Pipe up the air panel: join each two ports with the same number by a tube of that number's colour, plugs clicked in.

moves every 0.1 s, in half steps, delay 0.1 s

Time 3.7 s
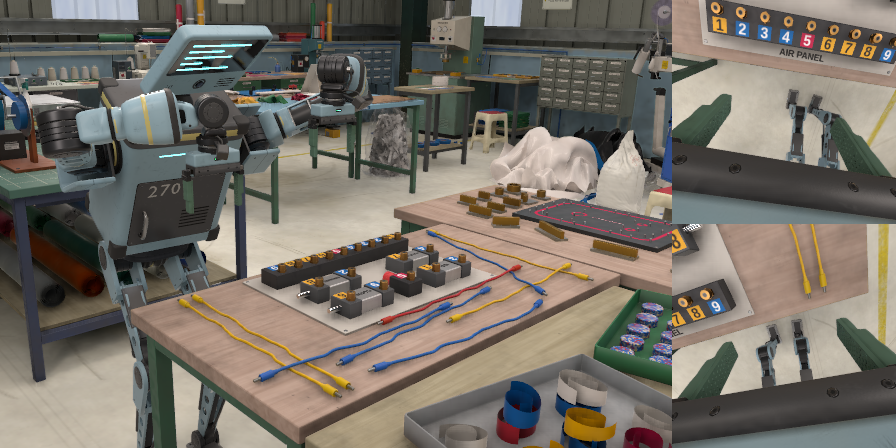C518 R438612618501600500421501439110e364568603 L505594692500600500421500439110e519561764

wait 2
R501500504502502500500
R502502508504502499500
R503502514508504498500
R505502521512506497500e496494501
R507500527515508494500e496494501
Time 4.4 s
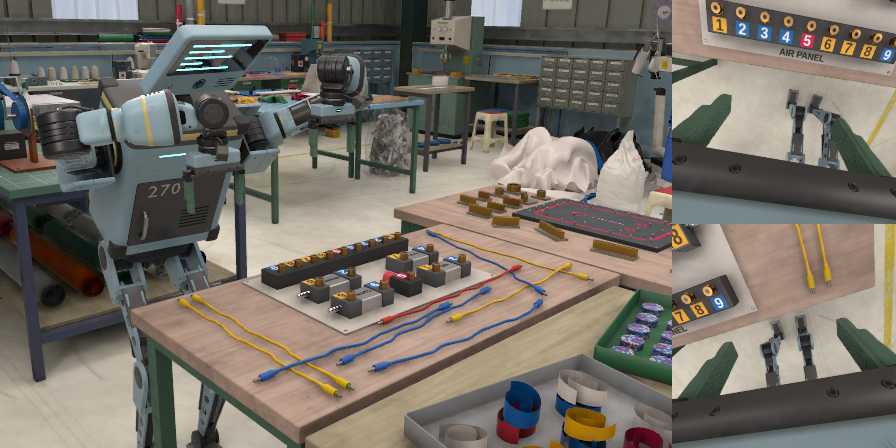C518 R439612620502600504419504441110e364569603 L505594692500600500421500439110e519561764

R508500531517510496500e496494501
R509500537521514495500e496500499
R513496542523516494500e496500499
R512496547528518495500e496500499
R513490550532522496500e494496500
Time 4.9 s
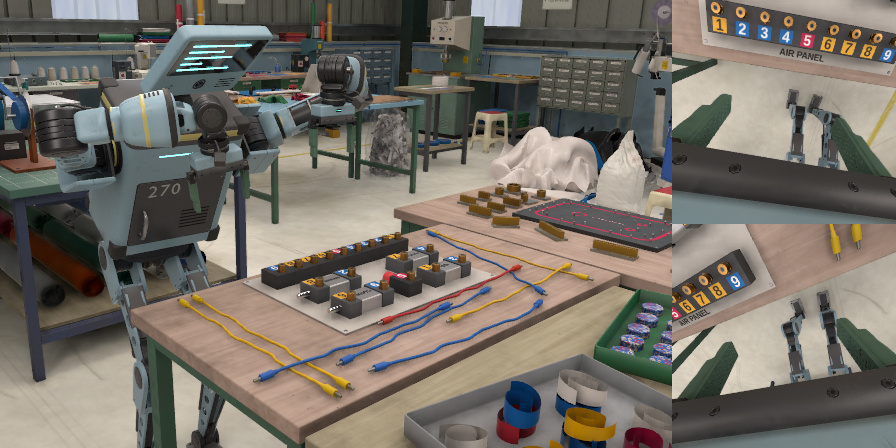C518 R442612630508597522413518453110e362568603 L505594692500600500421500439110e519561764

R515486552534524498500e494496500
R518480555537526499500e494498500
R520476557541530500500e492496500
R522470556544534501500e489498499
R524460554546538503500e489496499
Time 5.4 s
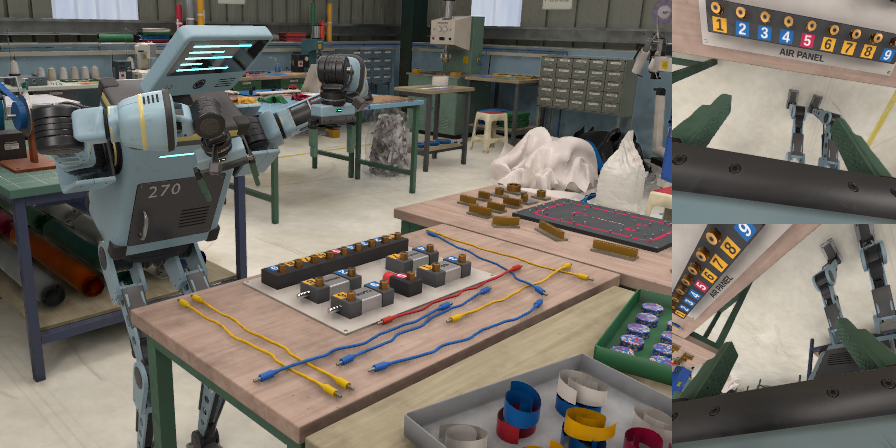C518 R446607645519584551406530485110e361567603 L505594692500600500421500439110e519561764

R527456549551540506500e489498499
R532452544554542509500e487496499
R536446536557544513500e487496499
R539440525560548516500e489498499
R543440514561550520500e489498499
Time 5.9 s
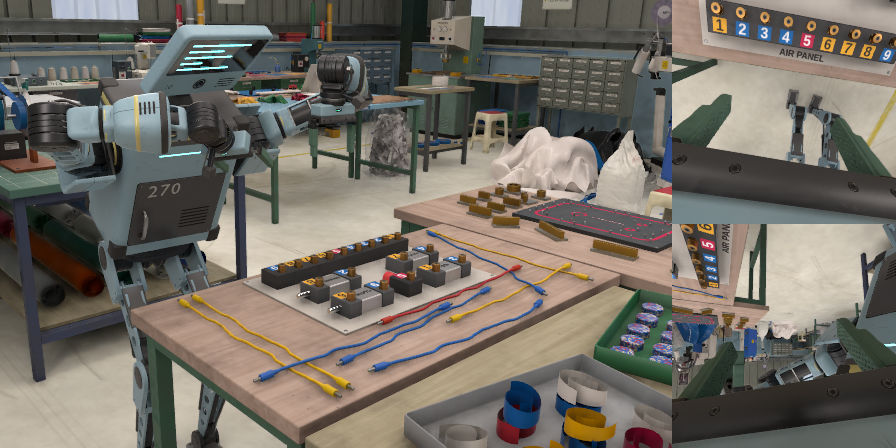C518 R456592657541551576409512541110e358565603 L505594692500600500421500439110e519561764

R546440501564550523500e492496500
R546442486566552527500e487498499
R549450471569554530500e485496500
R550454459572554532500e485496500
R548466445572554534500e487498499
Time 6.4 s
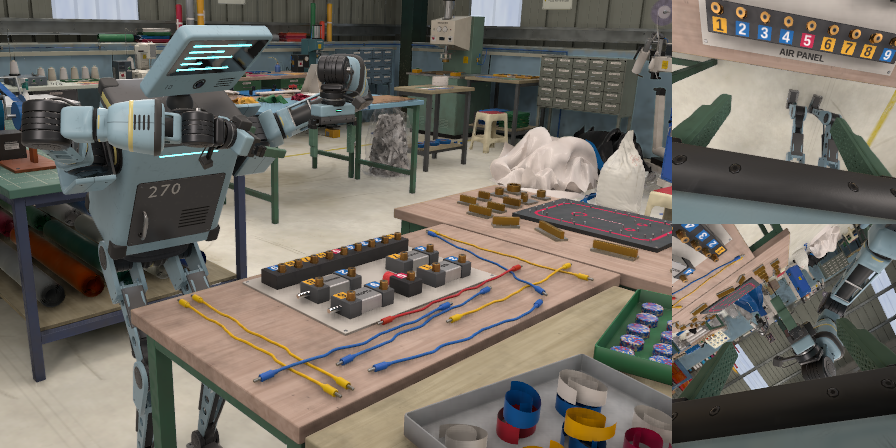C518 R468577652569518570443455568110e355564603 L505594692500600500421500439110e519561764

R543480432573556537500e485496500
R538492422576556539500e484494500
R533508416576556541500e490496500
R523526412576556541500e487500499
R512540408577558543500
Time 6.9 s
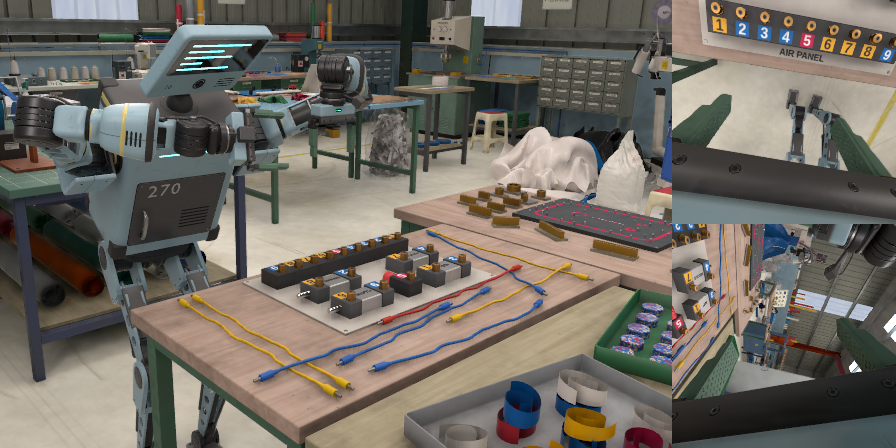C518 R477576634591509540494407537110e352562603 L505594692500600500421500439110e519561764

R500556409577558543500
R487566417575558543500e485498500
R476580419571560544500e485498500
R463586425565562546500e490496500
R453588434555560546500e494496501
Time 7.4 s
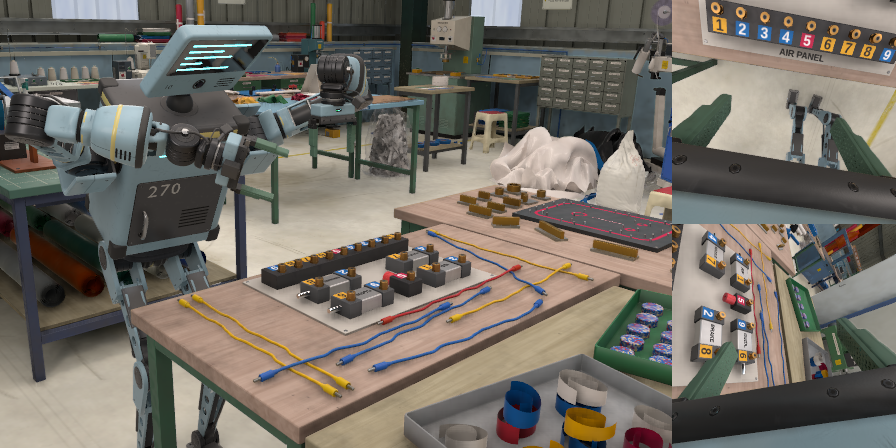C518 R474596608592539498533417454110e348561603 L505594692500600500421500439110e519561764

R447580445542552545500e499494502
R444570456530546544500e503494503
R440558466519538545500e505494503
R436552475515532546500e505494503
R434542482513528544500e505494503
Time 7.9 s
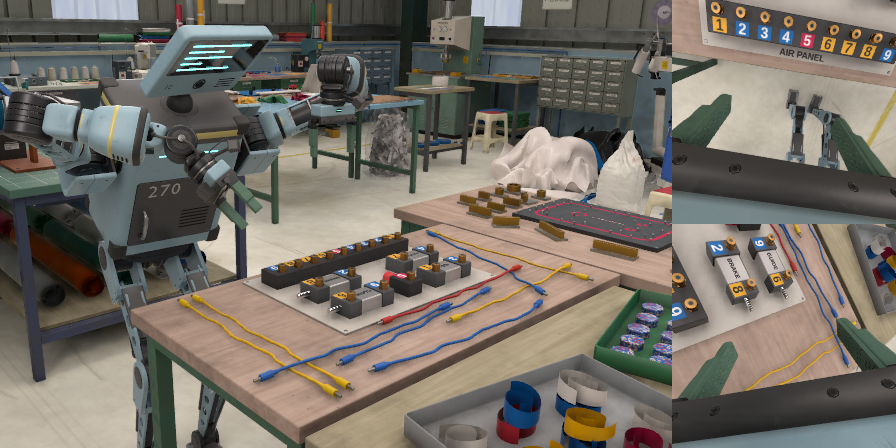C518 R458614597563575480535450421110e347560603 L505594692500600500421500439110e519561764

R433538488513524542500e507496502
R432530492510520541500e504498501
R433524494510518539500e506500500
R435518498509514537500e504502499
R440512499507510535500e504502499
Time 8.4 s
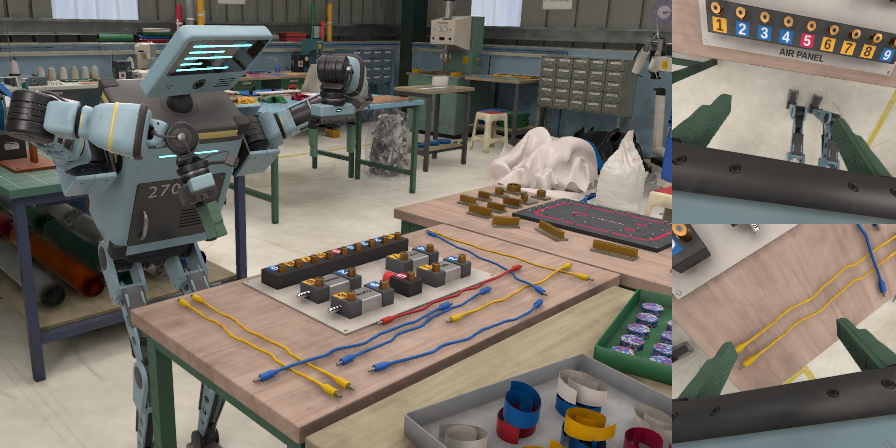C518 R441622595531593480534469411110e348560604 L505594692500600500421500439110e519561764

R444508499506508533500e508502500
R447504501506506532500e508506498
R451500502505504530500e506504499
R455496501507502527500e504502499
R458498504506502525500e506504499
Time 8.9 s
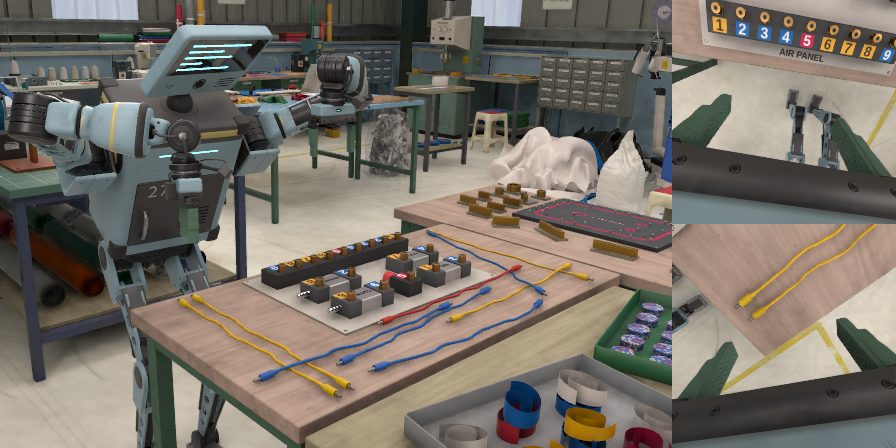C518 R427623595502599484535485408110e349561603 L505594692500600500421500439110e519561764

R464496503505502521500e504504499
R468494504505500519500e502502500
R472492503504500517500e504502499
R478494503503500514500
R482496502505500511500
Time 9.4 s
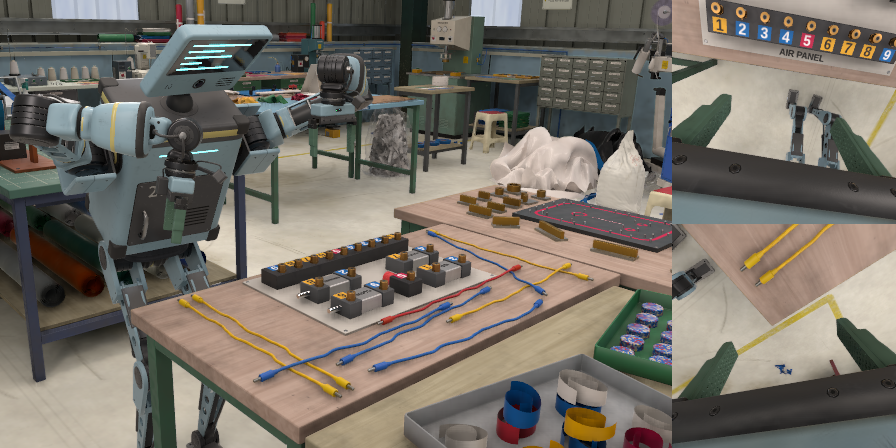C518 R418622596483598489536496407110e350562603 L505594692500600500421500439110e519561764

R486496501504500509500
R490496500501500506500
R494498501
hold
hold
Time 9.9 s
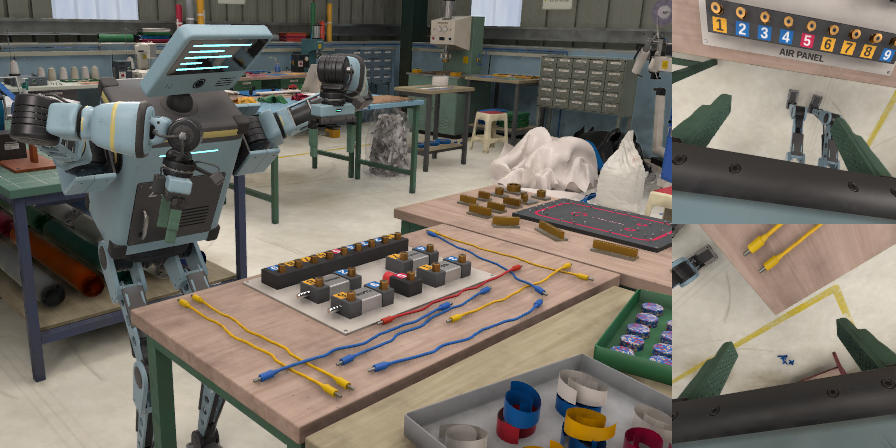C518 R415621597478597491537500407110e350562603 L505594692500600500421500439110e519561764

hold
L500530500503510503460
L500562500507518504460
L502580501510522506460
L502580501510524506460
L502566501507520504463
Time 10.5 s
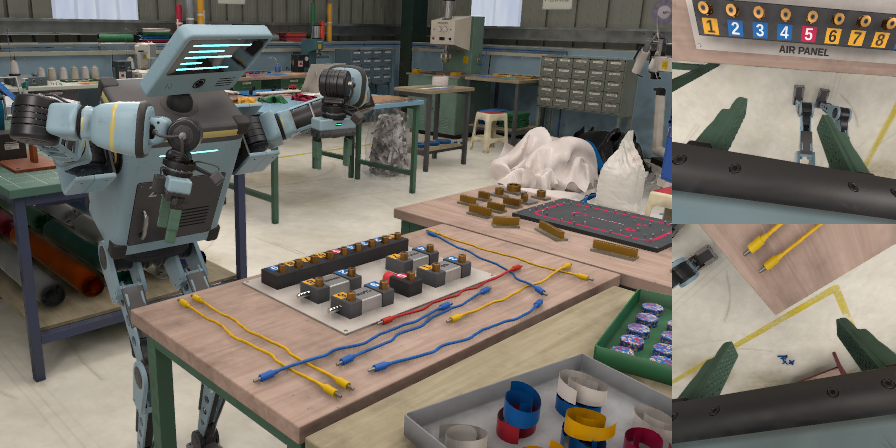C518 R415621597478597491536500407110e350562603 L505607692496600506413500450064e522567763

L500546500505514503500e504514493
L500524500e500504494
L500508500502502500500e500498498
hold
hold
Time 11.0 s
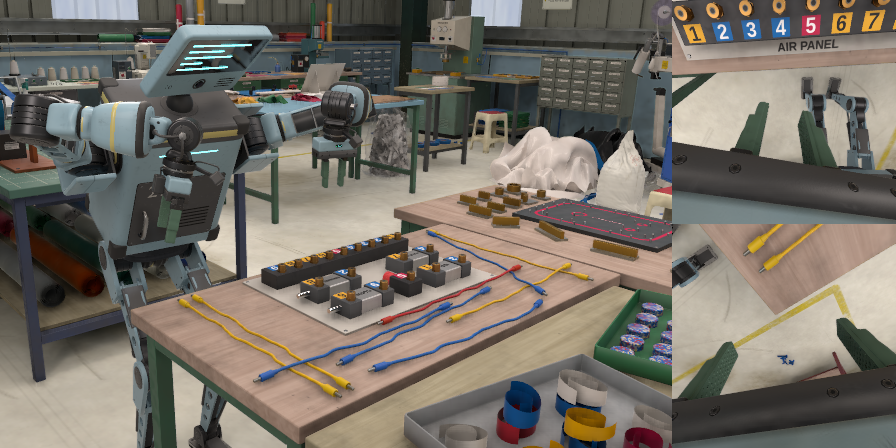C518 R415621597478597491536500407110e350562603 L505616692496599510409500458034e522569762

hold
B505503504
B513508510
B523515517
R508502498500500502500 B532521524
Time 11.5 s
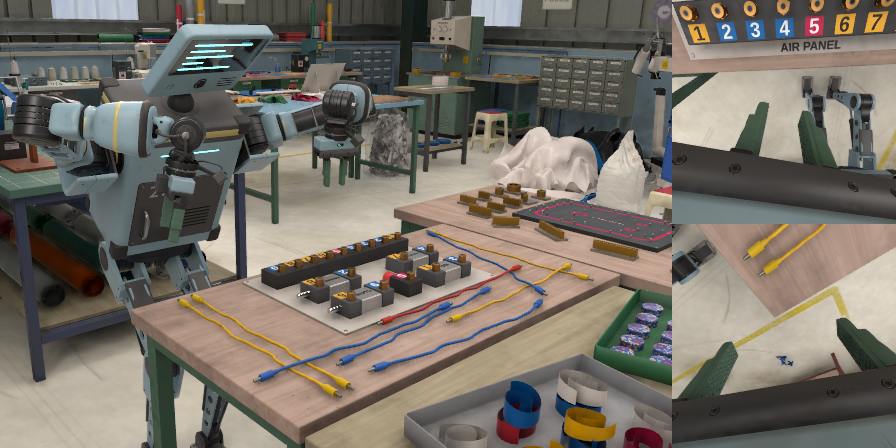C518 R418621596479597491538499407110e354562602 L507615693496599510410501457034e524569763

L506504499 B539526530
B545530535
B550533538
B553536541
B555537543
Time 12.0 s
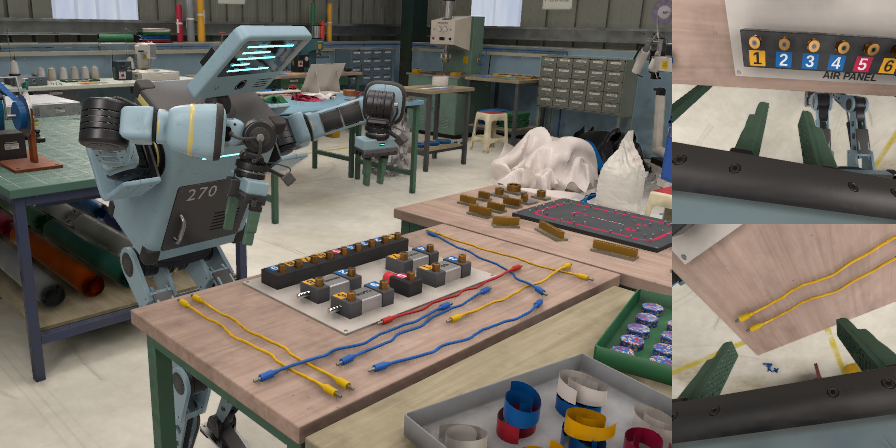C518 R459621594479597489548500412110e395562592 L536616700495599509415500447034e545569771

B555538543
B554537542
B551534539
B546531536
B540527532
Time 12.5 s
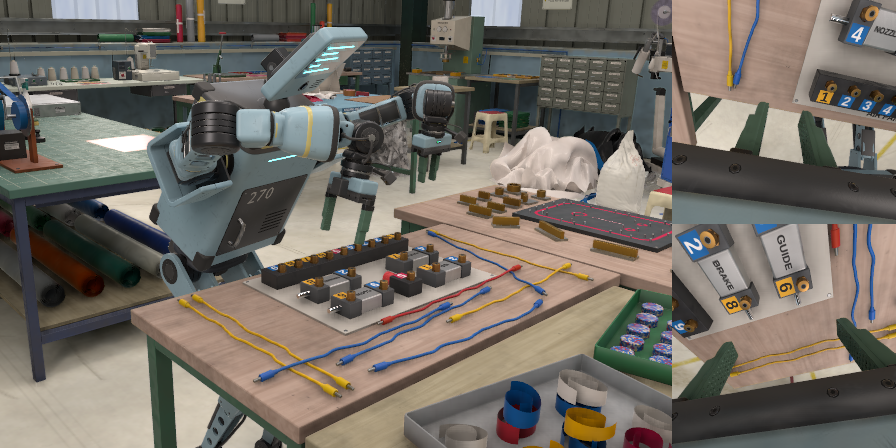C518 R515621598481597485561500421110e451562586 L574616715493599508425500434034e571569787

B534523527
B526517520
B517511513
B508505506
hold
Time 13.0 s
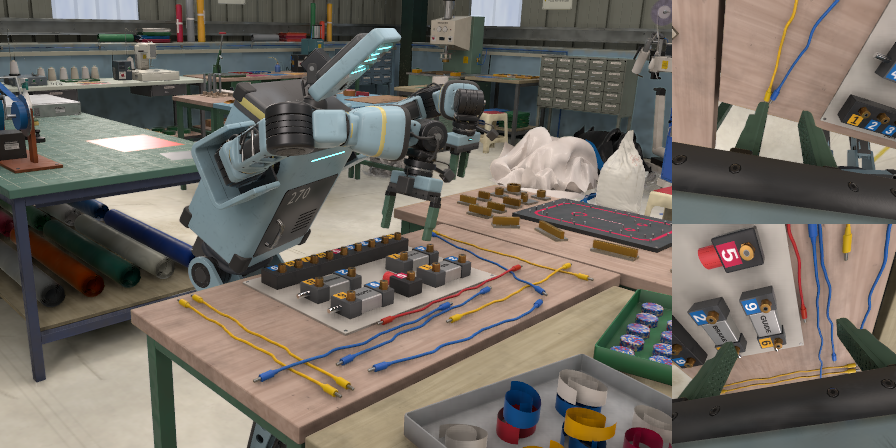C518 R547621605482597484568500427110e484562587 L595616727492599508431500427034e585569798

hold
hold
hold
hold
hold
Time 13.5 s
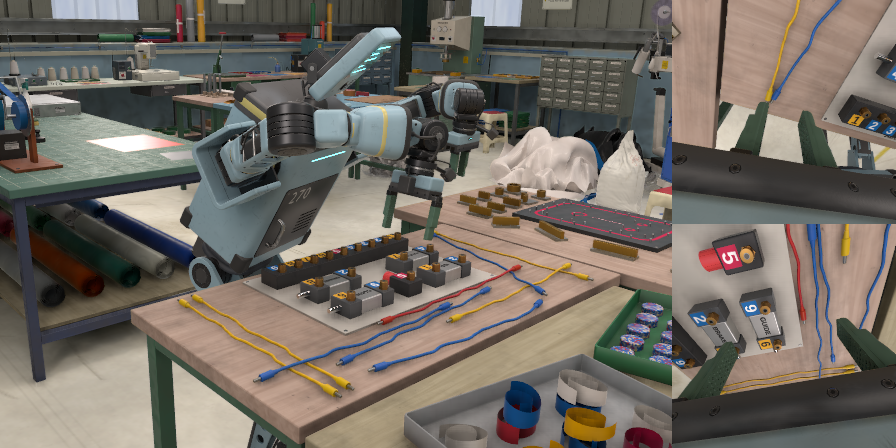C518 R546621605483597484568500427110e484562587 L594616727492599508431500427034e584569798

hold
R489522482497500503460 L515506492503510503500
R479548464494500508460 L529512484506520507500
R470568448487500516460 L541518475511528510500
R467574442481500521460 L547518472513532509500
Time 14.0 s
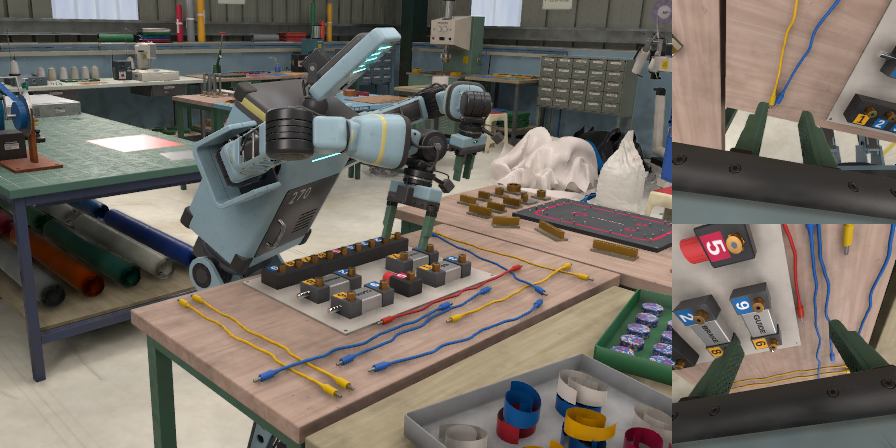C518 R542630598477595479568500427080e483566585 L600618724489599513423500437034e587569791

R471568450477500524460e524520504 L549520473514534507500
R475556459475500525469 L549520473514534507500
R482546467474500527500 L551520473514534507500
R486540477474500527500 L550522471514536507500e508494426
R492534485477500524500 L548522468516536504500e501484421
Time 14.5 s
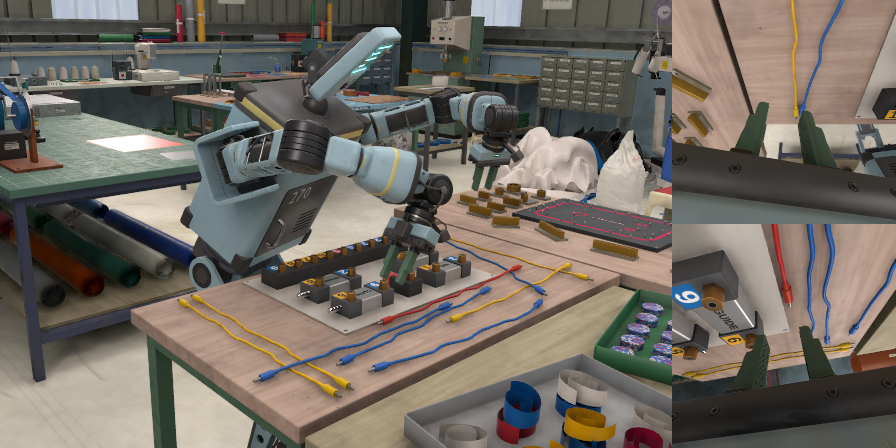C518 R536644588457581461568500427034e490571587 L612623718488595528408500461034e592570776

R496530491480500519500 L545520464515534502500e501494419
R497532497487500514500 L540520461515534502500e501508419
R500532500 L535524458515534500500e499514420
R500524500499500502500 L530526453516536500500
L525524451516536498500
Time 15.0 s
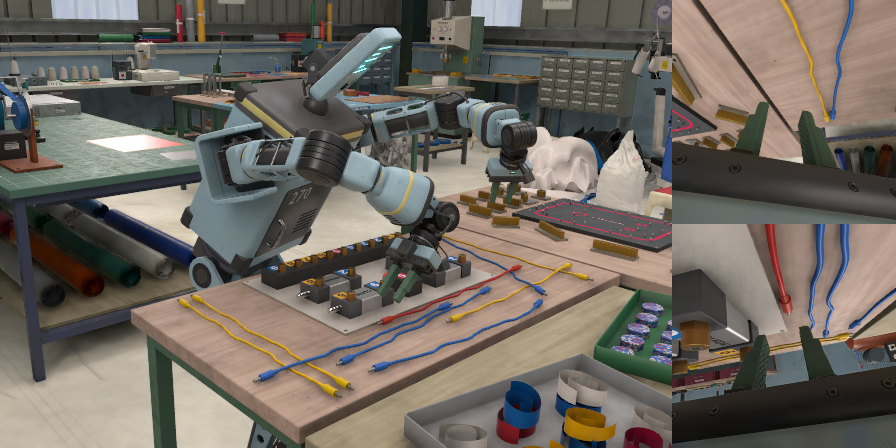C518 R535652586447570451568500427034e500577592 L623629708497590544400500493034e592570754

L516524449516534498500
L511524446516534496500
L505522445516534496500
L501522444516536496500
L495522446515536494500
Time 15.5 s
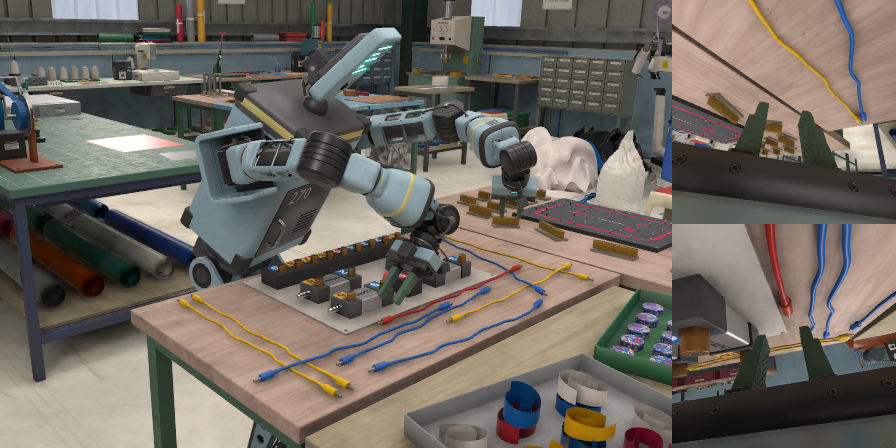C518 R535653586447569451568500427034e500578592 L627636692516581557404499529034e587577730

L493520446513534493500e476512444
L493520446513534493500e472510447
L490524445515534492500e469514448
L490528445514534490500
L493528448512534489500
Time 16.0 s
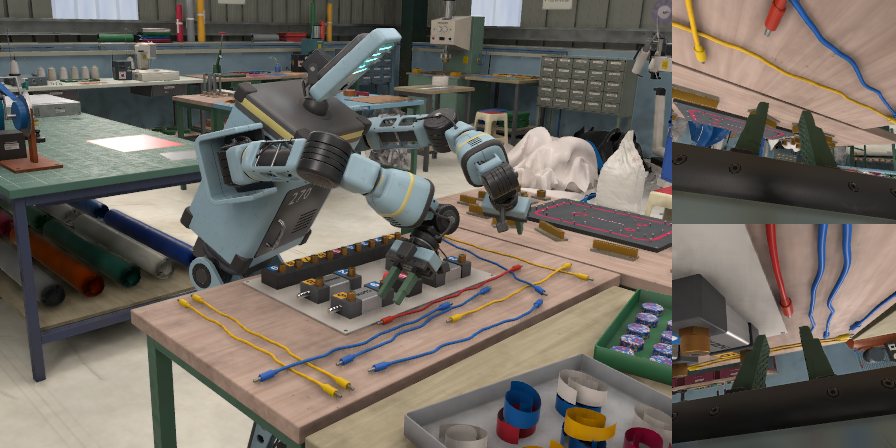C518 R535653586447569451568500427034e500578592 L625642677540571558418500557034e579582715

L493532456510532489500
L494534468508526492500
L498538482505516495500
L500538494501508498500
L500524498
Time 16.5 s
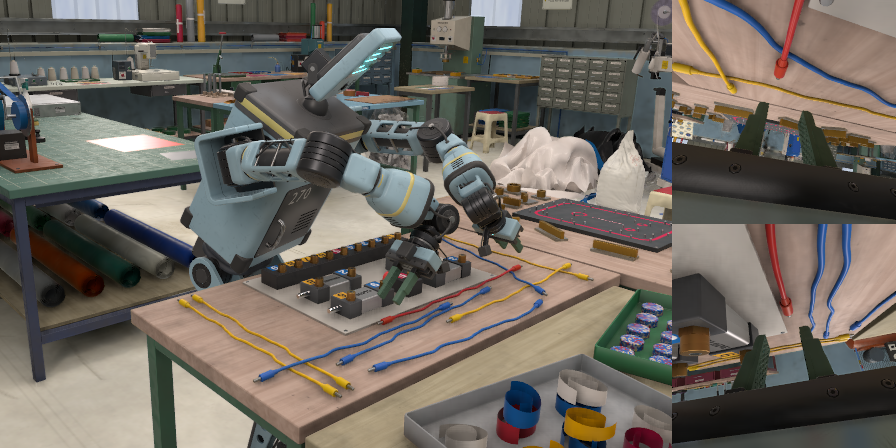C518 R535653586447569451568500427034e500578592 L624652669556564553431500573034e576588710

L500508500
L498500500500500500500
hold
R500504498500500500483 L502504500500500500486
R497520488 L512522497
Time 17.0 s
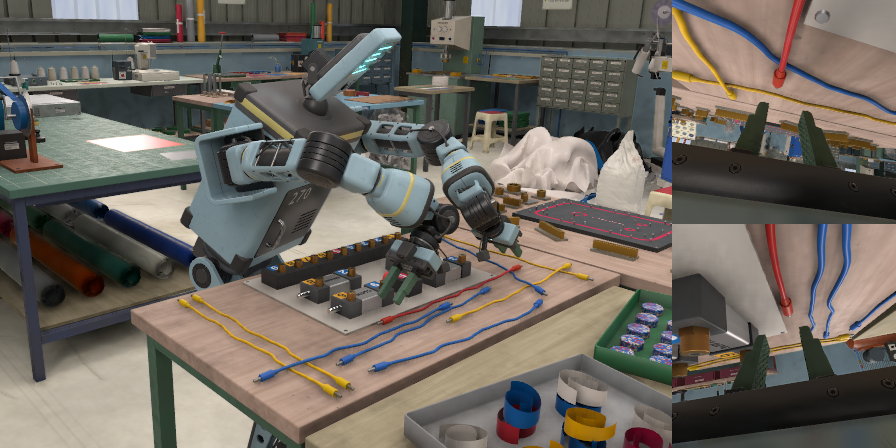C518 R535653586447569451568500427034e500578592 L624652669556564552432500573034e576588710

R497536478500502500500 L519542493
R497538480 L517548494
R499530488 L510540498
R505516488 L502522500
R513506484e510502508 L500508500
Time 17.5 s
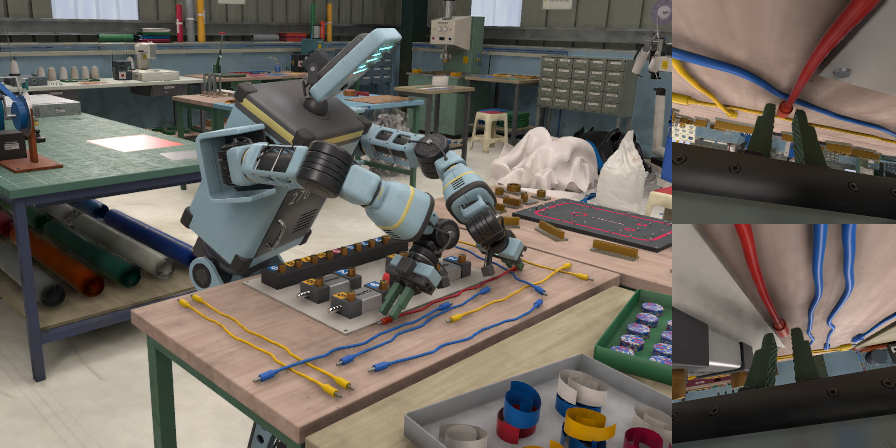C518 R535661582447569452567500426017e500582591 L627662669556564553431500573020e574597707

R510508489
R504514499
R499512502
hold
hold
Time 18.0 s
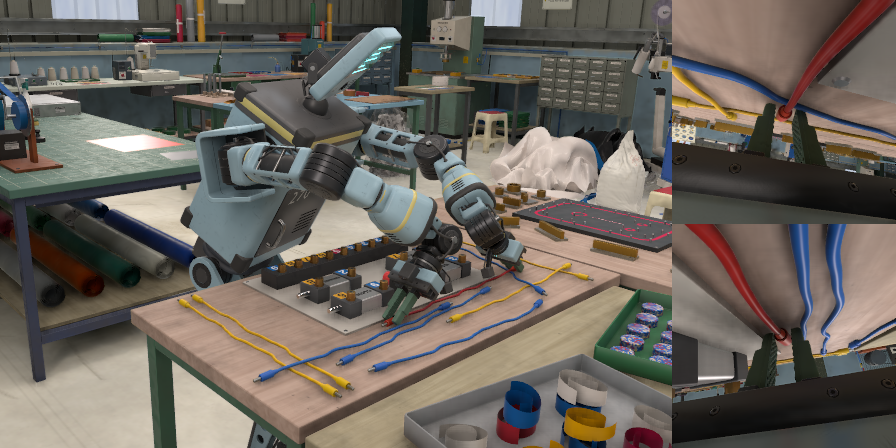C518 R536663581447569451567500426017e502584592 L627663668556564552432500573020e573597707

hold
R500500500500500500483 L500500500500500500480
hold
hold
hold
hold
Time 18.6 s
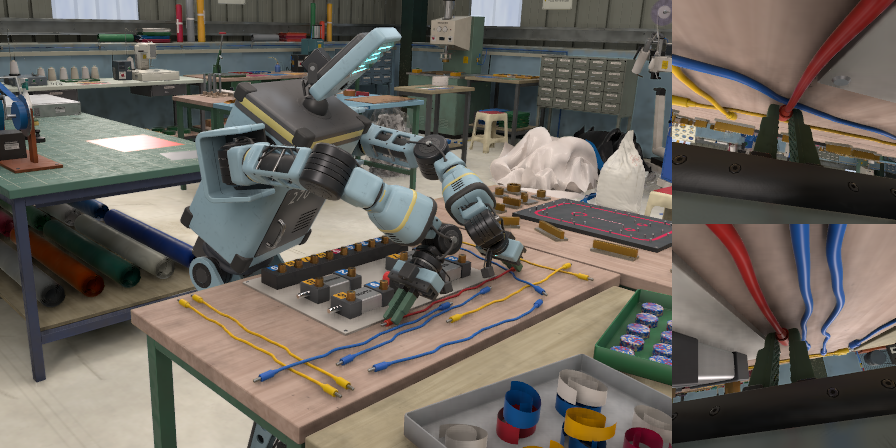C518 R536663581447569451567500426012e502584592 L627663668556564552432500573012e574597707

hold
R500474500501498498500 L500472500499500502500
R500448500505496495500 L500442500495500505500
R502440501512488489500 L500420500488500511500
R502448501518480483500 L496418499484500518500
R505454503520478483500 L495414495483500521500
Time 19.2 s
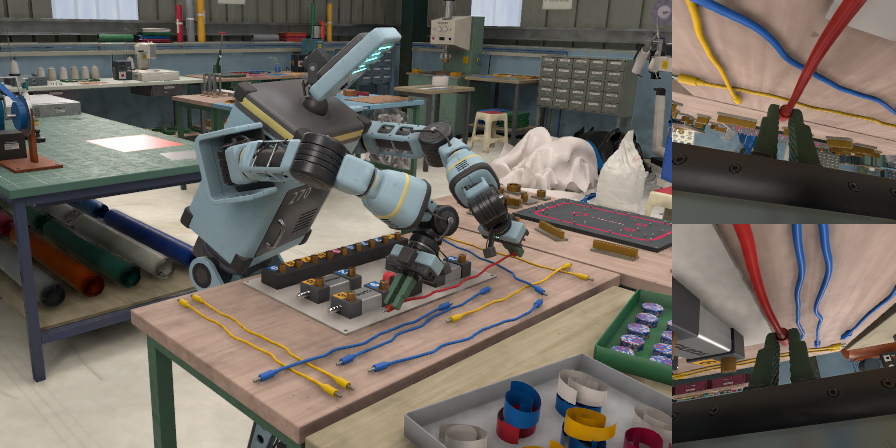C518 R537653581455575452572500431012e497578589 L627650668552570548432500573012e577589711

R505458505520478483500e445464479 L493416496483500521500e516436533
R506462507523478484500 L482418500483502521500
R503464505523476484500 L468422506481500521500
R501470506523476484500 L451438512481500521500
R501478506525478485500 L439456519483500521500
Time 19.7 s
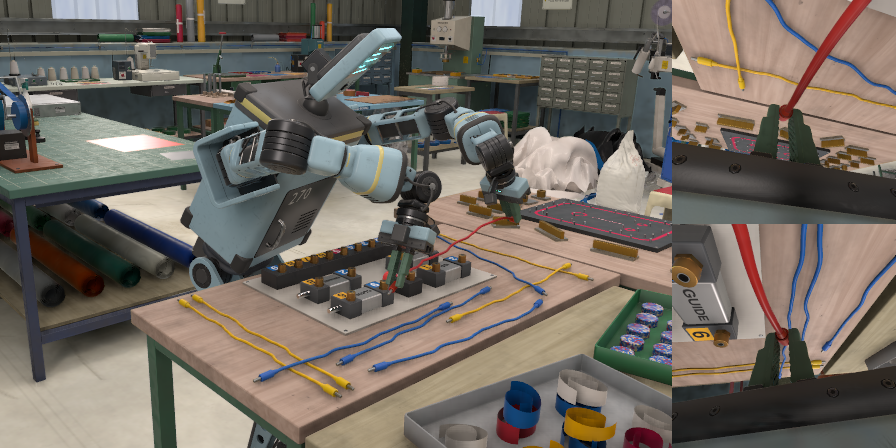C518 R538641582479591463587500450012e479569581 L620627669535588532432500573012e583571726

R503484505526478487500 L428472524483500521500
R506486507526476489500 L423482523481500521500e520478565
R508490508526476489500 L419490522481500523500e517484562
R509492510526478489500 L415496521483500523500
R511496512527478491500 L410502520483500523500
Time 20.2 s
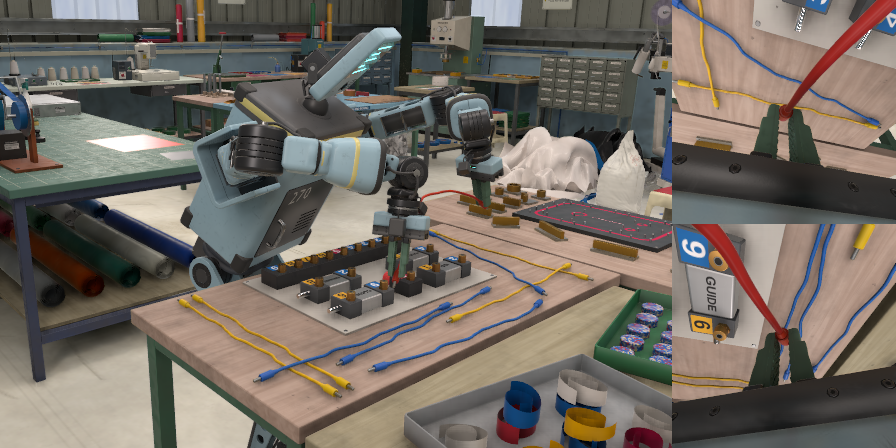C518 R539638584494598482595500468012e469571578 L601622674520597517432501574012e587566740

R514494515529478493500 L408504519483500523500
R517494518530476495500 L407504515481498523500e512510540
R517494520528476495500 L406506511481498523500e509508537
R517494527528478495500 L405506507483500523500e507508529
R517494529528478497500 L404506503483500523500
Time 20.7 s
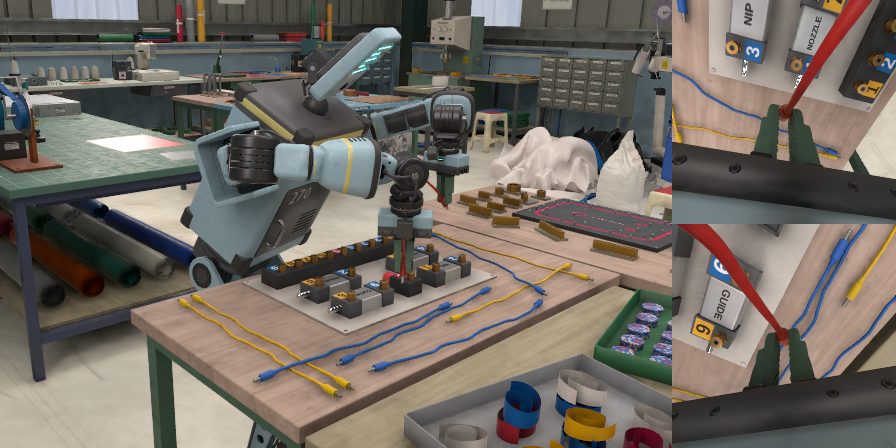C518 R543637589501600507599500489012e466575576 L576623678500600500432500574012e591567752

R518492531529476499500e519506503 L403506499481500523500
R517492535529476499500 L404506497481500521500
R516490539527478501500 L406504495481500521500
R513490542528478503500 L407506492481500523500
R514488546528476503500 L408508486481500523500e504520493
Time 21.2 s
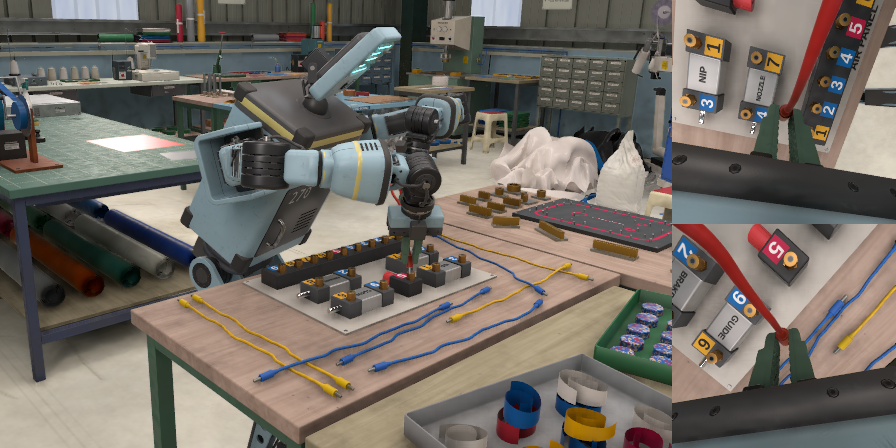C518 R548634599495593536599500513012e474579577 L548624676479596480432500574012e593573756

R512486549528476505500 L409510483481502523500e503520487
R511484551529476507500 L411508481483502521500
R509482553527478508500e543506516 L414510476483500521500
R508486558525478508500 L415516472481500521500
R509494560525478510500 L420524470481500523500
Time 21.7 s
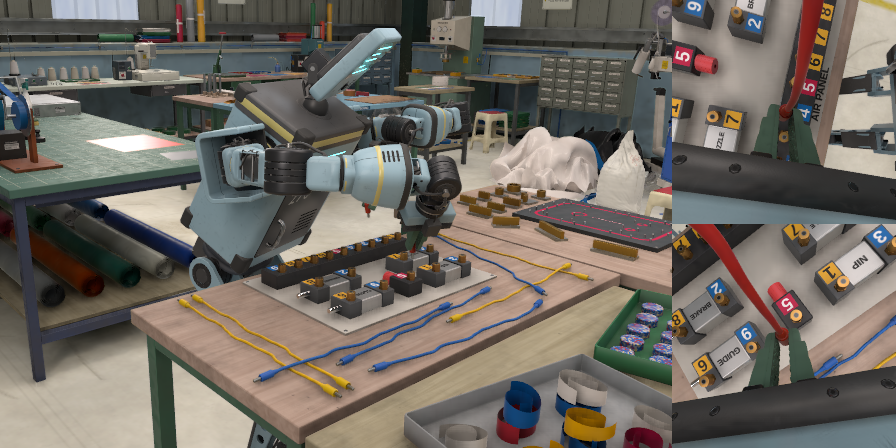C518 R550630612482582554595500532012e483582580 L526626671463587466433500574012e593577751

R504514550523480511500 L440536474484500520500
R500532535518484508500 L462546479487500516500
R500540516511492503500 L481548488492500508500
R499538504 L495542497
R500524500500500500500 L500524500498500500500
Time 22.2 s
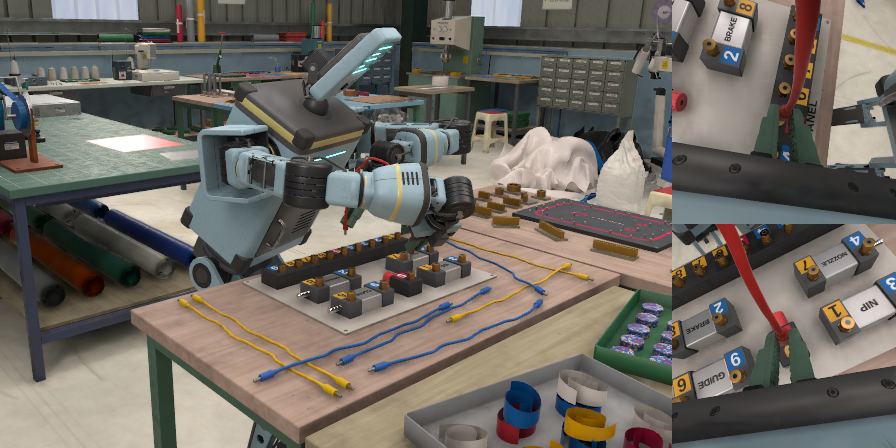C518 R551636621469571563589500545012e492589584 L514637666452576457433500574012e594589745

hold
hold
hold
R500508498e502496501 L500512500501500498500e499496494
R501516496 L500522498e498502492
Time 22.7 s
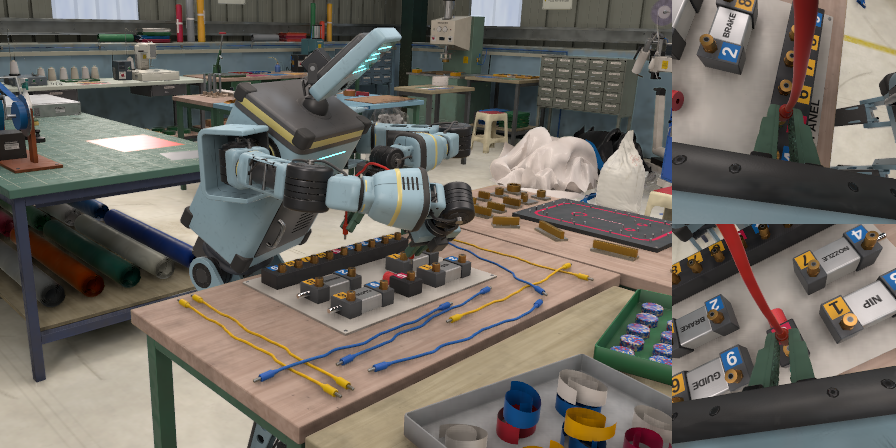C518 R551638621468571563589500545012e492591584 L514639666452576456433500574012e594591745

R501518498 L500522498
R501518498 L500520498502500500500
R502514500 L500516500
R500512500 L498512500
R500514500 L500514500
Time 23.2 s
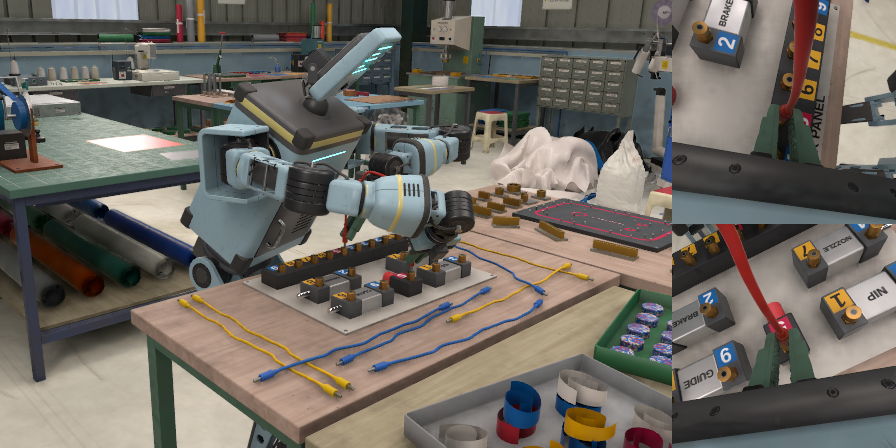C518 R551643621468571563589500545012e493592585 L514644665453577458433500574012e593593743

R500516500 L500516500
R500514500 L502514500501500498500
hold
R498510500498500500500
hold
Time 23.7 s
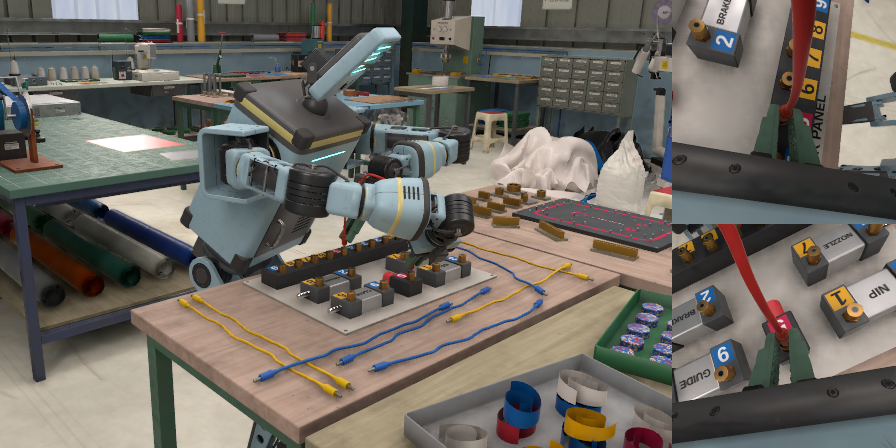C518 R551644621468571563589499545012e493593585 L514646665453577457433500574012e593595743

hold
R500506500 L502520500
R500504500 L500530500503500497500
L500534500
R500502500 L500538498
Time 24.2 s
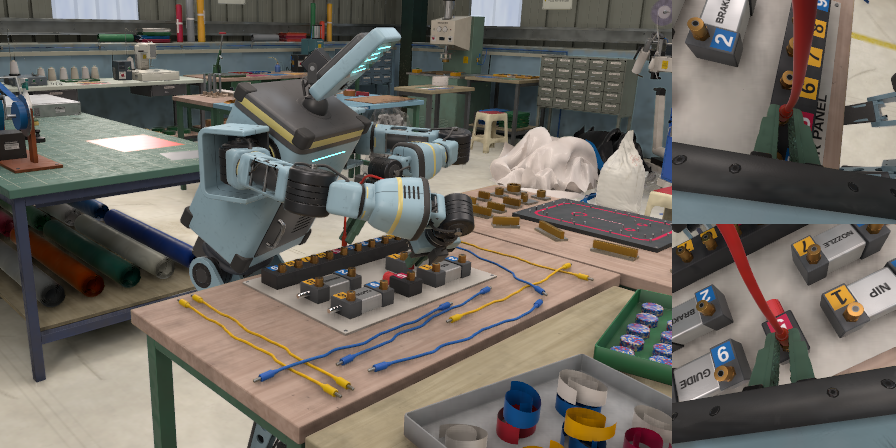C518 R551644621468572562589500545012e493593585 L514647665452576456433501574012e593596744

L500538498507498494500
hold
hold
R500506500
R500518500500500500500 L502522500506500499500
R498534500498500499500 L502512500504500499500
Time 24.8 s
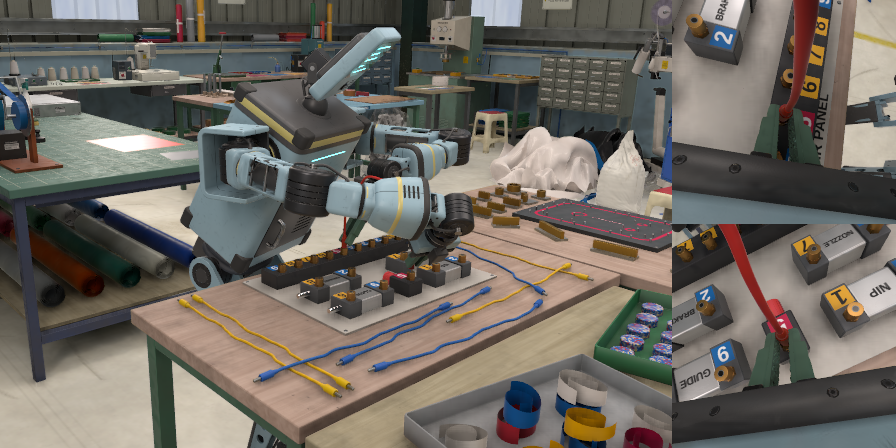C518 R551644621469572562589500545012e493593585 L514648665453577456433501574012e593596743

R498540500 L502504500
R498544500e500508500 L502500500502500501500
Re500506500 L502498500
hold
hold
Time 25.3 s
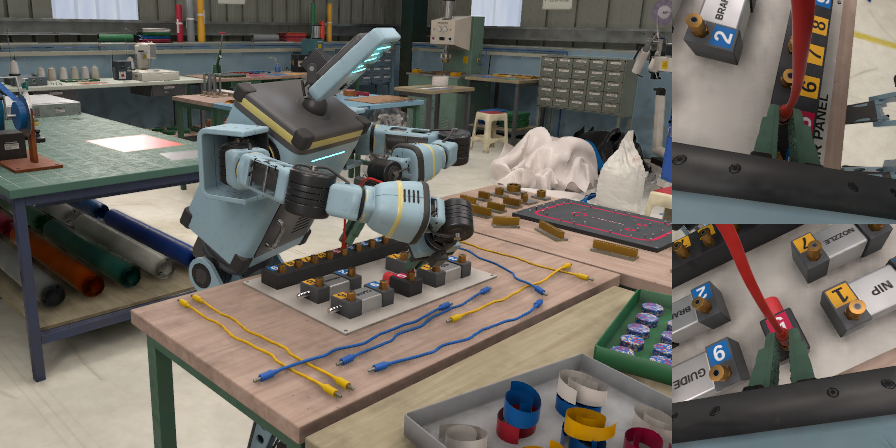C518 R551647621469571563589499546012e494594585 L514648665453577457433501574012e593596743

hold
R499524502
R498512500496500501500
R500504500498500500500
R500498500500500502500
R500496500
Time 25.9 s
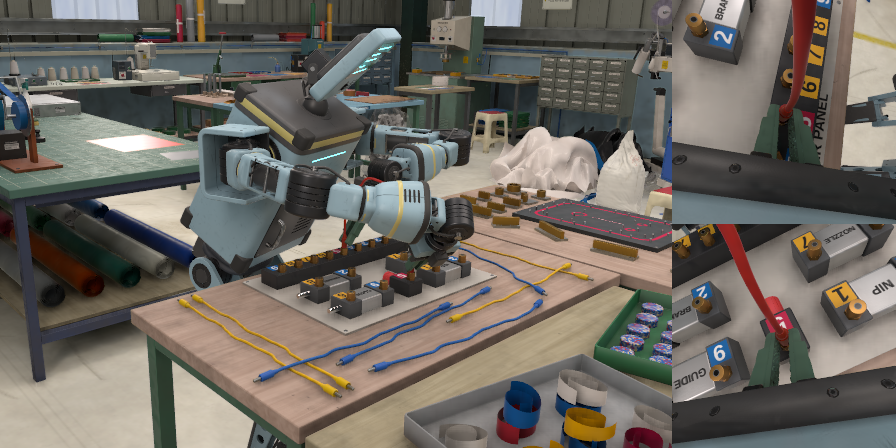C518 R551647621468571563589500546012e493594585 L514648665453577457433500574012e593596743

hold
hold
R500498500500500500522 L502500500500500500522
hold
R500500500
hold
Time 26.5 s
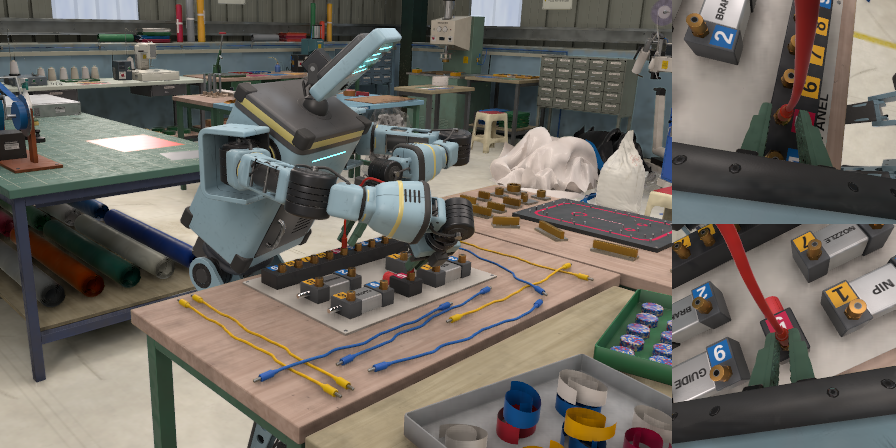C518 R551647621468571562589500546012e493594585 L514647665453577457433500574034e593596743

hold
hold
hold
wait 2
R506476484 L514476513e505478521
R517454469498500499500 L529454524503500497500e509456537
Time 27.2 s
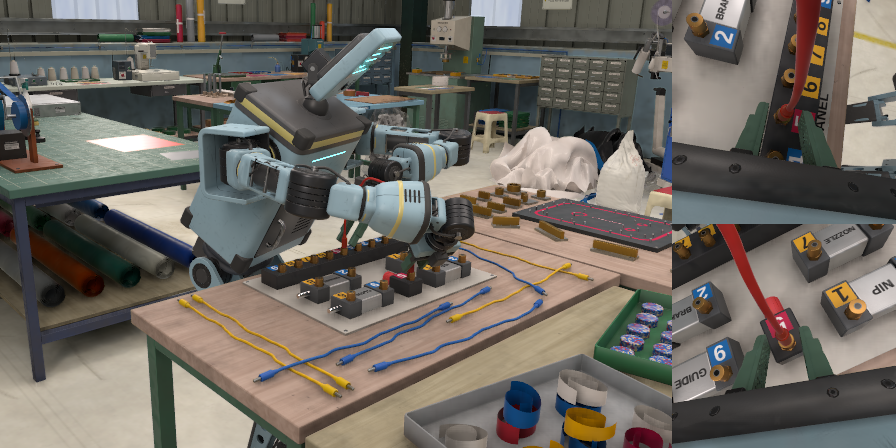C518 R551646621468571562589500546034e493594585 L514647665453577457433500574034e593596743

R536442464490504494500 L545450522512498489500e505440528
R547448466479506491500 L551462514519496479500e497436505
R547460474472506486500 L553472505524494473500e490432486
R541476484468504485500 L549480500526494473500
R534486489466504486500 L552486495526492473500
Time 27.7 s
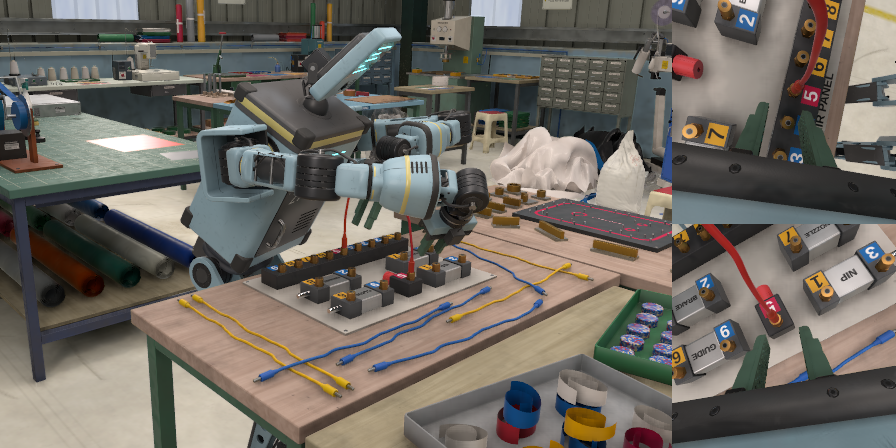C518 R562633612476583551591500542034e498583589 L527636670467589468430500572034e592578746

R533488492465504484500 L558488492524490473500
R529490493465502484500e498460509 L566490494525486475500
R527492493465500484500 L573490502525484477500
R524492496465500484500 L568488524526480479500e488462501
R522494497468502485500 L559488545522474482500e492462518
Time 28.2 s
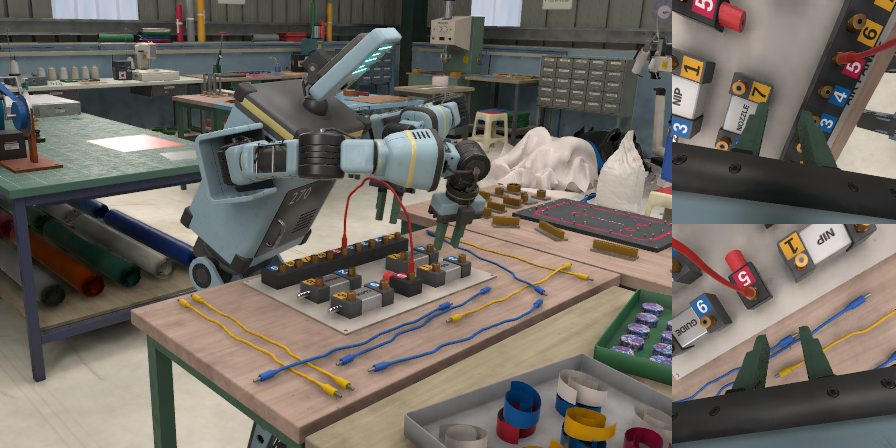C518 R570630610490597522591500541034e499573592 L544633670490599489422500563034e588567741

R517492496470502487500 L540488560519470485500e495464530
R514494497472500488500 L524490570516468490500
R512496497479500491500 L511492569515466492500
R510496498486500493500 L505492563511464495500
L503494553509466496500
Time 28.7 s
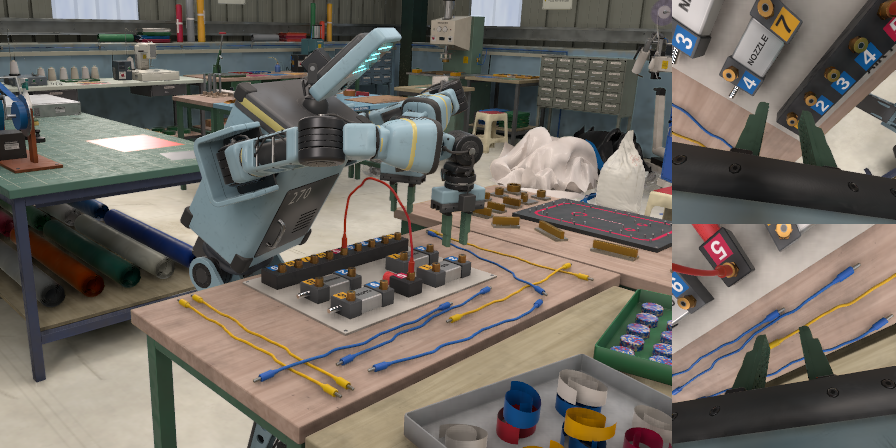C518 R574628609501600498592500540034e499568594 L552630687502600504407500537034e588560751

R502498500498500499500 L503496545508470498500
R500500500 L502496533504478499500
L502498524502486500500
L501498512502492500500
hold
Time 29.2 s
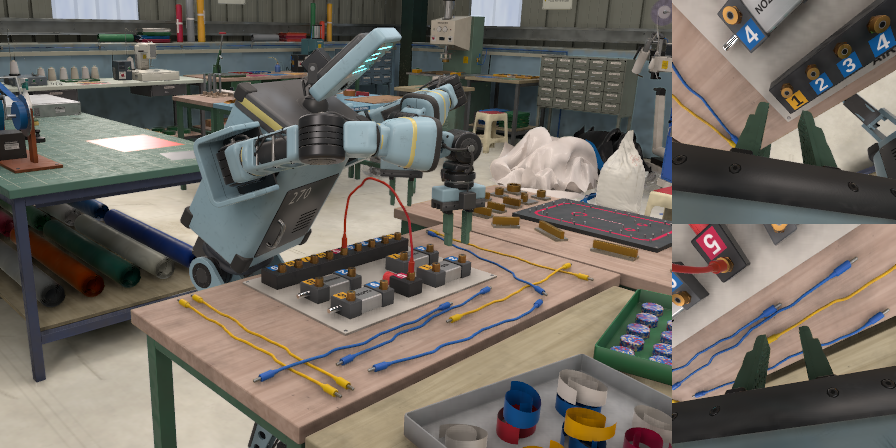C518 R575628609502600496592500540034e499568594 L552629696502600508402500517034e588559757

L500500500
hold
hold
B500503500
B500509500
B499515500
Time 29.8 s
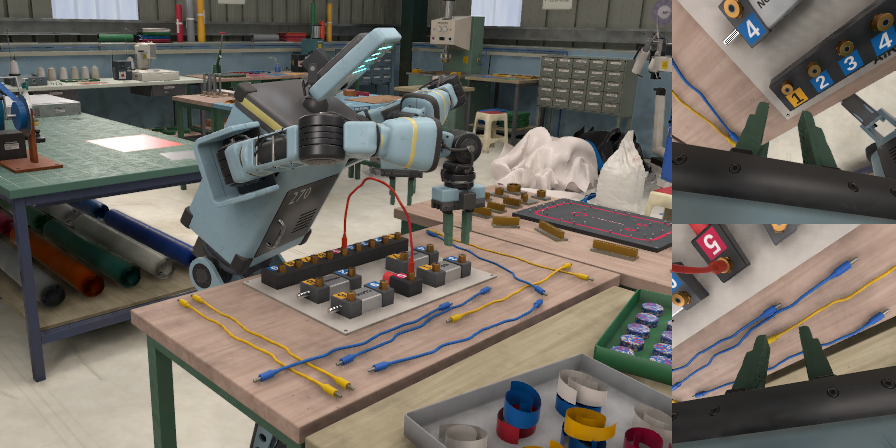C518 R575628609502600496592499540034e499568595 L552629697502600509401500516034e589559759

B499521500
B499526501
B500530501
B500533500
B499535500
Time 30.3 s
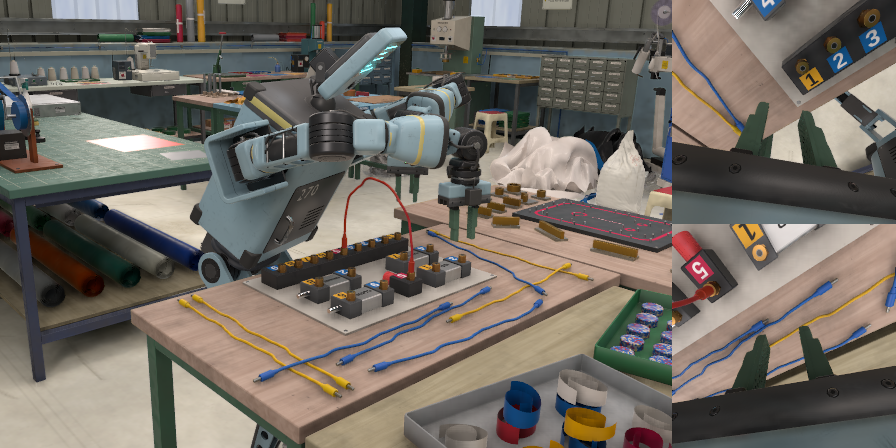C518 R580628620502600496592499540034e505568605 L558629707502600509401500516034e594559768

B499536501
B499535501
B499532500
B500529500
B500526501
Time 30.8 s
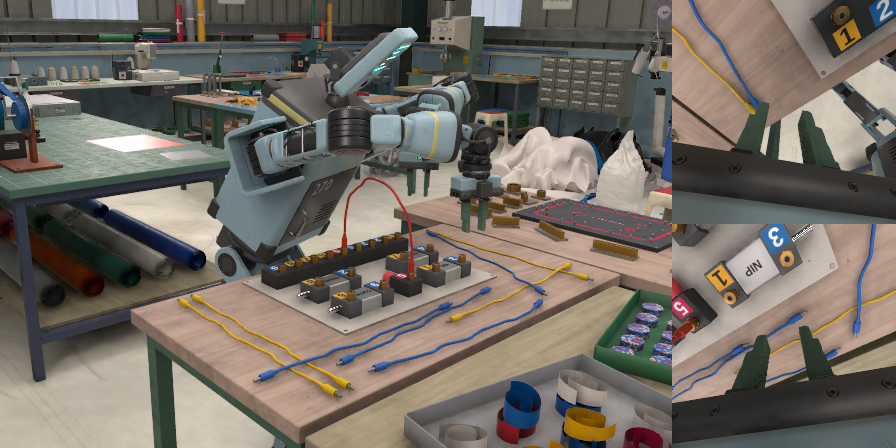C518 R590628637502600496592500540034e514568621 L567629724501600509401500515034e603559785

B500521501
B499515500
B500509500
hold
hold
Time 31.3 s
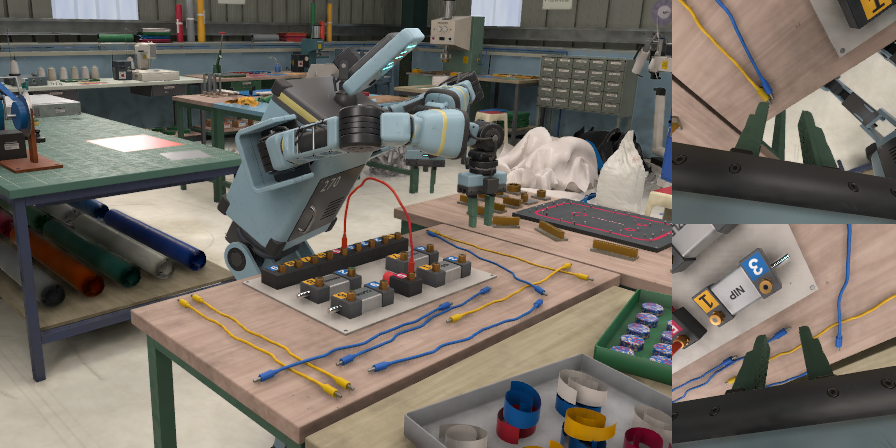C518 R595628646502600496592500540034e519568630 L572629733501600509401500515034e608559794

hold
hold
hold
hold
hold
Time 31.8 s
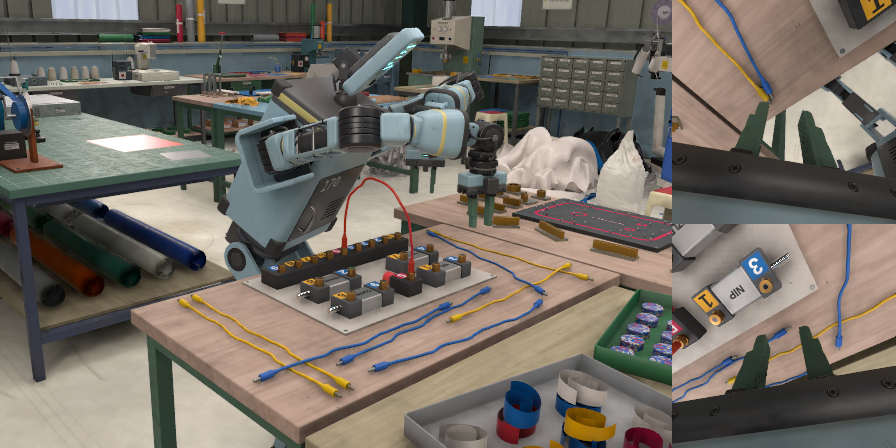C518 R595628646502600496592500540034e520568630 L572629733502600509401500515034e608559794

R519504518491502496500 L505512503504490499500
R540508537482504494500 L510524508508480500500
R559512553475504492500 L516532513512472499500
R571516554470504489500e566496574 L518536514516470500500
R584520539468504485500e571502587 L517536512519470501500
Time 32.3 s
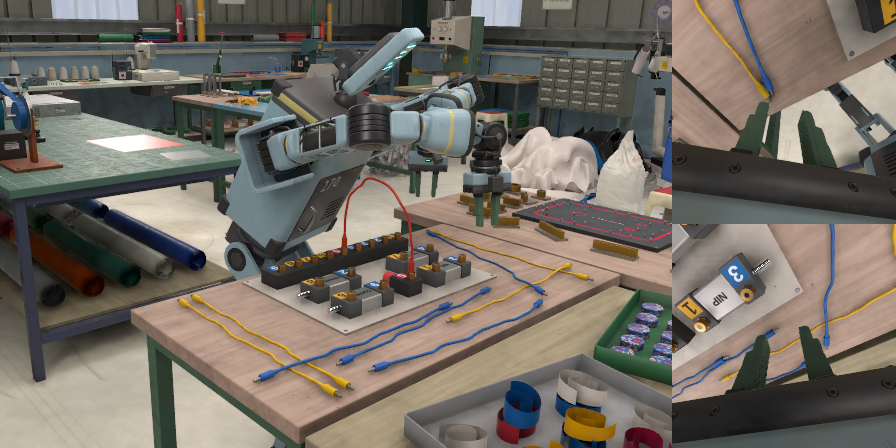C518 R603630652506599485592500538034e527567637 L574633734500599515400500502034e609561792

R593522516468504485500e567520588 L516532513521470503500
R591526486468504487500e557536581 L513530511525472502500
R582528457468502487500e548544568 L513530509528474503500
R561532429466502486500 L510528506529476507500
R536534415466500486500 L510524506529478509500
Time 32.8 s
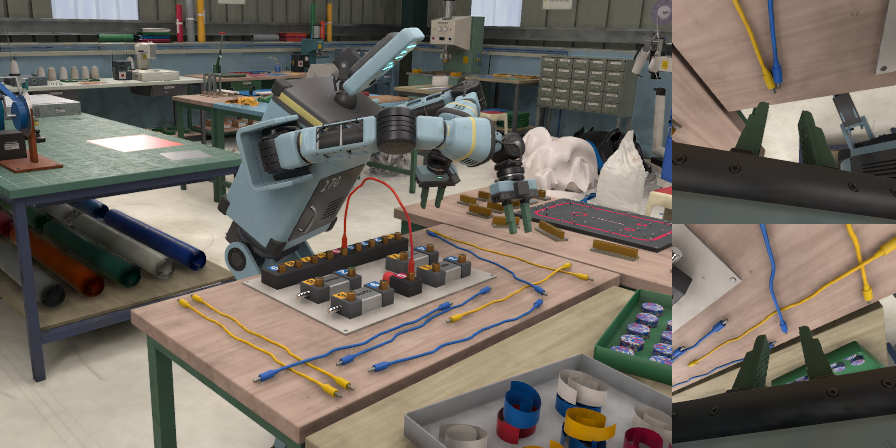C518 R627637652517587453594500535034e545576661 L579643738490592537404500473034e610567784

R512536408466500488500 L507522504529482509500
R493538407468502487500e491532465 L505522505530482511500e501516479
R489544424472500488500e488542462 L505520503530484513500e495528464
R491550449477500491500e493550471 L504516501532486513500e501536463
R496548474486500495500e499550486 L502518501530488513500
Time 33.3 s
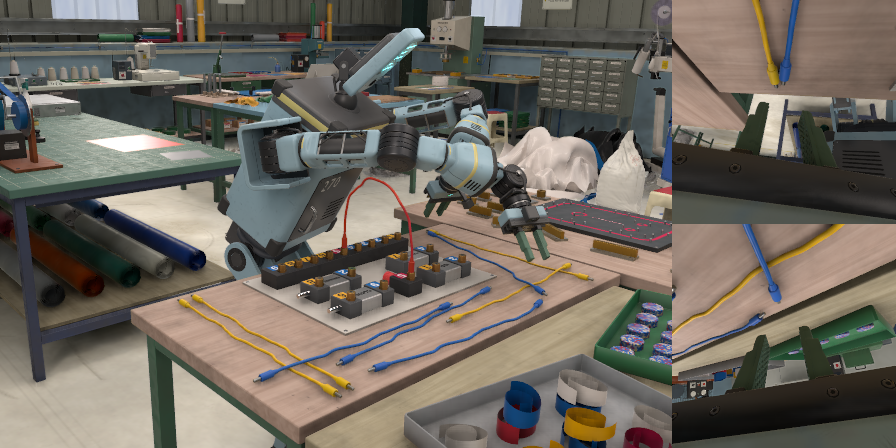C518 R629646632524569432594500534034e544584656 L580648739474579556409500458034e610573777

R498540490493500498500 L500518502524490513500
R500520498 L500524500514494507500
L500530500507498502500
L500520500502500501500
R500500500
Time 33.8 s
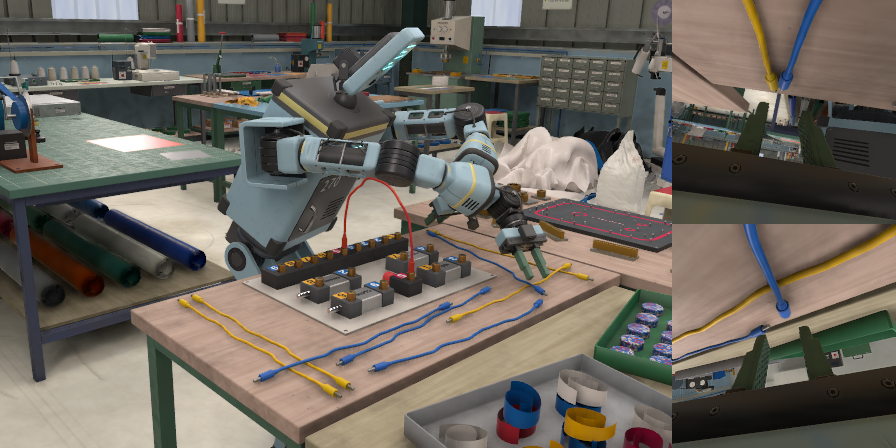C518 R628655628526564428594500534034e544591654 L581654739463565567413500452034e610583770

hold
hold
R506518499504500501487 L505518488500500500487
R510536500507502502500 L511534477
R510544498507502504500 L510540481
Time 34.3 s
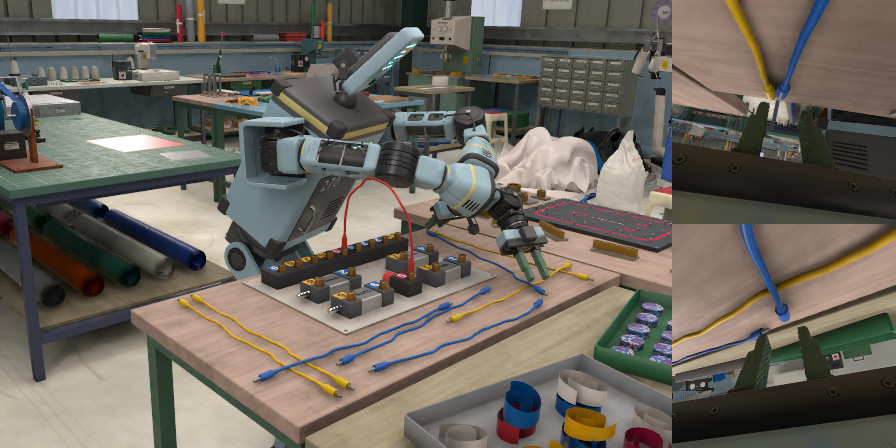C518 R629658628525566429594500533021e544595656 L582659737463564567413500452021e609587768

R506536499507502502500 L506532492
R502520500 L505518505
L506506509
L501500512
L496500516
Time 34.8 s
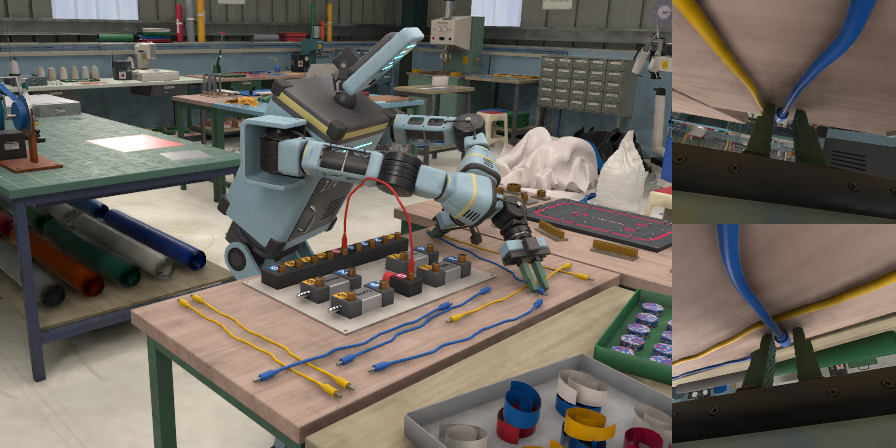C518 R630663628523568431595500532021e545599658 L583663738463564567412500452021e609590768

L492500516e505492511
L490500517e505492511
L491502513e501492506
L494504508e501498506
hold
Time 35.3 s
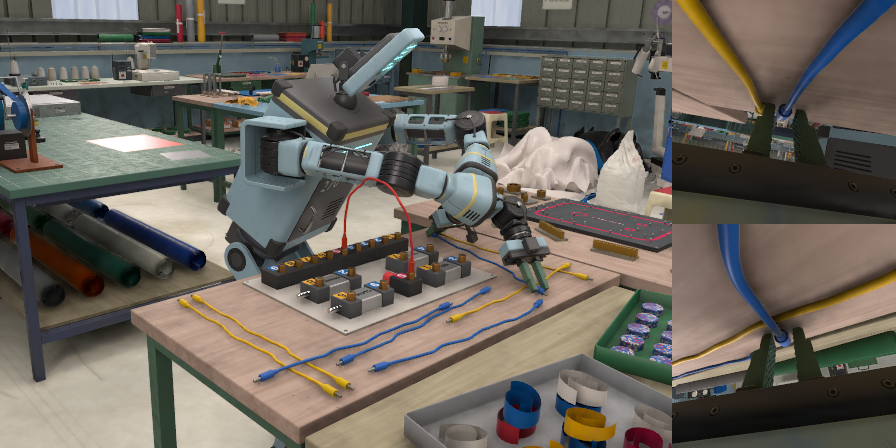C518 R630663628523568431595500532021e545599658 L581663741463564567412500452021e610588770

hold
hold
R500502500500500500479 L499502502500500500479
hold
L500502502
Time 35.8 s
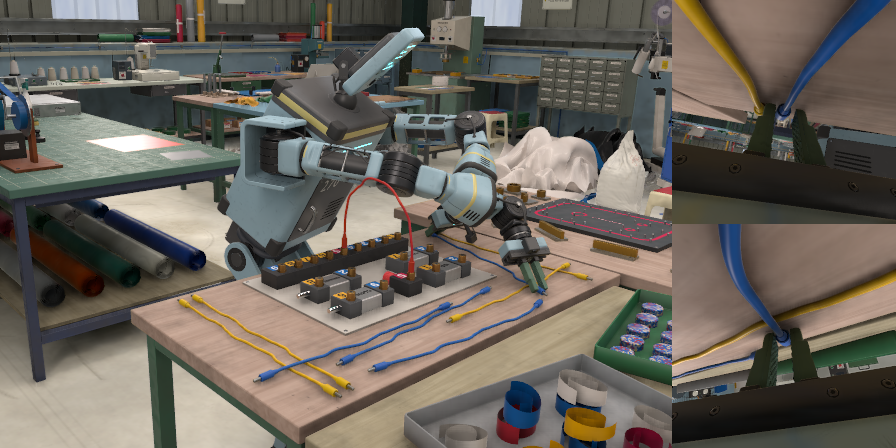C518 R630663627523568431595500532012e545599658 L580663742463564567412500452013e610588770

L502500501
R502502501
hold
hold
hold
R502476500504502501500 L500476500496502499500
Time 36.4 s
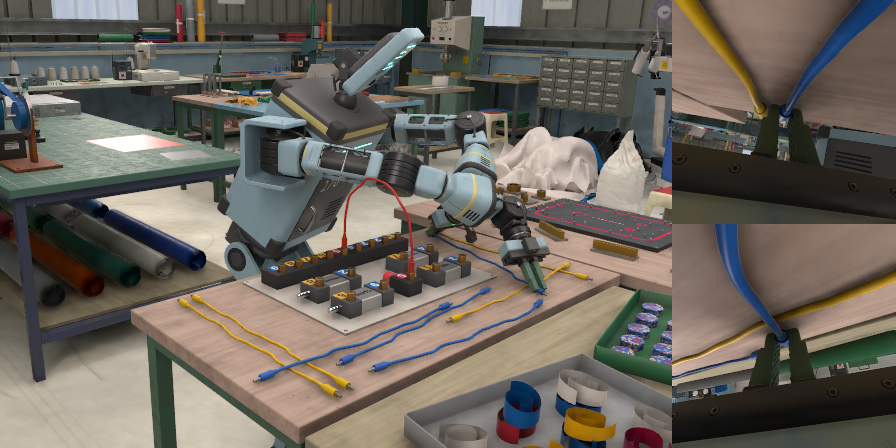C518 R630663627523568431595500532012e545599658 L580663742463564567412500452012e610588770

R500454498511506501500 L500454498491506496500
R490446494517514504500 L499452494484512492500
R484458492525520508500 L495464489477518489500
R479462489529522507500 L496472484472522488500e495450514
R477464489530522505500 L495474481470522489500
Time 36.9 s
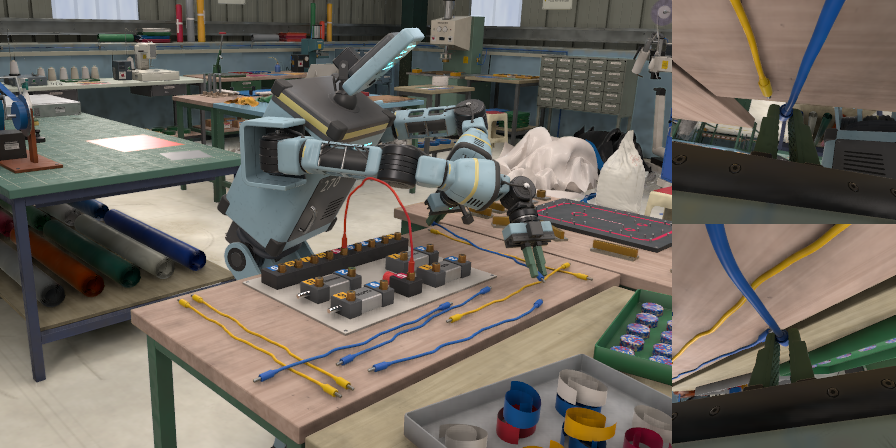C518 R627652626511581442598500519012e545593657 L580653740477578559407500463012e610577774

R474462488530524505500 L494472477471520491500
R472462488530524503500 L494472477469520491500
R469464491529522501500 L496472474469522493500
R466460488531522501500 L495472470470522495500
R464458488531524499500 L494472467470520495500
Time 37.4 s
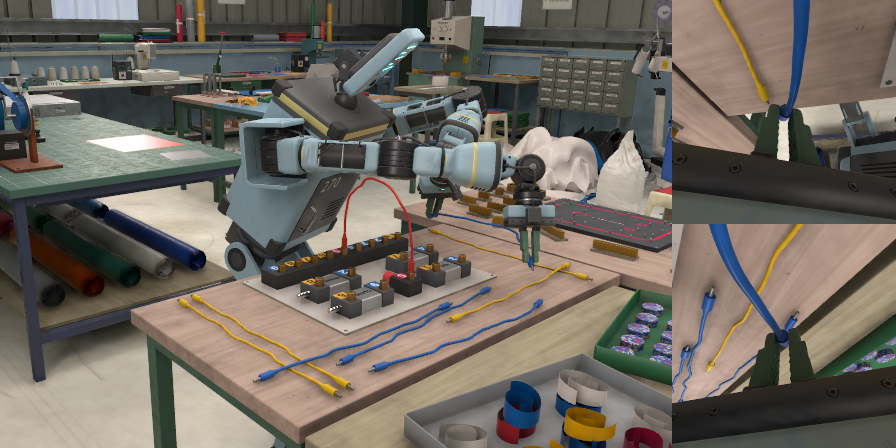C518 R619642623499594466600500498012e543588654 L579645733493592537401499483012e609568779

R462458489531524499500 L495470464470520495500
R460454489530522497500e472470455 L494468460468522498500
R458452488530524495500e460468446 L492466459469522499500
R453450487530524495500e452472442 L491464455469522501500
R451448485530522495500e448476439 L490462453469522501500
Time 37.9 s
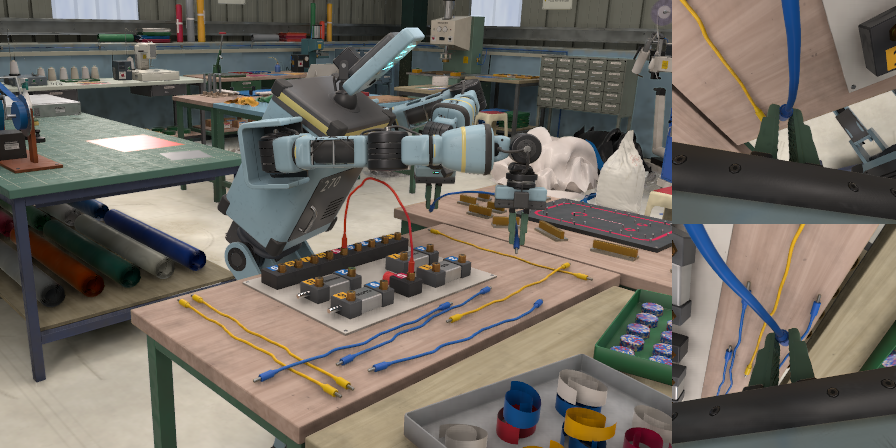C518 R608629619499600493597500475012e534581641 L577637722500600510400500503012e609564784

R449442486529522491500 L489460449468520504500
R447438486529524491500 L488456445468520504500
R440436484531524490500 L484456444468522506500e500498506
R435434481530522486500 L481454441471522507500e499494502
R423440480526522487500 L475454442471520507500e499500496
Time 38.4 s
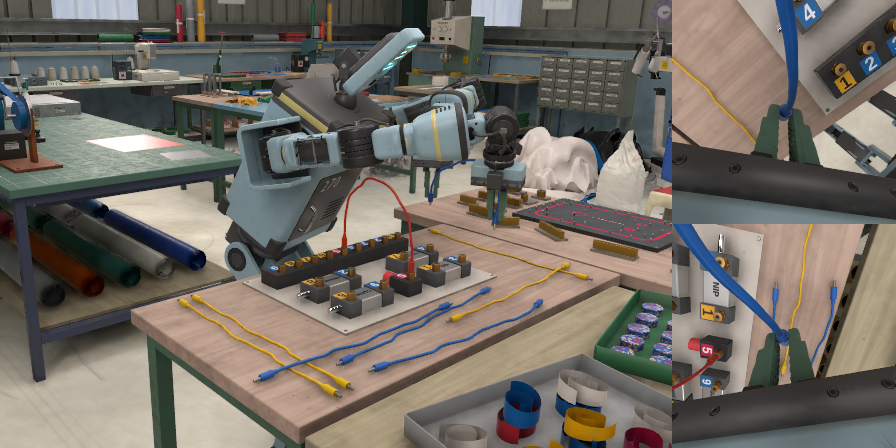C518 R595614616508598517590500457012e520577627 L574626708496599484402500521012e609563786

R416446484524520488500 L468458444471520507500
R407462490524518488500 L462468454473518509500
R400480496521518486500e371518452 L459478461478516510500
R398502503519516487500e363528462 L456492472480516509500
R398520511518514489500e368534475 L456504480482514509500
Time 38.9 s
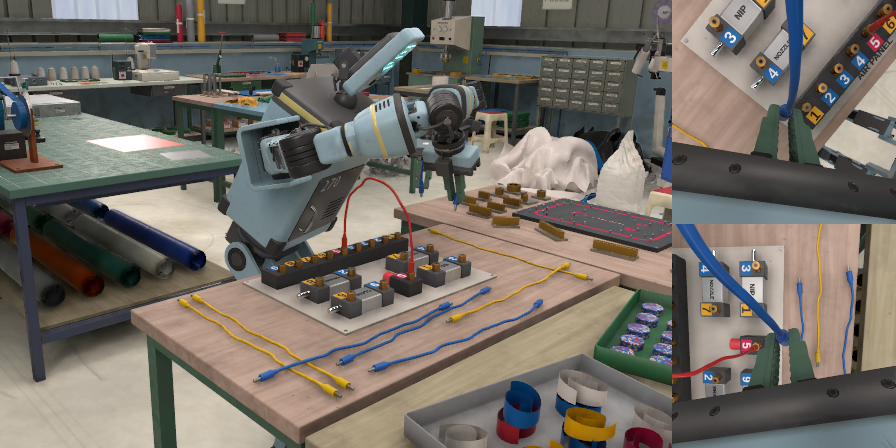C518 R567604613527590534580499440012e482580610 L563617695484591461408500539012e609566783

R404536520516514490500 L458512490482512509500
R407544525514512490500 L459518494484512508500
R410548527512510491500 L460522498485512508500e505520497
R412554526512510491500 L460526498487510507500
R412554526510510491500 L463526499489508507500
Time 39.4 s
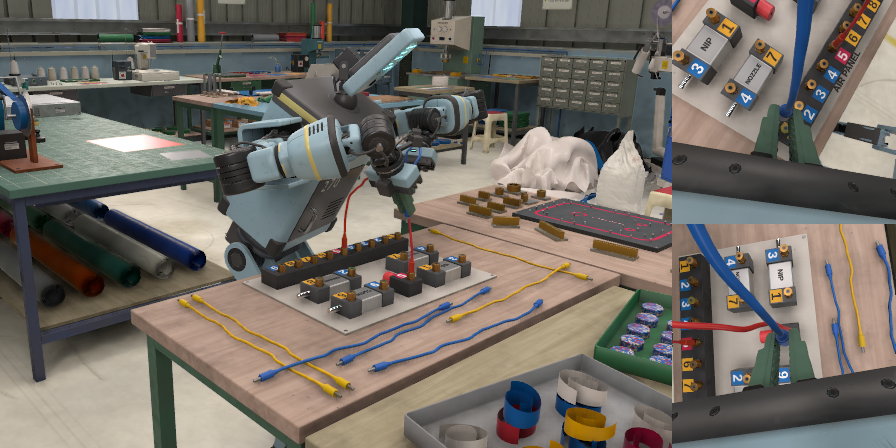C518 R545613618539583540573499432012e454588609 L553621693474583451412500548012e611571783

R412556526511508493500 L463530499491508506500
R414554526509506494500 L463532499491508506500
R419558524507506494500 L466536496491506506500
R435562520507506494500 L472544497493506504500
R452562516505506495500e444508539 L481550497495504503500
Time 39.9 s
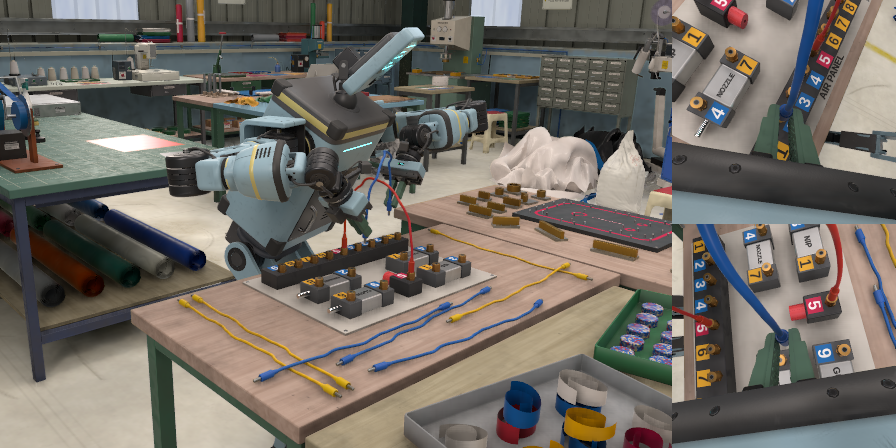C518 R522629625547577543568500426012e424592620 L543630692466577446416500554012e612579780

R475556508e472510521 L491548498e502528493
R492544502 L498542500
R500526500 L500524500
hold
hold
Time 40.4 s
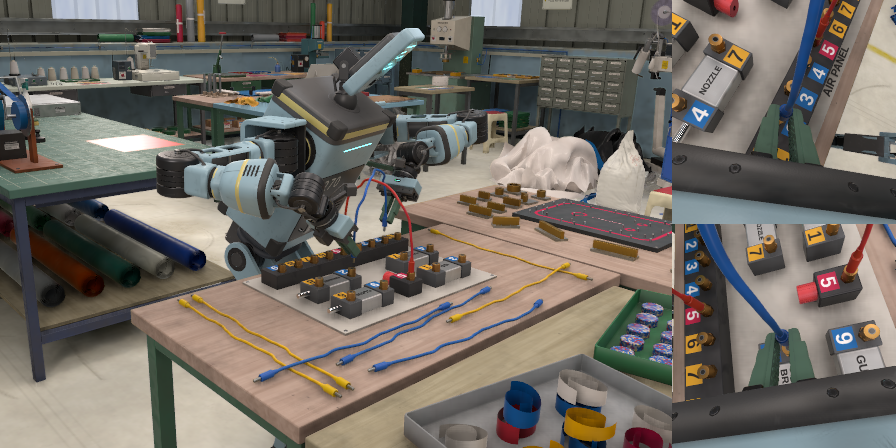C518 R517640626549576543566500425012e417594625 L542640692464576446416500555012e612586778

hold
R497510497 L503510497
R492518494 L506520492
R495518495 L505520495
R498514499 L501514498
R500514500 L500514500501500498500
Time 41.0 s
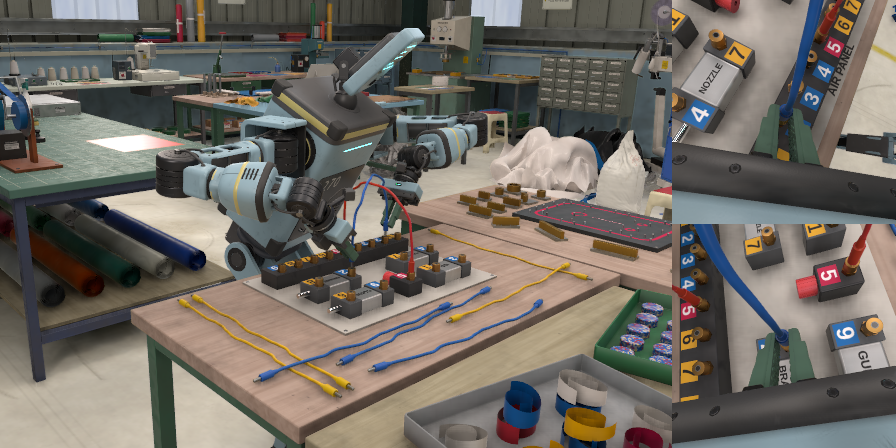C518 R516643625549576543566500425012e417594626 L542643691464576446416500555012e612588777

R500516500 L500516500
R500514500
L502512500
hold
hold
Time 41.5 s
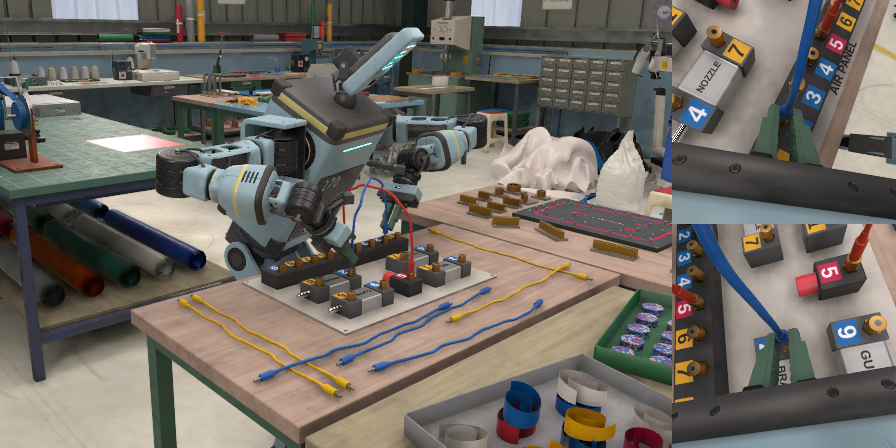C518 R516645626550575544566500425012e417594626 L542645691464576446417500555012e612590777

R500506500 L500522500
R500504500 L500534498503500497500
R500502500 L500538498505500497500
L500544498
hold
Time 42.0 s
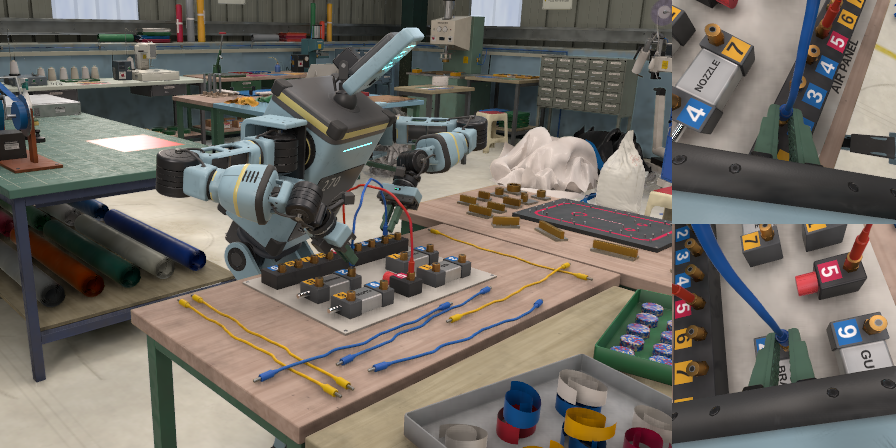C518 R516645626549576543566499425012e417593626 L542647691465576445417501555012e612592777

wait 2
R500504500
R500518500 L502524500
R502532500499500504500 L502512500506500500500
R500538500 L502504500504500501500
R500542500 L500498500502500501500
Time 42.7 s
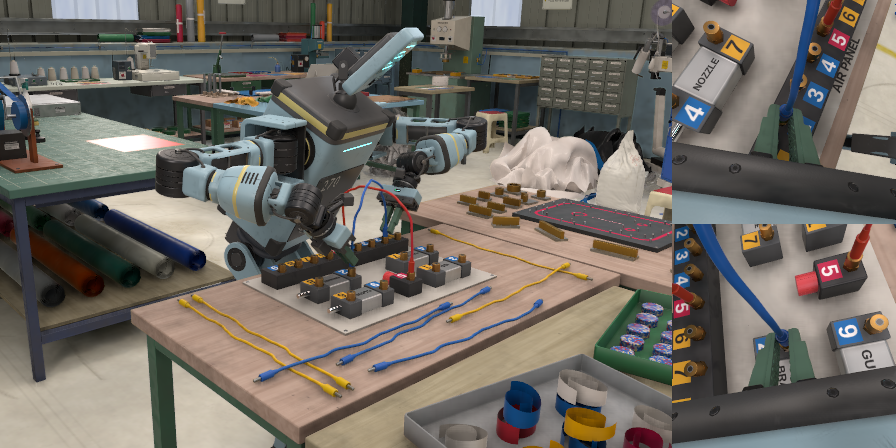C518 R516646626550575543566499425012e417593625 L542647691465576445417501555012e613592777

R500542500
L500496500
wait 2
R500524500
R500512500499500504500
R500504500500500502500
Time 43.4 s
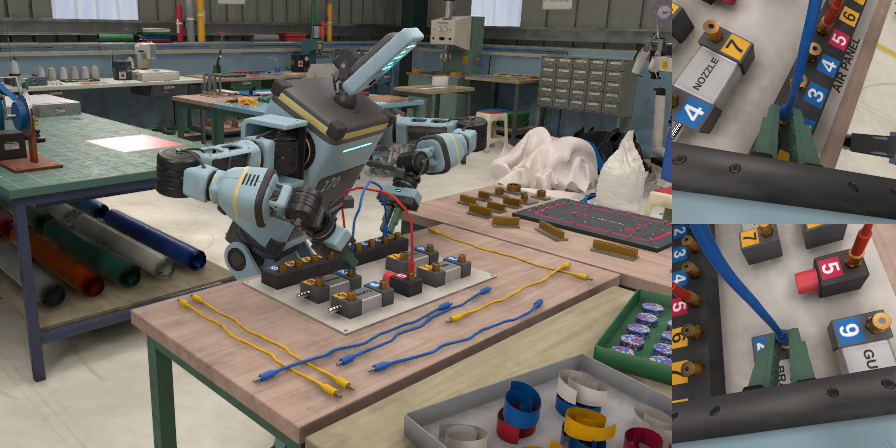C518 R516647626550575543566500425012e417593625 L542647691465576446417501555012e612592776

R500498500
R500496500500500500500
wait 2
R500498498500500500522 L502498500500500500522
R500500498 L502500500
hold
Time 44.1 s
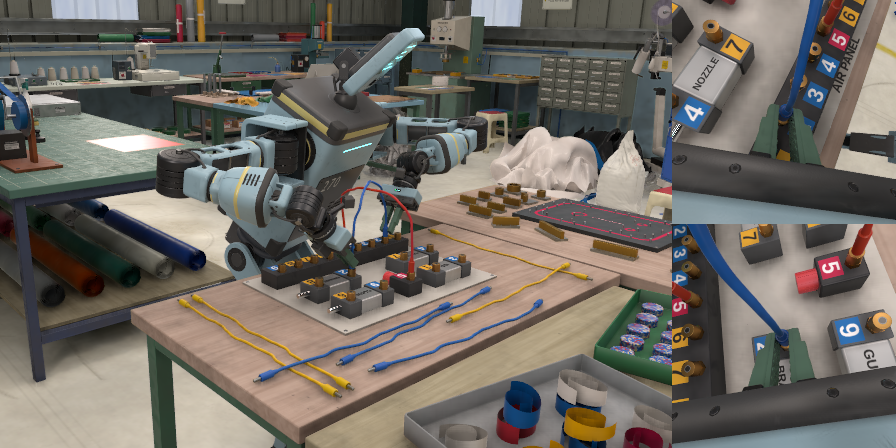C518 R516647626549575543566500425013e417593625 L542647691464576446417501555020e612591776

hold
hold
hold
hold
R487478489 L510478516e505476521
R479454474 L525456533502500500500e509458543
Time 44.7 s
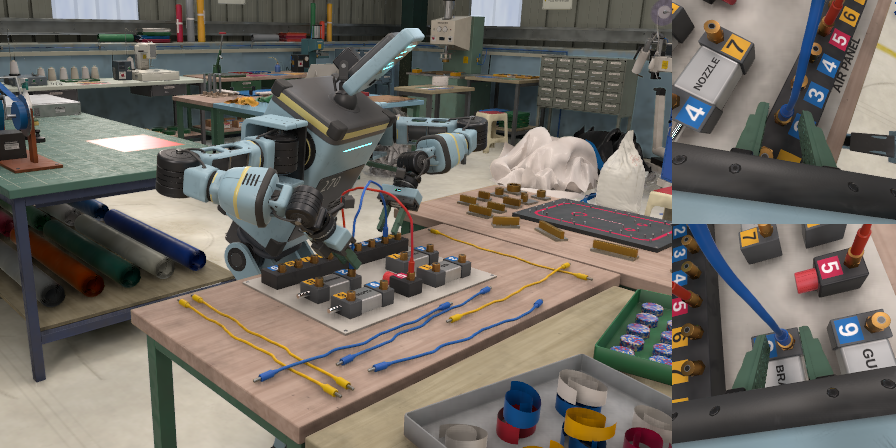C518 R516646625549575544566500425034e417593625 L542647691464576446417500555034e612591777

R498440457493498506500 L547454546509500494500e508448556
R527440442487494516500 L569468553519500487500e507446560
R553448433481492521500e545498466 L583482553527498483500e501450553
R568460434477492524500 L587494551530498480500e498460542
R575466436476492527500 L586500549532500480500e497468530
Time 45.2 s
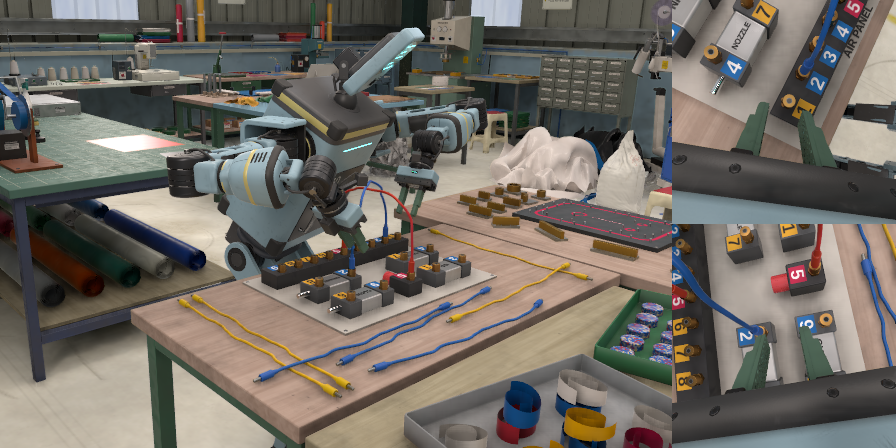C518 R521632611540584536569499427034e425593620 L559638704473587458416500554034e614579791

R578468439476492527500 L588502548532500480500e495472522
R581470445473494525500 L590504548532498478500e493472514
R586472456473494523500e630474474 L590506548533498477500e494474510
R591476477473492523500e629468486 L590504546532498478500e493476504
R592482504473492523500 L588506546532496480500
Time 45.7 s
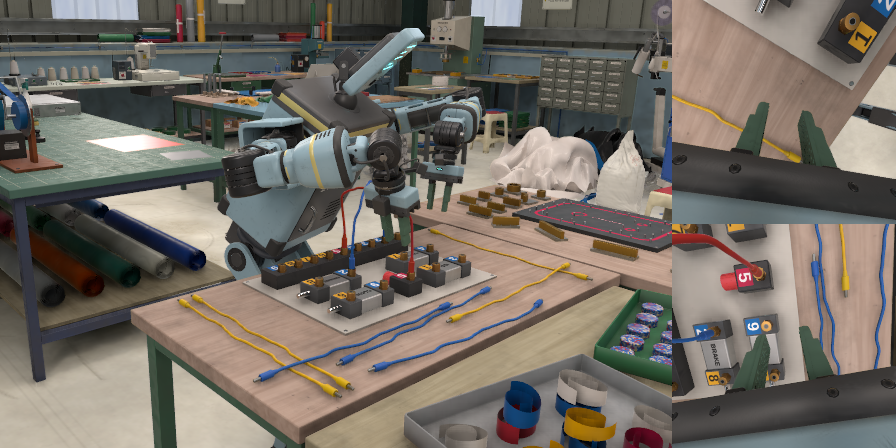C518 R542623597516597518573500432034e458589608 L582638718491599486416500554034e613571797

R581494537473494523500 L588506546532496480500
R565504564472494521500 L588504546532496480500
R547512581472492521500 L586506547532496480500e495486489
R535516590472492521500 L585506545532496480500e494484485
R529516592474492521500e572474523 L578504538530496480500
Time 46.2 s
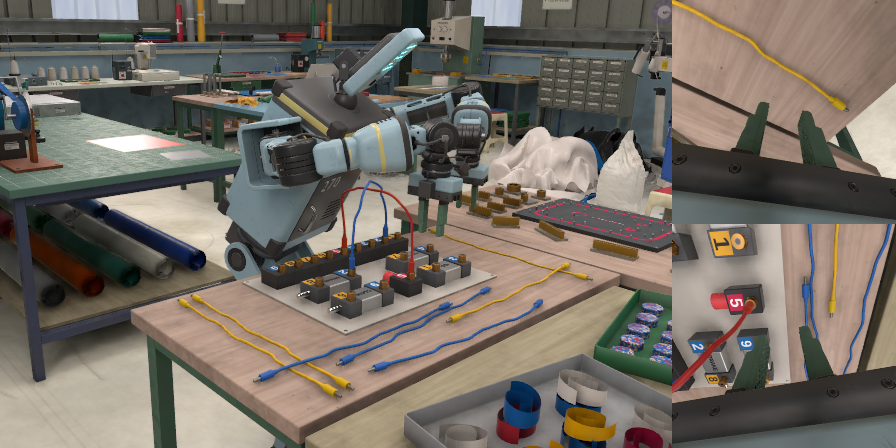C518 R560623612495600494578500437034e486583610 L606640731508598516414499551034e612567796

R527518590474494521500e576458533 L566504535525494484500
R522514581476494518500e572442540 L552504526517496487500
R518512572479494516500e566448543 L538504521513498493500
R516506556486496510500e553454540 L521498509507500494500
R512510538492498508500e539466533
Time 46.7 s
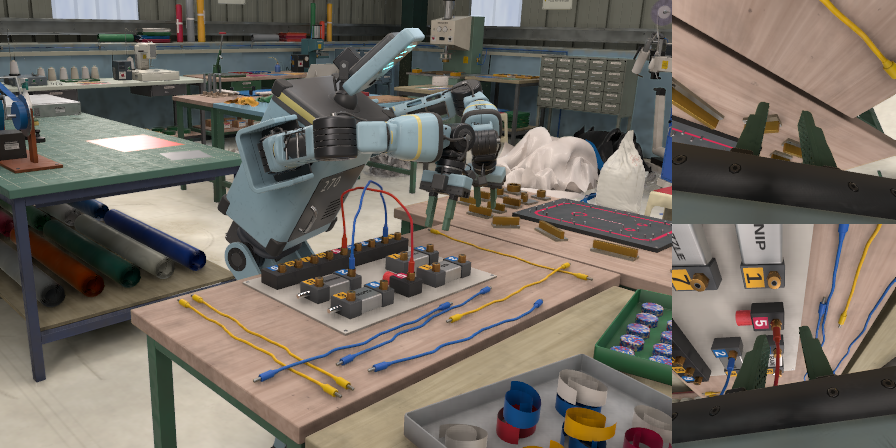C518 R567627635479593470582500442034e508569621 L621641739518592534412500548034e611566793

R507502519495500503500 L500500498
R501502506
hold
hold
B504499496
B514498484
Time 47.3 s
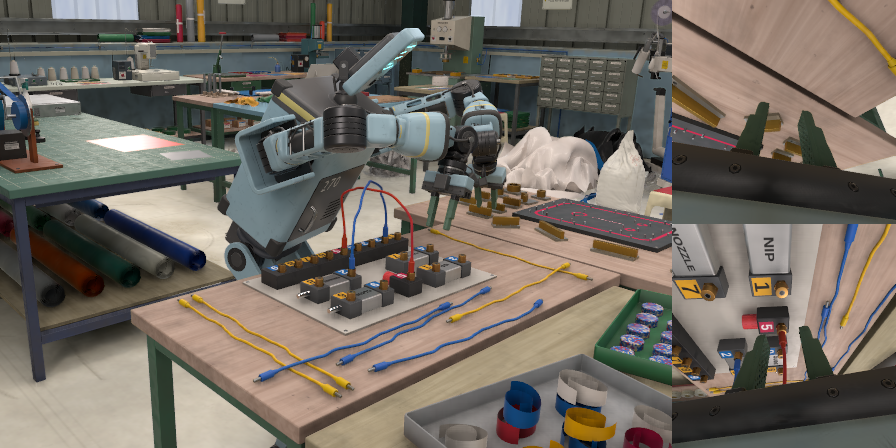C518 R568628638478592468582500442034e511567623 L621641739519592534412500548034e611566792

B529496468
B543493454
B553491444
B557490439
B555491439
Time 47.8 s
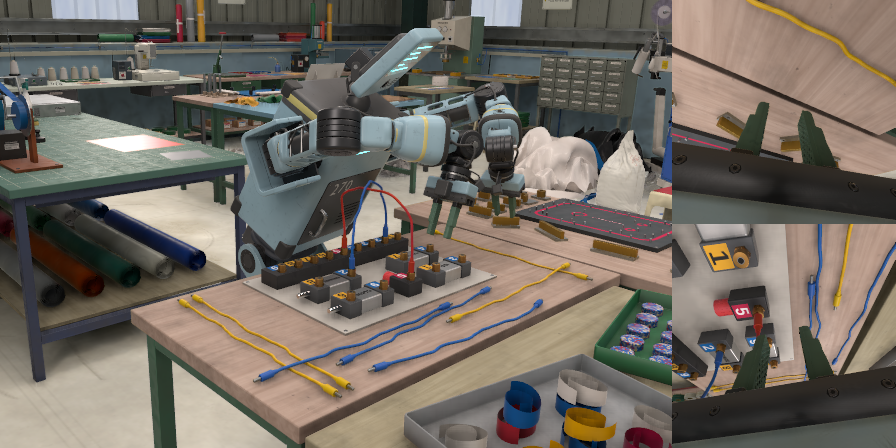C518 R565628617474592471574499432034e507567610 L631641710523592531419500559034e628566765

B549492446
B539494457
B526496472
B510498488
hold
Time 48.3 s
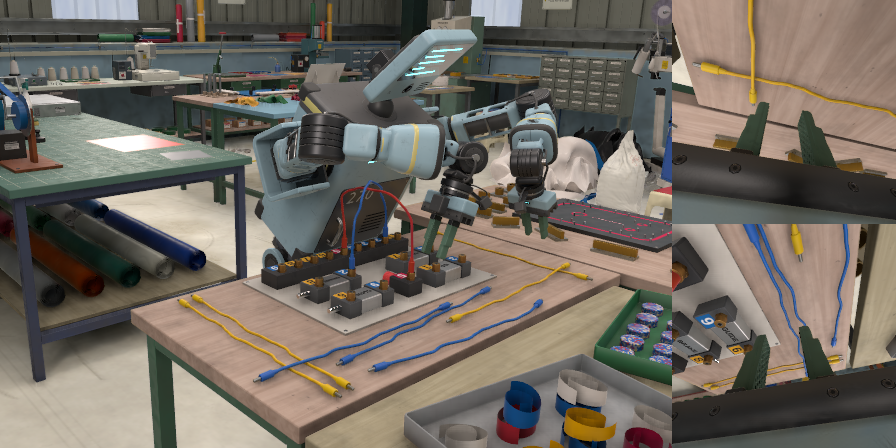C518 R557628587469592477560500420034e498567592 L639641666528592527431500573034e646566722

hold
hold
hold
R501502498
hold
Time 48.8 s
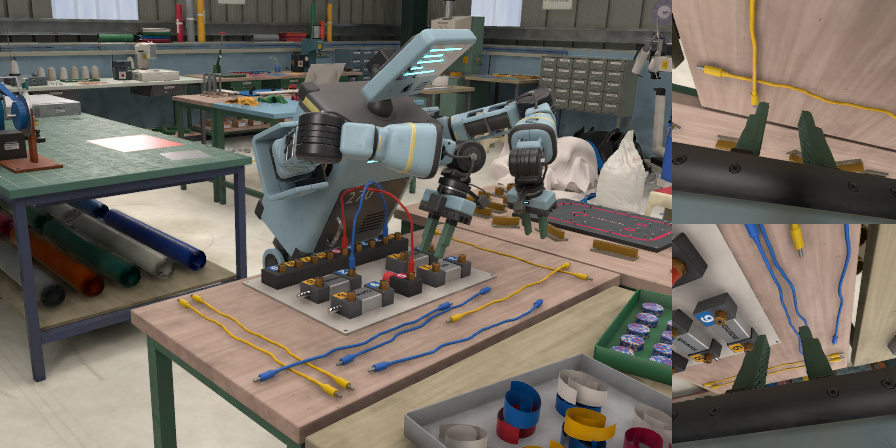C518 R557628588469592477560500420034e498567593 L638641668528592527431500572034e645566723

hold
hold
hold
R510516498494498508500 L530508505505500495500
R522532497488496517500 L560518510510498489500
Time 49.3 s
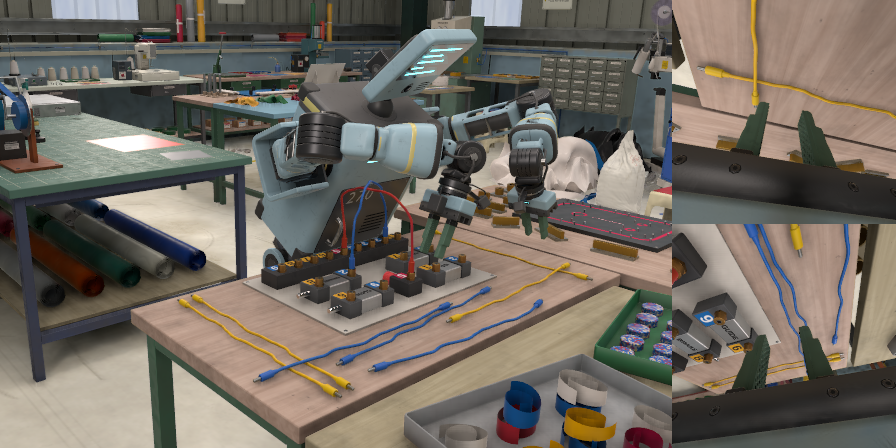C518 R557628588469592477560500420034e498567592 L638641668528592527431500572034e646566723

R534548496483494525500 L578524514518498483500
R540556494480492526500 L576526514523498476500
R537560493476492527500 L560524510526498473500e483514455
R533558494476492527500 L541524508526498473500e476514446
R526556496477494524500 L526522504524498473500
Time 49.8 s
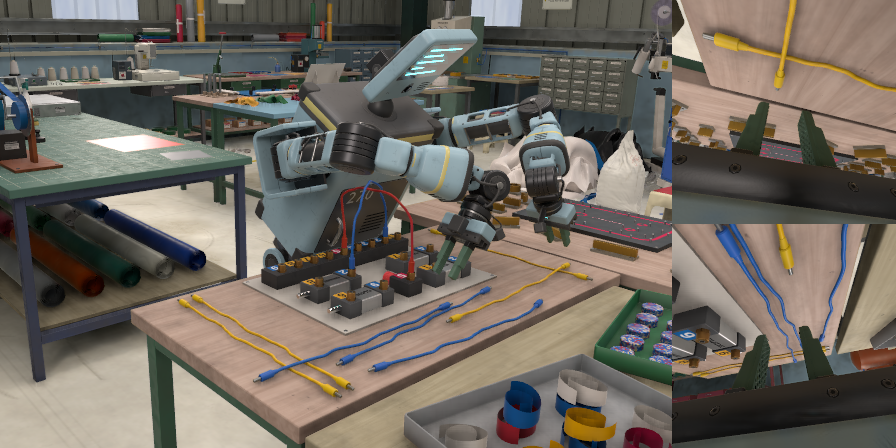C518 R565640587453579460564500423034e519574599 L655647671542580542430499571034e644570717

R520552497483494521500 L515526502519498479500
R510546498489496513500 L506530500513498486500
R502540500e517522510 L500534500506500492500
R500524500 L498522499
hold
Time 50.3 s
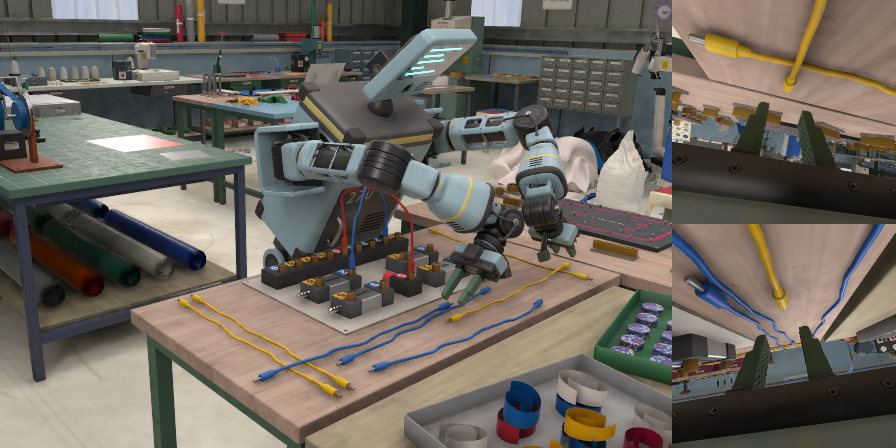C518 R569654586443564449567500426034e532584606 L659654672553565555429500570034e640577706

hold
hold
R507518502500500500487 L509518510499498502487
R513534503 L516536517495496505500
R513540503 L514544515493496506500
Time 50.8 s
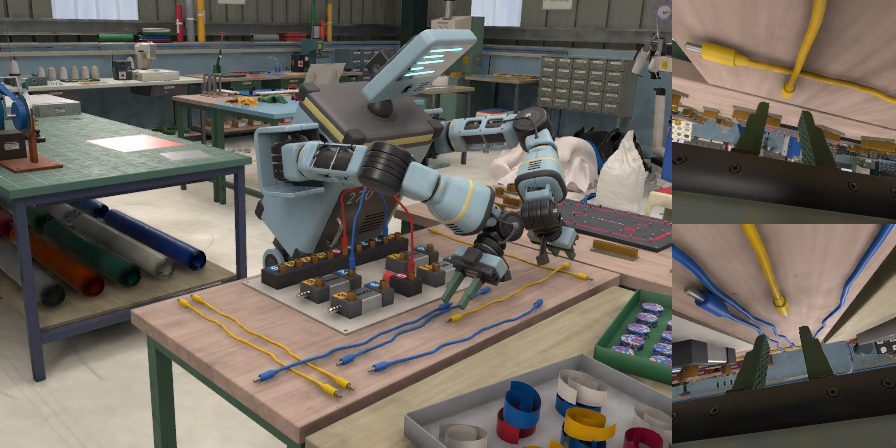C518 R570656586443565449567500426029e533585606 L660656673553565554429500570029e640578707

R506534499 L506536507495498505500
R500522498 L500520502
hold
R500500500500498500500
hold
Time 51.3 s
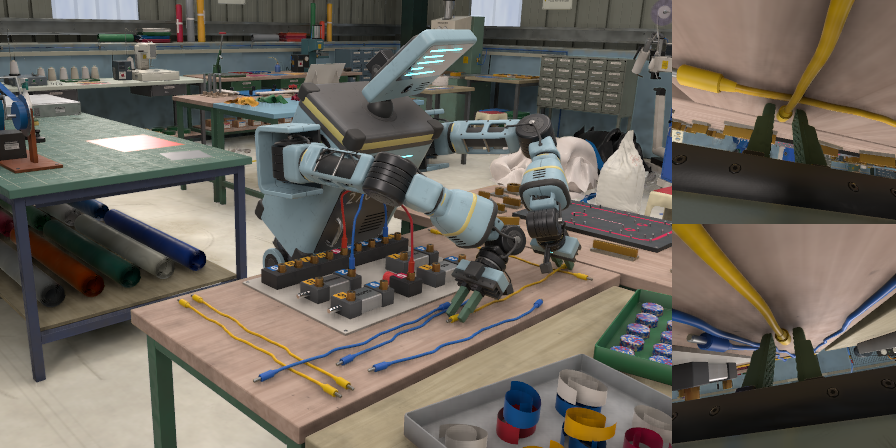C518 R571663586443564449567500426021e535591608 L662663675550568553427500569021e643582709

R500500500
R500500500500500500479 L500502500498500500479
hold
hold
hold
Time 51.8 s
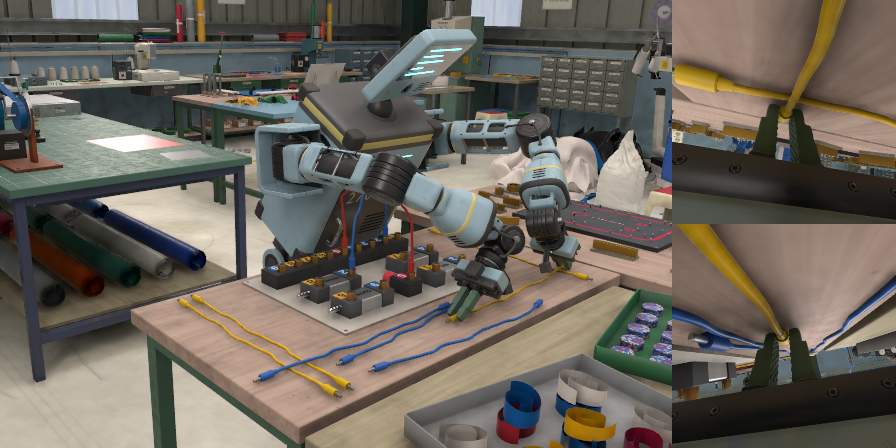C518 R571663587444564448568500426012e535591608 L661663675550569553427500569012e643582709

hold
hold
R500476500501496498500 L501478498498502500500e501478504
R500454500503492497500 L501454498497506503500
R497448503508484492500 L496442501494514508500
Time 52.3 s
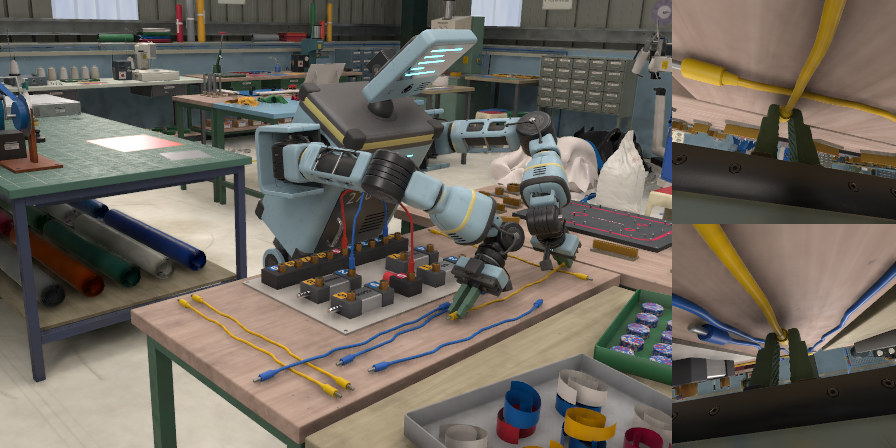C518 R572659586445565447569500428012e534589607 L662660675550569552428500569012e643581709

R492460508514476488500 L491448504490520511500
R490462511516472488500 L489448505487522514500
R489462515517472487500e444452475 L487448505486522518500
R488460519521476486500e440454476 L483444504486520520500e512456563
R485458524523478486500e434460475 L479440505486518520500
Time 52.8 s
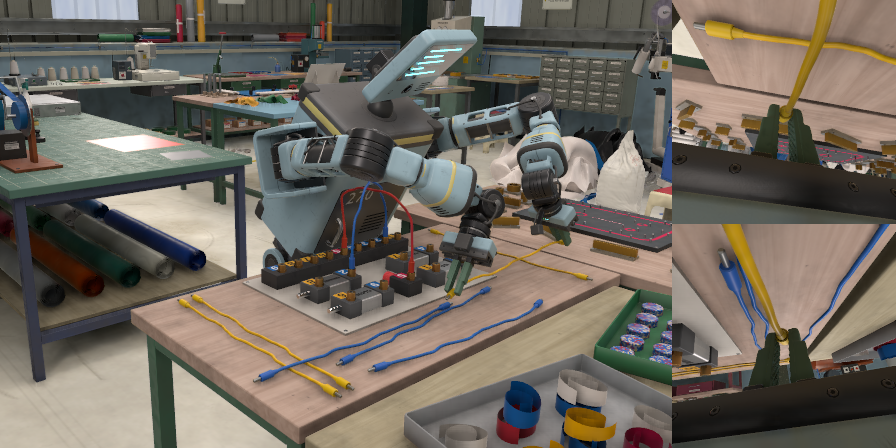C518 R569648589466577447584500446012e522576600 L659646676548580534442500582012e647569723

R482454527525478485500 L472434503487516522500
R480452534528480487500 L467438506488514526500
R481444540528484489500 L462438505486514526500
R482440544530486488500 L458442504486512526500
R483438546530488488500 L453448503488510528500e509504543
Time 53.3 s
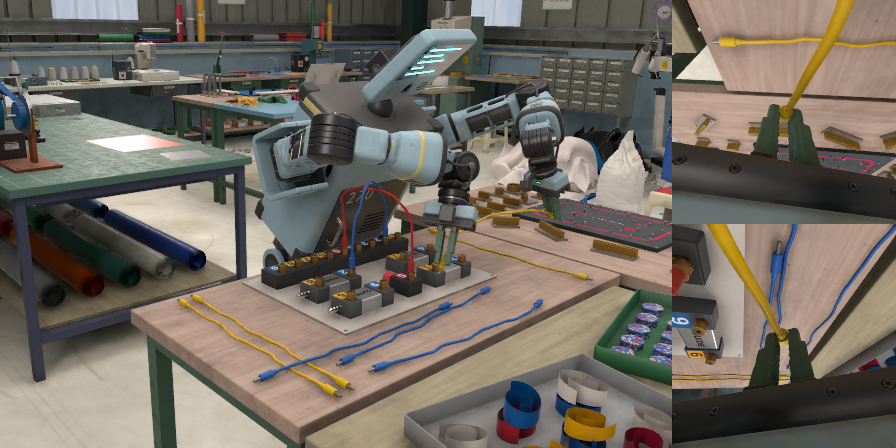C518 R565634598485592463593500462012e504568594 L650629677533593516455501589012e649561739

R484438545531490490500 L453454501488508528500e511516534
R486442545529492491500 L455462501490506527500e507510527
R490446542527492491500 L459468500491506523500e501498520
R492456535521496495500 L465472499492504518500
R494468526514498497500 L473480499495502514500
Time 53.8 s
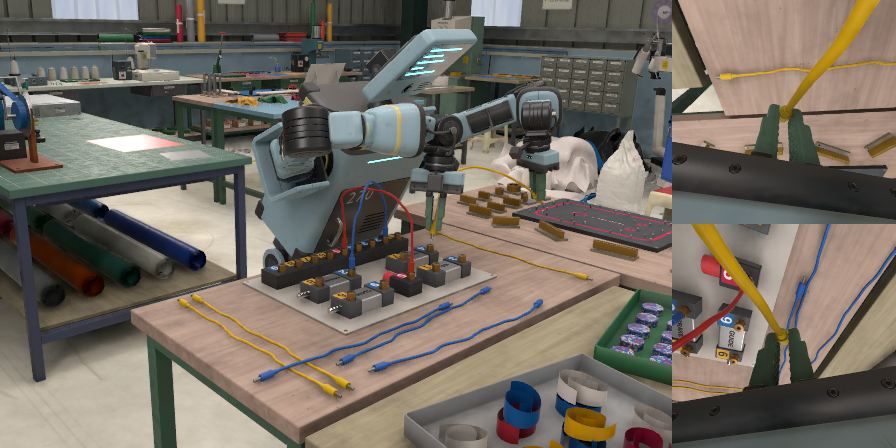C518 R561617611497599489596500470012e490564592 L637617677510599504461500592012e650562749

R497484513508498498500 L487490499
R499496504 L498498499499500502500
L500500500
hold
hold
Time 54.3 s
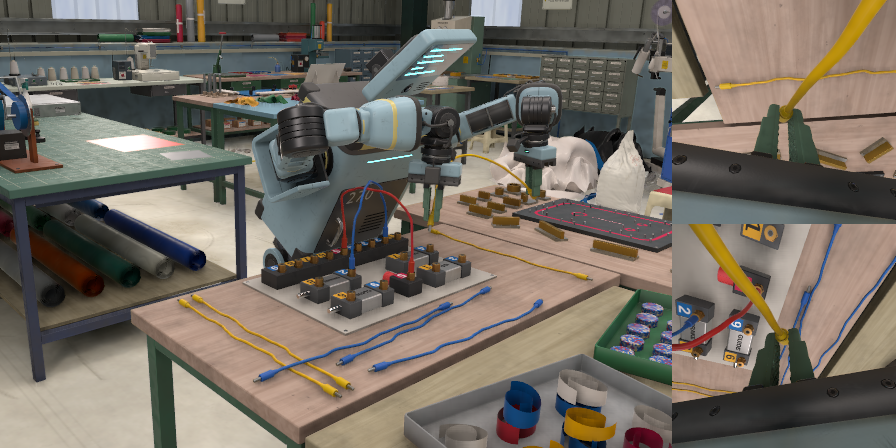C518 R560615613498600492596500471012e489563592 L635616676507600503461500592012e650562750

hold
B498498496
B495492486
B490485471
B484478457
B480472447
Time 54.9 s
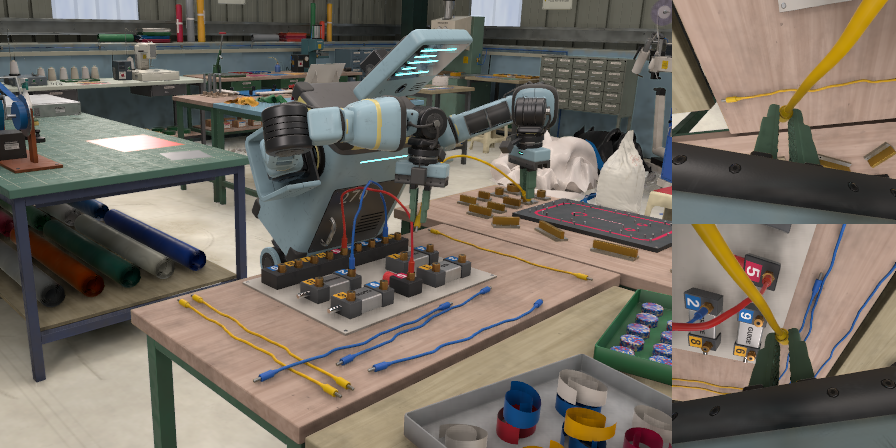C518 R549616610497600492594500466012e480563593 L628616669506600502467500594012e647562744

B479470443
B479471444
B482474450
B486479460
B491487474
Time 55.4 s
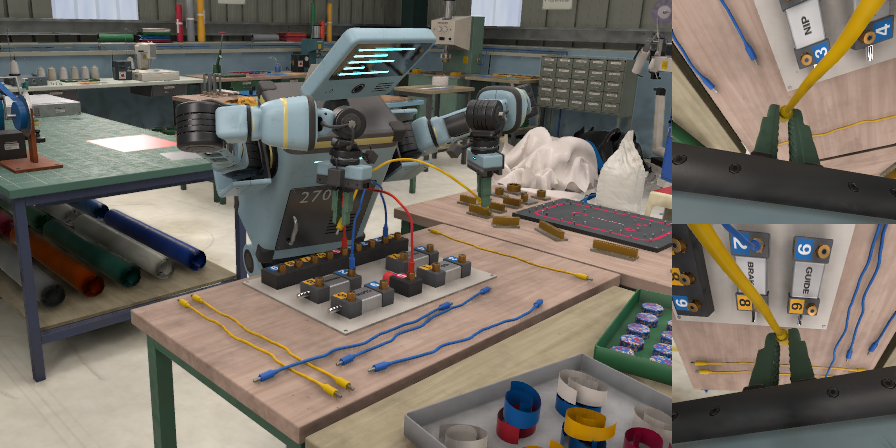C518 R503615604496600493585500447012e430563603 L593616645508600501487500599012e627562712

B496495489
hold
hold
hold
hold
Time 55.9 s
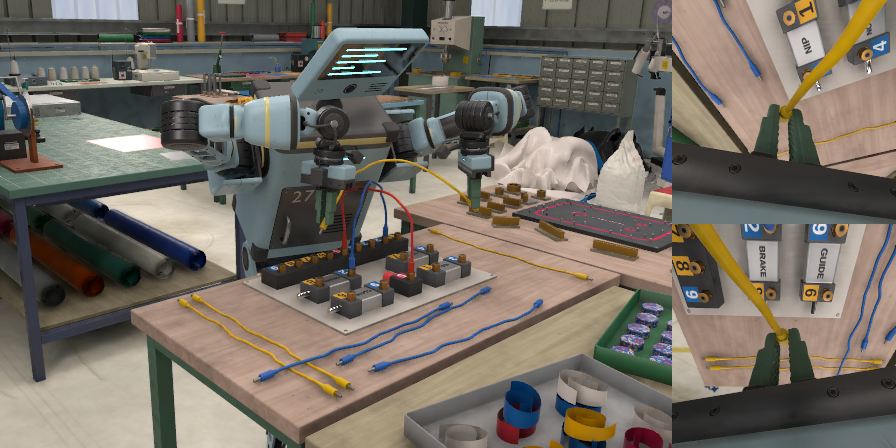C518 R500616604495600493584500445012e426563605 L591616644507600501489500599012e625562709

hold
hold
hold
R498504515507496496500 L487504505500504508500
R494510532515490492500 L472510511500508515500
R491514548520484489500 L459514516499512521500
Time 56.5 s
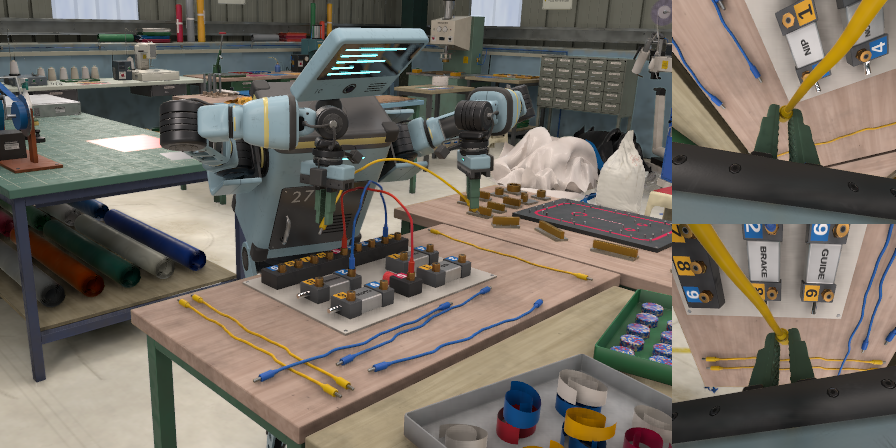C518 R500616606497600496585500447012e424565604 L589617644503600500491500600012e626563710

R494516557523482486500 L451516518498516525500
R492518560526482487500 L448518521501516529500
R492518560528482487500e473528499 L448520521503516528500
R493518562528482489500e477524500 L447518519503516528500
R493516562528482489500 L447518519502516526500
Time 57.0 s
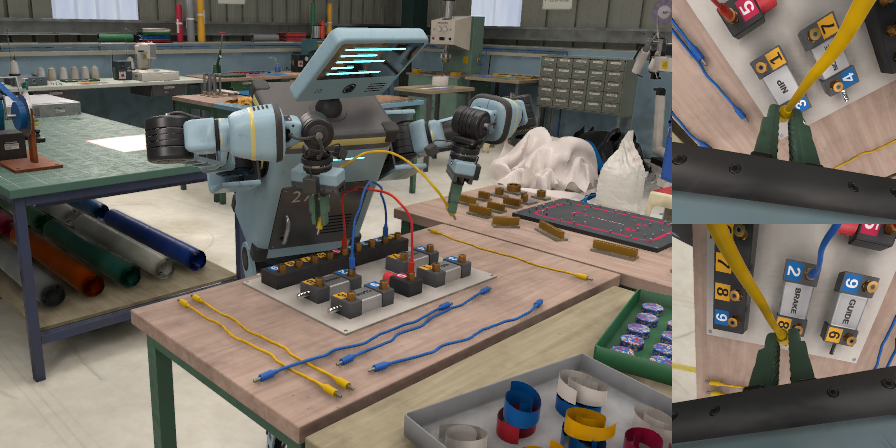C518 R498620620507598516592500460012e418571604 L576621649483598501504500600012e629568712

R492518560529480491500 L448520521502516526500e506520500
R492518558529480491500 L449518519503516528500
R492522560529482493500 L449522519505516528500
R492524558529482493500 L450524521507516527500
R491526556528482495500 L451526520507516527500
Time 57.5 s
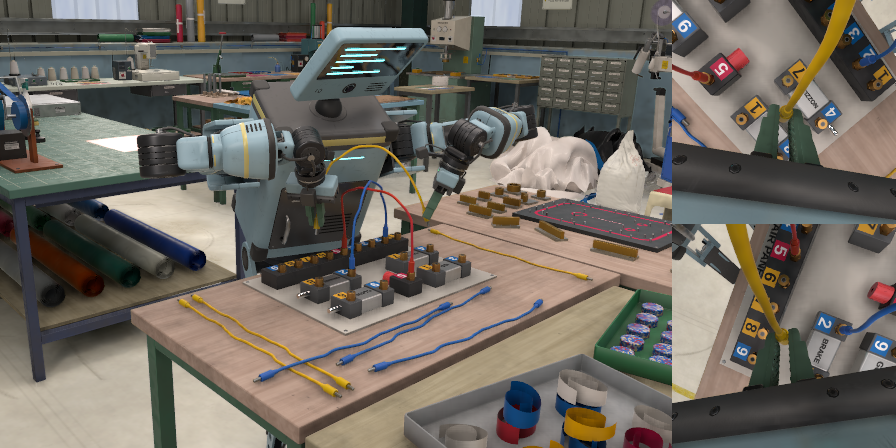C518 R495626638510589545598500479012e414582602 L561627654457590509520500598012e630577710

R492530551528482495500e505538495 L457530517506514525500
R496536540524484496500e511536495 L466538513506512523500
R498542525520488497500e509536496 L477544508506510517500
R500540510512492499500 L488542503502506510500e500524492
R500536502 L496536501501502504500e499512494
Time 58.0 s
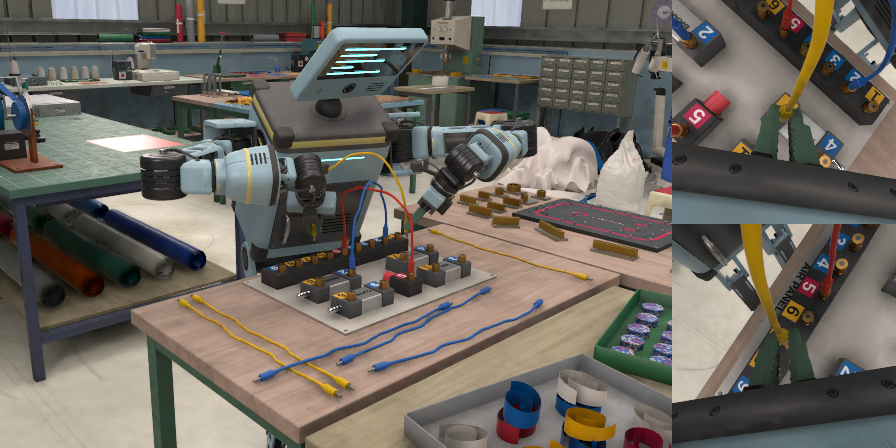C518 R494636648505576565600500493012e416592601 L551637658442579520532500595012e631586707

R500520500 L500520500e500506498
hold
hold
hold
hold
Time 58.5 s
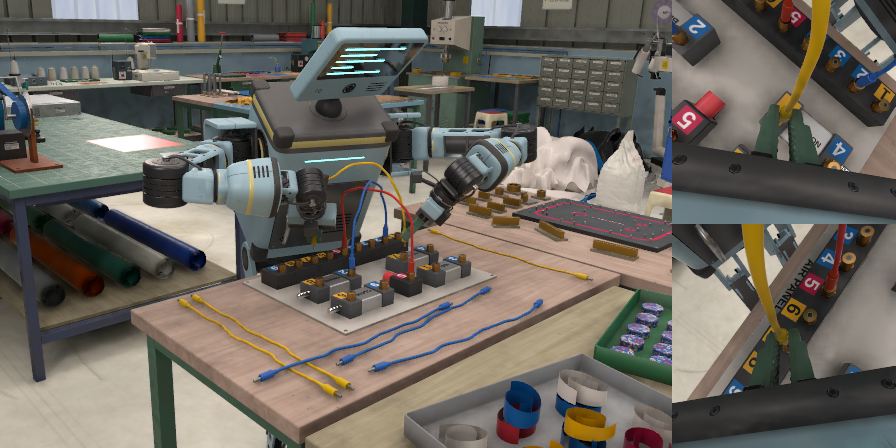C518 R494639648504576565600500494012e416593601 L551641658441578520532500595012e631587707

R501512496 L499512496
R502522493 L498522492500500502500
R503520495 L498522492
R502514500 L499516496
R500514502 L500514500
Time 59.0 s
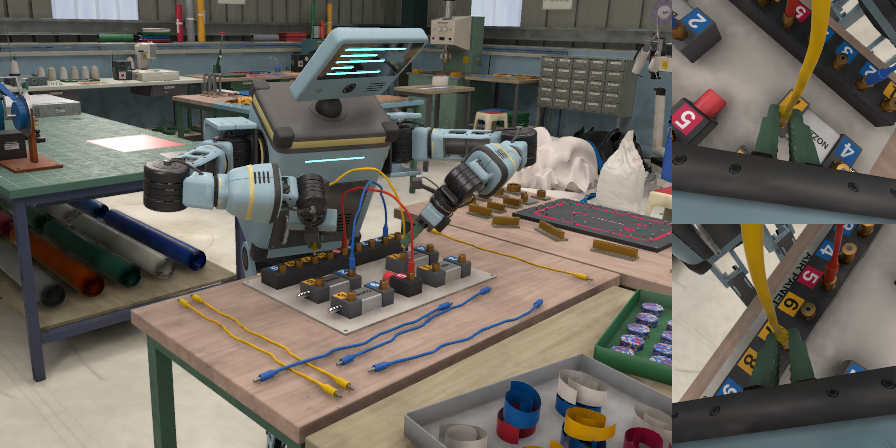C518 R494643647504576565600500494012e417595601 L551645657440578520532500595012e630589705

R500516500 L500516502
R500514500 L500514500
hold
hold
hold
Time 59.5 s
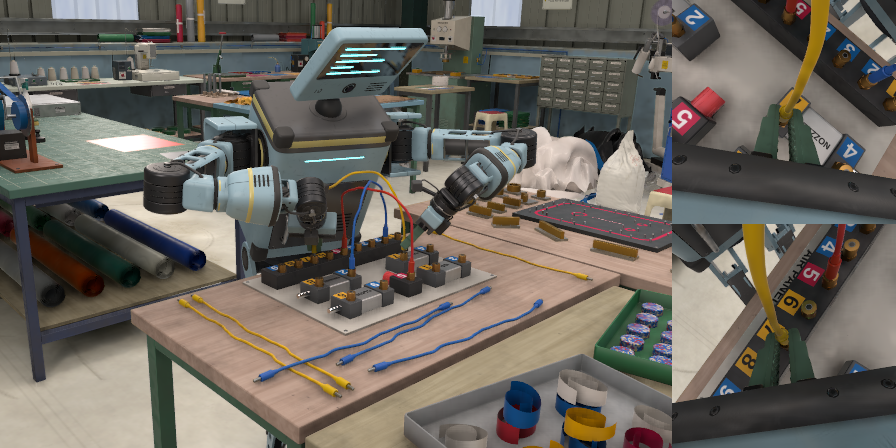C518 R494645647504576565600500494012e416596601 L551646657440578520532500595012e630590705

R502506500 L500520500499500496500
R502504500 L500532500
L498536500499500496500
L498540500
L498540500e499506494
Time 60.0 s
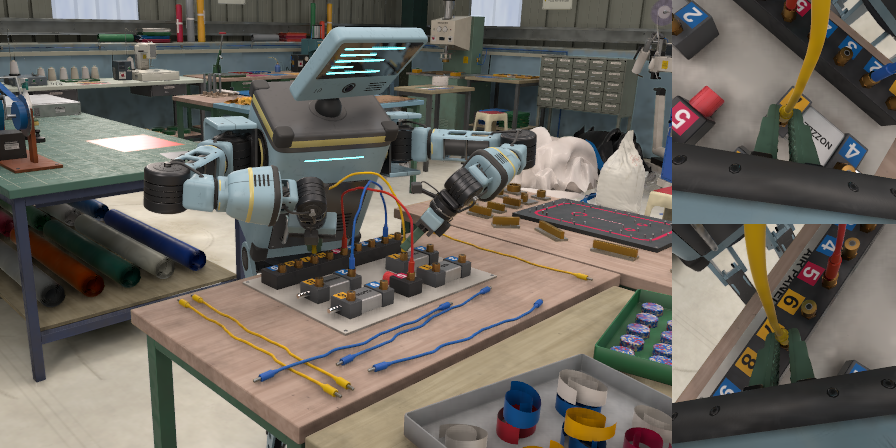C518 R494645647504576565600500494012e417596601 L551648657440578520532501595012e630591705

Le499502494
hold
R502506500
R502516500498502500500 L498524500
R502528500 L500514500499500496500
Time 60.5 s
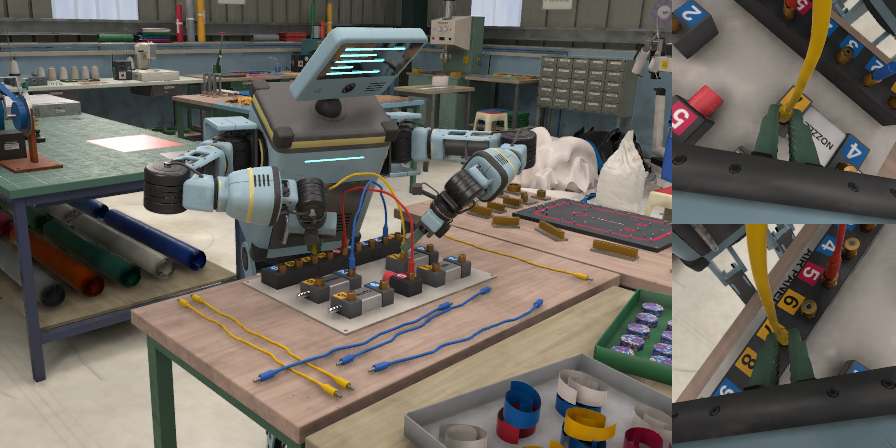C518 R494645647504576565600500494012e417596601 L551648657440577520532501595012e630591705

R500534500496500499500 L500506500501500498500
R500538502 L500500498502500500500
L500498498
R500530502
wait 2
R502520500496502501500
R502512500498502500500
R502504500
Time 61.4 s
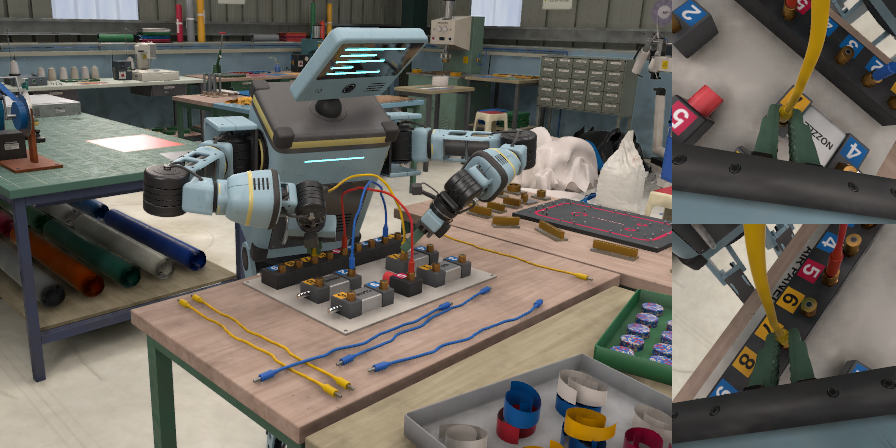C518 R494647647504576565600500494012e416598601 L551648657440578520532500595012e630591705

R502498500500500500500
hold
hold
R502498500500500500522 L500500500500498500522
R502500500
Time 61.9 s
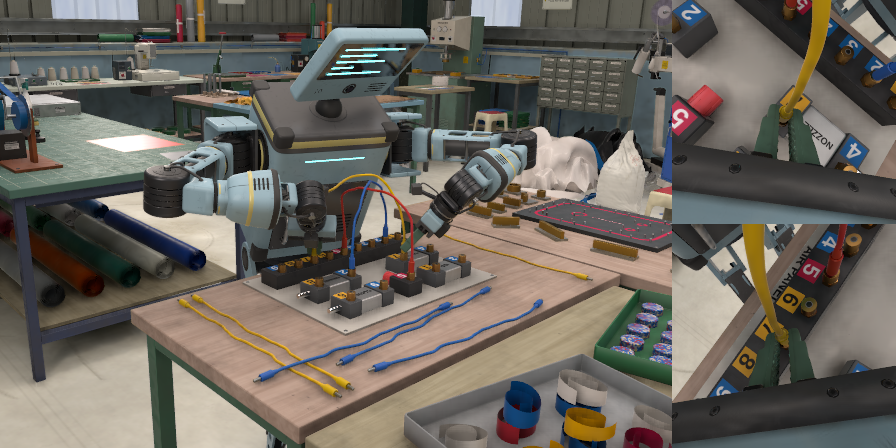C518 R494647647504576565600500494019e416598601 L551648657440578520532500595019e630591705

hold
hold
hold
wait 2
R498478482e496482501 L517478494
R498456459498502500500 L535456485500500498500
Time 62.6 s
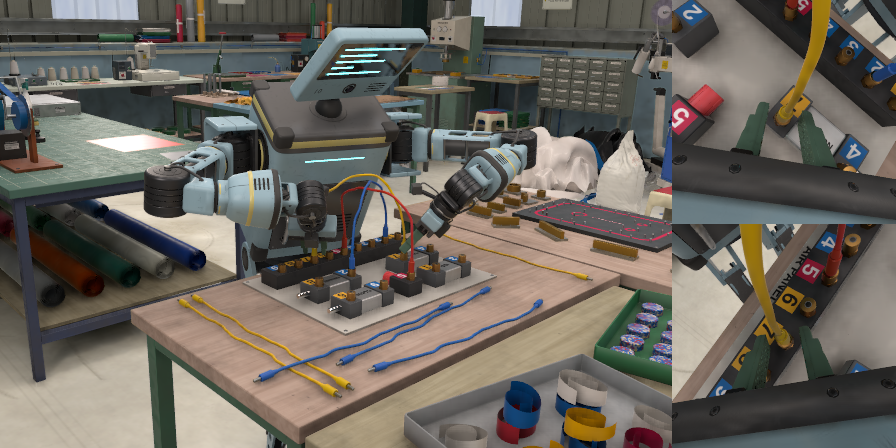C518 R494645646504576565600500494034e416596601 L552646656440578520532500595034e631590706

R504454435488502501500 L550458477495498487500
R509466419478502501500 L553474472491494473500
R511480413470504503500e510462498 L548488469490490467500e497460497
R513492412464506505500e514462499 L539498474491490465500e493460496
R516498414462506503500e516468498 L533504477491488465500
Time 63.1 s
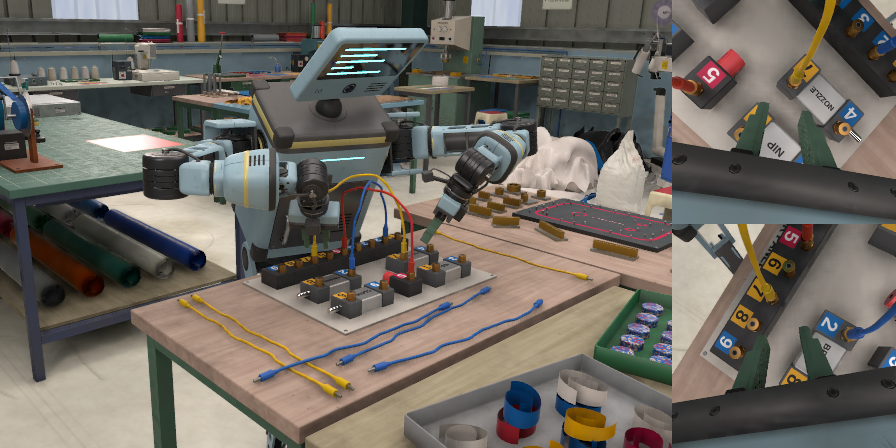C518 R496637627505586550600500491034e416589601 L564639650455589512526500596034e631583708

R516502416462506503500e516476498 L533504477491486465500
R514506416464508505500e518480498 L533506477491486465500
R515506418464508505500e522478497 L531506476493486465500
R515506418465508507500e526478498 L532508478495484464500
R516506416463510507500 L532506478496484466500
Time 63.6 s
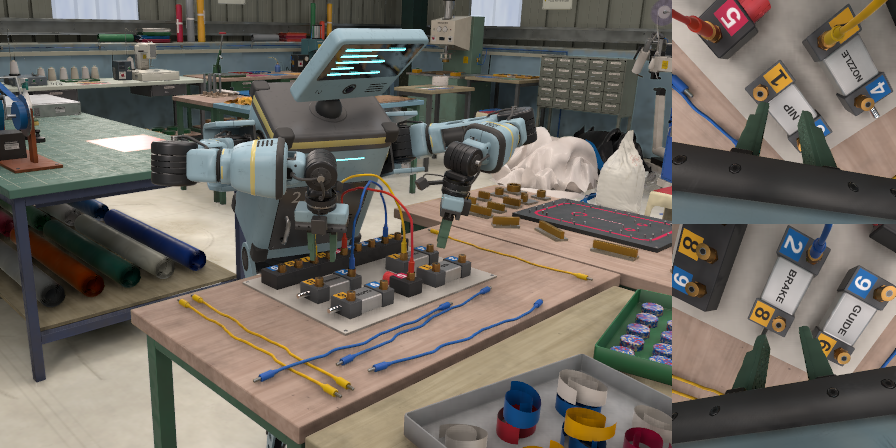C518 R500637602502599515599500483034e423581600 L574641643489599502512500599034e627573702

R517508418463510507500 L530508480496482466500
R515508420465510507500 L530506478496480466500
R515508420465512507500 L528508479498480467500
R515510420465514509500e537484499 L528508479501480469500
R516510422466514511500 L526508481502478468500
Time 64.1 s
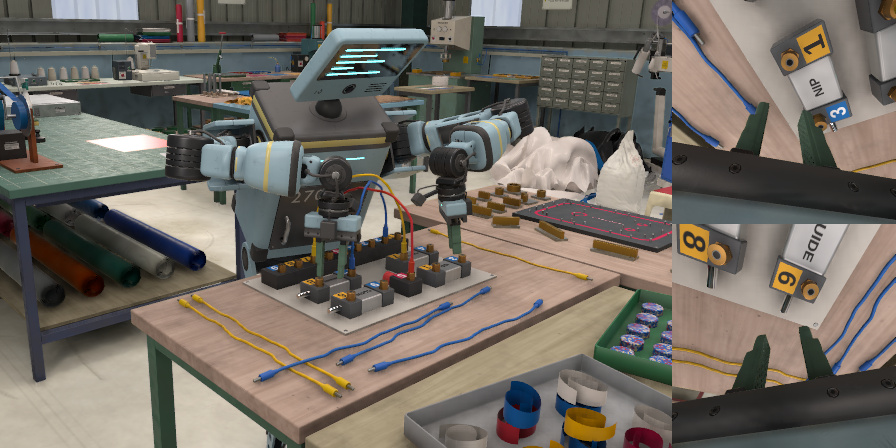C518 R504639583496599486596500474034e429579600 L581643638517599500496500600034e622569695

R514508424467516510500 L527508483503476470500e465484457
R513510427467516510500 L524508482505476472500
R513512427468518512500 L524508482505476472500
R511514429470518514500 L523510484505474472500
R514512433472520513500 L523510484508472473500
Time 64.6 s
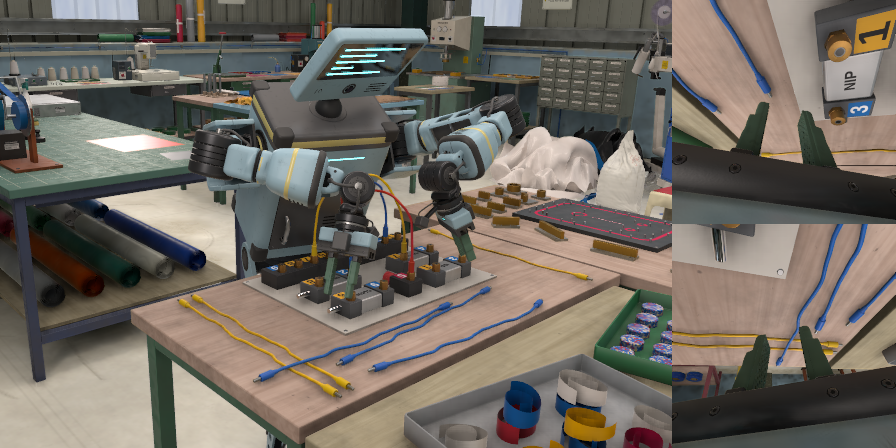C518 R508642562481589459591500459034e443578600 L588645634541590511474500597034e612566684

R513512435472522513500 L521510484509472477500
R513516435473522515500 L519510485509472477500
R513518435475522516500 L519510487511472477500
R512520439477524516500 L517512487511470479500
R511524452479522514500 L516514488512470483500
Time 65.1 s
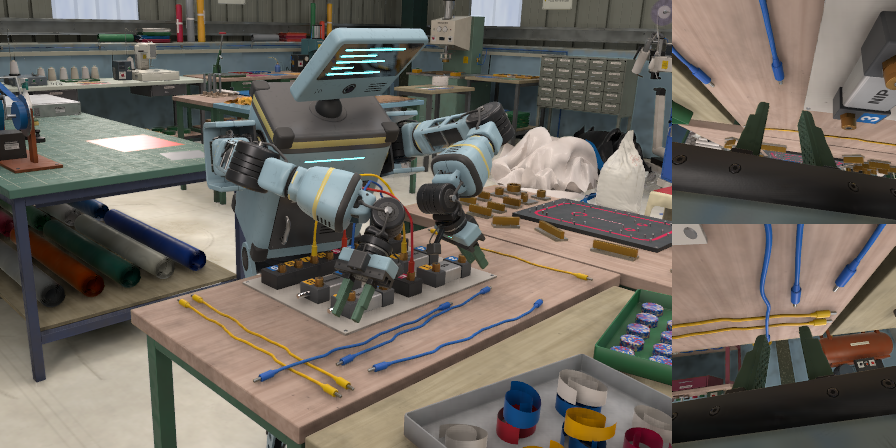C518 R511646544460574446581501441034e462584602 L594647630554577532449500586034e602571672

R508528467483518513500 L514514488512470483500e461530467
R504534483490512509500 L511514493513472484500e461530468
R501536496 L505518495511476487500
R500526500500502500500 L501528498506484492500
R500510500 L500530500
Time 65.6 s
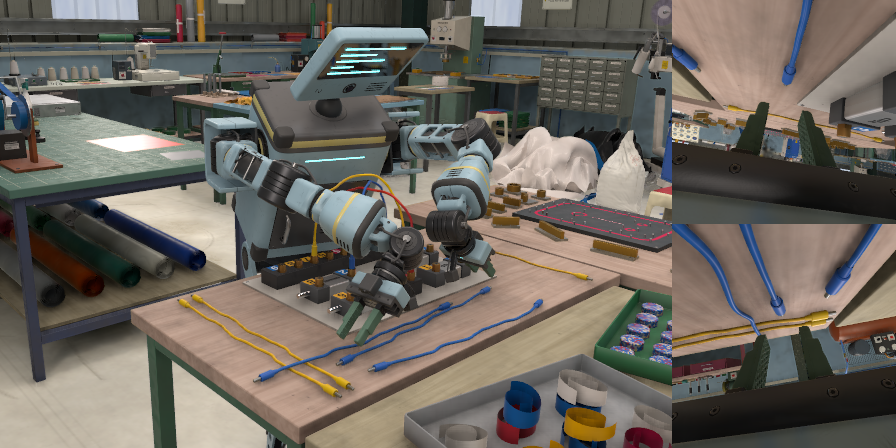C518 R512654538447564445572500431034e479597609 L597653628553565555428500570034e591582662

R500502502500500500500 L500520502500498500500
L500508500
hold
hold
R497520495500500500487 L507518504500502500487
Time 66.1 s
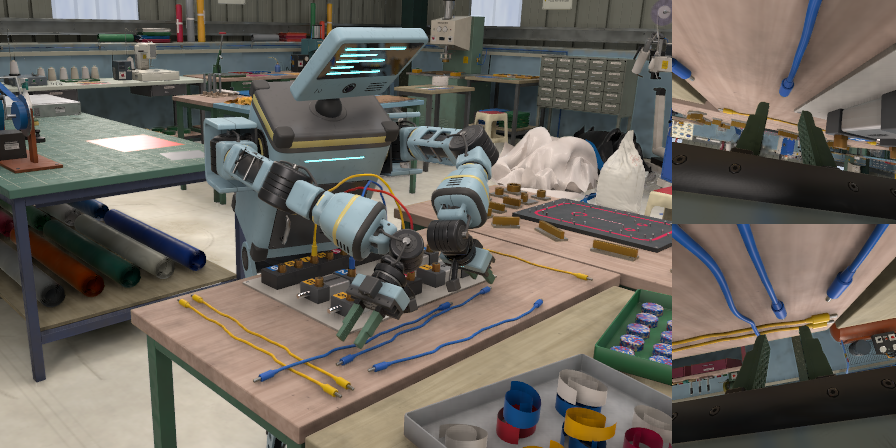C518 R512655538447564445572500431034e479597609 L597655628553565555427500569034e591584661

R494538493 L514536507
R495544495 L512542505
R499534496 L505534503
R500520498 L500520502
hold
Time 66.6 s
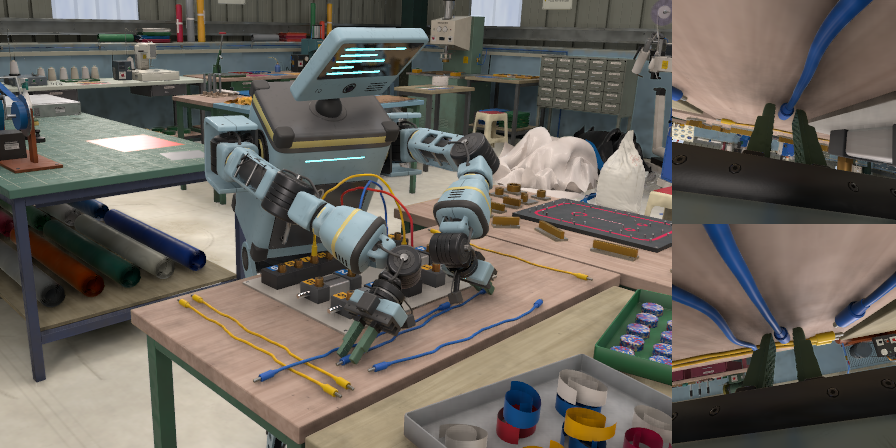C518 R511663537447564445572500431021e481603610 L599663629553564555428500569021e592589661

hold
R500502500500500500479 L500502500500500500479
hold
hold
hold
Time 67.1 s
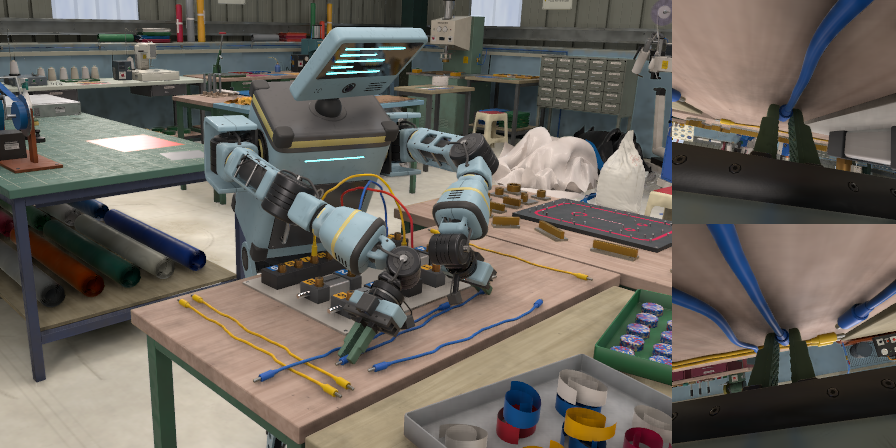C518 R511663538447564445572500431012e481603610 L599663629553564555428500569012e592589661

hold
hold
R498476500501500498500 L500476498499504502500
R493452504507498494500e465446476 L498452499495508505500e517450512
R474446513512498489500e431430464 L491444498488514511500
R457460527518498483500e407436459 L484456500484520518500
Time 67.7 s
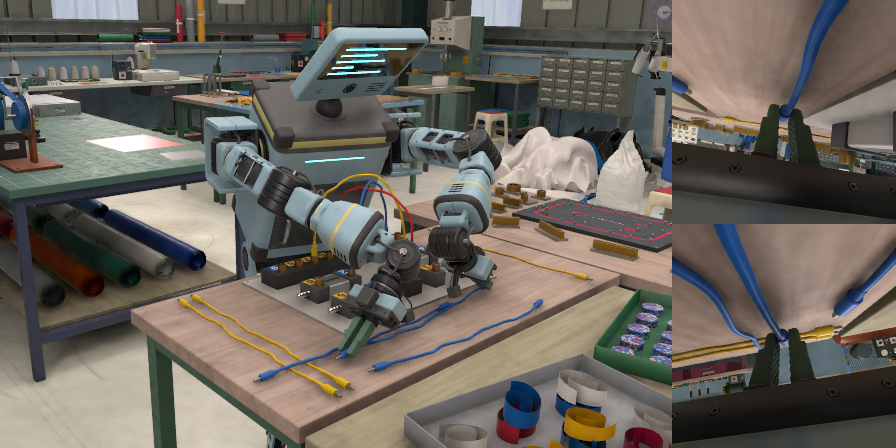C518 R511658538449566445573500432012e477598608 L599659629554566552430500572012e593584663

R449472533522498480500e394446465 L481464497483524523500
R448474538522498480500e397454474 L480470493483524523500
R447480542522498482500 L477476491485524524500
R447480544522498482500 L474476488485524524500
R448484546522498482500 L474478488487524524500
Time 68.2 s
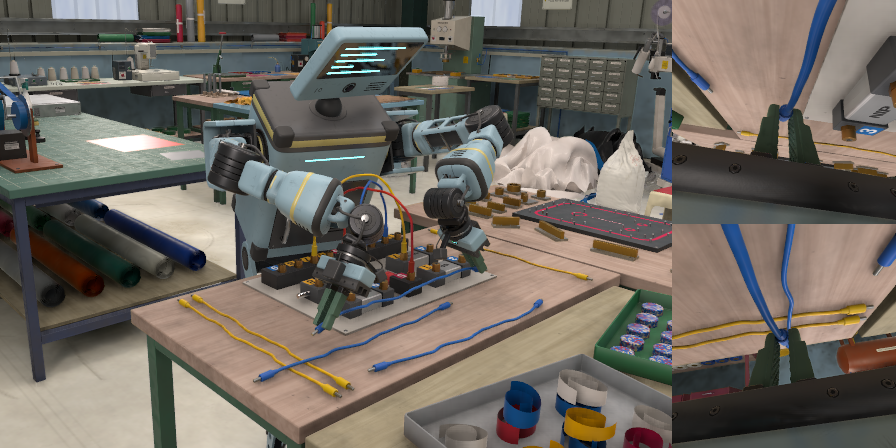C518 R496649548464584459575500434012e445583599 L593648627546584528449500586012e604571673

R448484548522498482500 L474478486488524526500
R451484551522498482500 L473480484488524526500
R453486553522496482500 L471482484490524527500
R456486556522496482500e418492516 L469482483492524527500e514500513
R459484558524498482500 L469482483492524527500e514500515
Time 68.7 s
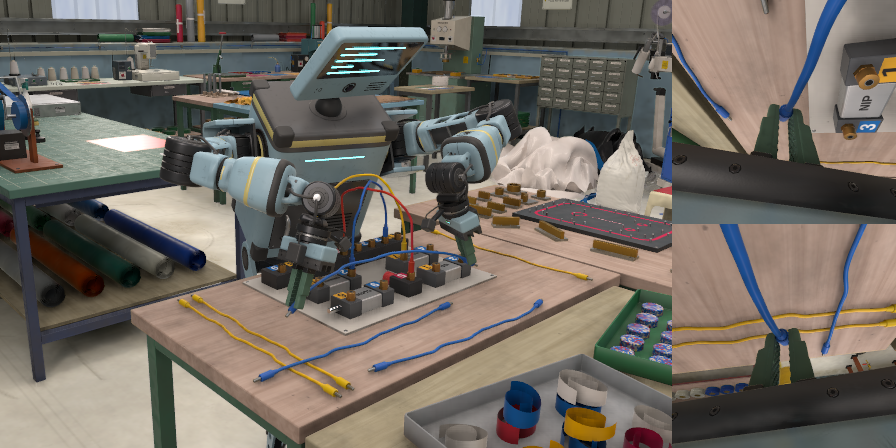C518 R484645560479594474577500436012e425581600 L586643623531594511468500595012e609569679

R464484561524498482500 L469482483495524528500e516504517
R466484562522498482500 L467482483495524528500
R469484565523496484500 L465484482497524528500
R471486567523496484500 L465486482497524528500
R476486570523498484500 L465486482499524529500
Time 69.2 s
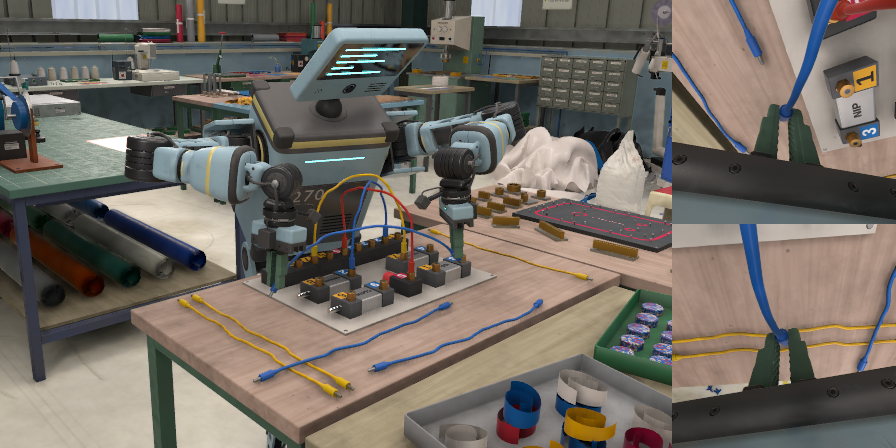C518 R474641576495600494578500438012e405582606 L577639618508600501490500599012e613571682

R481486571524498482500 L463486483501526529500
R485484572524496482500e455506528 L458488482501526529500
R487484573525496484500e457506527 L456488482503524528500
R493486572523498484500e463506526 L456488482505524528500
R498488573523498484500 L454490483505524528500
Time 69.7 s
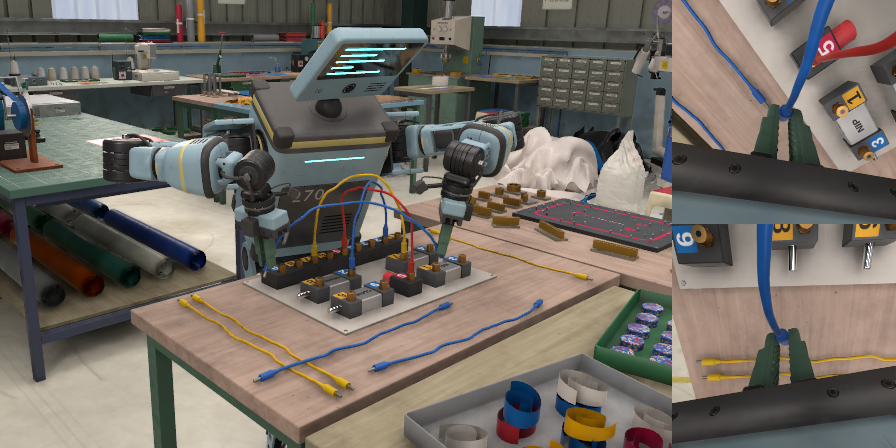C518 R469636595511598515580500440012e391584613 L567635613481598503513500599012e613576680

R502486574523498484500 L451490483507524527500
R504486575525496484500 L445490485509524527500e467522465
R506488575525496484500 L441492486509524527500e459518461
R510490572525498484500 L439494488509524527500
R515492568523498484500 L436496493511524526500
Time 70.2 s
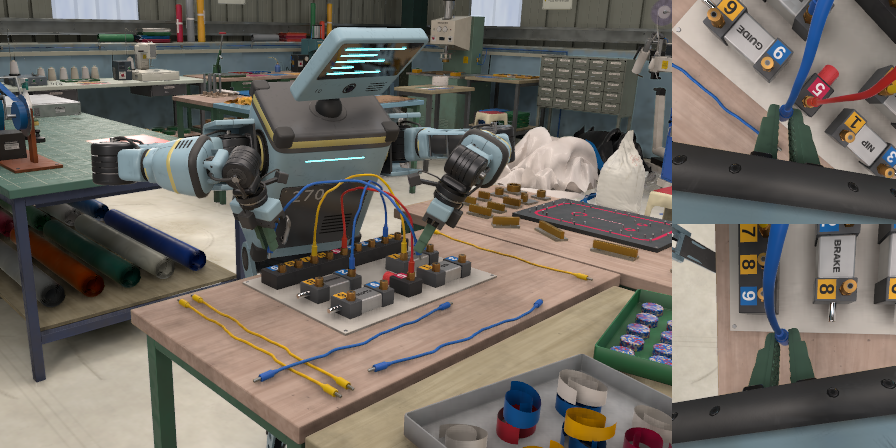C518 R470633615525590536582500442012e383587619 L553632609459590516535500594012e605583671

R518498565523496484500 L433502496512524524500
R519512551521496484500 L440516499512522522500
R516526533517498487500 L453530503511518518500
R512536516511500493500 L474538502507510511500
R505538505 L492538502
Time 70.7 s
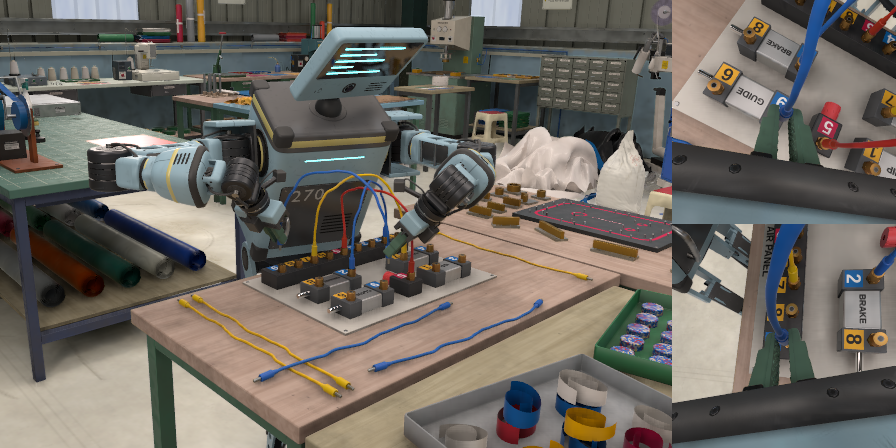C518 R474635630535577553583500444012e381591621 L537635608446577534554500584012e592592661

R502524500 L500524500
R500508500
L500500500
hold
R500502498 L502502500
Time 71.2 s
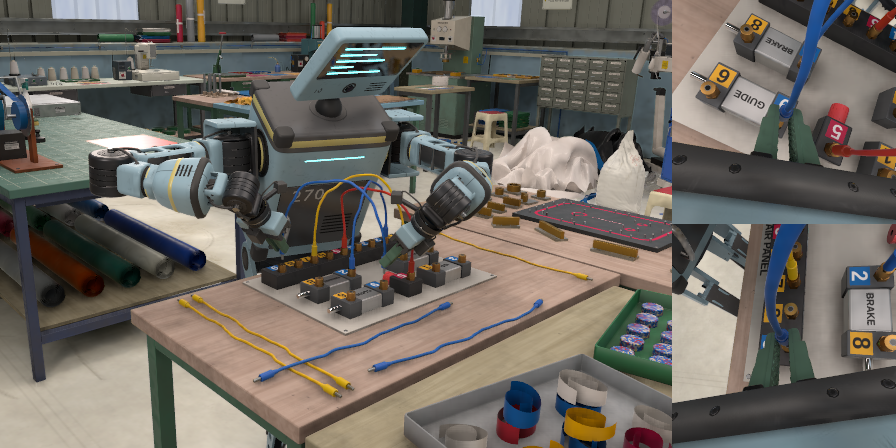C518 R475640631536576554583500444012e381593621 L536640608445576536555500583012e591596661

R500510498 L501514496500500498500
R498516499 L500524492e491502496
R498516499e498498500 L498522492500500498500
R500514498 L501514496
R502514500498500500500 L500514500
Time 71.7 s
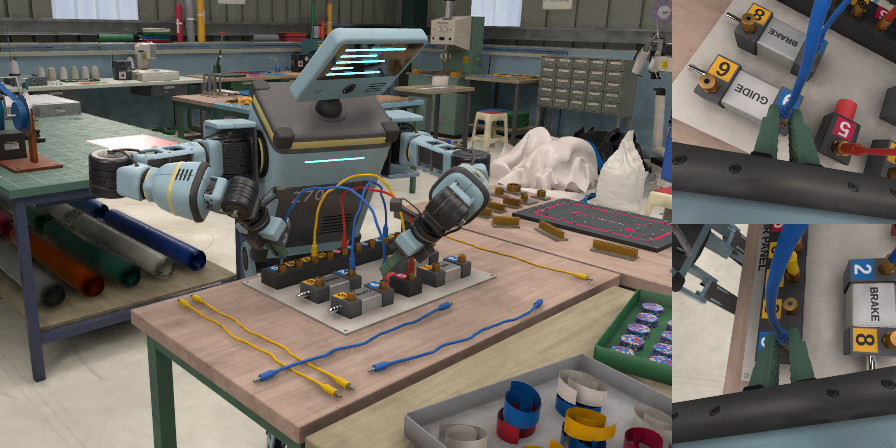C518 R474644630536576554583500444012e381593620 L536645607447577535555500583012e589597660

R500516502 L500516502
R500514500 L502514500500500498500
hold
hold
R500508500
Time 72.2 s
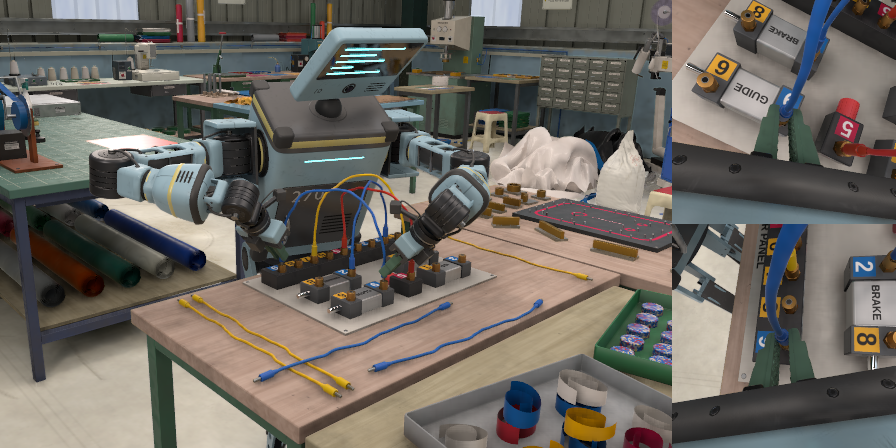C518 R475645631536576554583500444012e381593620 L536646607446577535555500583012e589597660

L502512500
R500504500 L500522500499500496500
L500534500
L500540500497500495500
L500544500
L500544500
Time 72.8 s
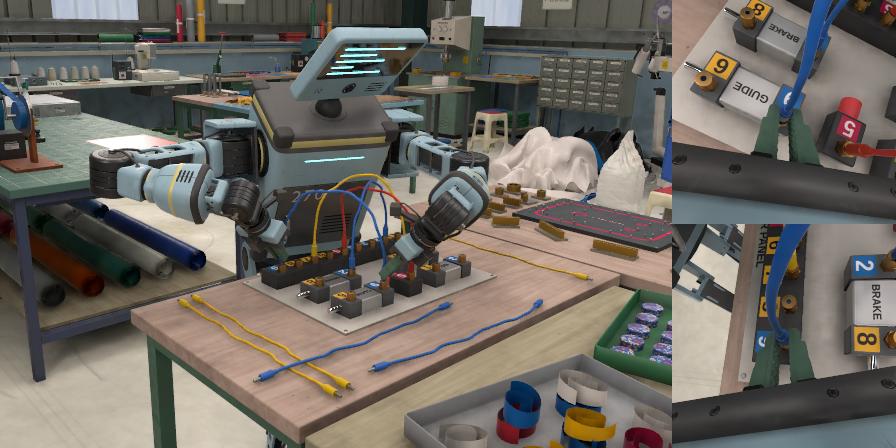C518 R475645631536577553583499444012e381593620 L536647607446577535556501583012e589599660

hold
hold
R500504500 L500534500
R500516500 L500524500501500496500
R500528500499500502500 L500514500
R500534500 L500506500501500498500
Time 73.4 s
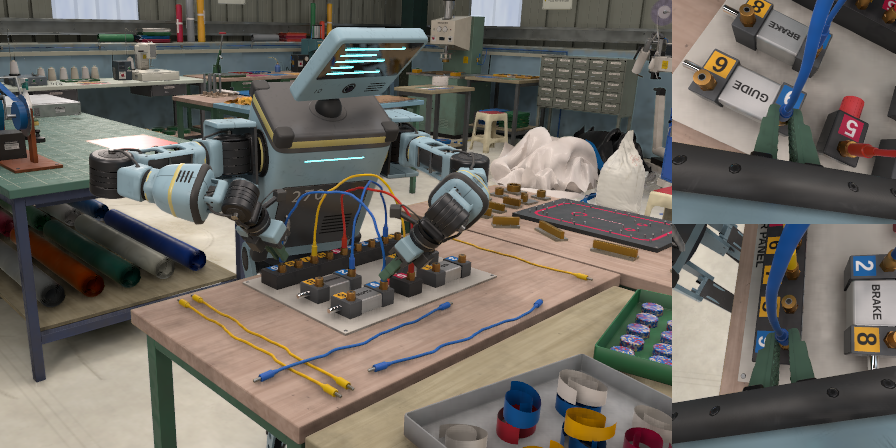C518 R475646631536576553583499444012e381594620 L536648607446577535556501583012e589599660

R500536500 L500500500
R500534500 L500498500502500500500
R500530502
hold
R500528500
R500520500
R500510500499500502500
R500504500 L502498500
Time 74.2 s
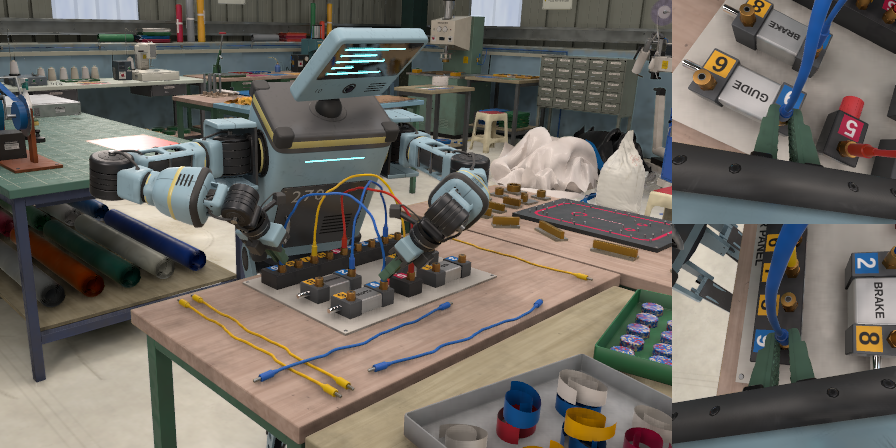C518 R475647631536576554583499444012e381594620 L536648607447577535556501583012e589599660

R500498500500500502500
hold
hold
R500498500500500500522 L502498500500500500522
R500500500 L502500500
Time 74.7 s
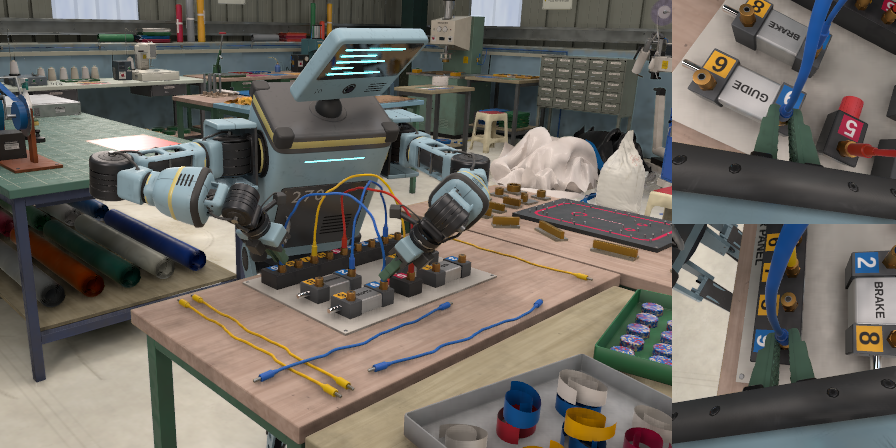C518 R475647631536576553583500444012e381594620 L536648607446577536556500583012e589599660

hold
hold
hold
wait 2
R490476484 L514478490
R482454467499500502500 L530454480500498498500e492468494
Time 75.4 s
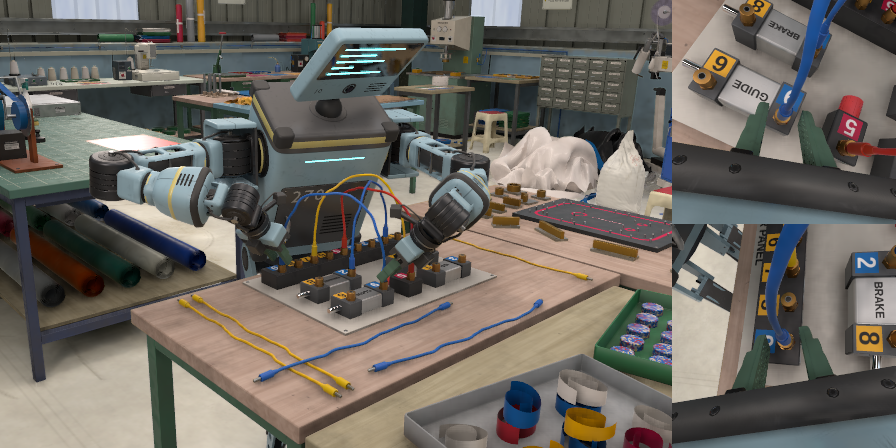C518 R474646631536576554583500445034e381594621 L536648607447577536556500583034e589598660

R490454451488502509500 L541448482493490489500
R503468446477504516500 L545458489489482480500
R515484451472508519500e529470474 L544470495486478477500
R518498458470510522500 L537480499485476475500
R518504465471510524500 L533486502487476472500
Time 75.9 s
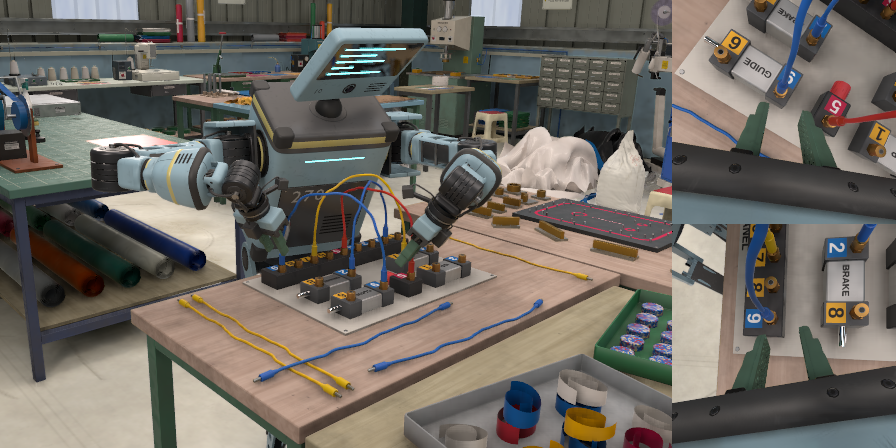C518 R474637619530586541581500442034e384589618 L546637603453585524546500589034e595589663

R518508467471512524500 L533486502489476472500
R521508468473514523500 L534488504491476473500
R521508468473516523500 L534490506493476473500
R519508470475518523500 L534490506493476471500e511456520
R517506471477518522500 L534490506493478471500e504452516
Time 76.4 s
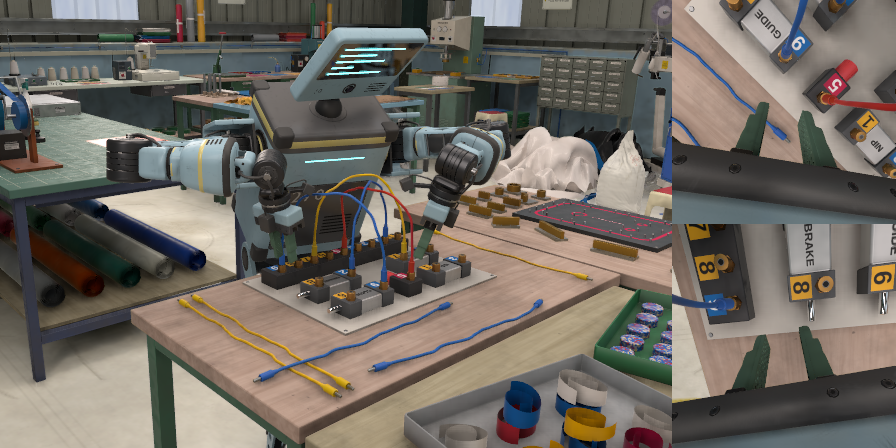C518 R479639610513598514573500432034e396583610 L555633604473596507525500597034e603579670

R516504473481518521500 L532490506495478470500e499458513
R515504478484518518500 L532492506497476472500
R510506483487514516500 L531494507500478473500
R509504487490510511500 L526492506500482475500
L520492505500486482500
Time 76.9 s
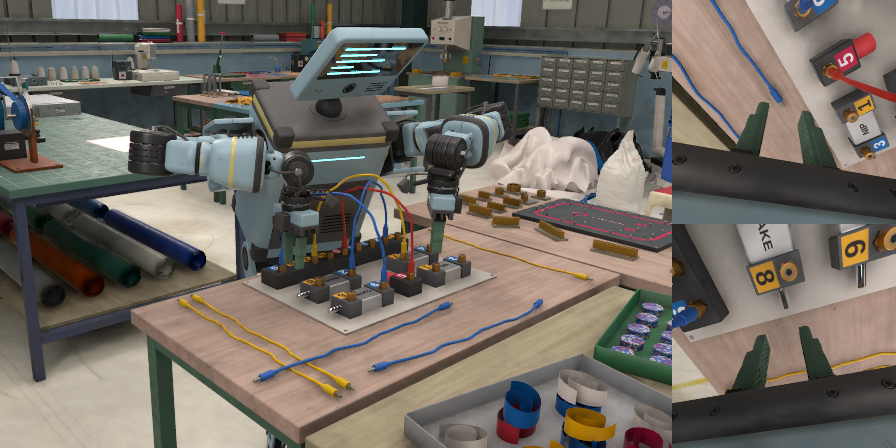C518 R484640603494600496561500421034e411577604 L565630606501600500502500600034e602567673

R501500498 L517494504499490488500
hold
hold
hold
L500500500 B501499502
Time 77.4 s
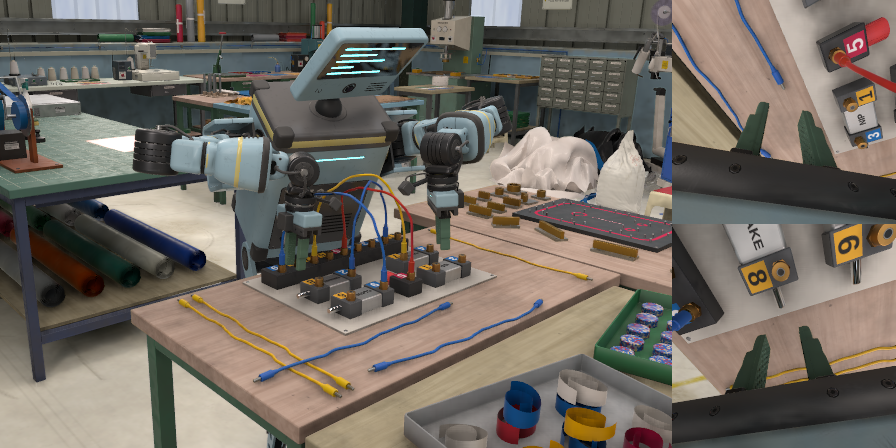C518 R484640602493600495560500420034e412577604 L568629607508600500496500600034e601566673

B504494507
B508488514
B512481520
B516475526
B519471532
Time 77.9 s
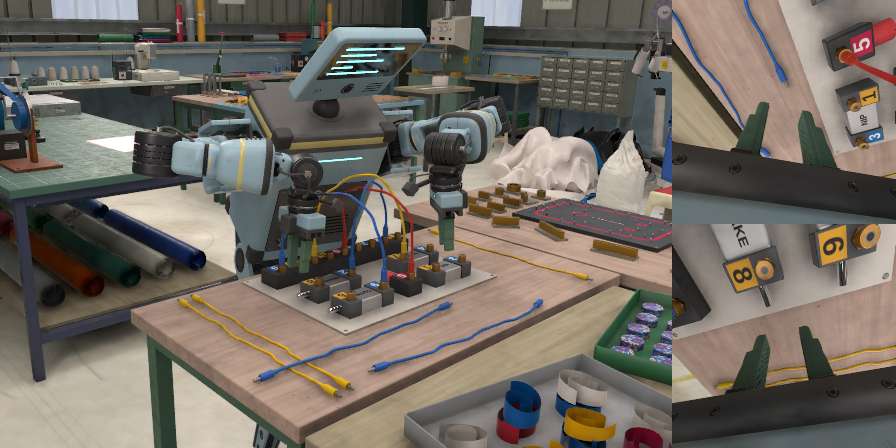C518 R486640596493600494563500423034e413577596 L570629605508600500491500600034e600566673

B521469536
B523467537
B523466537
B522467537
B521469535
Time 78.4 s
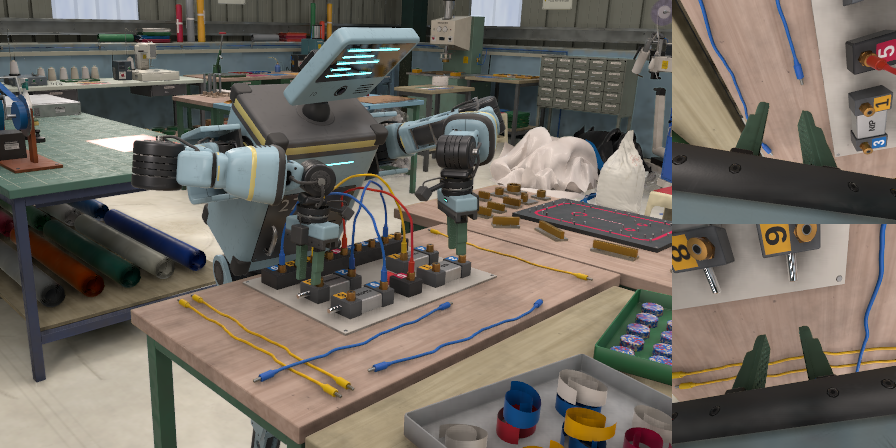C518 R494641577494600494574500433034e423577564 L575629597508600502477500597034e595566669

B519472531
B515477526
B511483520
B508488513
B504494506
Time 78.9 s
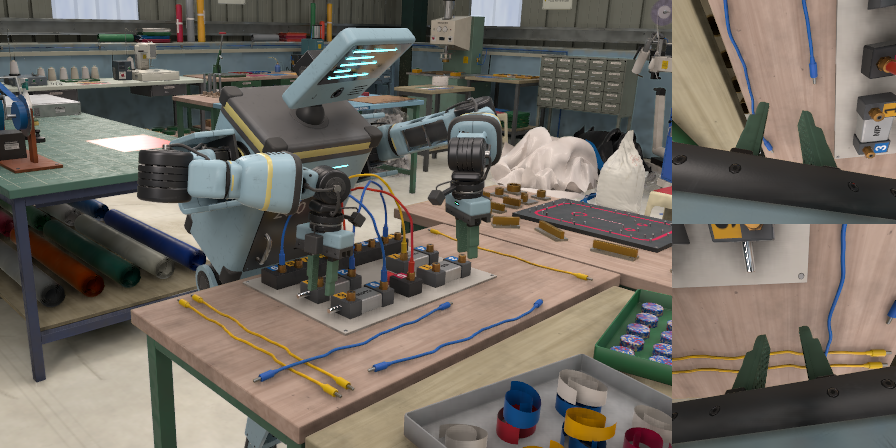C518 R500641566495600493580500440034e430577549 L579629594508600502468500595034e593566667

hold
hold
R519502479497502503500 L530510511501496496500
R539508451491504506500 L560524518504492491500
R557514430484508512500 L586538524507488486500
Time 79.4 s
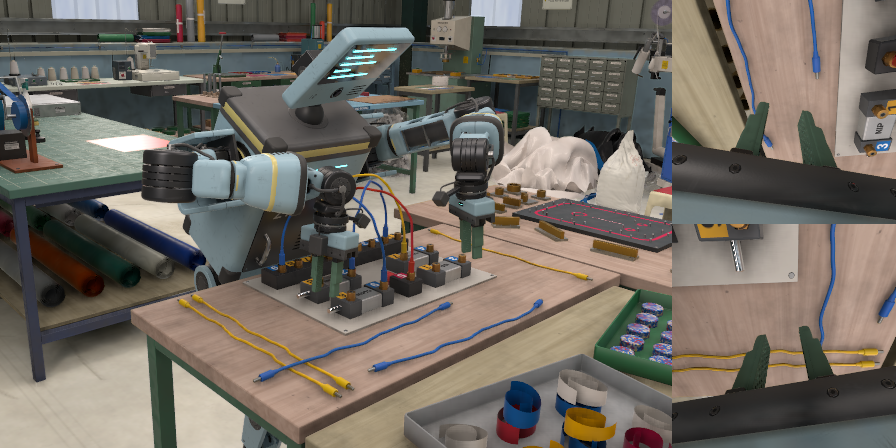C518 R503641563494599491579500439034e432577547 L583631595510599503466500594034e593566668

R566516424480512517500e591494508 L596540528508484482500e514512515
R560512427476512520500e598492515 L592536531509480477500e505504505
R554508435474514521500e598494521 L583532527512476474500
R544510446473514523500 L569528522514474474500
R536510454473514525500 L558528518516476473500
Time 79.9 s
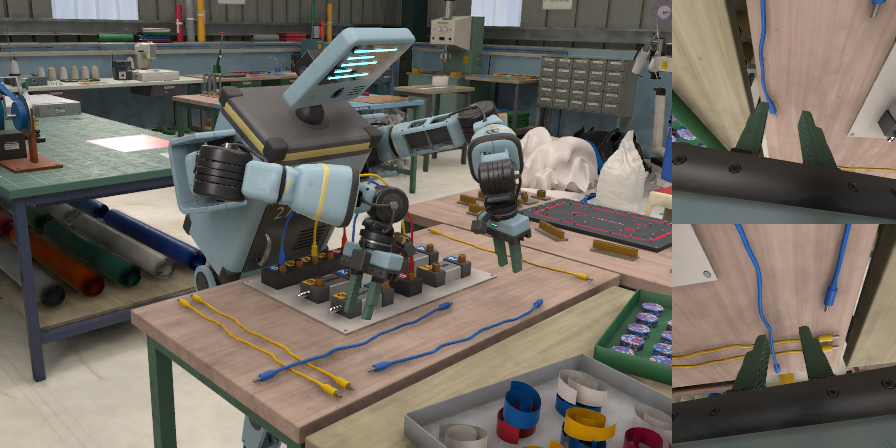C518 R519645543472592473571501430034e460577551 L608641604529594518447500585034e595571668

R532510461475514525500 L551522516516476473500
R527510467475514525500 L545520514518476475500
R524510471475514525500 L538520513519476477500
R521514476478514526500 L532520513519476477500
R516516482480514526500 L530520511521476478500
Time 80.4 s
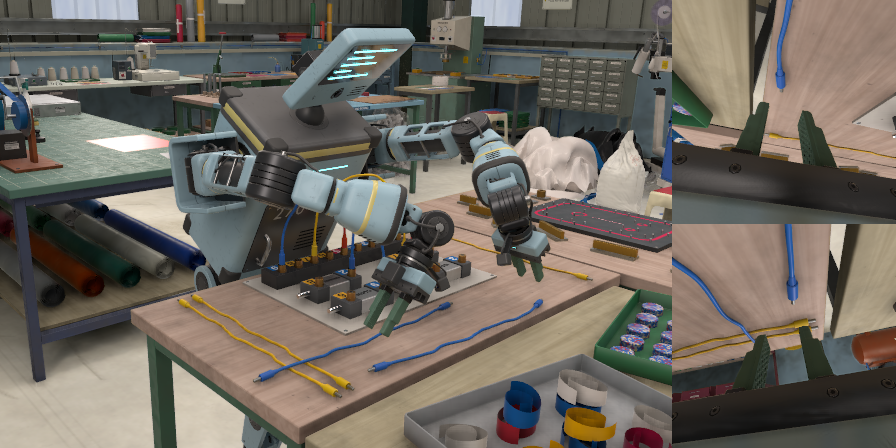C518 R526648534447575460560500420034e482583561 L620647608542581542430500571034e589578658

R510518489483510521500 L525522508522476480500
R505526495489506513500 L518520506520480483500
R501532498495504505500 L511520503519482485500
R500522500 L504528501512488491500
R500508500 L500534500505494495500
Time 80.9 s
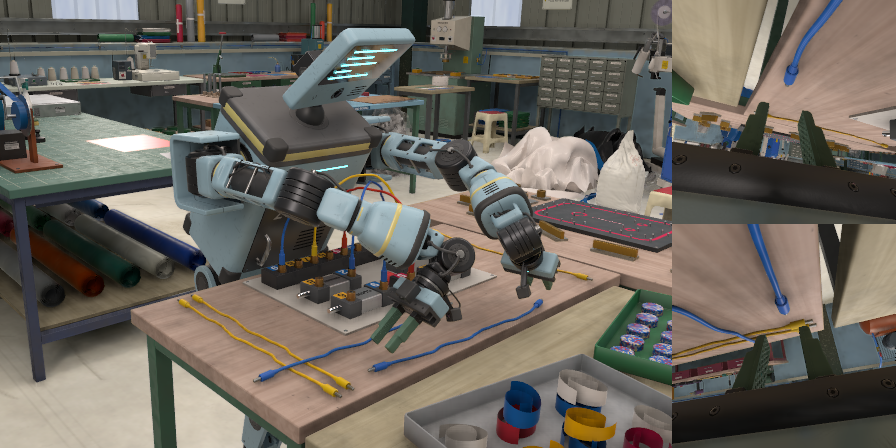C518 R527654533436564458555500417034e491592568 L624652609543566562418500558034e580591647

L500522502
hold
hold
hold
hold
R499520494500500502487 L505516503500502500487
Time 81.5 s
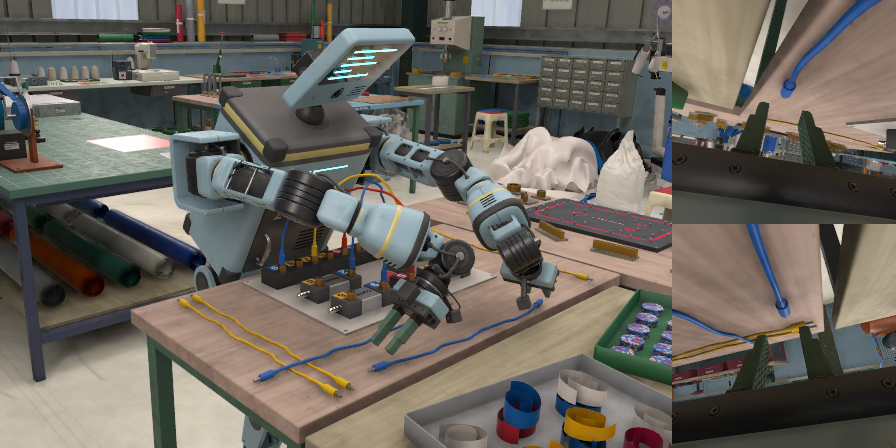C518 R528654533437565458555500417034e491592568 L624656610543565563418500557034e577596645

R497540488 L508532506
R498548490e509528510 L505540505
R499536494 L502534501
R500520498 L500520502
hold
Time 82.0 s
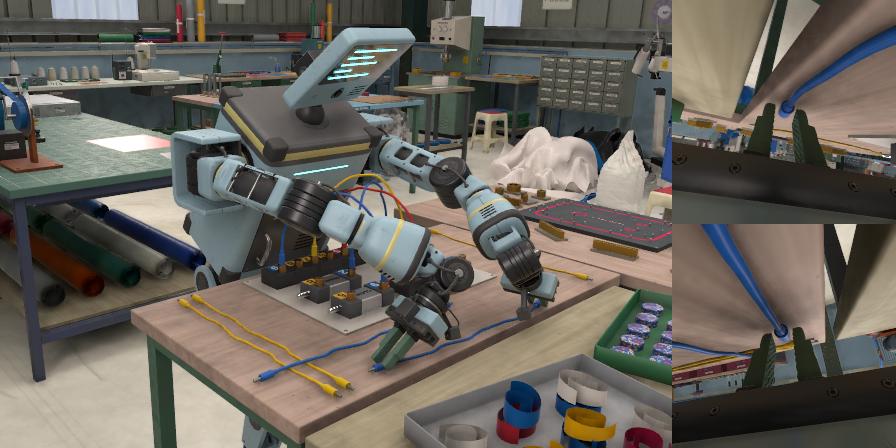C518 R527663531436564458555500417021e493598570 L625663611544565562418500557021e576601645

hold
R500502500500500498479 L500502500500500502479
hold
L500502500500500500500
L504500499
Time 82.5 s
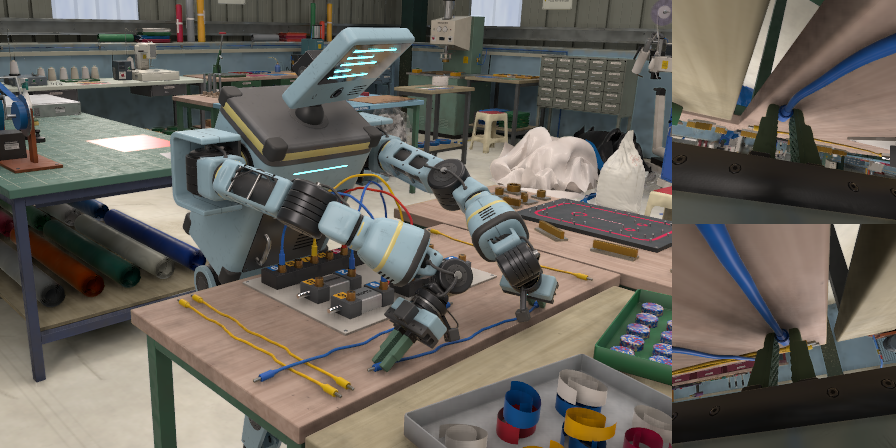C518 R527663531436564457555500417012e493598570 L625663611544565563418500557013e576602645

hold
hold
hold
hold
hold
R500474500501502498500 L500474500498500500500
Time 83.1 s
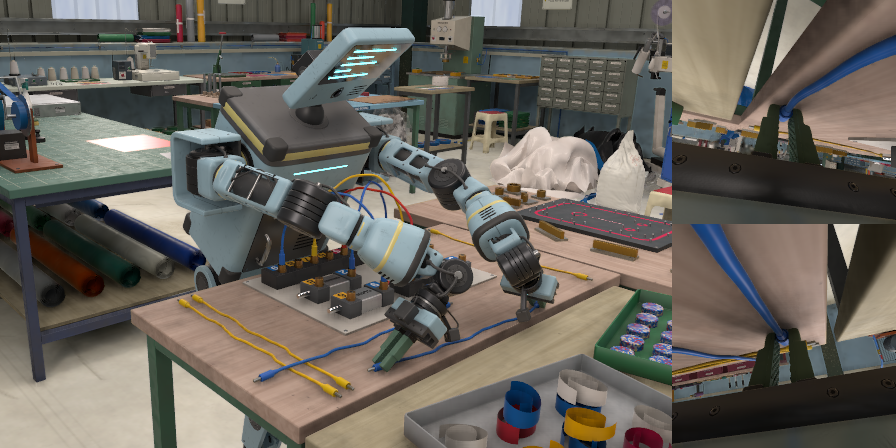C518 R527663531436564458555500417012e493598570 L625663611544565562418500557012e576602645

R500444502504504493500 L502446501495500503500
R504424507509512485500 L505430505486502510500
R505422513513518478500 L506430509479502516500
R511418518514520474500e475440482 L508430508476502518500
R514418521514522474500e472440488 L508434508476502520500
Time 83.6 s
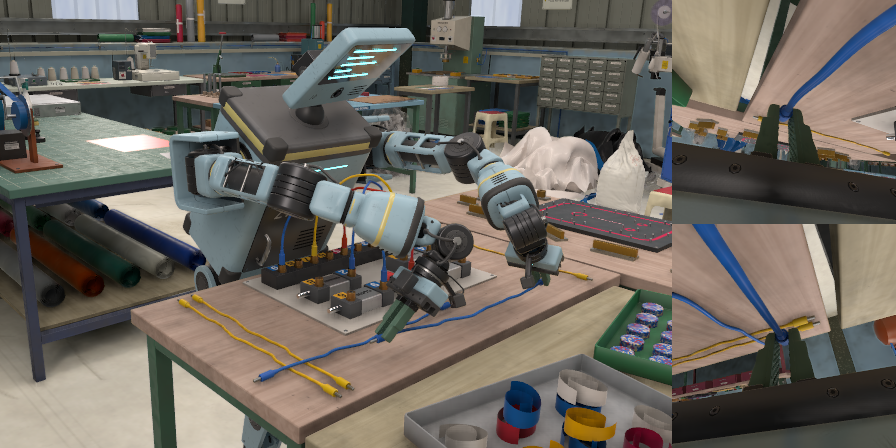C518 R528647533442575469547499412012e488588565 L626648612539575553419501559012e586587652

R514420523512522474500 L508436508476502518500
R516422525512520472500 L510436506476502518500
R519422528510520473500e477442500 L508432506478502518500
R522422530509522471500 L508428506478502518500
R525422533509522471500 L508422506476502520500
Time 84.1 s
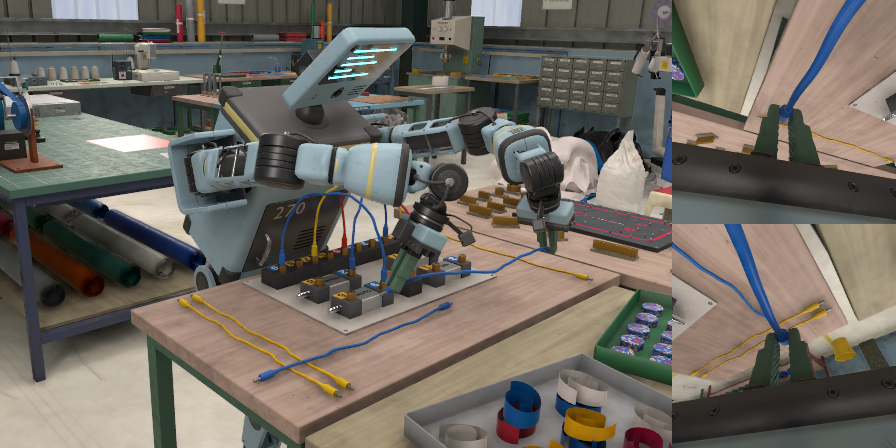C518 R533623541461591489527499404012e479570563 L629628614525592532420500560012e597571671

R527424533507520471500 L506420507476502520500
R527424534505520470500 L505418505476502518500
R530426538505520470500e478460503 L505416505478502518500
R530430538505520470500 L503414503478502518500
R532434537503520470500 L500418502478504518500
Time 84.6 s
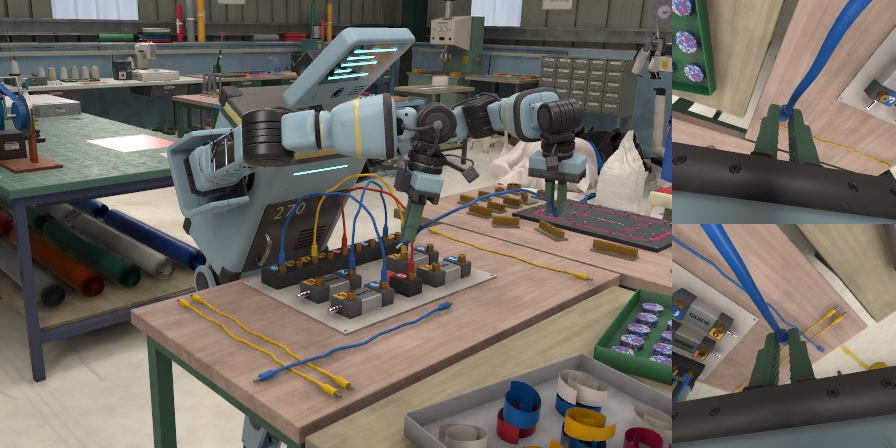C518 R541603550487599499508500400012e473560563 L630606615508599510421500562012e600564681

R532440535501518473500 L500426502480502517500
R528446530500516477500 L500434502481502515500e496476507
R523456525500514482500 L500448500486502512500
R517468518499510488500 L500460500490502509500
R509484510500504494500 L500480498
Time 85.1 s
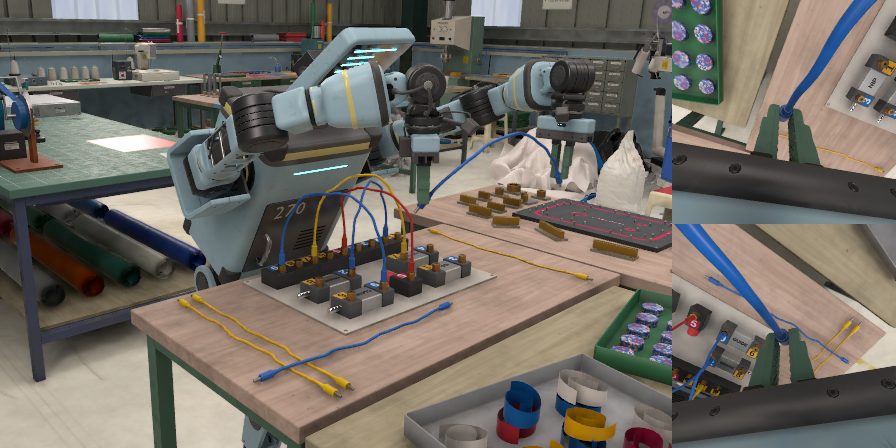C518 R548589558506600499494500400012e471555564 L630590615495600494423500563012e598559683

L500494500
hold
R500500498
hold
B496502503
B486506509
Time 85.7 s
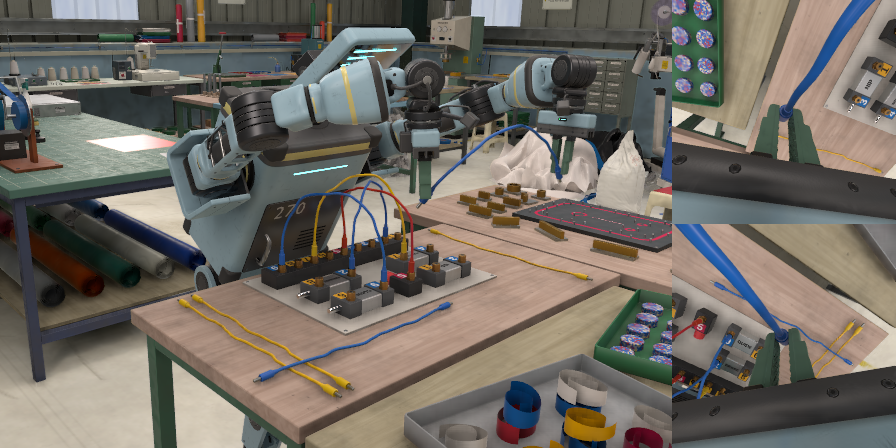C518 R548589558507600500493500400012e471555565 L630589615495600494423500563012e598559683

B475511516
R499496511498500499500 B464516522
B455519527
B448522531
B443524534
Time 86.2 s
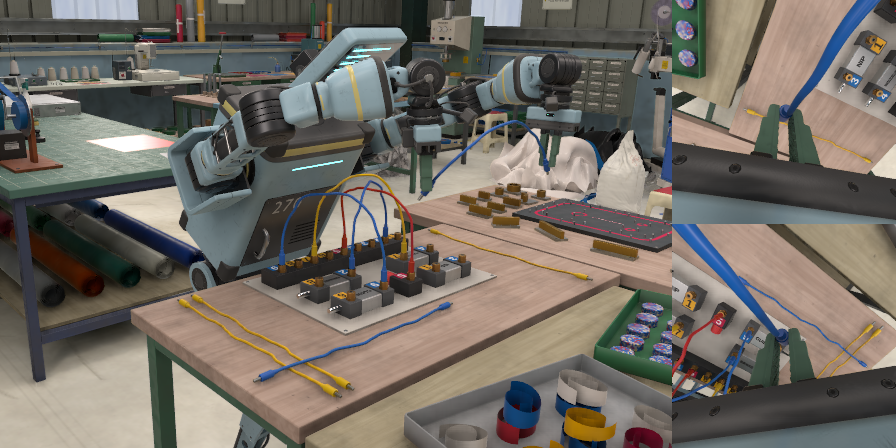C518 R551589583508600500501500400012e473555586 L629589646495600494418500557012e590559715

B441525536
R499498502 B440526537
B441525536
B444524534
B449521531
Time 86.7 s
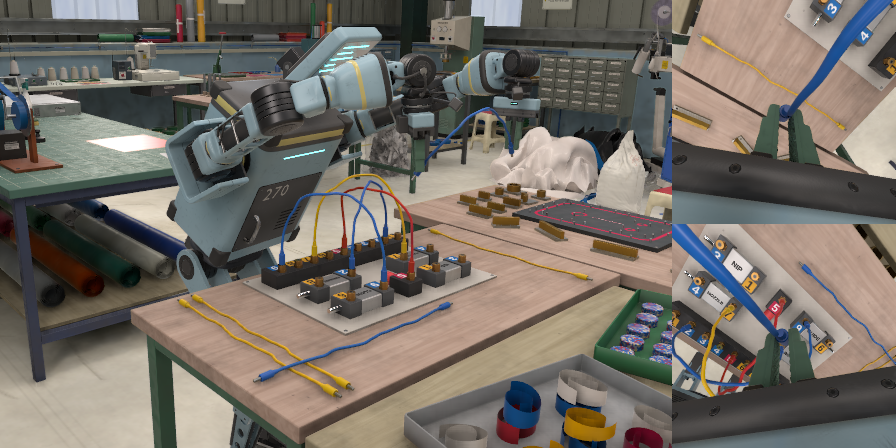C518 R552589623508600501513500401012e475555613 L621589695496600493412500547012e577559755

B457518527
B466515521
B476511515
B487506508
hold
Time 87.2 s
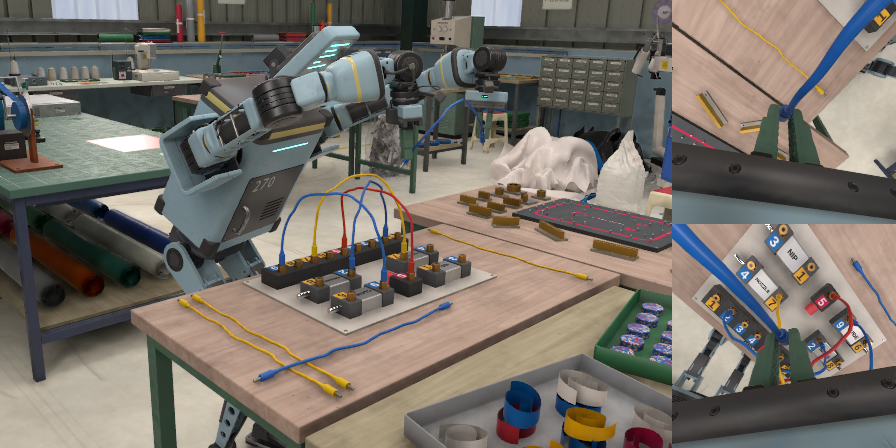C518 R549588654508600501522499402012e473555636 L611589732497600492408500538012e562559787

hold
L503502495
hold
hold
hold
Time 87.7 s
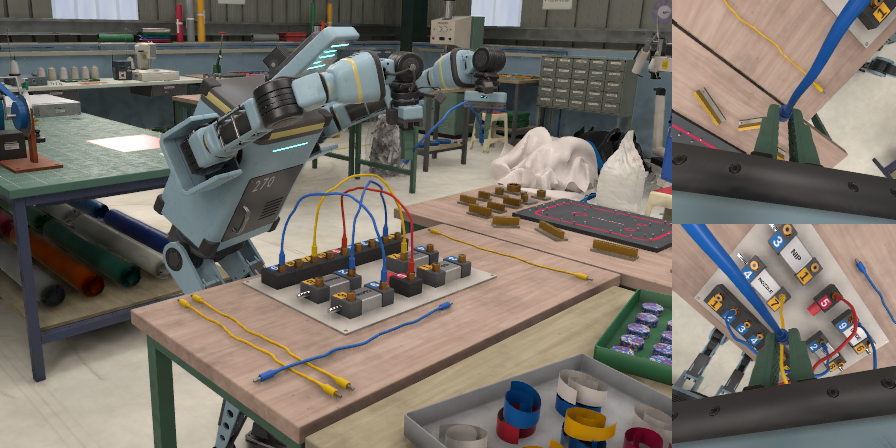C518 R549589654508600502523500403012e473555637 L611589733497600493408500538012e561559787

hold
hold
hold
hold
hold
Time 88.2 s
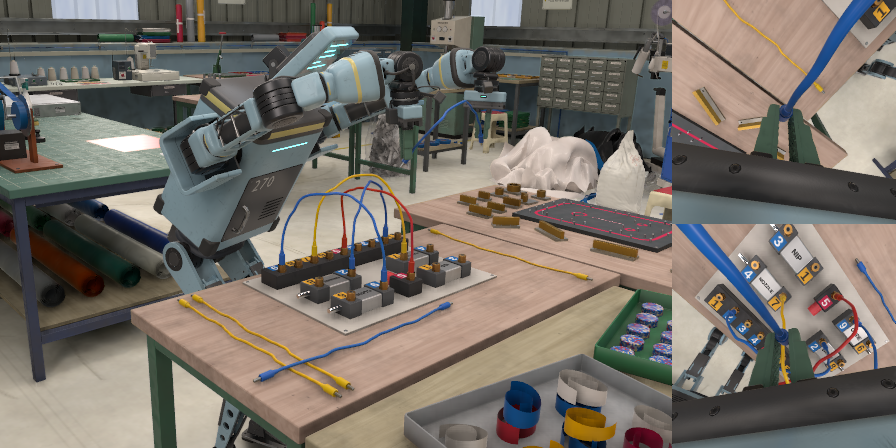C518 R549589655508600502523500403012e473555637 L611589733497600493408500538012e561559788

hold
hold
R479508516501510496500 L482508500496500501500
R455516534502520491500 L463514501491498504500
R435520547503526487500 L447520503487498505500
R427524553502532485500e436490458 L438524499485498506500
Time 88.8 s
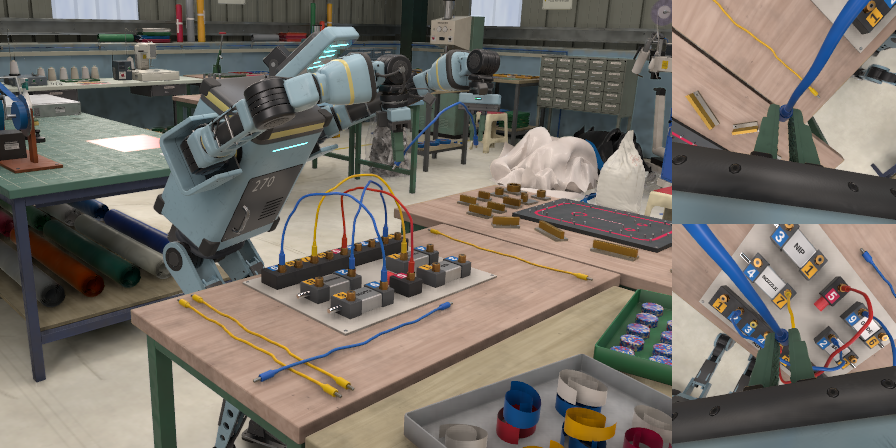C518 R543591659512599501513499401012e468554633 L606591733496599489407500537012e562560793

R427534547502534485500e438488466 L444534483485498508500
R432542540500534485500e448494472 L456540464485500508500
R445546528499534486500e467512473 L473544441485500508500
R462544520499534486500e483518480 L488542427485498508500
R475542515498534484500 L498542418485498506500
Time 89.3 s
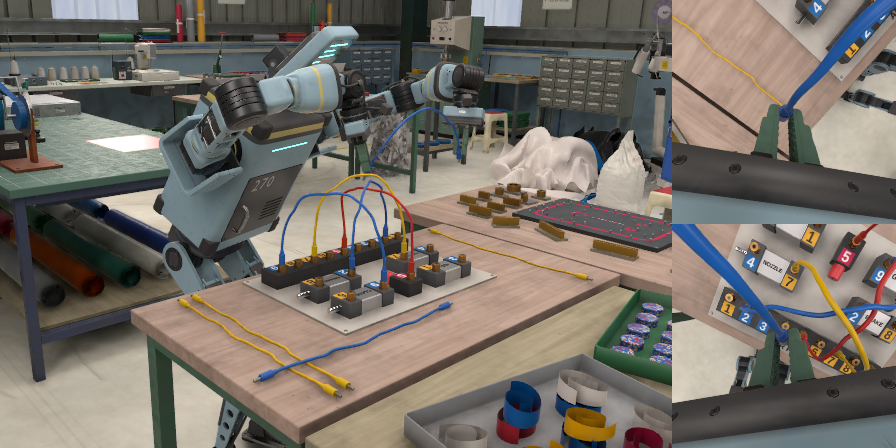C518 R526601670527596495482500402012e454554624 L595601723490596475407500536012e564566803

R483540513496534484500 L502540415483498506500
R489538513494534485500 L503538413483498506500e506524443
R495538514492534485500 L506538408485498506500e501522436
R500538515493534487500 L505538404485498506500e499528428
R504536516493534487500 L500536401483498504500e497530429
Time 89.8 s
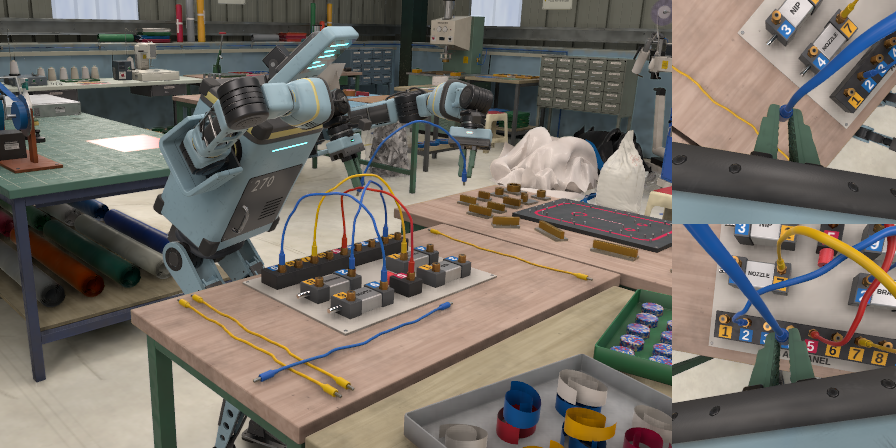C518 R523612674536591480452500412012e455553624 L596612699485591462406499535012e566573788

R506536517490534486500 L496538400483498504500e492532428
R511536518488534486500 L492536401484498504500
R515540517489534488500 L488538402485496506500
R520540516489534488500 L484540403485496506500
R524544513487534489500 L479544408483498506500
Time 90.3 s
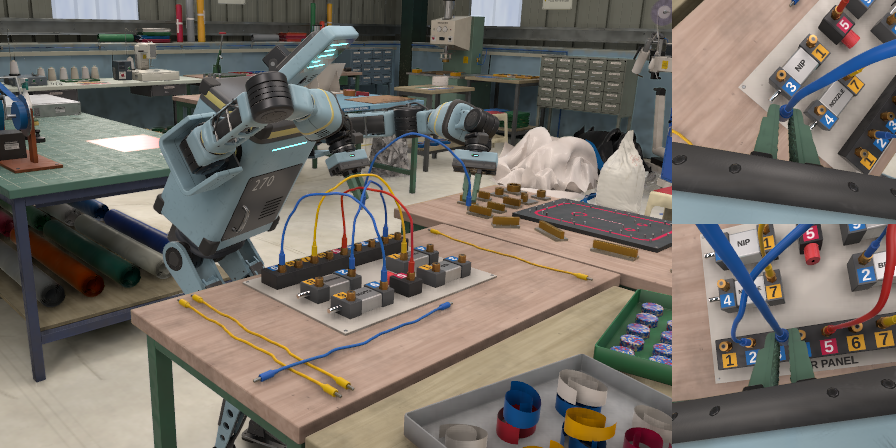C518 R526623679537583458425500434012e472552638 L593623670481583448405499532012e561584763

R525548508487534489500 L477548415484498504500
R522552505487530491500 L482552435486498503500
R516554500490524494500 L486554454488498503500
R508552500495514497500e532528529 L494552477492498502500
R502542500 L496544493e501520498
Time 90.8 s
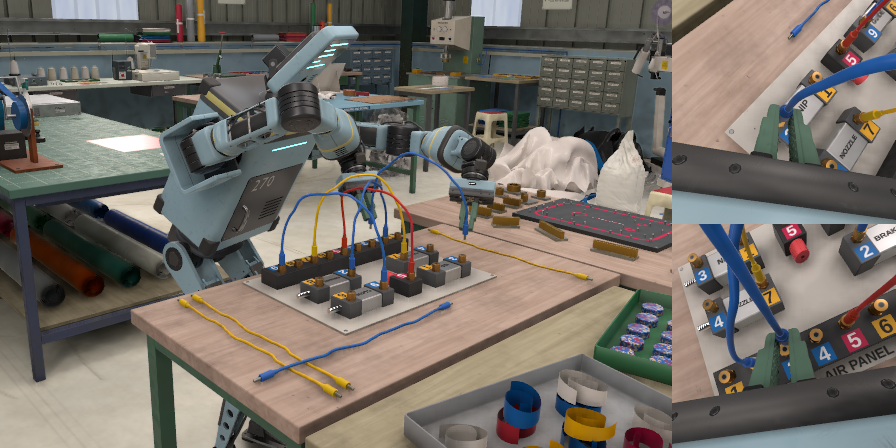C518 R531637680529576442411500455012e486559651 L589637655480576438405500531012e556595751

R498524500 L500524500
L500506502
R500500500500500500500
hold
R500502502 L500502500
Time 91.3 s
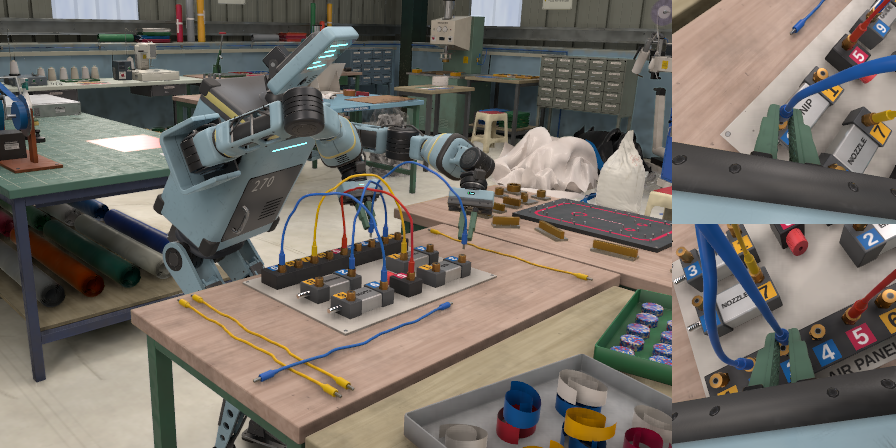C518 R531640680529576442411500455012e487561651 L589640655480576438405500531012e556596752

R504506509 L499512502
R508512515 L497524505498500500500
R507514511 L500524506
R503512503 L500516502
R500514500 L500514500
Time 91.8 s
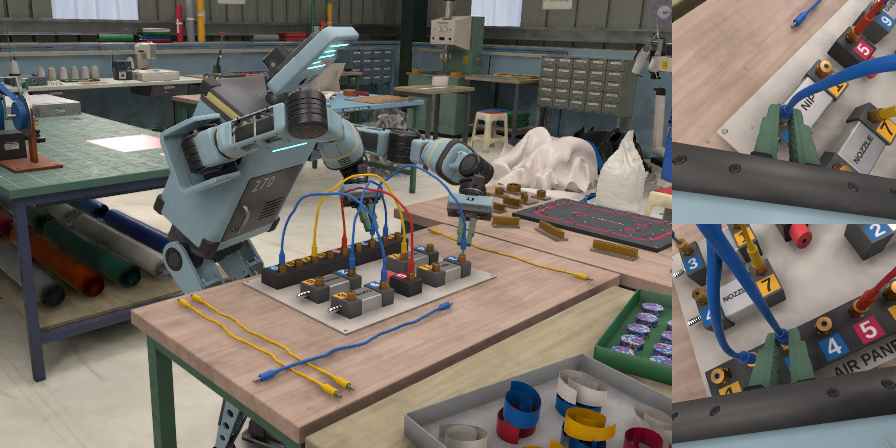C518 R532643682529576442411500455012e489563653 L589645656480575437405500531012e557598754

R498516500 L500516500502500500500
R500514500 L500514500
hold
hold
hold
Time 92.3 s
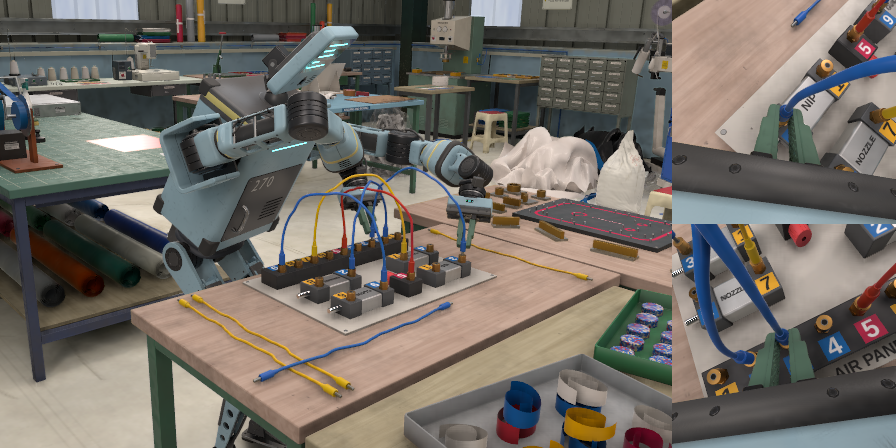C518 R532644682530575441411500455012e489564654 L589646655480575437405500531012e557599753

R500506500 L500524500504500499500
R500502500 L500536500506500499500
L500542500
L500544500
L500546500508500498500
hold
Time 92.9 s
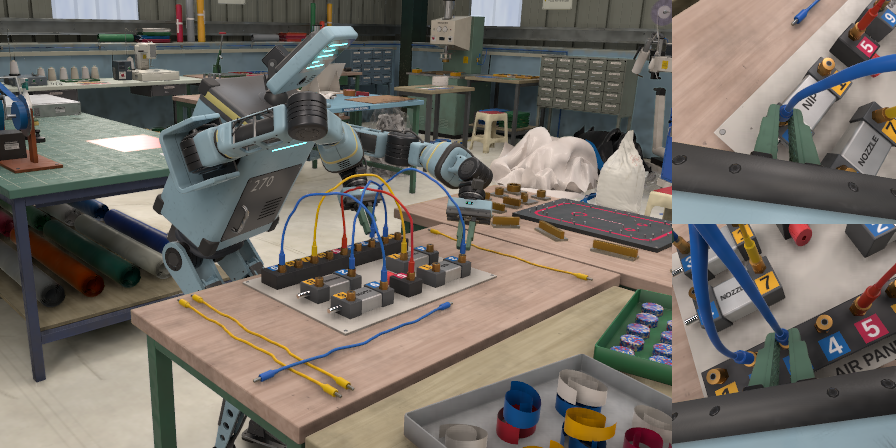C518 R532644682530575442411501455012e489564653 L589647655480574436405501531012e556601753

hold
R500504500 L500542500
R502518500 L500530500506500499500
R502532500505500503500 L500518500504500501500
R502536500505500505500 L500510500
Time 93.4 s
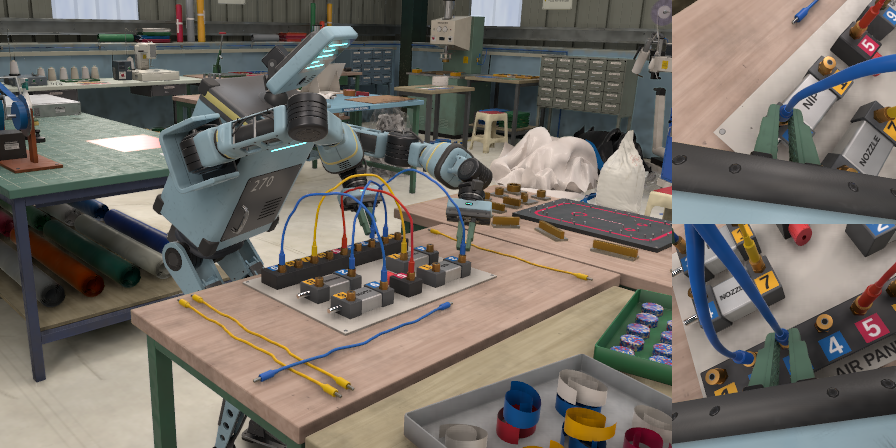C518 R532645682530575441411501455012e490565654 L589647655480575437405501531012e556601753

R502540500 L500504500502500501500
R501538498507498504500 L500502500
Re500510492
hold
R500532500
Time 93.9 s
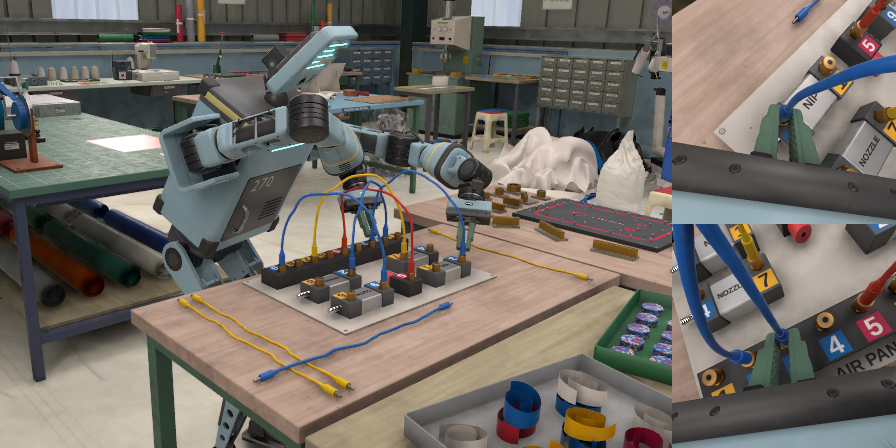C518 R532646682530575441411500455012e490565654 L589647655480575437405501531012e557601753

R500522500505498503500
R500512500
R500504500502498501500
R500498500
R500496502
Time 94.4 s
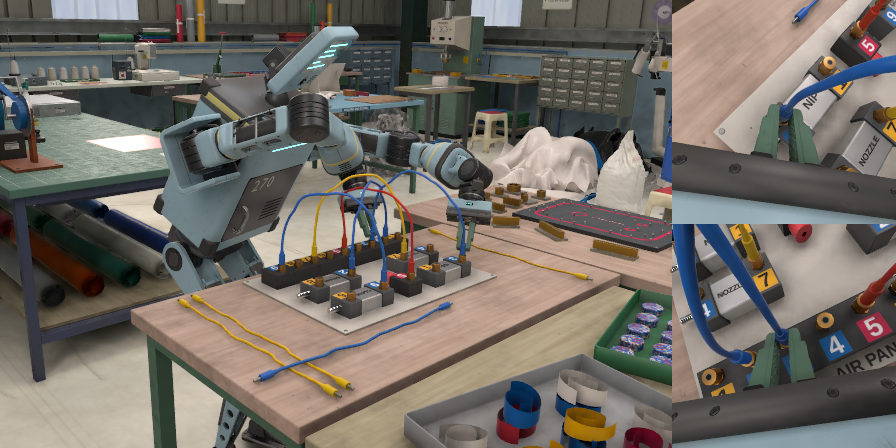C518 R532646682530575441411500455012e490565654 L589647655480575437405500531012e557601754

R500496502500500500500
hold
hold
L500516500502500500500
L500528500506500499500
L500536500506492499500
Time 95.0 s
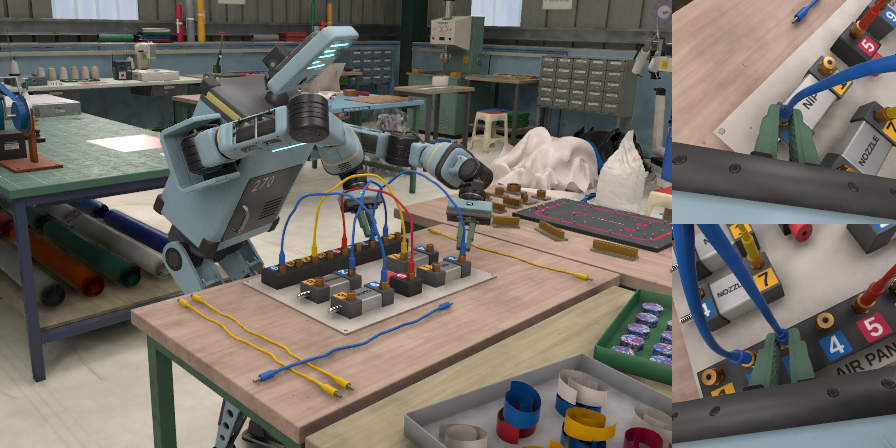C518 R532646682530576442411500455012e490565654 L589647655479575437405500531012e556601753

L500542500506488499500
L502544500506500499500
L502542500508516498500
L501542498507520496500
L501542498507506496500
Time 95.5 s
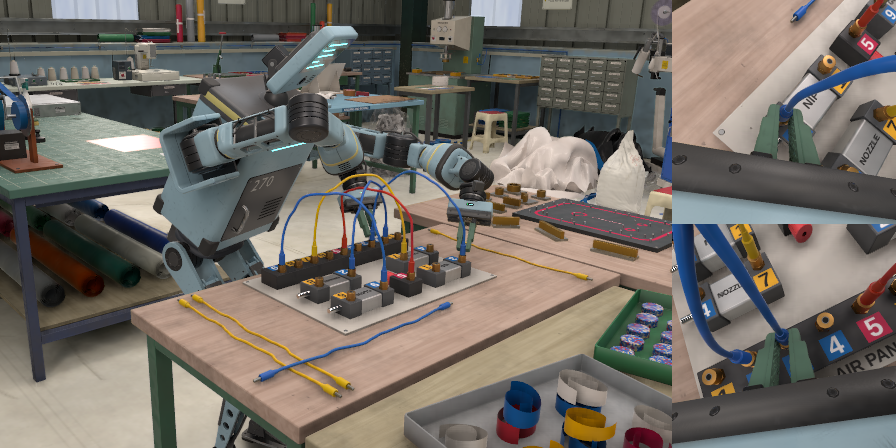C518 R532646682530575442411500455012e490565654 L589648655476575439407500536012e553601748

L500538500505490497500
L500526500504490499500
L500514502502494501500e511498512
L500506502502498501500
L500500502500498500500
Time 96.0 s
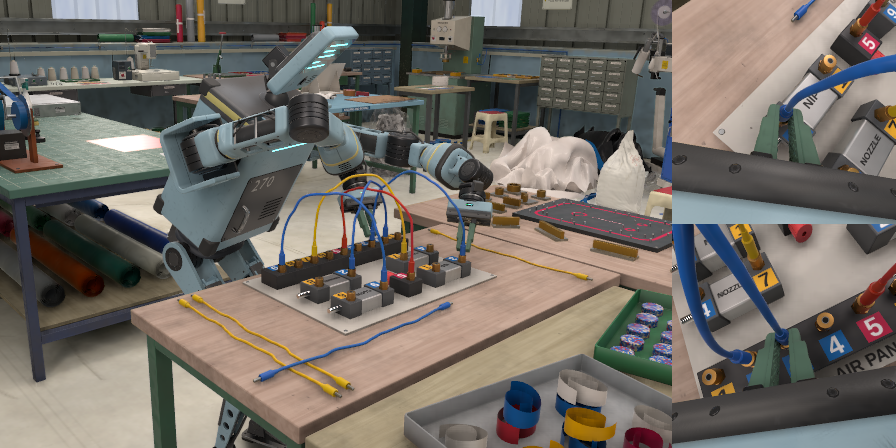C518 R532646682530576442411500455012e490565654 L589648655479575438405500532012e556601752

L500498502
hold
hold
R500498500500500500522 L500498502500500500522
R500500500 L500500502
hold
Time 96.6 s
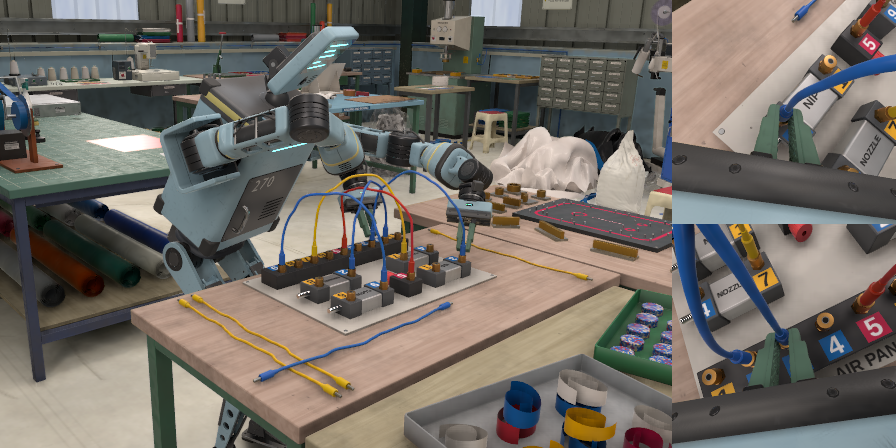C518 R532646682530576442411500455016e490565654 L589648655480575437405500531017e557600754

hold
hold
hold
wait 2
R492478516 L506476517
R485454531502500501500 L513450534
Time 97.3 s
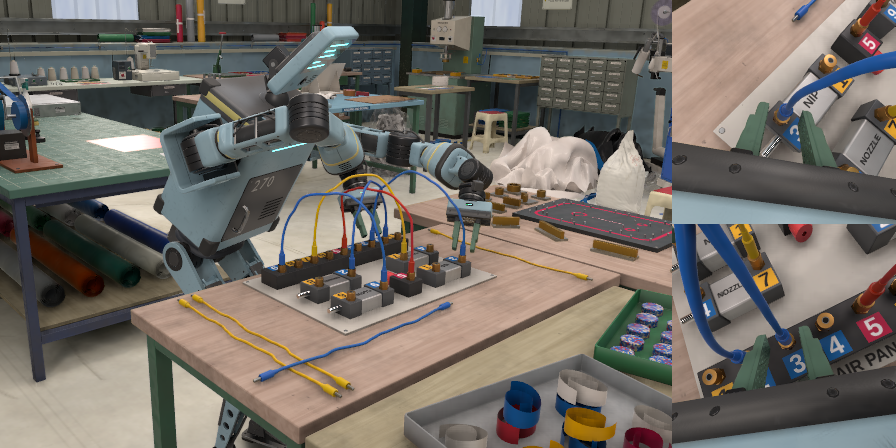C518 R532646682530576442411500455034e490565654 L589648656480575438405500531034e557600754

R484438535510496506500e480462495 L515422542506500499500
R488436526521490511500e466464471 L509414537512500497500
R494440510527486516500 L506428523517500494500
R500446498527482516500 L506460515523502492500
R502450493525476517500 L503494505521502495500
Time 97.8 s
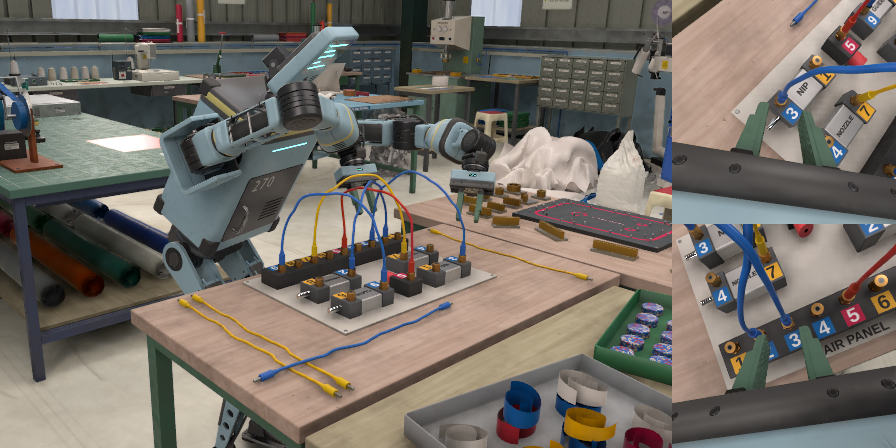C518 R529630689526586457415500447034e481557646 L591629665482582445405500531034e560587759

R504450491520472516500 L500516502516500496500
R506452490516470513500 L500518502
R506454490513468511500 L500508502
R504458491511466510500
R504462491506464509500e476496479
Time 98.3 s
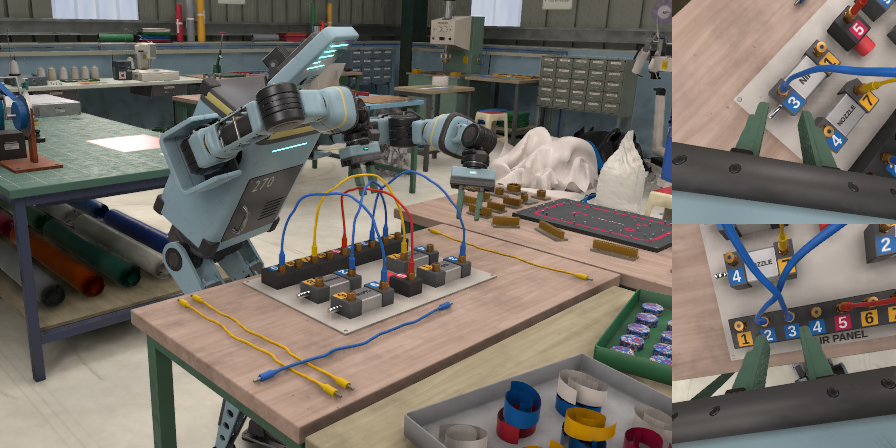C518 R530617686524594477430500428034e474557636 L592630665484587453405500531034e558587755

R504466491504464507500
R504468493503464505500
R502472493503464505500
R502474491503464505500
R502478493501466504500
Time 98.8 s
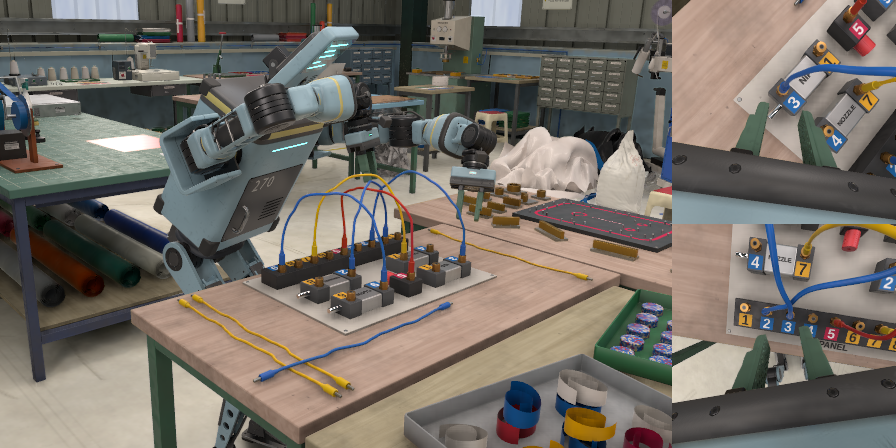C518 R531608684524597489458500409034e469557631 L592631665484587453405500531034e558587755

R503482495500470502500
R503484495500478502500
R501486496500486502500
hold
R500500500500498500500
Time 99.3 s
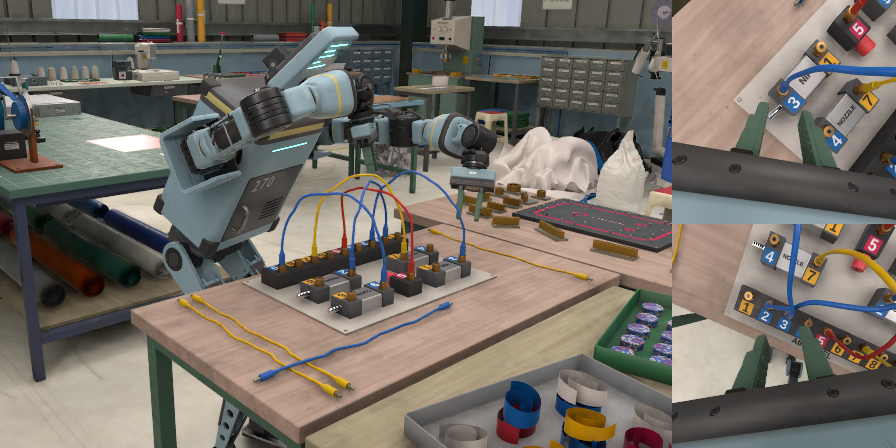C518 R531603682523597496482500402034e467559629 L592631665484587453405500531034e558587755

hold
hold
hold
B506503504
B515508511
B526513518
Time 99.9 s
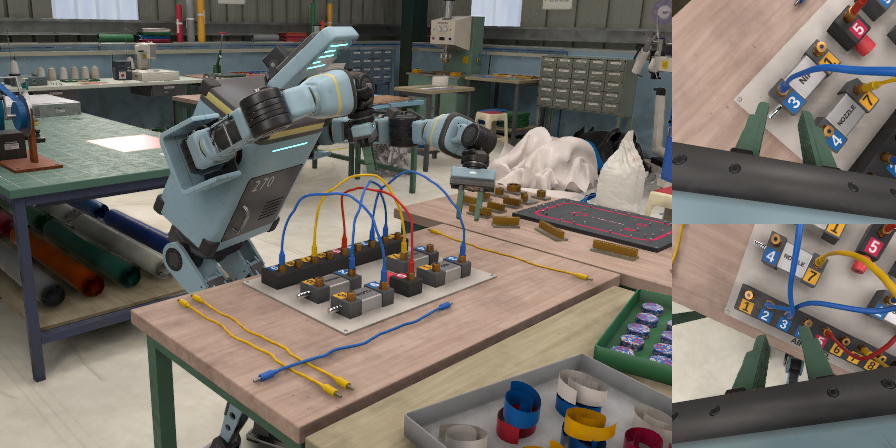C518 R532603683523597496482500402034e468559629 L592630666485587453405500531034e559587756

B536518525
B544523531
B550527536
L502500501500500500500 B554530539
B556532540
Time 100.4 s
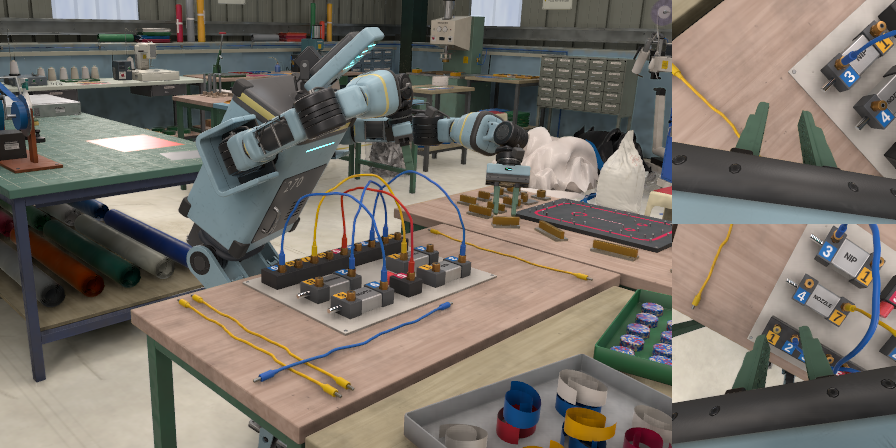C518 R565603693524597499494500400034e513559633 L627630683490587451402500520034e586586770

R502500501 B557532541
B556530540
B552528538
B547525534
B540521529
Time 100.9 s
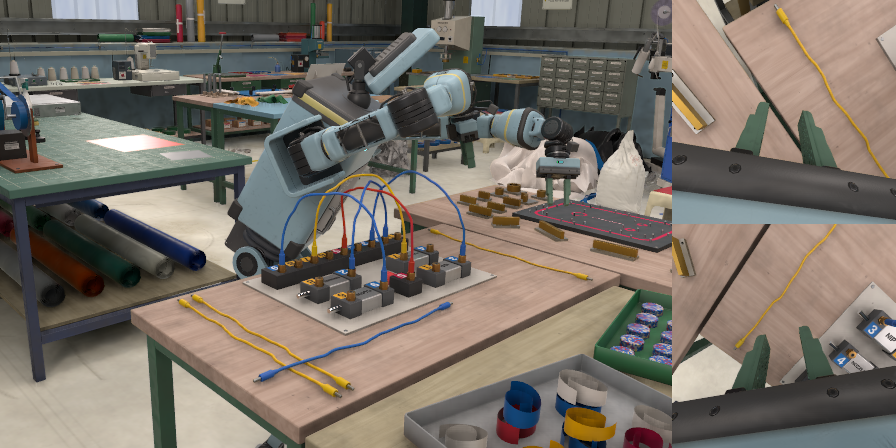C518 R604603710523597502507500400034e554559643 L667631709497587450400500506034e610586788

B531517522
B521512515
B510506508
hold
hold
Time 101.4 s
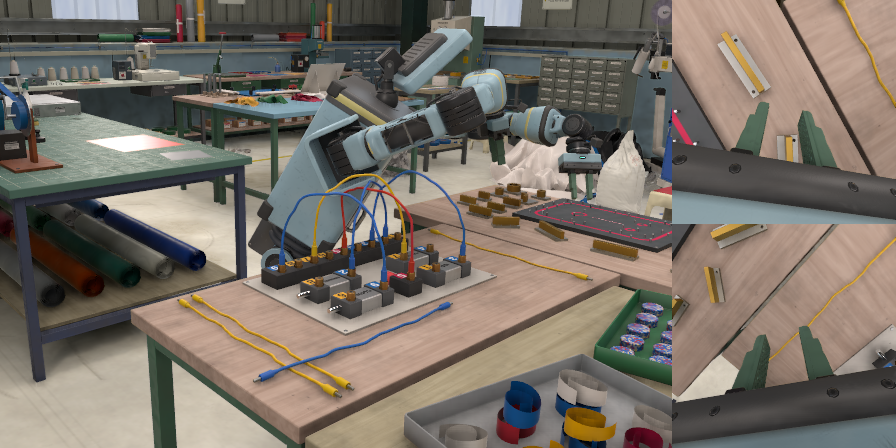C518 R623603723523597503515500401034e579559651 L686631726500587450400499499034e624586800

hold
hold
hold
hold
hold
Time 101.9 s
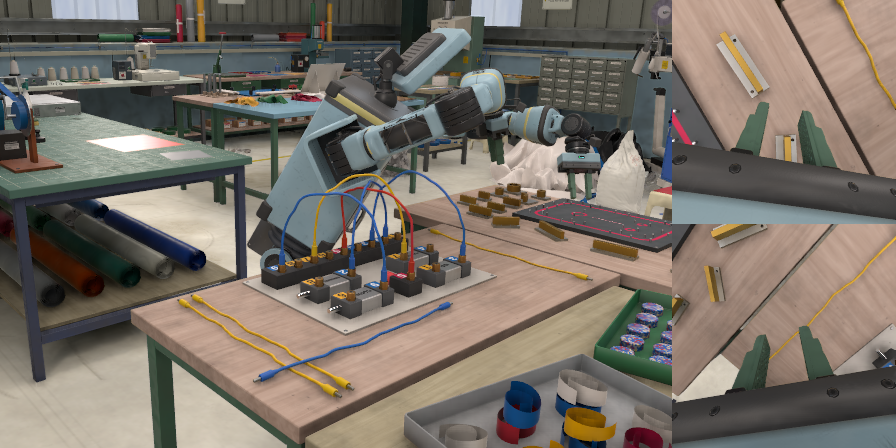C518 R622603722523597504515500401034e579559651 L685631726500587450400500499034e624586800

R500508484500490502500 L475504506510498500500
R501516469499478502500 L448510513520498499500
R499520455499470504500 L426514518529496501500
R500522449499464504500 L413516522535494501500e498460532
R501526444500462506500 L409516525537494501500e494456518
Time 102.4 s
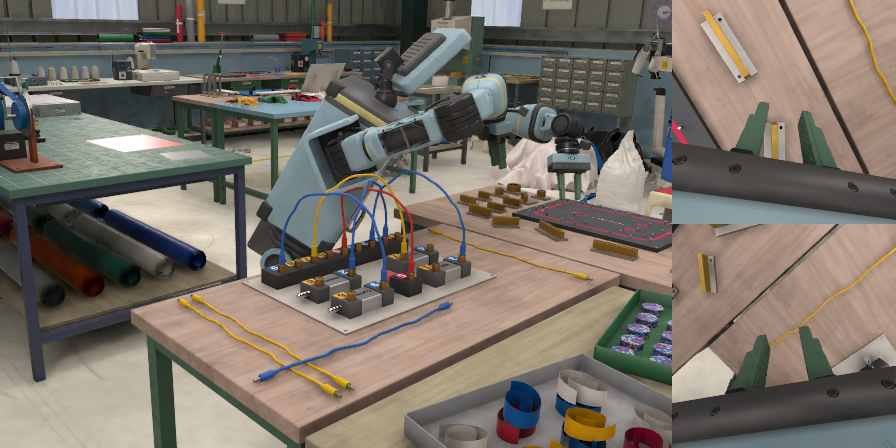C518 R622606715520598507531500405034e576565643 L673633728501594465400500496034e624581808

R501526446498462507500 L407516525538494503500e493460504
R501524446495462505500 L409516525536494503500e494468491
R501526446495462505500 L409516523536492503500e491468482
R501526446496464507500 L409518523536490505500e491476473
R503524448496464507500 L410514520536490505500e489476466
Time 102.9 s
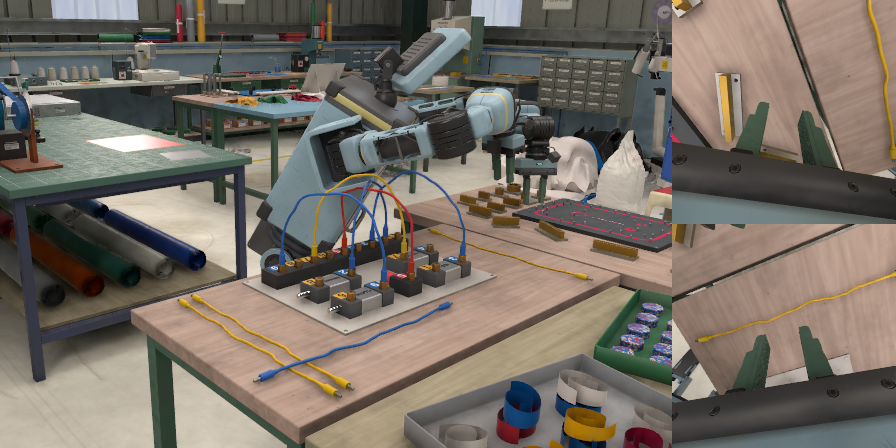C518 R623614700512599509563500422034e571573634 L649637734501600498401500489034e622571807

R505526447493464506500 L411516522536490505500
R508526449491462506500 L412512520536488505500
R512526450491464506500 L413514522535486508500
R517528452489464507500e500508498 L415514521533486508500e489496457
R521528453489464505500 L418514518533484508500e487496458
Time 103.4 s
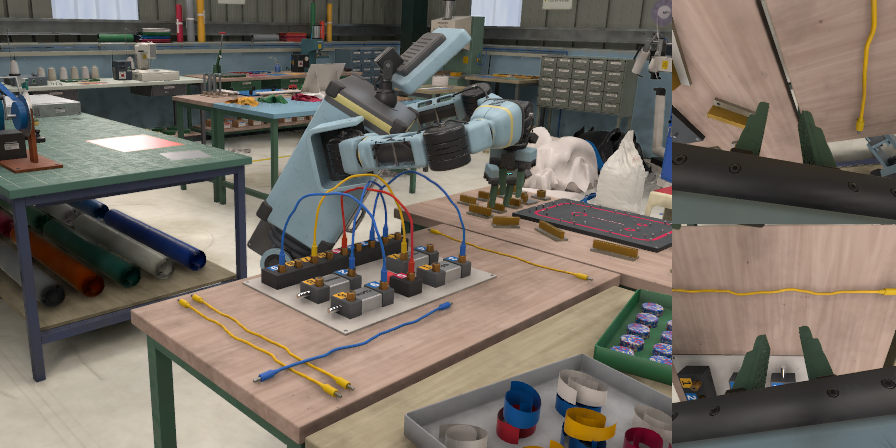C518 R625621686503600505585500447034e569578631 L625641740493595530402500478034e620569796

R524526455489464505500 L420512518531482509500
R527526458486464503500 L422514517529480509500
R530526462484464504500 L424516517530480511500
R532524463484466504500 L426516516528478512500e494520468
R534526465484466502500 L428516516526476512500e496520474
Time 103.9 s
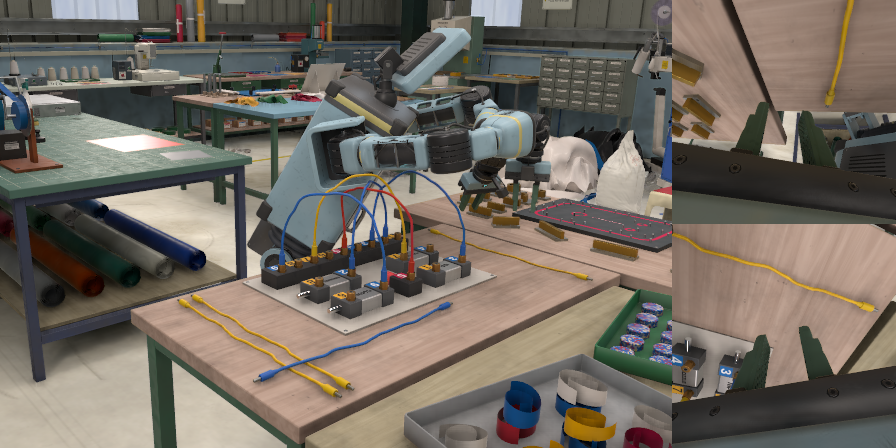C518 R631627676499600494597500476034e571579632 L605644744480584551407500463034e618571788

R537524468482466500500 L430516515524476513500e500526482
R538522472480468501500 L435520514522476513500e502534485
R539522474479468499500 L449524511519476512500e504534491
R539522476479468497500 L463528507515478511500e504536493
R538520478478468495500e515502517 L478532503508486508500e503530495
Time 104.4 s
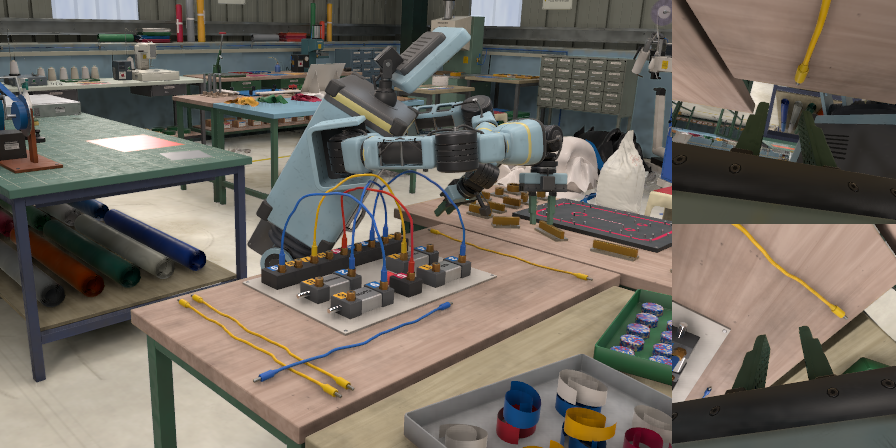C518 R641634667501597477600500506034e576581637 L588649747459568560418500443034e618578783

R540518480478470495500 L492532500
R540516480478470493500 L500522500
R536526481478470493500
R536520481477472489500 L502500500500500500500
R534520481477472489500
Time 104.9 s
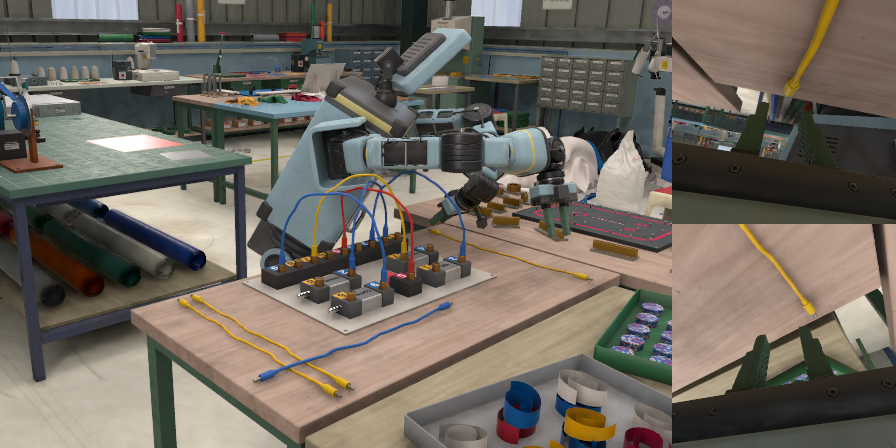C518 R652639661515590460594500535034e580582641 L585656748453565560421500438034e618584782

R533520484476474487500
R533522484476474485500
R532522486476474485500
R527524485477476483500
R520524489479478483500e497506495
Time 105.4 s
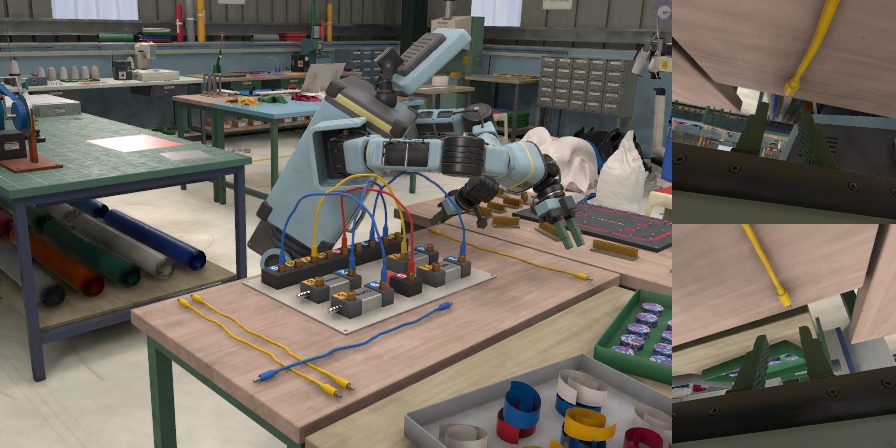C518 R661646657539575446581500559034e581586641 L585656748453564560421500438034e618584782

R515524492482482486500
R508528498489488490500
R502536500497494495500
R500524498
hold
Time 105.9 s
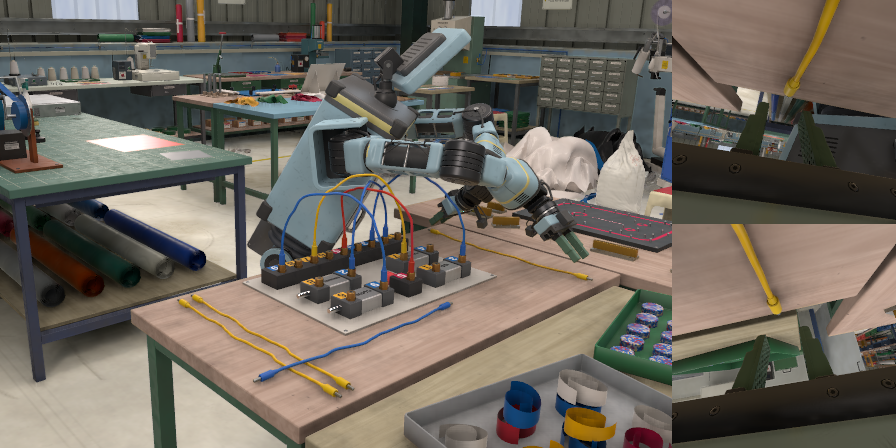C518 R664653655552564444573500568034e580588641 L585656748453564560421500438034e618584782

hold
R502520491500502500487 L496516499500500500487
R504538484 L494532500500502500500
R505546486500504500500 L496538499
R504534493 L498534500
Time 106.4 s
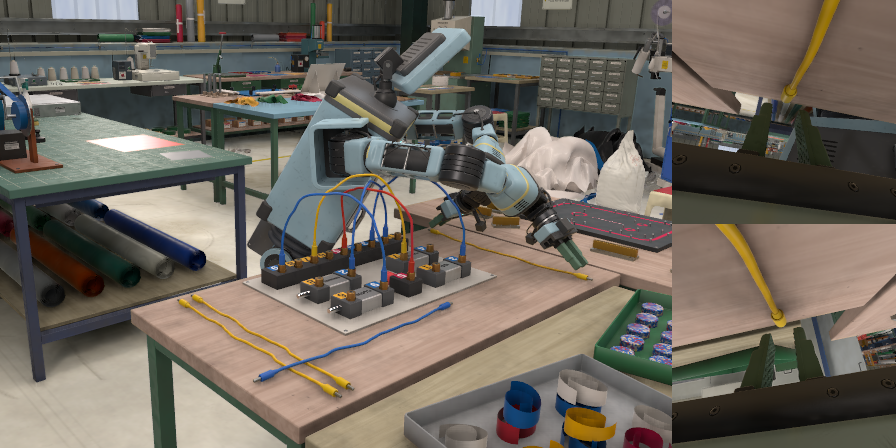C518 R664658654552564444574500567021e581592641 L584659748453564560421500439021e618586781

R502520500 L499522502
hold
R498502500
hold
hold
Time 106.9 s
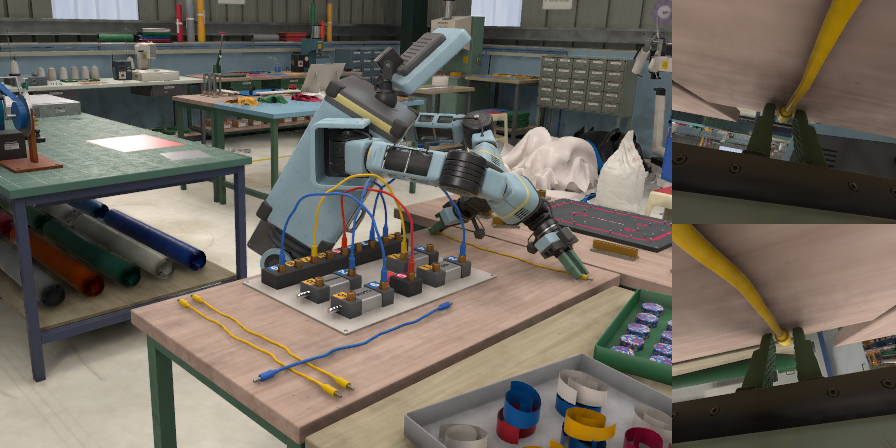C518 R665663653551564443575499566021e582595642 L584664748453564561421500439021e618589781

hold
R500500500500500500479 L500500500500500500479
hold
hold
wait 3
R500472498503500503500 L500474500497502497500
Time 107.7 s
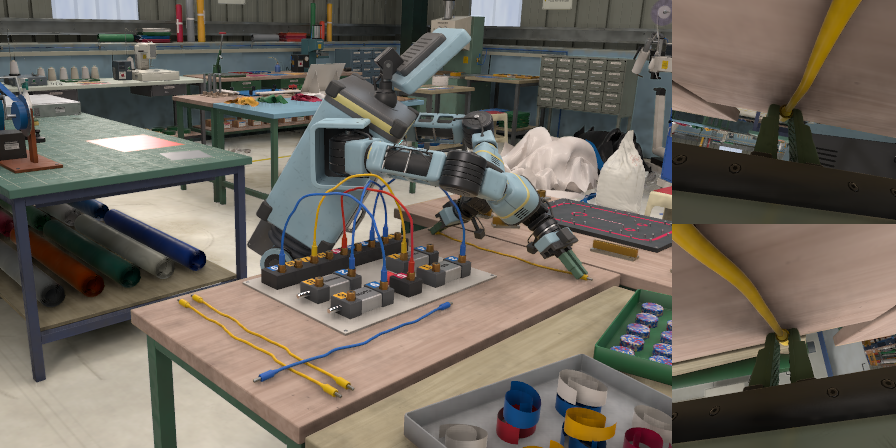C518 R665663653551564443575499566011e581595642 L584664748453564561421500439012e618589781

R495442497506502507500 L502446501492502494500e501446514
R483418490516502513500 L508438506483504488500e505430530
R471416483524504521500 L513444511475506483500
R464412478527506524500e460446465 L521450509472508480500
R457416478527506524500e461450468 L527456508470510481500e499464529
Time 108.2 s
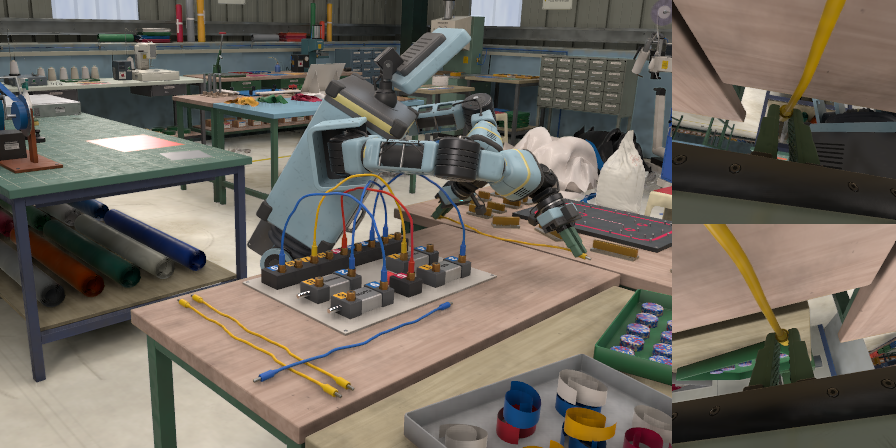C518 R661645650542577451576500565011e577585637 L586650749463577552418500442012e619576787

R452420479528506522500e460458471 L530460505470512481500e496442550
R448426480528508522500 L532460506469514483500
R442432482528510520500 L538454503471516484500
R436444483526510520500 L541454500471518484500
R430454484525510518500 L547452497472520486500
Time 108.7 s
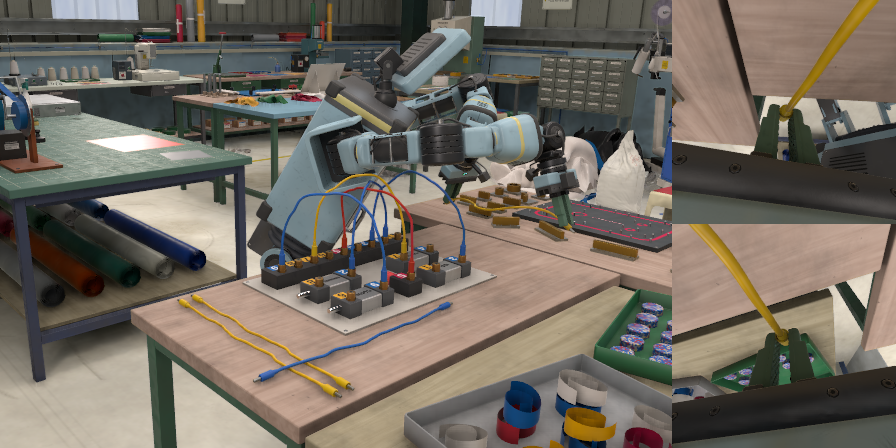C518 R646625644522593471581499559012e566575629 L595639750483593532411500453012e618562802

R424464486525512518500 L548450492472522488500
R425474490525514517500e454496472 L549452488475524490500
R428484493522514515500e454498474 L548454486475526492500
R430490499522514513500e457502476 L549456482476528494500
R431492503522516513500 L546456478476528496500
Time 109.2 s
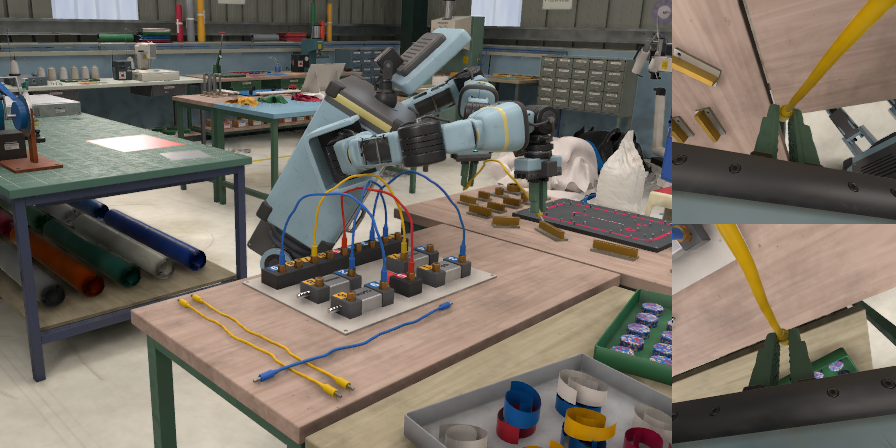C518 R627617642506599491587499549012e554574621 L608626748497600510403500475012e617557817

R439492505517514510500 L540462480481528497500
R450494506515512509500 L533468482483524498500e499502519
R463496507512510507500 L525476484487518499500
R474498504509508504500 L517484487491514498500
R488498503 L508492492496508499500
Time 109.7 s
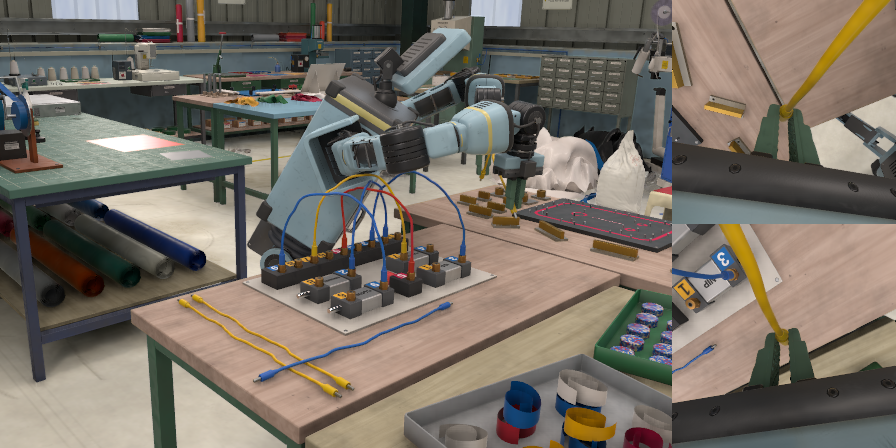C518 R613616643498600506592500539012e544576616 L617617743500600494400500496012e617557823

R496500501500502502500
L500500500
R500500500500500500500
B499500500
B494496500
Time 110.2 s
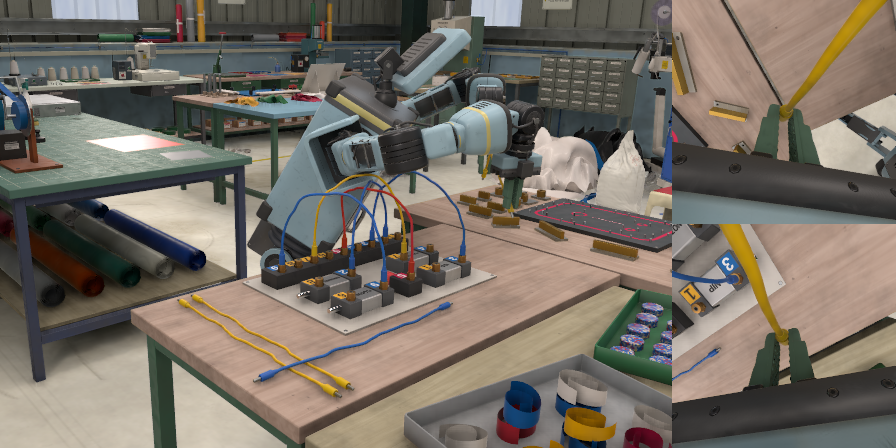C518 R612616643497600507593500537012e543576615 L618616743500600493400500498012e617558823

B483489500
B469482500
B458476499
L491496498500500498500 B452472499
B451471500
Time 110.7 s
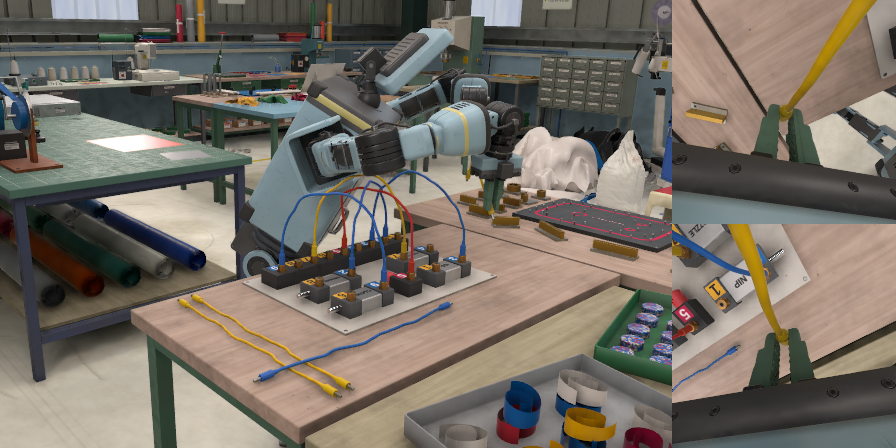C518 R592615637497600507593500537012e523576609 L599616736500600493400500499012e598558817

L502500500 B454472500
B460476499
B470483499
B484491500
hold
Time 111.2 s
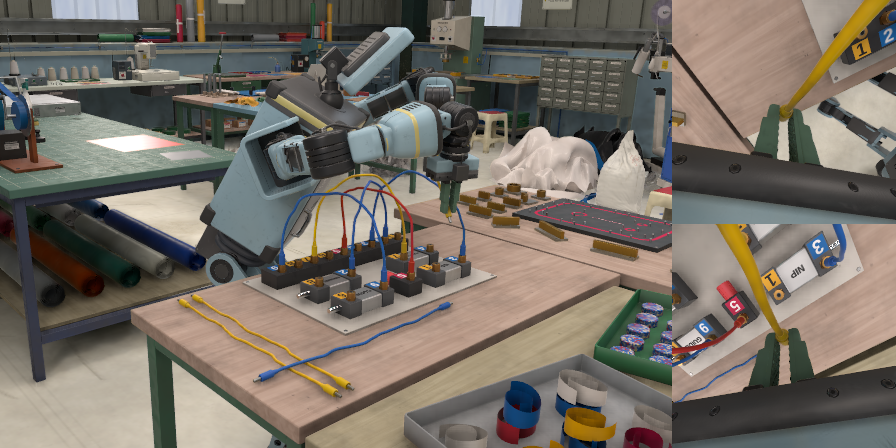C518 R571615630498600507593499537012e503576603 L577616729501600493400501499012e579558811

hold
R506502500
hold
hold
hold
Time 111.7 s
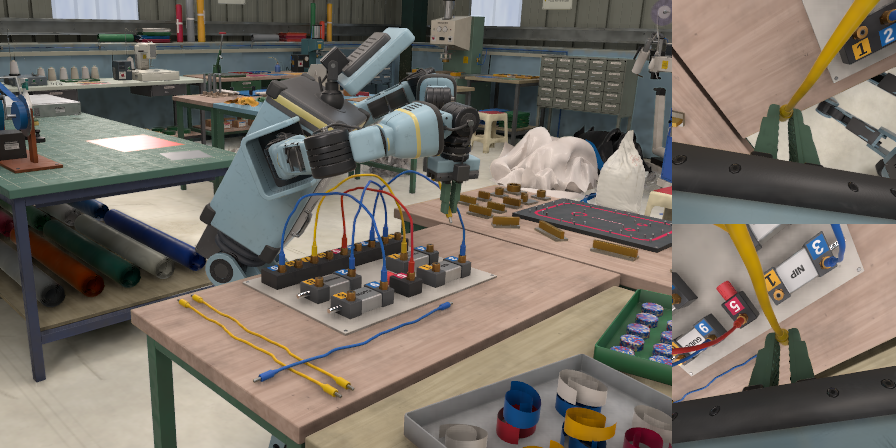C518 R572616630497600507593500537012e503576602 L578616730500600493400500499012e578558810

hold
hold
hold
hold
hold
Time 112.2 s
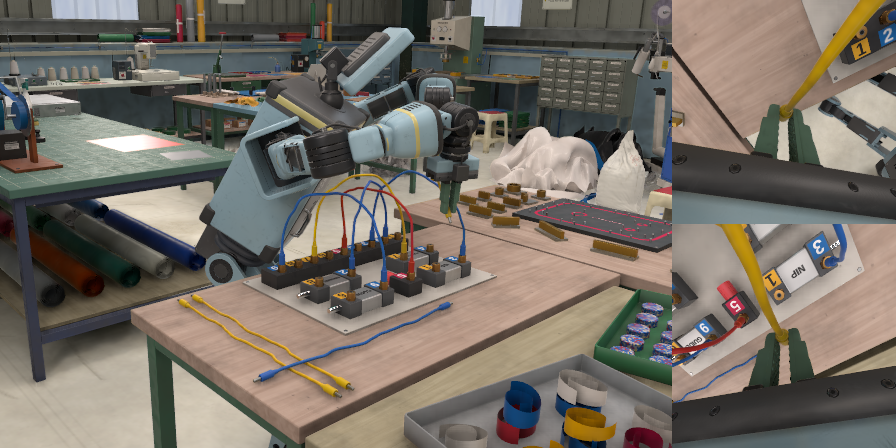C518 R572616630497600507593500537012e503576602 L578616729500600493400500499012e578558810

hold
R497510495505502503500 L476512485494502501500
R494522491511504503500 L451524467488506501500
R494532493518506506500 L432532451482510500500
R496536499525506508500 L423534441475514500500e508514475
R498534507529508509500 L431534437470516503500e511522477
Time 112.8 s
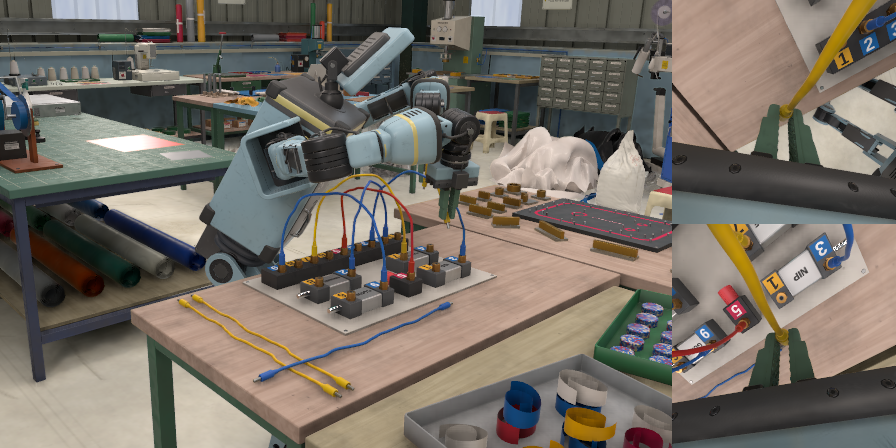C518 R571620629495599514594500535012e501579601 L570621723500599485400500503012e579560807

R495530514530510511500 L441532438466518504500e515536484
R497526519532510511500 L455528443465518507500e515540492
R497526521533510510500 L463526450467518506500e516546498
R495526520533510508500 L472526455467518506500e517556504
R495528520531510507500 L478528460467518508500e516564506
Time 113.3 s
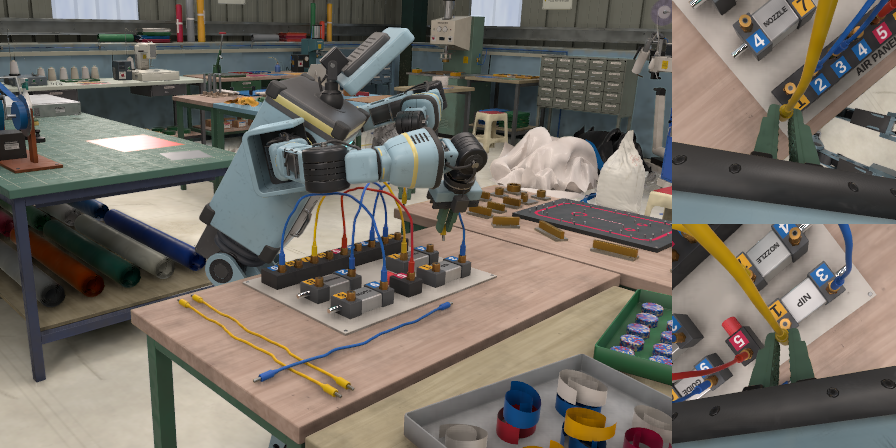C518 R570629633488588545597500526012e501586600 L554630706491589455402500520012e584572803

R496528517528508505500 L488528470469516510500e514562515
R495534514524506506500 L495532481475512508500
R498536507516504504500 L500534490484508504500
R499536502506502500500 L499538496
R500524502 L502524500
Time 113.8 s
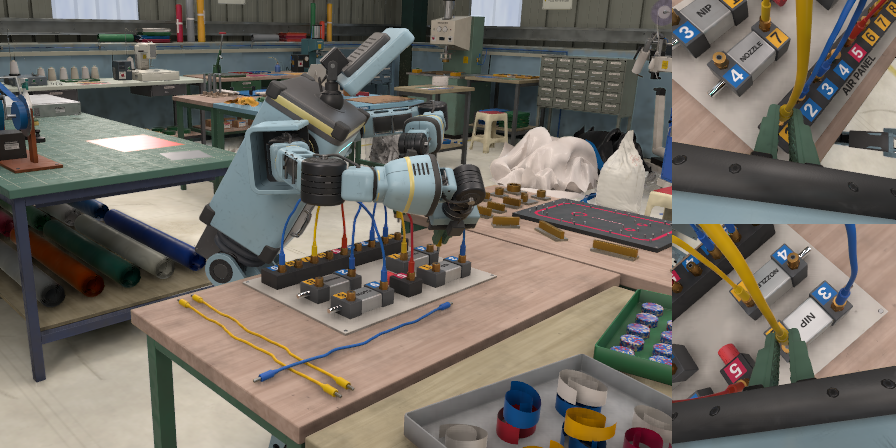C518 R569637637487577563598500520012e500591599 L552637700480576439405500531012e586584806

L500508500
hold
hold
R495510495 L500512498
R492520494 L499520496
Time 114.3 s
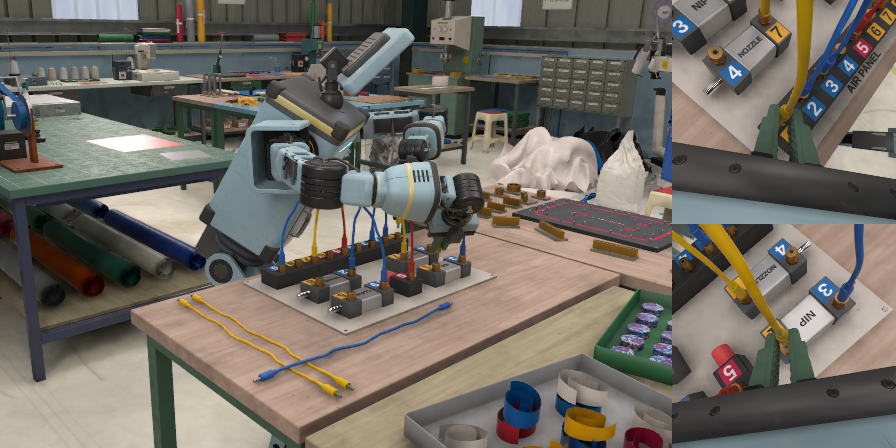C518 R569640637487577563598500520012e499593599 L552642700480576439405500532012e586587806

R495520495 L500520498
R500514498 L500514500
R500516500 L500514500
R500516500 L500516500502500500500
R500514500
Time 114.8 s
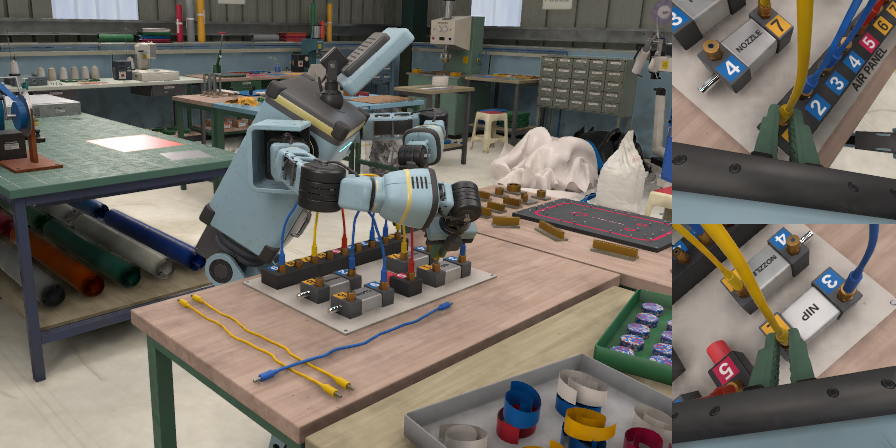C518 R568644636488577563598499520012e499594599 L551645700480576438405501532012e586589805

hold
L500512498
hold
R500508500 L500512498
R500506500e500494500 L500522498
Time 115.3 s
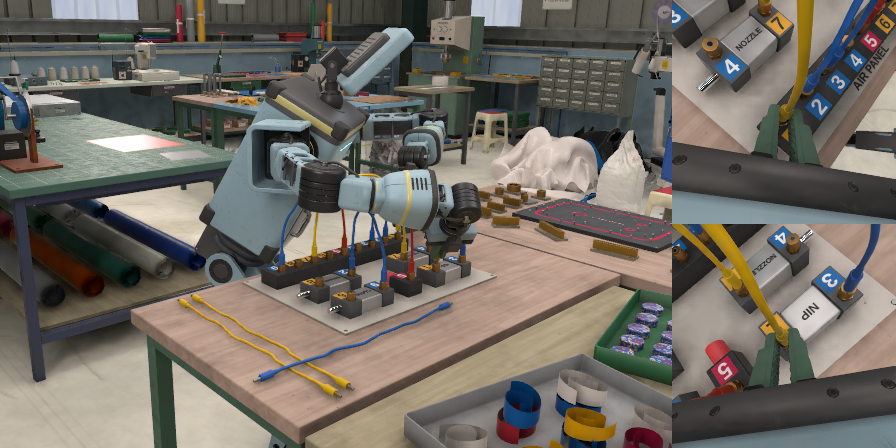C518 R568645636487576563598499520012e499594599 L551646700480576439405500532012e586589805

R500502500 L500534498504500499500
L501540498506500499500
R500502500500500502500 L501544498
L501544498
hold
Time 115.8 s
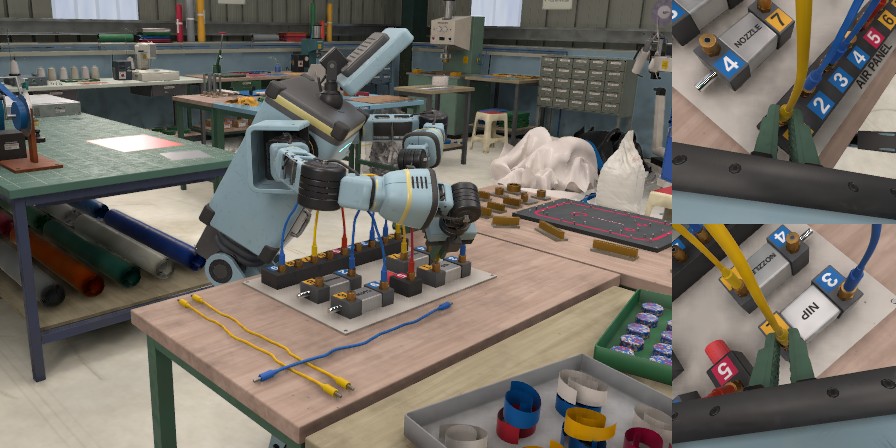C518 R568645636488577563598500520012e499593599 L551648700480576438405501532012e586591805

hold
R500504500
R500518500 L501526498506498500500e499502488
R500532500498500500500 L502514500504498501500e500496494
R498540500496500501500 L502506500
R498542500494500501500 L500500500502500501500
R498540500 L500498500
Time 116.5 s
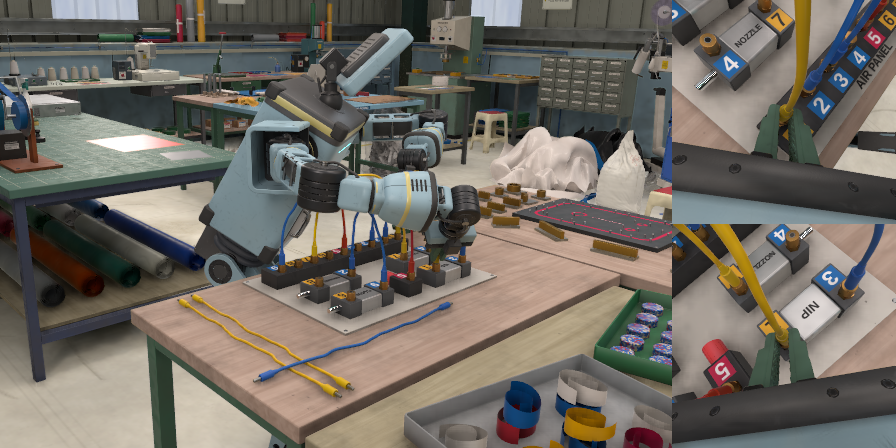C518 R568646636488577563598499520012e499594599 L551648700480576438405501531012e586590805

hold
hold
hold
R498524500496500501500
R500512500499500502500
R500504500
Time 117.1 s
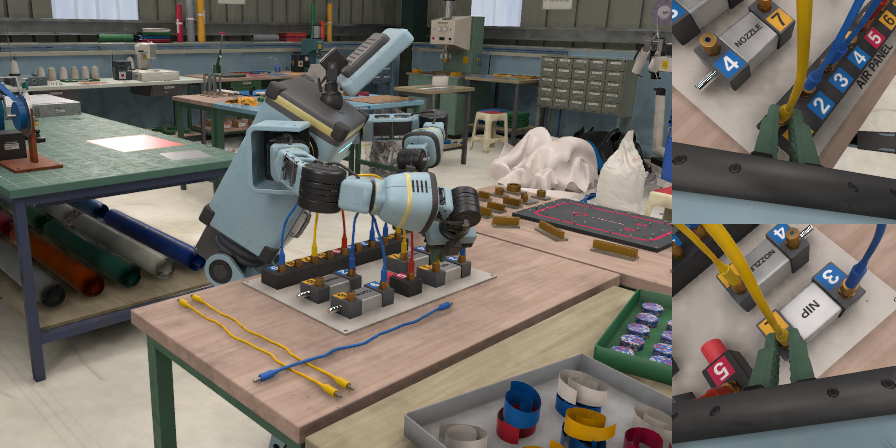C518 R568647636487576563598500520012e499595599 L551648700480576438405501532012e586590805

R500498500500500502500
R500496500
hold
hold
R500498500500500500522 L502500500500500500522
R500500500
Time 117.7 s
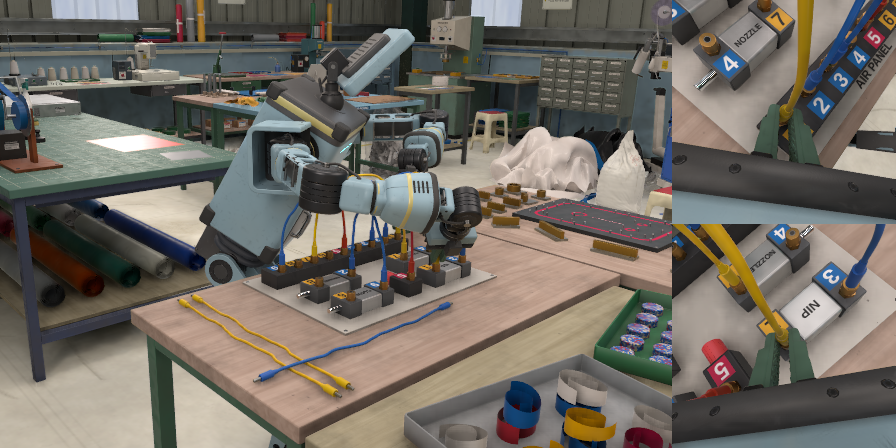C518 R568647636487576563598500520012e499595599 L551647699480576439405500532013e586590805

hold
hold
hold
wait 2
R504476483 L504476517
R512450464498500499500e507478502 L511450536
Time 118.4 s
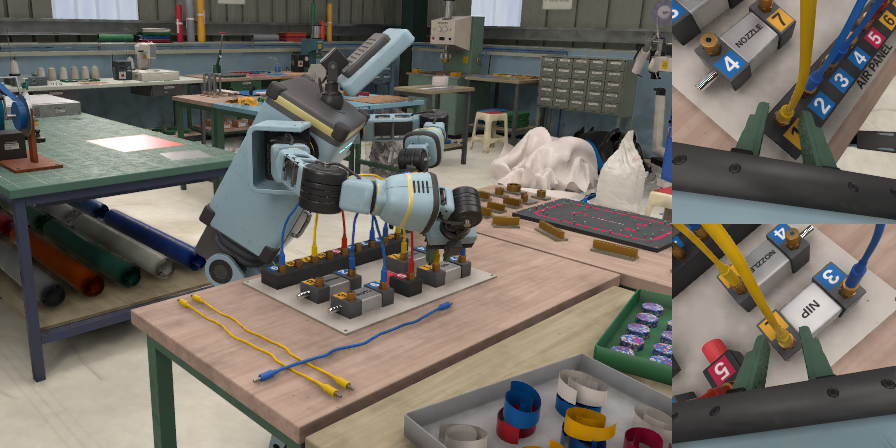C518 R568647636487576563598500520034e499595599 L552647699480576439405500532034e586590805

R531430457489500497500e525468508 L519424545502500500500
R551426458481500497500e548464517 L523412542506500499500
R569430464472500497500e564458527 L528404536508500498500
R575438469468500494500e568456533 L529400532510500498500
R549458457465500492500 L528400530512500497500
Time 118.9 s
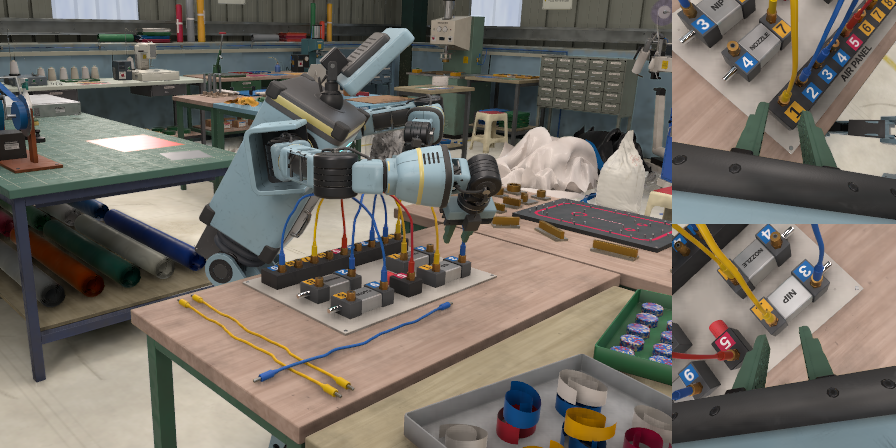C518 R578630626489584553598500520034e508586603 L557627710481578441405500531034e584578817

R513480437465500492500 L530402528514498497500
R473506434468500494500 L534406531517498494500
R448524447472500495500 L542410537519500493500
R447528462478500495500 L555426548523498492500e479454507
R461520475485500498500e452502483 L568444557527498491500e479456505
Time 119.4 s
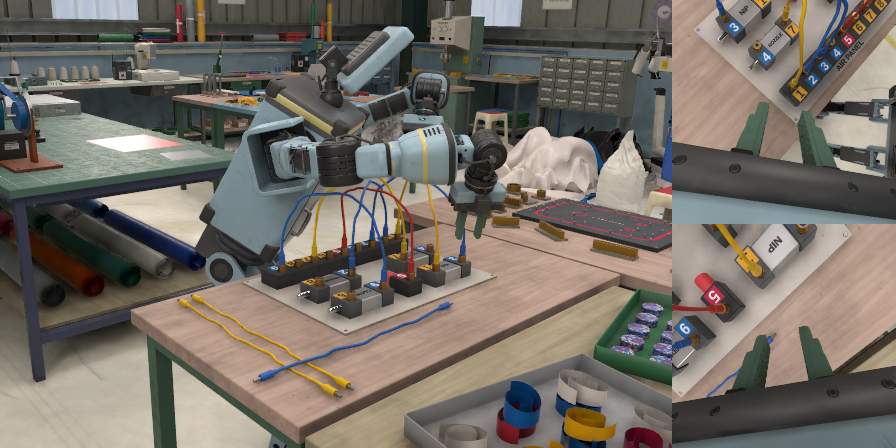C518 R577627611495597524598500520034e503583601 L567599720485588454405500530034e578562821

R478512487e473498492 L566466558529498491500
R495502495498500499500e491494498 L558484550529498491500
Re500496500 L547496538525498492500
L533498527517498494500
L518498514509498496500
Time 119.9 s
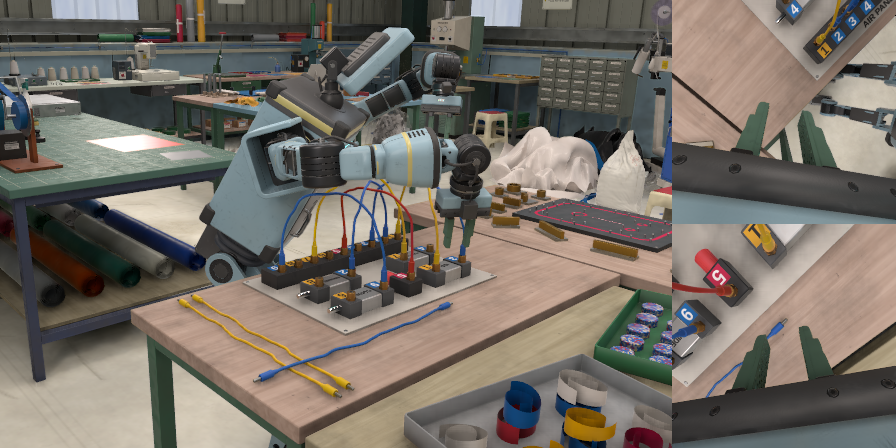C518 R574629608496598519598500520034e500582600 L581592733492596474404499529034e575556821

hold
hold
hold
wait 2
B501498497
B502494493
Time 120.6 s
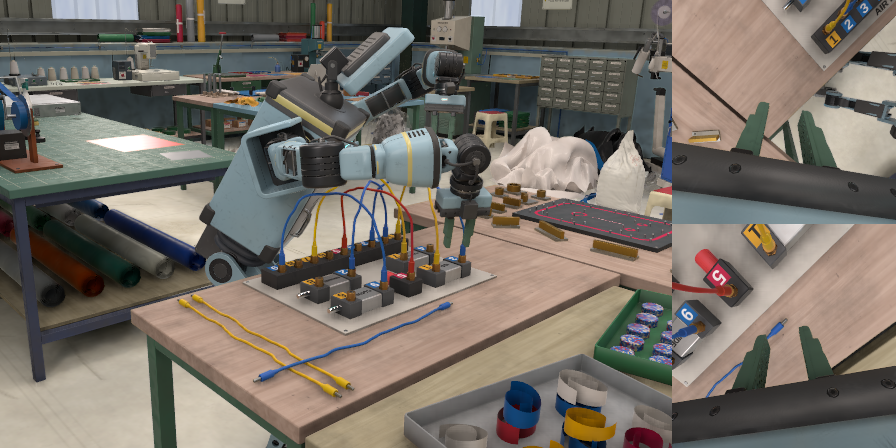C518 R574629608496598519598500520034e500582600 L584592735494597478404500528034e575555820

B503490488
B504486483
B505482478
B506478474
B507474470
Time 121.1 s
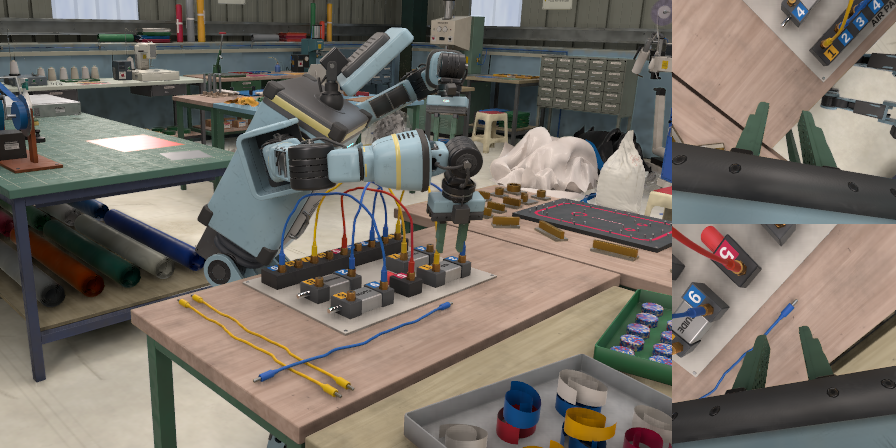C518 R567629597497598519599500515034e492582593 L583592723493597479406500533034e579556809

B508471466
B509468463
B509466460
B510465458
B510463456
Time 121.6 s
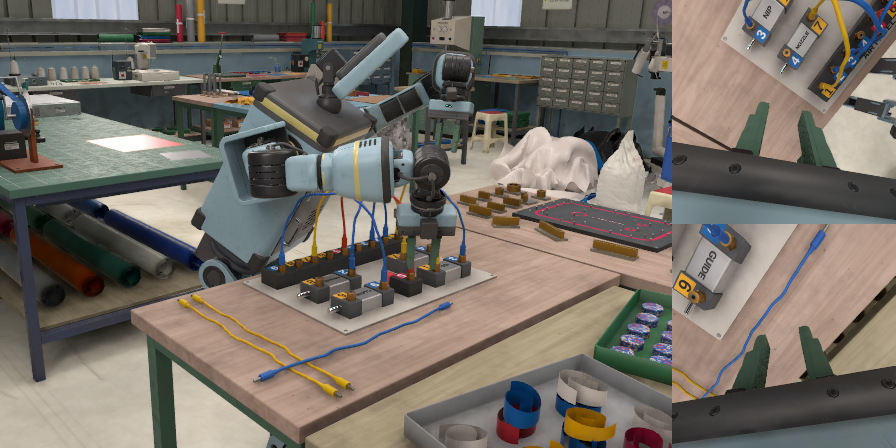C518 R544629566500598520600500500034e467582571 L579592688489597480411500546034e588556770

B510462455
B510461454
B510461454
B510462454
B510463456
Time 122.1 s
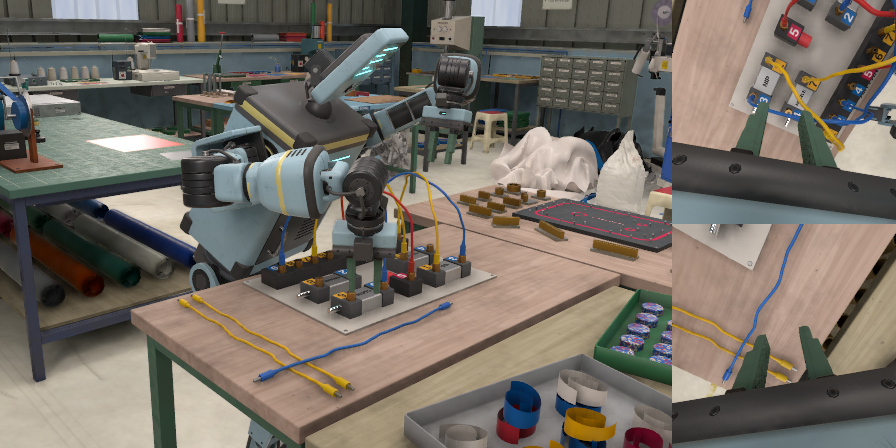C518 R516629537503598520599500485034e444582556 L569592653487597482420500559034e590555736

B509464458
B509466460
B508468462
B508471465
B507474469
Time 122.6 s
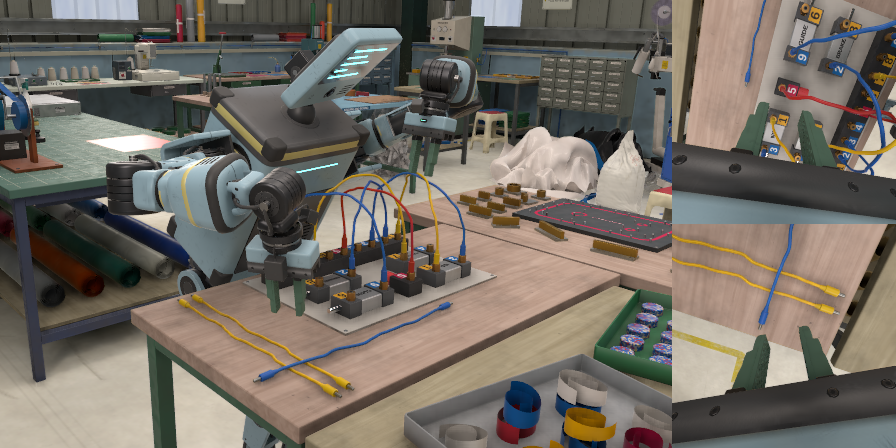C518 R483629513506598519595500470034e414582543 L553592619484597484430500571034e587555698

B507477473
B506481477
B504485482
B503489487
B502493492
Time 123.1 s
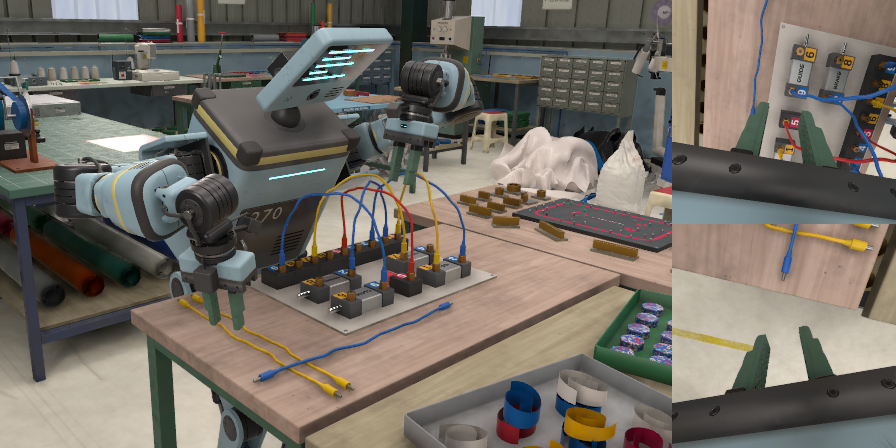C518 R461629501508598518592500460034e395582537 L541592599483597486437500578034e583555675

hold
hold
hold
hold
hold
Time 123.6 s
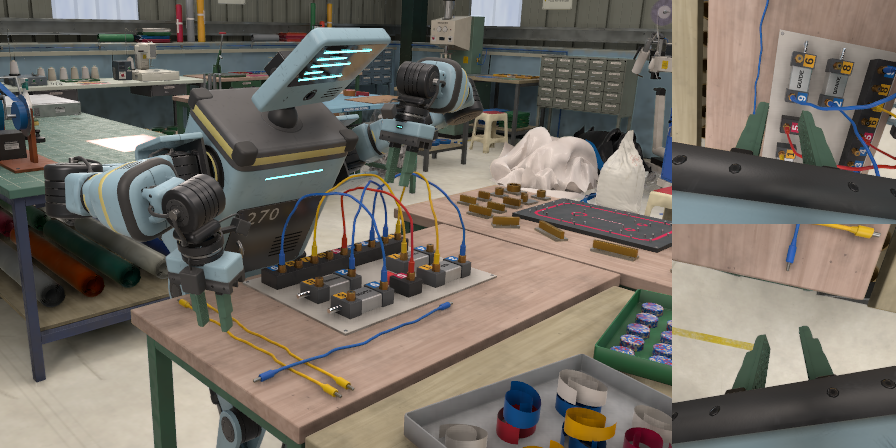C518 R457629500508598518591500459034e393582537 L539592597482597486438500579034e582555672

hold
hold
hold
R515516519493504504500 L509518502506500492500
R530532538485508508500 L519536503513500484500
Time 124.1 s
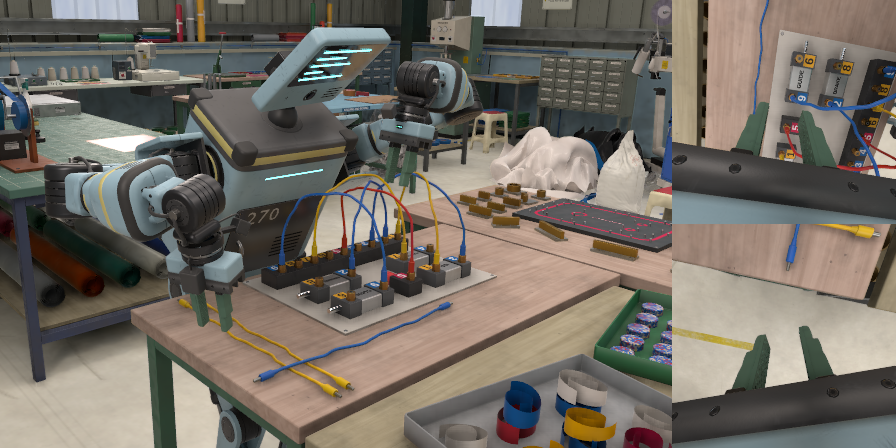C518 R458629500508598517591500459034e392582537 L539592597483598486438500579034e582556671

R536540547478510512500 L528552505517500477500
R536538547472514513500 L534560506518498475500
R533534543471514516500 L535566508520498472500e487500472
R528528536471514517500 L537566507522498472500
R522524530472516519500 L534562506522500472500
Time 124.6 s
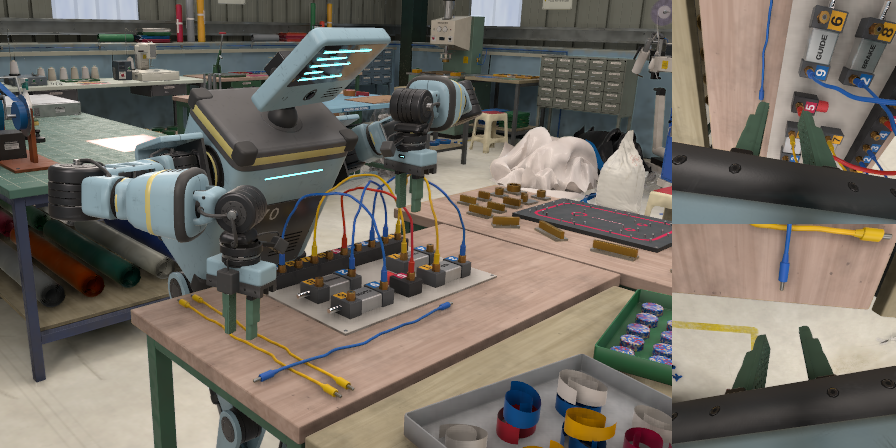C518 R467639512496600494586500449034e394583536 L547608599505600504438500578034e580556666

R518524524472516519500e547486490 L534564506522498472500
R516520521474516519500 L534564506520498472500
R513516519474516519500 L535564508520498472500e482514461
R513516517474514521500 L534564506522498472500e479516458
R512516514475514523500 L534562504522498472500e476522452
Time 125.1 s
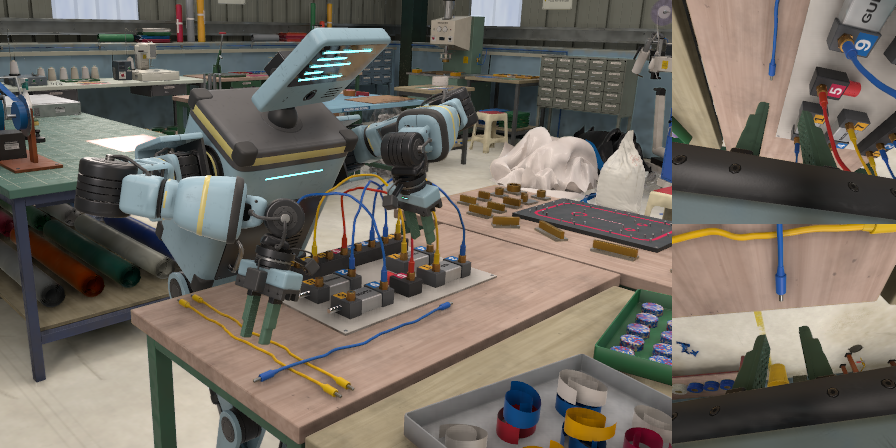C518 R472645519474591469577500436034e411579533 L558627601532591526436500577034e575561653

R509514512475514523500 L532564504522498474500e476528452
R509514512475516523500 L532564506520498474500
R507514511475516525500 L531566507520496474500
R506514509477514524500e576500508 L528564505522496474500
R503514505481514523500e573492513 L521560503519496477500
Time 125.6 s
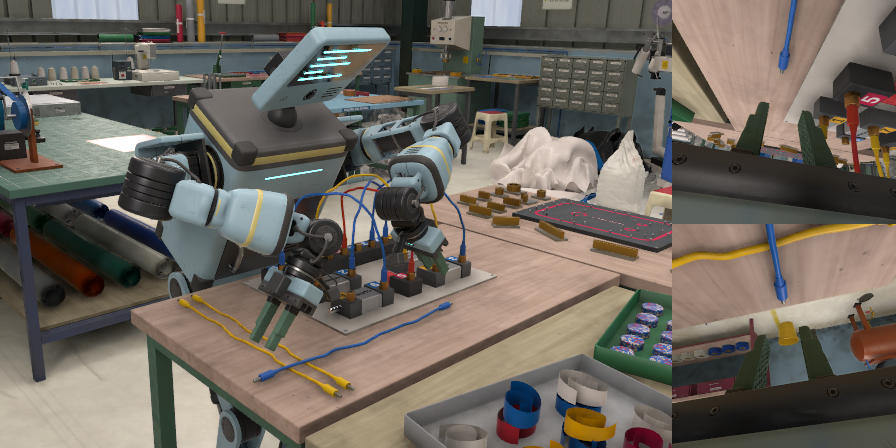C518 R474648522452576456568500427034e427580533 L565642603549576543434500575034e570568643

R501514504484512520500e561498512 L513554503516498480500
R500524502489508513500 L507546502509498487500
R500530500 L502538500
R500522500499500502500 L500522500
L500506500
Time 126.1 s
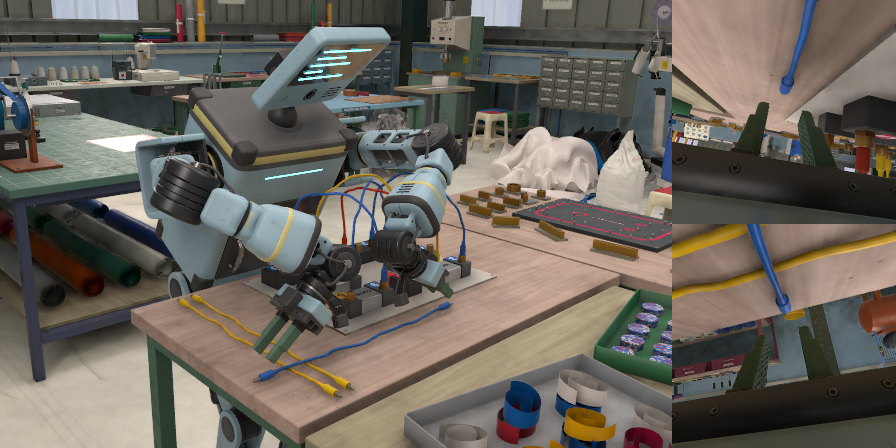C518 R474654522440564452562500422034e441582536 L568655603557564552433500574034e564580635

L500500500
hold
R500502498501500498487 L500504500500500500487
R505518495503500495500 L507518504
R509536494504498493500 L514534507500498500500
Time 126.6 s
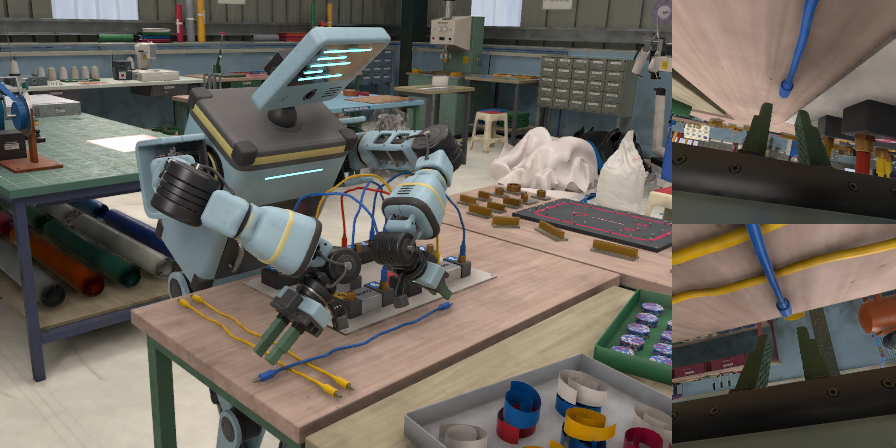C518 R475656522441566453562500422021e441583535 L569657604557564551433500574021e565581635

R507542494507498494500 L514540505
R503534497505498495500 L507534502
R500520498 L500518502
R498506500501500498500 L500506500
R500500500
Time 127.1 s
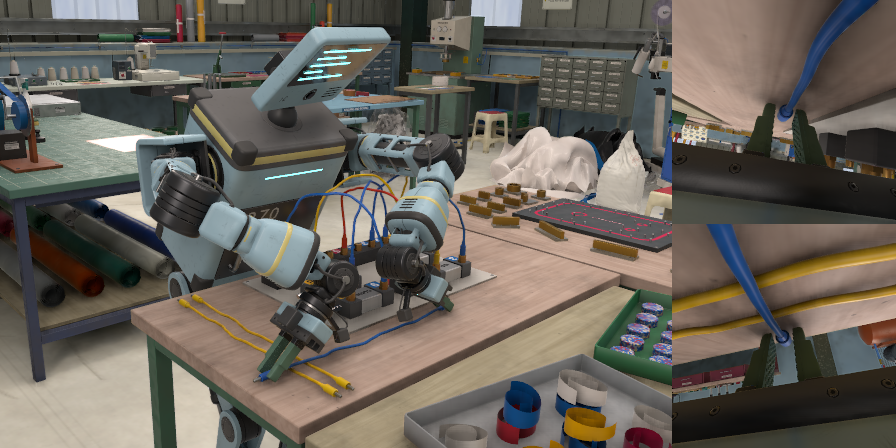C518 R476663521444569455563500422021e441587535 L570663604556564552432500573021e565585635

R500500500500500500500
R502500500500500500479 L500504500500500500479
L500502500
hold
hold
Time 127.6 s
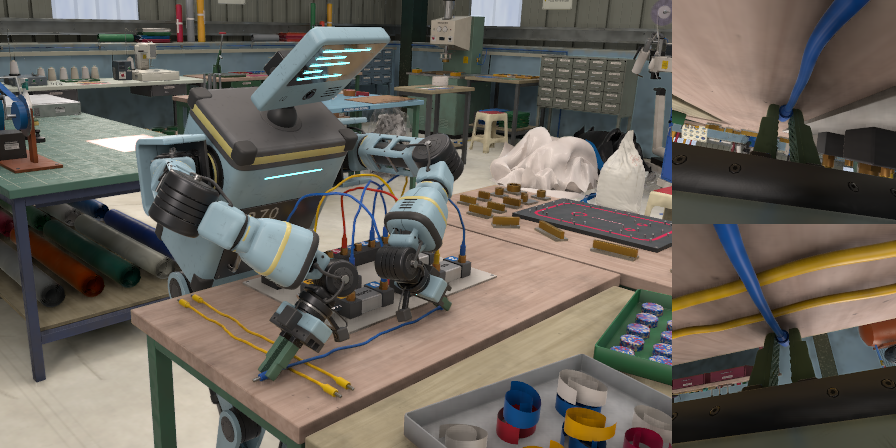C518 R476663521444570455563500422012e440587535 L570663605556564552432500573012e565586634

hold
hold
R500472500501500498500 L502472500497500503500e506472509
R503440503504502493500e477460498 L504444501492500508500e516446525
R510420514512506483500 L507430511485500516500
R516414525520510474500 L511434518479500524500
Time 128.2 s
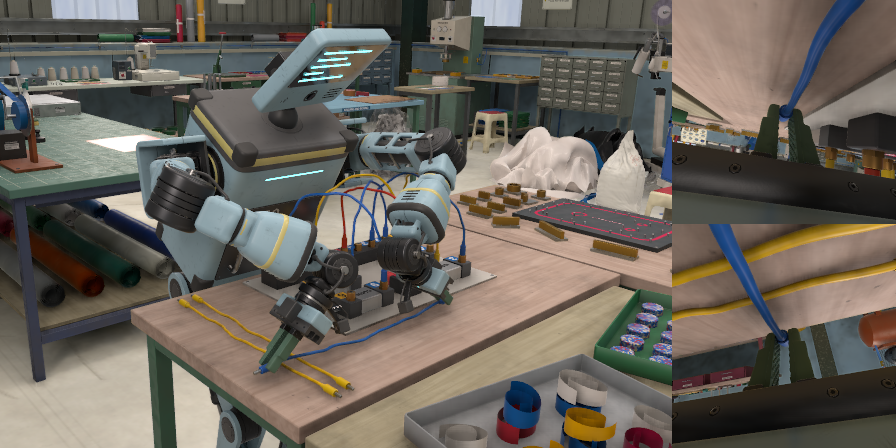C518 R476655522447573457562499422011e436580534 L571656605553569549432500573012e569576640

R525418533522510472500 L514442521476500529500
R532422537522510472500e470464503 L514444523474500529500
R536426545522510472500e479466505 L515442525474500529500
R539428548521510470500e479470505 L515438527474500529500
R542434553519508468500 L513436528476500529500
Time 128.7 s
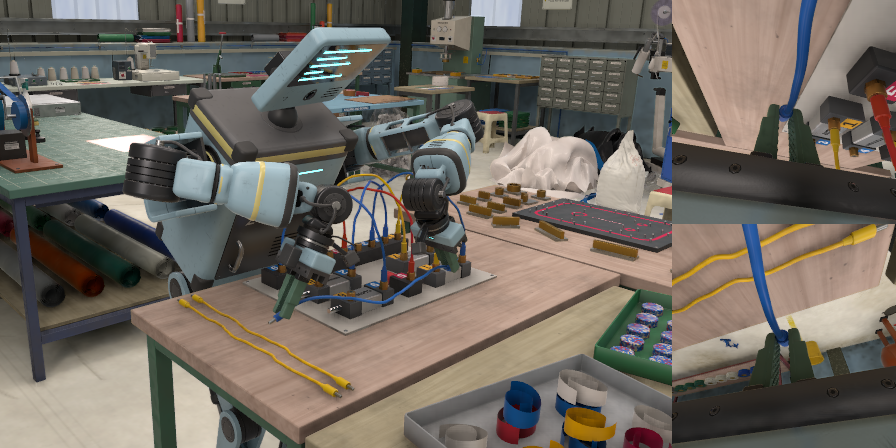C518 R484633532466591478555500416011e427571535 L574640611533589530432500573012e584565665

R547436554519510468500 L513434526476500527500
R549438558519510468500 L510432524474500527500
R554438561519510468500 L510430522474500529500e519494592
R557438564518508467500 L507428521476500529500e513496585
R558440566518508467500 L505428519476500529500e509502578
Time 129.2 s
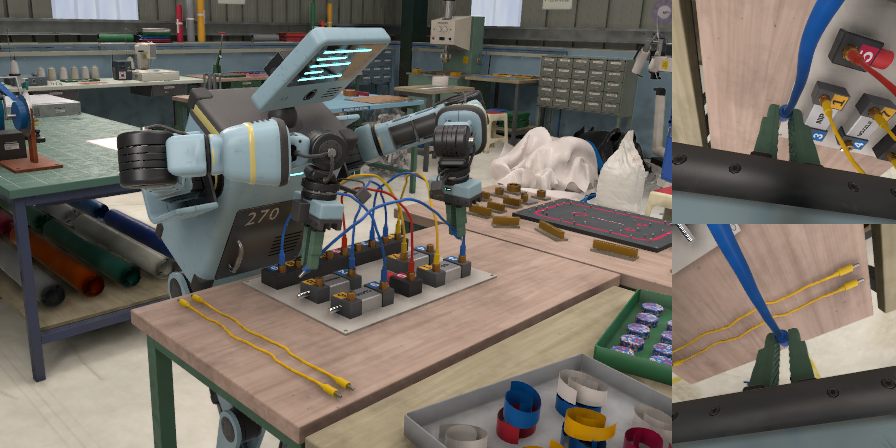C518 R497616547494600496547500412011e426567536 L577621618508599507432500573012e590563691

R560440567517510467500e508482508 L502428518474500529500e507508570
R563442569517510467500e512482507 L500430516474500529500e504510565
R565440572516508465500e515482509 L498428515474502529500
R565442572515508468500e518484508 L497430511476502529500
R562446565513508470500e523486509 L494436510478500526500
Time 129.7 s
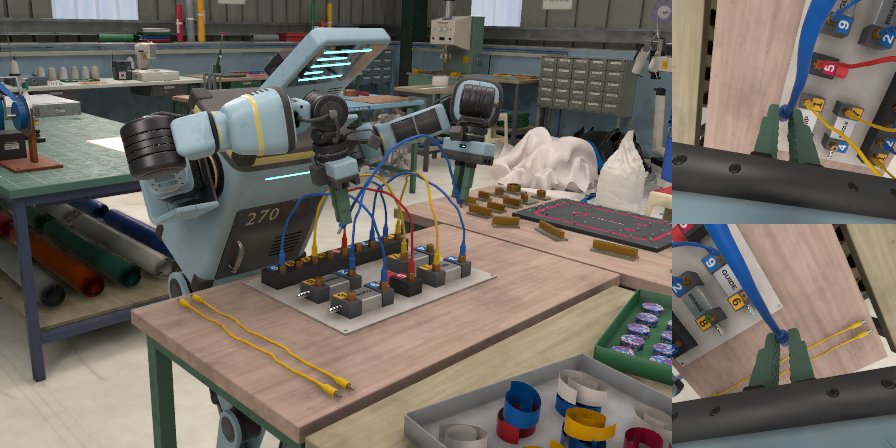C518 R512601564522597510540500409011e428563538 L577603622484598485432500574012e591565705

R556452558512508472500e521486509 L494444508481500521500
R542464545509506479500 L495458505485500516500
R531474532505504486500 L497468505490500511500
R516488515502502491500 L499482502496500507500
R505496503
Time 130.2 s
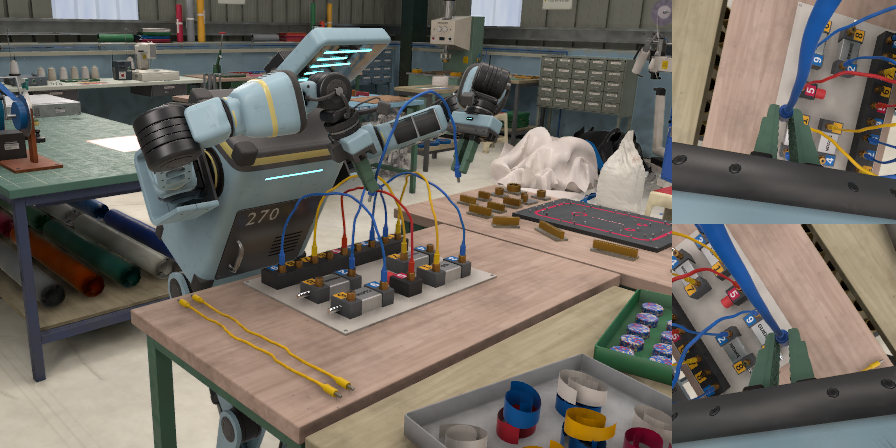C518 R525589579543589516535500406011e434559540 L576590624468590469432501574012e591567712

hold
hold
hold
B494500500
B484501500
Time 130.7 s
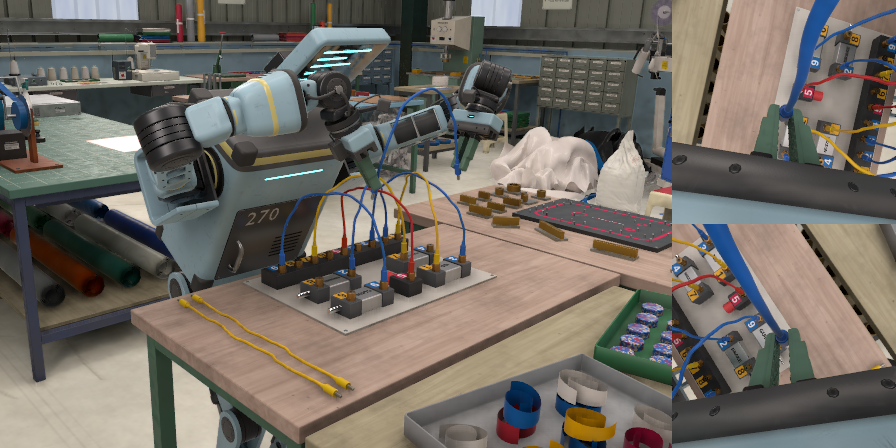C518 R526588579545588516534500406011e433559541 L576589624466589469432500574012e590567713

B471502500
B460502500
B450502500
B442503500
B437503500
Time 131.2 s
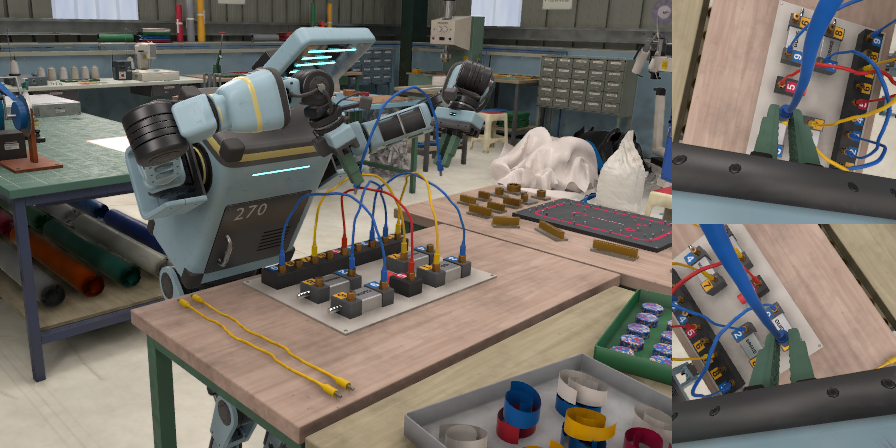C518 R516589592545588516534500406011e423559553 L566589637466589469432500574012e580567725

B435503501
B436503501
B439503500
B444503500
B451503500
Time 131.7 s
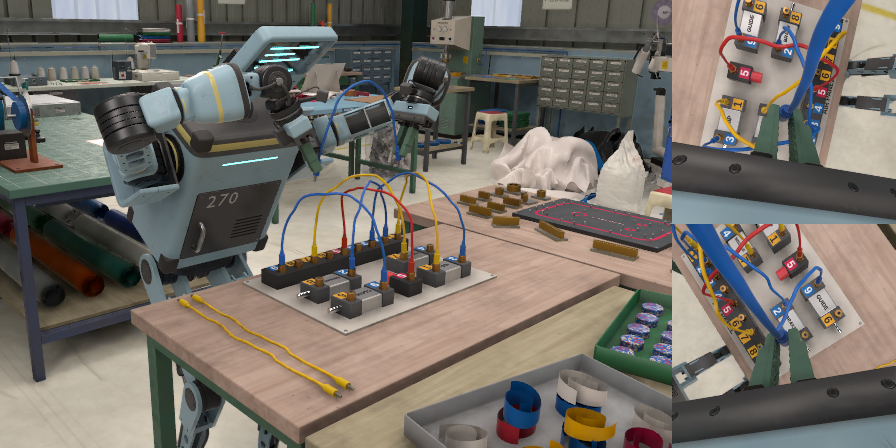C518 R492588622545588516535500406011e398559585 L542589666466589469432500574012e555567757

B460502500
L503502497 B471501500
B484501500
hold
hold
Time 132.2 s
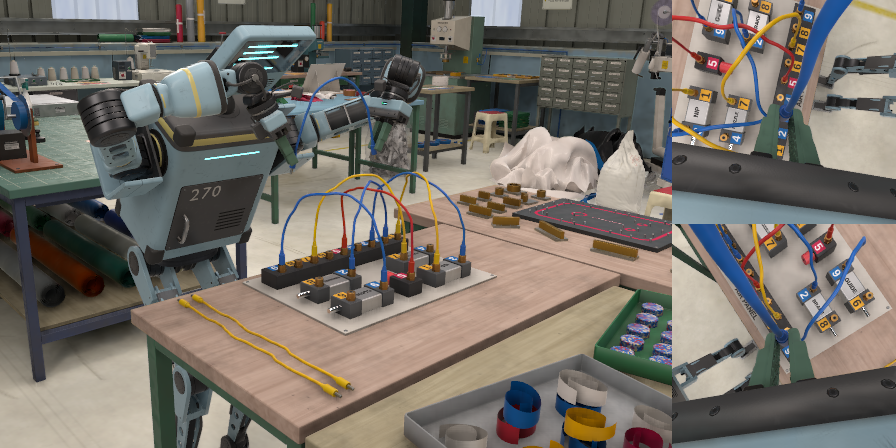C518 R481588635545588516534499406011e390559595 L531589680467589469432500573012e547567768

hold
hold
hold
hold
hold
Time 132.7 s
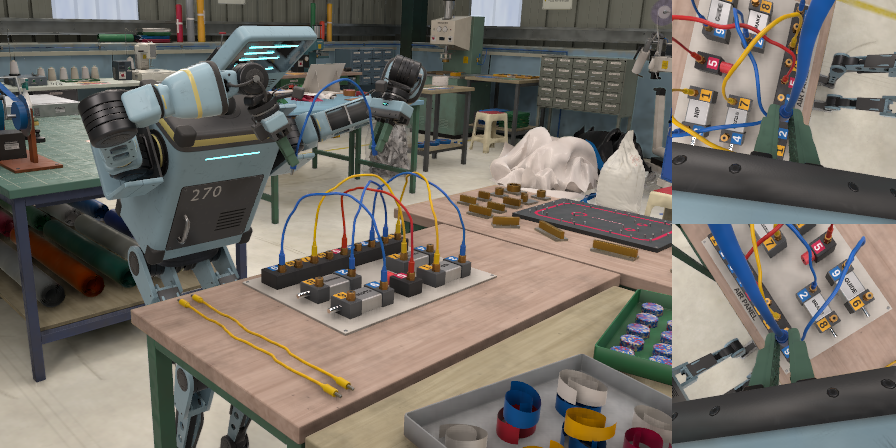C518 R482588634545588516535500406011e390559595 L532589679466589469432500574012e547567768

hold
hold
hold
hold
Re507516494
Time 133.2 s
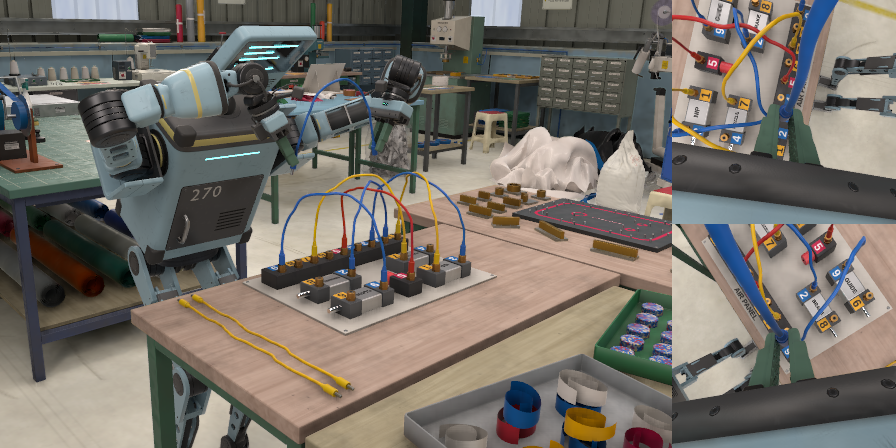C518 R482588634545588516535500406011e390559595 L532589679466589469432500574012e547567768

Re516536488
R500500500e521546486
Re526548489
Re527548491
R500500502e529552493
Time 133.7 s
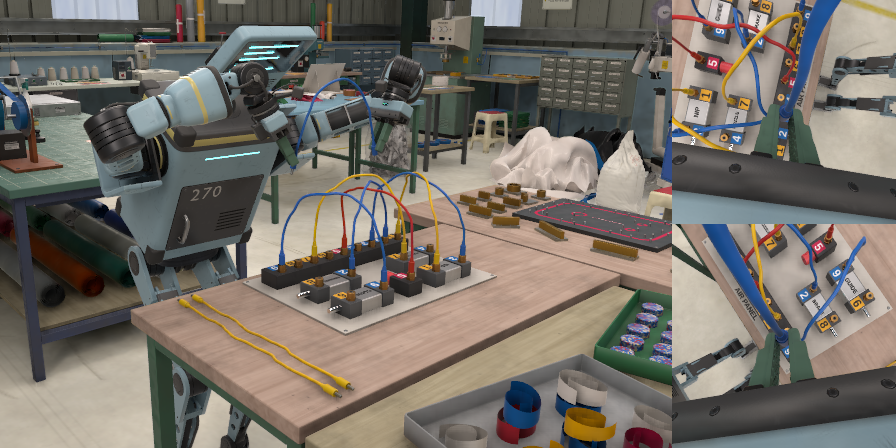C518 R482589634545588516534500406011e395571592 L532589679466589469432500574012e547567768

R500498502e532550496
Re533550498
R518498516502500493500 L520498497495500505500
R542496537505502486500 L546494495490500511500
R564490558506504482500 L568490493487500514500
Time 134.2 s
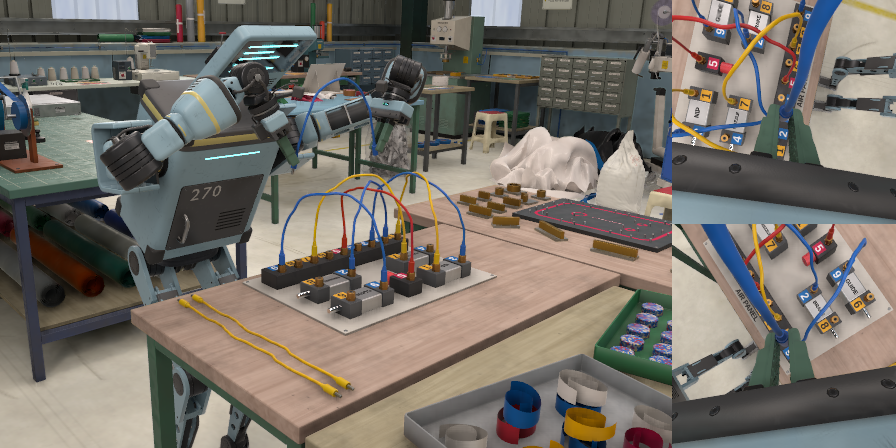C518 R485588636548586517534500406011e404580593 L535589678464587467432500574012e547569768

R578492571506506482500 L580490490487500516500
R582494574504510484500 L583492487489500513500
R584496574503510487500 L579496485490500509500
R582500572503512489500 L574500484493500506500e503500464
R582504572502514491500 L570504485495500505500e502494458
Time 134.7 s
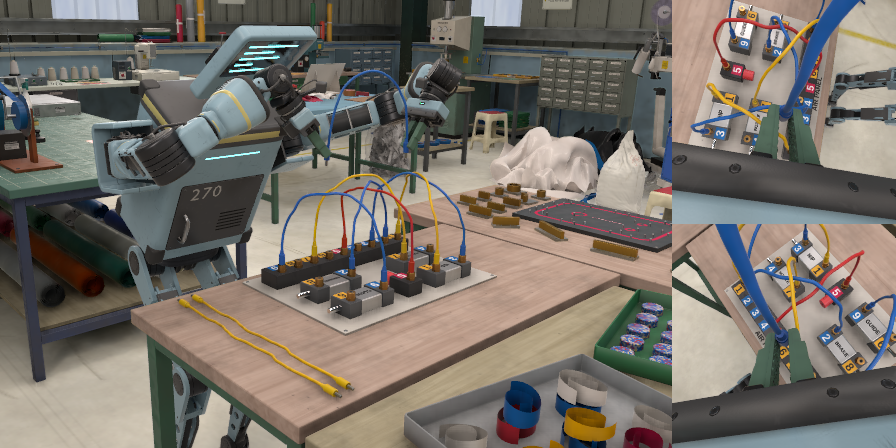C518 R504587653559579517528500404011e419579601 L554587676455579459433500574012e549572763

R574524566500516494500 L565524486497500503500
R566552558501516496500 L557552488496500501500
R549578539501520498500 L541580490498500500500
R528596522500524498500 L525596494499500502500
R511604512500528498500 L512604497e507540513
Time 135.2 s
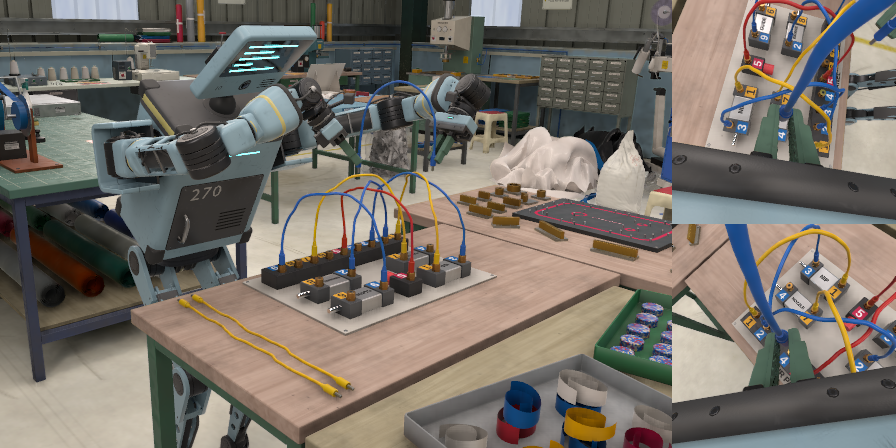C518 R523599670565576507510500401011e436582615 L571600673452576457433500574012e551578755

R503606503500530498500e513538509 L504604499500502500500e503536512
R500602500500534498500 L500600498e505534511
R500596498500536500500 L500598500
R498586500500534500500 L500588500498500500500
R500572500500532500500 L502572500
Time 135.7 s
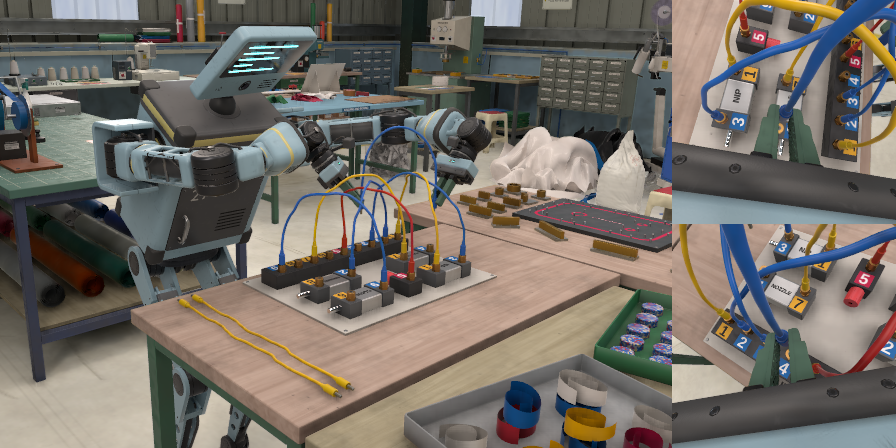C518 R524624671565575489483500401011e440591618 L571625673451576457434500575012e552586757

R500560500500522500500 L500558500500502500500
R500548498 L500548498
R498532499 L500532498
hold
hold
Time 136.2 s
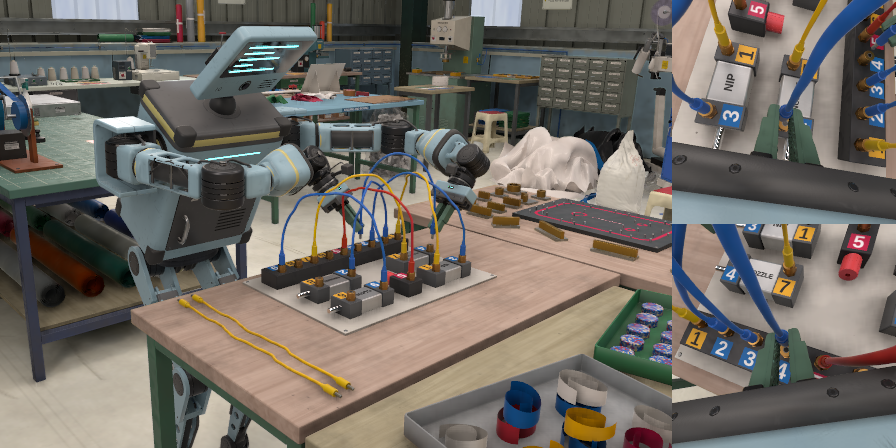C518 R524640671563575478468500405011e442600622 L572641673451576458435500576012e552593757

hold
R499502504 L498506507
R496506507 L495514512e498498517
R494512510e503500505 L495516512499500502500
R495512505500500498500 L498514507
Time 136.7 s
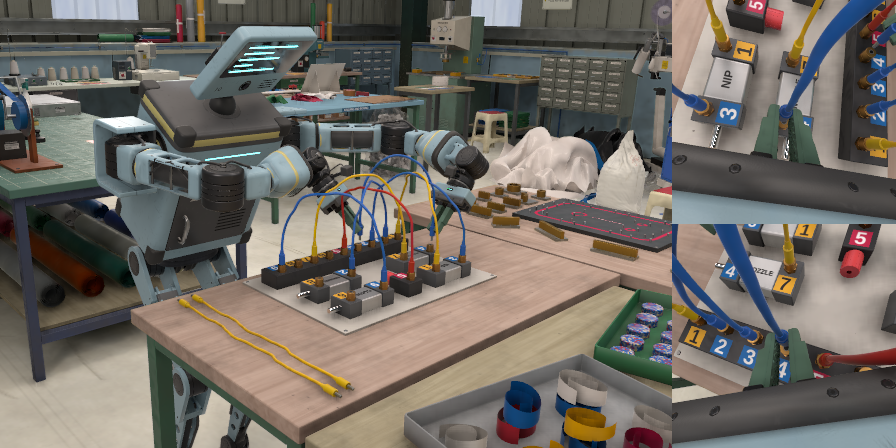C518 R523640672563575479468500405011e443600622 L571642674451576458435500576012e552593759

R499510502 L500514502
R500514500 L500514502
R502514500500500502500 L500514500
R500516500 L500516500
R500514500
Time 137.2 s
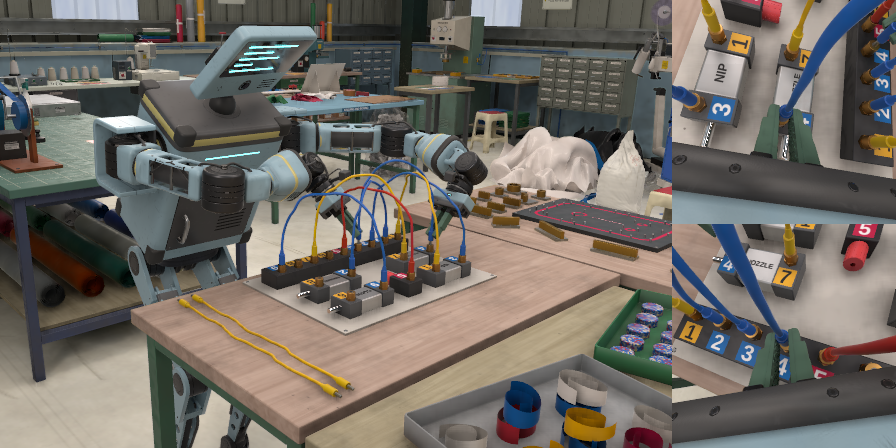C518 R523644672563575478468500405011e443602623 L571646675450575457435500576012e552594759

L500512500502500500500
hold
hold
R502506500 L500522500503500497500
R502504500 L500534500
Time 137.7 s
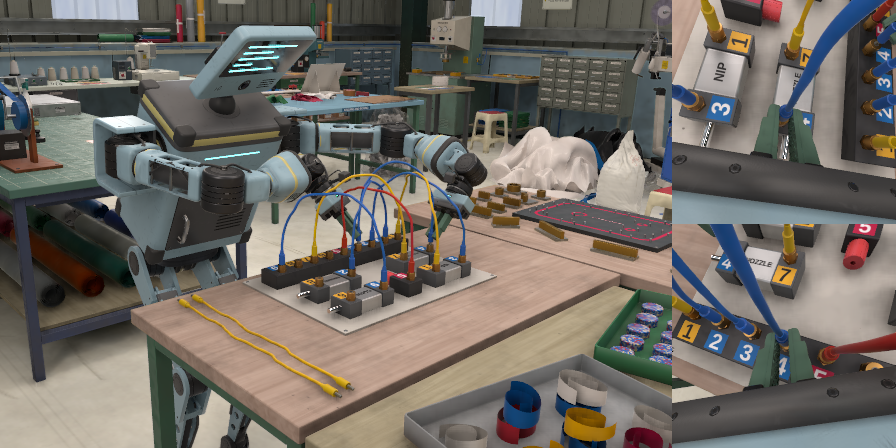C518 R522644672563574478468500405011e443602623 L571646675450575457435500576012e552595759

L500538500503500497500
L500542500
L500540498
hold
hold
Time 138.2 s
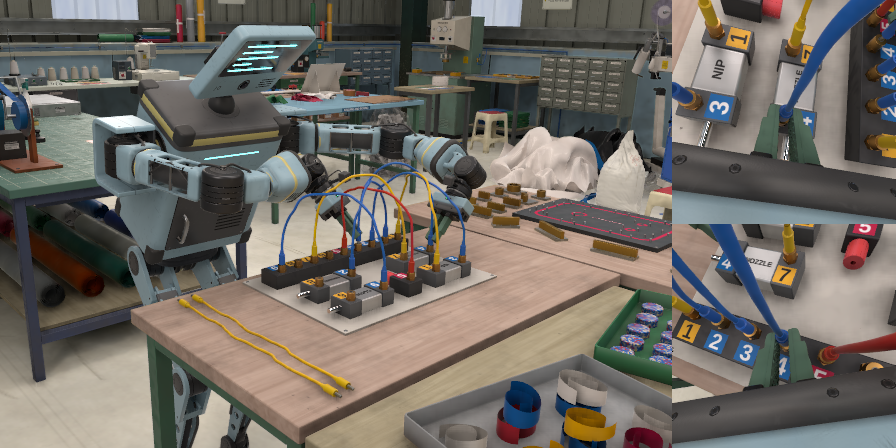C518 R522644672563574478468500405011e443602623 L571648675451575456435501576012e552595759

L500534500
R502518500 L500524500
R502530500503500503500 L500514500504500499500
R502536500501500506500 L500504500502500501500
R502540500502500508500 L500498500
L500498500500500502500
R502532500
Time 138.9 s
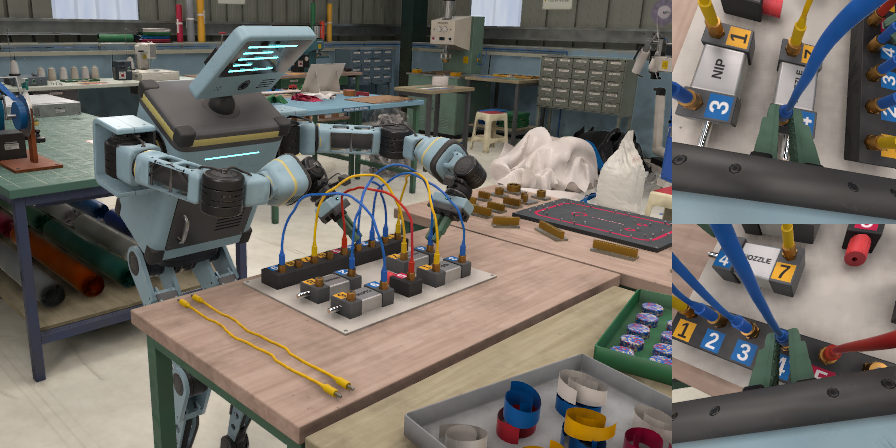C518 R522646672563574478467500405011e443604623 L571648675451576457434500575012e552595759

hold
R502530500
R502522500501500504500
R500512500e500496500
R500504500500500502500
R500498500
R500496500500500500500
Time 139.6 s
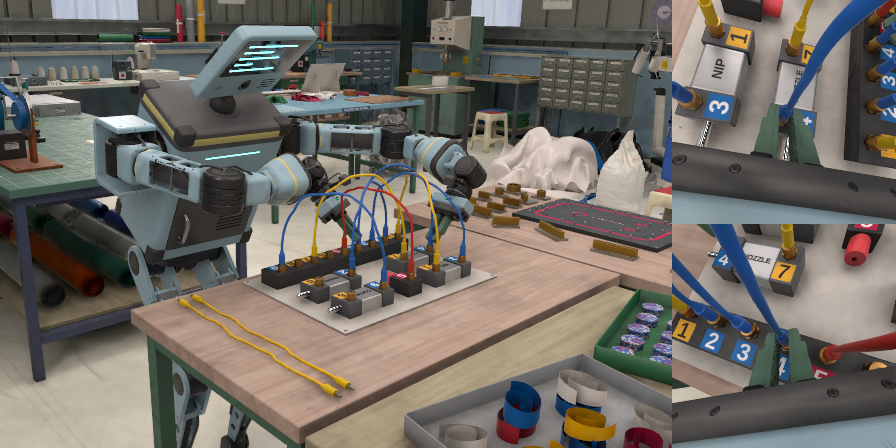C518 R523646672563575478467500405011e443603623 L571648675450575457434500575012e552595760

hold
hold
R500498500500500500522 L500498500500500500522
L500500500
hold
R500502500
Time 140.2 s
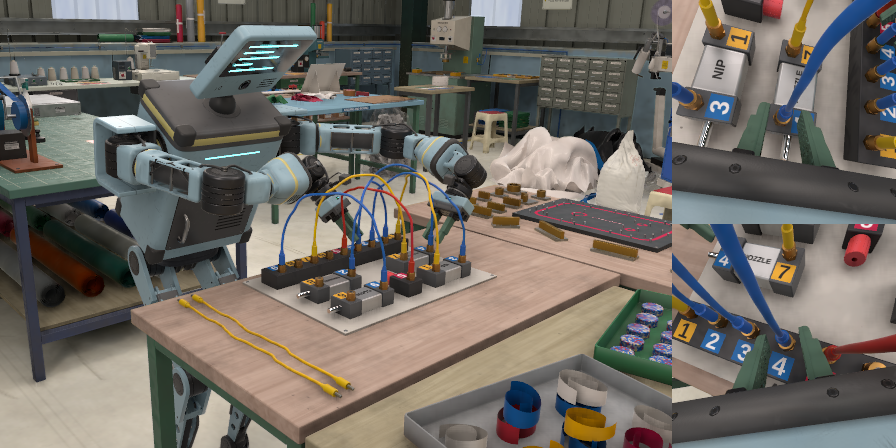C518 R523646672563575478467500405033e443603623 L571648675451575457434500575034e552595760

hold
hold
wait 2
R481478507 L516476513
R462454512500500502500 L529452524501500498500
R445450510505500513500 L526438522509502487500
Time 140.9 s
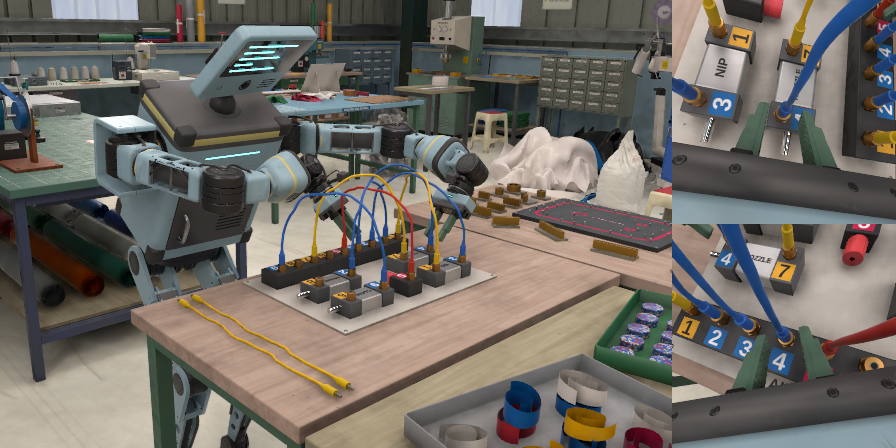C518 R520643673563575478468500405033e442602622 L573645677451575457434500575034e552595760

R435462506509500527500 L518442514519502479500e499450494
R436474501511500534500 L512450505524504471500
R442482498511500536500 L506458500525504469500
R446488497514498538500e493488489 L506462499525504469500
R448488497514498538500 L504458499524506471500
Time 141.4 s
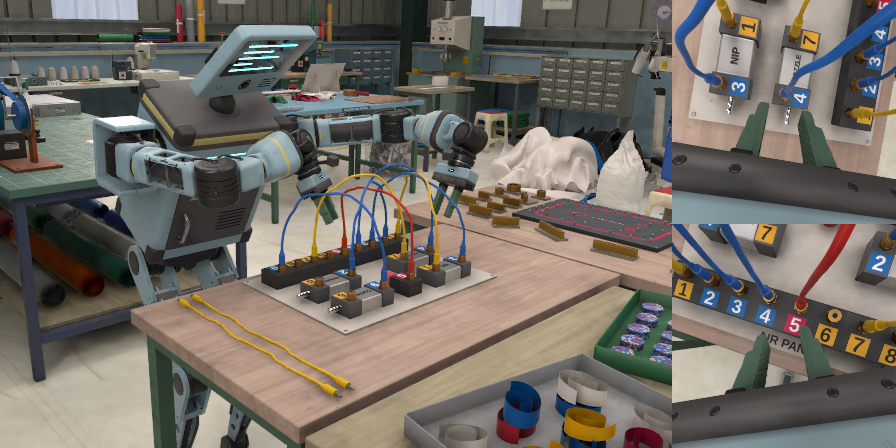C518 R503634674538592487468500405033e440596618 L577630679471593476437500578034e551582757

R448490497511500536500 L503454497524506471500
R446490497511500536500e494484493 L503448495523508469500
R446492497512498538500e491464490 L503446495521508470500
R445492495512498538500e489456488 L500440492519510470500e486450468
R445492495512498538500e489466490 L499434486519514470500
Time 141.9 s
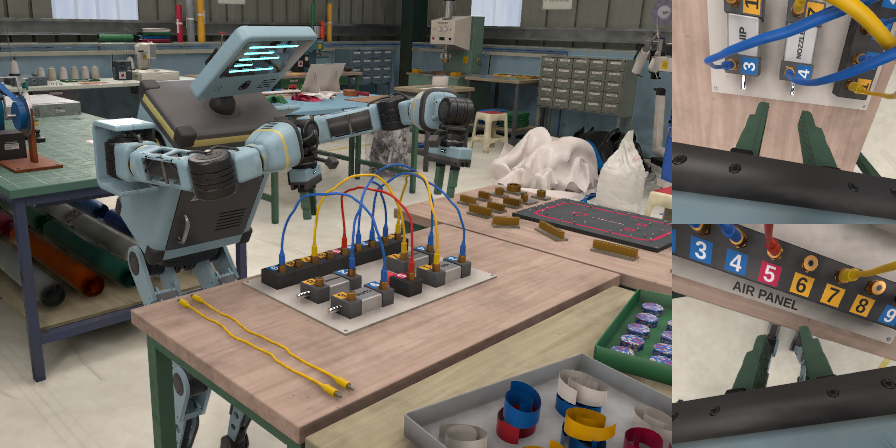C518 R490632673508600497470500405033e438592616 L578617678494600495442500581034e550573751

R445490495511498536500e490468492 L499430480519516468500
R445492495511498536500e490474492 L498434467517520471500
R445492495511498536500e490478492 L496440451514524474500
R445492495512498538500e490482492 L495464437511528477500
R447492495512498538500e493474498 L494488427507530480500
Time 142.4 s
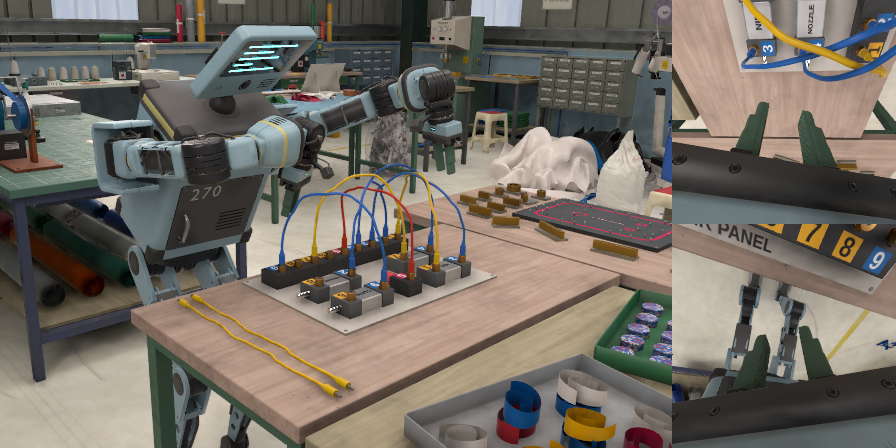C518 R475629672475596508472500404033e435584614 L577600669520597509458500591034e544560738

R447492495510496539500e493470498 L495508429506532482500
R449490494509496537500e498482499 L494520435504534484500
R453490495508496533500 L496522443501534489500
R460492496507496529500 L496518451500530492500
R466496496506498523500 L497512464499522494500
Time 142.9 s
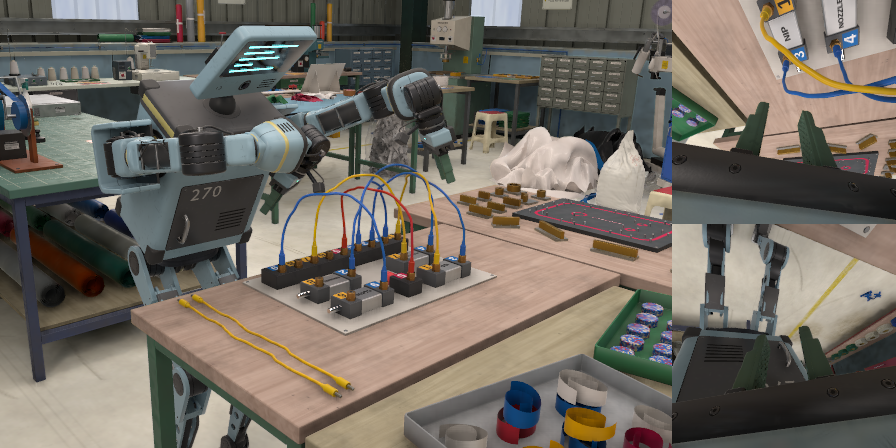C518 R461627671444582514476500403033e434579613 L576602652536593505487499599034e539560724

R473496499504498516500 L496508476499516496500
R485498500502498508500 L499506486
L499502496
hold
hold
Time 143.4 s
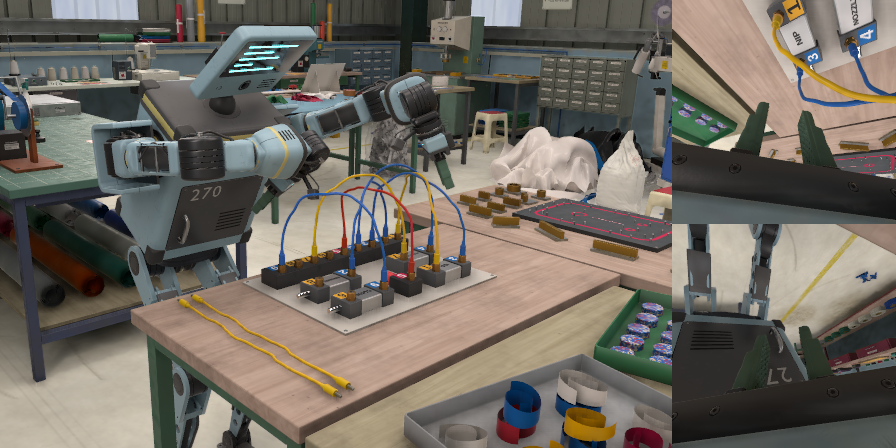C518 R457626670436576515477500403033e433582612 L576604647538592501497500600034e539561721

hold
B504500493
B510499481
B516497468
B522496456
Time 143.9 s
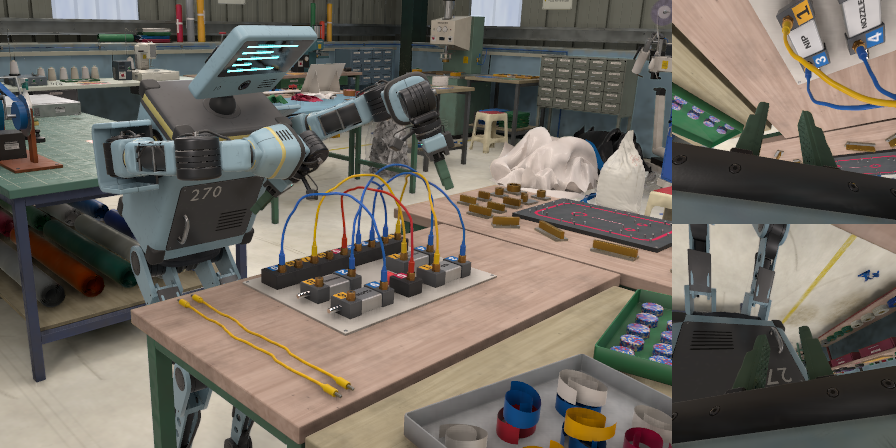C518 R456626665437576518472500404033e430582608 L574604636538592499502500600034e540561712

B528495446
B532495437
L501502498 B535494430
B537493426
R498500499 B538493424
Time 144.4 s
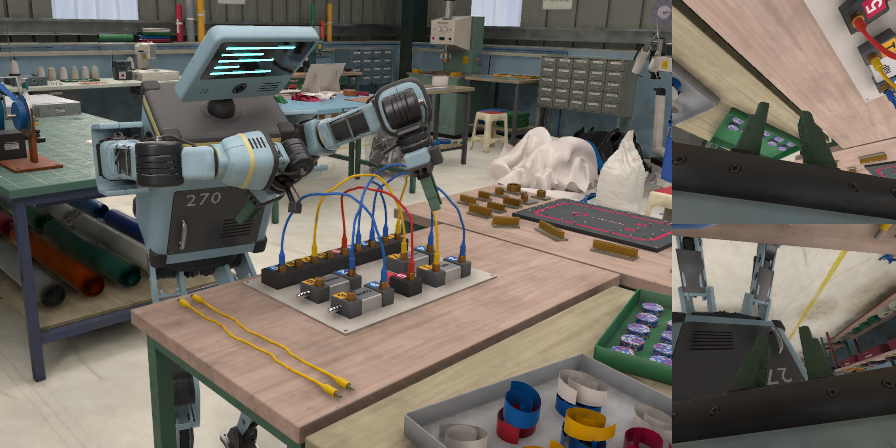C518 R450626643442576531452500412033e415582595 L559604590537592491523500597034e542561676

B537493425
B535493428
B532494434
B529495442
B524496452
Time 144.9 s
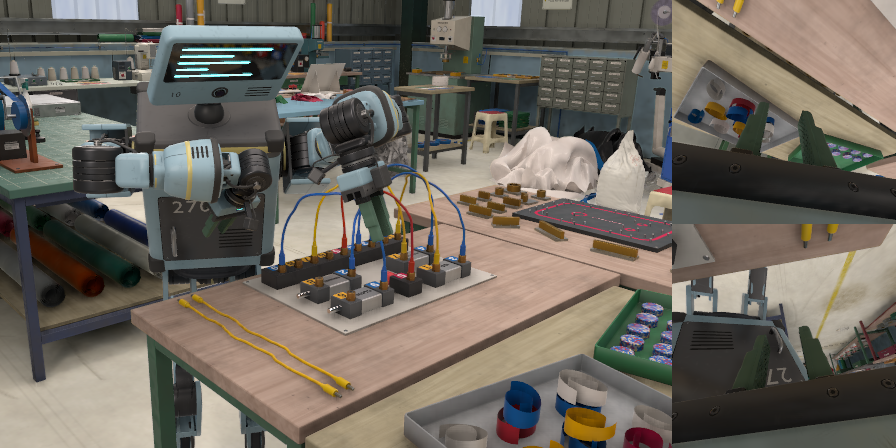C518 R435626618453576545431500428033e388582581 L526604538534592482548500588034e533561625

B518497463
B512498476
B506499489
hold
hold
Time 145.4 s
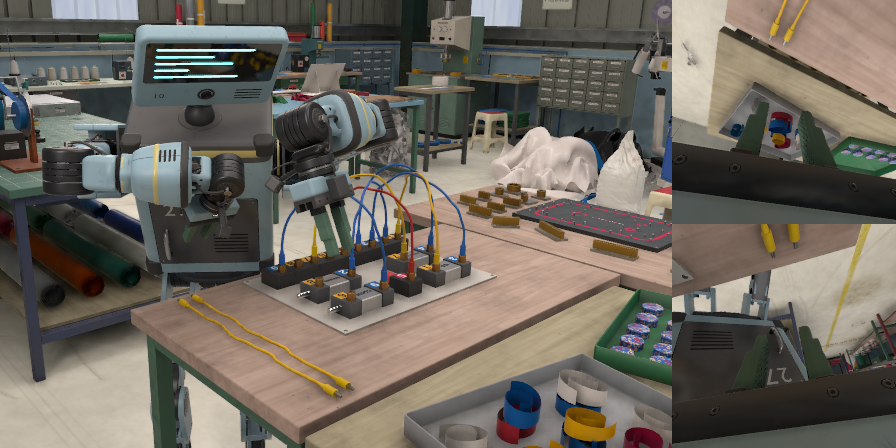C518 R428626610458576550424500435033e375582577 L511604520532592478557500582034e525561602

hold
hold
hold
R500526498502500501500e502494501 L498530499496502493500
R501552498503500503500e506506500 L498562499490504486500
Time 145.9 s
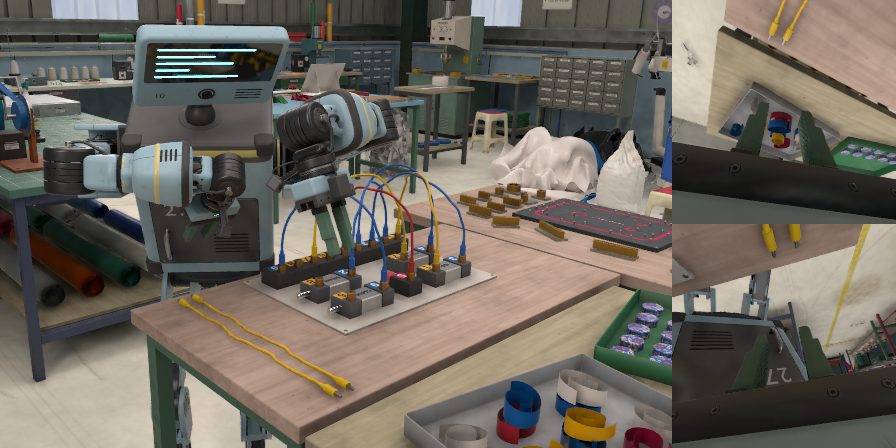C518 R428628610457575550424500435033e376581577 L511606521534591477557500582034e525562603

R503574495507500504500e514532499 L498588499485506481500
R503586495510500508500 L495600497482508478500
R501580496513502511500 L493604496482512476500
R501568498513502511500 L493604496482516476500
R500552500510500508500 L493600498480520478500e506536492
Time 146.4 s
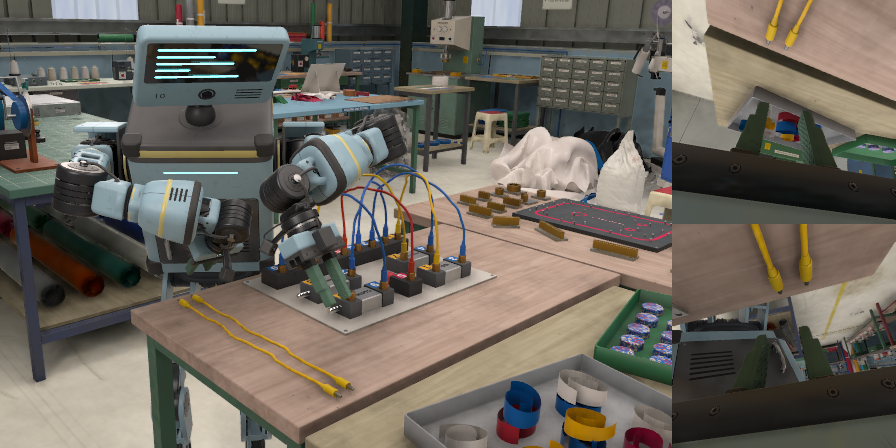C518 R429649609452566558423500436033e381595577 L509632520548578460565499576034e529571601

R500540502 L495594497479524483500e507534494
R500522500 L495580497482524486500
L496568499487522489500
L498552499492514494500
L500542500497506497500
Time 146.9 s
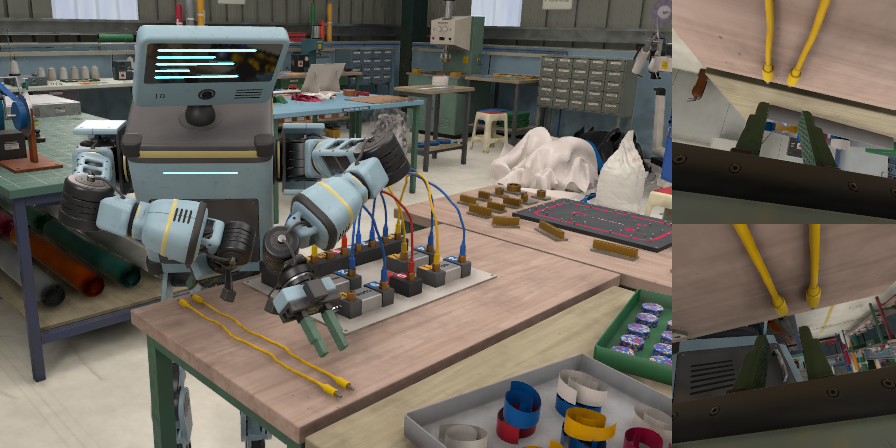C518 R429654609451564559424500435033e382598577 L508653520548565441578500562034e530580600

L500524500e504522499
hold
hold
hold
R500518498500498500487 L516514488500498500487
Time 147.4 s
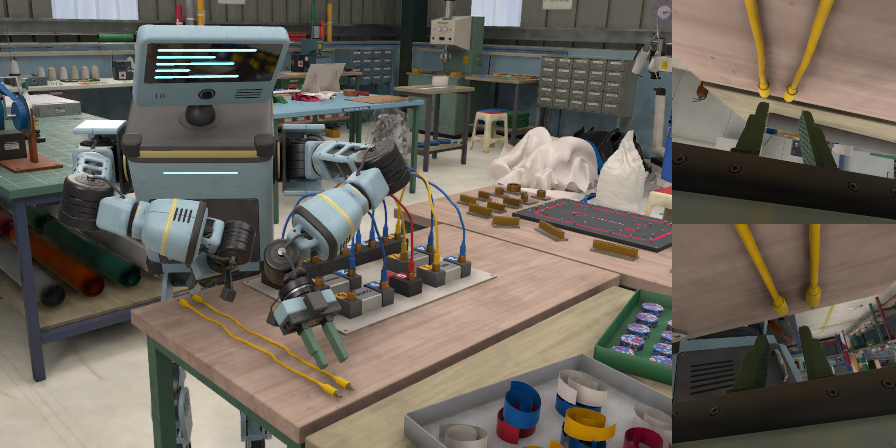C518 R429654609451564558424500435033e382598577 L508656520547564440579500562034e531583600

R499538494 L528530479500496500500
R499544496500498500500 L523538484500496500500
R500536498500496500500 L510534491
R498522500e511506503 L501520498
L500506500
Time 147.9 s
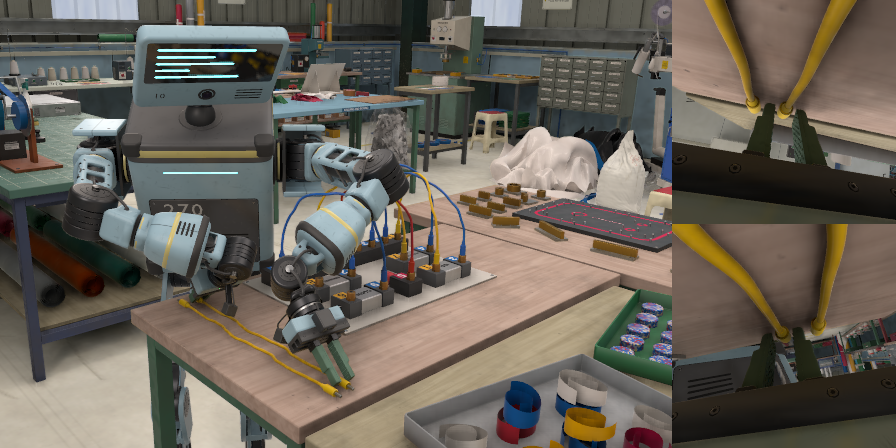C518 R428663608449564557426500433020e384603578 L513663517549564441577500563021e530589599

hold
R500502500
R500502500500500500479 L500500500500498500479
hold
L500500500500500500500
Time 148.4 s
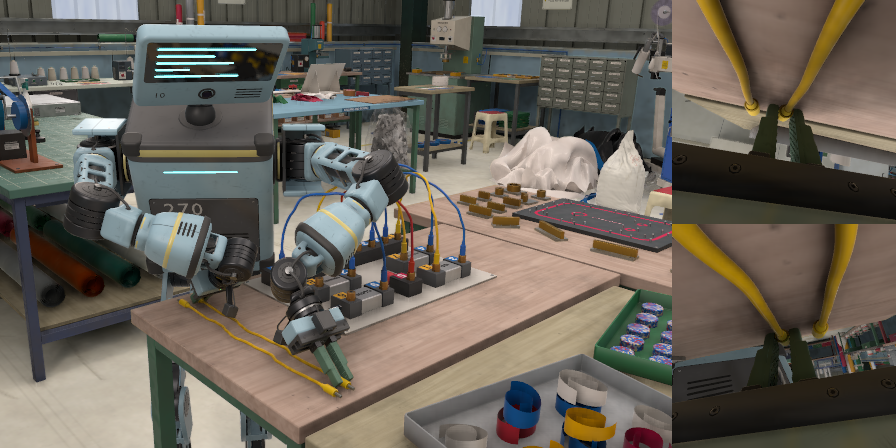C518 R428663609449564557426501433013e384603578 L513664517549564441577500564013e530589598

hold
hold
hold
R498472499496498499500 L500472500502496501500
R493442498493496496500 L498446500505492505500
R484426496489490490500 L493438504511484510500
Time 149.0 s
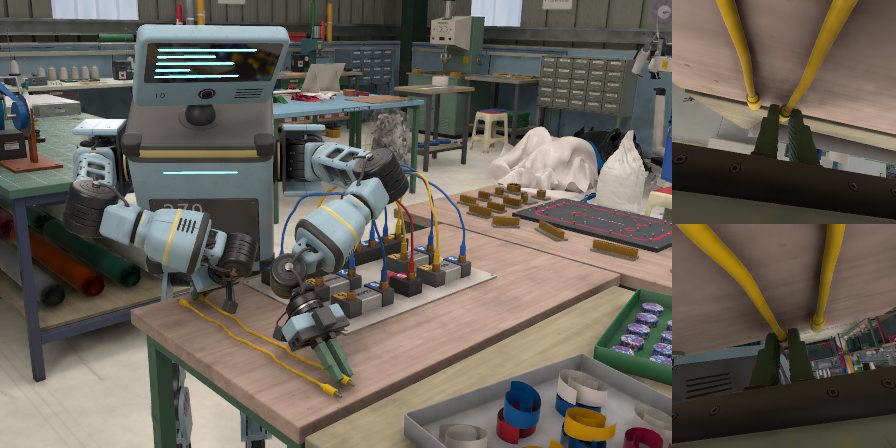C518 R428657608449567555426500432011e382599577 L512658517550566444575500566012e530586599

R475426492486484487500e467432492 L488450509516476515500
R470426487484482483500e462404497 L482456509517472518500
R468426485483482482500e457402500 L480460511517470520500
R465426482485482481500e446422505 L479462514517472520500e477480489
R462430481487482481500e442444506 L475464516515472519500
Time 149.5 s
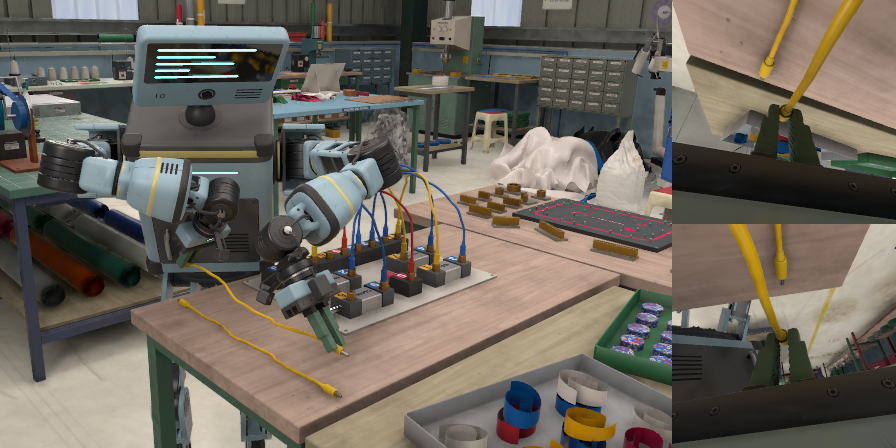C518 R421639605453580538437500422011e374580577 L509647519549580465558500581012e526581598

R457432476487482481500e430450509 L470460520513472519500
R450440471487484481500e424444517 L465462525512472522500
R447446468487484481500e416438525 L464460528510472524500
R446454466486482479500e414454528 L462460530510470524500
R447464462488480478500e409480525 L461464534510470522500
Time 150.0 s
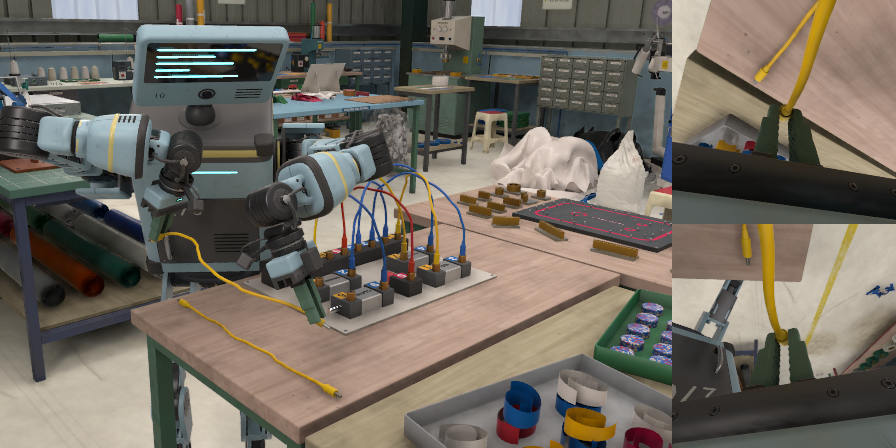C518 R407621597467593518452500412011e349563582 L499635526536592487532500595012e522576596

R446470458490482478500 L460466537508472523500
R447474453490482478500 L458466539506472525500
R451478450490482478500 L457468544506472525500
R454482448490482478500 L456468548504472526500
R455486443492482477500 L453470553502470526500
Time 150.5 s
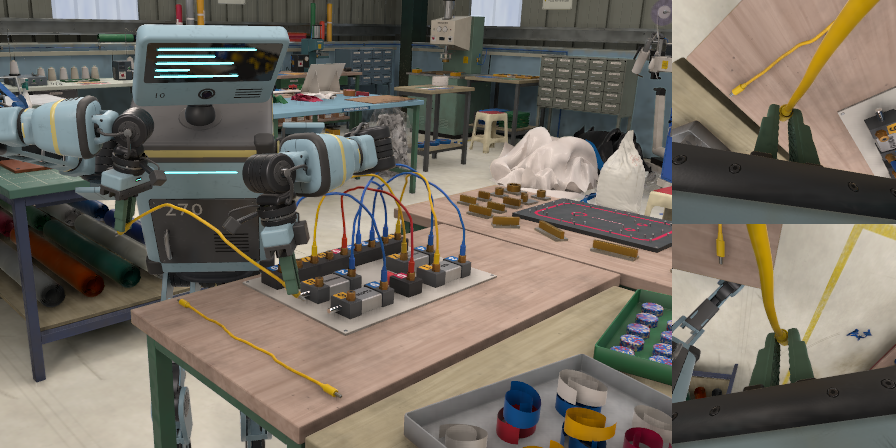C518 R393614584486599505468500405011e325566589 L487626537516599499506500600012e525573599

R458486438492482477500 L452470555500470525500e532490521
R461484434494482477500 L447470561500472525500e530486521
R464484431494482475500 L442470564498472525500e533488525
R471486427494482475500 L438470567496472526500e531490523
R477486425496482476500 L433470568496472526500e526488522
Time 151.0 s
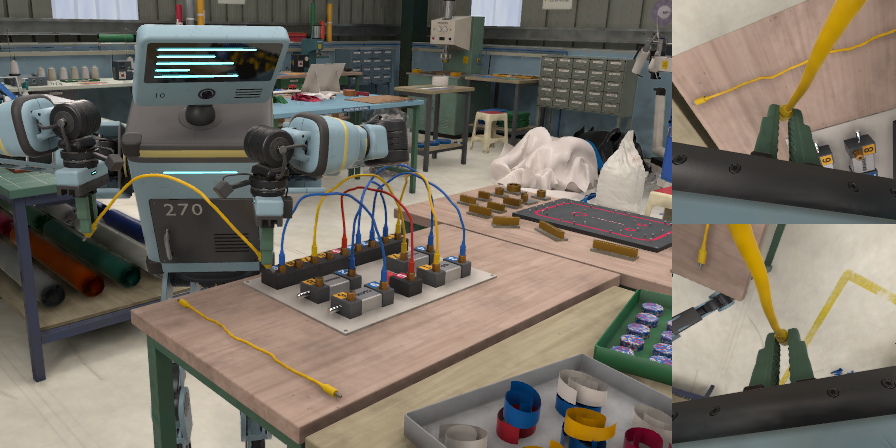C518 R382610566508600499484500401011e310573596 L472618553493600498478501598012e534570605

R485484425496482476500 L424470568496470526500
R492486428496482474500e494512501 L417472566494472524500
R502486434498482474500e504512493 L412472561491472523500
R508486442498484476500e513518484 L406470554491472521500
R512488450499484478500 L404474545491474521500
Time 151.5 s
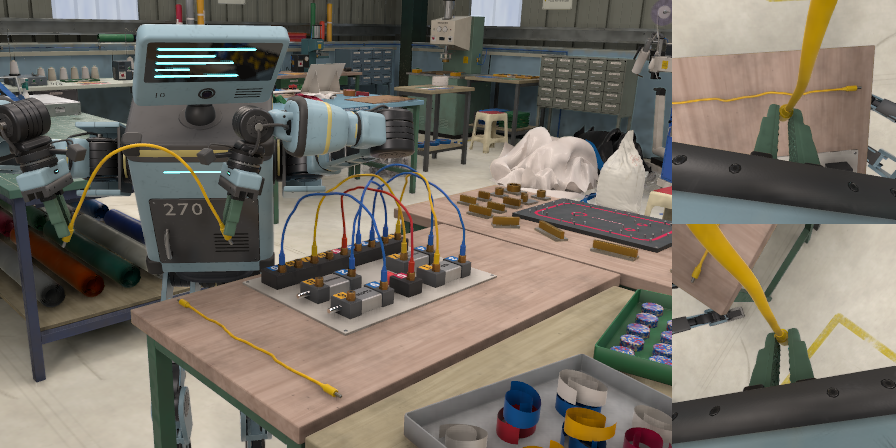C518 R381607549529596500499501400011e309577596 L451611569475596487455501590012e535566607

R513488462499486480500 L407476533490476519500
R516486473500486482500 L417478523490480517500
R513490484500490485500 L434482515493484512500e460472489
R508494490502494491500 L452486508496488509500
R503496495501496496500 L474492502497494505500
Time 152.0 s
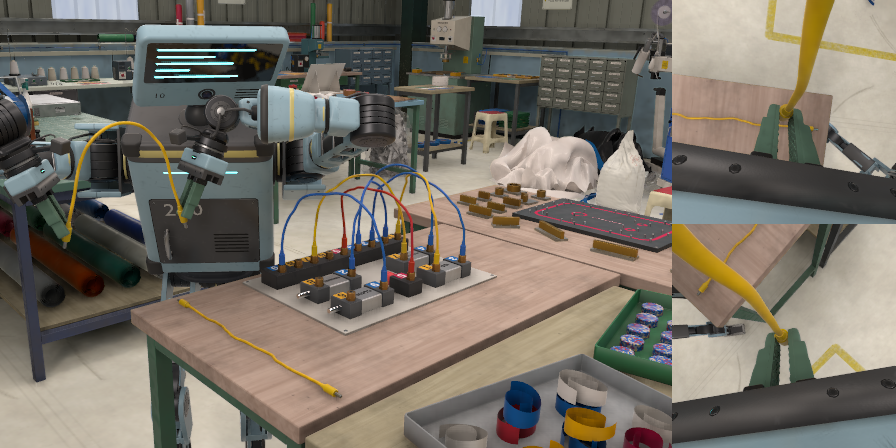C518 R384604540544590505512500401011e313580592 L428604575465590473438500579012e523558604

hold
hold
hold
R500500500
B496501506
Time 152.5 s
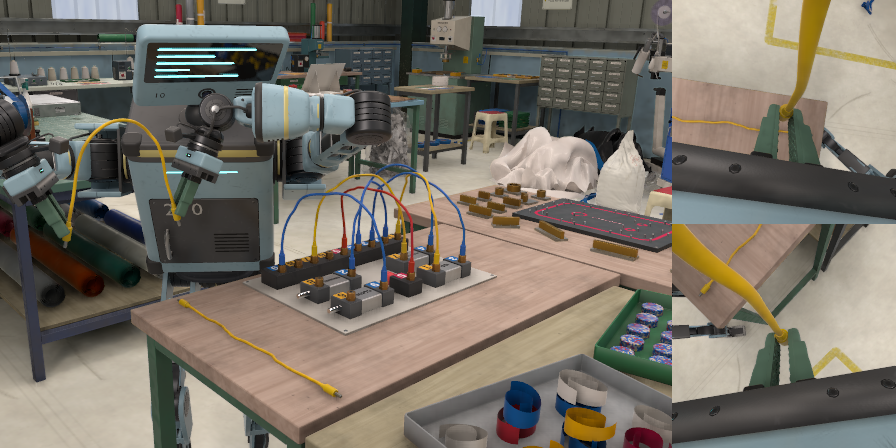C518 R384604540545589506512500401011e313581592 L427604575464589472438500579012e523558603

B489504517
B481507531
B473510544
B467512555
B461514563
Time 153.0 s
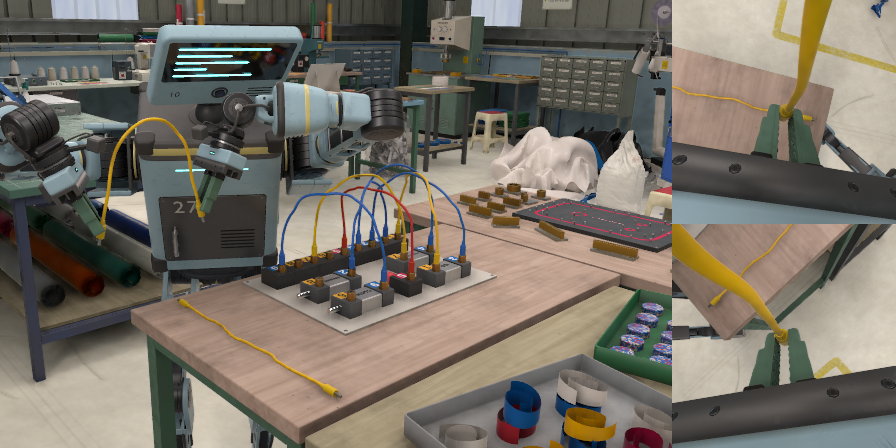C518 R401604546544589511523500403011e323581590 L441604586468589469430500572012e531558620

B457514569
B455515574
B454515576
B454515575
B456514572
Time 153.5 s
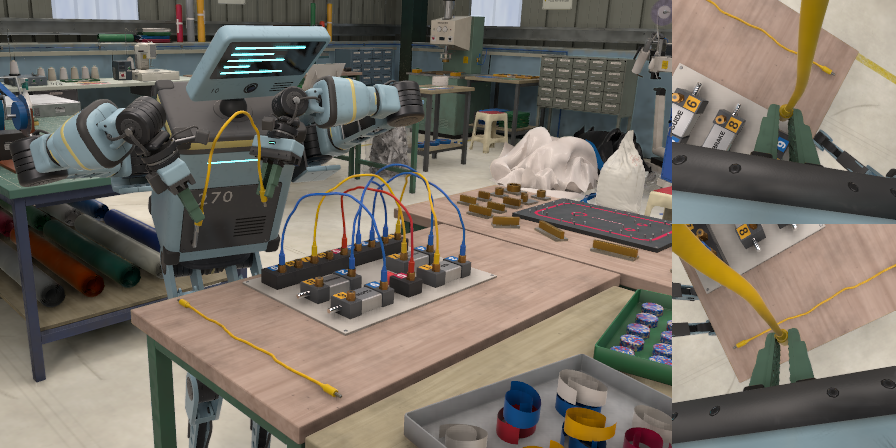C518 R446604573538589523550500414011e361581593 L472604623478589460412500548012e549558686

B459514566
B464512558
L500500498 B470510549
B478508538
B486506525
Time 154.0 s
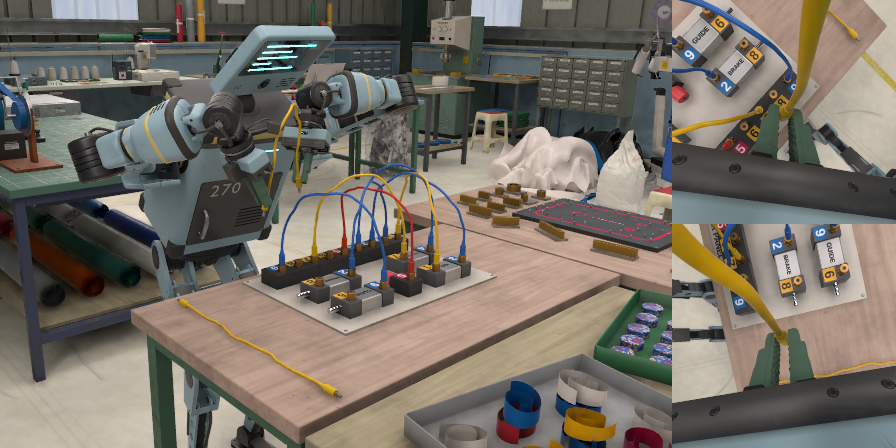C518 R471603600533589530567500426011e384581601 L487604653487589456404500529012e549558731

B494503511
hold
hold
hold
hold
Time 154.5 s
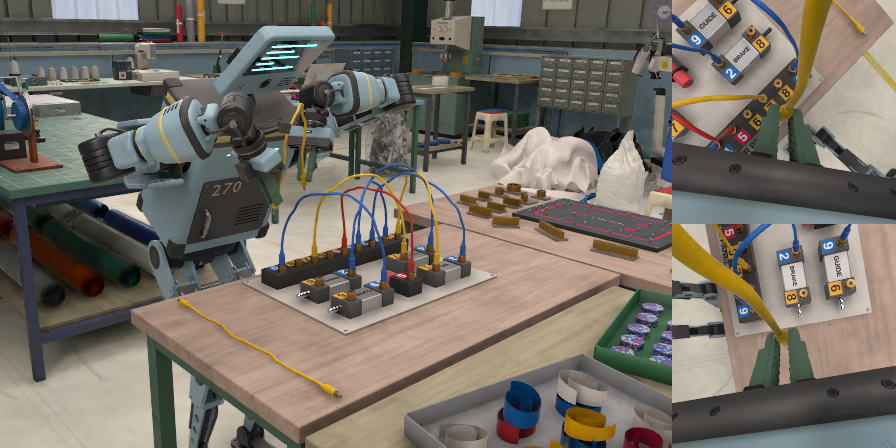C518 R474604601533589531568500427011e386581602 L488604655488589457404500527012e548558734

hold
hold
hold
R513508503507494494500 L500508492492494502500
R529516507513488486500 L500518484483488504500
R548530513517482484500 L499530471477482506500
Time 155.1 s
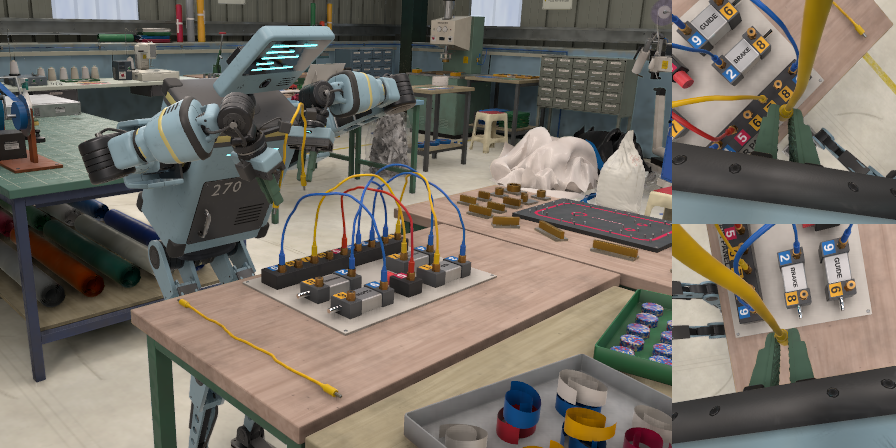C518 R475604602534588533570500428011e386581602 L488605655488588454403500525012e548558735

R564538515517476484500 L499538463477476506500
R573550519516470488500 L498548457480472503500
R575558520512468491500 L497558455484470502500
R566572518507466494500e589528517 L500572459490466500500
R551582516503466497500 L502584467494466500500
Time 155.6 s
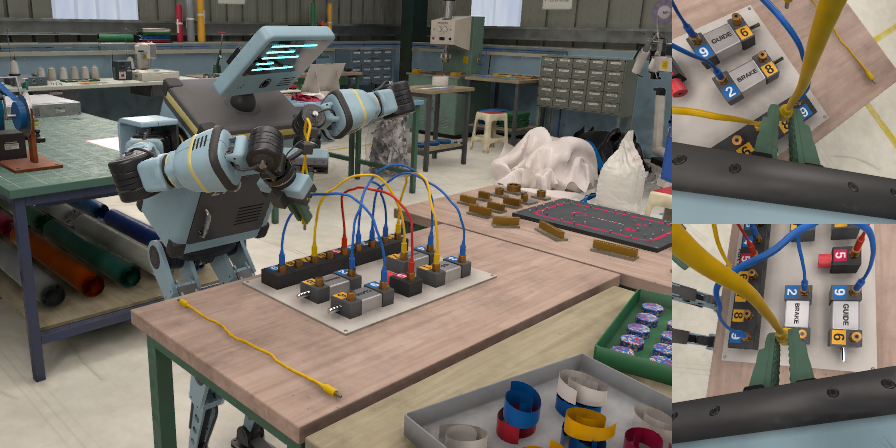C518 R493618607532577555586500450011e408592604 L488618644500577437400500500012e546565725

R532584513502470500500 L500586477496470499500e473540443
R516578506500476500500 L499578488498476500500e479536456
R505564503500486498500 L499562496500486500500
R500548502 L500546500500494500500
R500522500 L500524500
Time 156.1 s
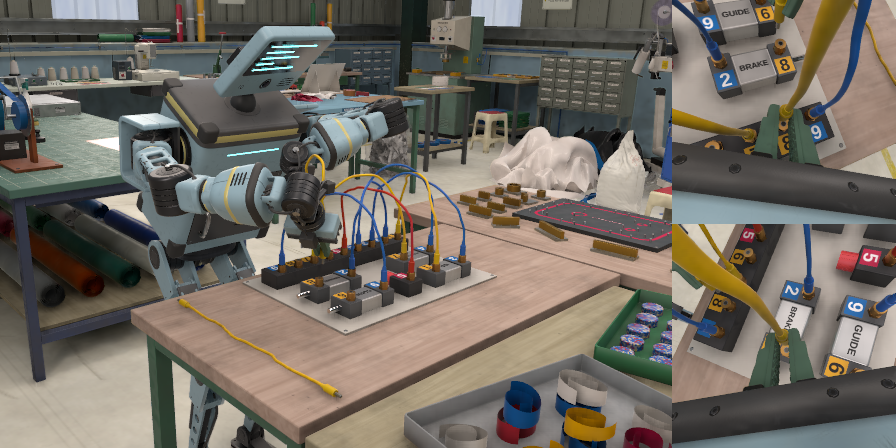C518 R499638610520576562595500470011e418601608 L488639640514576436402500479012e542575714

hold
R500500500
L500500500
hold
R500500498 L500502500
R493510496 L494510500
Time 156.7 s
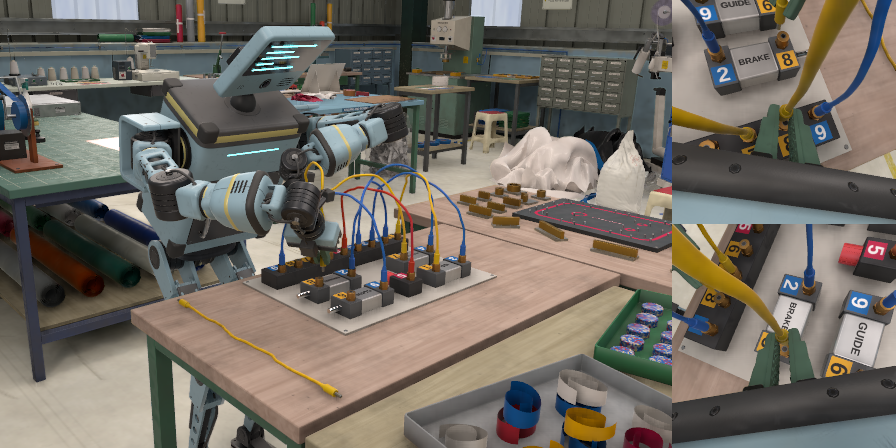C518 R499640610520576562595500469011e418601608 L488640640514576436402500479012e542575714

R486520493 L488520501
R488520495 L490520500502500500500
R495516497 L494514500
R500514500 L498514500
R500516502499498502500 L500516500
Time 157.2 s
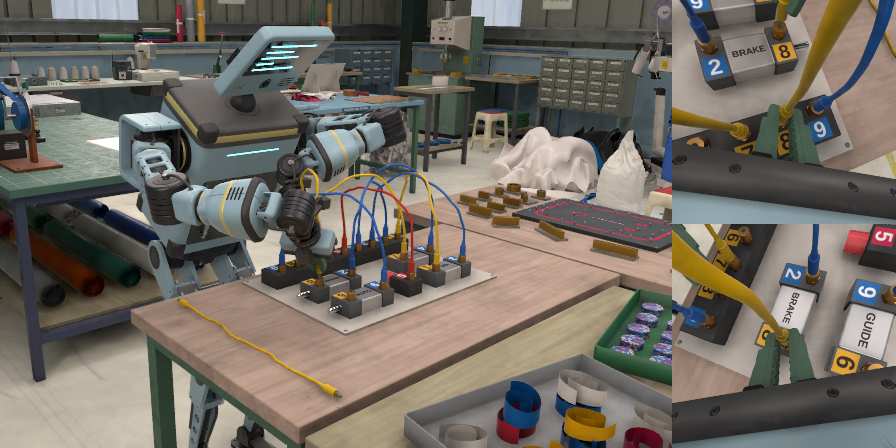C518 R497644608520576562595500469011e416603607 L485644640514576437402500479012e541578712

R500514500 L502516500
hold
hold
hold
R500508500 L501522498504500501500
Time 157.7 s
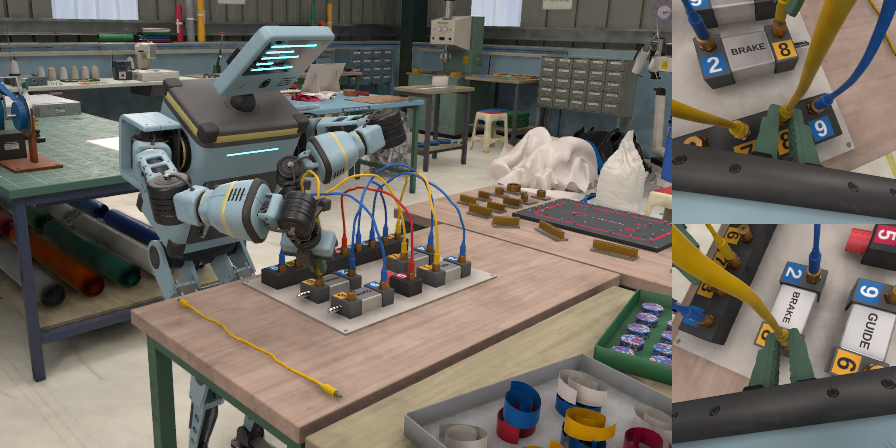C518 R497645609519576562595500470011e417604607 L485645640514576436402500479012e541579712

R500504500 L501534498507500502500
R500504500500500500500 L501540498e496516493
L501544498
L501542498
hold
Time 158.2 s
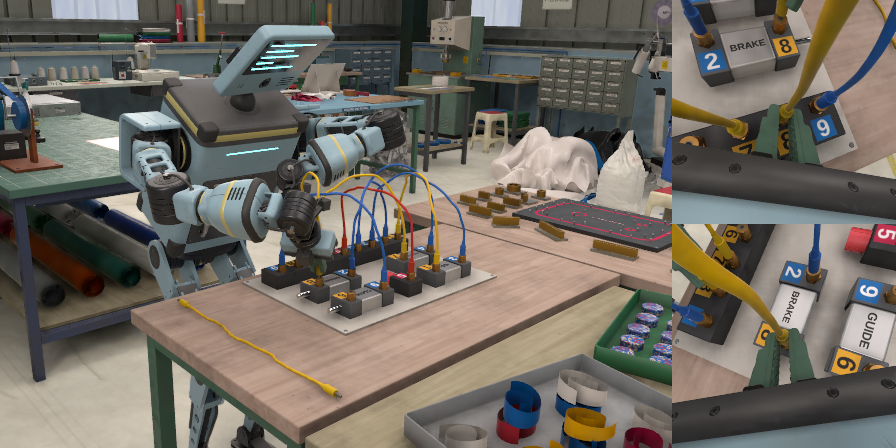C518 R497645609520577561595499470011e417604607 L485647640514576436402500479012e540580711

hold
R500506500 L501534498
R500520500500500502500 L501526498507500502500
R500534500499500502500 L502514500504500501500
R500542500497500503500 L502506500
R500544500 L502500500502500501500
R500544500 L500498500
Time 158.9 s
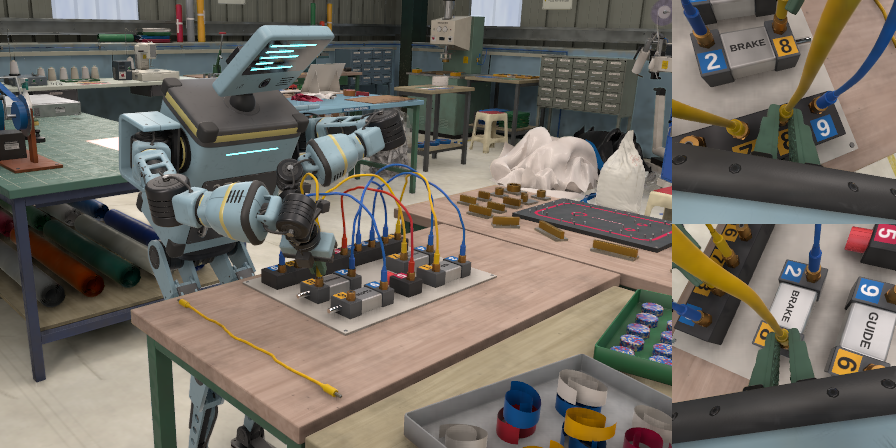C518 R497646609521576561595498470011e417605607 L485647640514576436402501479012e541580711

R500544500
hold
R500540502
R500530500
R500518500497500505500
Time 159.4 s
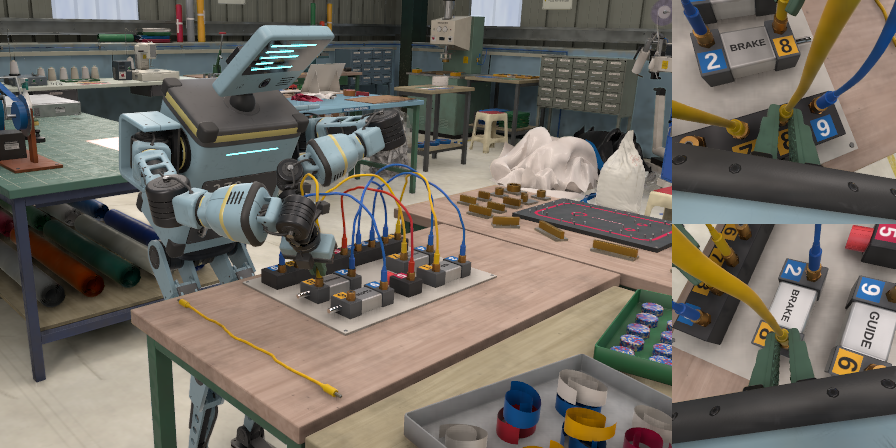C518 R497646609520576562595499470011e417605608 L485647640514576437402500478012e541580711

R500508500501500504500e500494500
R500502500
R500500500
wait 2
R500514500498502500500
R500528502494500501500
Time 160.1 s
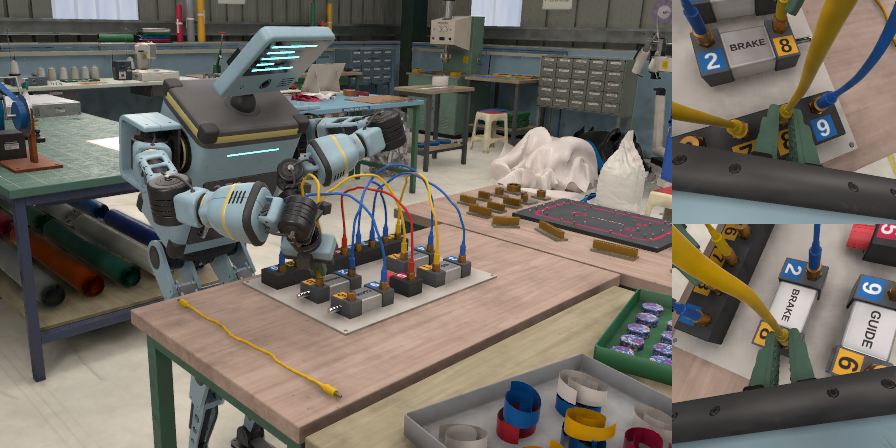C518 R497646609519576562595500470011e417604607 L485647640514576437402500479012e541580711

R500534502494492501500
R500540502495490503500
R500540502495506503500
R500540502495522503500
R500540500497512503500
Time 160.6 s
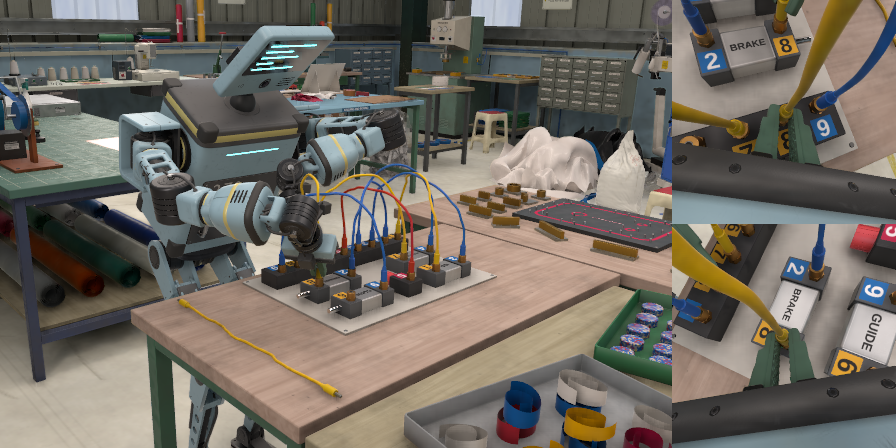C518 R497647609519577561596499472011e418604608 L485647640514576437402500478012e541580711

R500536500497494505500
R500526500497492505500
R500514500499496502500
R500504500
R500498500500500500500
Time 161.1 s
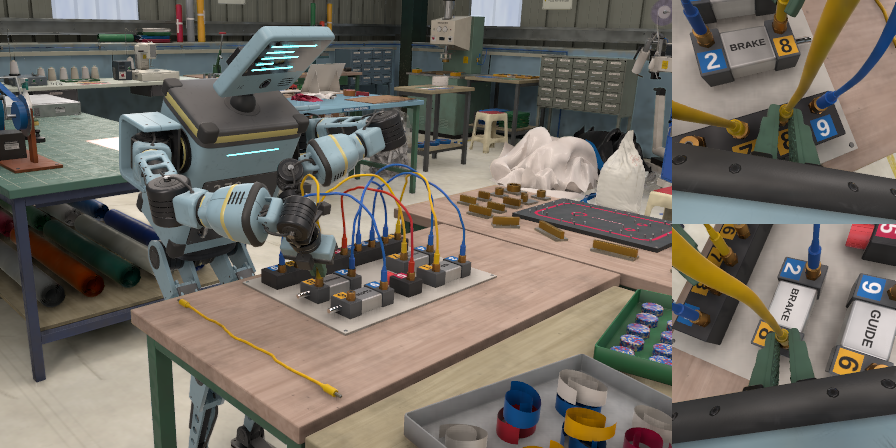C518 R497647609520576561595500470012e417605607 L485647640514576437402500478012e541581711

R500496500
hold
hold
R500498500500500500522 L502500500500500500522
R500500500
hold
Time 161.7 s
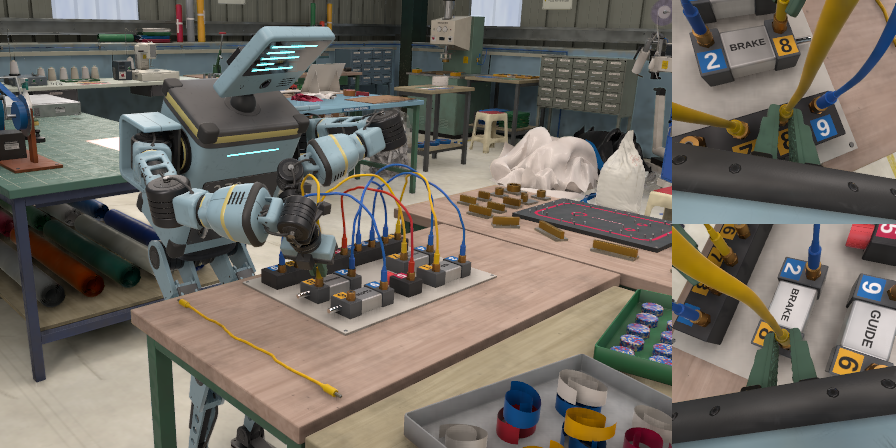C518 R497646609520576561595500470029e417605607 L486647640514576437402500478025e541580712

hold
hold
hold
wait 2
R494478483e500500502 L495476520e502478508
R484454467e497468497 L493450537502502500500e507458519
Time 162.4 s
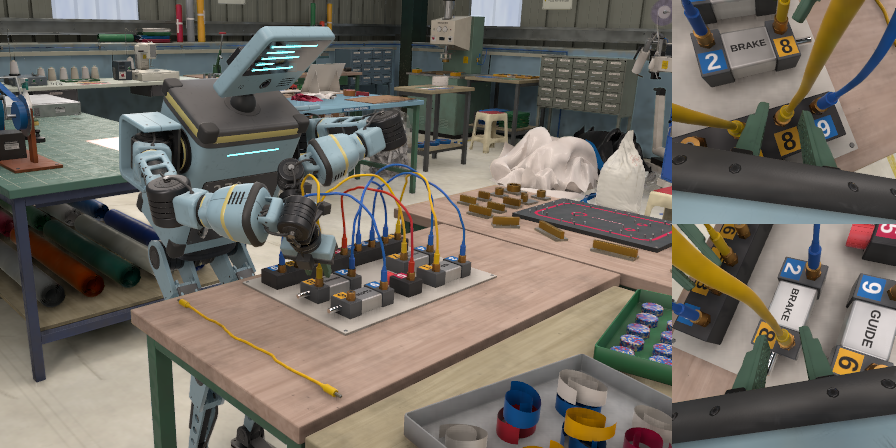C518 R497647608519576561595500470034e417605607 L486647641514576437402500479034e541580712

R457446467493508504500 L495428536506510500500e513440534
R431452478485516506500 L499420529515520502500
R415470498482520509500 L500420518521526501500
R413484515480520509500 L504426509523528500500
R418492537478522512500 L507430504523528500500
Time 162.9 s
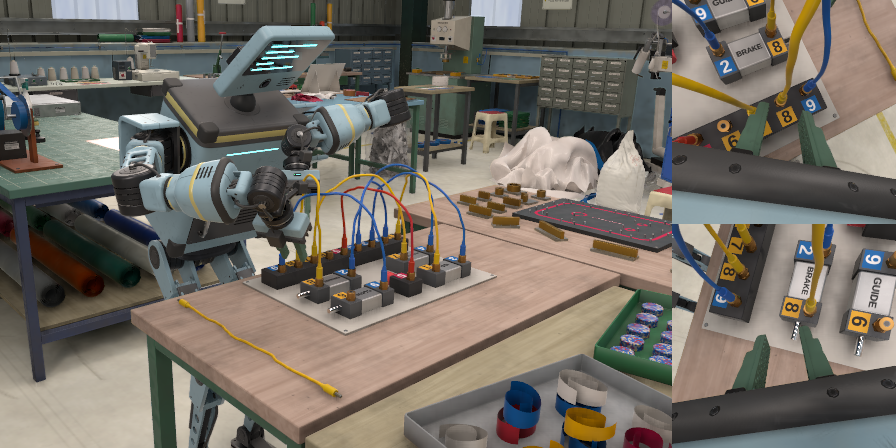C518 R481635603522584550591500459034e401598602 L485627648504583445400501494034e544566721

R423492556479524514500e401476498 L507428502523528500500
R434492572479524514500e424472502 L509426502522528499500
R445492584479524516500e451474504 L515424500524530496500
R459492591480524517500e482476502 L525426500523530494500
R467490593480524517500e511470501 L533430498523530494500
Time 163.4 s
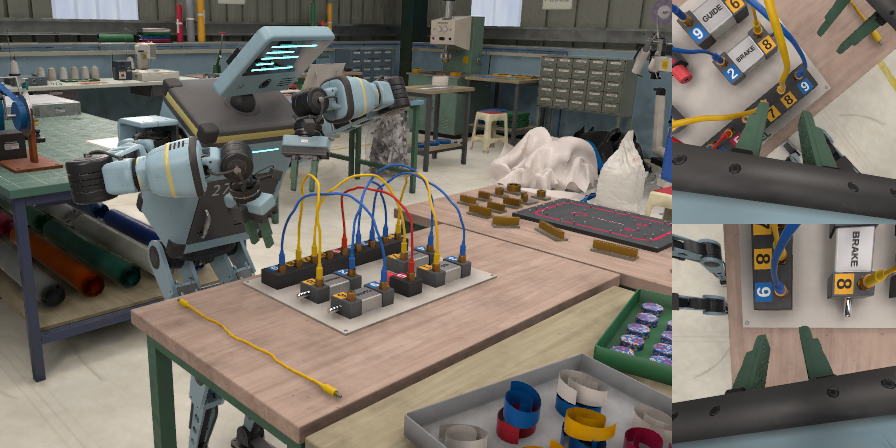C518 R464633621520594526579500439034e377592601 L488607649493593464402500520034e544559726

R479490596482524519500e537466499 L547442497523532492500
R490490599483524521500e570460499 L559454496523532492500
R512490596483524521500 L570470493520530491500
R529492590483526523500 L575486494520530489500
R542494578485524522500 L579494493519530487500
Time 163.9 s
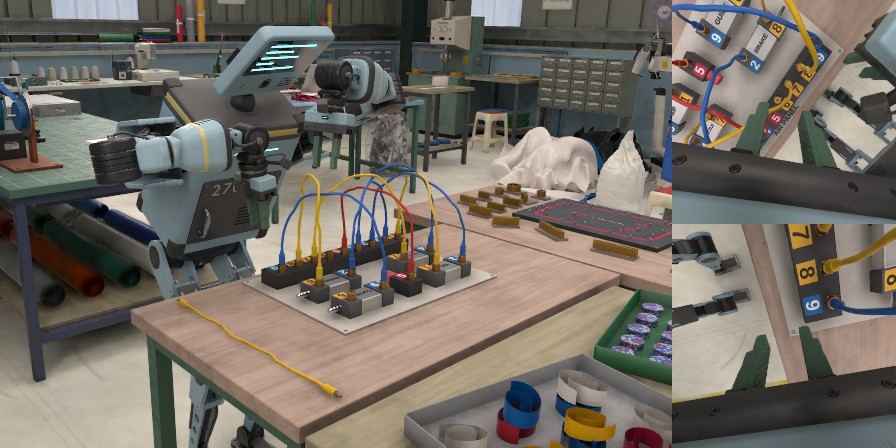C518 R462630646507600505563500423034e390582602 L503594648492599487412499547034e540557723

R547496566488522519500 L580498490519530485500e483498482
R544496551491518515500 L574498492517528485500
R532496537494512510500 L566494492513526486500
R519498520497506505500 L552490493511520487500
R508500508 L538488495508514490500
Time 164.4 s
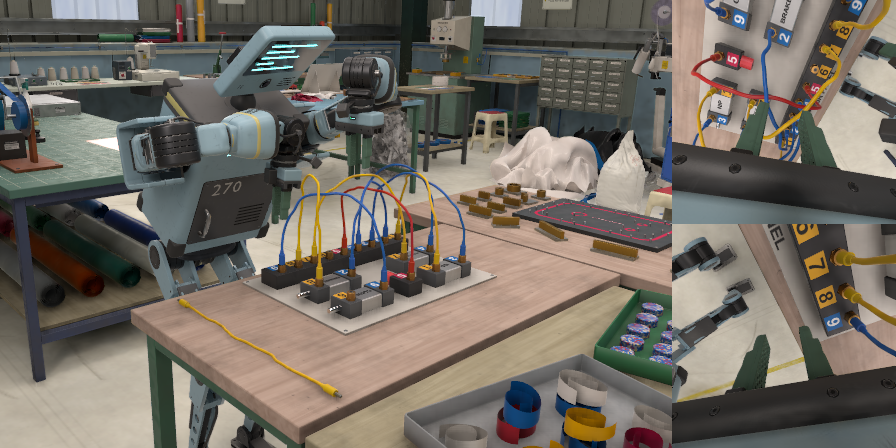C518 R472628661493600496550500413034e420575610 L523593646502600503427499568034e537557718

R500500502500500500500 L520490497503508495500
hold
hold
L500500500
hold
B503499495
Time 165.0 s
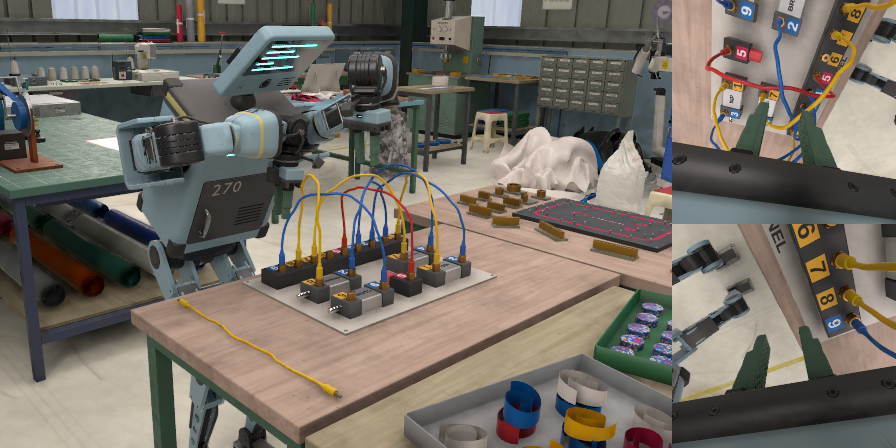C518 R473628662492600496550500413034e422574611 L527591646506600506430500571034e535557716

B510496485
B518491472
L500504492502500500500 B527487459
B534483447
B540480438
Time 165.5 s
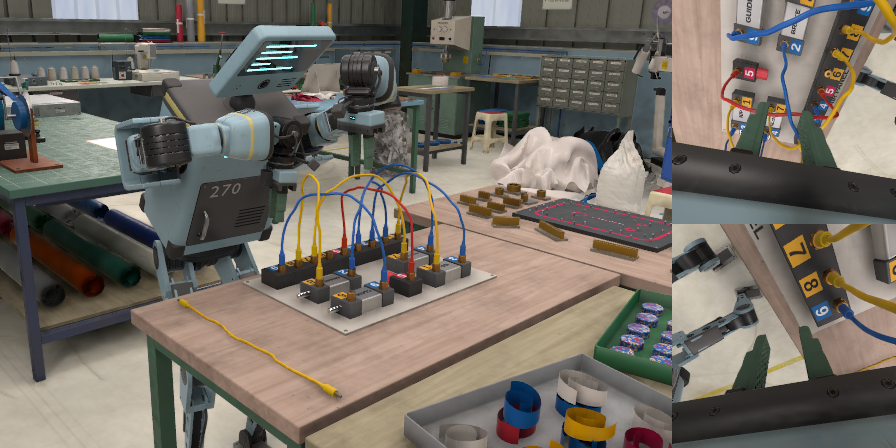C518 R469628651492600496543500410034e414574604 L521591631506600505436500576034e535557700

L500500498 B543477431
B546476426
B547475424
B547476425
L500500500 B544477429
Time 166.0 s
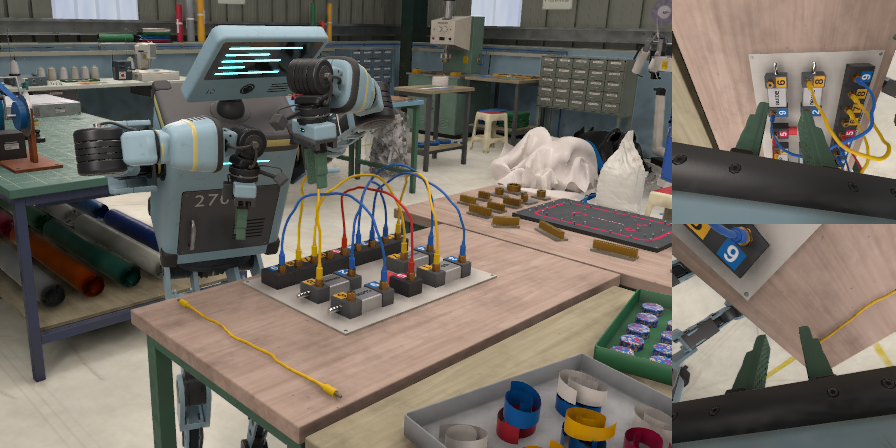C518 R447628612491600499515500401034e377574581 L491591578508600504460500592034e521557635

B541479435
B536481443
B530485453
B522489464
B514494477
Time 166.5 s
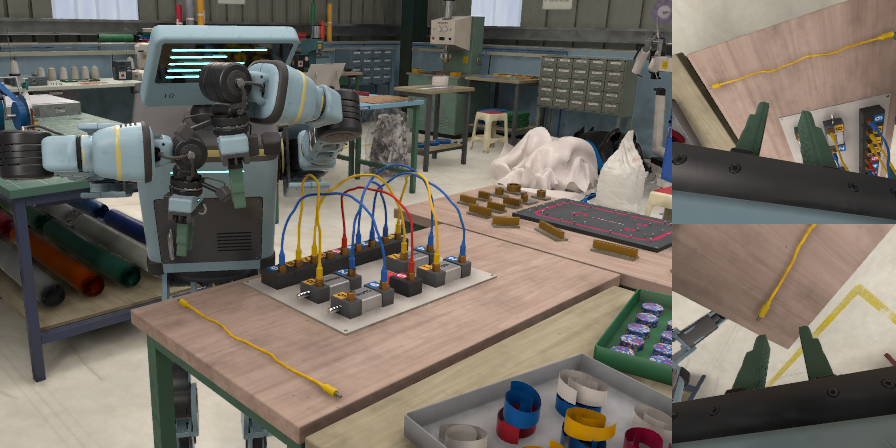C518 R424629589492600501495500400034e354574574 L461591546509600502480499598034e505557601

hold
hold
hold
hold
hold
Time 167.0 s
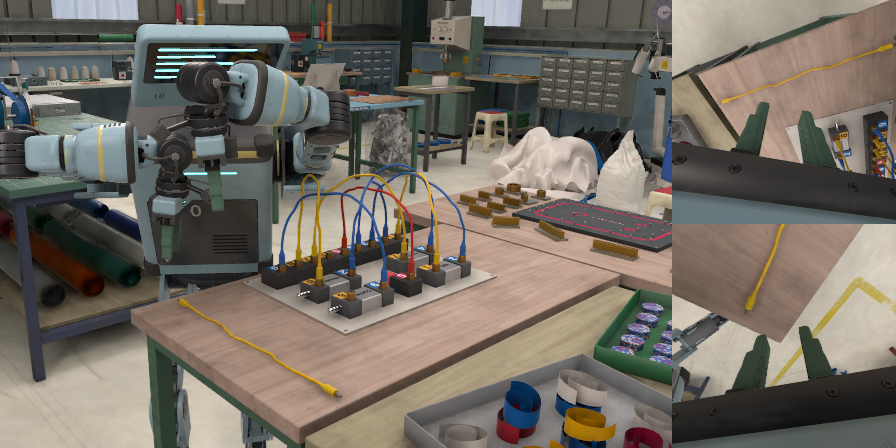C518 R420628586491600501491500400034e349574573 L455591542508600502483500599034e501557595

hold
R500500500
hold
hold
hold
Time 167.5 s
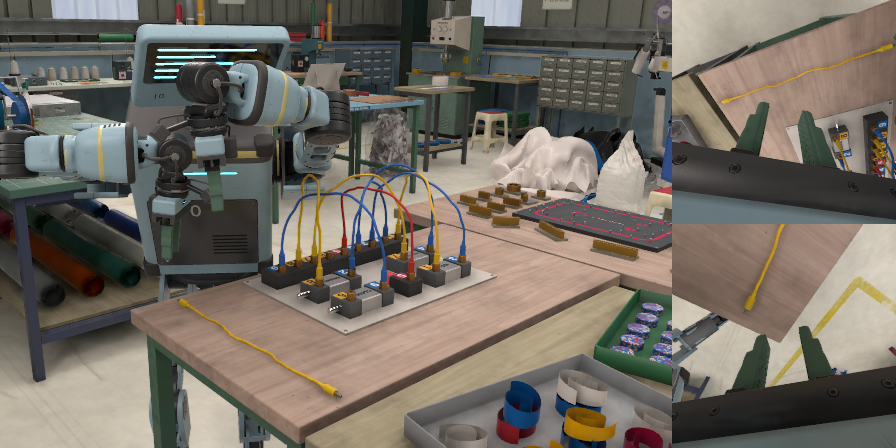C518 R420628585491600501491500400034e349574573 L455591542508600502484500599034e501557594

R501520514500508508500 L525518502500510498500
R501540531502516516500 L551538506499520496500
R505548536503520522500 L576556506500528494500
R504544534504524526500 L584564508500534492500e578526514
R501538531507526527500 L586568505500536490500
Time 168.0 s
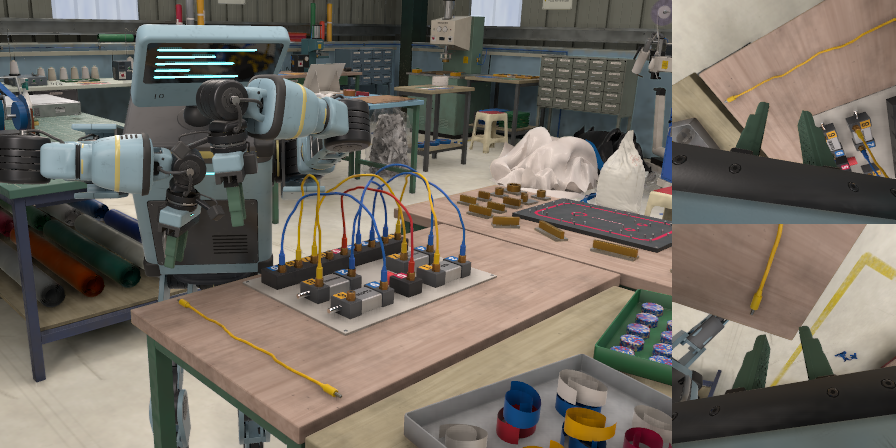C518 R420636591479598504479500402034e355576572 L466600543512599500500500600034e511561595

R500530525509526527500 L585568502499536486500
R501526520509528527500 L580570490498534484500
R502524516510528524500 L573572480496534484500
R501520514512526524500 L564570466494532483500e529526507
R501518512512526524500 L553566456491532482500
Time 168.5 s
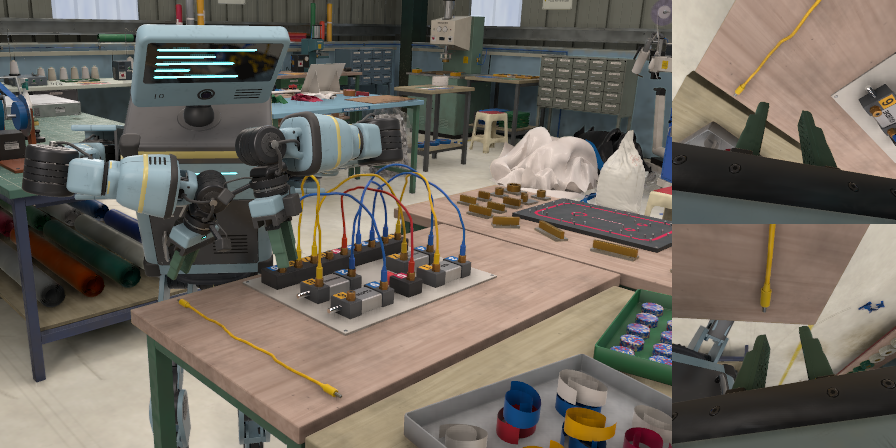C518 R421644597459589521455500411034e368581571 L488619541524597492532500595034e528570599

R502518510514526523500 L542562446489530480500
R502516508516526523500 L537558441488528478500
R502514508517526520500 L528552439486526477500
R501514506517526520500 L522546441484526477500
R501514504517524518500 L517544444480524478500
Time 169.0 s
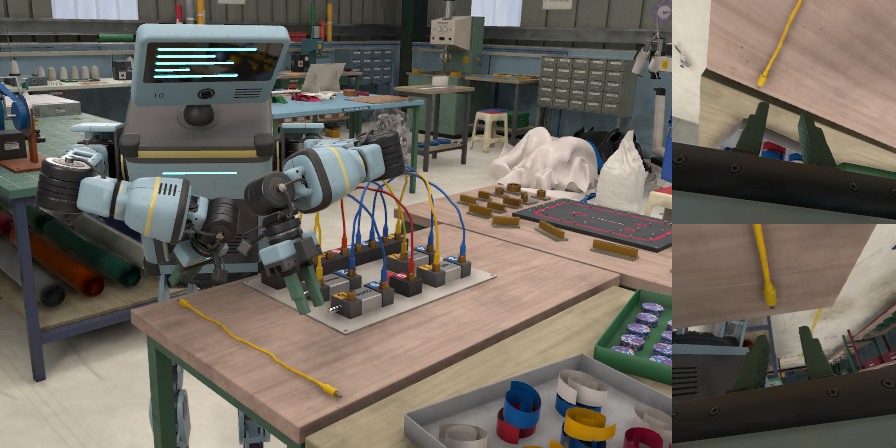C518 R421649600449574544435500424034e374588571 L499635527538589474557499582034e529576598

R500516502514520515500 L517544446478522479500e489516490
R502524501509514510500e506520500 L515544453478522477500
R500528502505506505500 L514540457478520477500
R500518500 L510540467477516481500
L509538477480514484500
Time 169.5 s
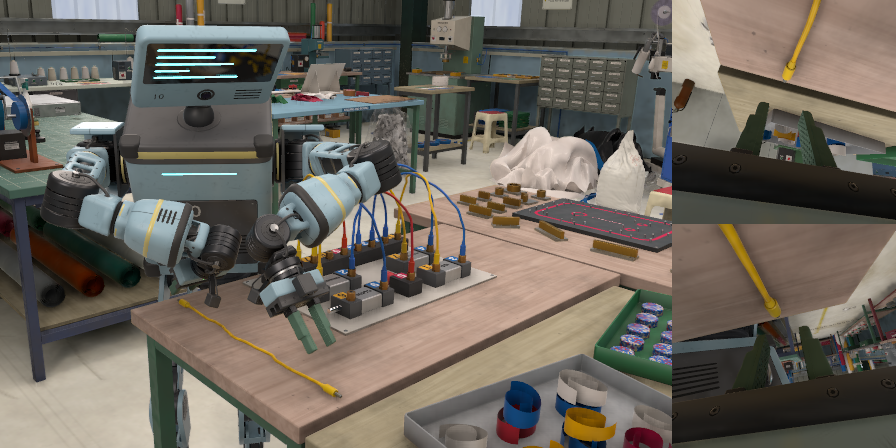C518 R421655600449564557425500433034e376596571 L504648513549570448573500568034e526584595

L503538489487510489500
L501538496
L500524498498500499500
R500500500500502500500
hold
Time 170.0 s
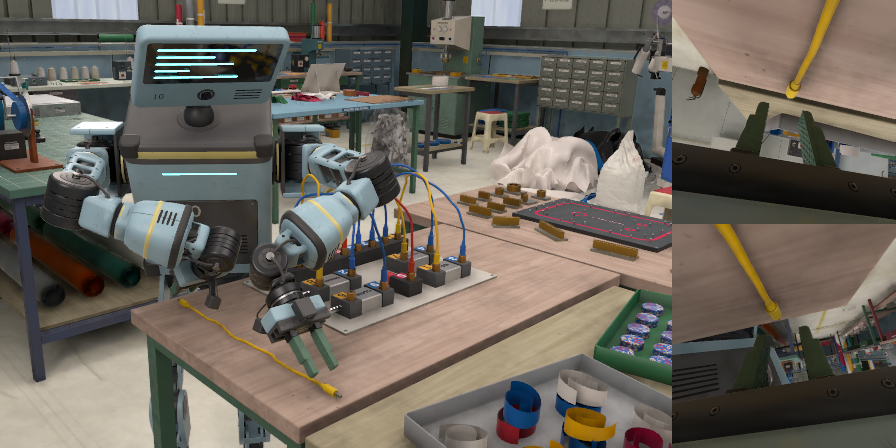C518 R421655600449564557425500433034e376596571 L504655511550564442576500565034e525588594

hold
hold
R505518503500498500487 L510518498500498500487
R508536506 L519536493
R506542507500498500500 L517542494500498500500
R501534504 L507534496
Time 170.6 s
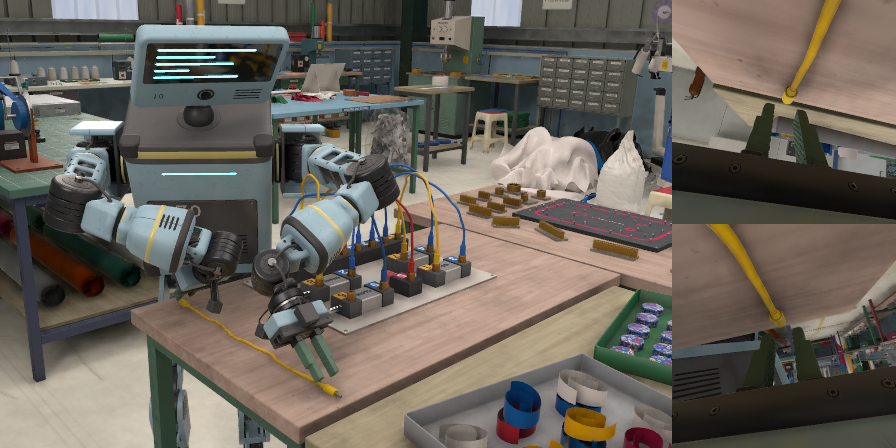C518 R422658601449564557425500433021e378599572 L506659511550564442575500566021e525591594

R499520502 L500520500
R500506500
hold
hold
R500502500500500500479 L502502500500498500479
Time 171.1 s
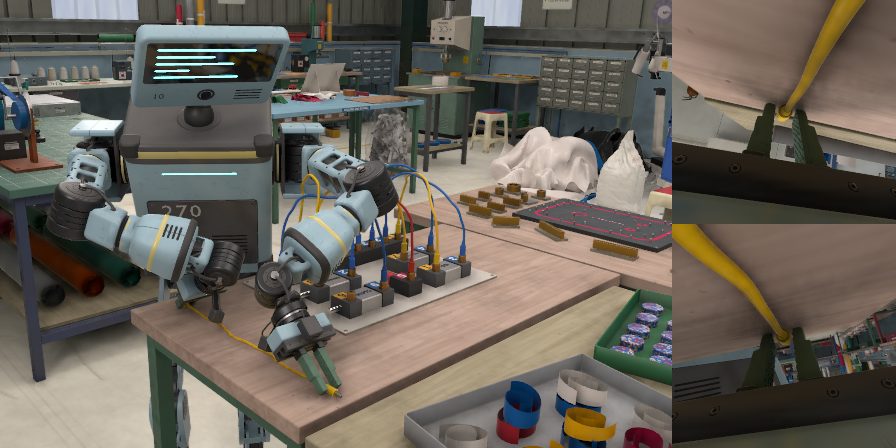C518 R422663602449564557426500433021e378601572 L507664510551564442575500566021e525594594

hold
hold
hold
hold
hold
hold
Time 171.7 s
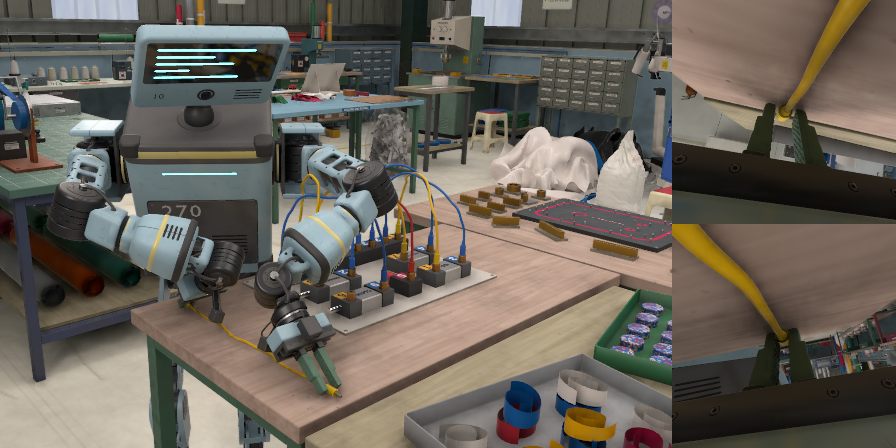C518 R422663602449564557426500433012e379602572 L507664511551564443574500567013e524594594

hold
hold
hold
R496474501497500497500 L496472501503500503500
R488444503492500494500e473452492 L492442508508500506500e513456509
R463430515484498487500e440430490 L479422532514496513500
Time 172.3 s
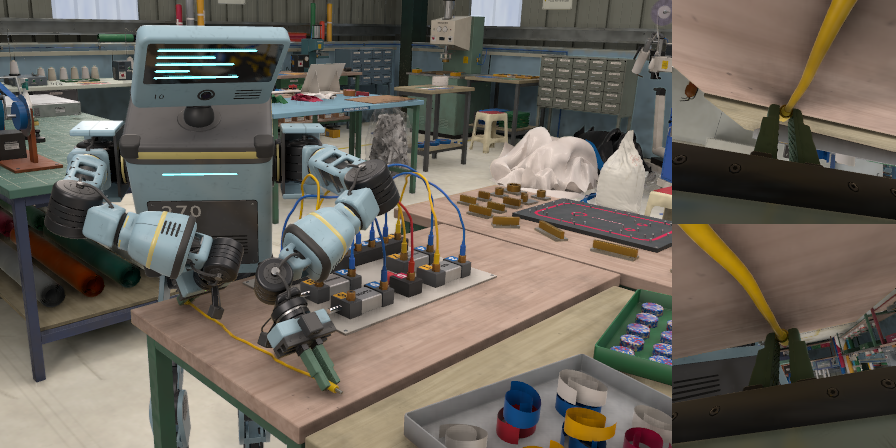C518 R422659602450566556426500433011e377600572 L507660511550566444574500567012e525593594

R437436528479498483500e412428493 L465426558521494519500
R423444530478498479500e393434500 L456432571524492521500
R417448521478498479500e385438510 L452440574526492522500
R416448500478498479500 L454442563524490523500
R419444479479498481500 L454438548522490521500
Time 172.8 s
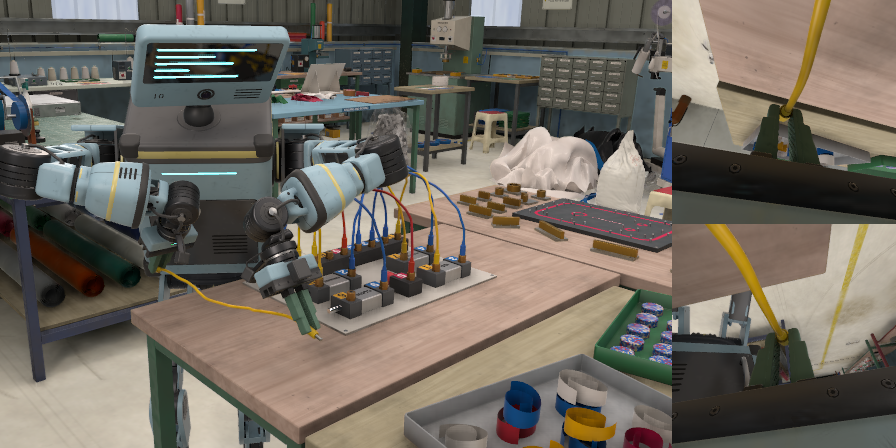C518 R402642607464585538427500431011e347579572 L495640528538585463569501572012e530577599

R421442458479496481500 L457440535522488521500
R428444442481496480500 L461444526522488521500
R437446431481496480500 L465446517520486524500
R444446423479496481500 L467450515518484524500
R451448418479494481500e423488554 L468452512518484522500e480484495
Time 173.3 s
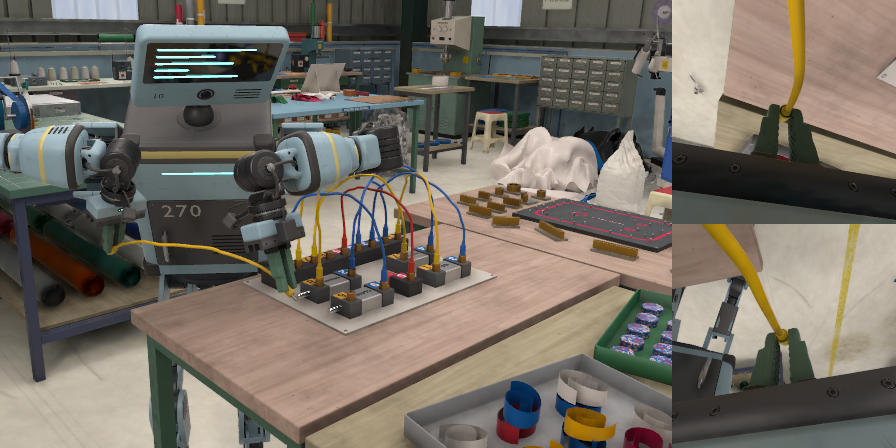C518 R383627591481596520429501429011e317573586 L485625534522596483559501580012e527573598

R453450413479494481500 L466452513518482522500e480484495
R457450410479494481500 L463450515516480525500e482486494
R461450409480494478500 L461454516515478525500e487490497
R465450410480494478500 L459454518515476525500e487488497
R469452411481494480500 L455456519513474526500
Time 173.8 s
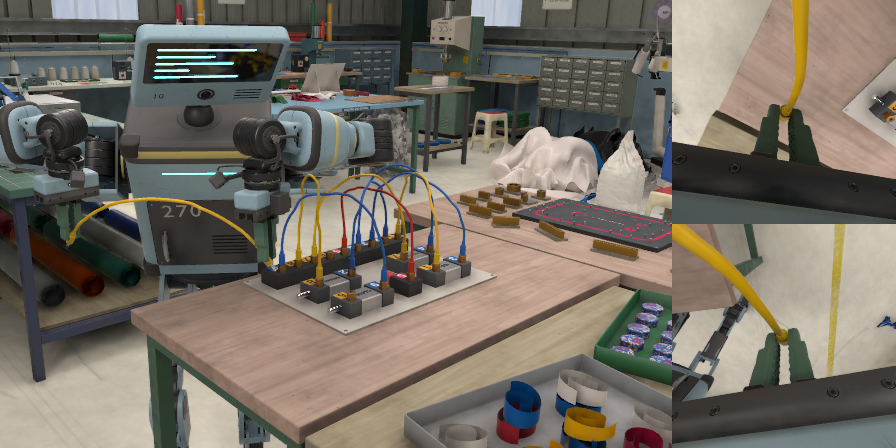C518 R373614569498600503433501426011e305572596 L476613538503600498545500589012e524569597

R474452414481492480500 L453456518510472524500
R480456418483492482500 L453460518510472524500
R483458422483492482500 L452460516508472525500
R487460425485492481500e500500500 L451462516506470523500
R491462430485492483500e503498497 L450464515503470522500
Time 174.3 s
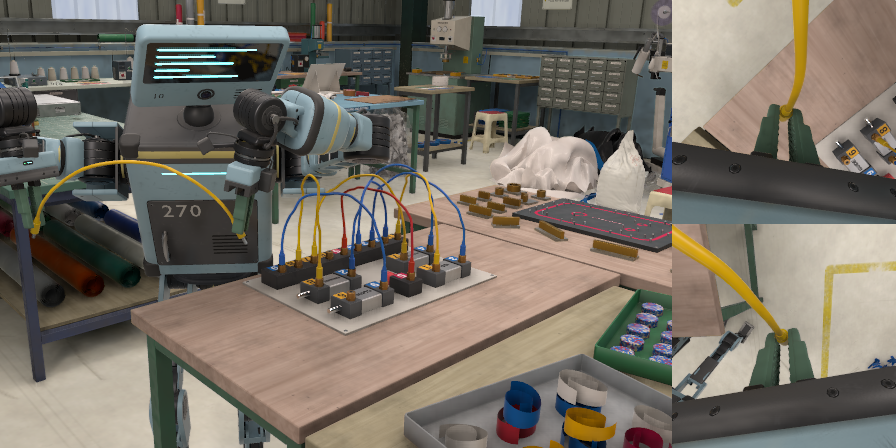C518 R366602547516598488439500421011e301574599 L463602542479598504520500598012e522568597

R494464435485492483500e507496494 L451464510501468520500
R496466441488490484500e508498492 L451468508501468520500
R497466447488490484500e508498492 L452470508501468520500
R499470455490492486500 L456474505500470516500
R501476463493494487500 L464478503500474515500
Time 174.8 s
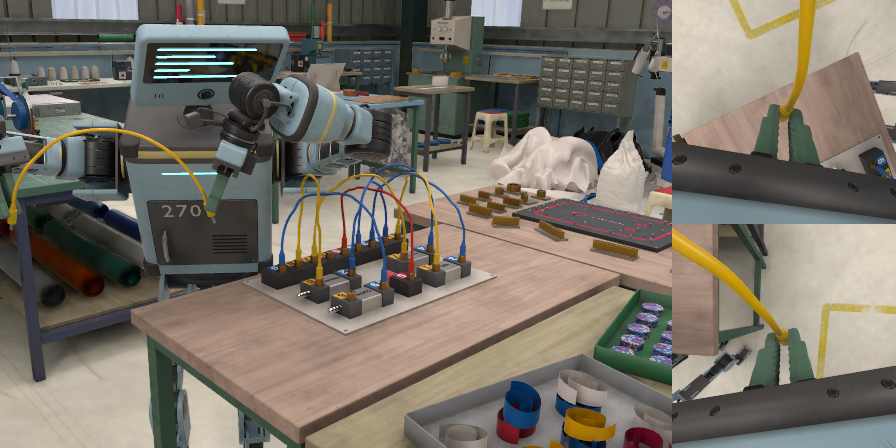C518 R364592530533592479446500416011e304573597 L448592545460592495487500599012e523565598

R499480471494496491500 L469480501499480511500
R499486478497496495500 L480486501498486507500
R499492488497498497500 L488492501
L498498499500498502500
L500500500
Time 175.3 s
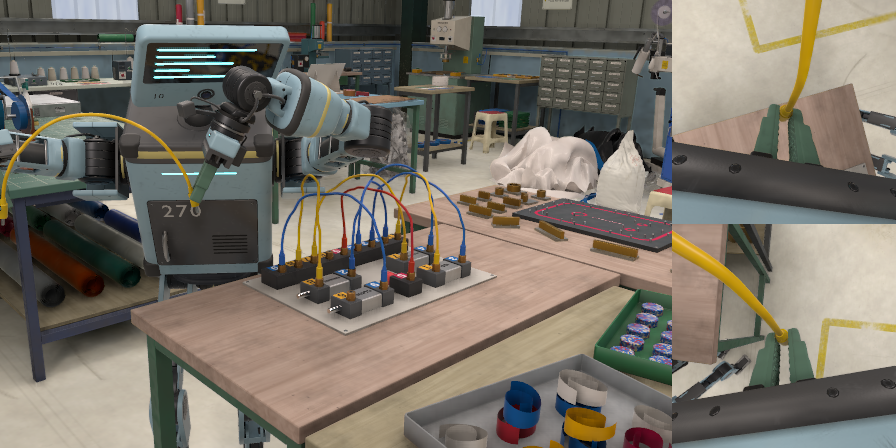C518 R364589525539589477449500414011e305573595 L443589545456589489476500597012e523564598

R500500500
hold
B498501505
B495501514
B491502525
B488503535
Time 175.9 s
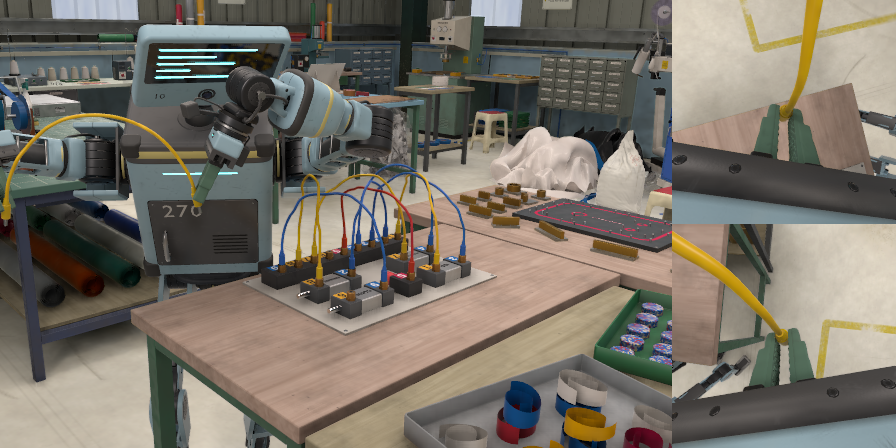C518 R369589524539589478451500413011e309573593 L447589547456589488474499596012e526564604

B485503544
B482504552
B479504559
B477505565
B475505571
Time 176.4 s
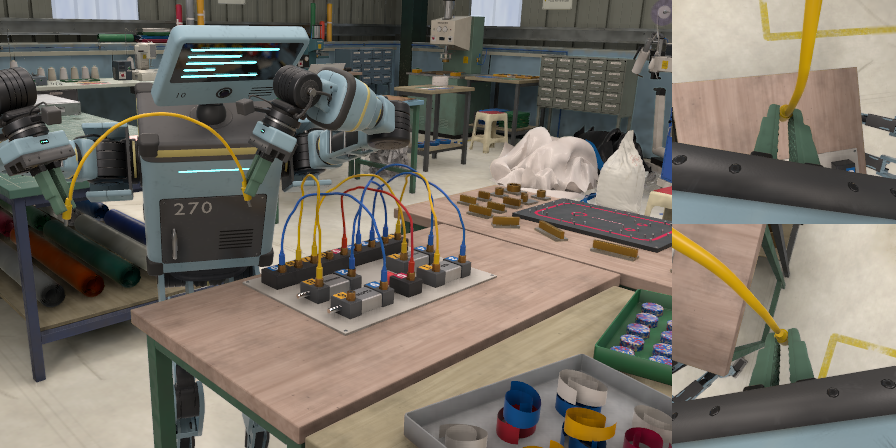C518 R399589527543589486468500405011e329573582 L472589563459589480456500590012e539564637

B473505576
B472505579
B472505580
B472505580
B472505580
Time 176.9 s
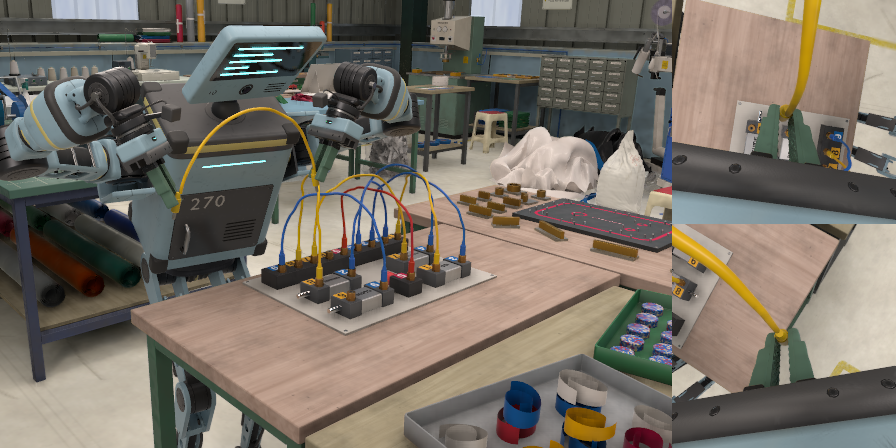C518 R443589542545589499497500400011e361573574 L503589598466589469432500573012e546564688

B473505577
B474505574
B476505569
B478504563
B480504555
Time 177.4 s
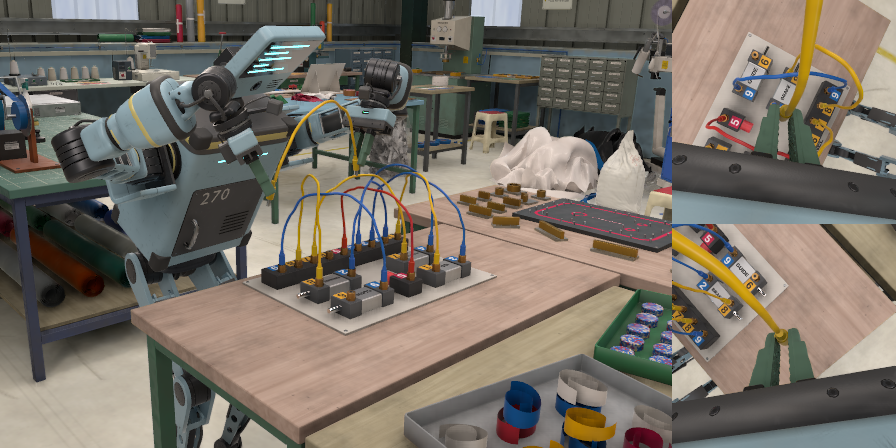C518 R478589565544589510522500403011e386573575 L521589634475589462416500554012e541564727

B483504547
B487503539
B490502530
B493502520
B497501509
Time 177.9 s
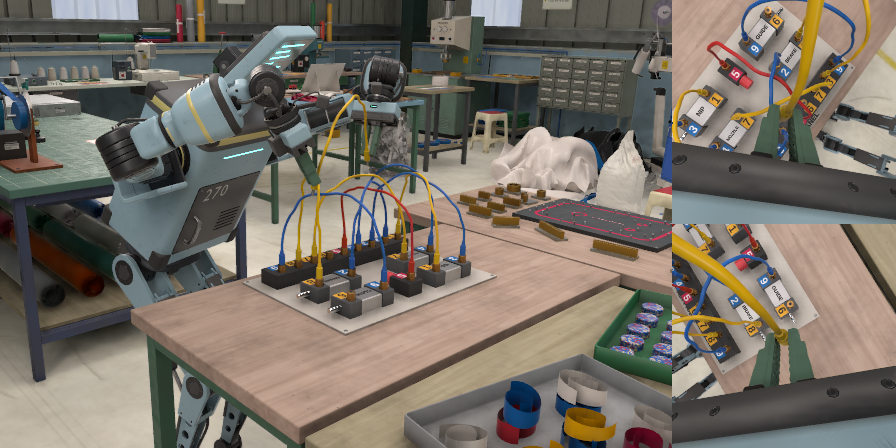C518 R496589584542589517538500408011e405573579 L527589660482589458408500539012e531564755

hold
hold
hold
hold
hold
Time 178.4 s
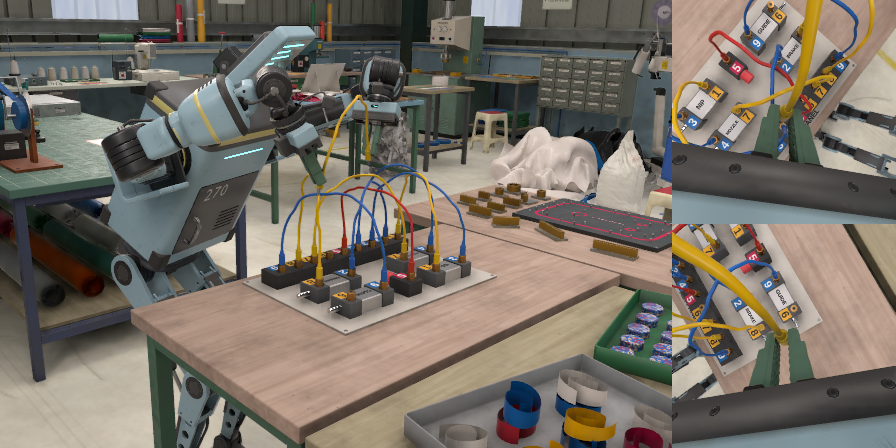C518 R498589586541589518540500408011e406573579 L528589662483589458407500537012e530564757

hold
hold
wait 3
R526496506501492498500 L470496497496492501500
R554496511502482493500 L441496494494482501500
R570514518504476493500 L426516492492476502500
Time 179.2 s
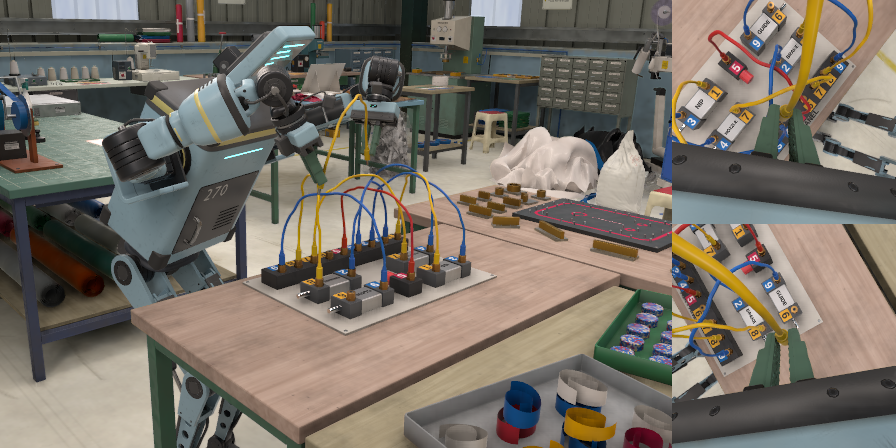C518 R500588586542589519542500409011e408573580 L525589662483589457406500535012e530564758

R570540518506472490500 L426544492488472503500
R555570515508470490500 L442572492488470503500e506508523
R535592510508470490500 L465590492488470503500e506512517
R520600507508472490500 L480600493488470503500e509520510
R514600505508472490500 L486602495488470501500
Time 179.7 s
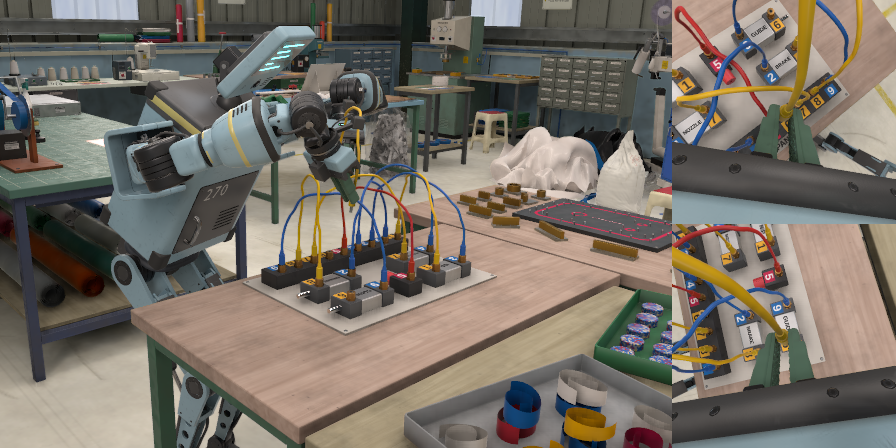C518 R516605590541583537566500425011e421584581 L509605659496583445400501507012e531565763

R509602504508470492500 L491604496488470501500
R509604504508472492500e513552503 L493602496490470500500
R507594504509476494500 L495594495490472500500
R504582501507480494500 L495582497491478498500
R502562501503486497500 L498562499493486498500e506538482
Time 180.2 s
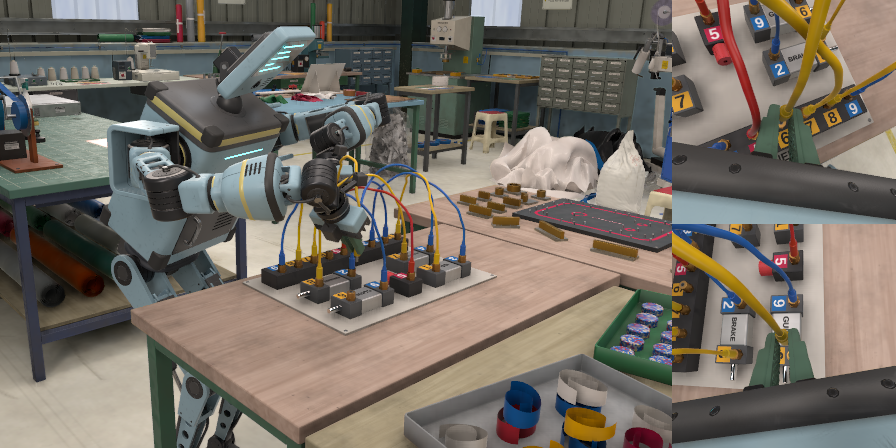C518 R518631592535577553583500444011e425598583 L506632658512577438402500481012e534577759

R500548500 L500546500
R500524500 L502524500
hold
R500500500
hold
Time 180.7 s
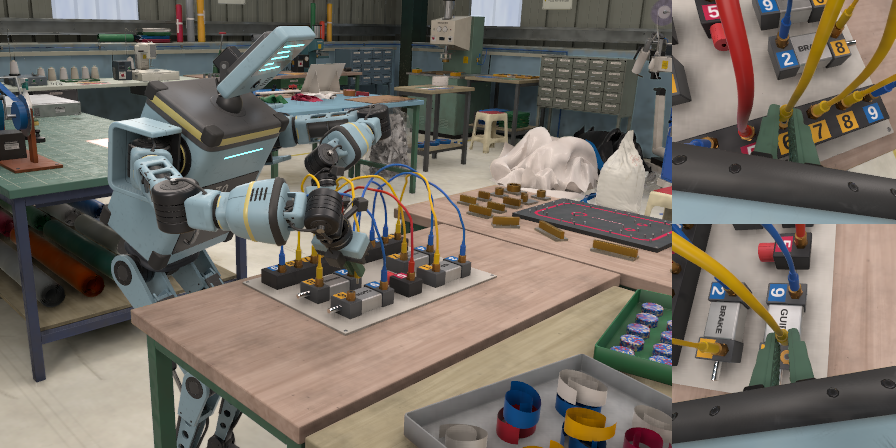C518 R518640592534577555585500447011e426601583 L506640658515576437403500477012e535581758

hold
hold
R490504492 L496504499
R482508486 L494510500
R484512483 L493514498
R489514488 L496516499
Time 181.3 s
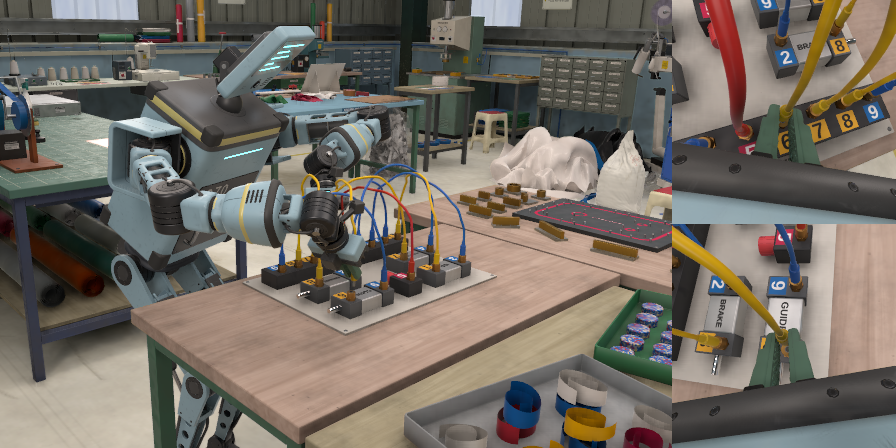C518 R516641590534577555585500447011e425601583 L505641658515576437403500477012e535582757

R495514495 L498516500
R498512500 L498514500
R500514500 L500514500
R500516500 L500516500
hold
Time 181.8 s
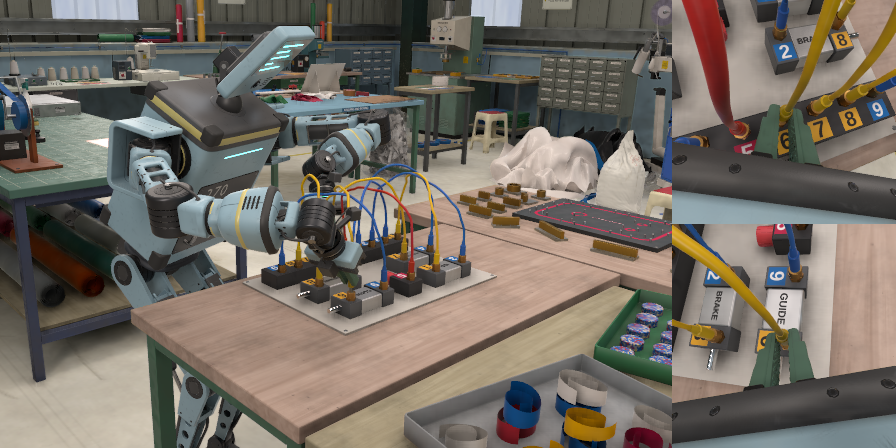C518 R515644589534576555585500447011e423603582 L504645658515576436403500477012e535585756

L502512500
hold
hold
R500508500 L501522498504500501500
R500504500 L501534498
L501538498505500503500
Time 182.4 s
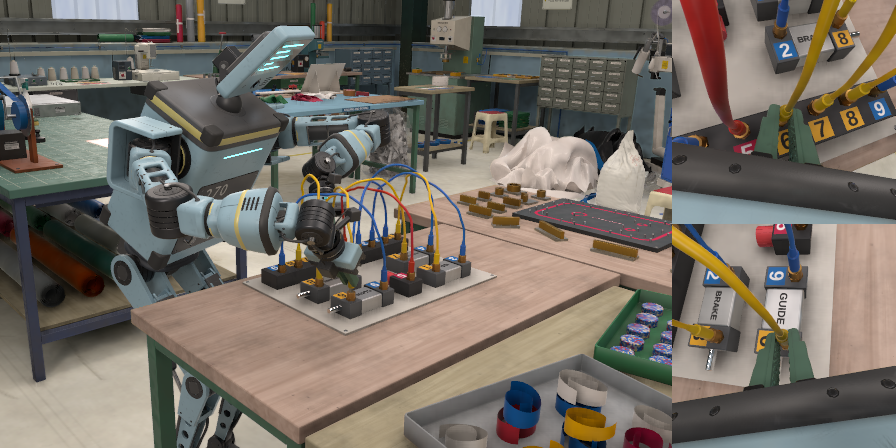C518 R515644589535576555585500447011e423603582 L504646658515576436403501477012e535586756

L501544498e500514490
Le500510490
L501536498
hold
R500506500 L501534498
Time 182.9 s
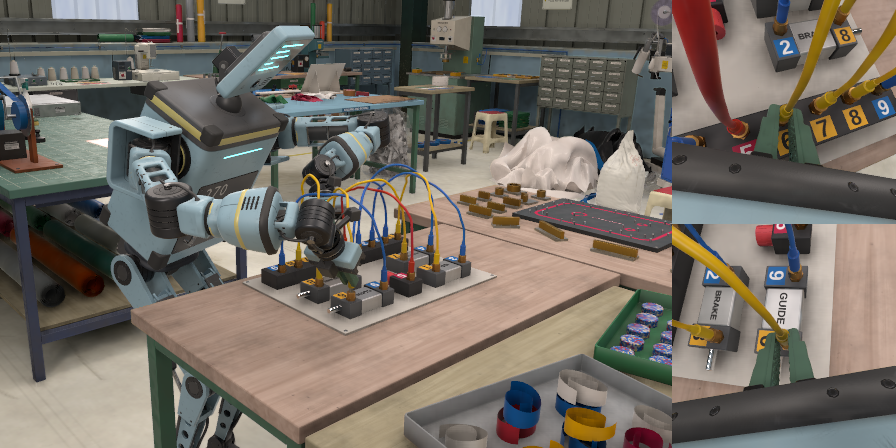C518 R515644589535577554585499447011e423603582 L504647658515575436403501478012e535587756

R500520500499500502500 L502524500505498503500
R500536502 L502514500
R500544502497500505500 L500506500502500501500
R500544500e507504502 L500500500500500502500
R500544500e505504503 L500498500
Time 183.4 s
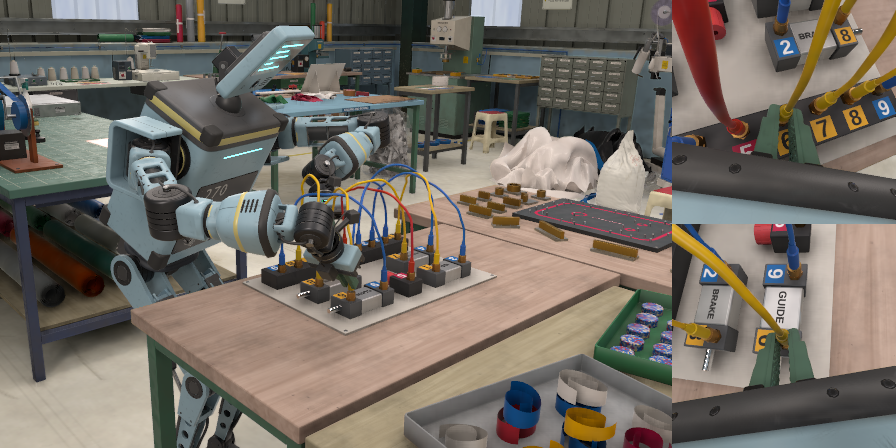C518 R515646589535576554585499447011e423604582 L504647658515575436403501477012e535587756

hold
hold
R500538502
R500528502497500505500
R499516502499498504500
R498508500
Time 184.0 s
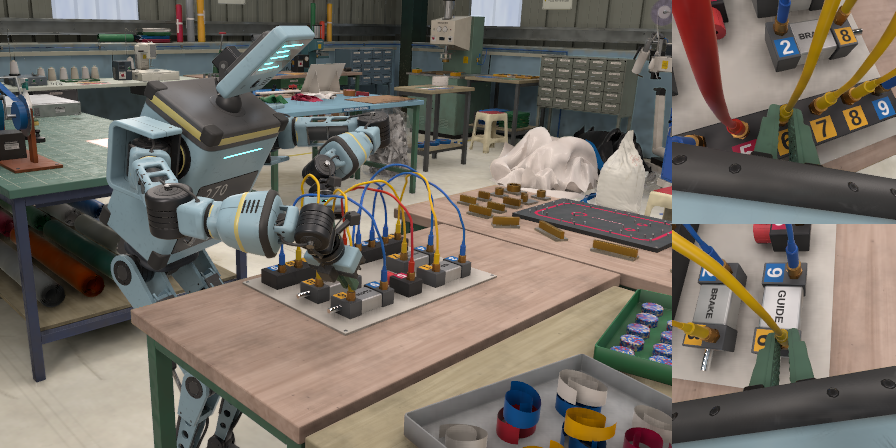C518 R515646588535576554585499447011e423604582 L504647658515575436403500477012e535587756

R500500500500500502500
hold
R500498500
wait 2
R500514502498500500500
R500526502497498503500
R500534502495492503500
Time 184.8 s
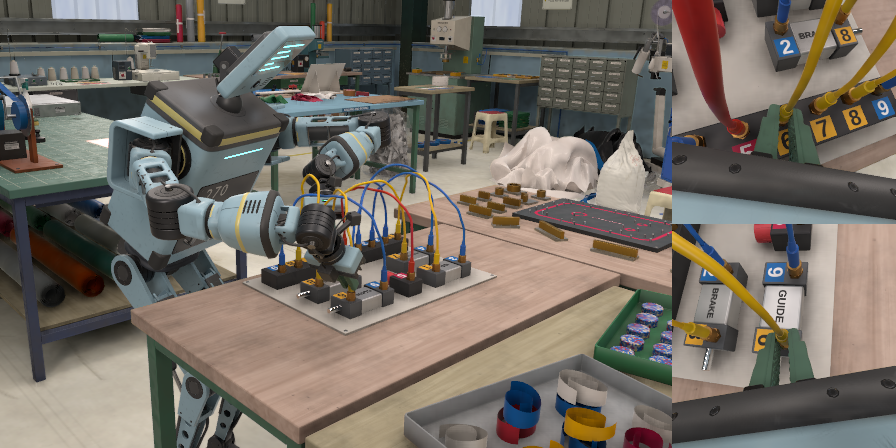C518 R515646588534576555585500447011e423604582 L504647658515576436403500477012e535587756

R500540502495490503500
R500540502497506505500
R500540502498522507500
R499540502497512505500
R499536502497494505500
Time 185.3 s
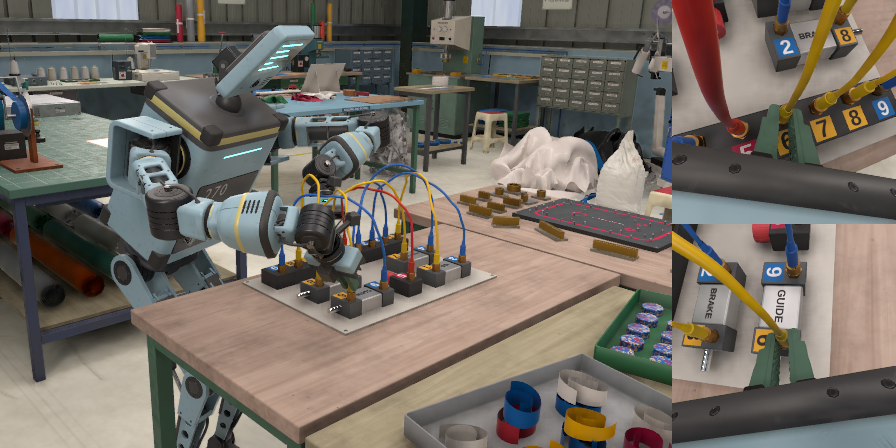C518 R515647588537577552582499443011e422604582 L504647658515575436403500477012e535587756

R500526502497490505500
R500512502499496504500
R498504500500498502500
R500496500
R500496500500500500500
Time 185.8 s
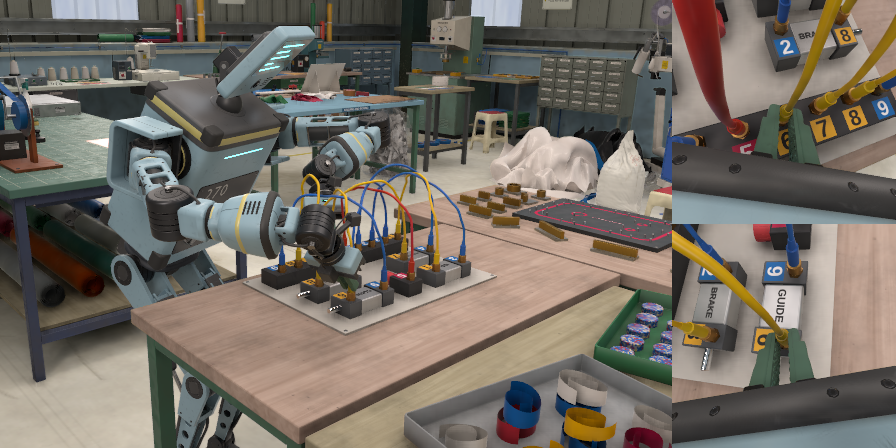C518 R515647589534577555585500447011e423605582 L504647658515576436403500477012e535587756

hold
hold
R500498500500500500523 L500498500500500500522
L500500500
R498502500e500494498
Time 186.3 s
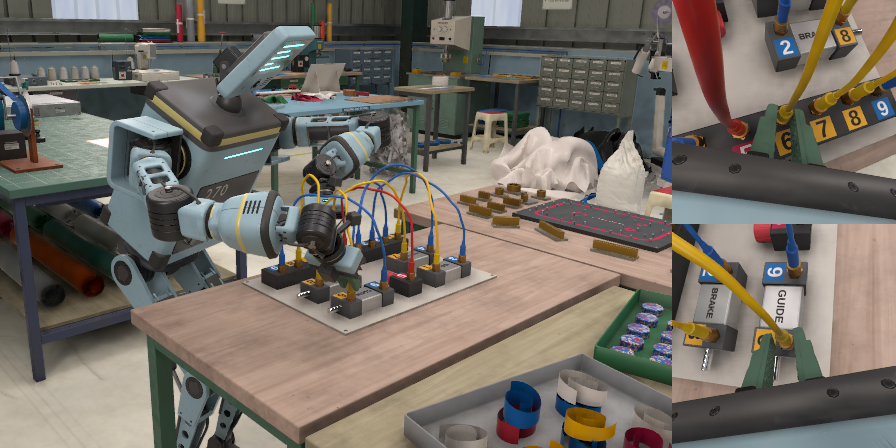C518 R515646588534577554585500447028e423604582 L504647657515576436403500477023e535587756

hold
R500502500
hold
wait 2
R490478484 L497476519
R480450470 L493450537502500500500
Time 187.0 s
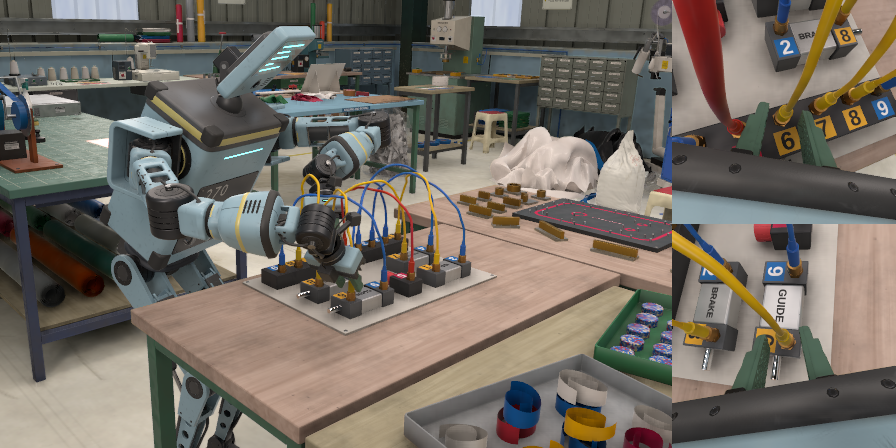C518 R515647589534577555585500447034e423604582 L504647658515576436403500477034e535587756

R477422465495500503500e493484498 L489428548511500501500e494430534
R477414465489500507500e497448497 L487418548519500503500
R479420464489500507500 L492424541530500505500
R476434463491500506500 L492440533537500507500
R479462466 L492460527535500508500
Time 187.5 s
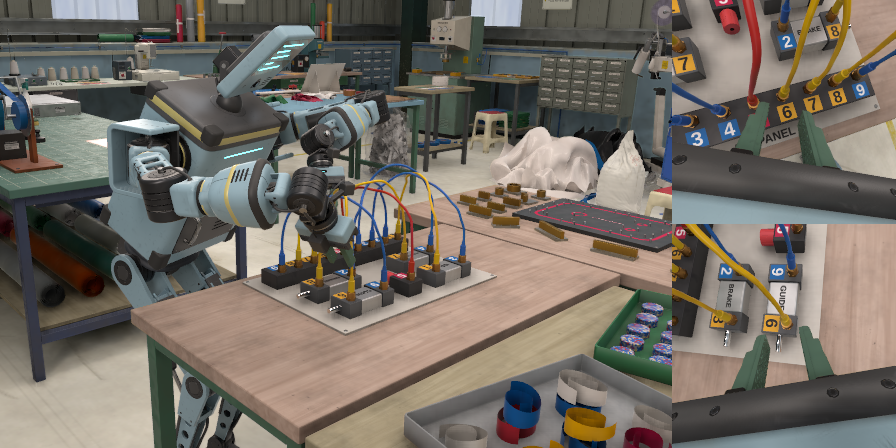C518 R508626579531581550585500447034e422592581 L502627670512585449403501477034e532566763

R482478469496500501500 L494474524531500507500
R489492482498500500500 L496486524524500506500
L496492517517500504500
L498498509509500502500
hold
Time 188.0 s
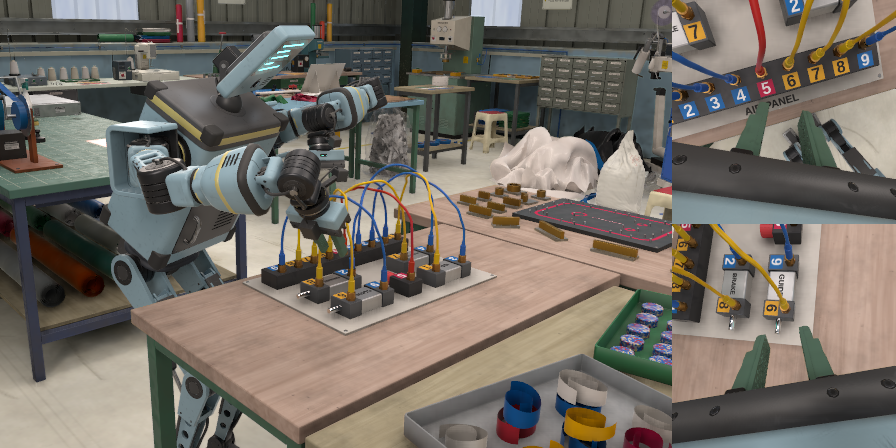C518 R505622573530582548585500447034e421590581 L500622675507595470403500477034e530561760

R500500500 L500500500
hold
hold
hold
hold
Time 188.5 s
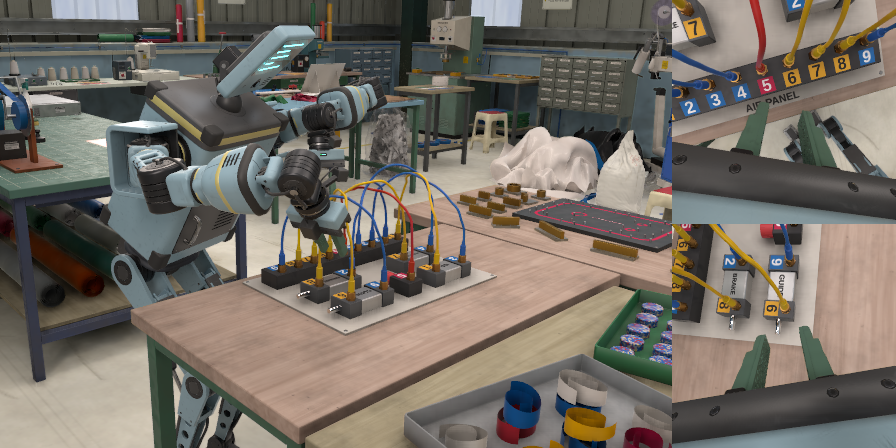C518 R505622573530582548585500447034e421590581 L500622675507595470403500477034e530561760

hold
hold
hold
hold
hold
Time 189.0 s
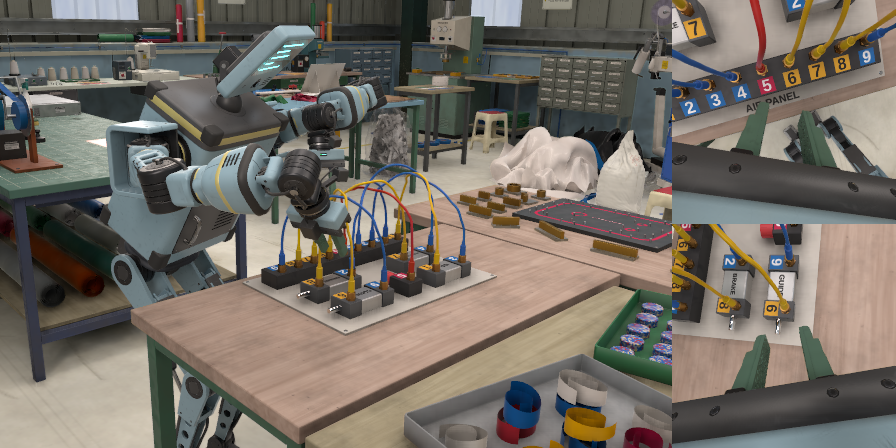C518 R505622573530582548585500447034e421590581 L500622675507595470403500477034e530561760

done
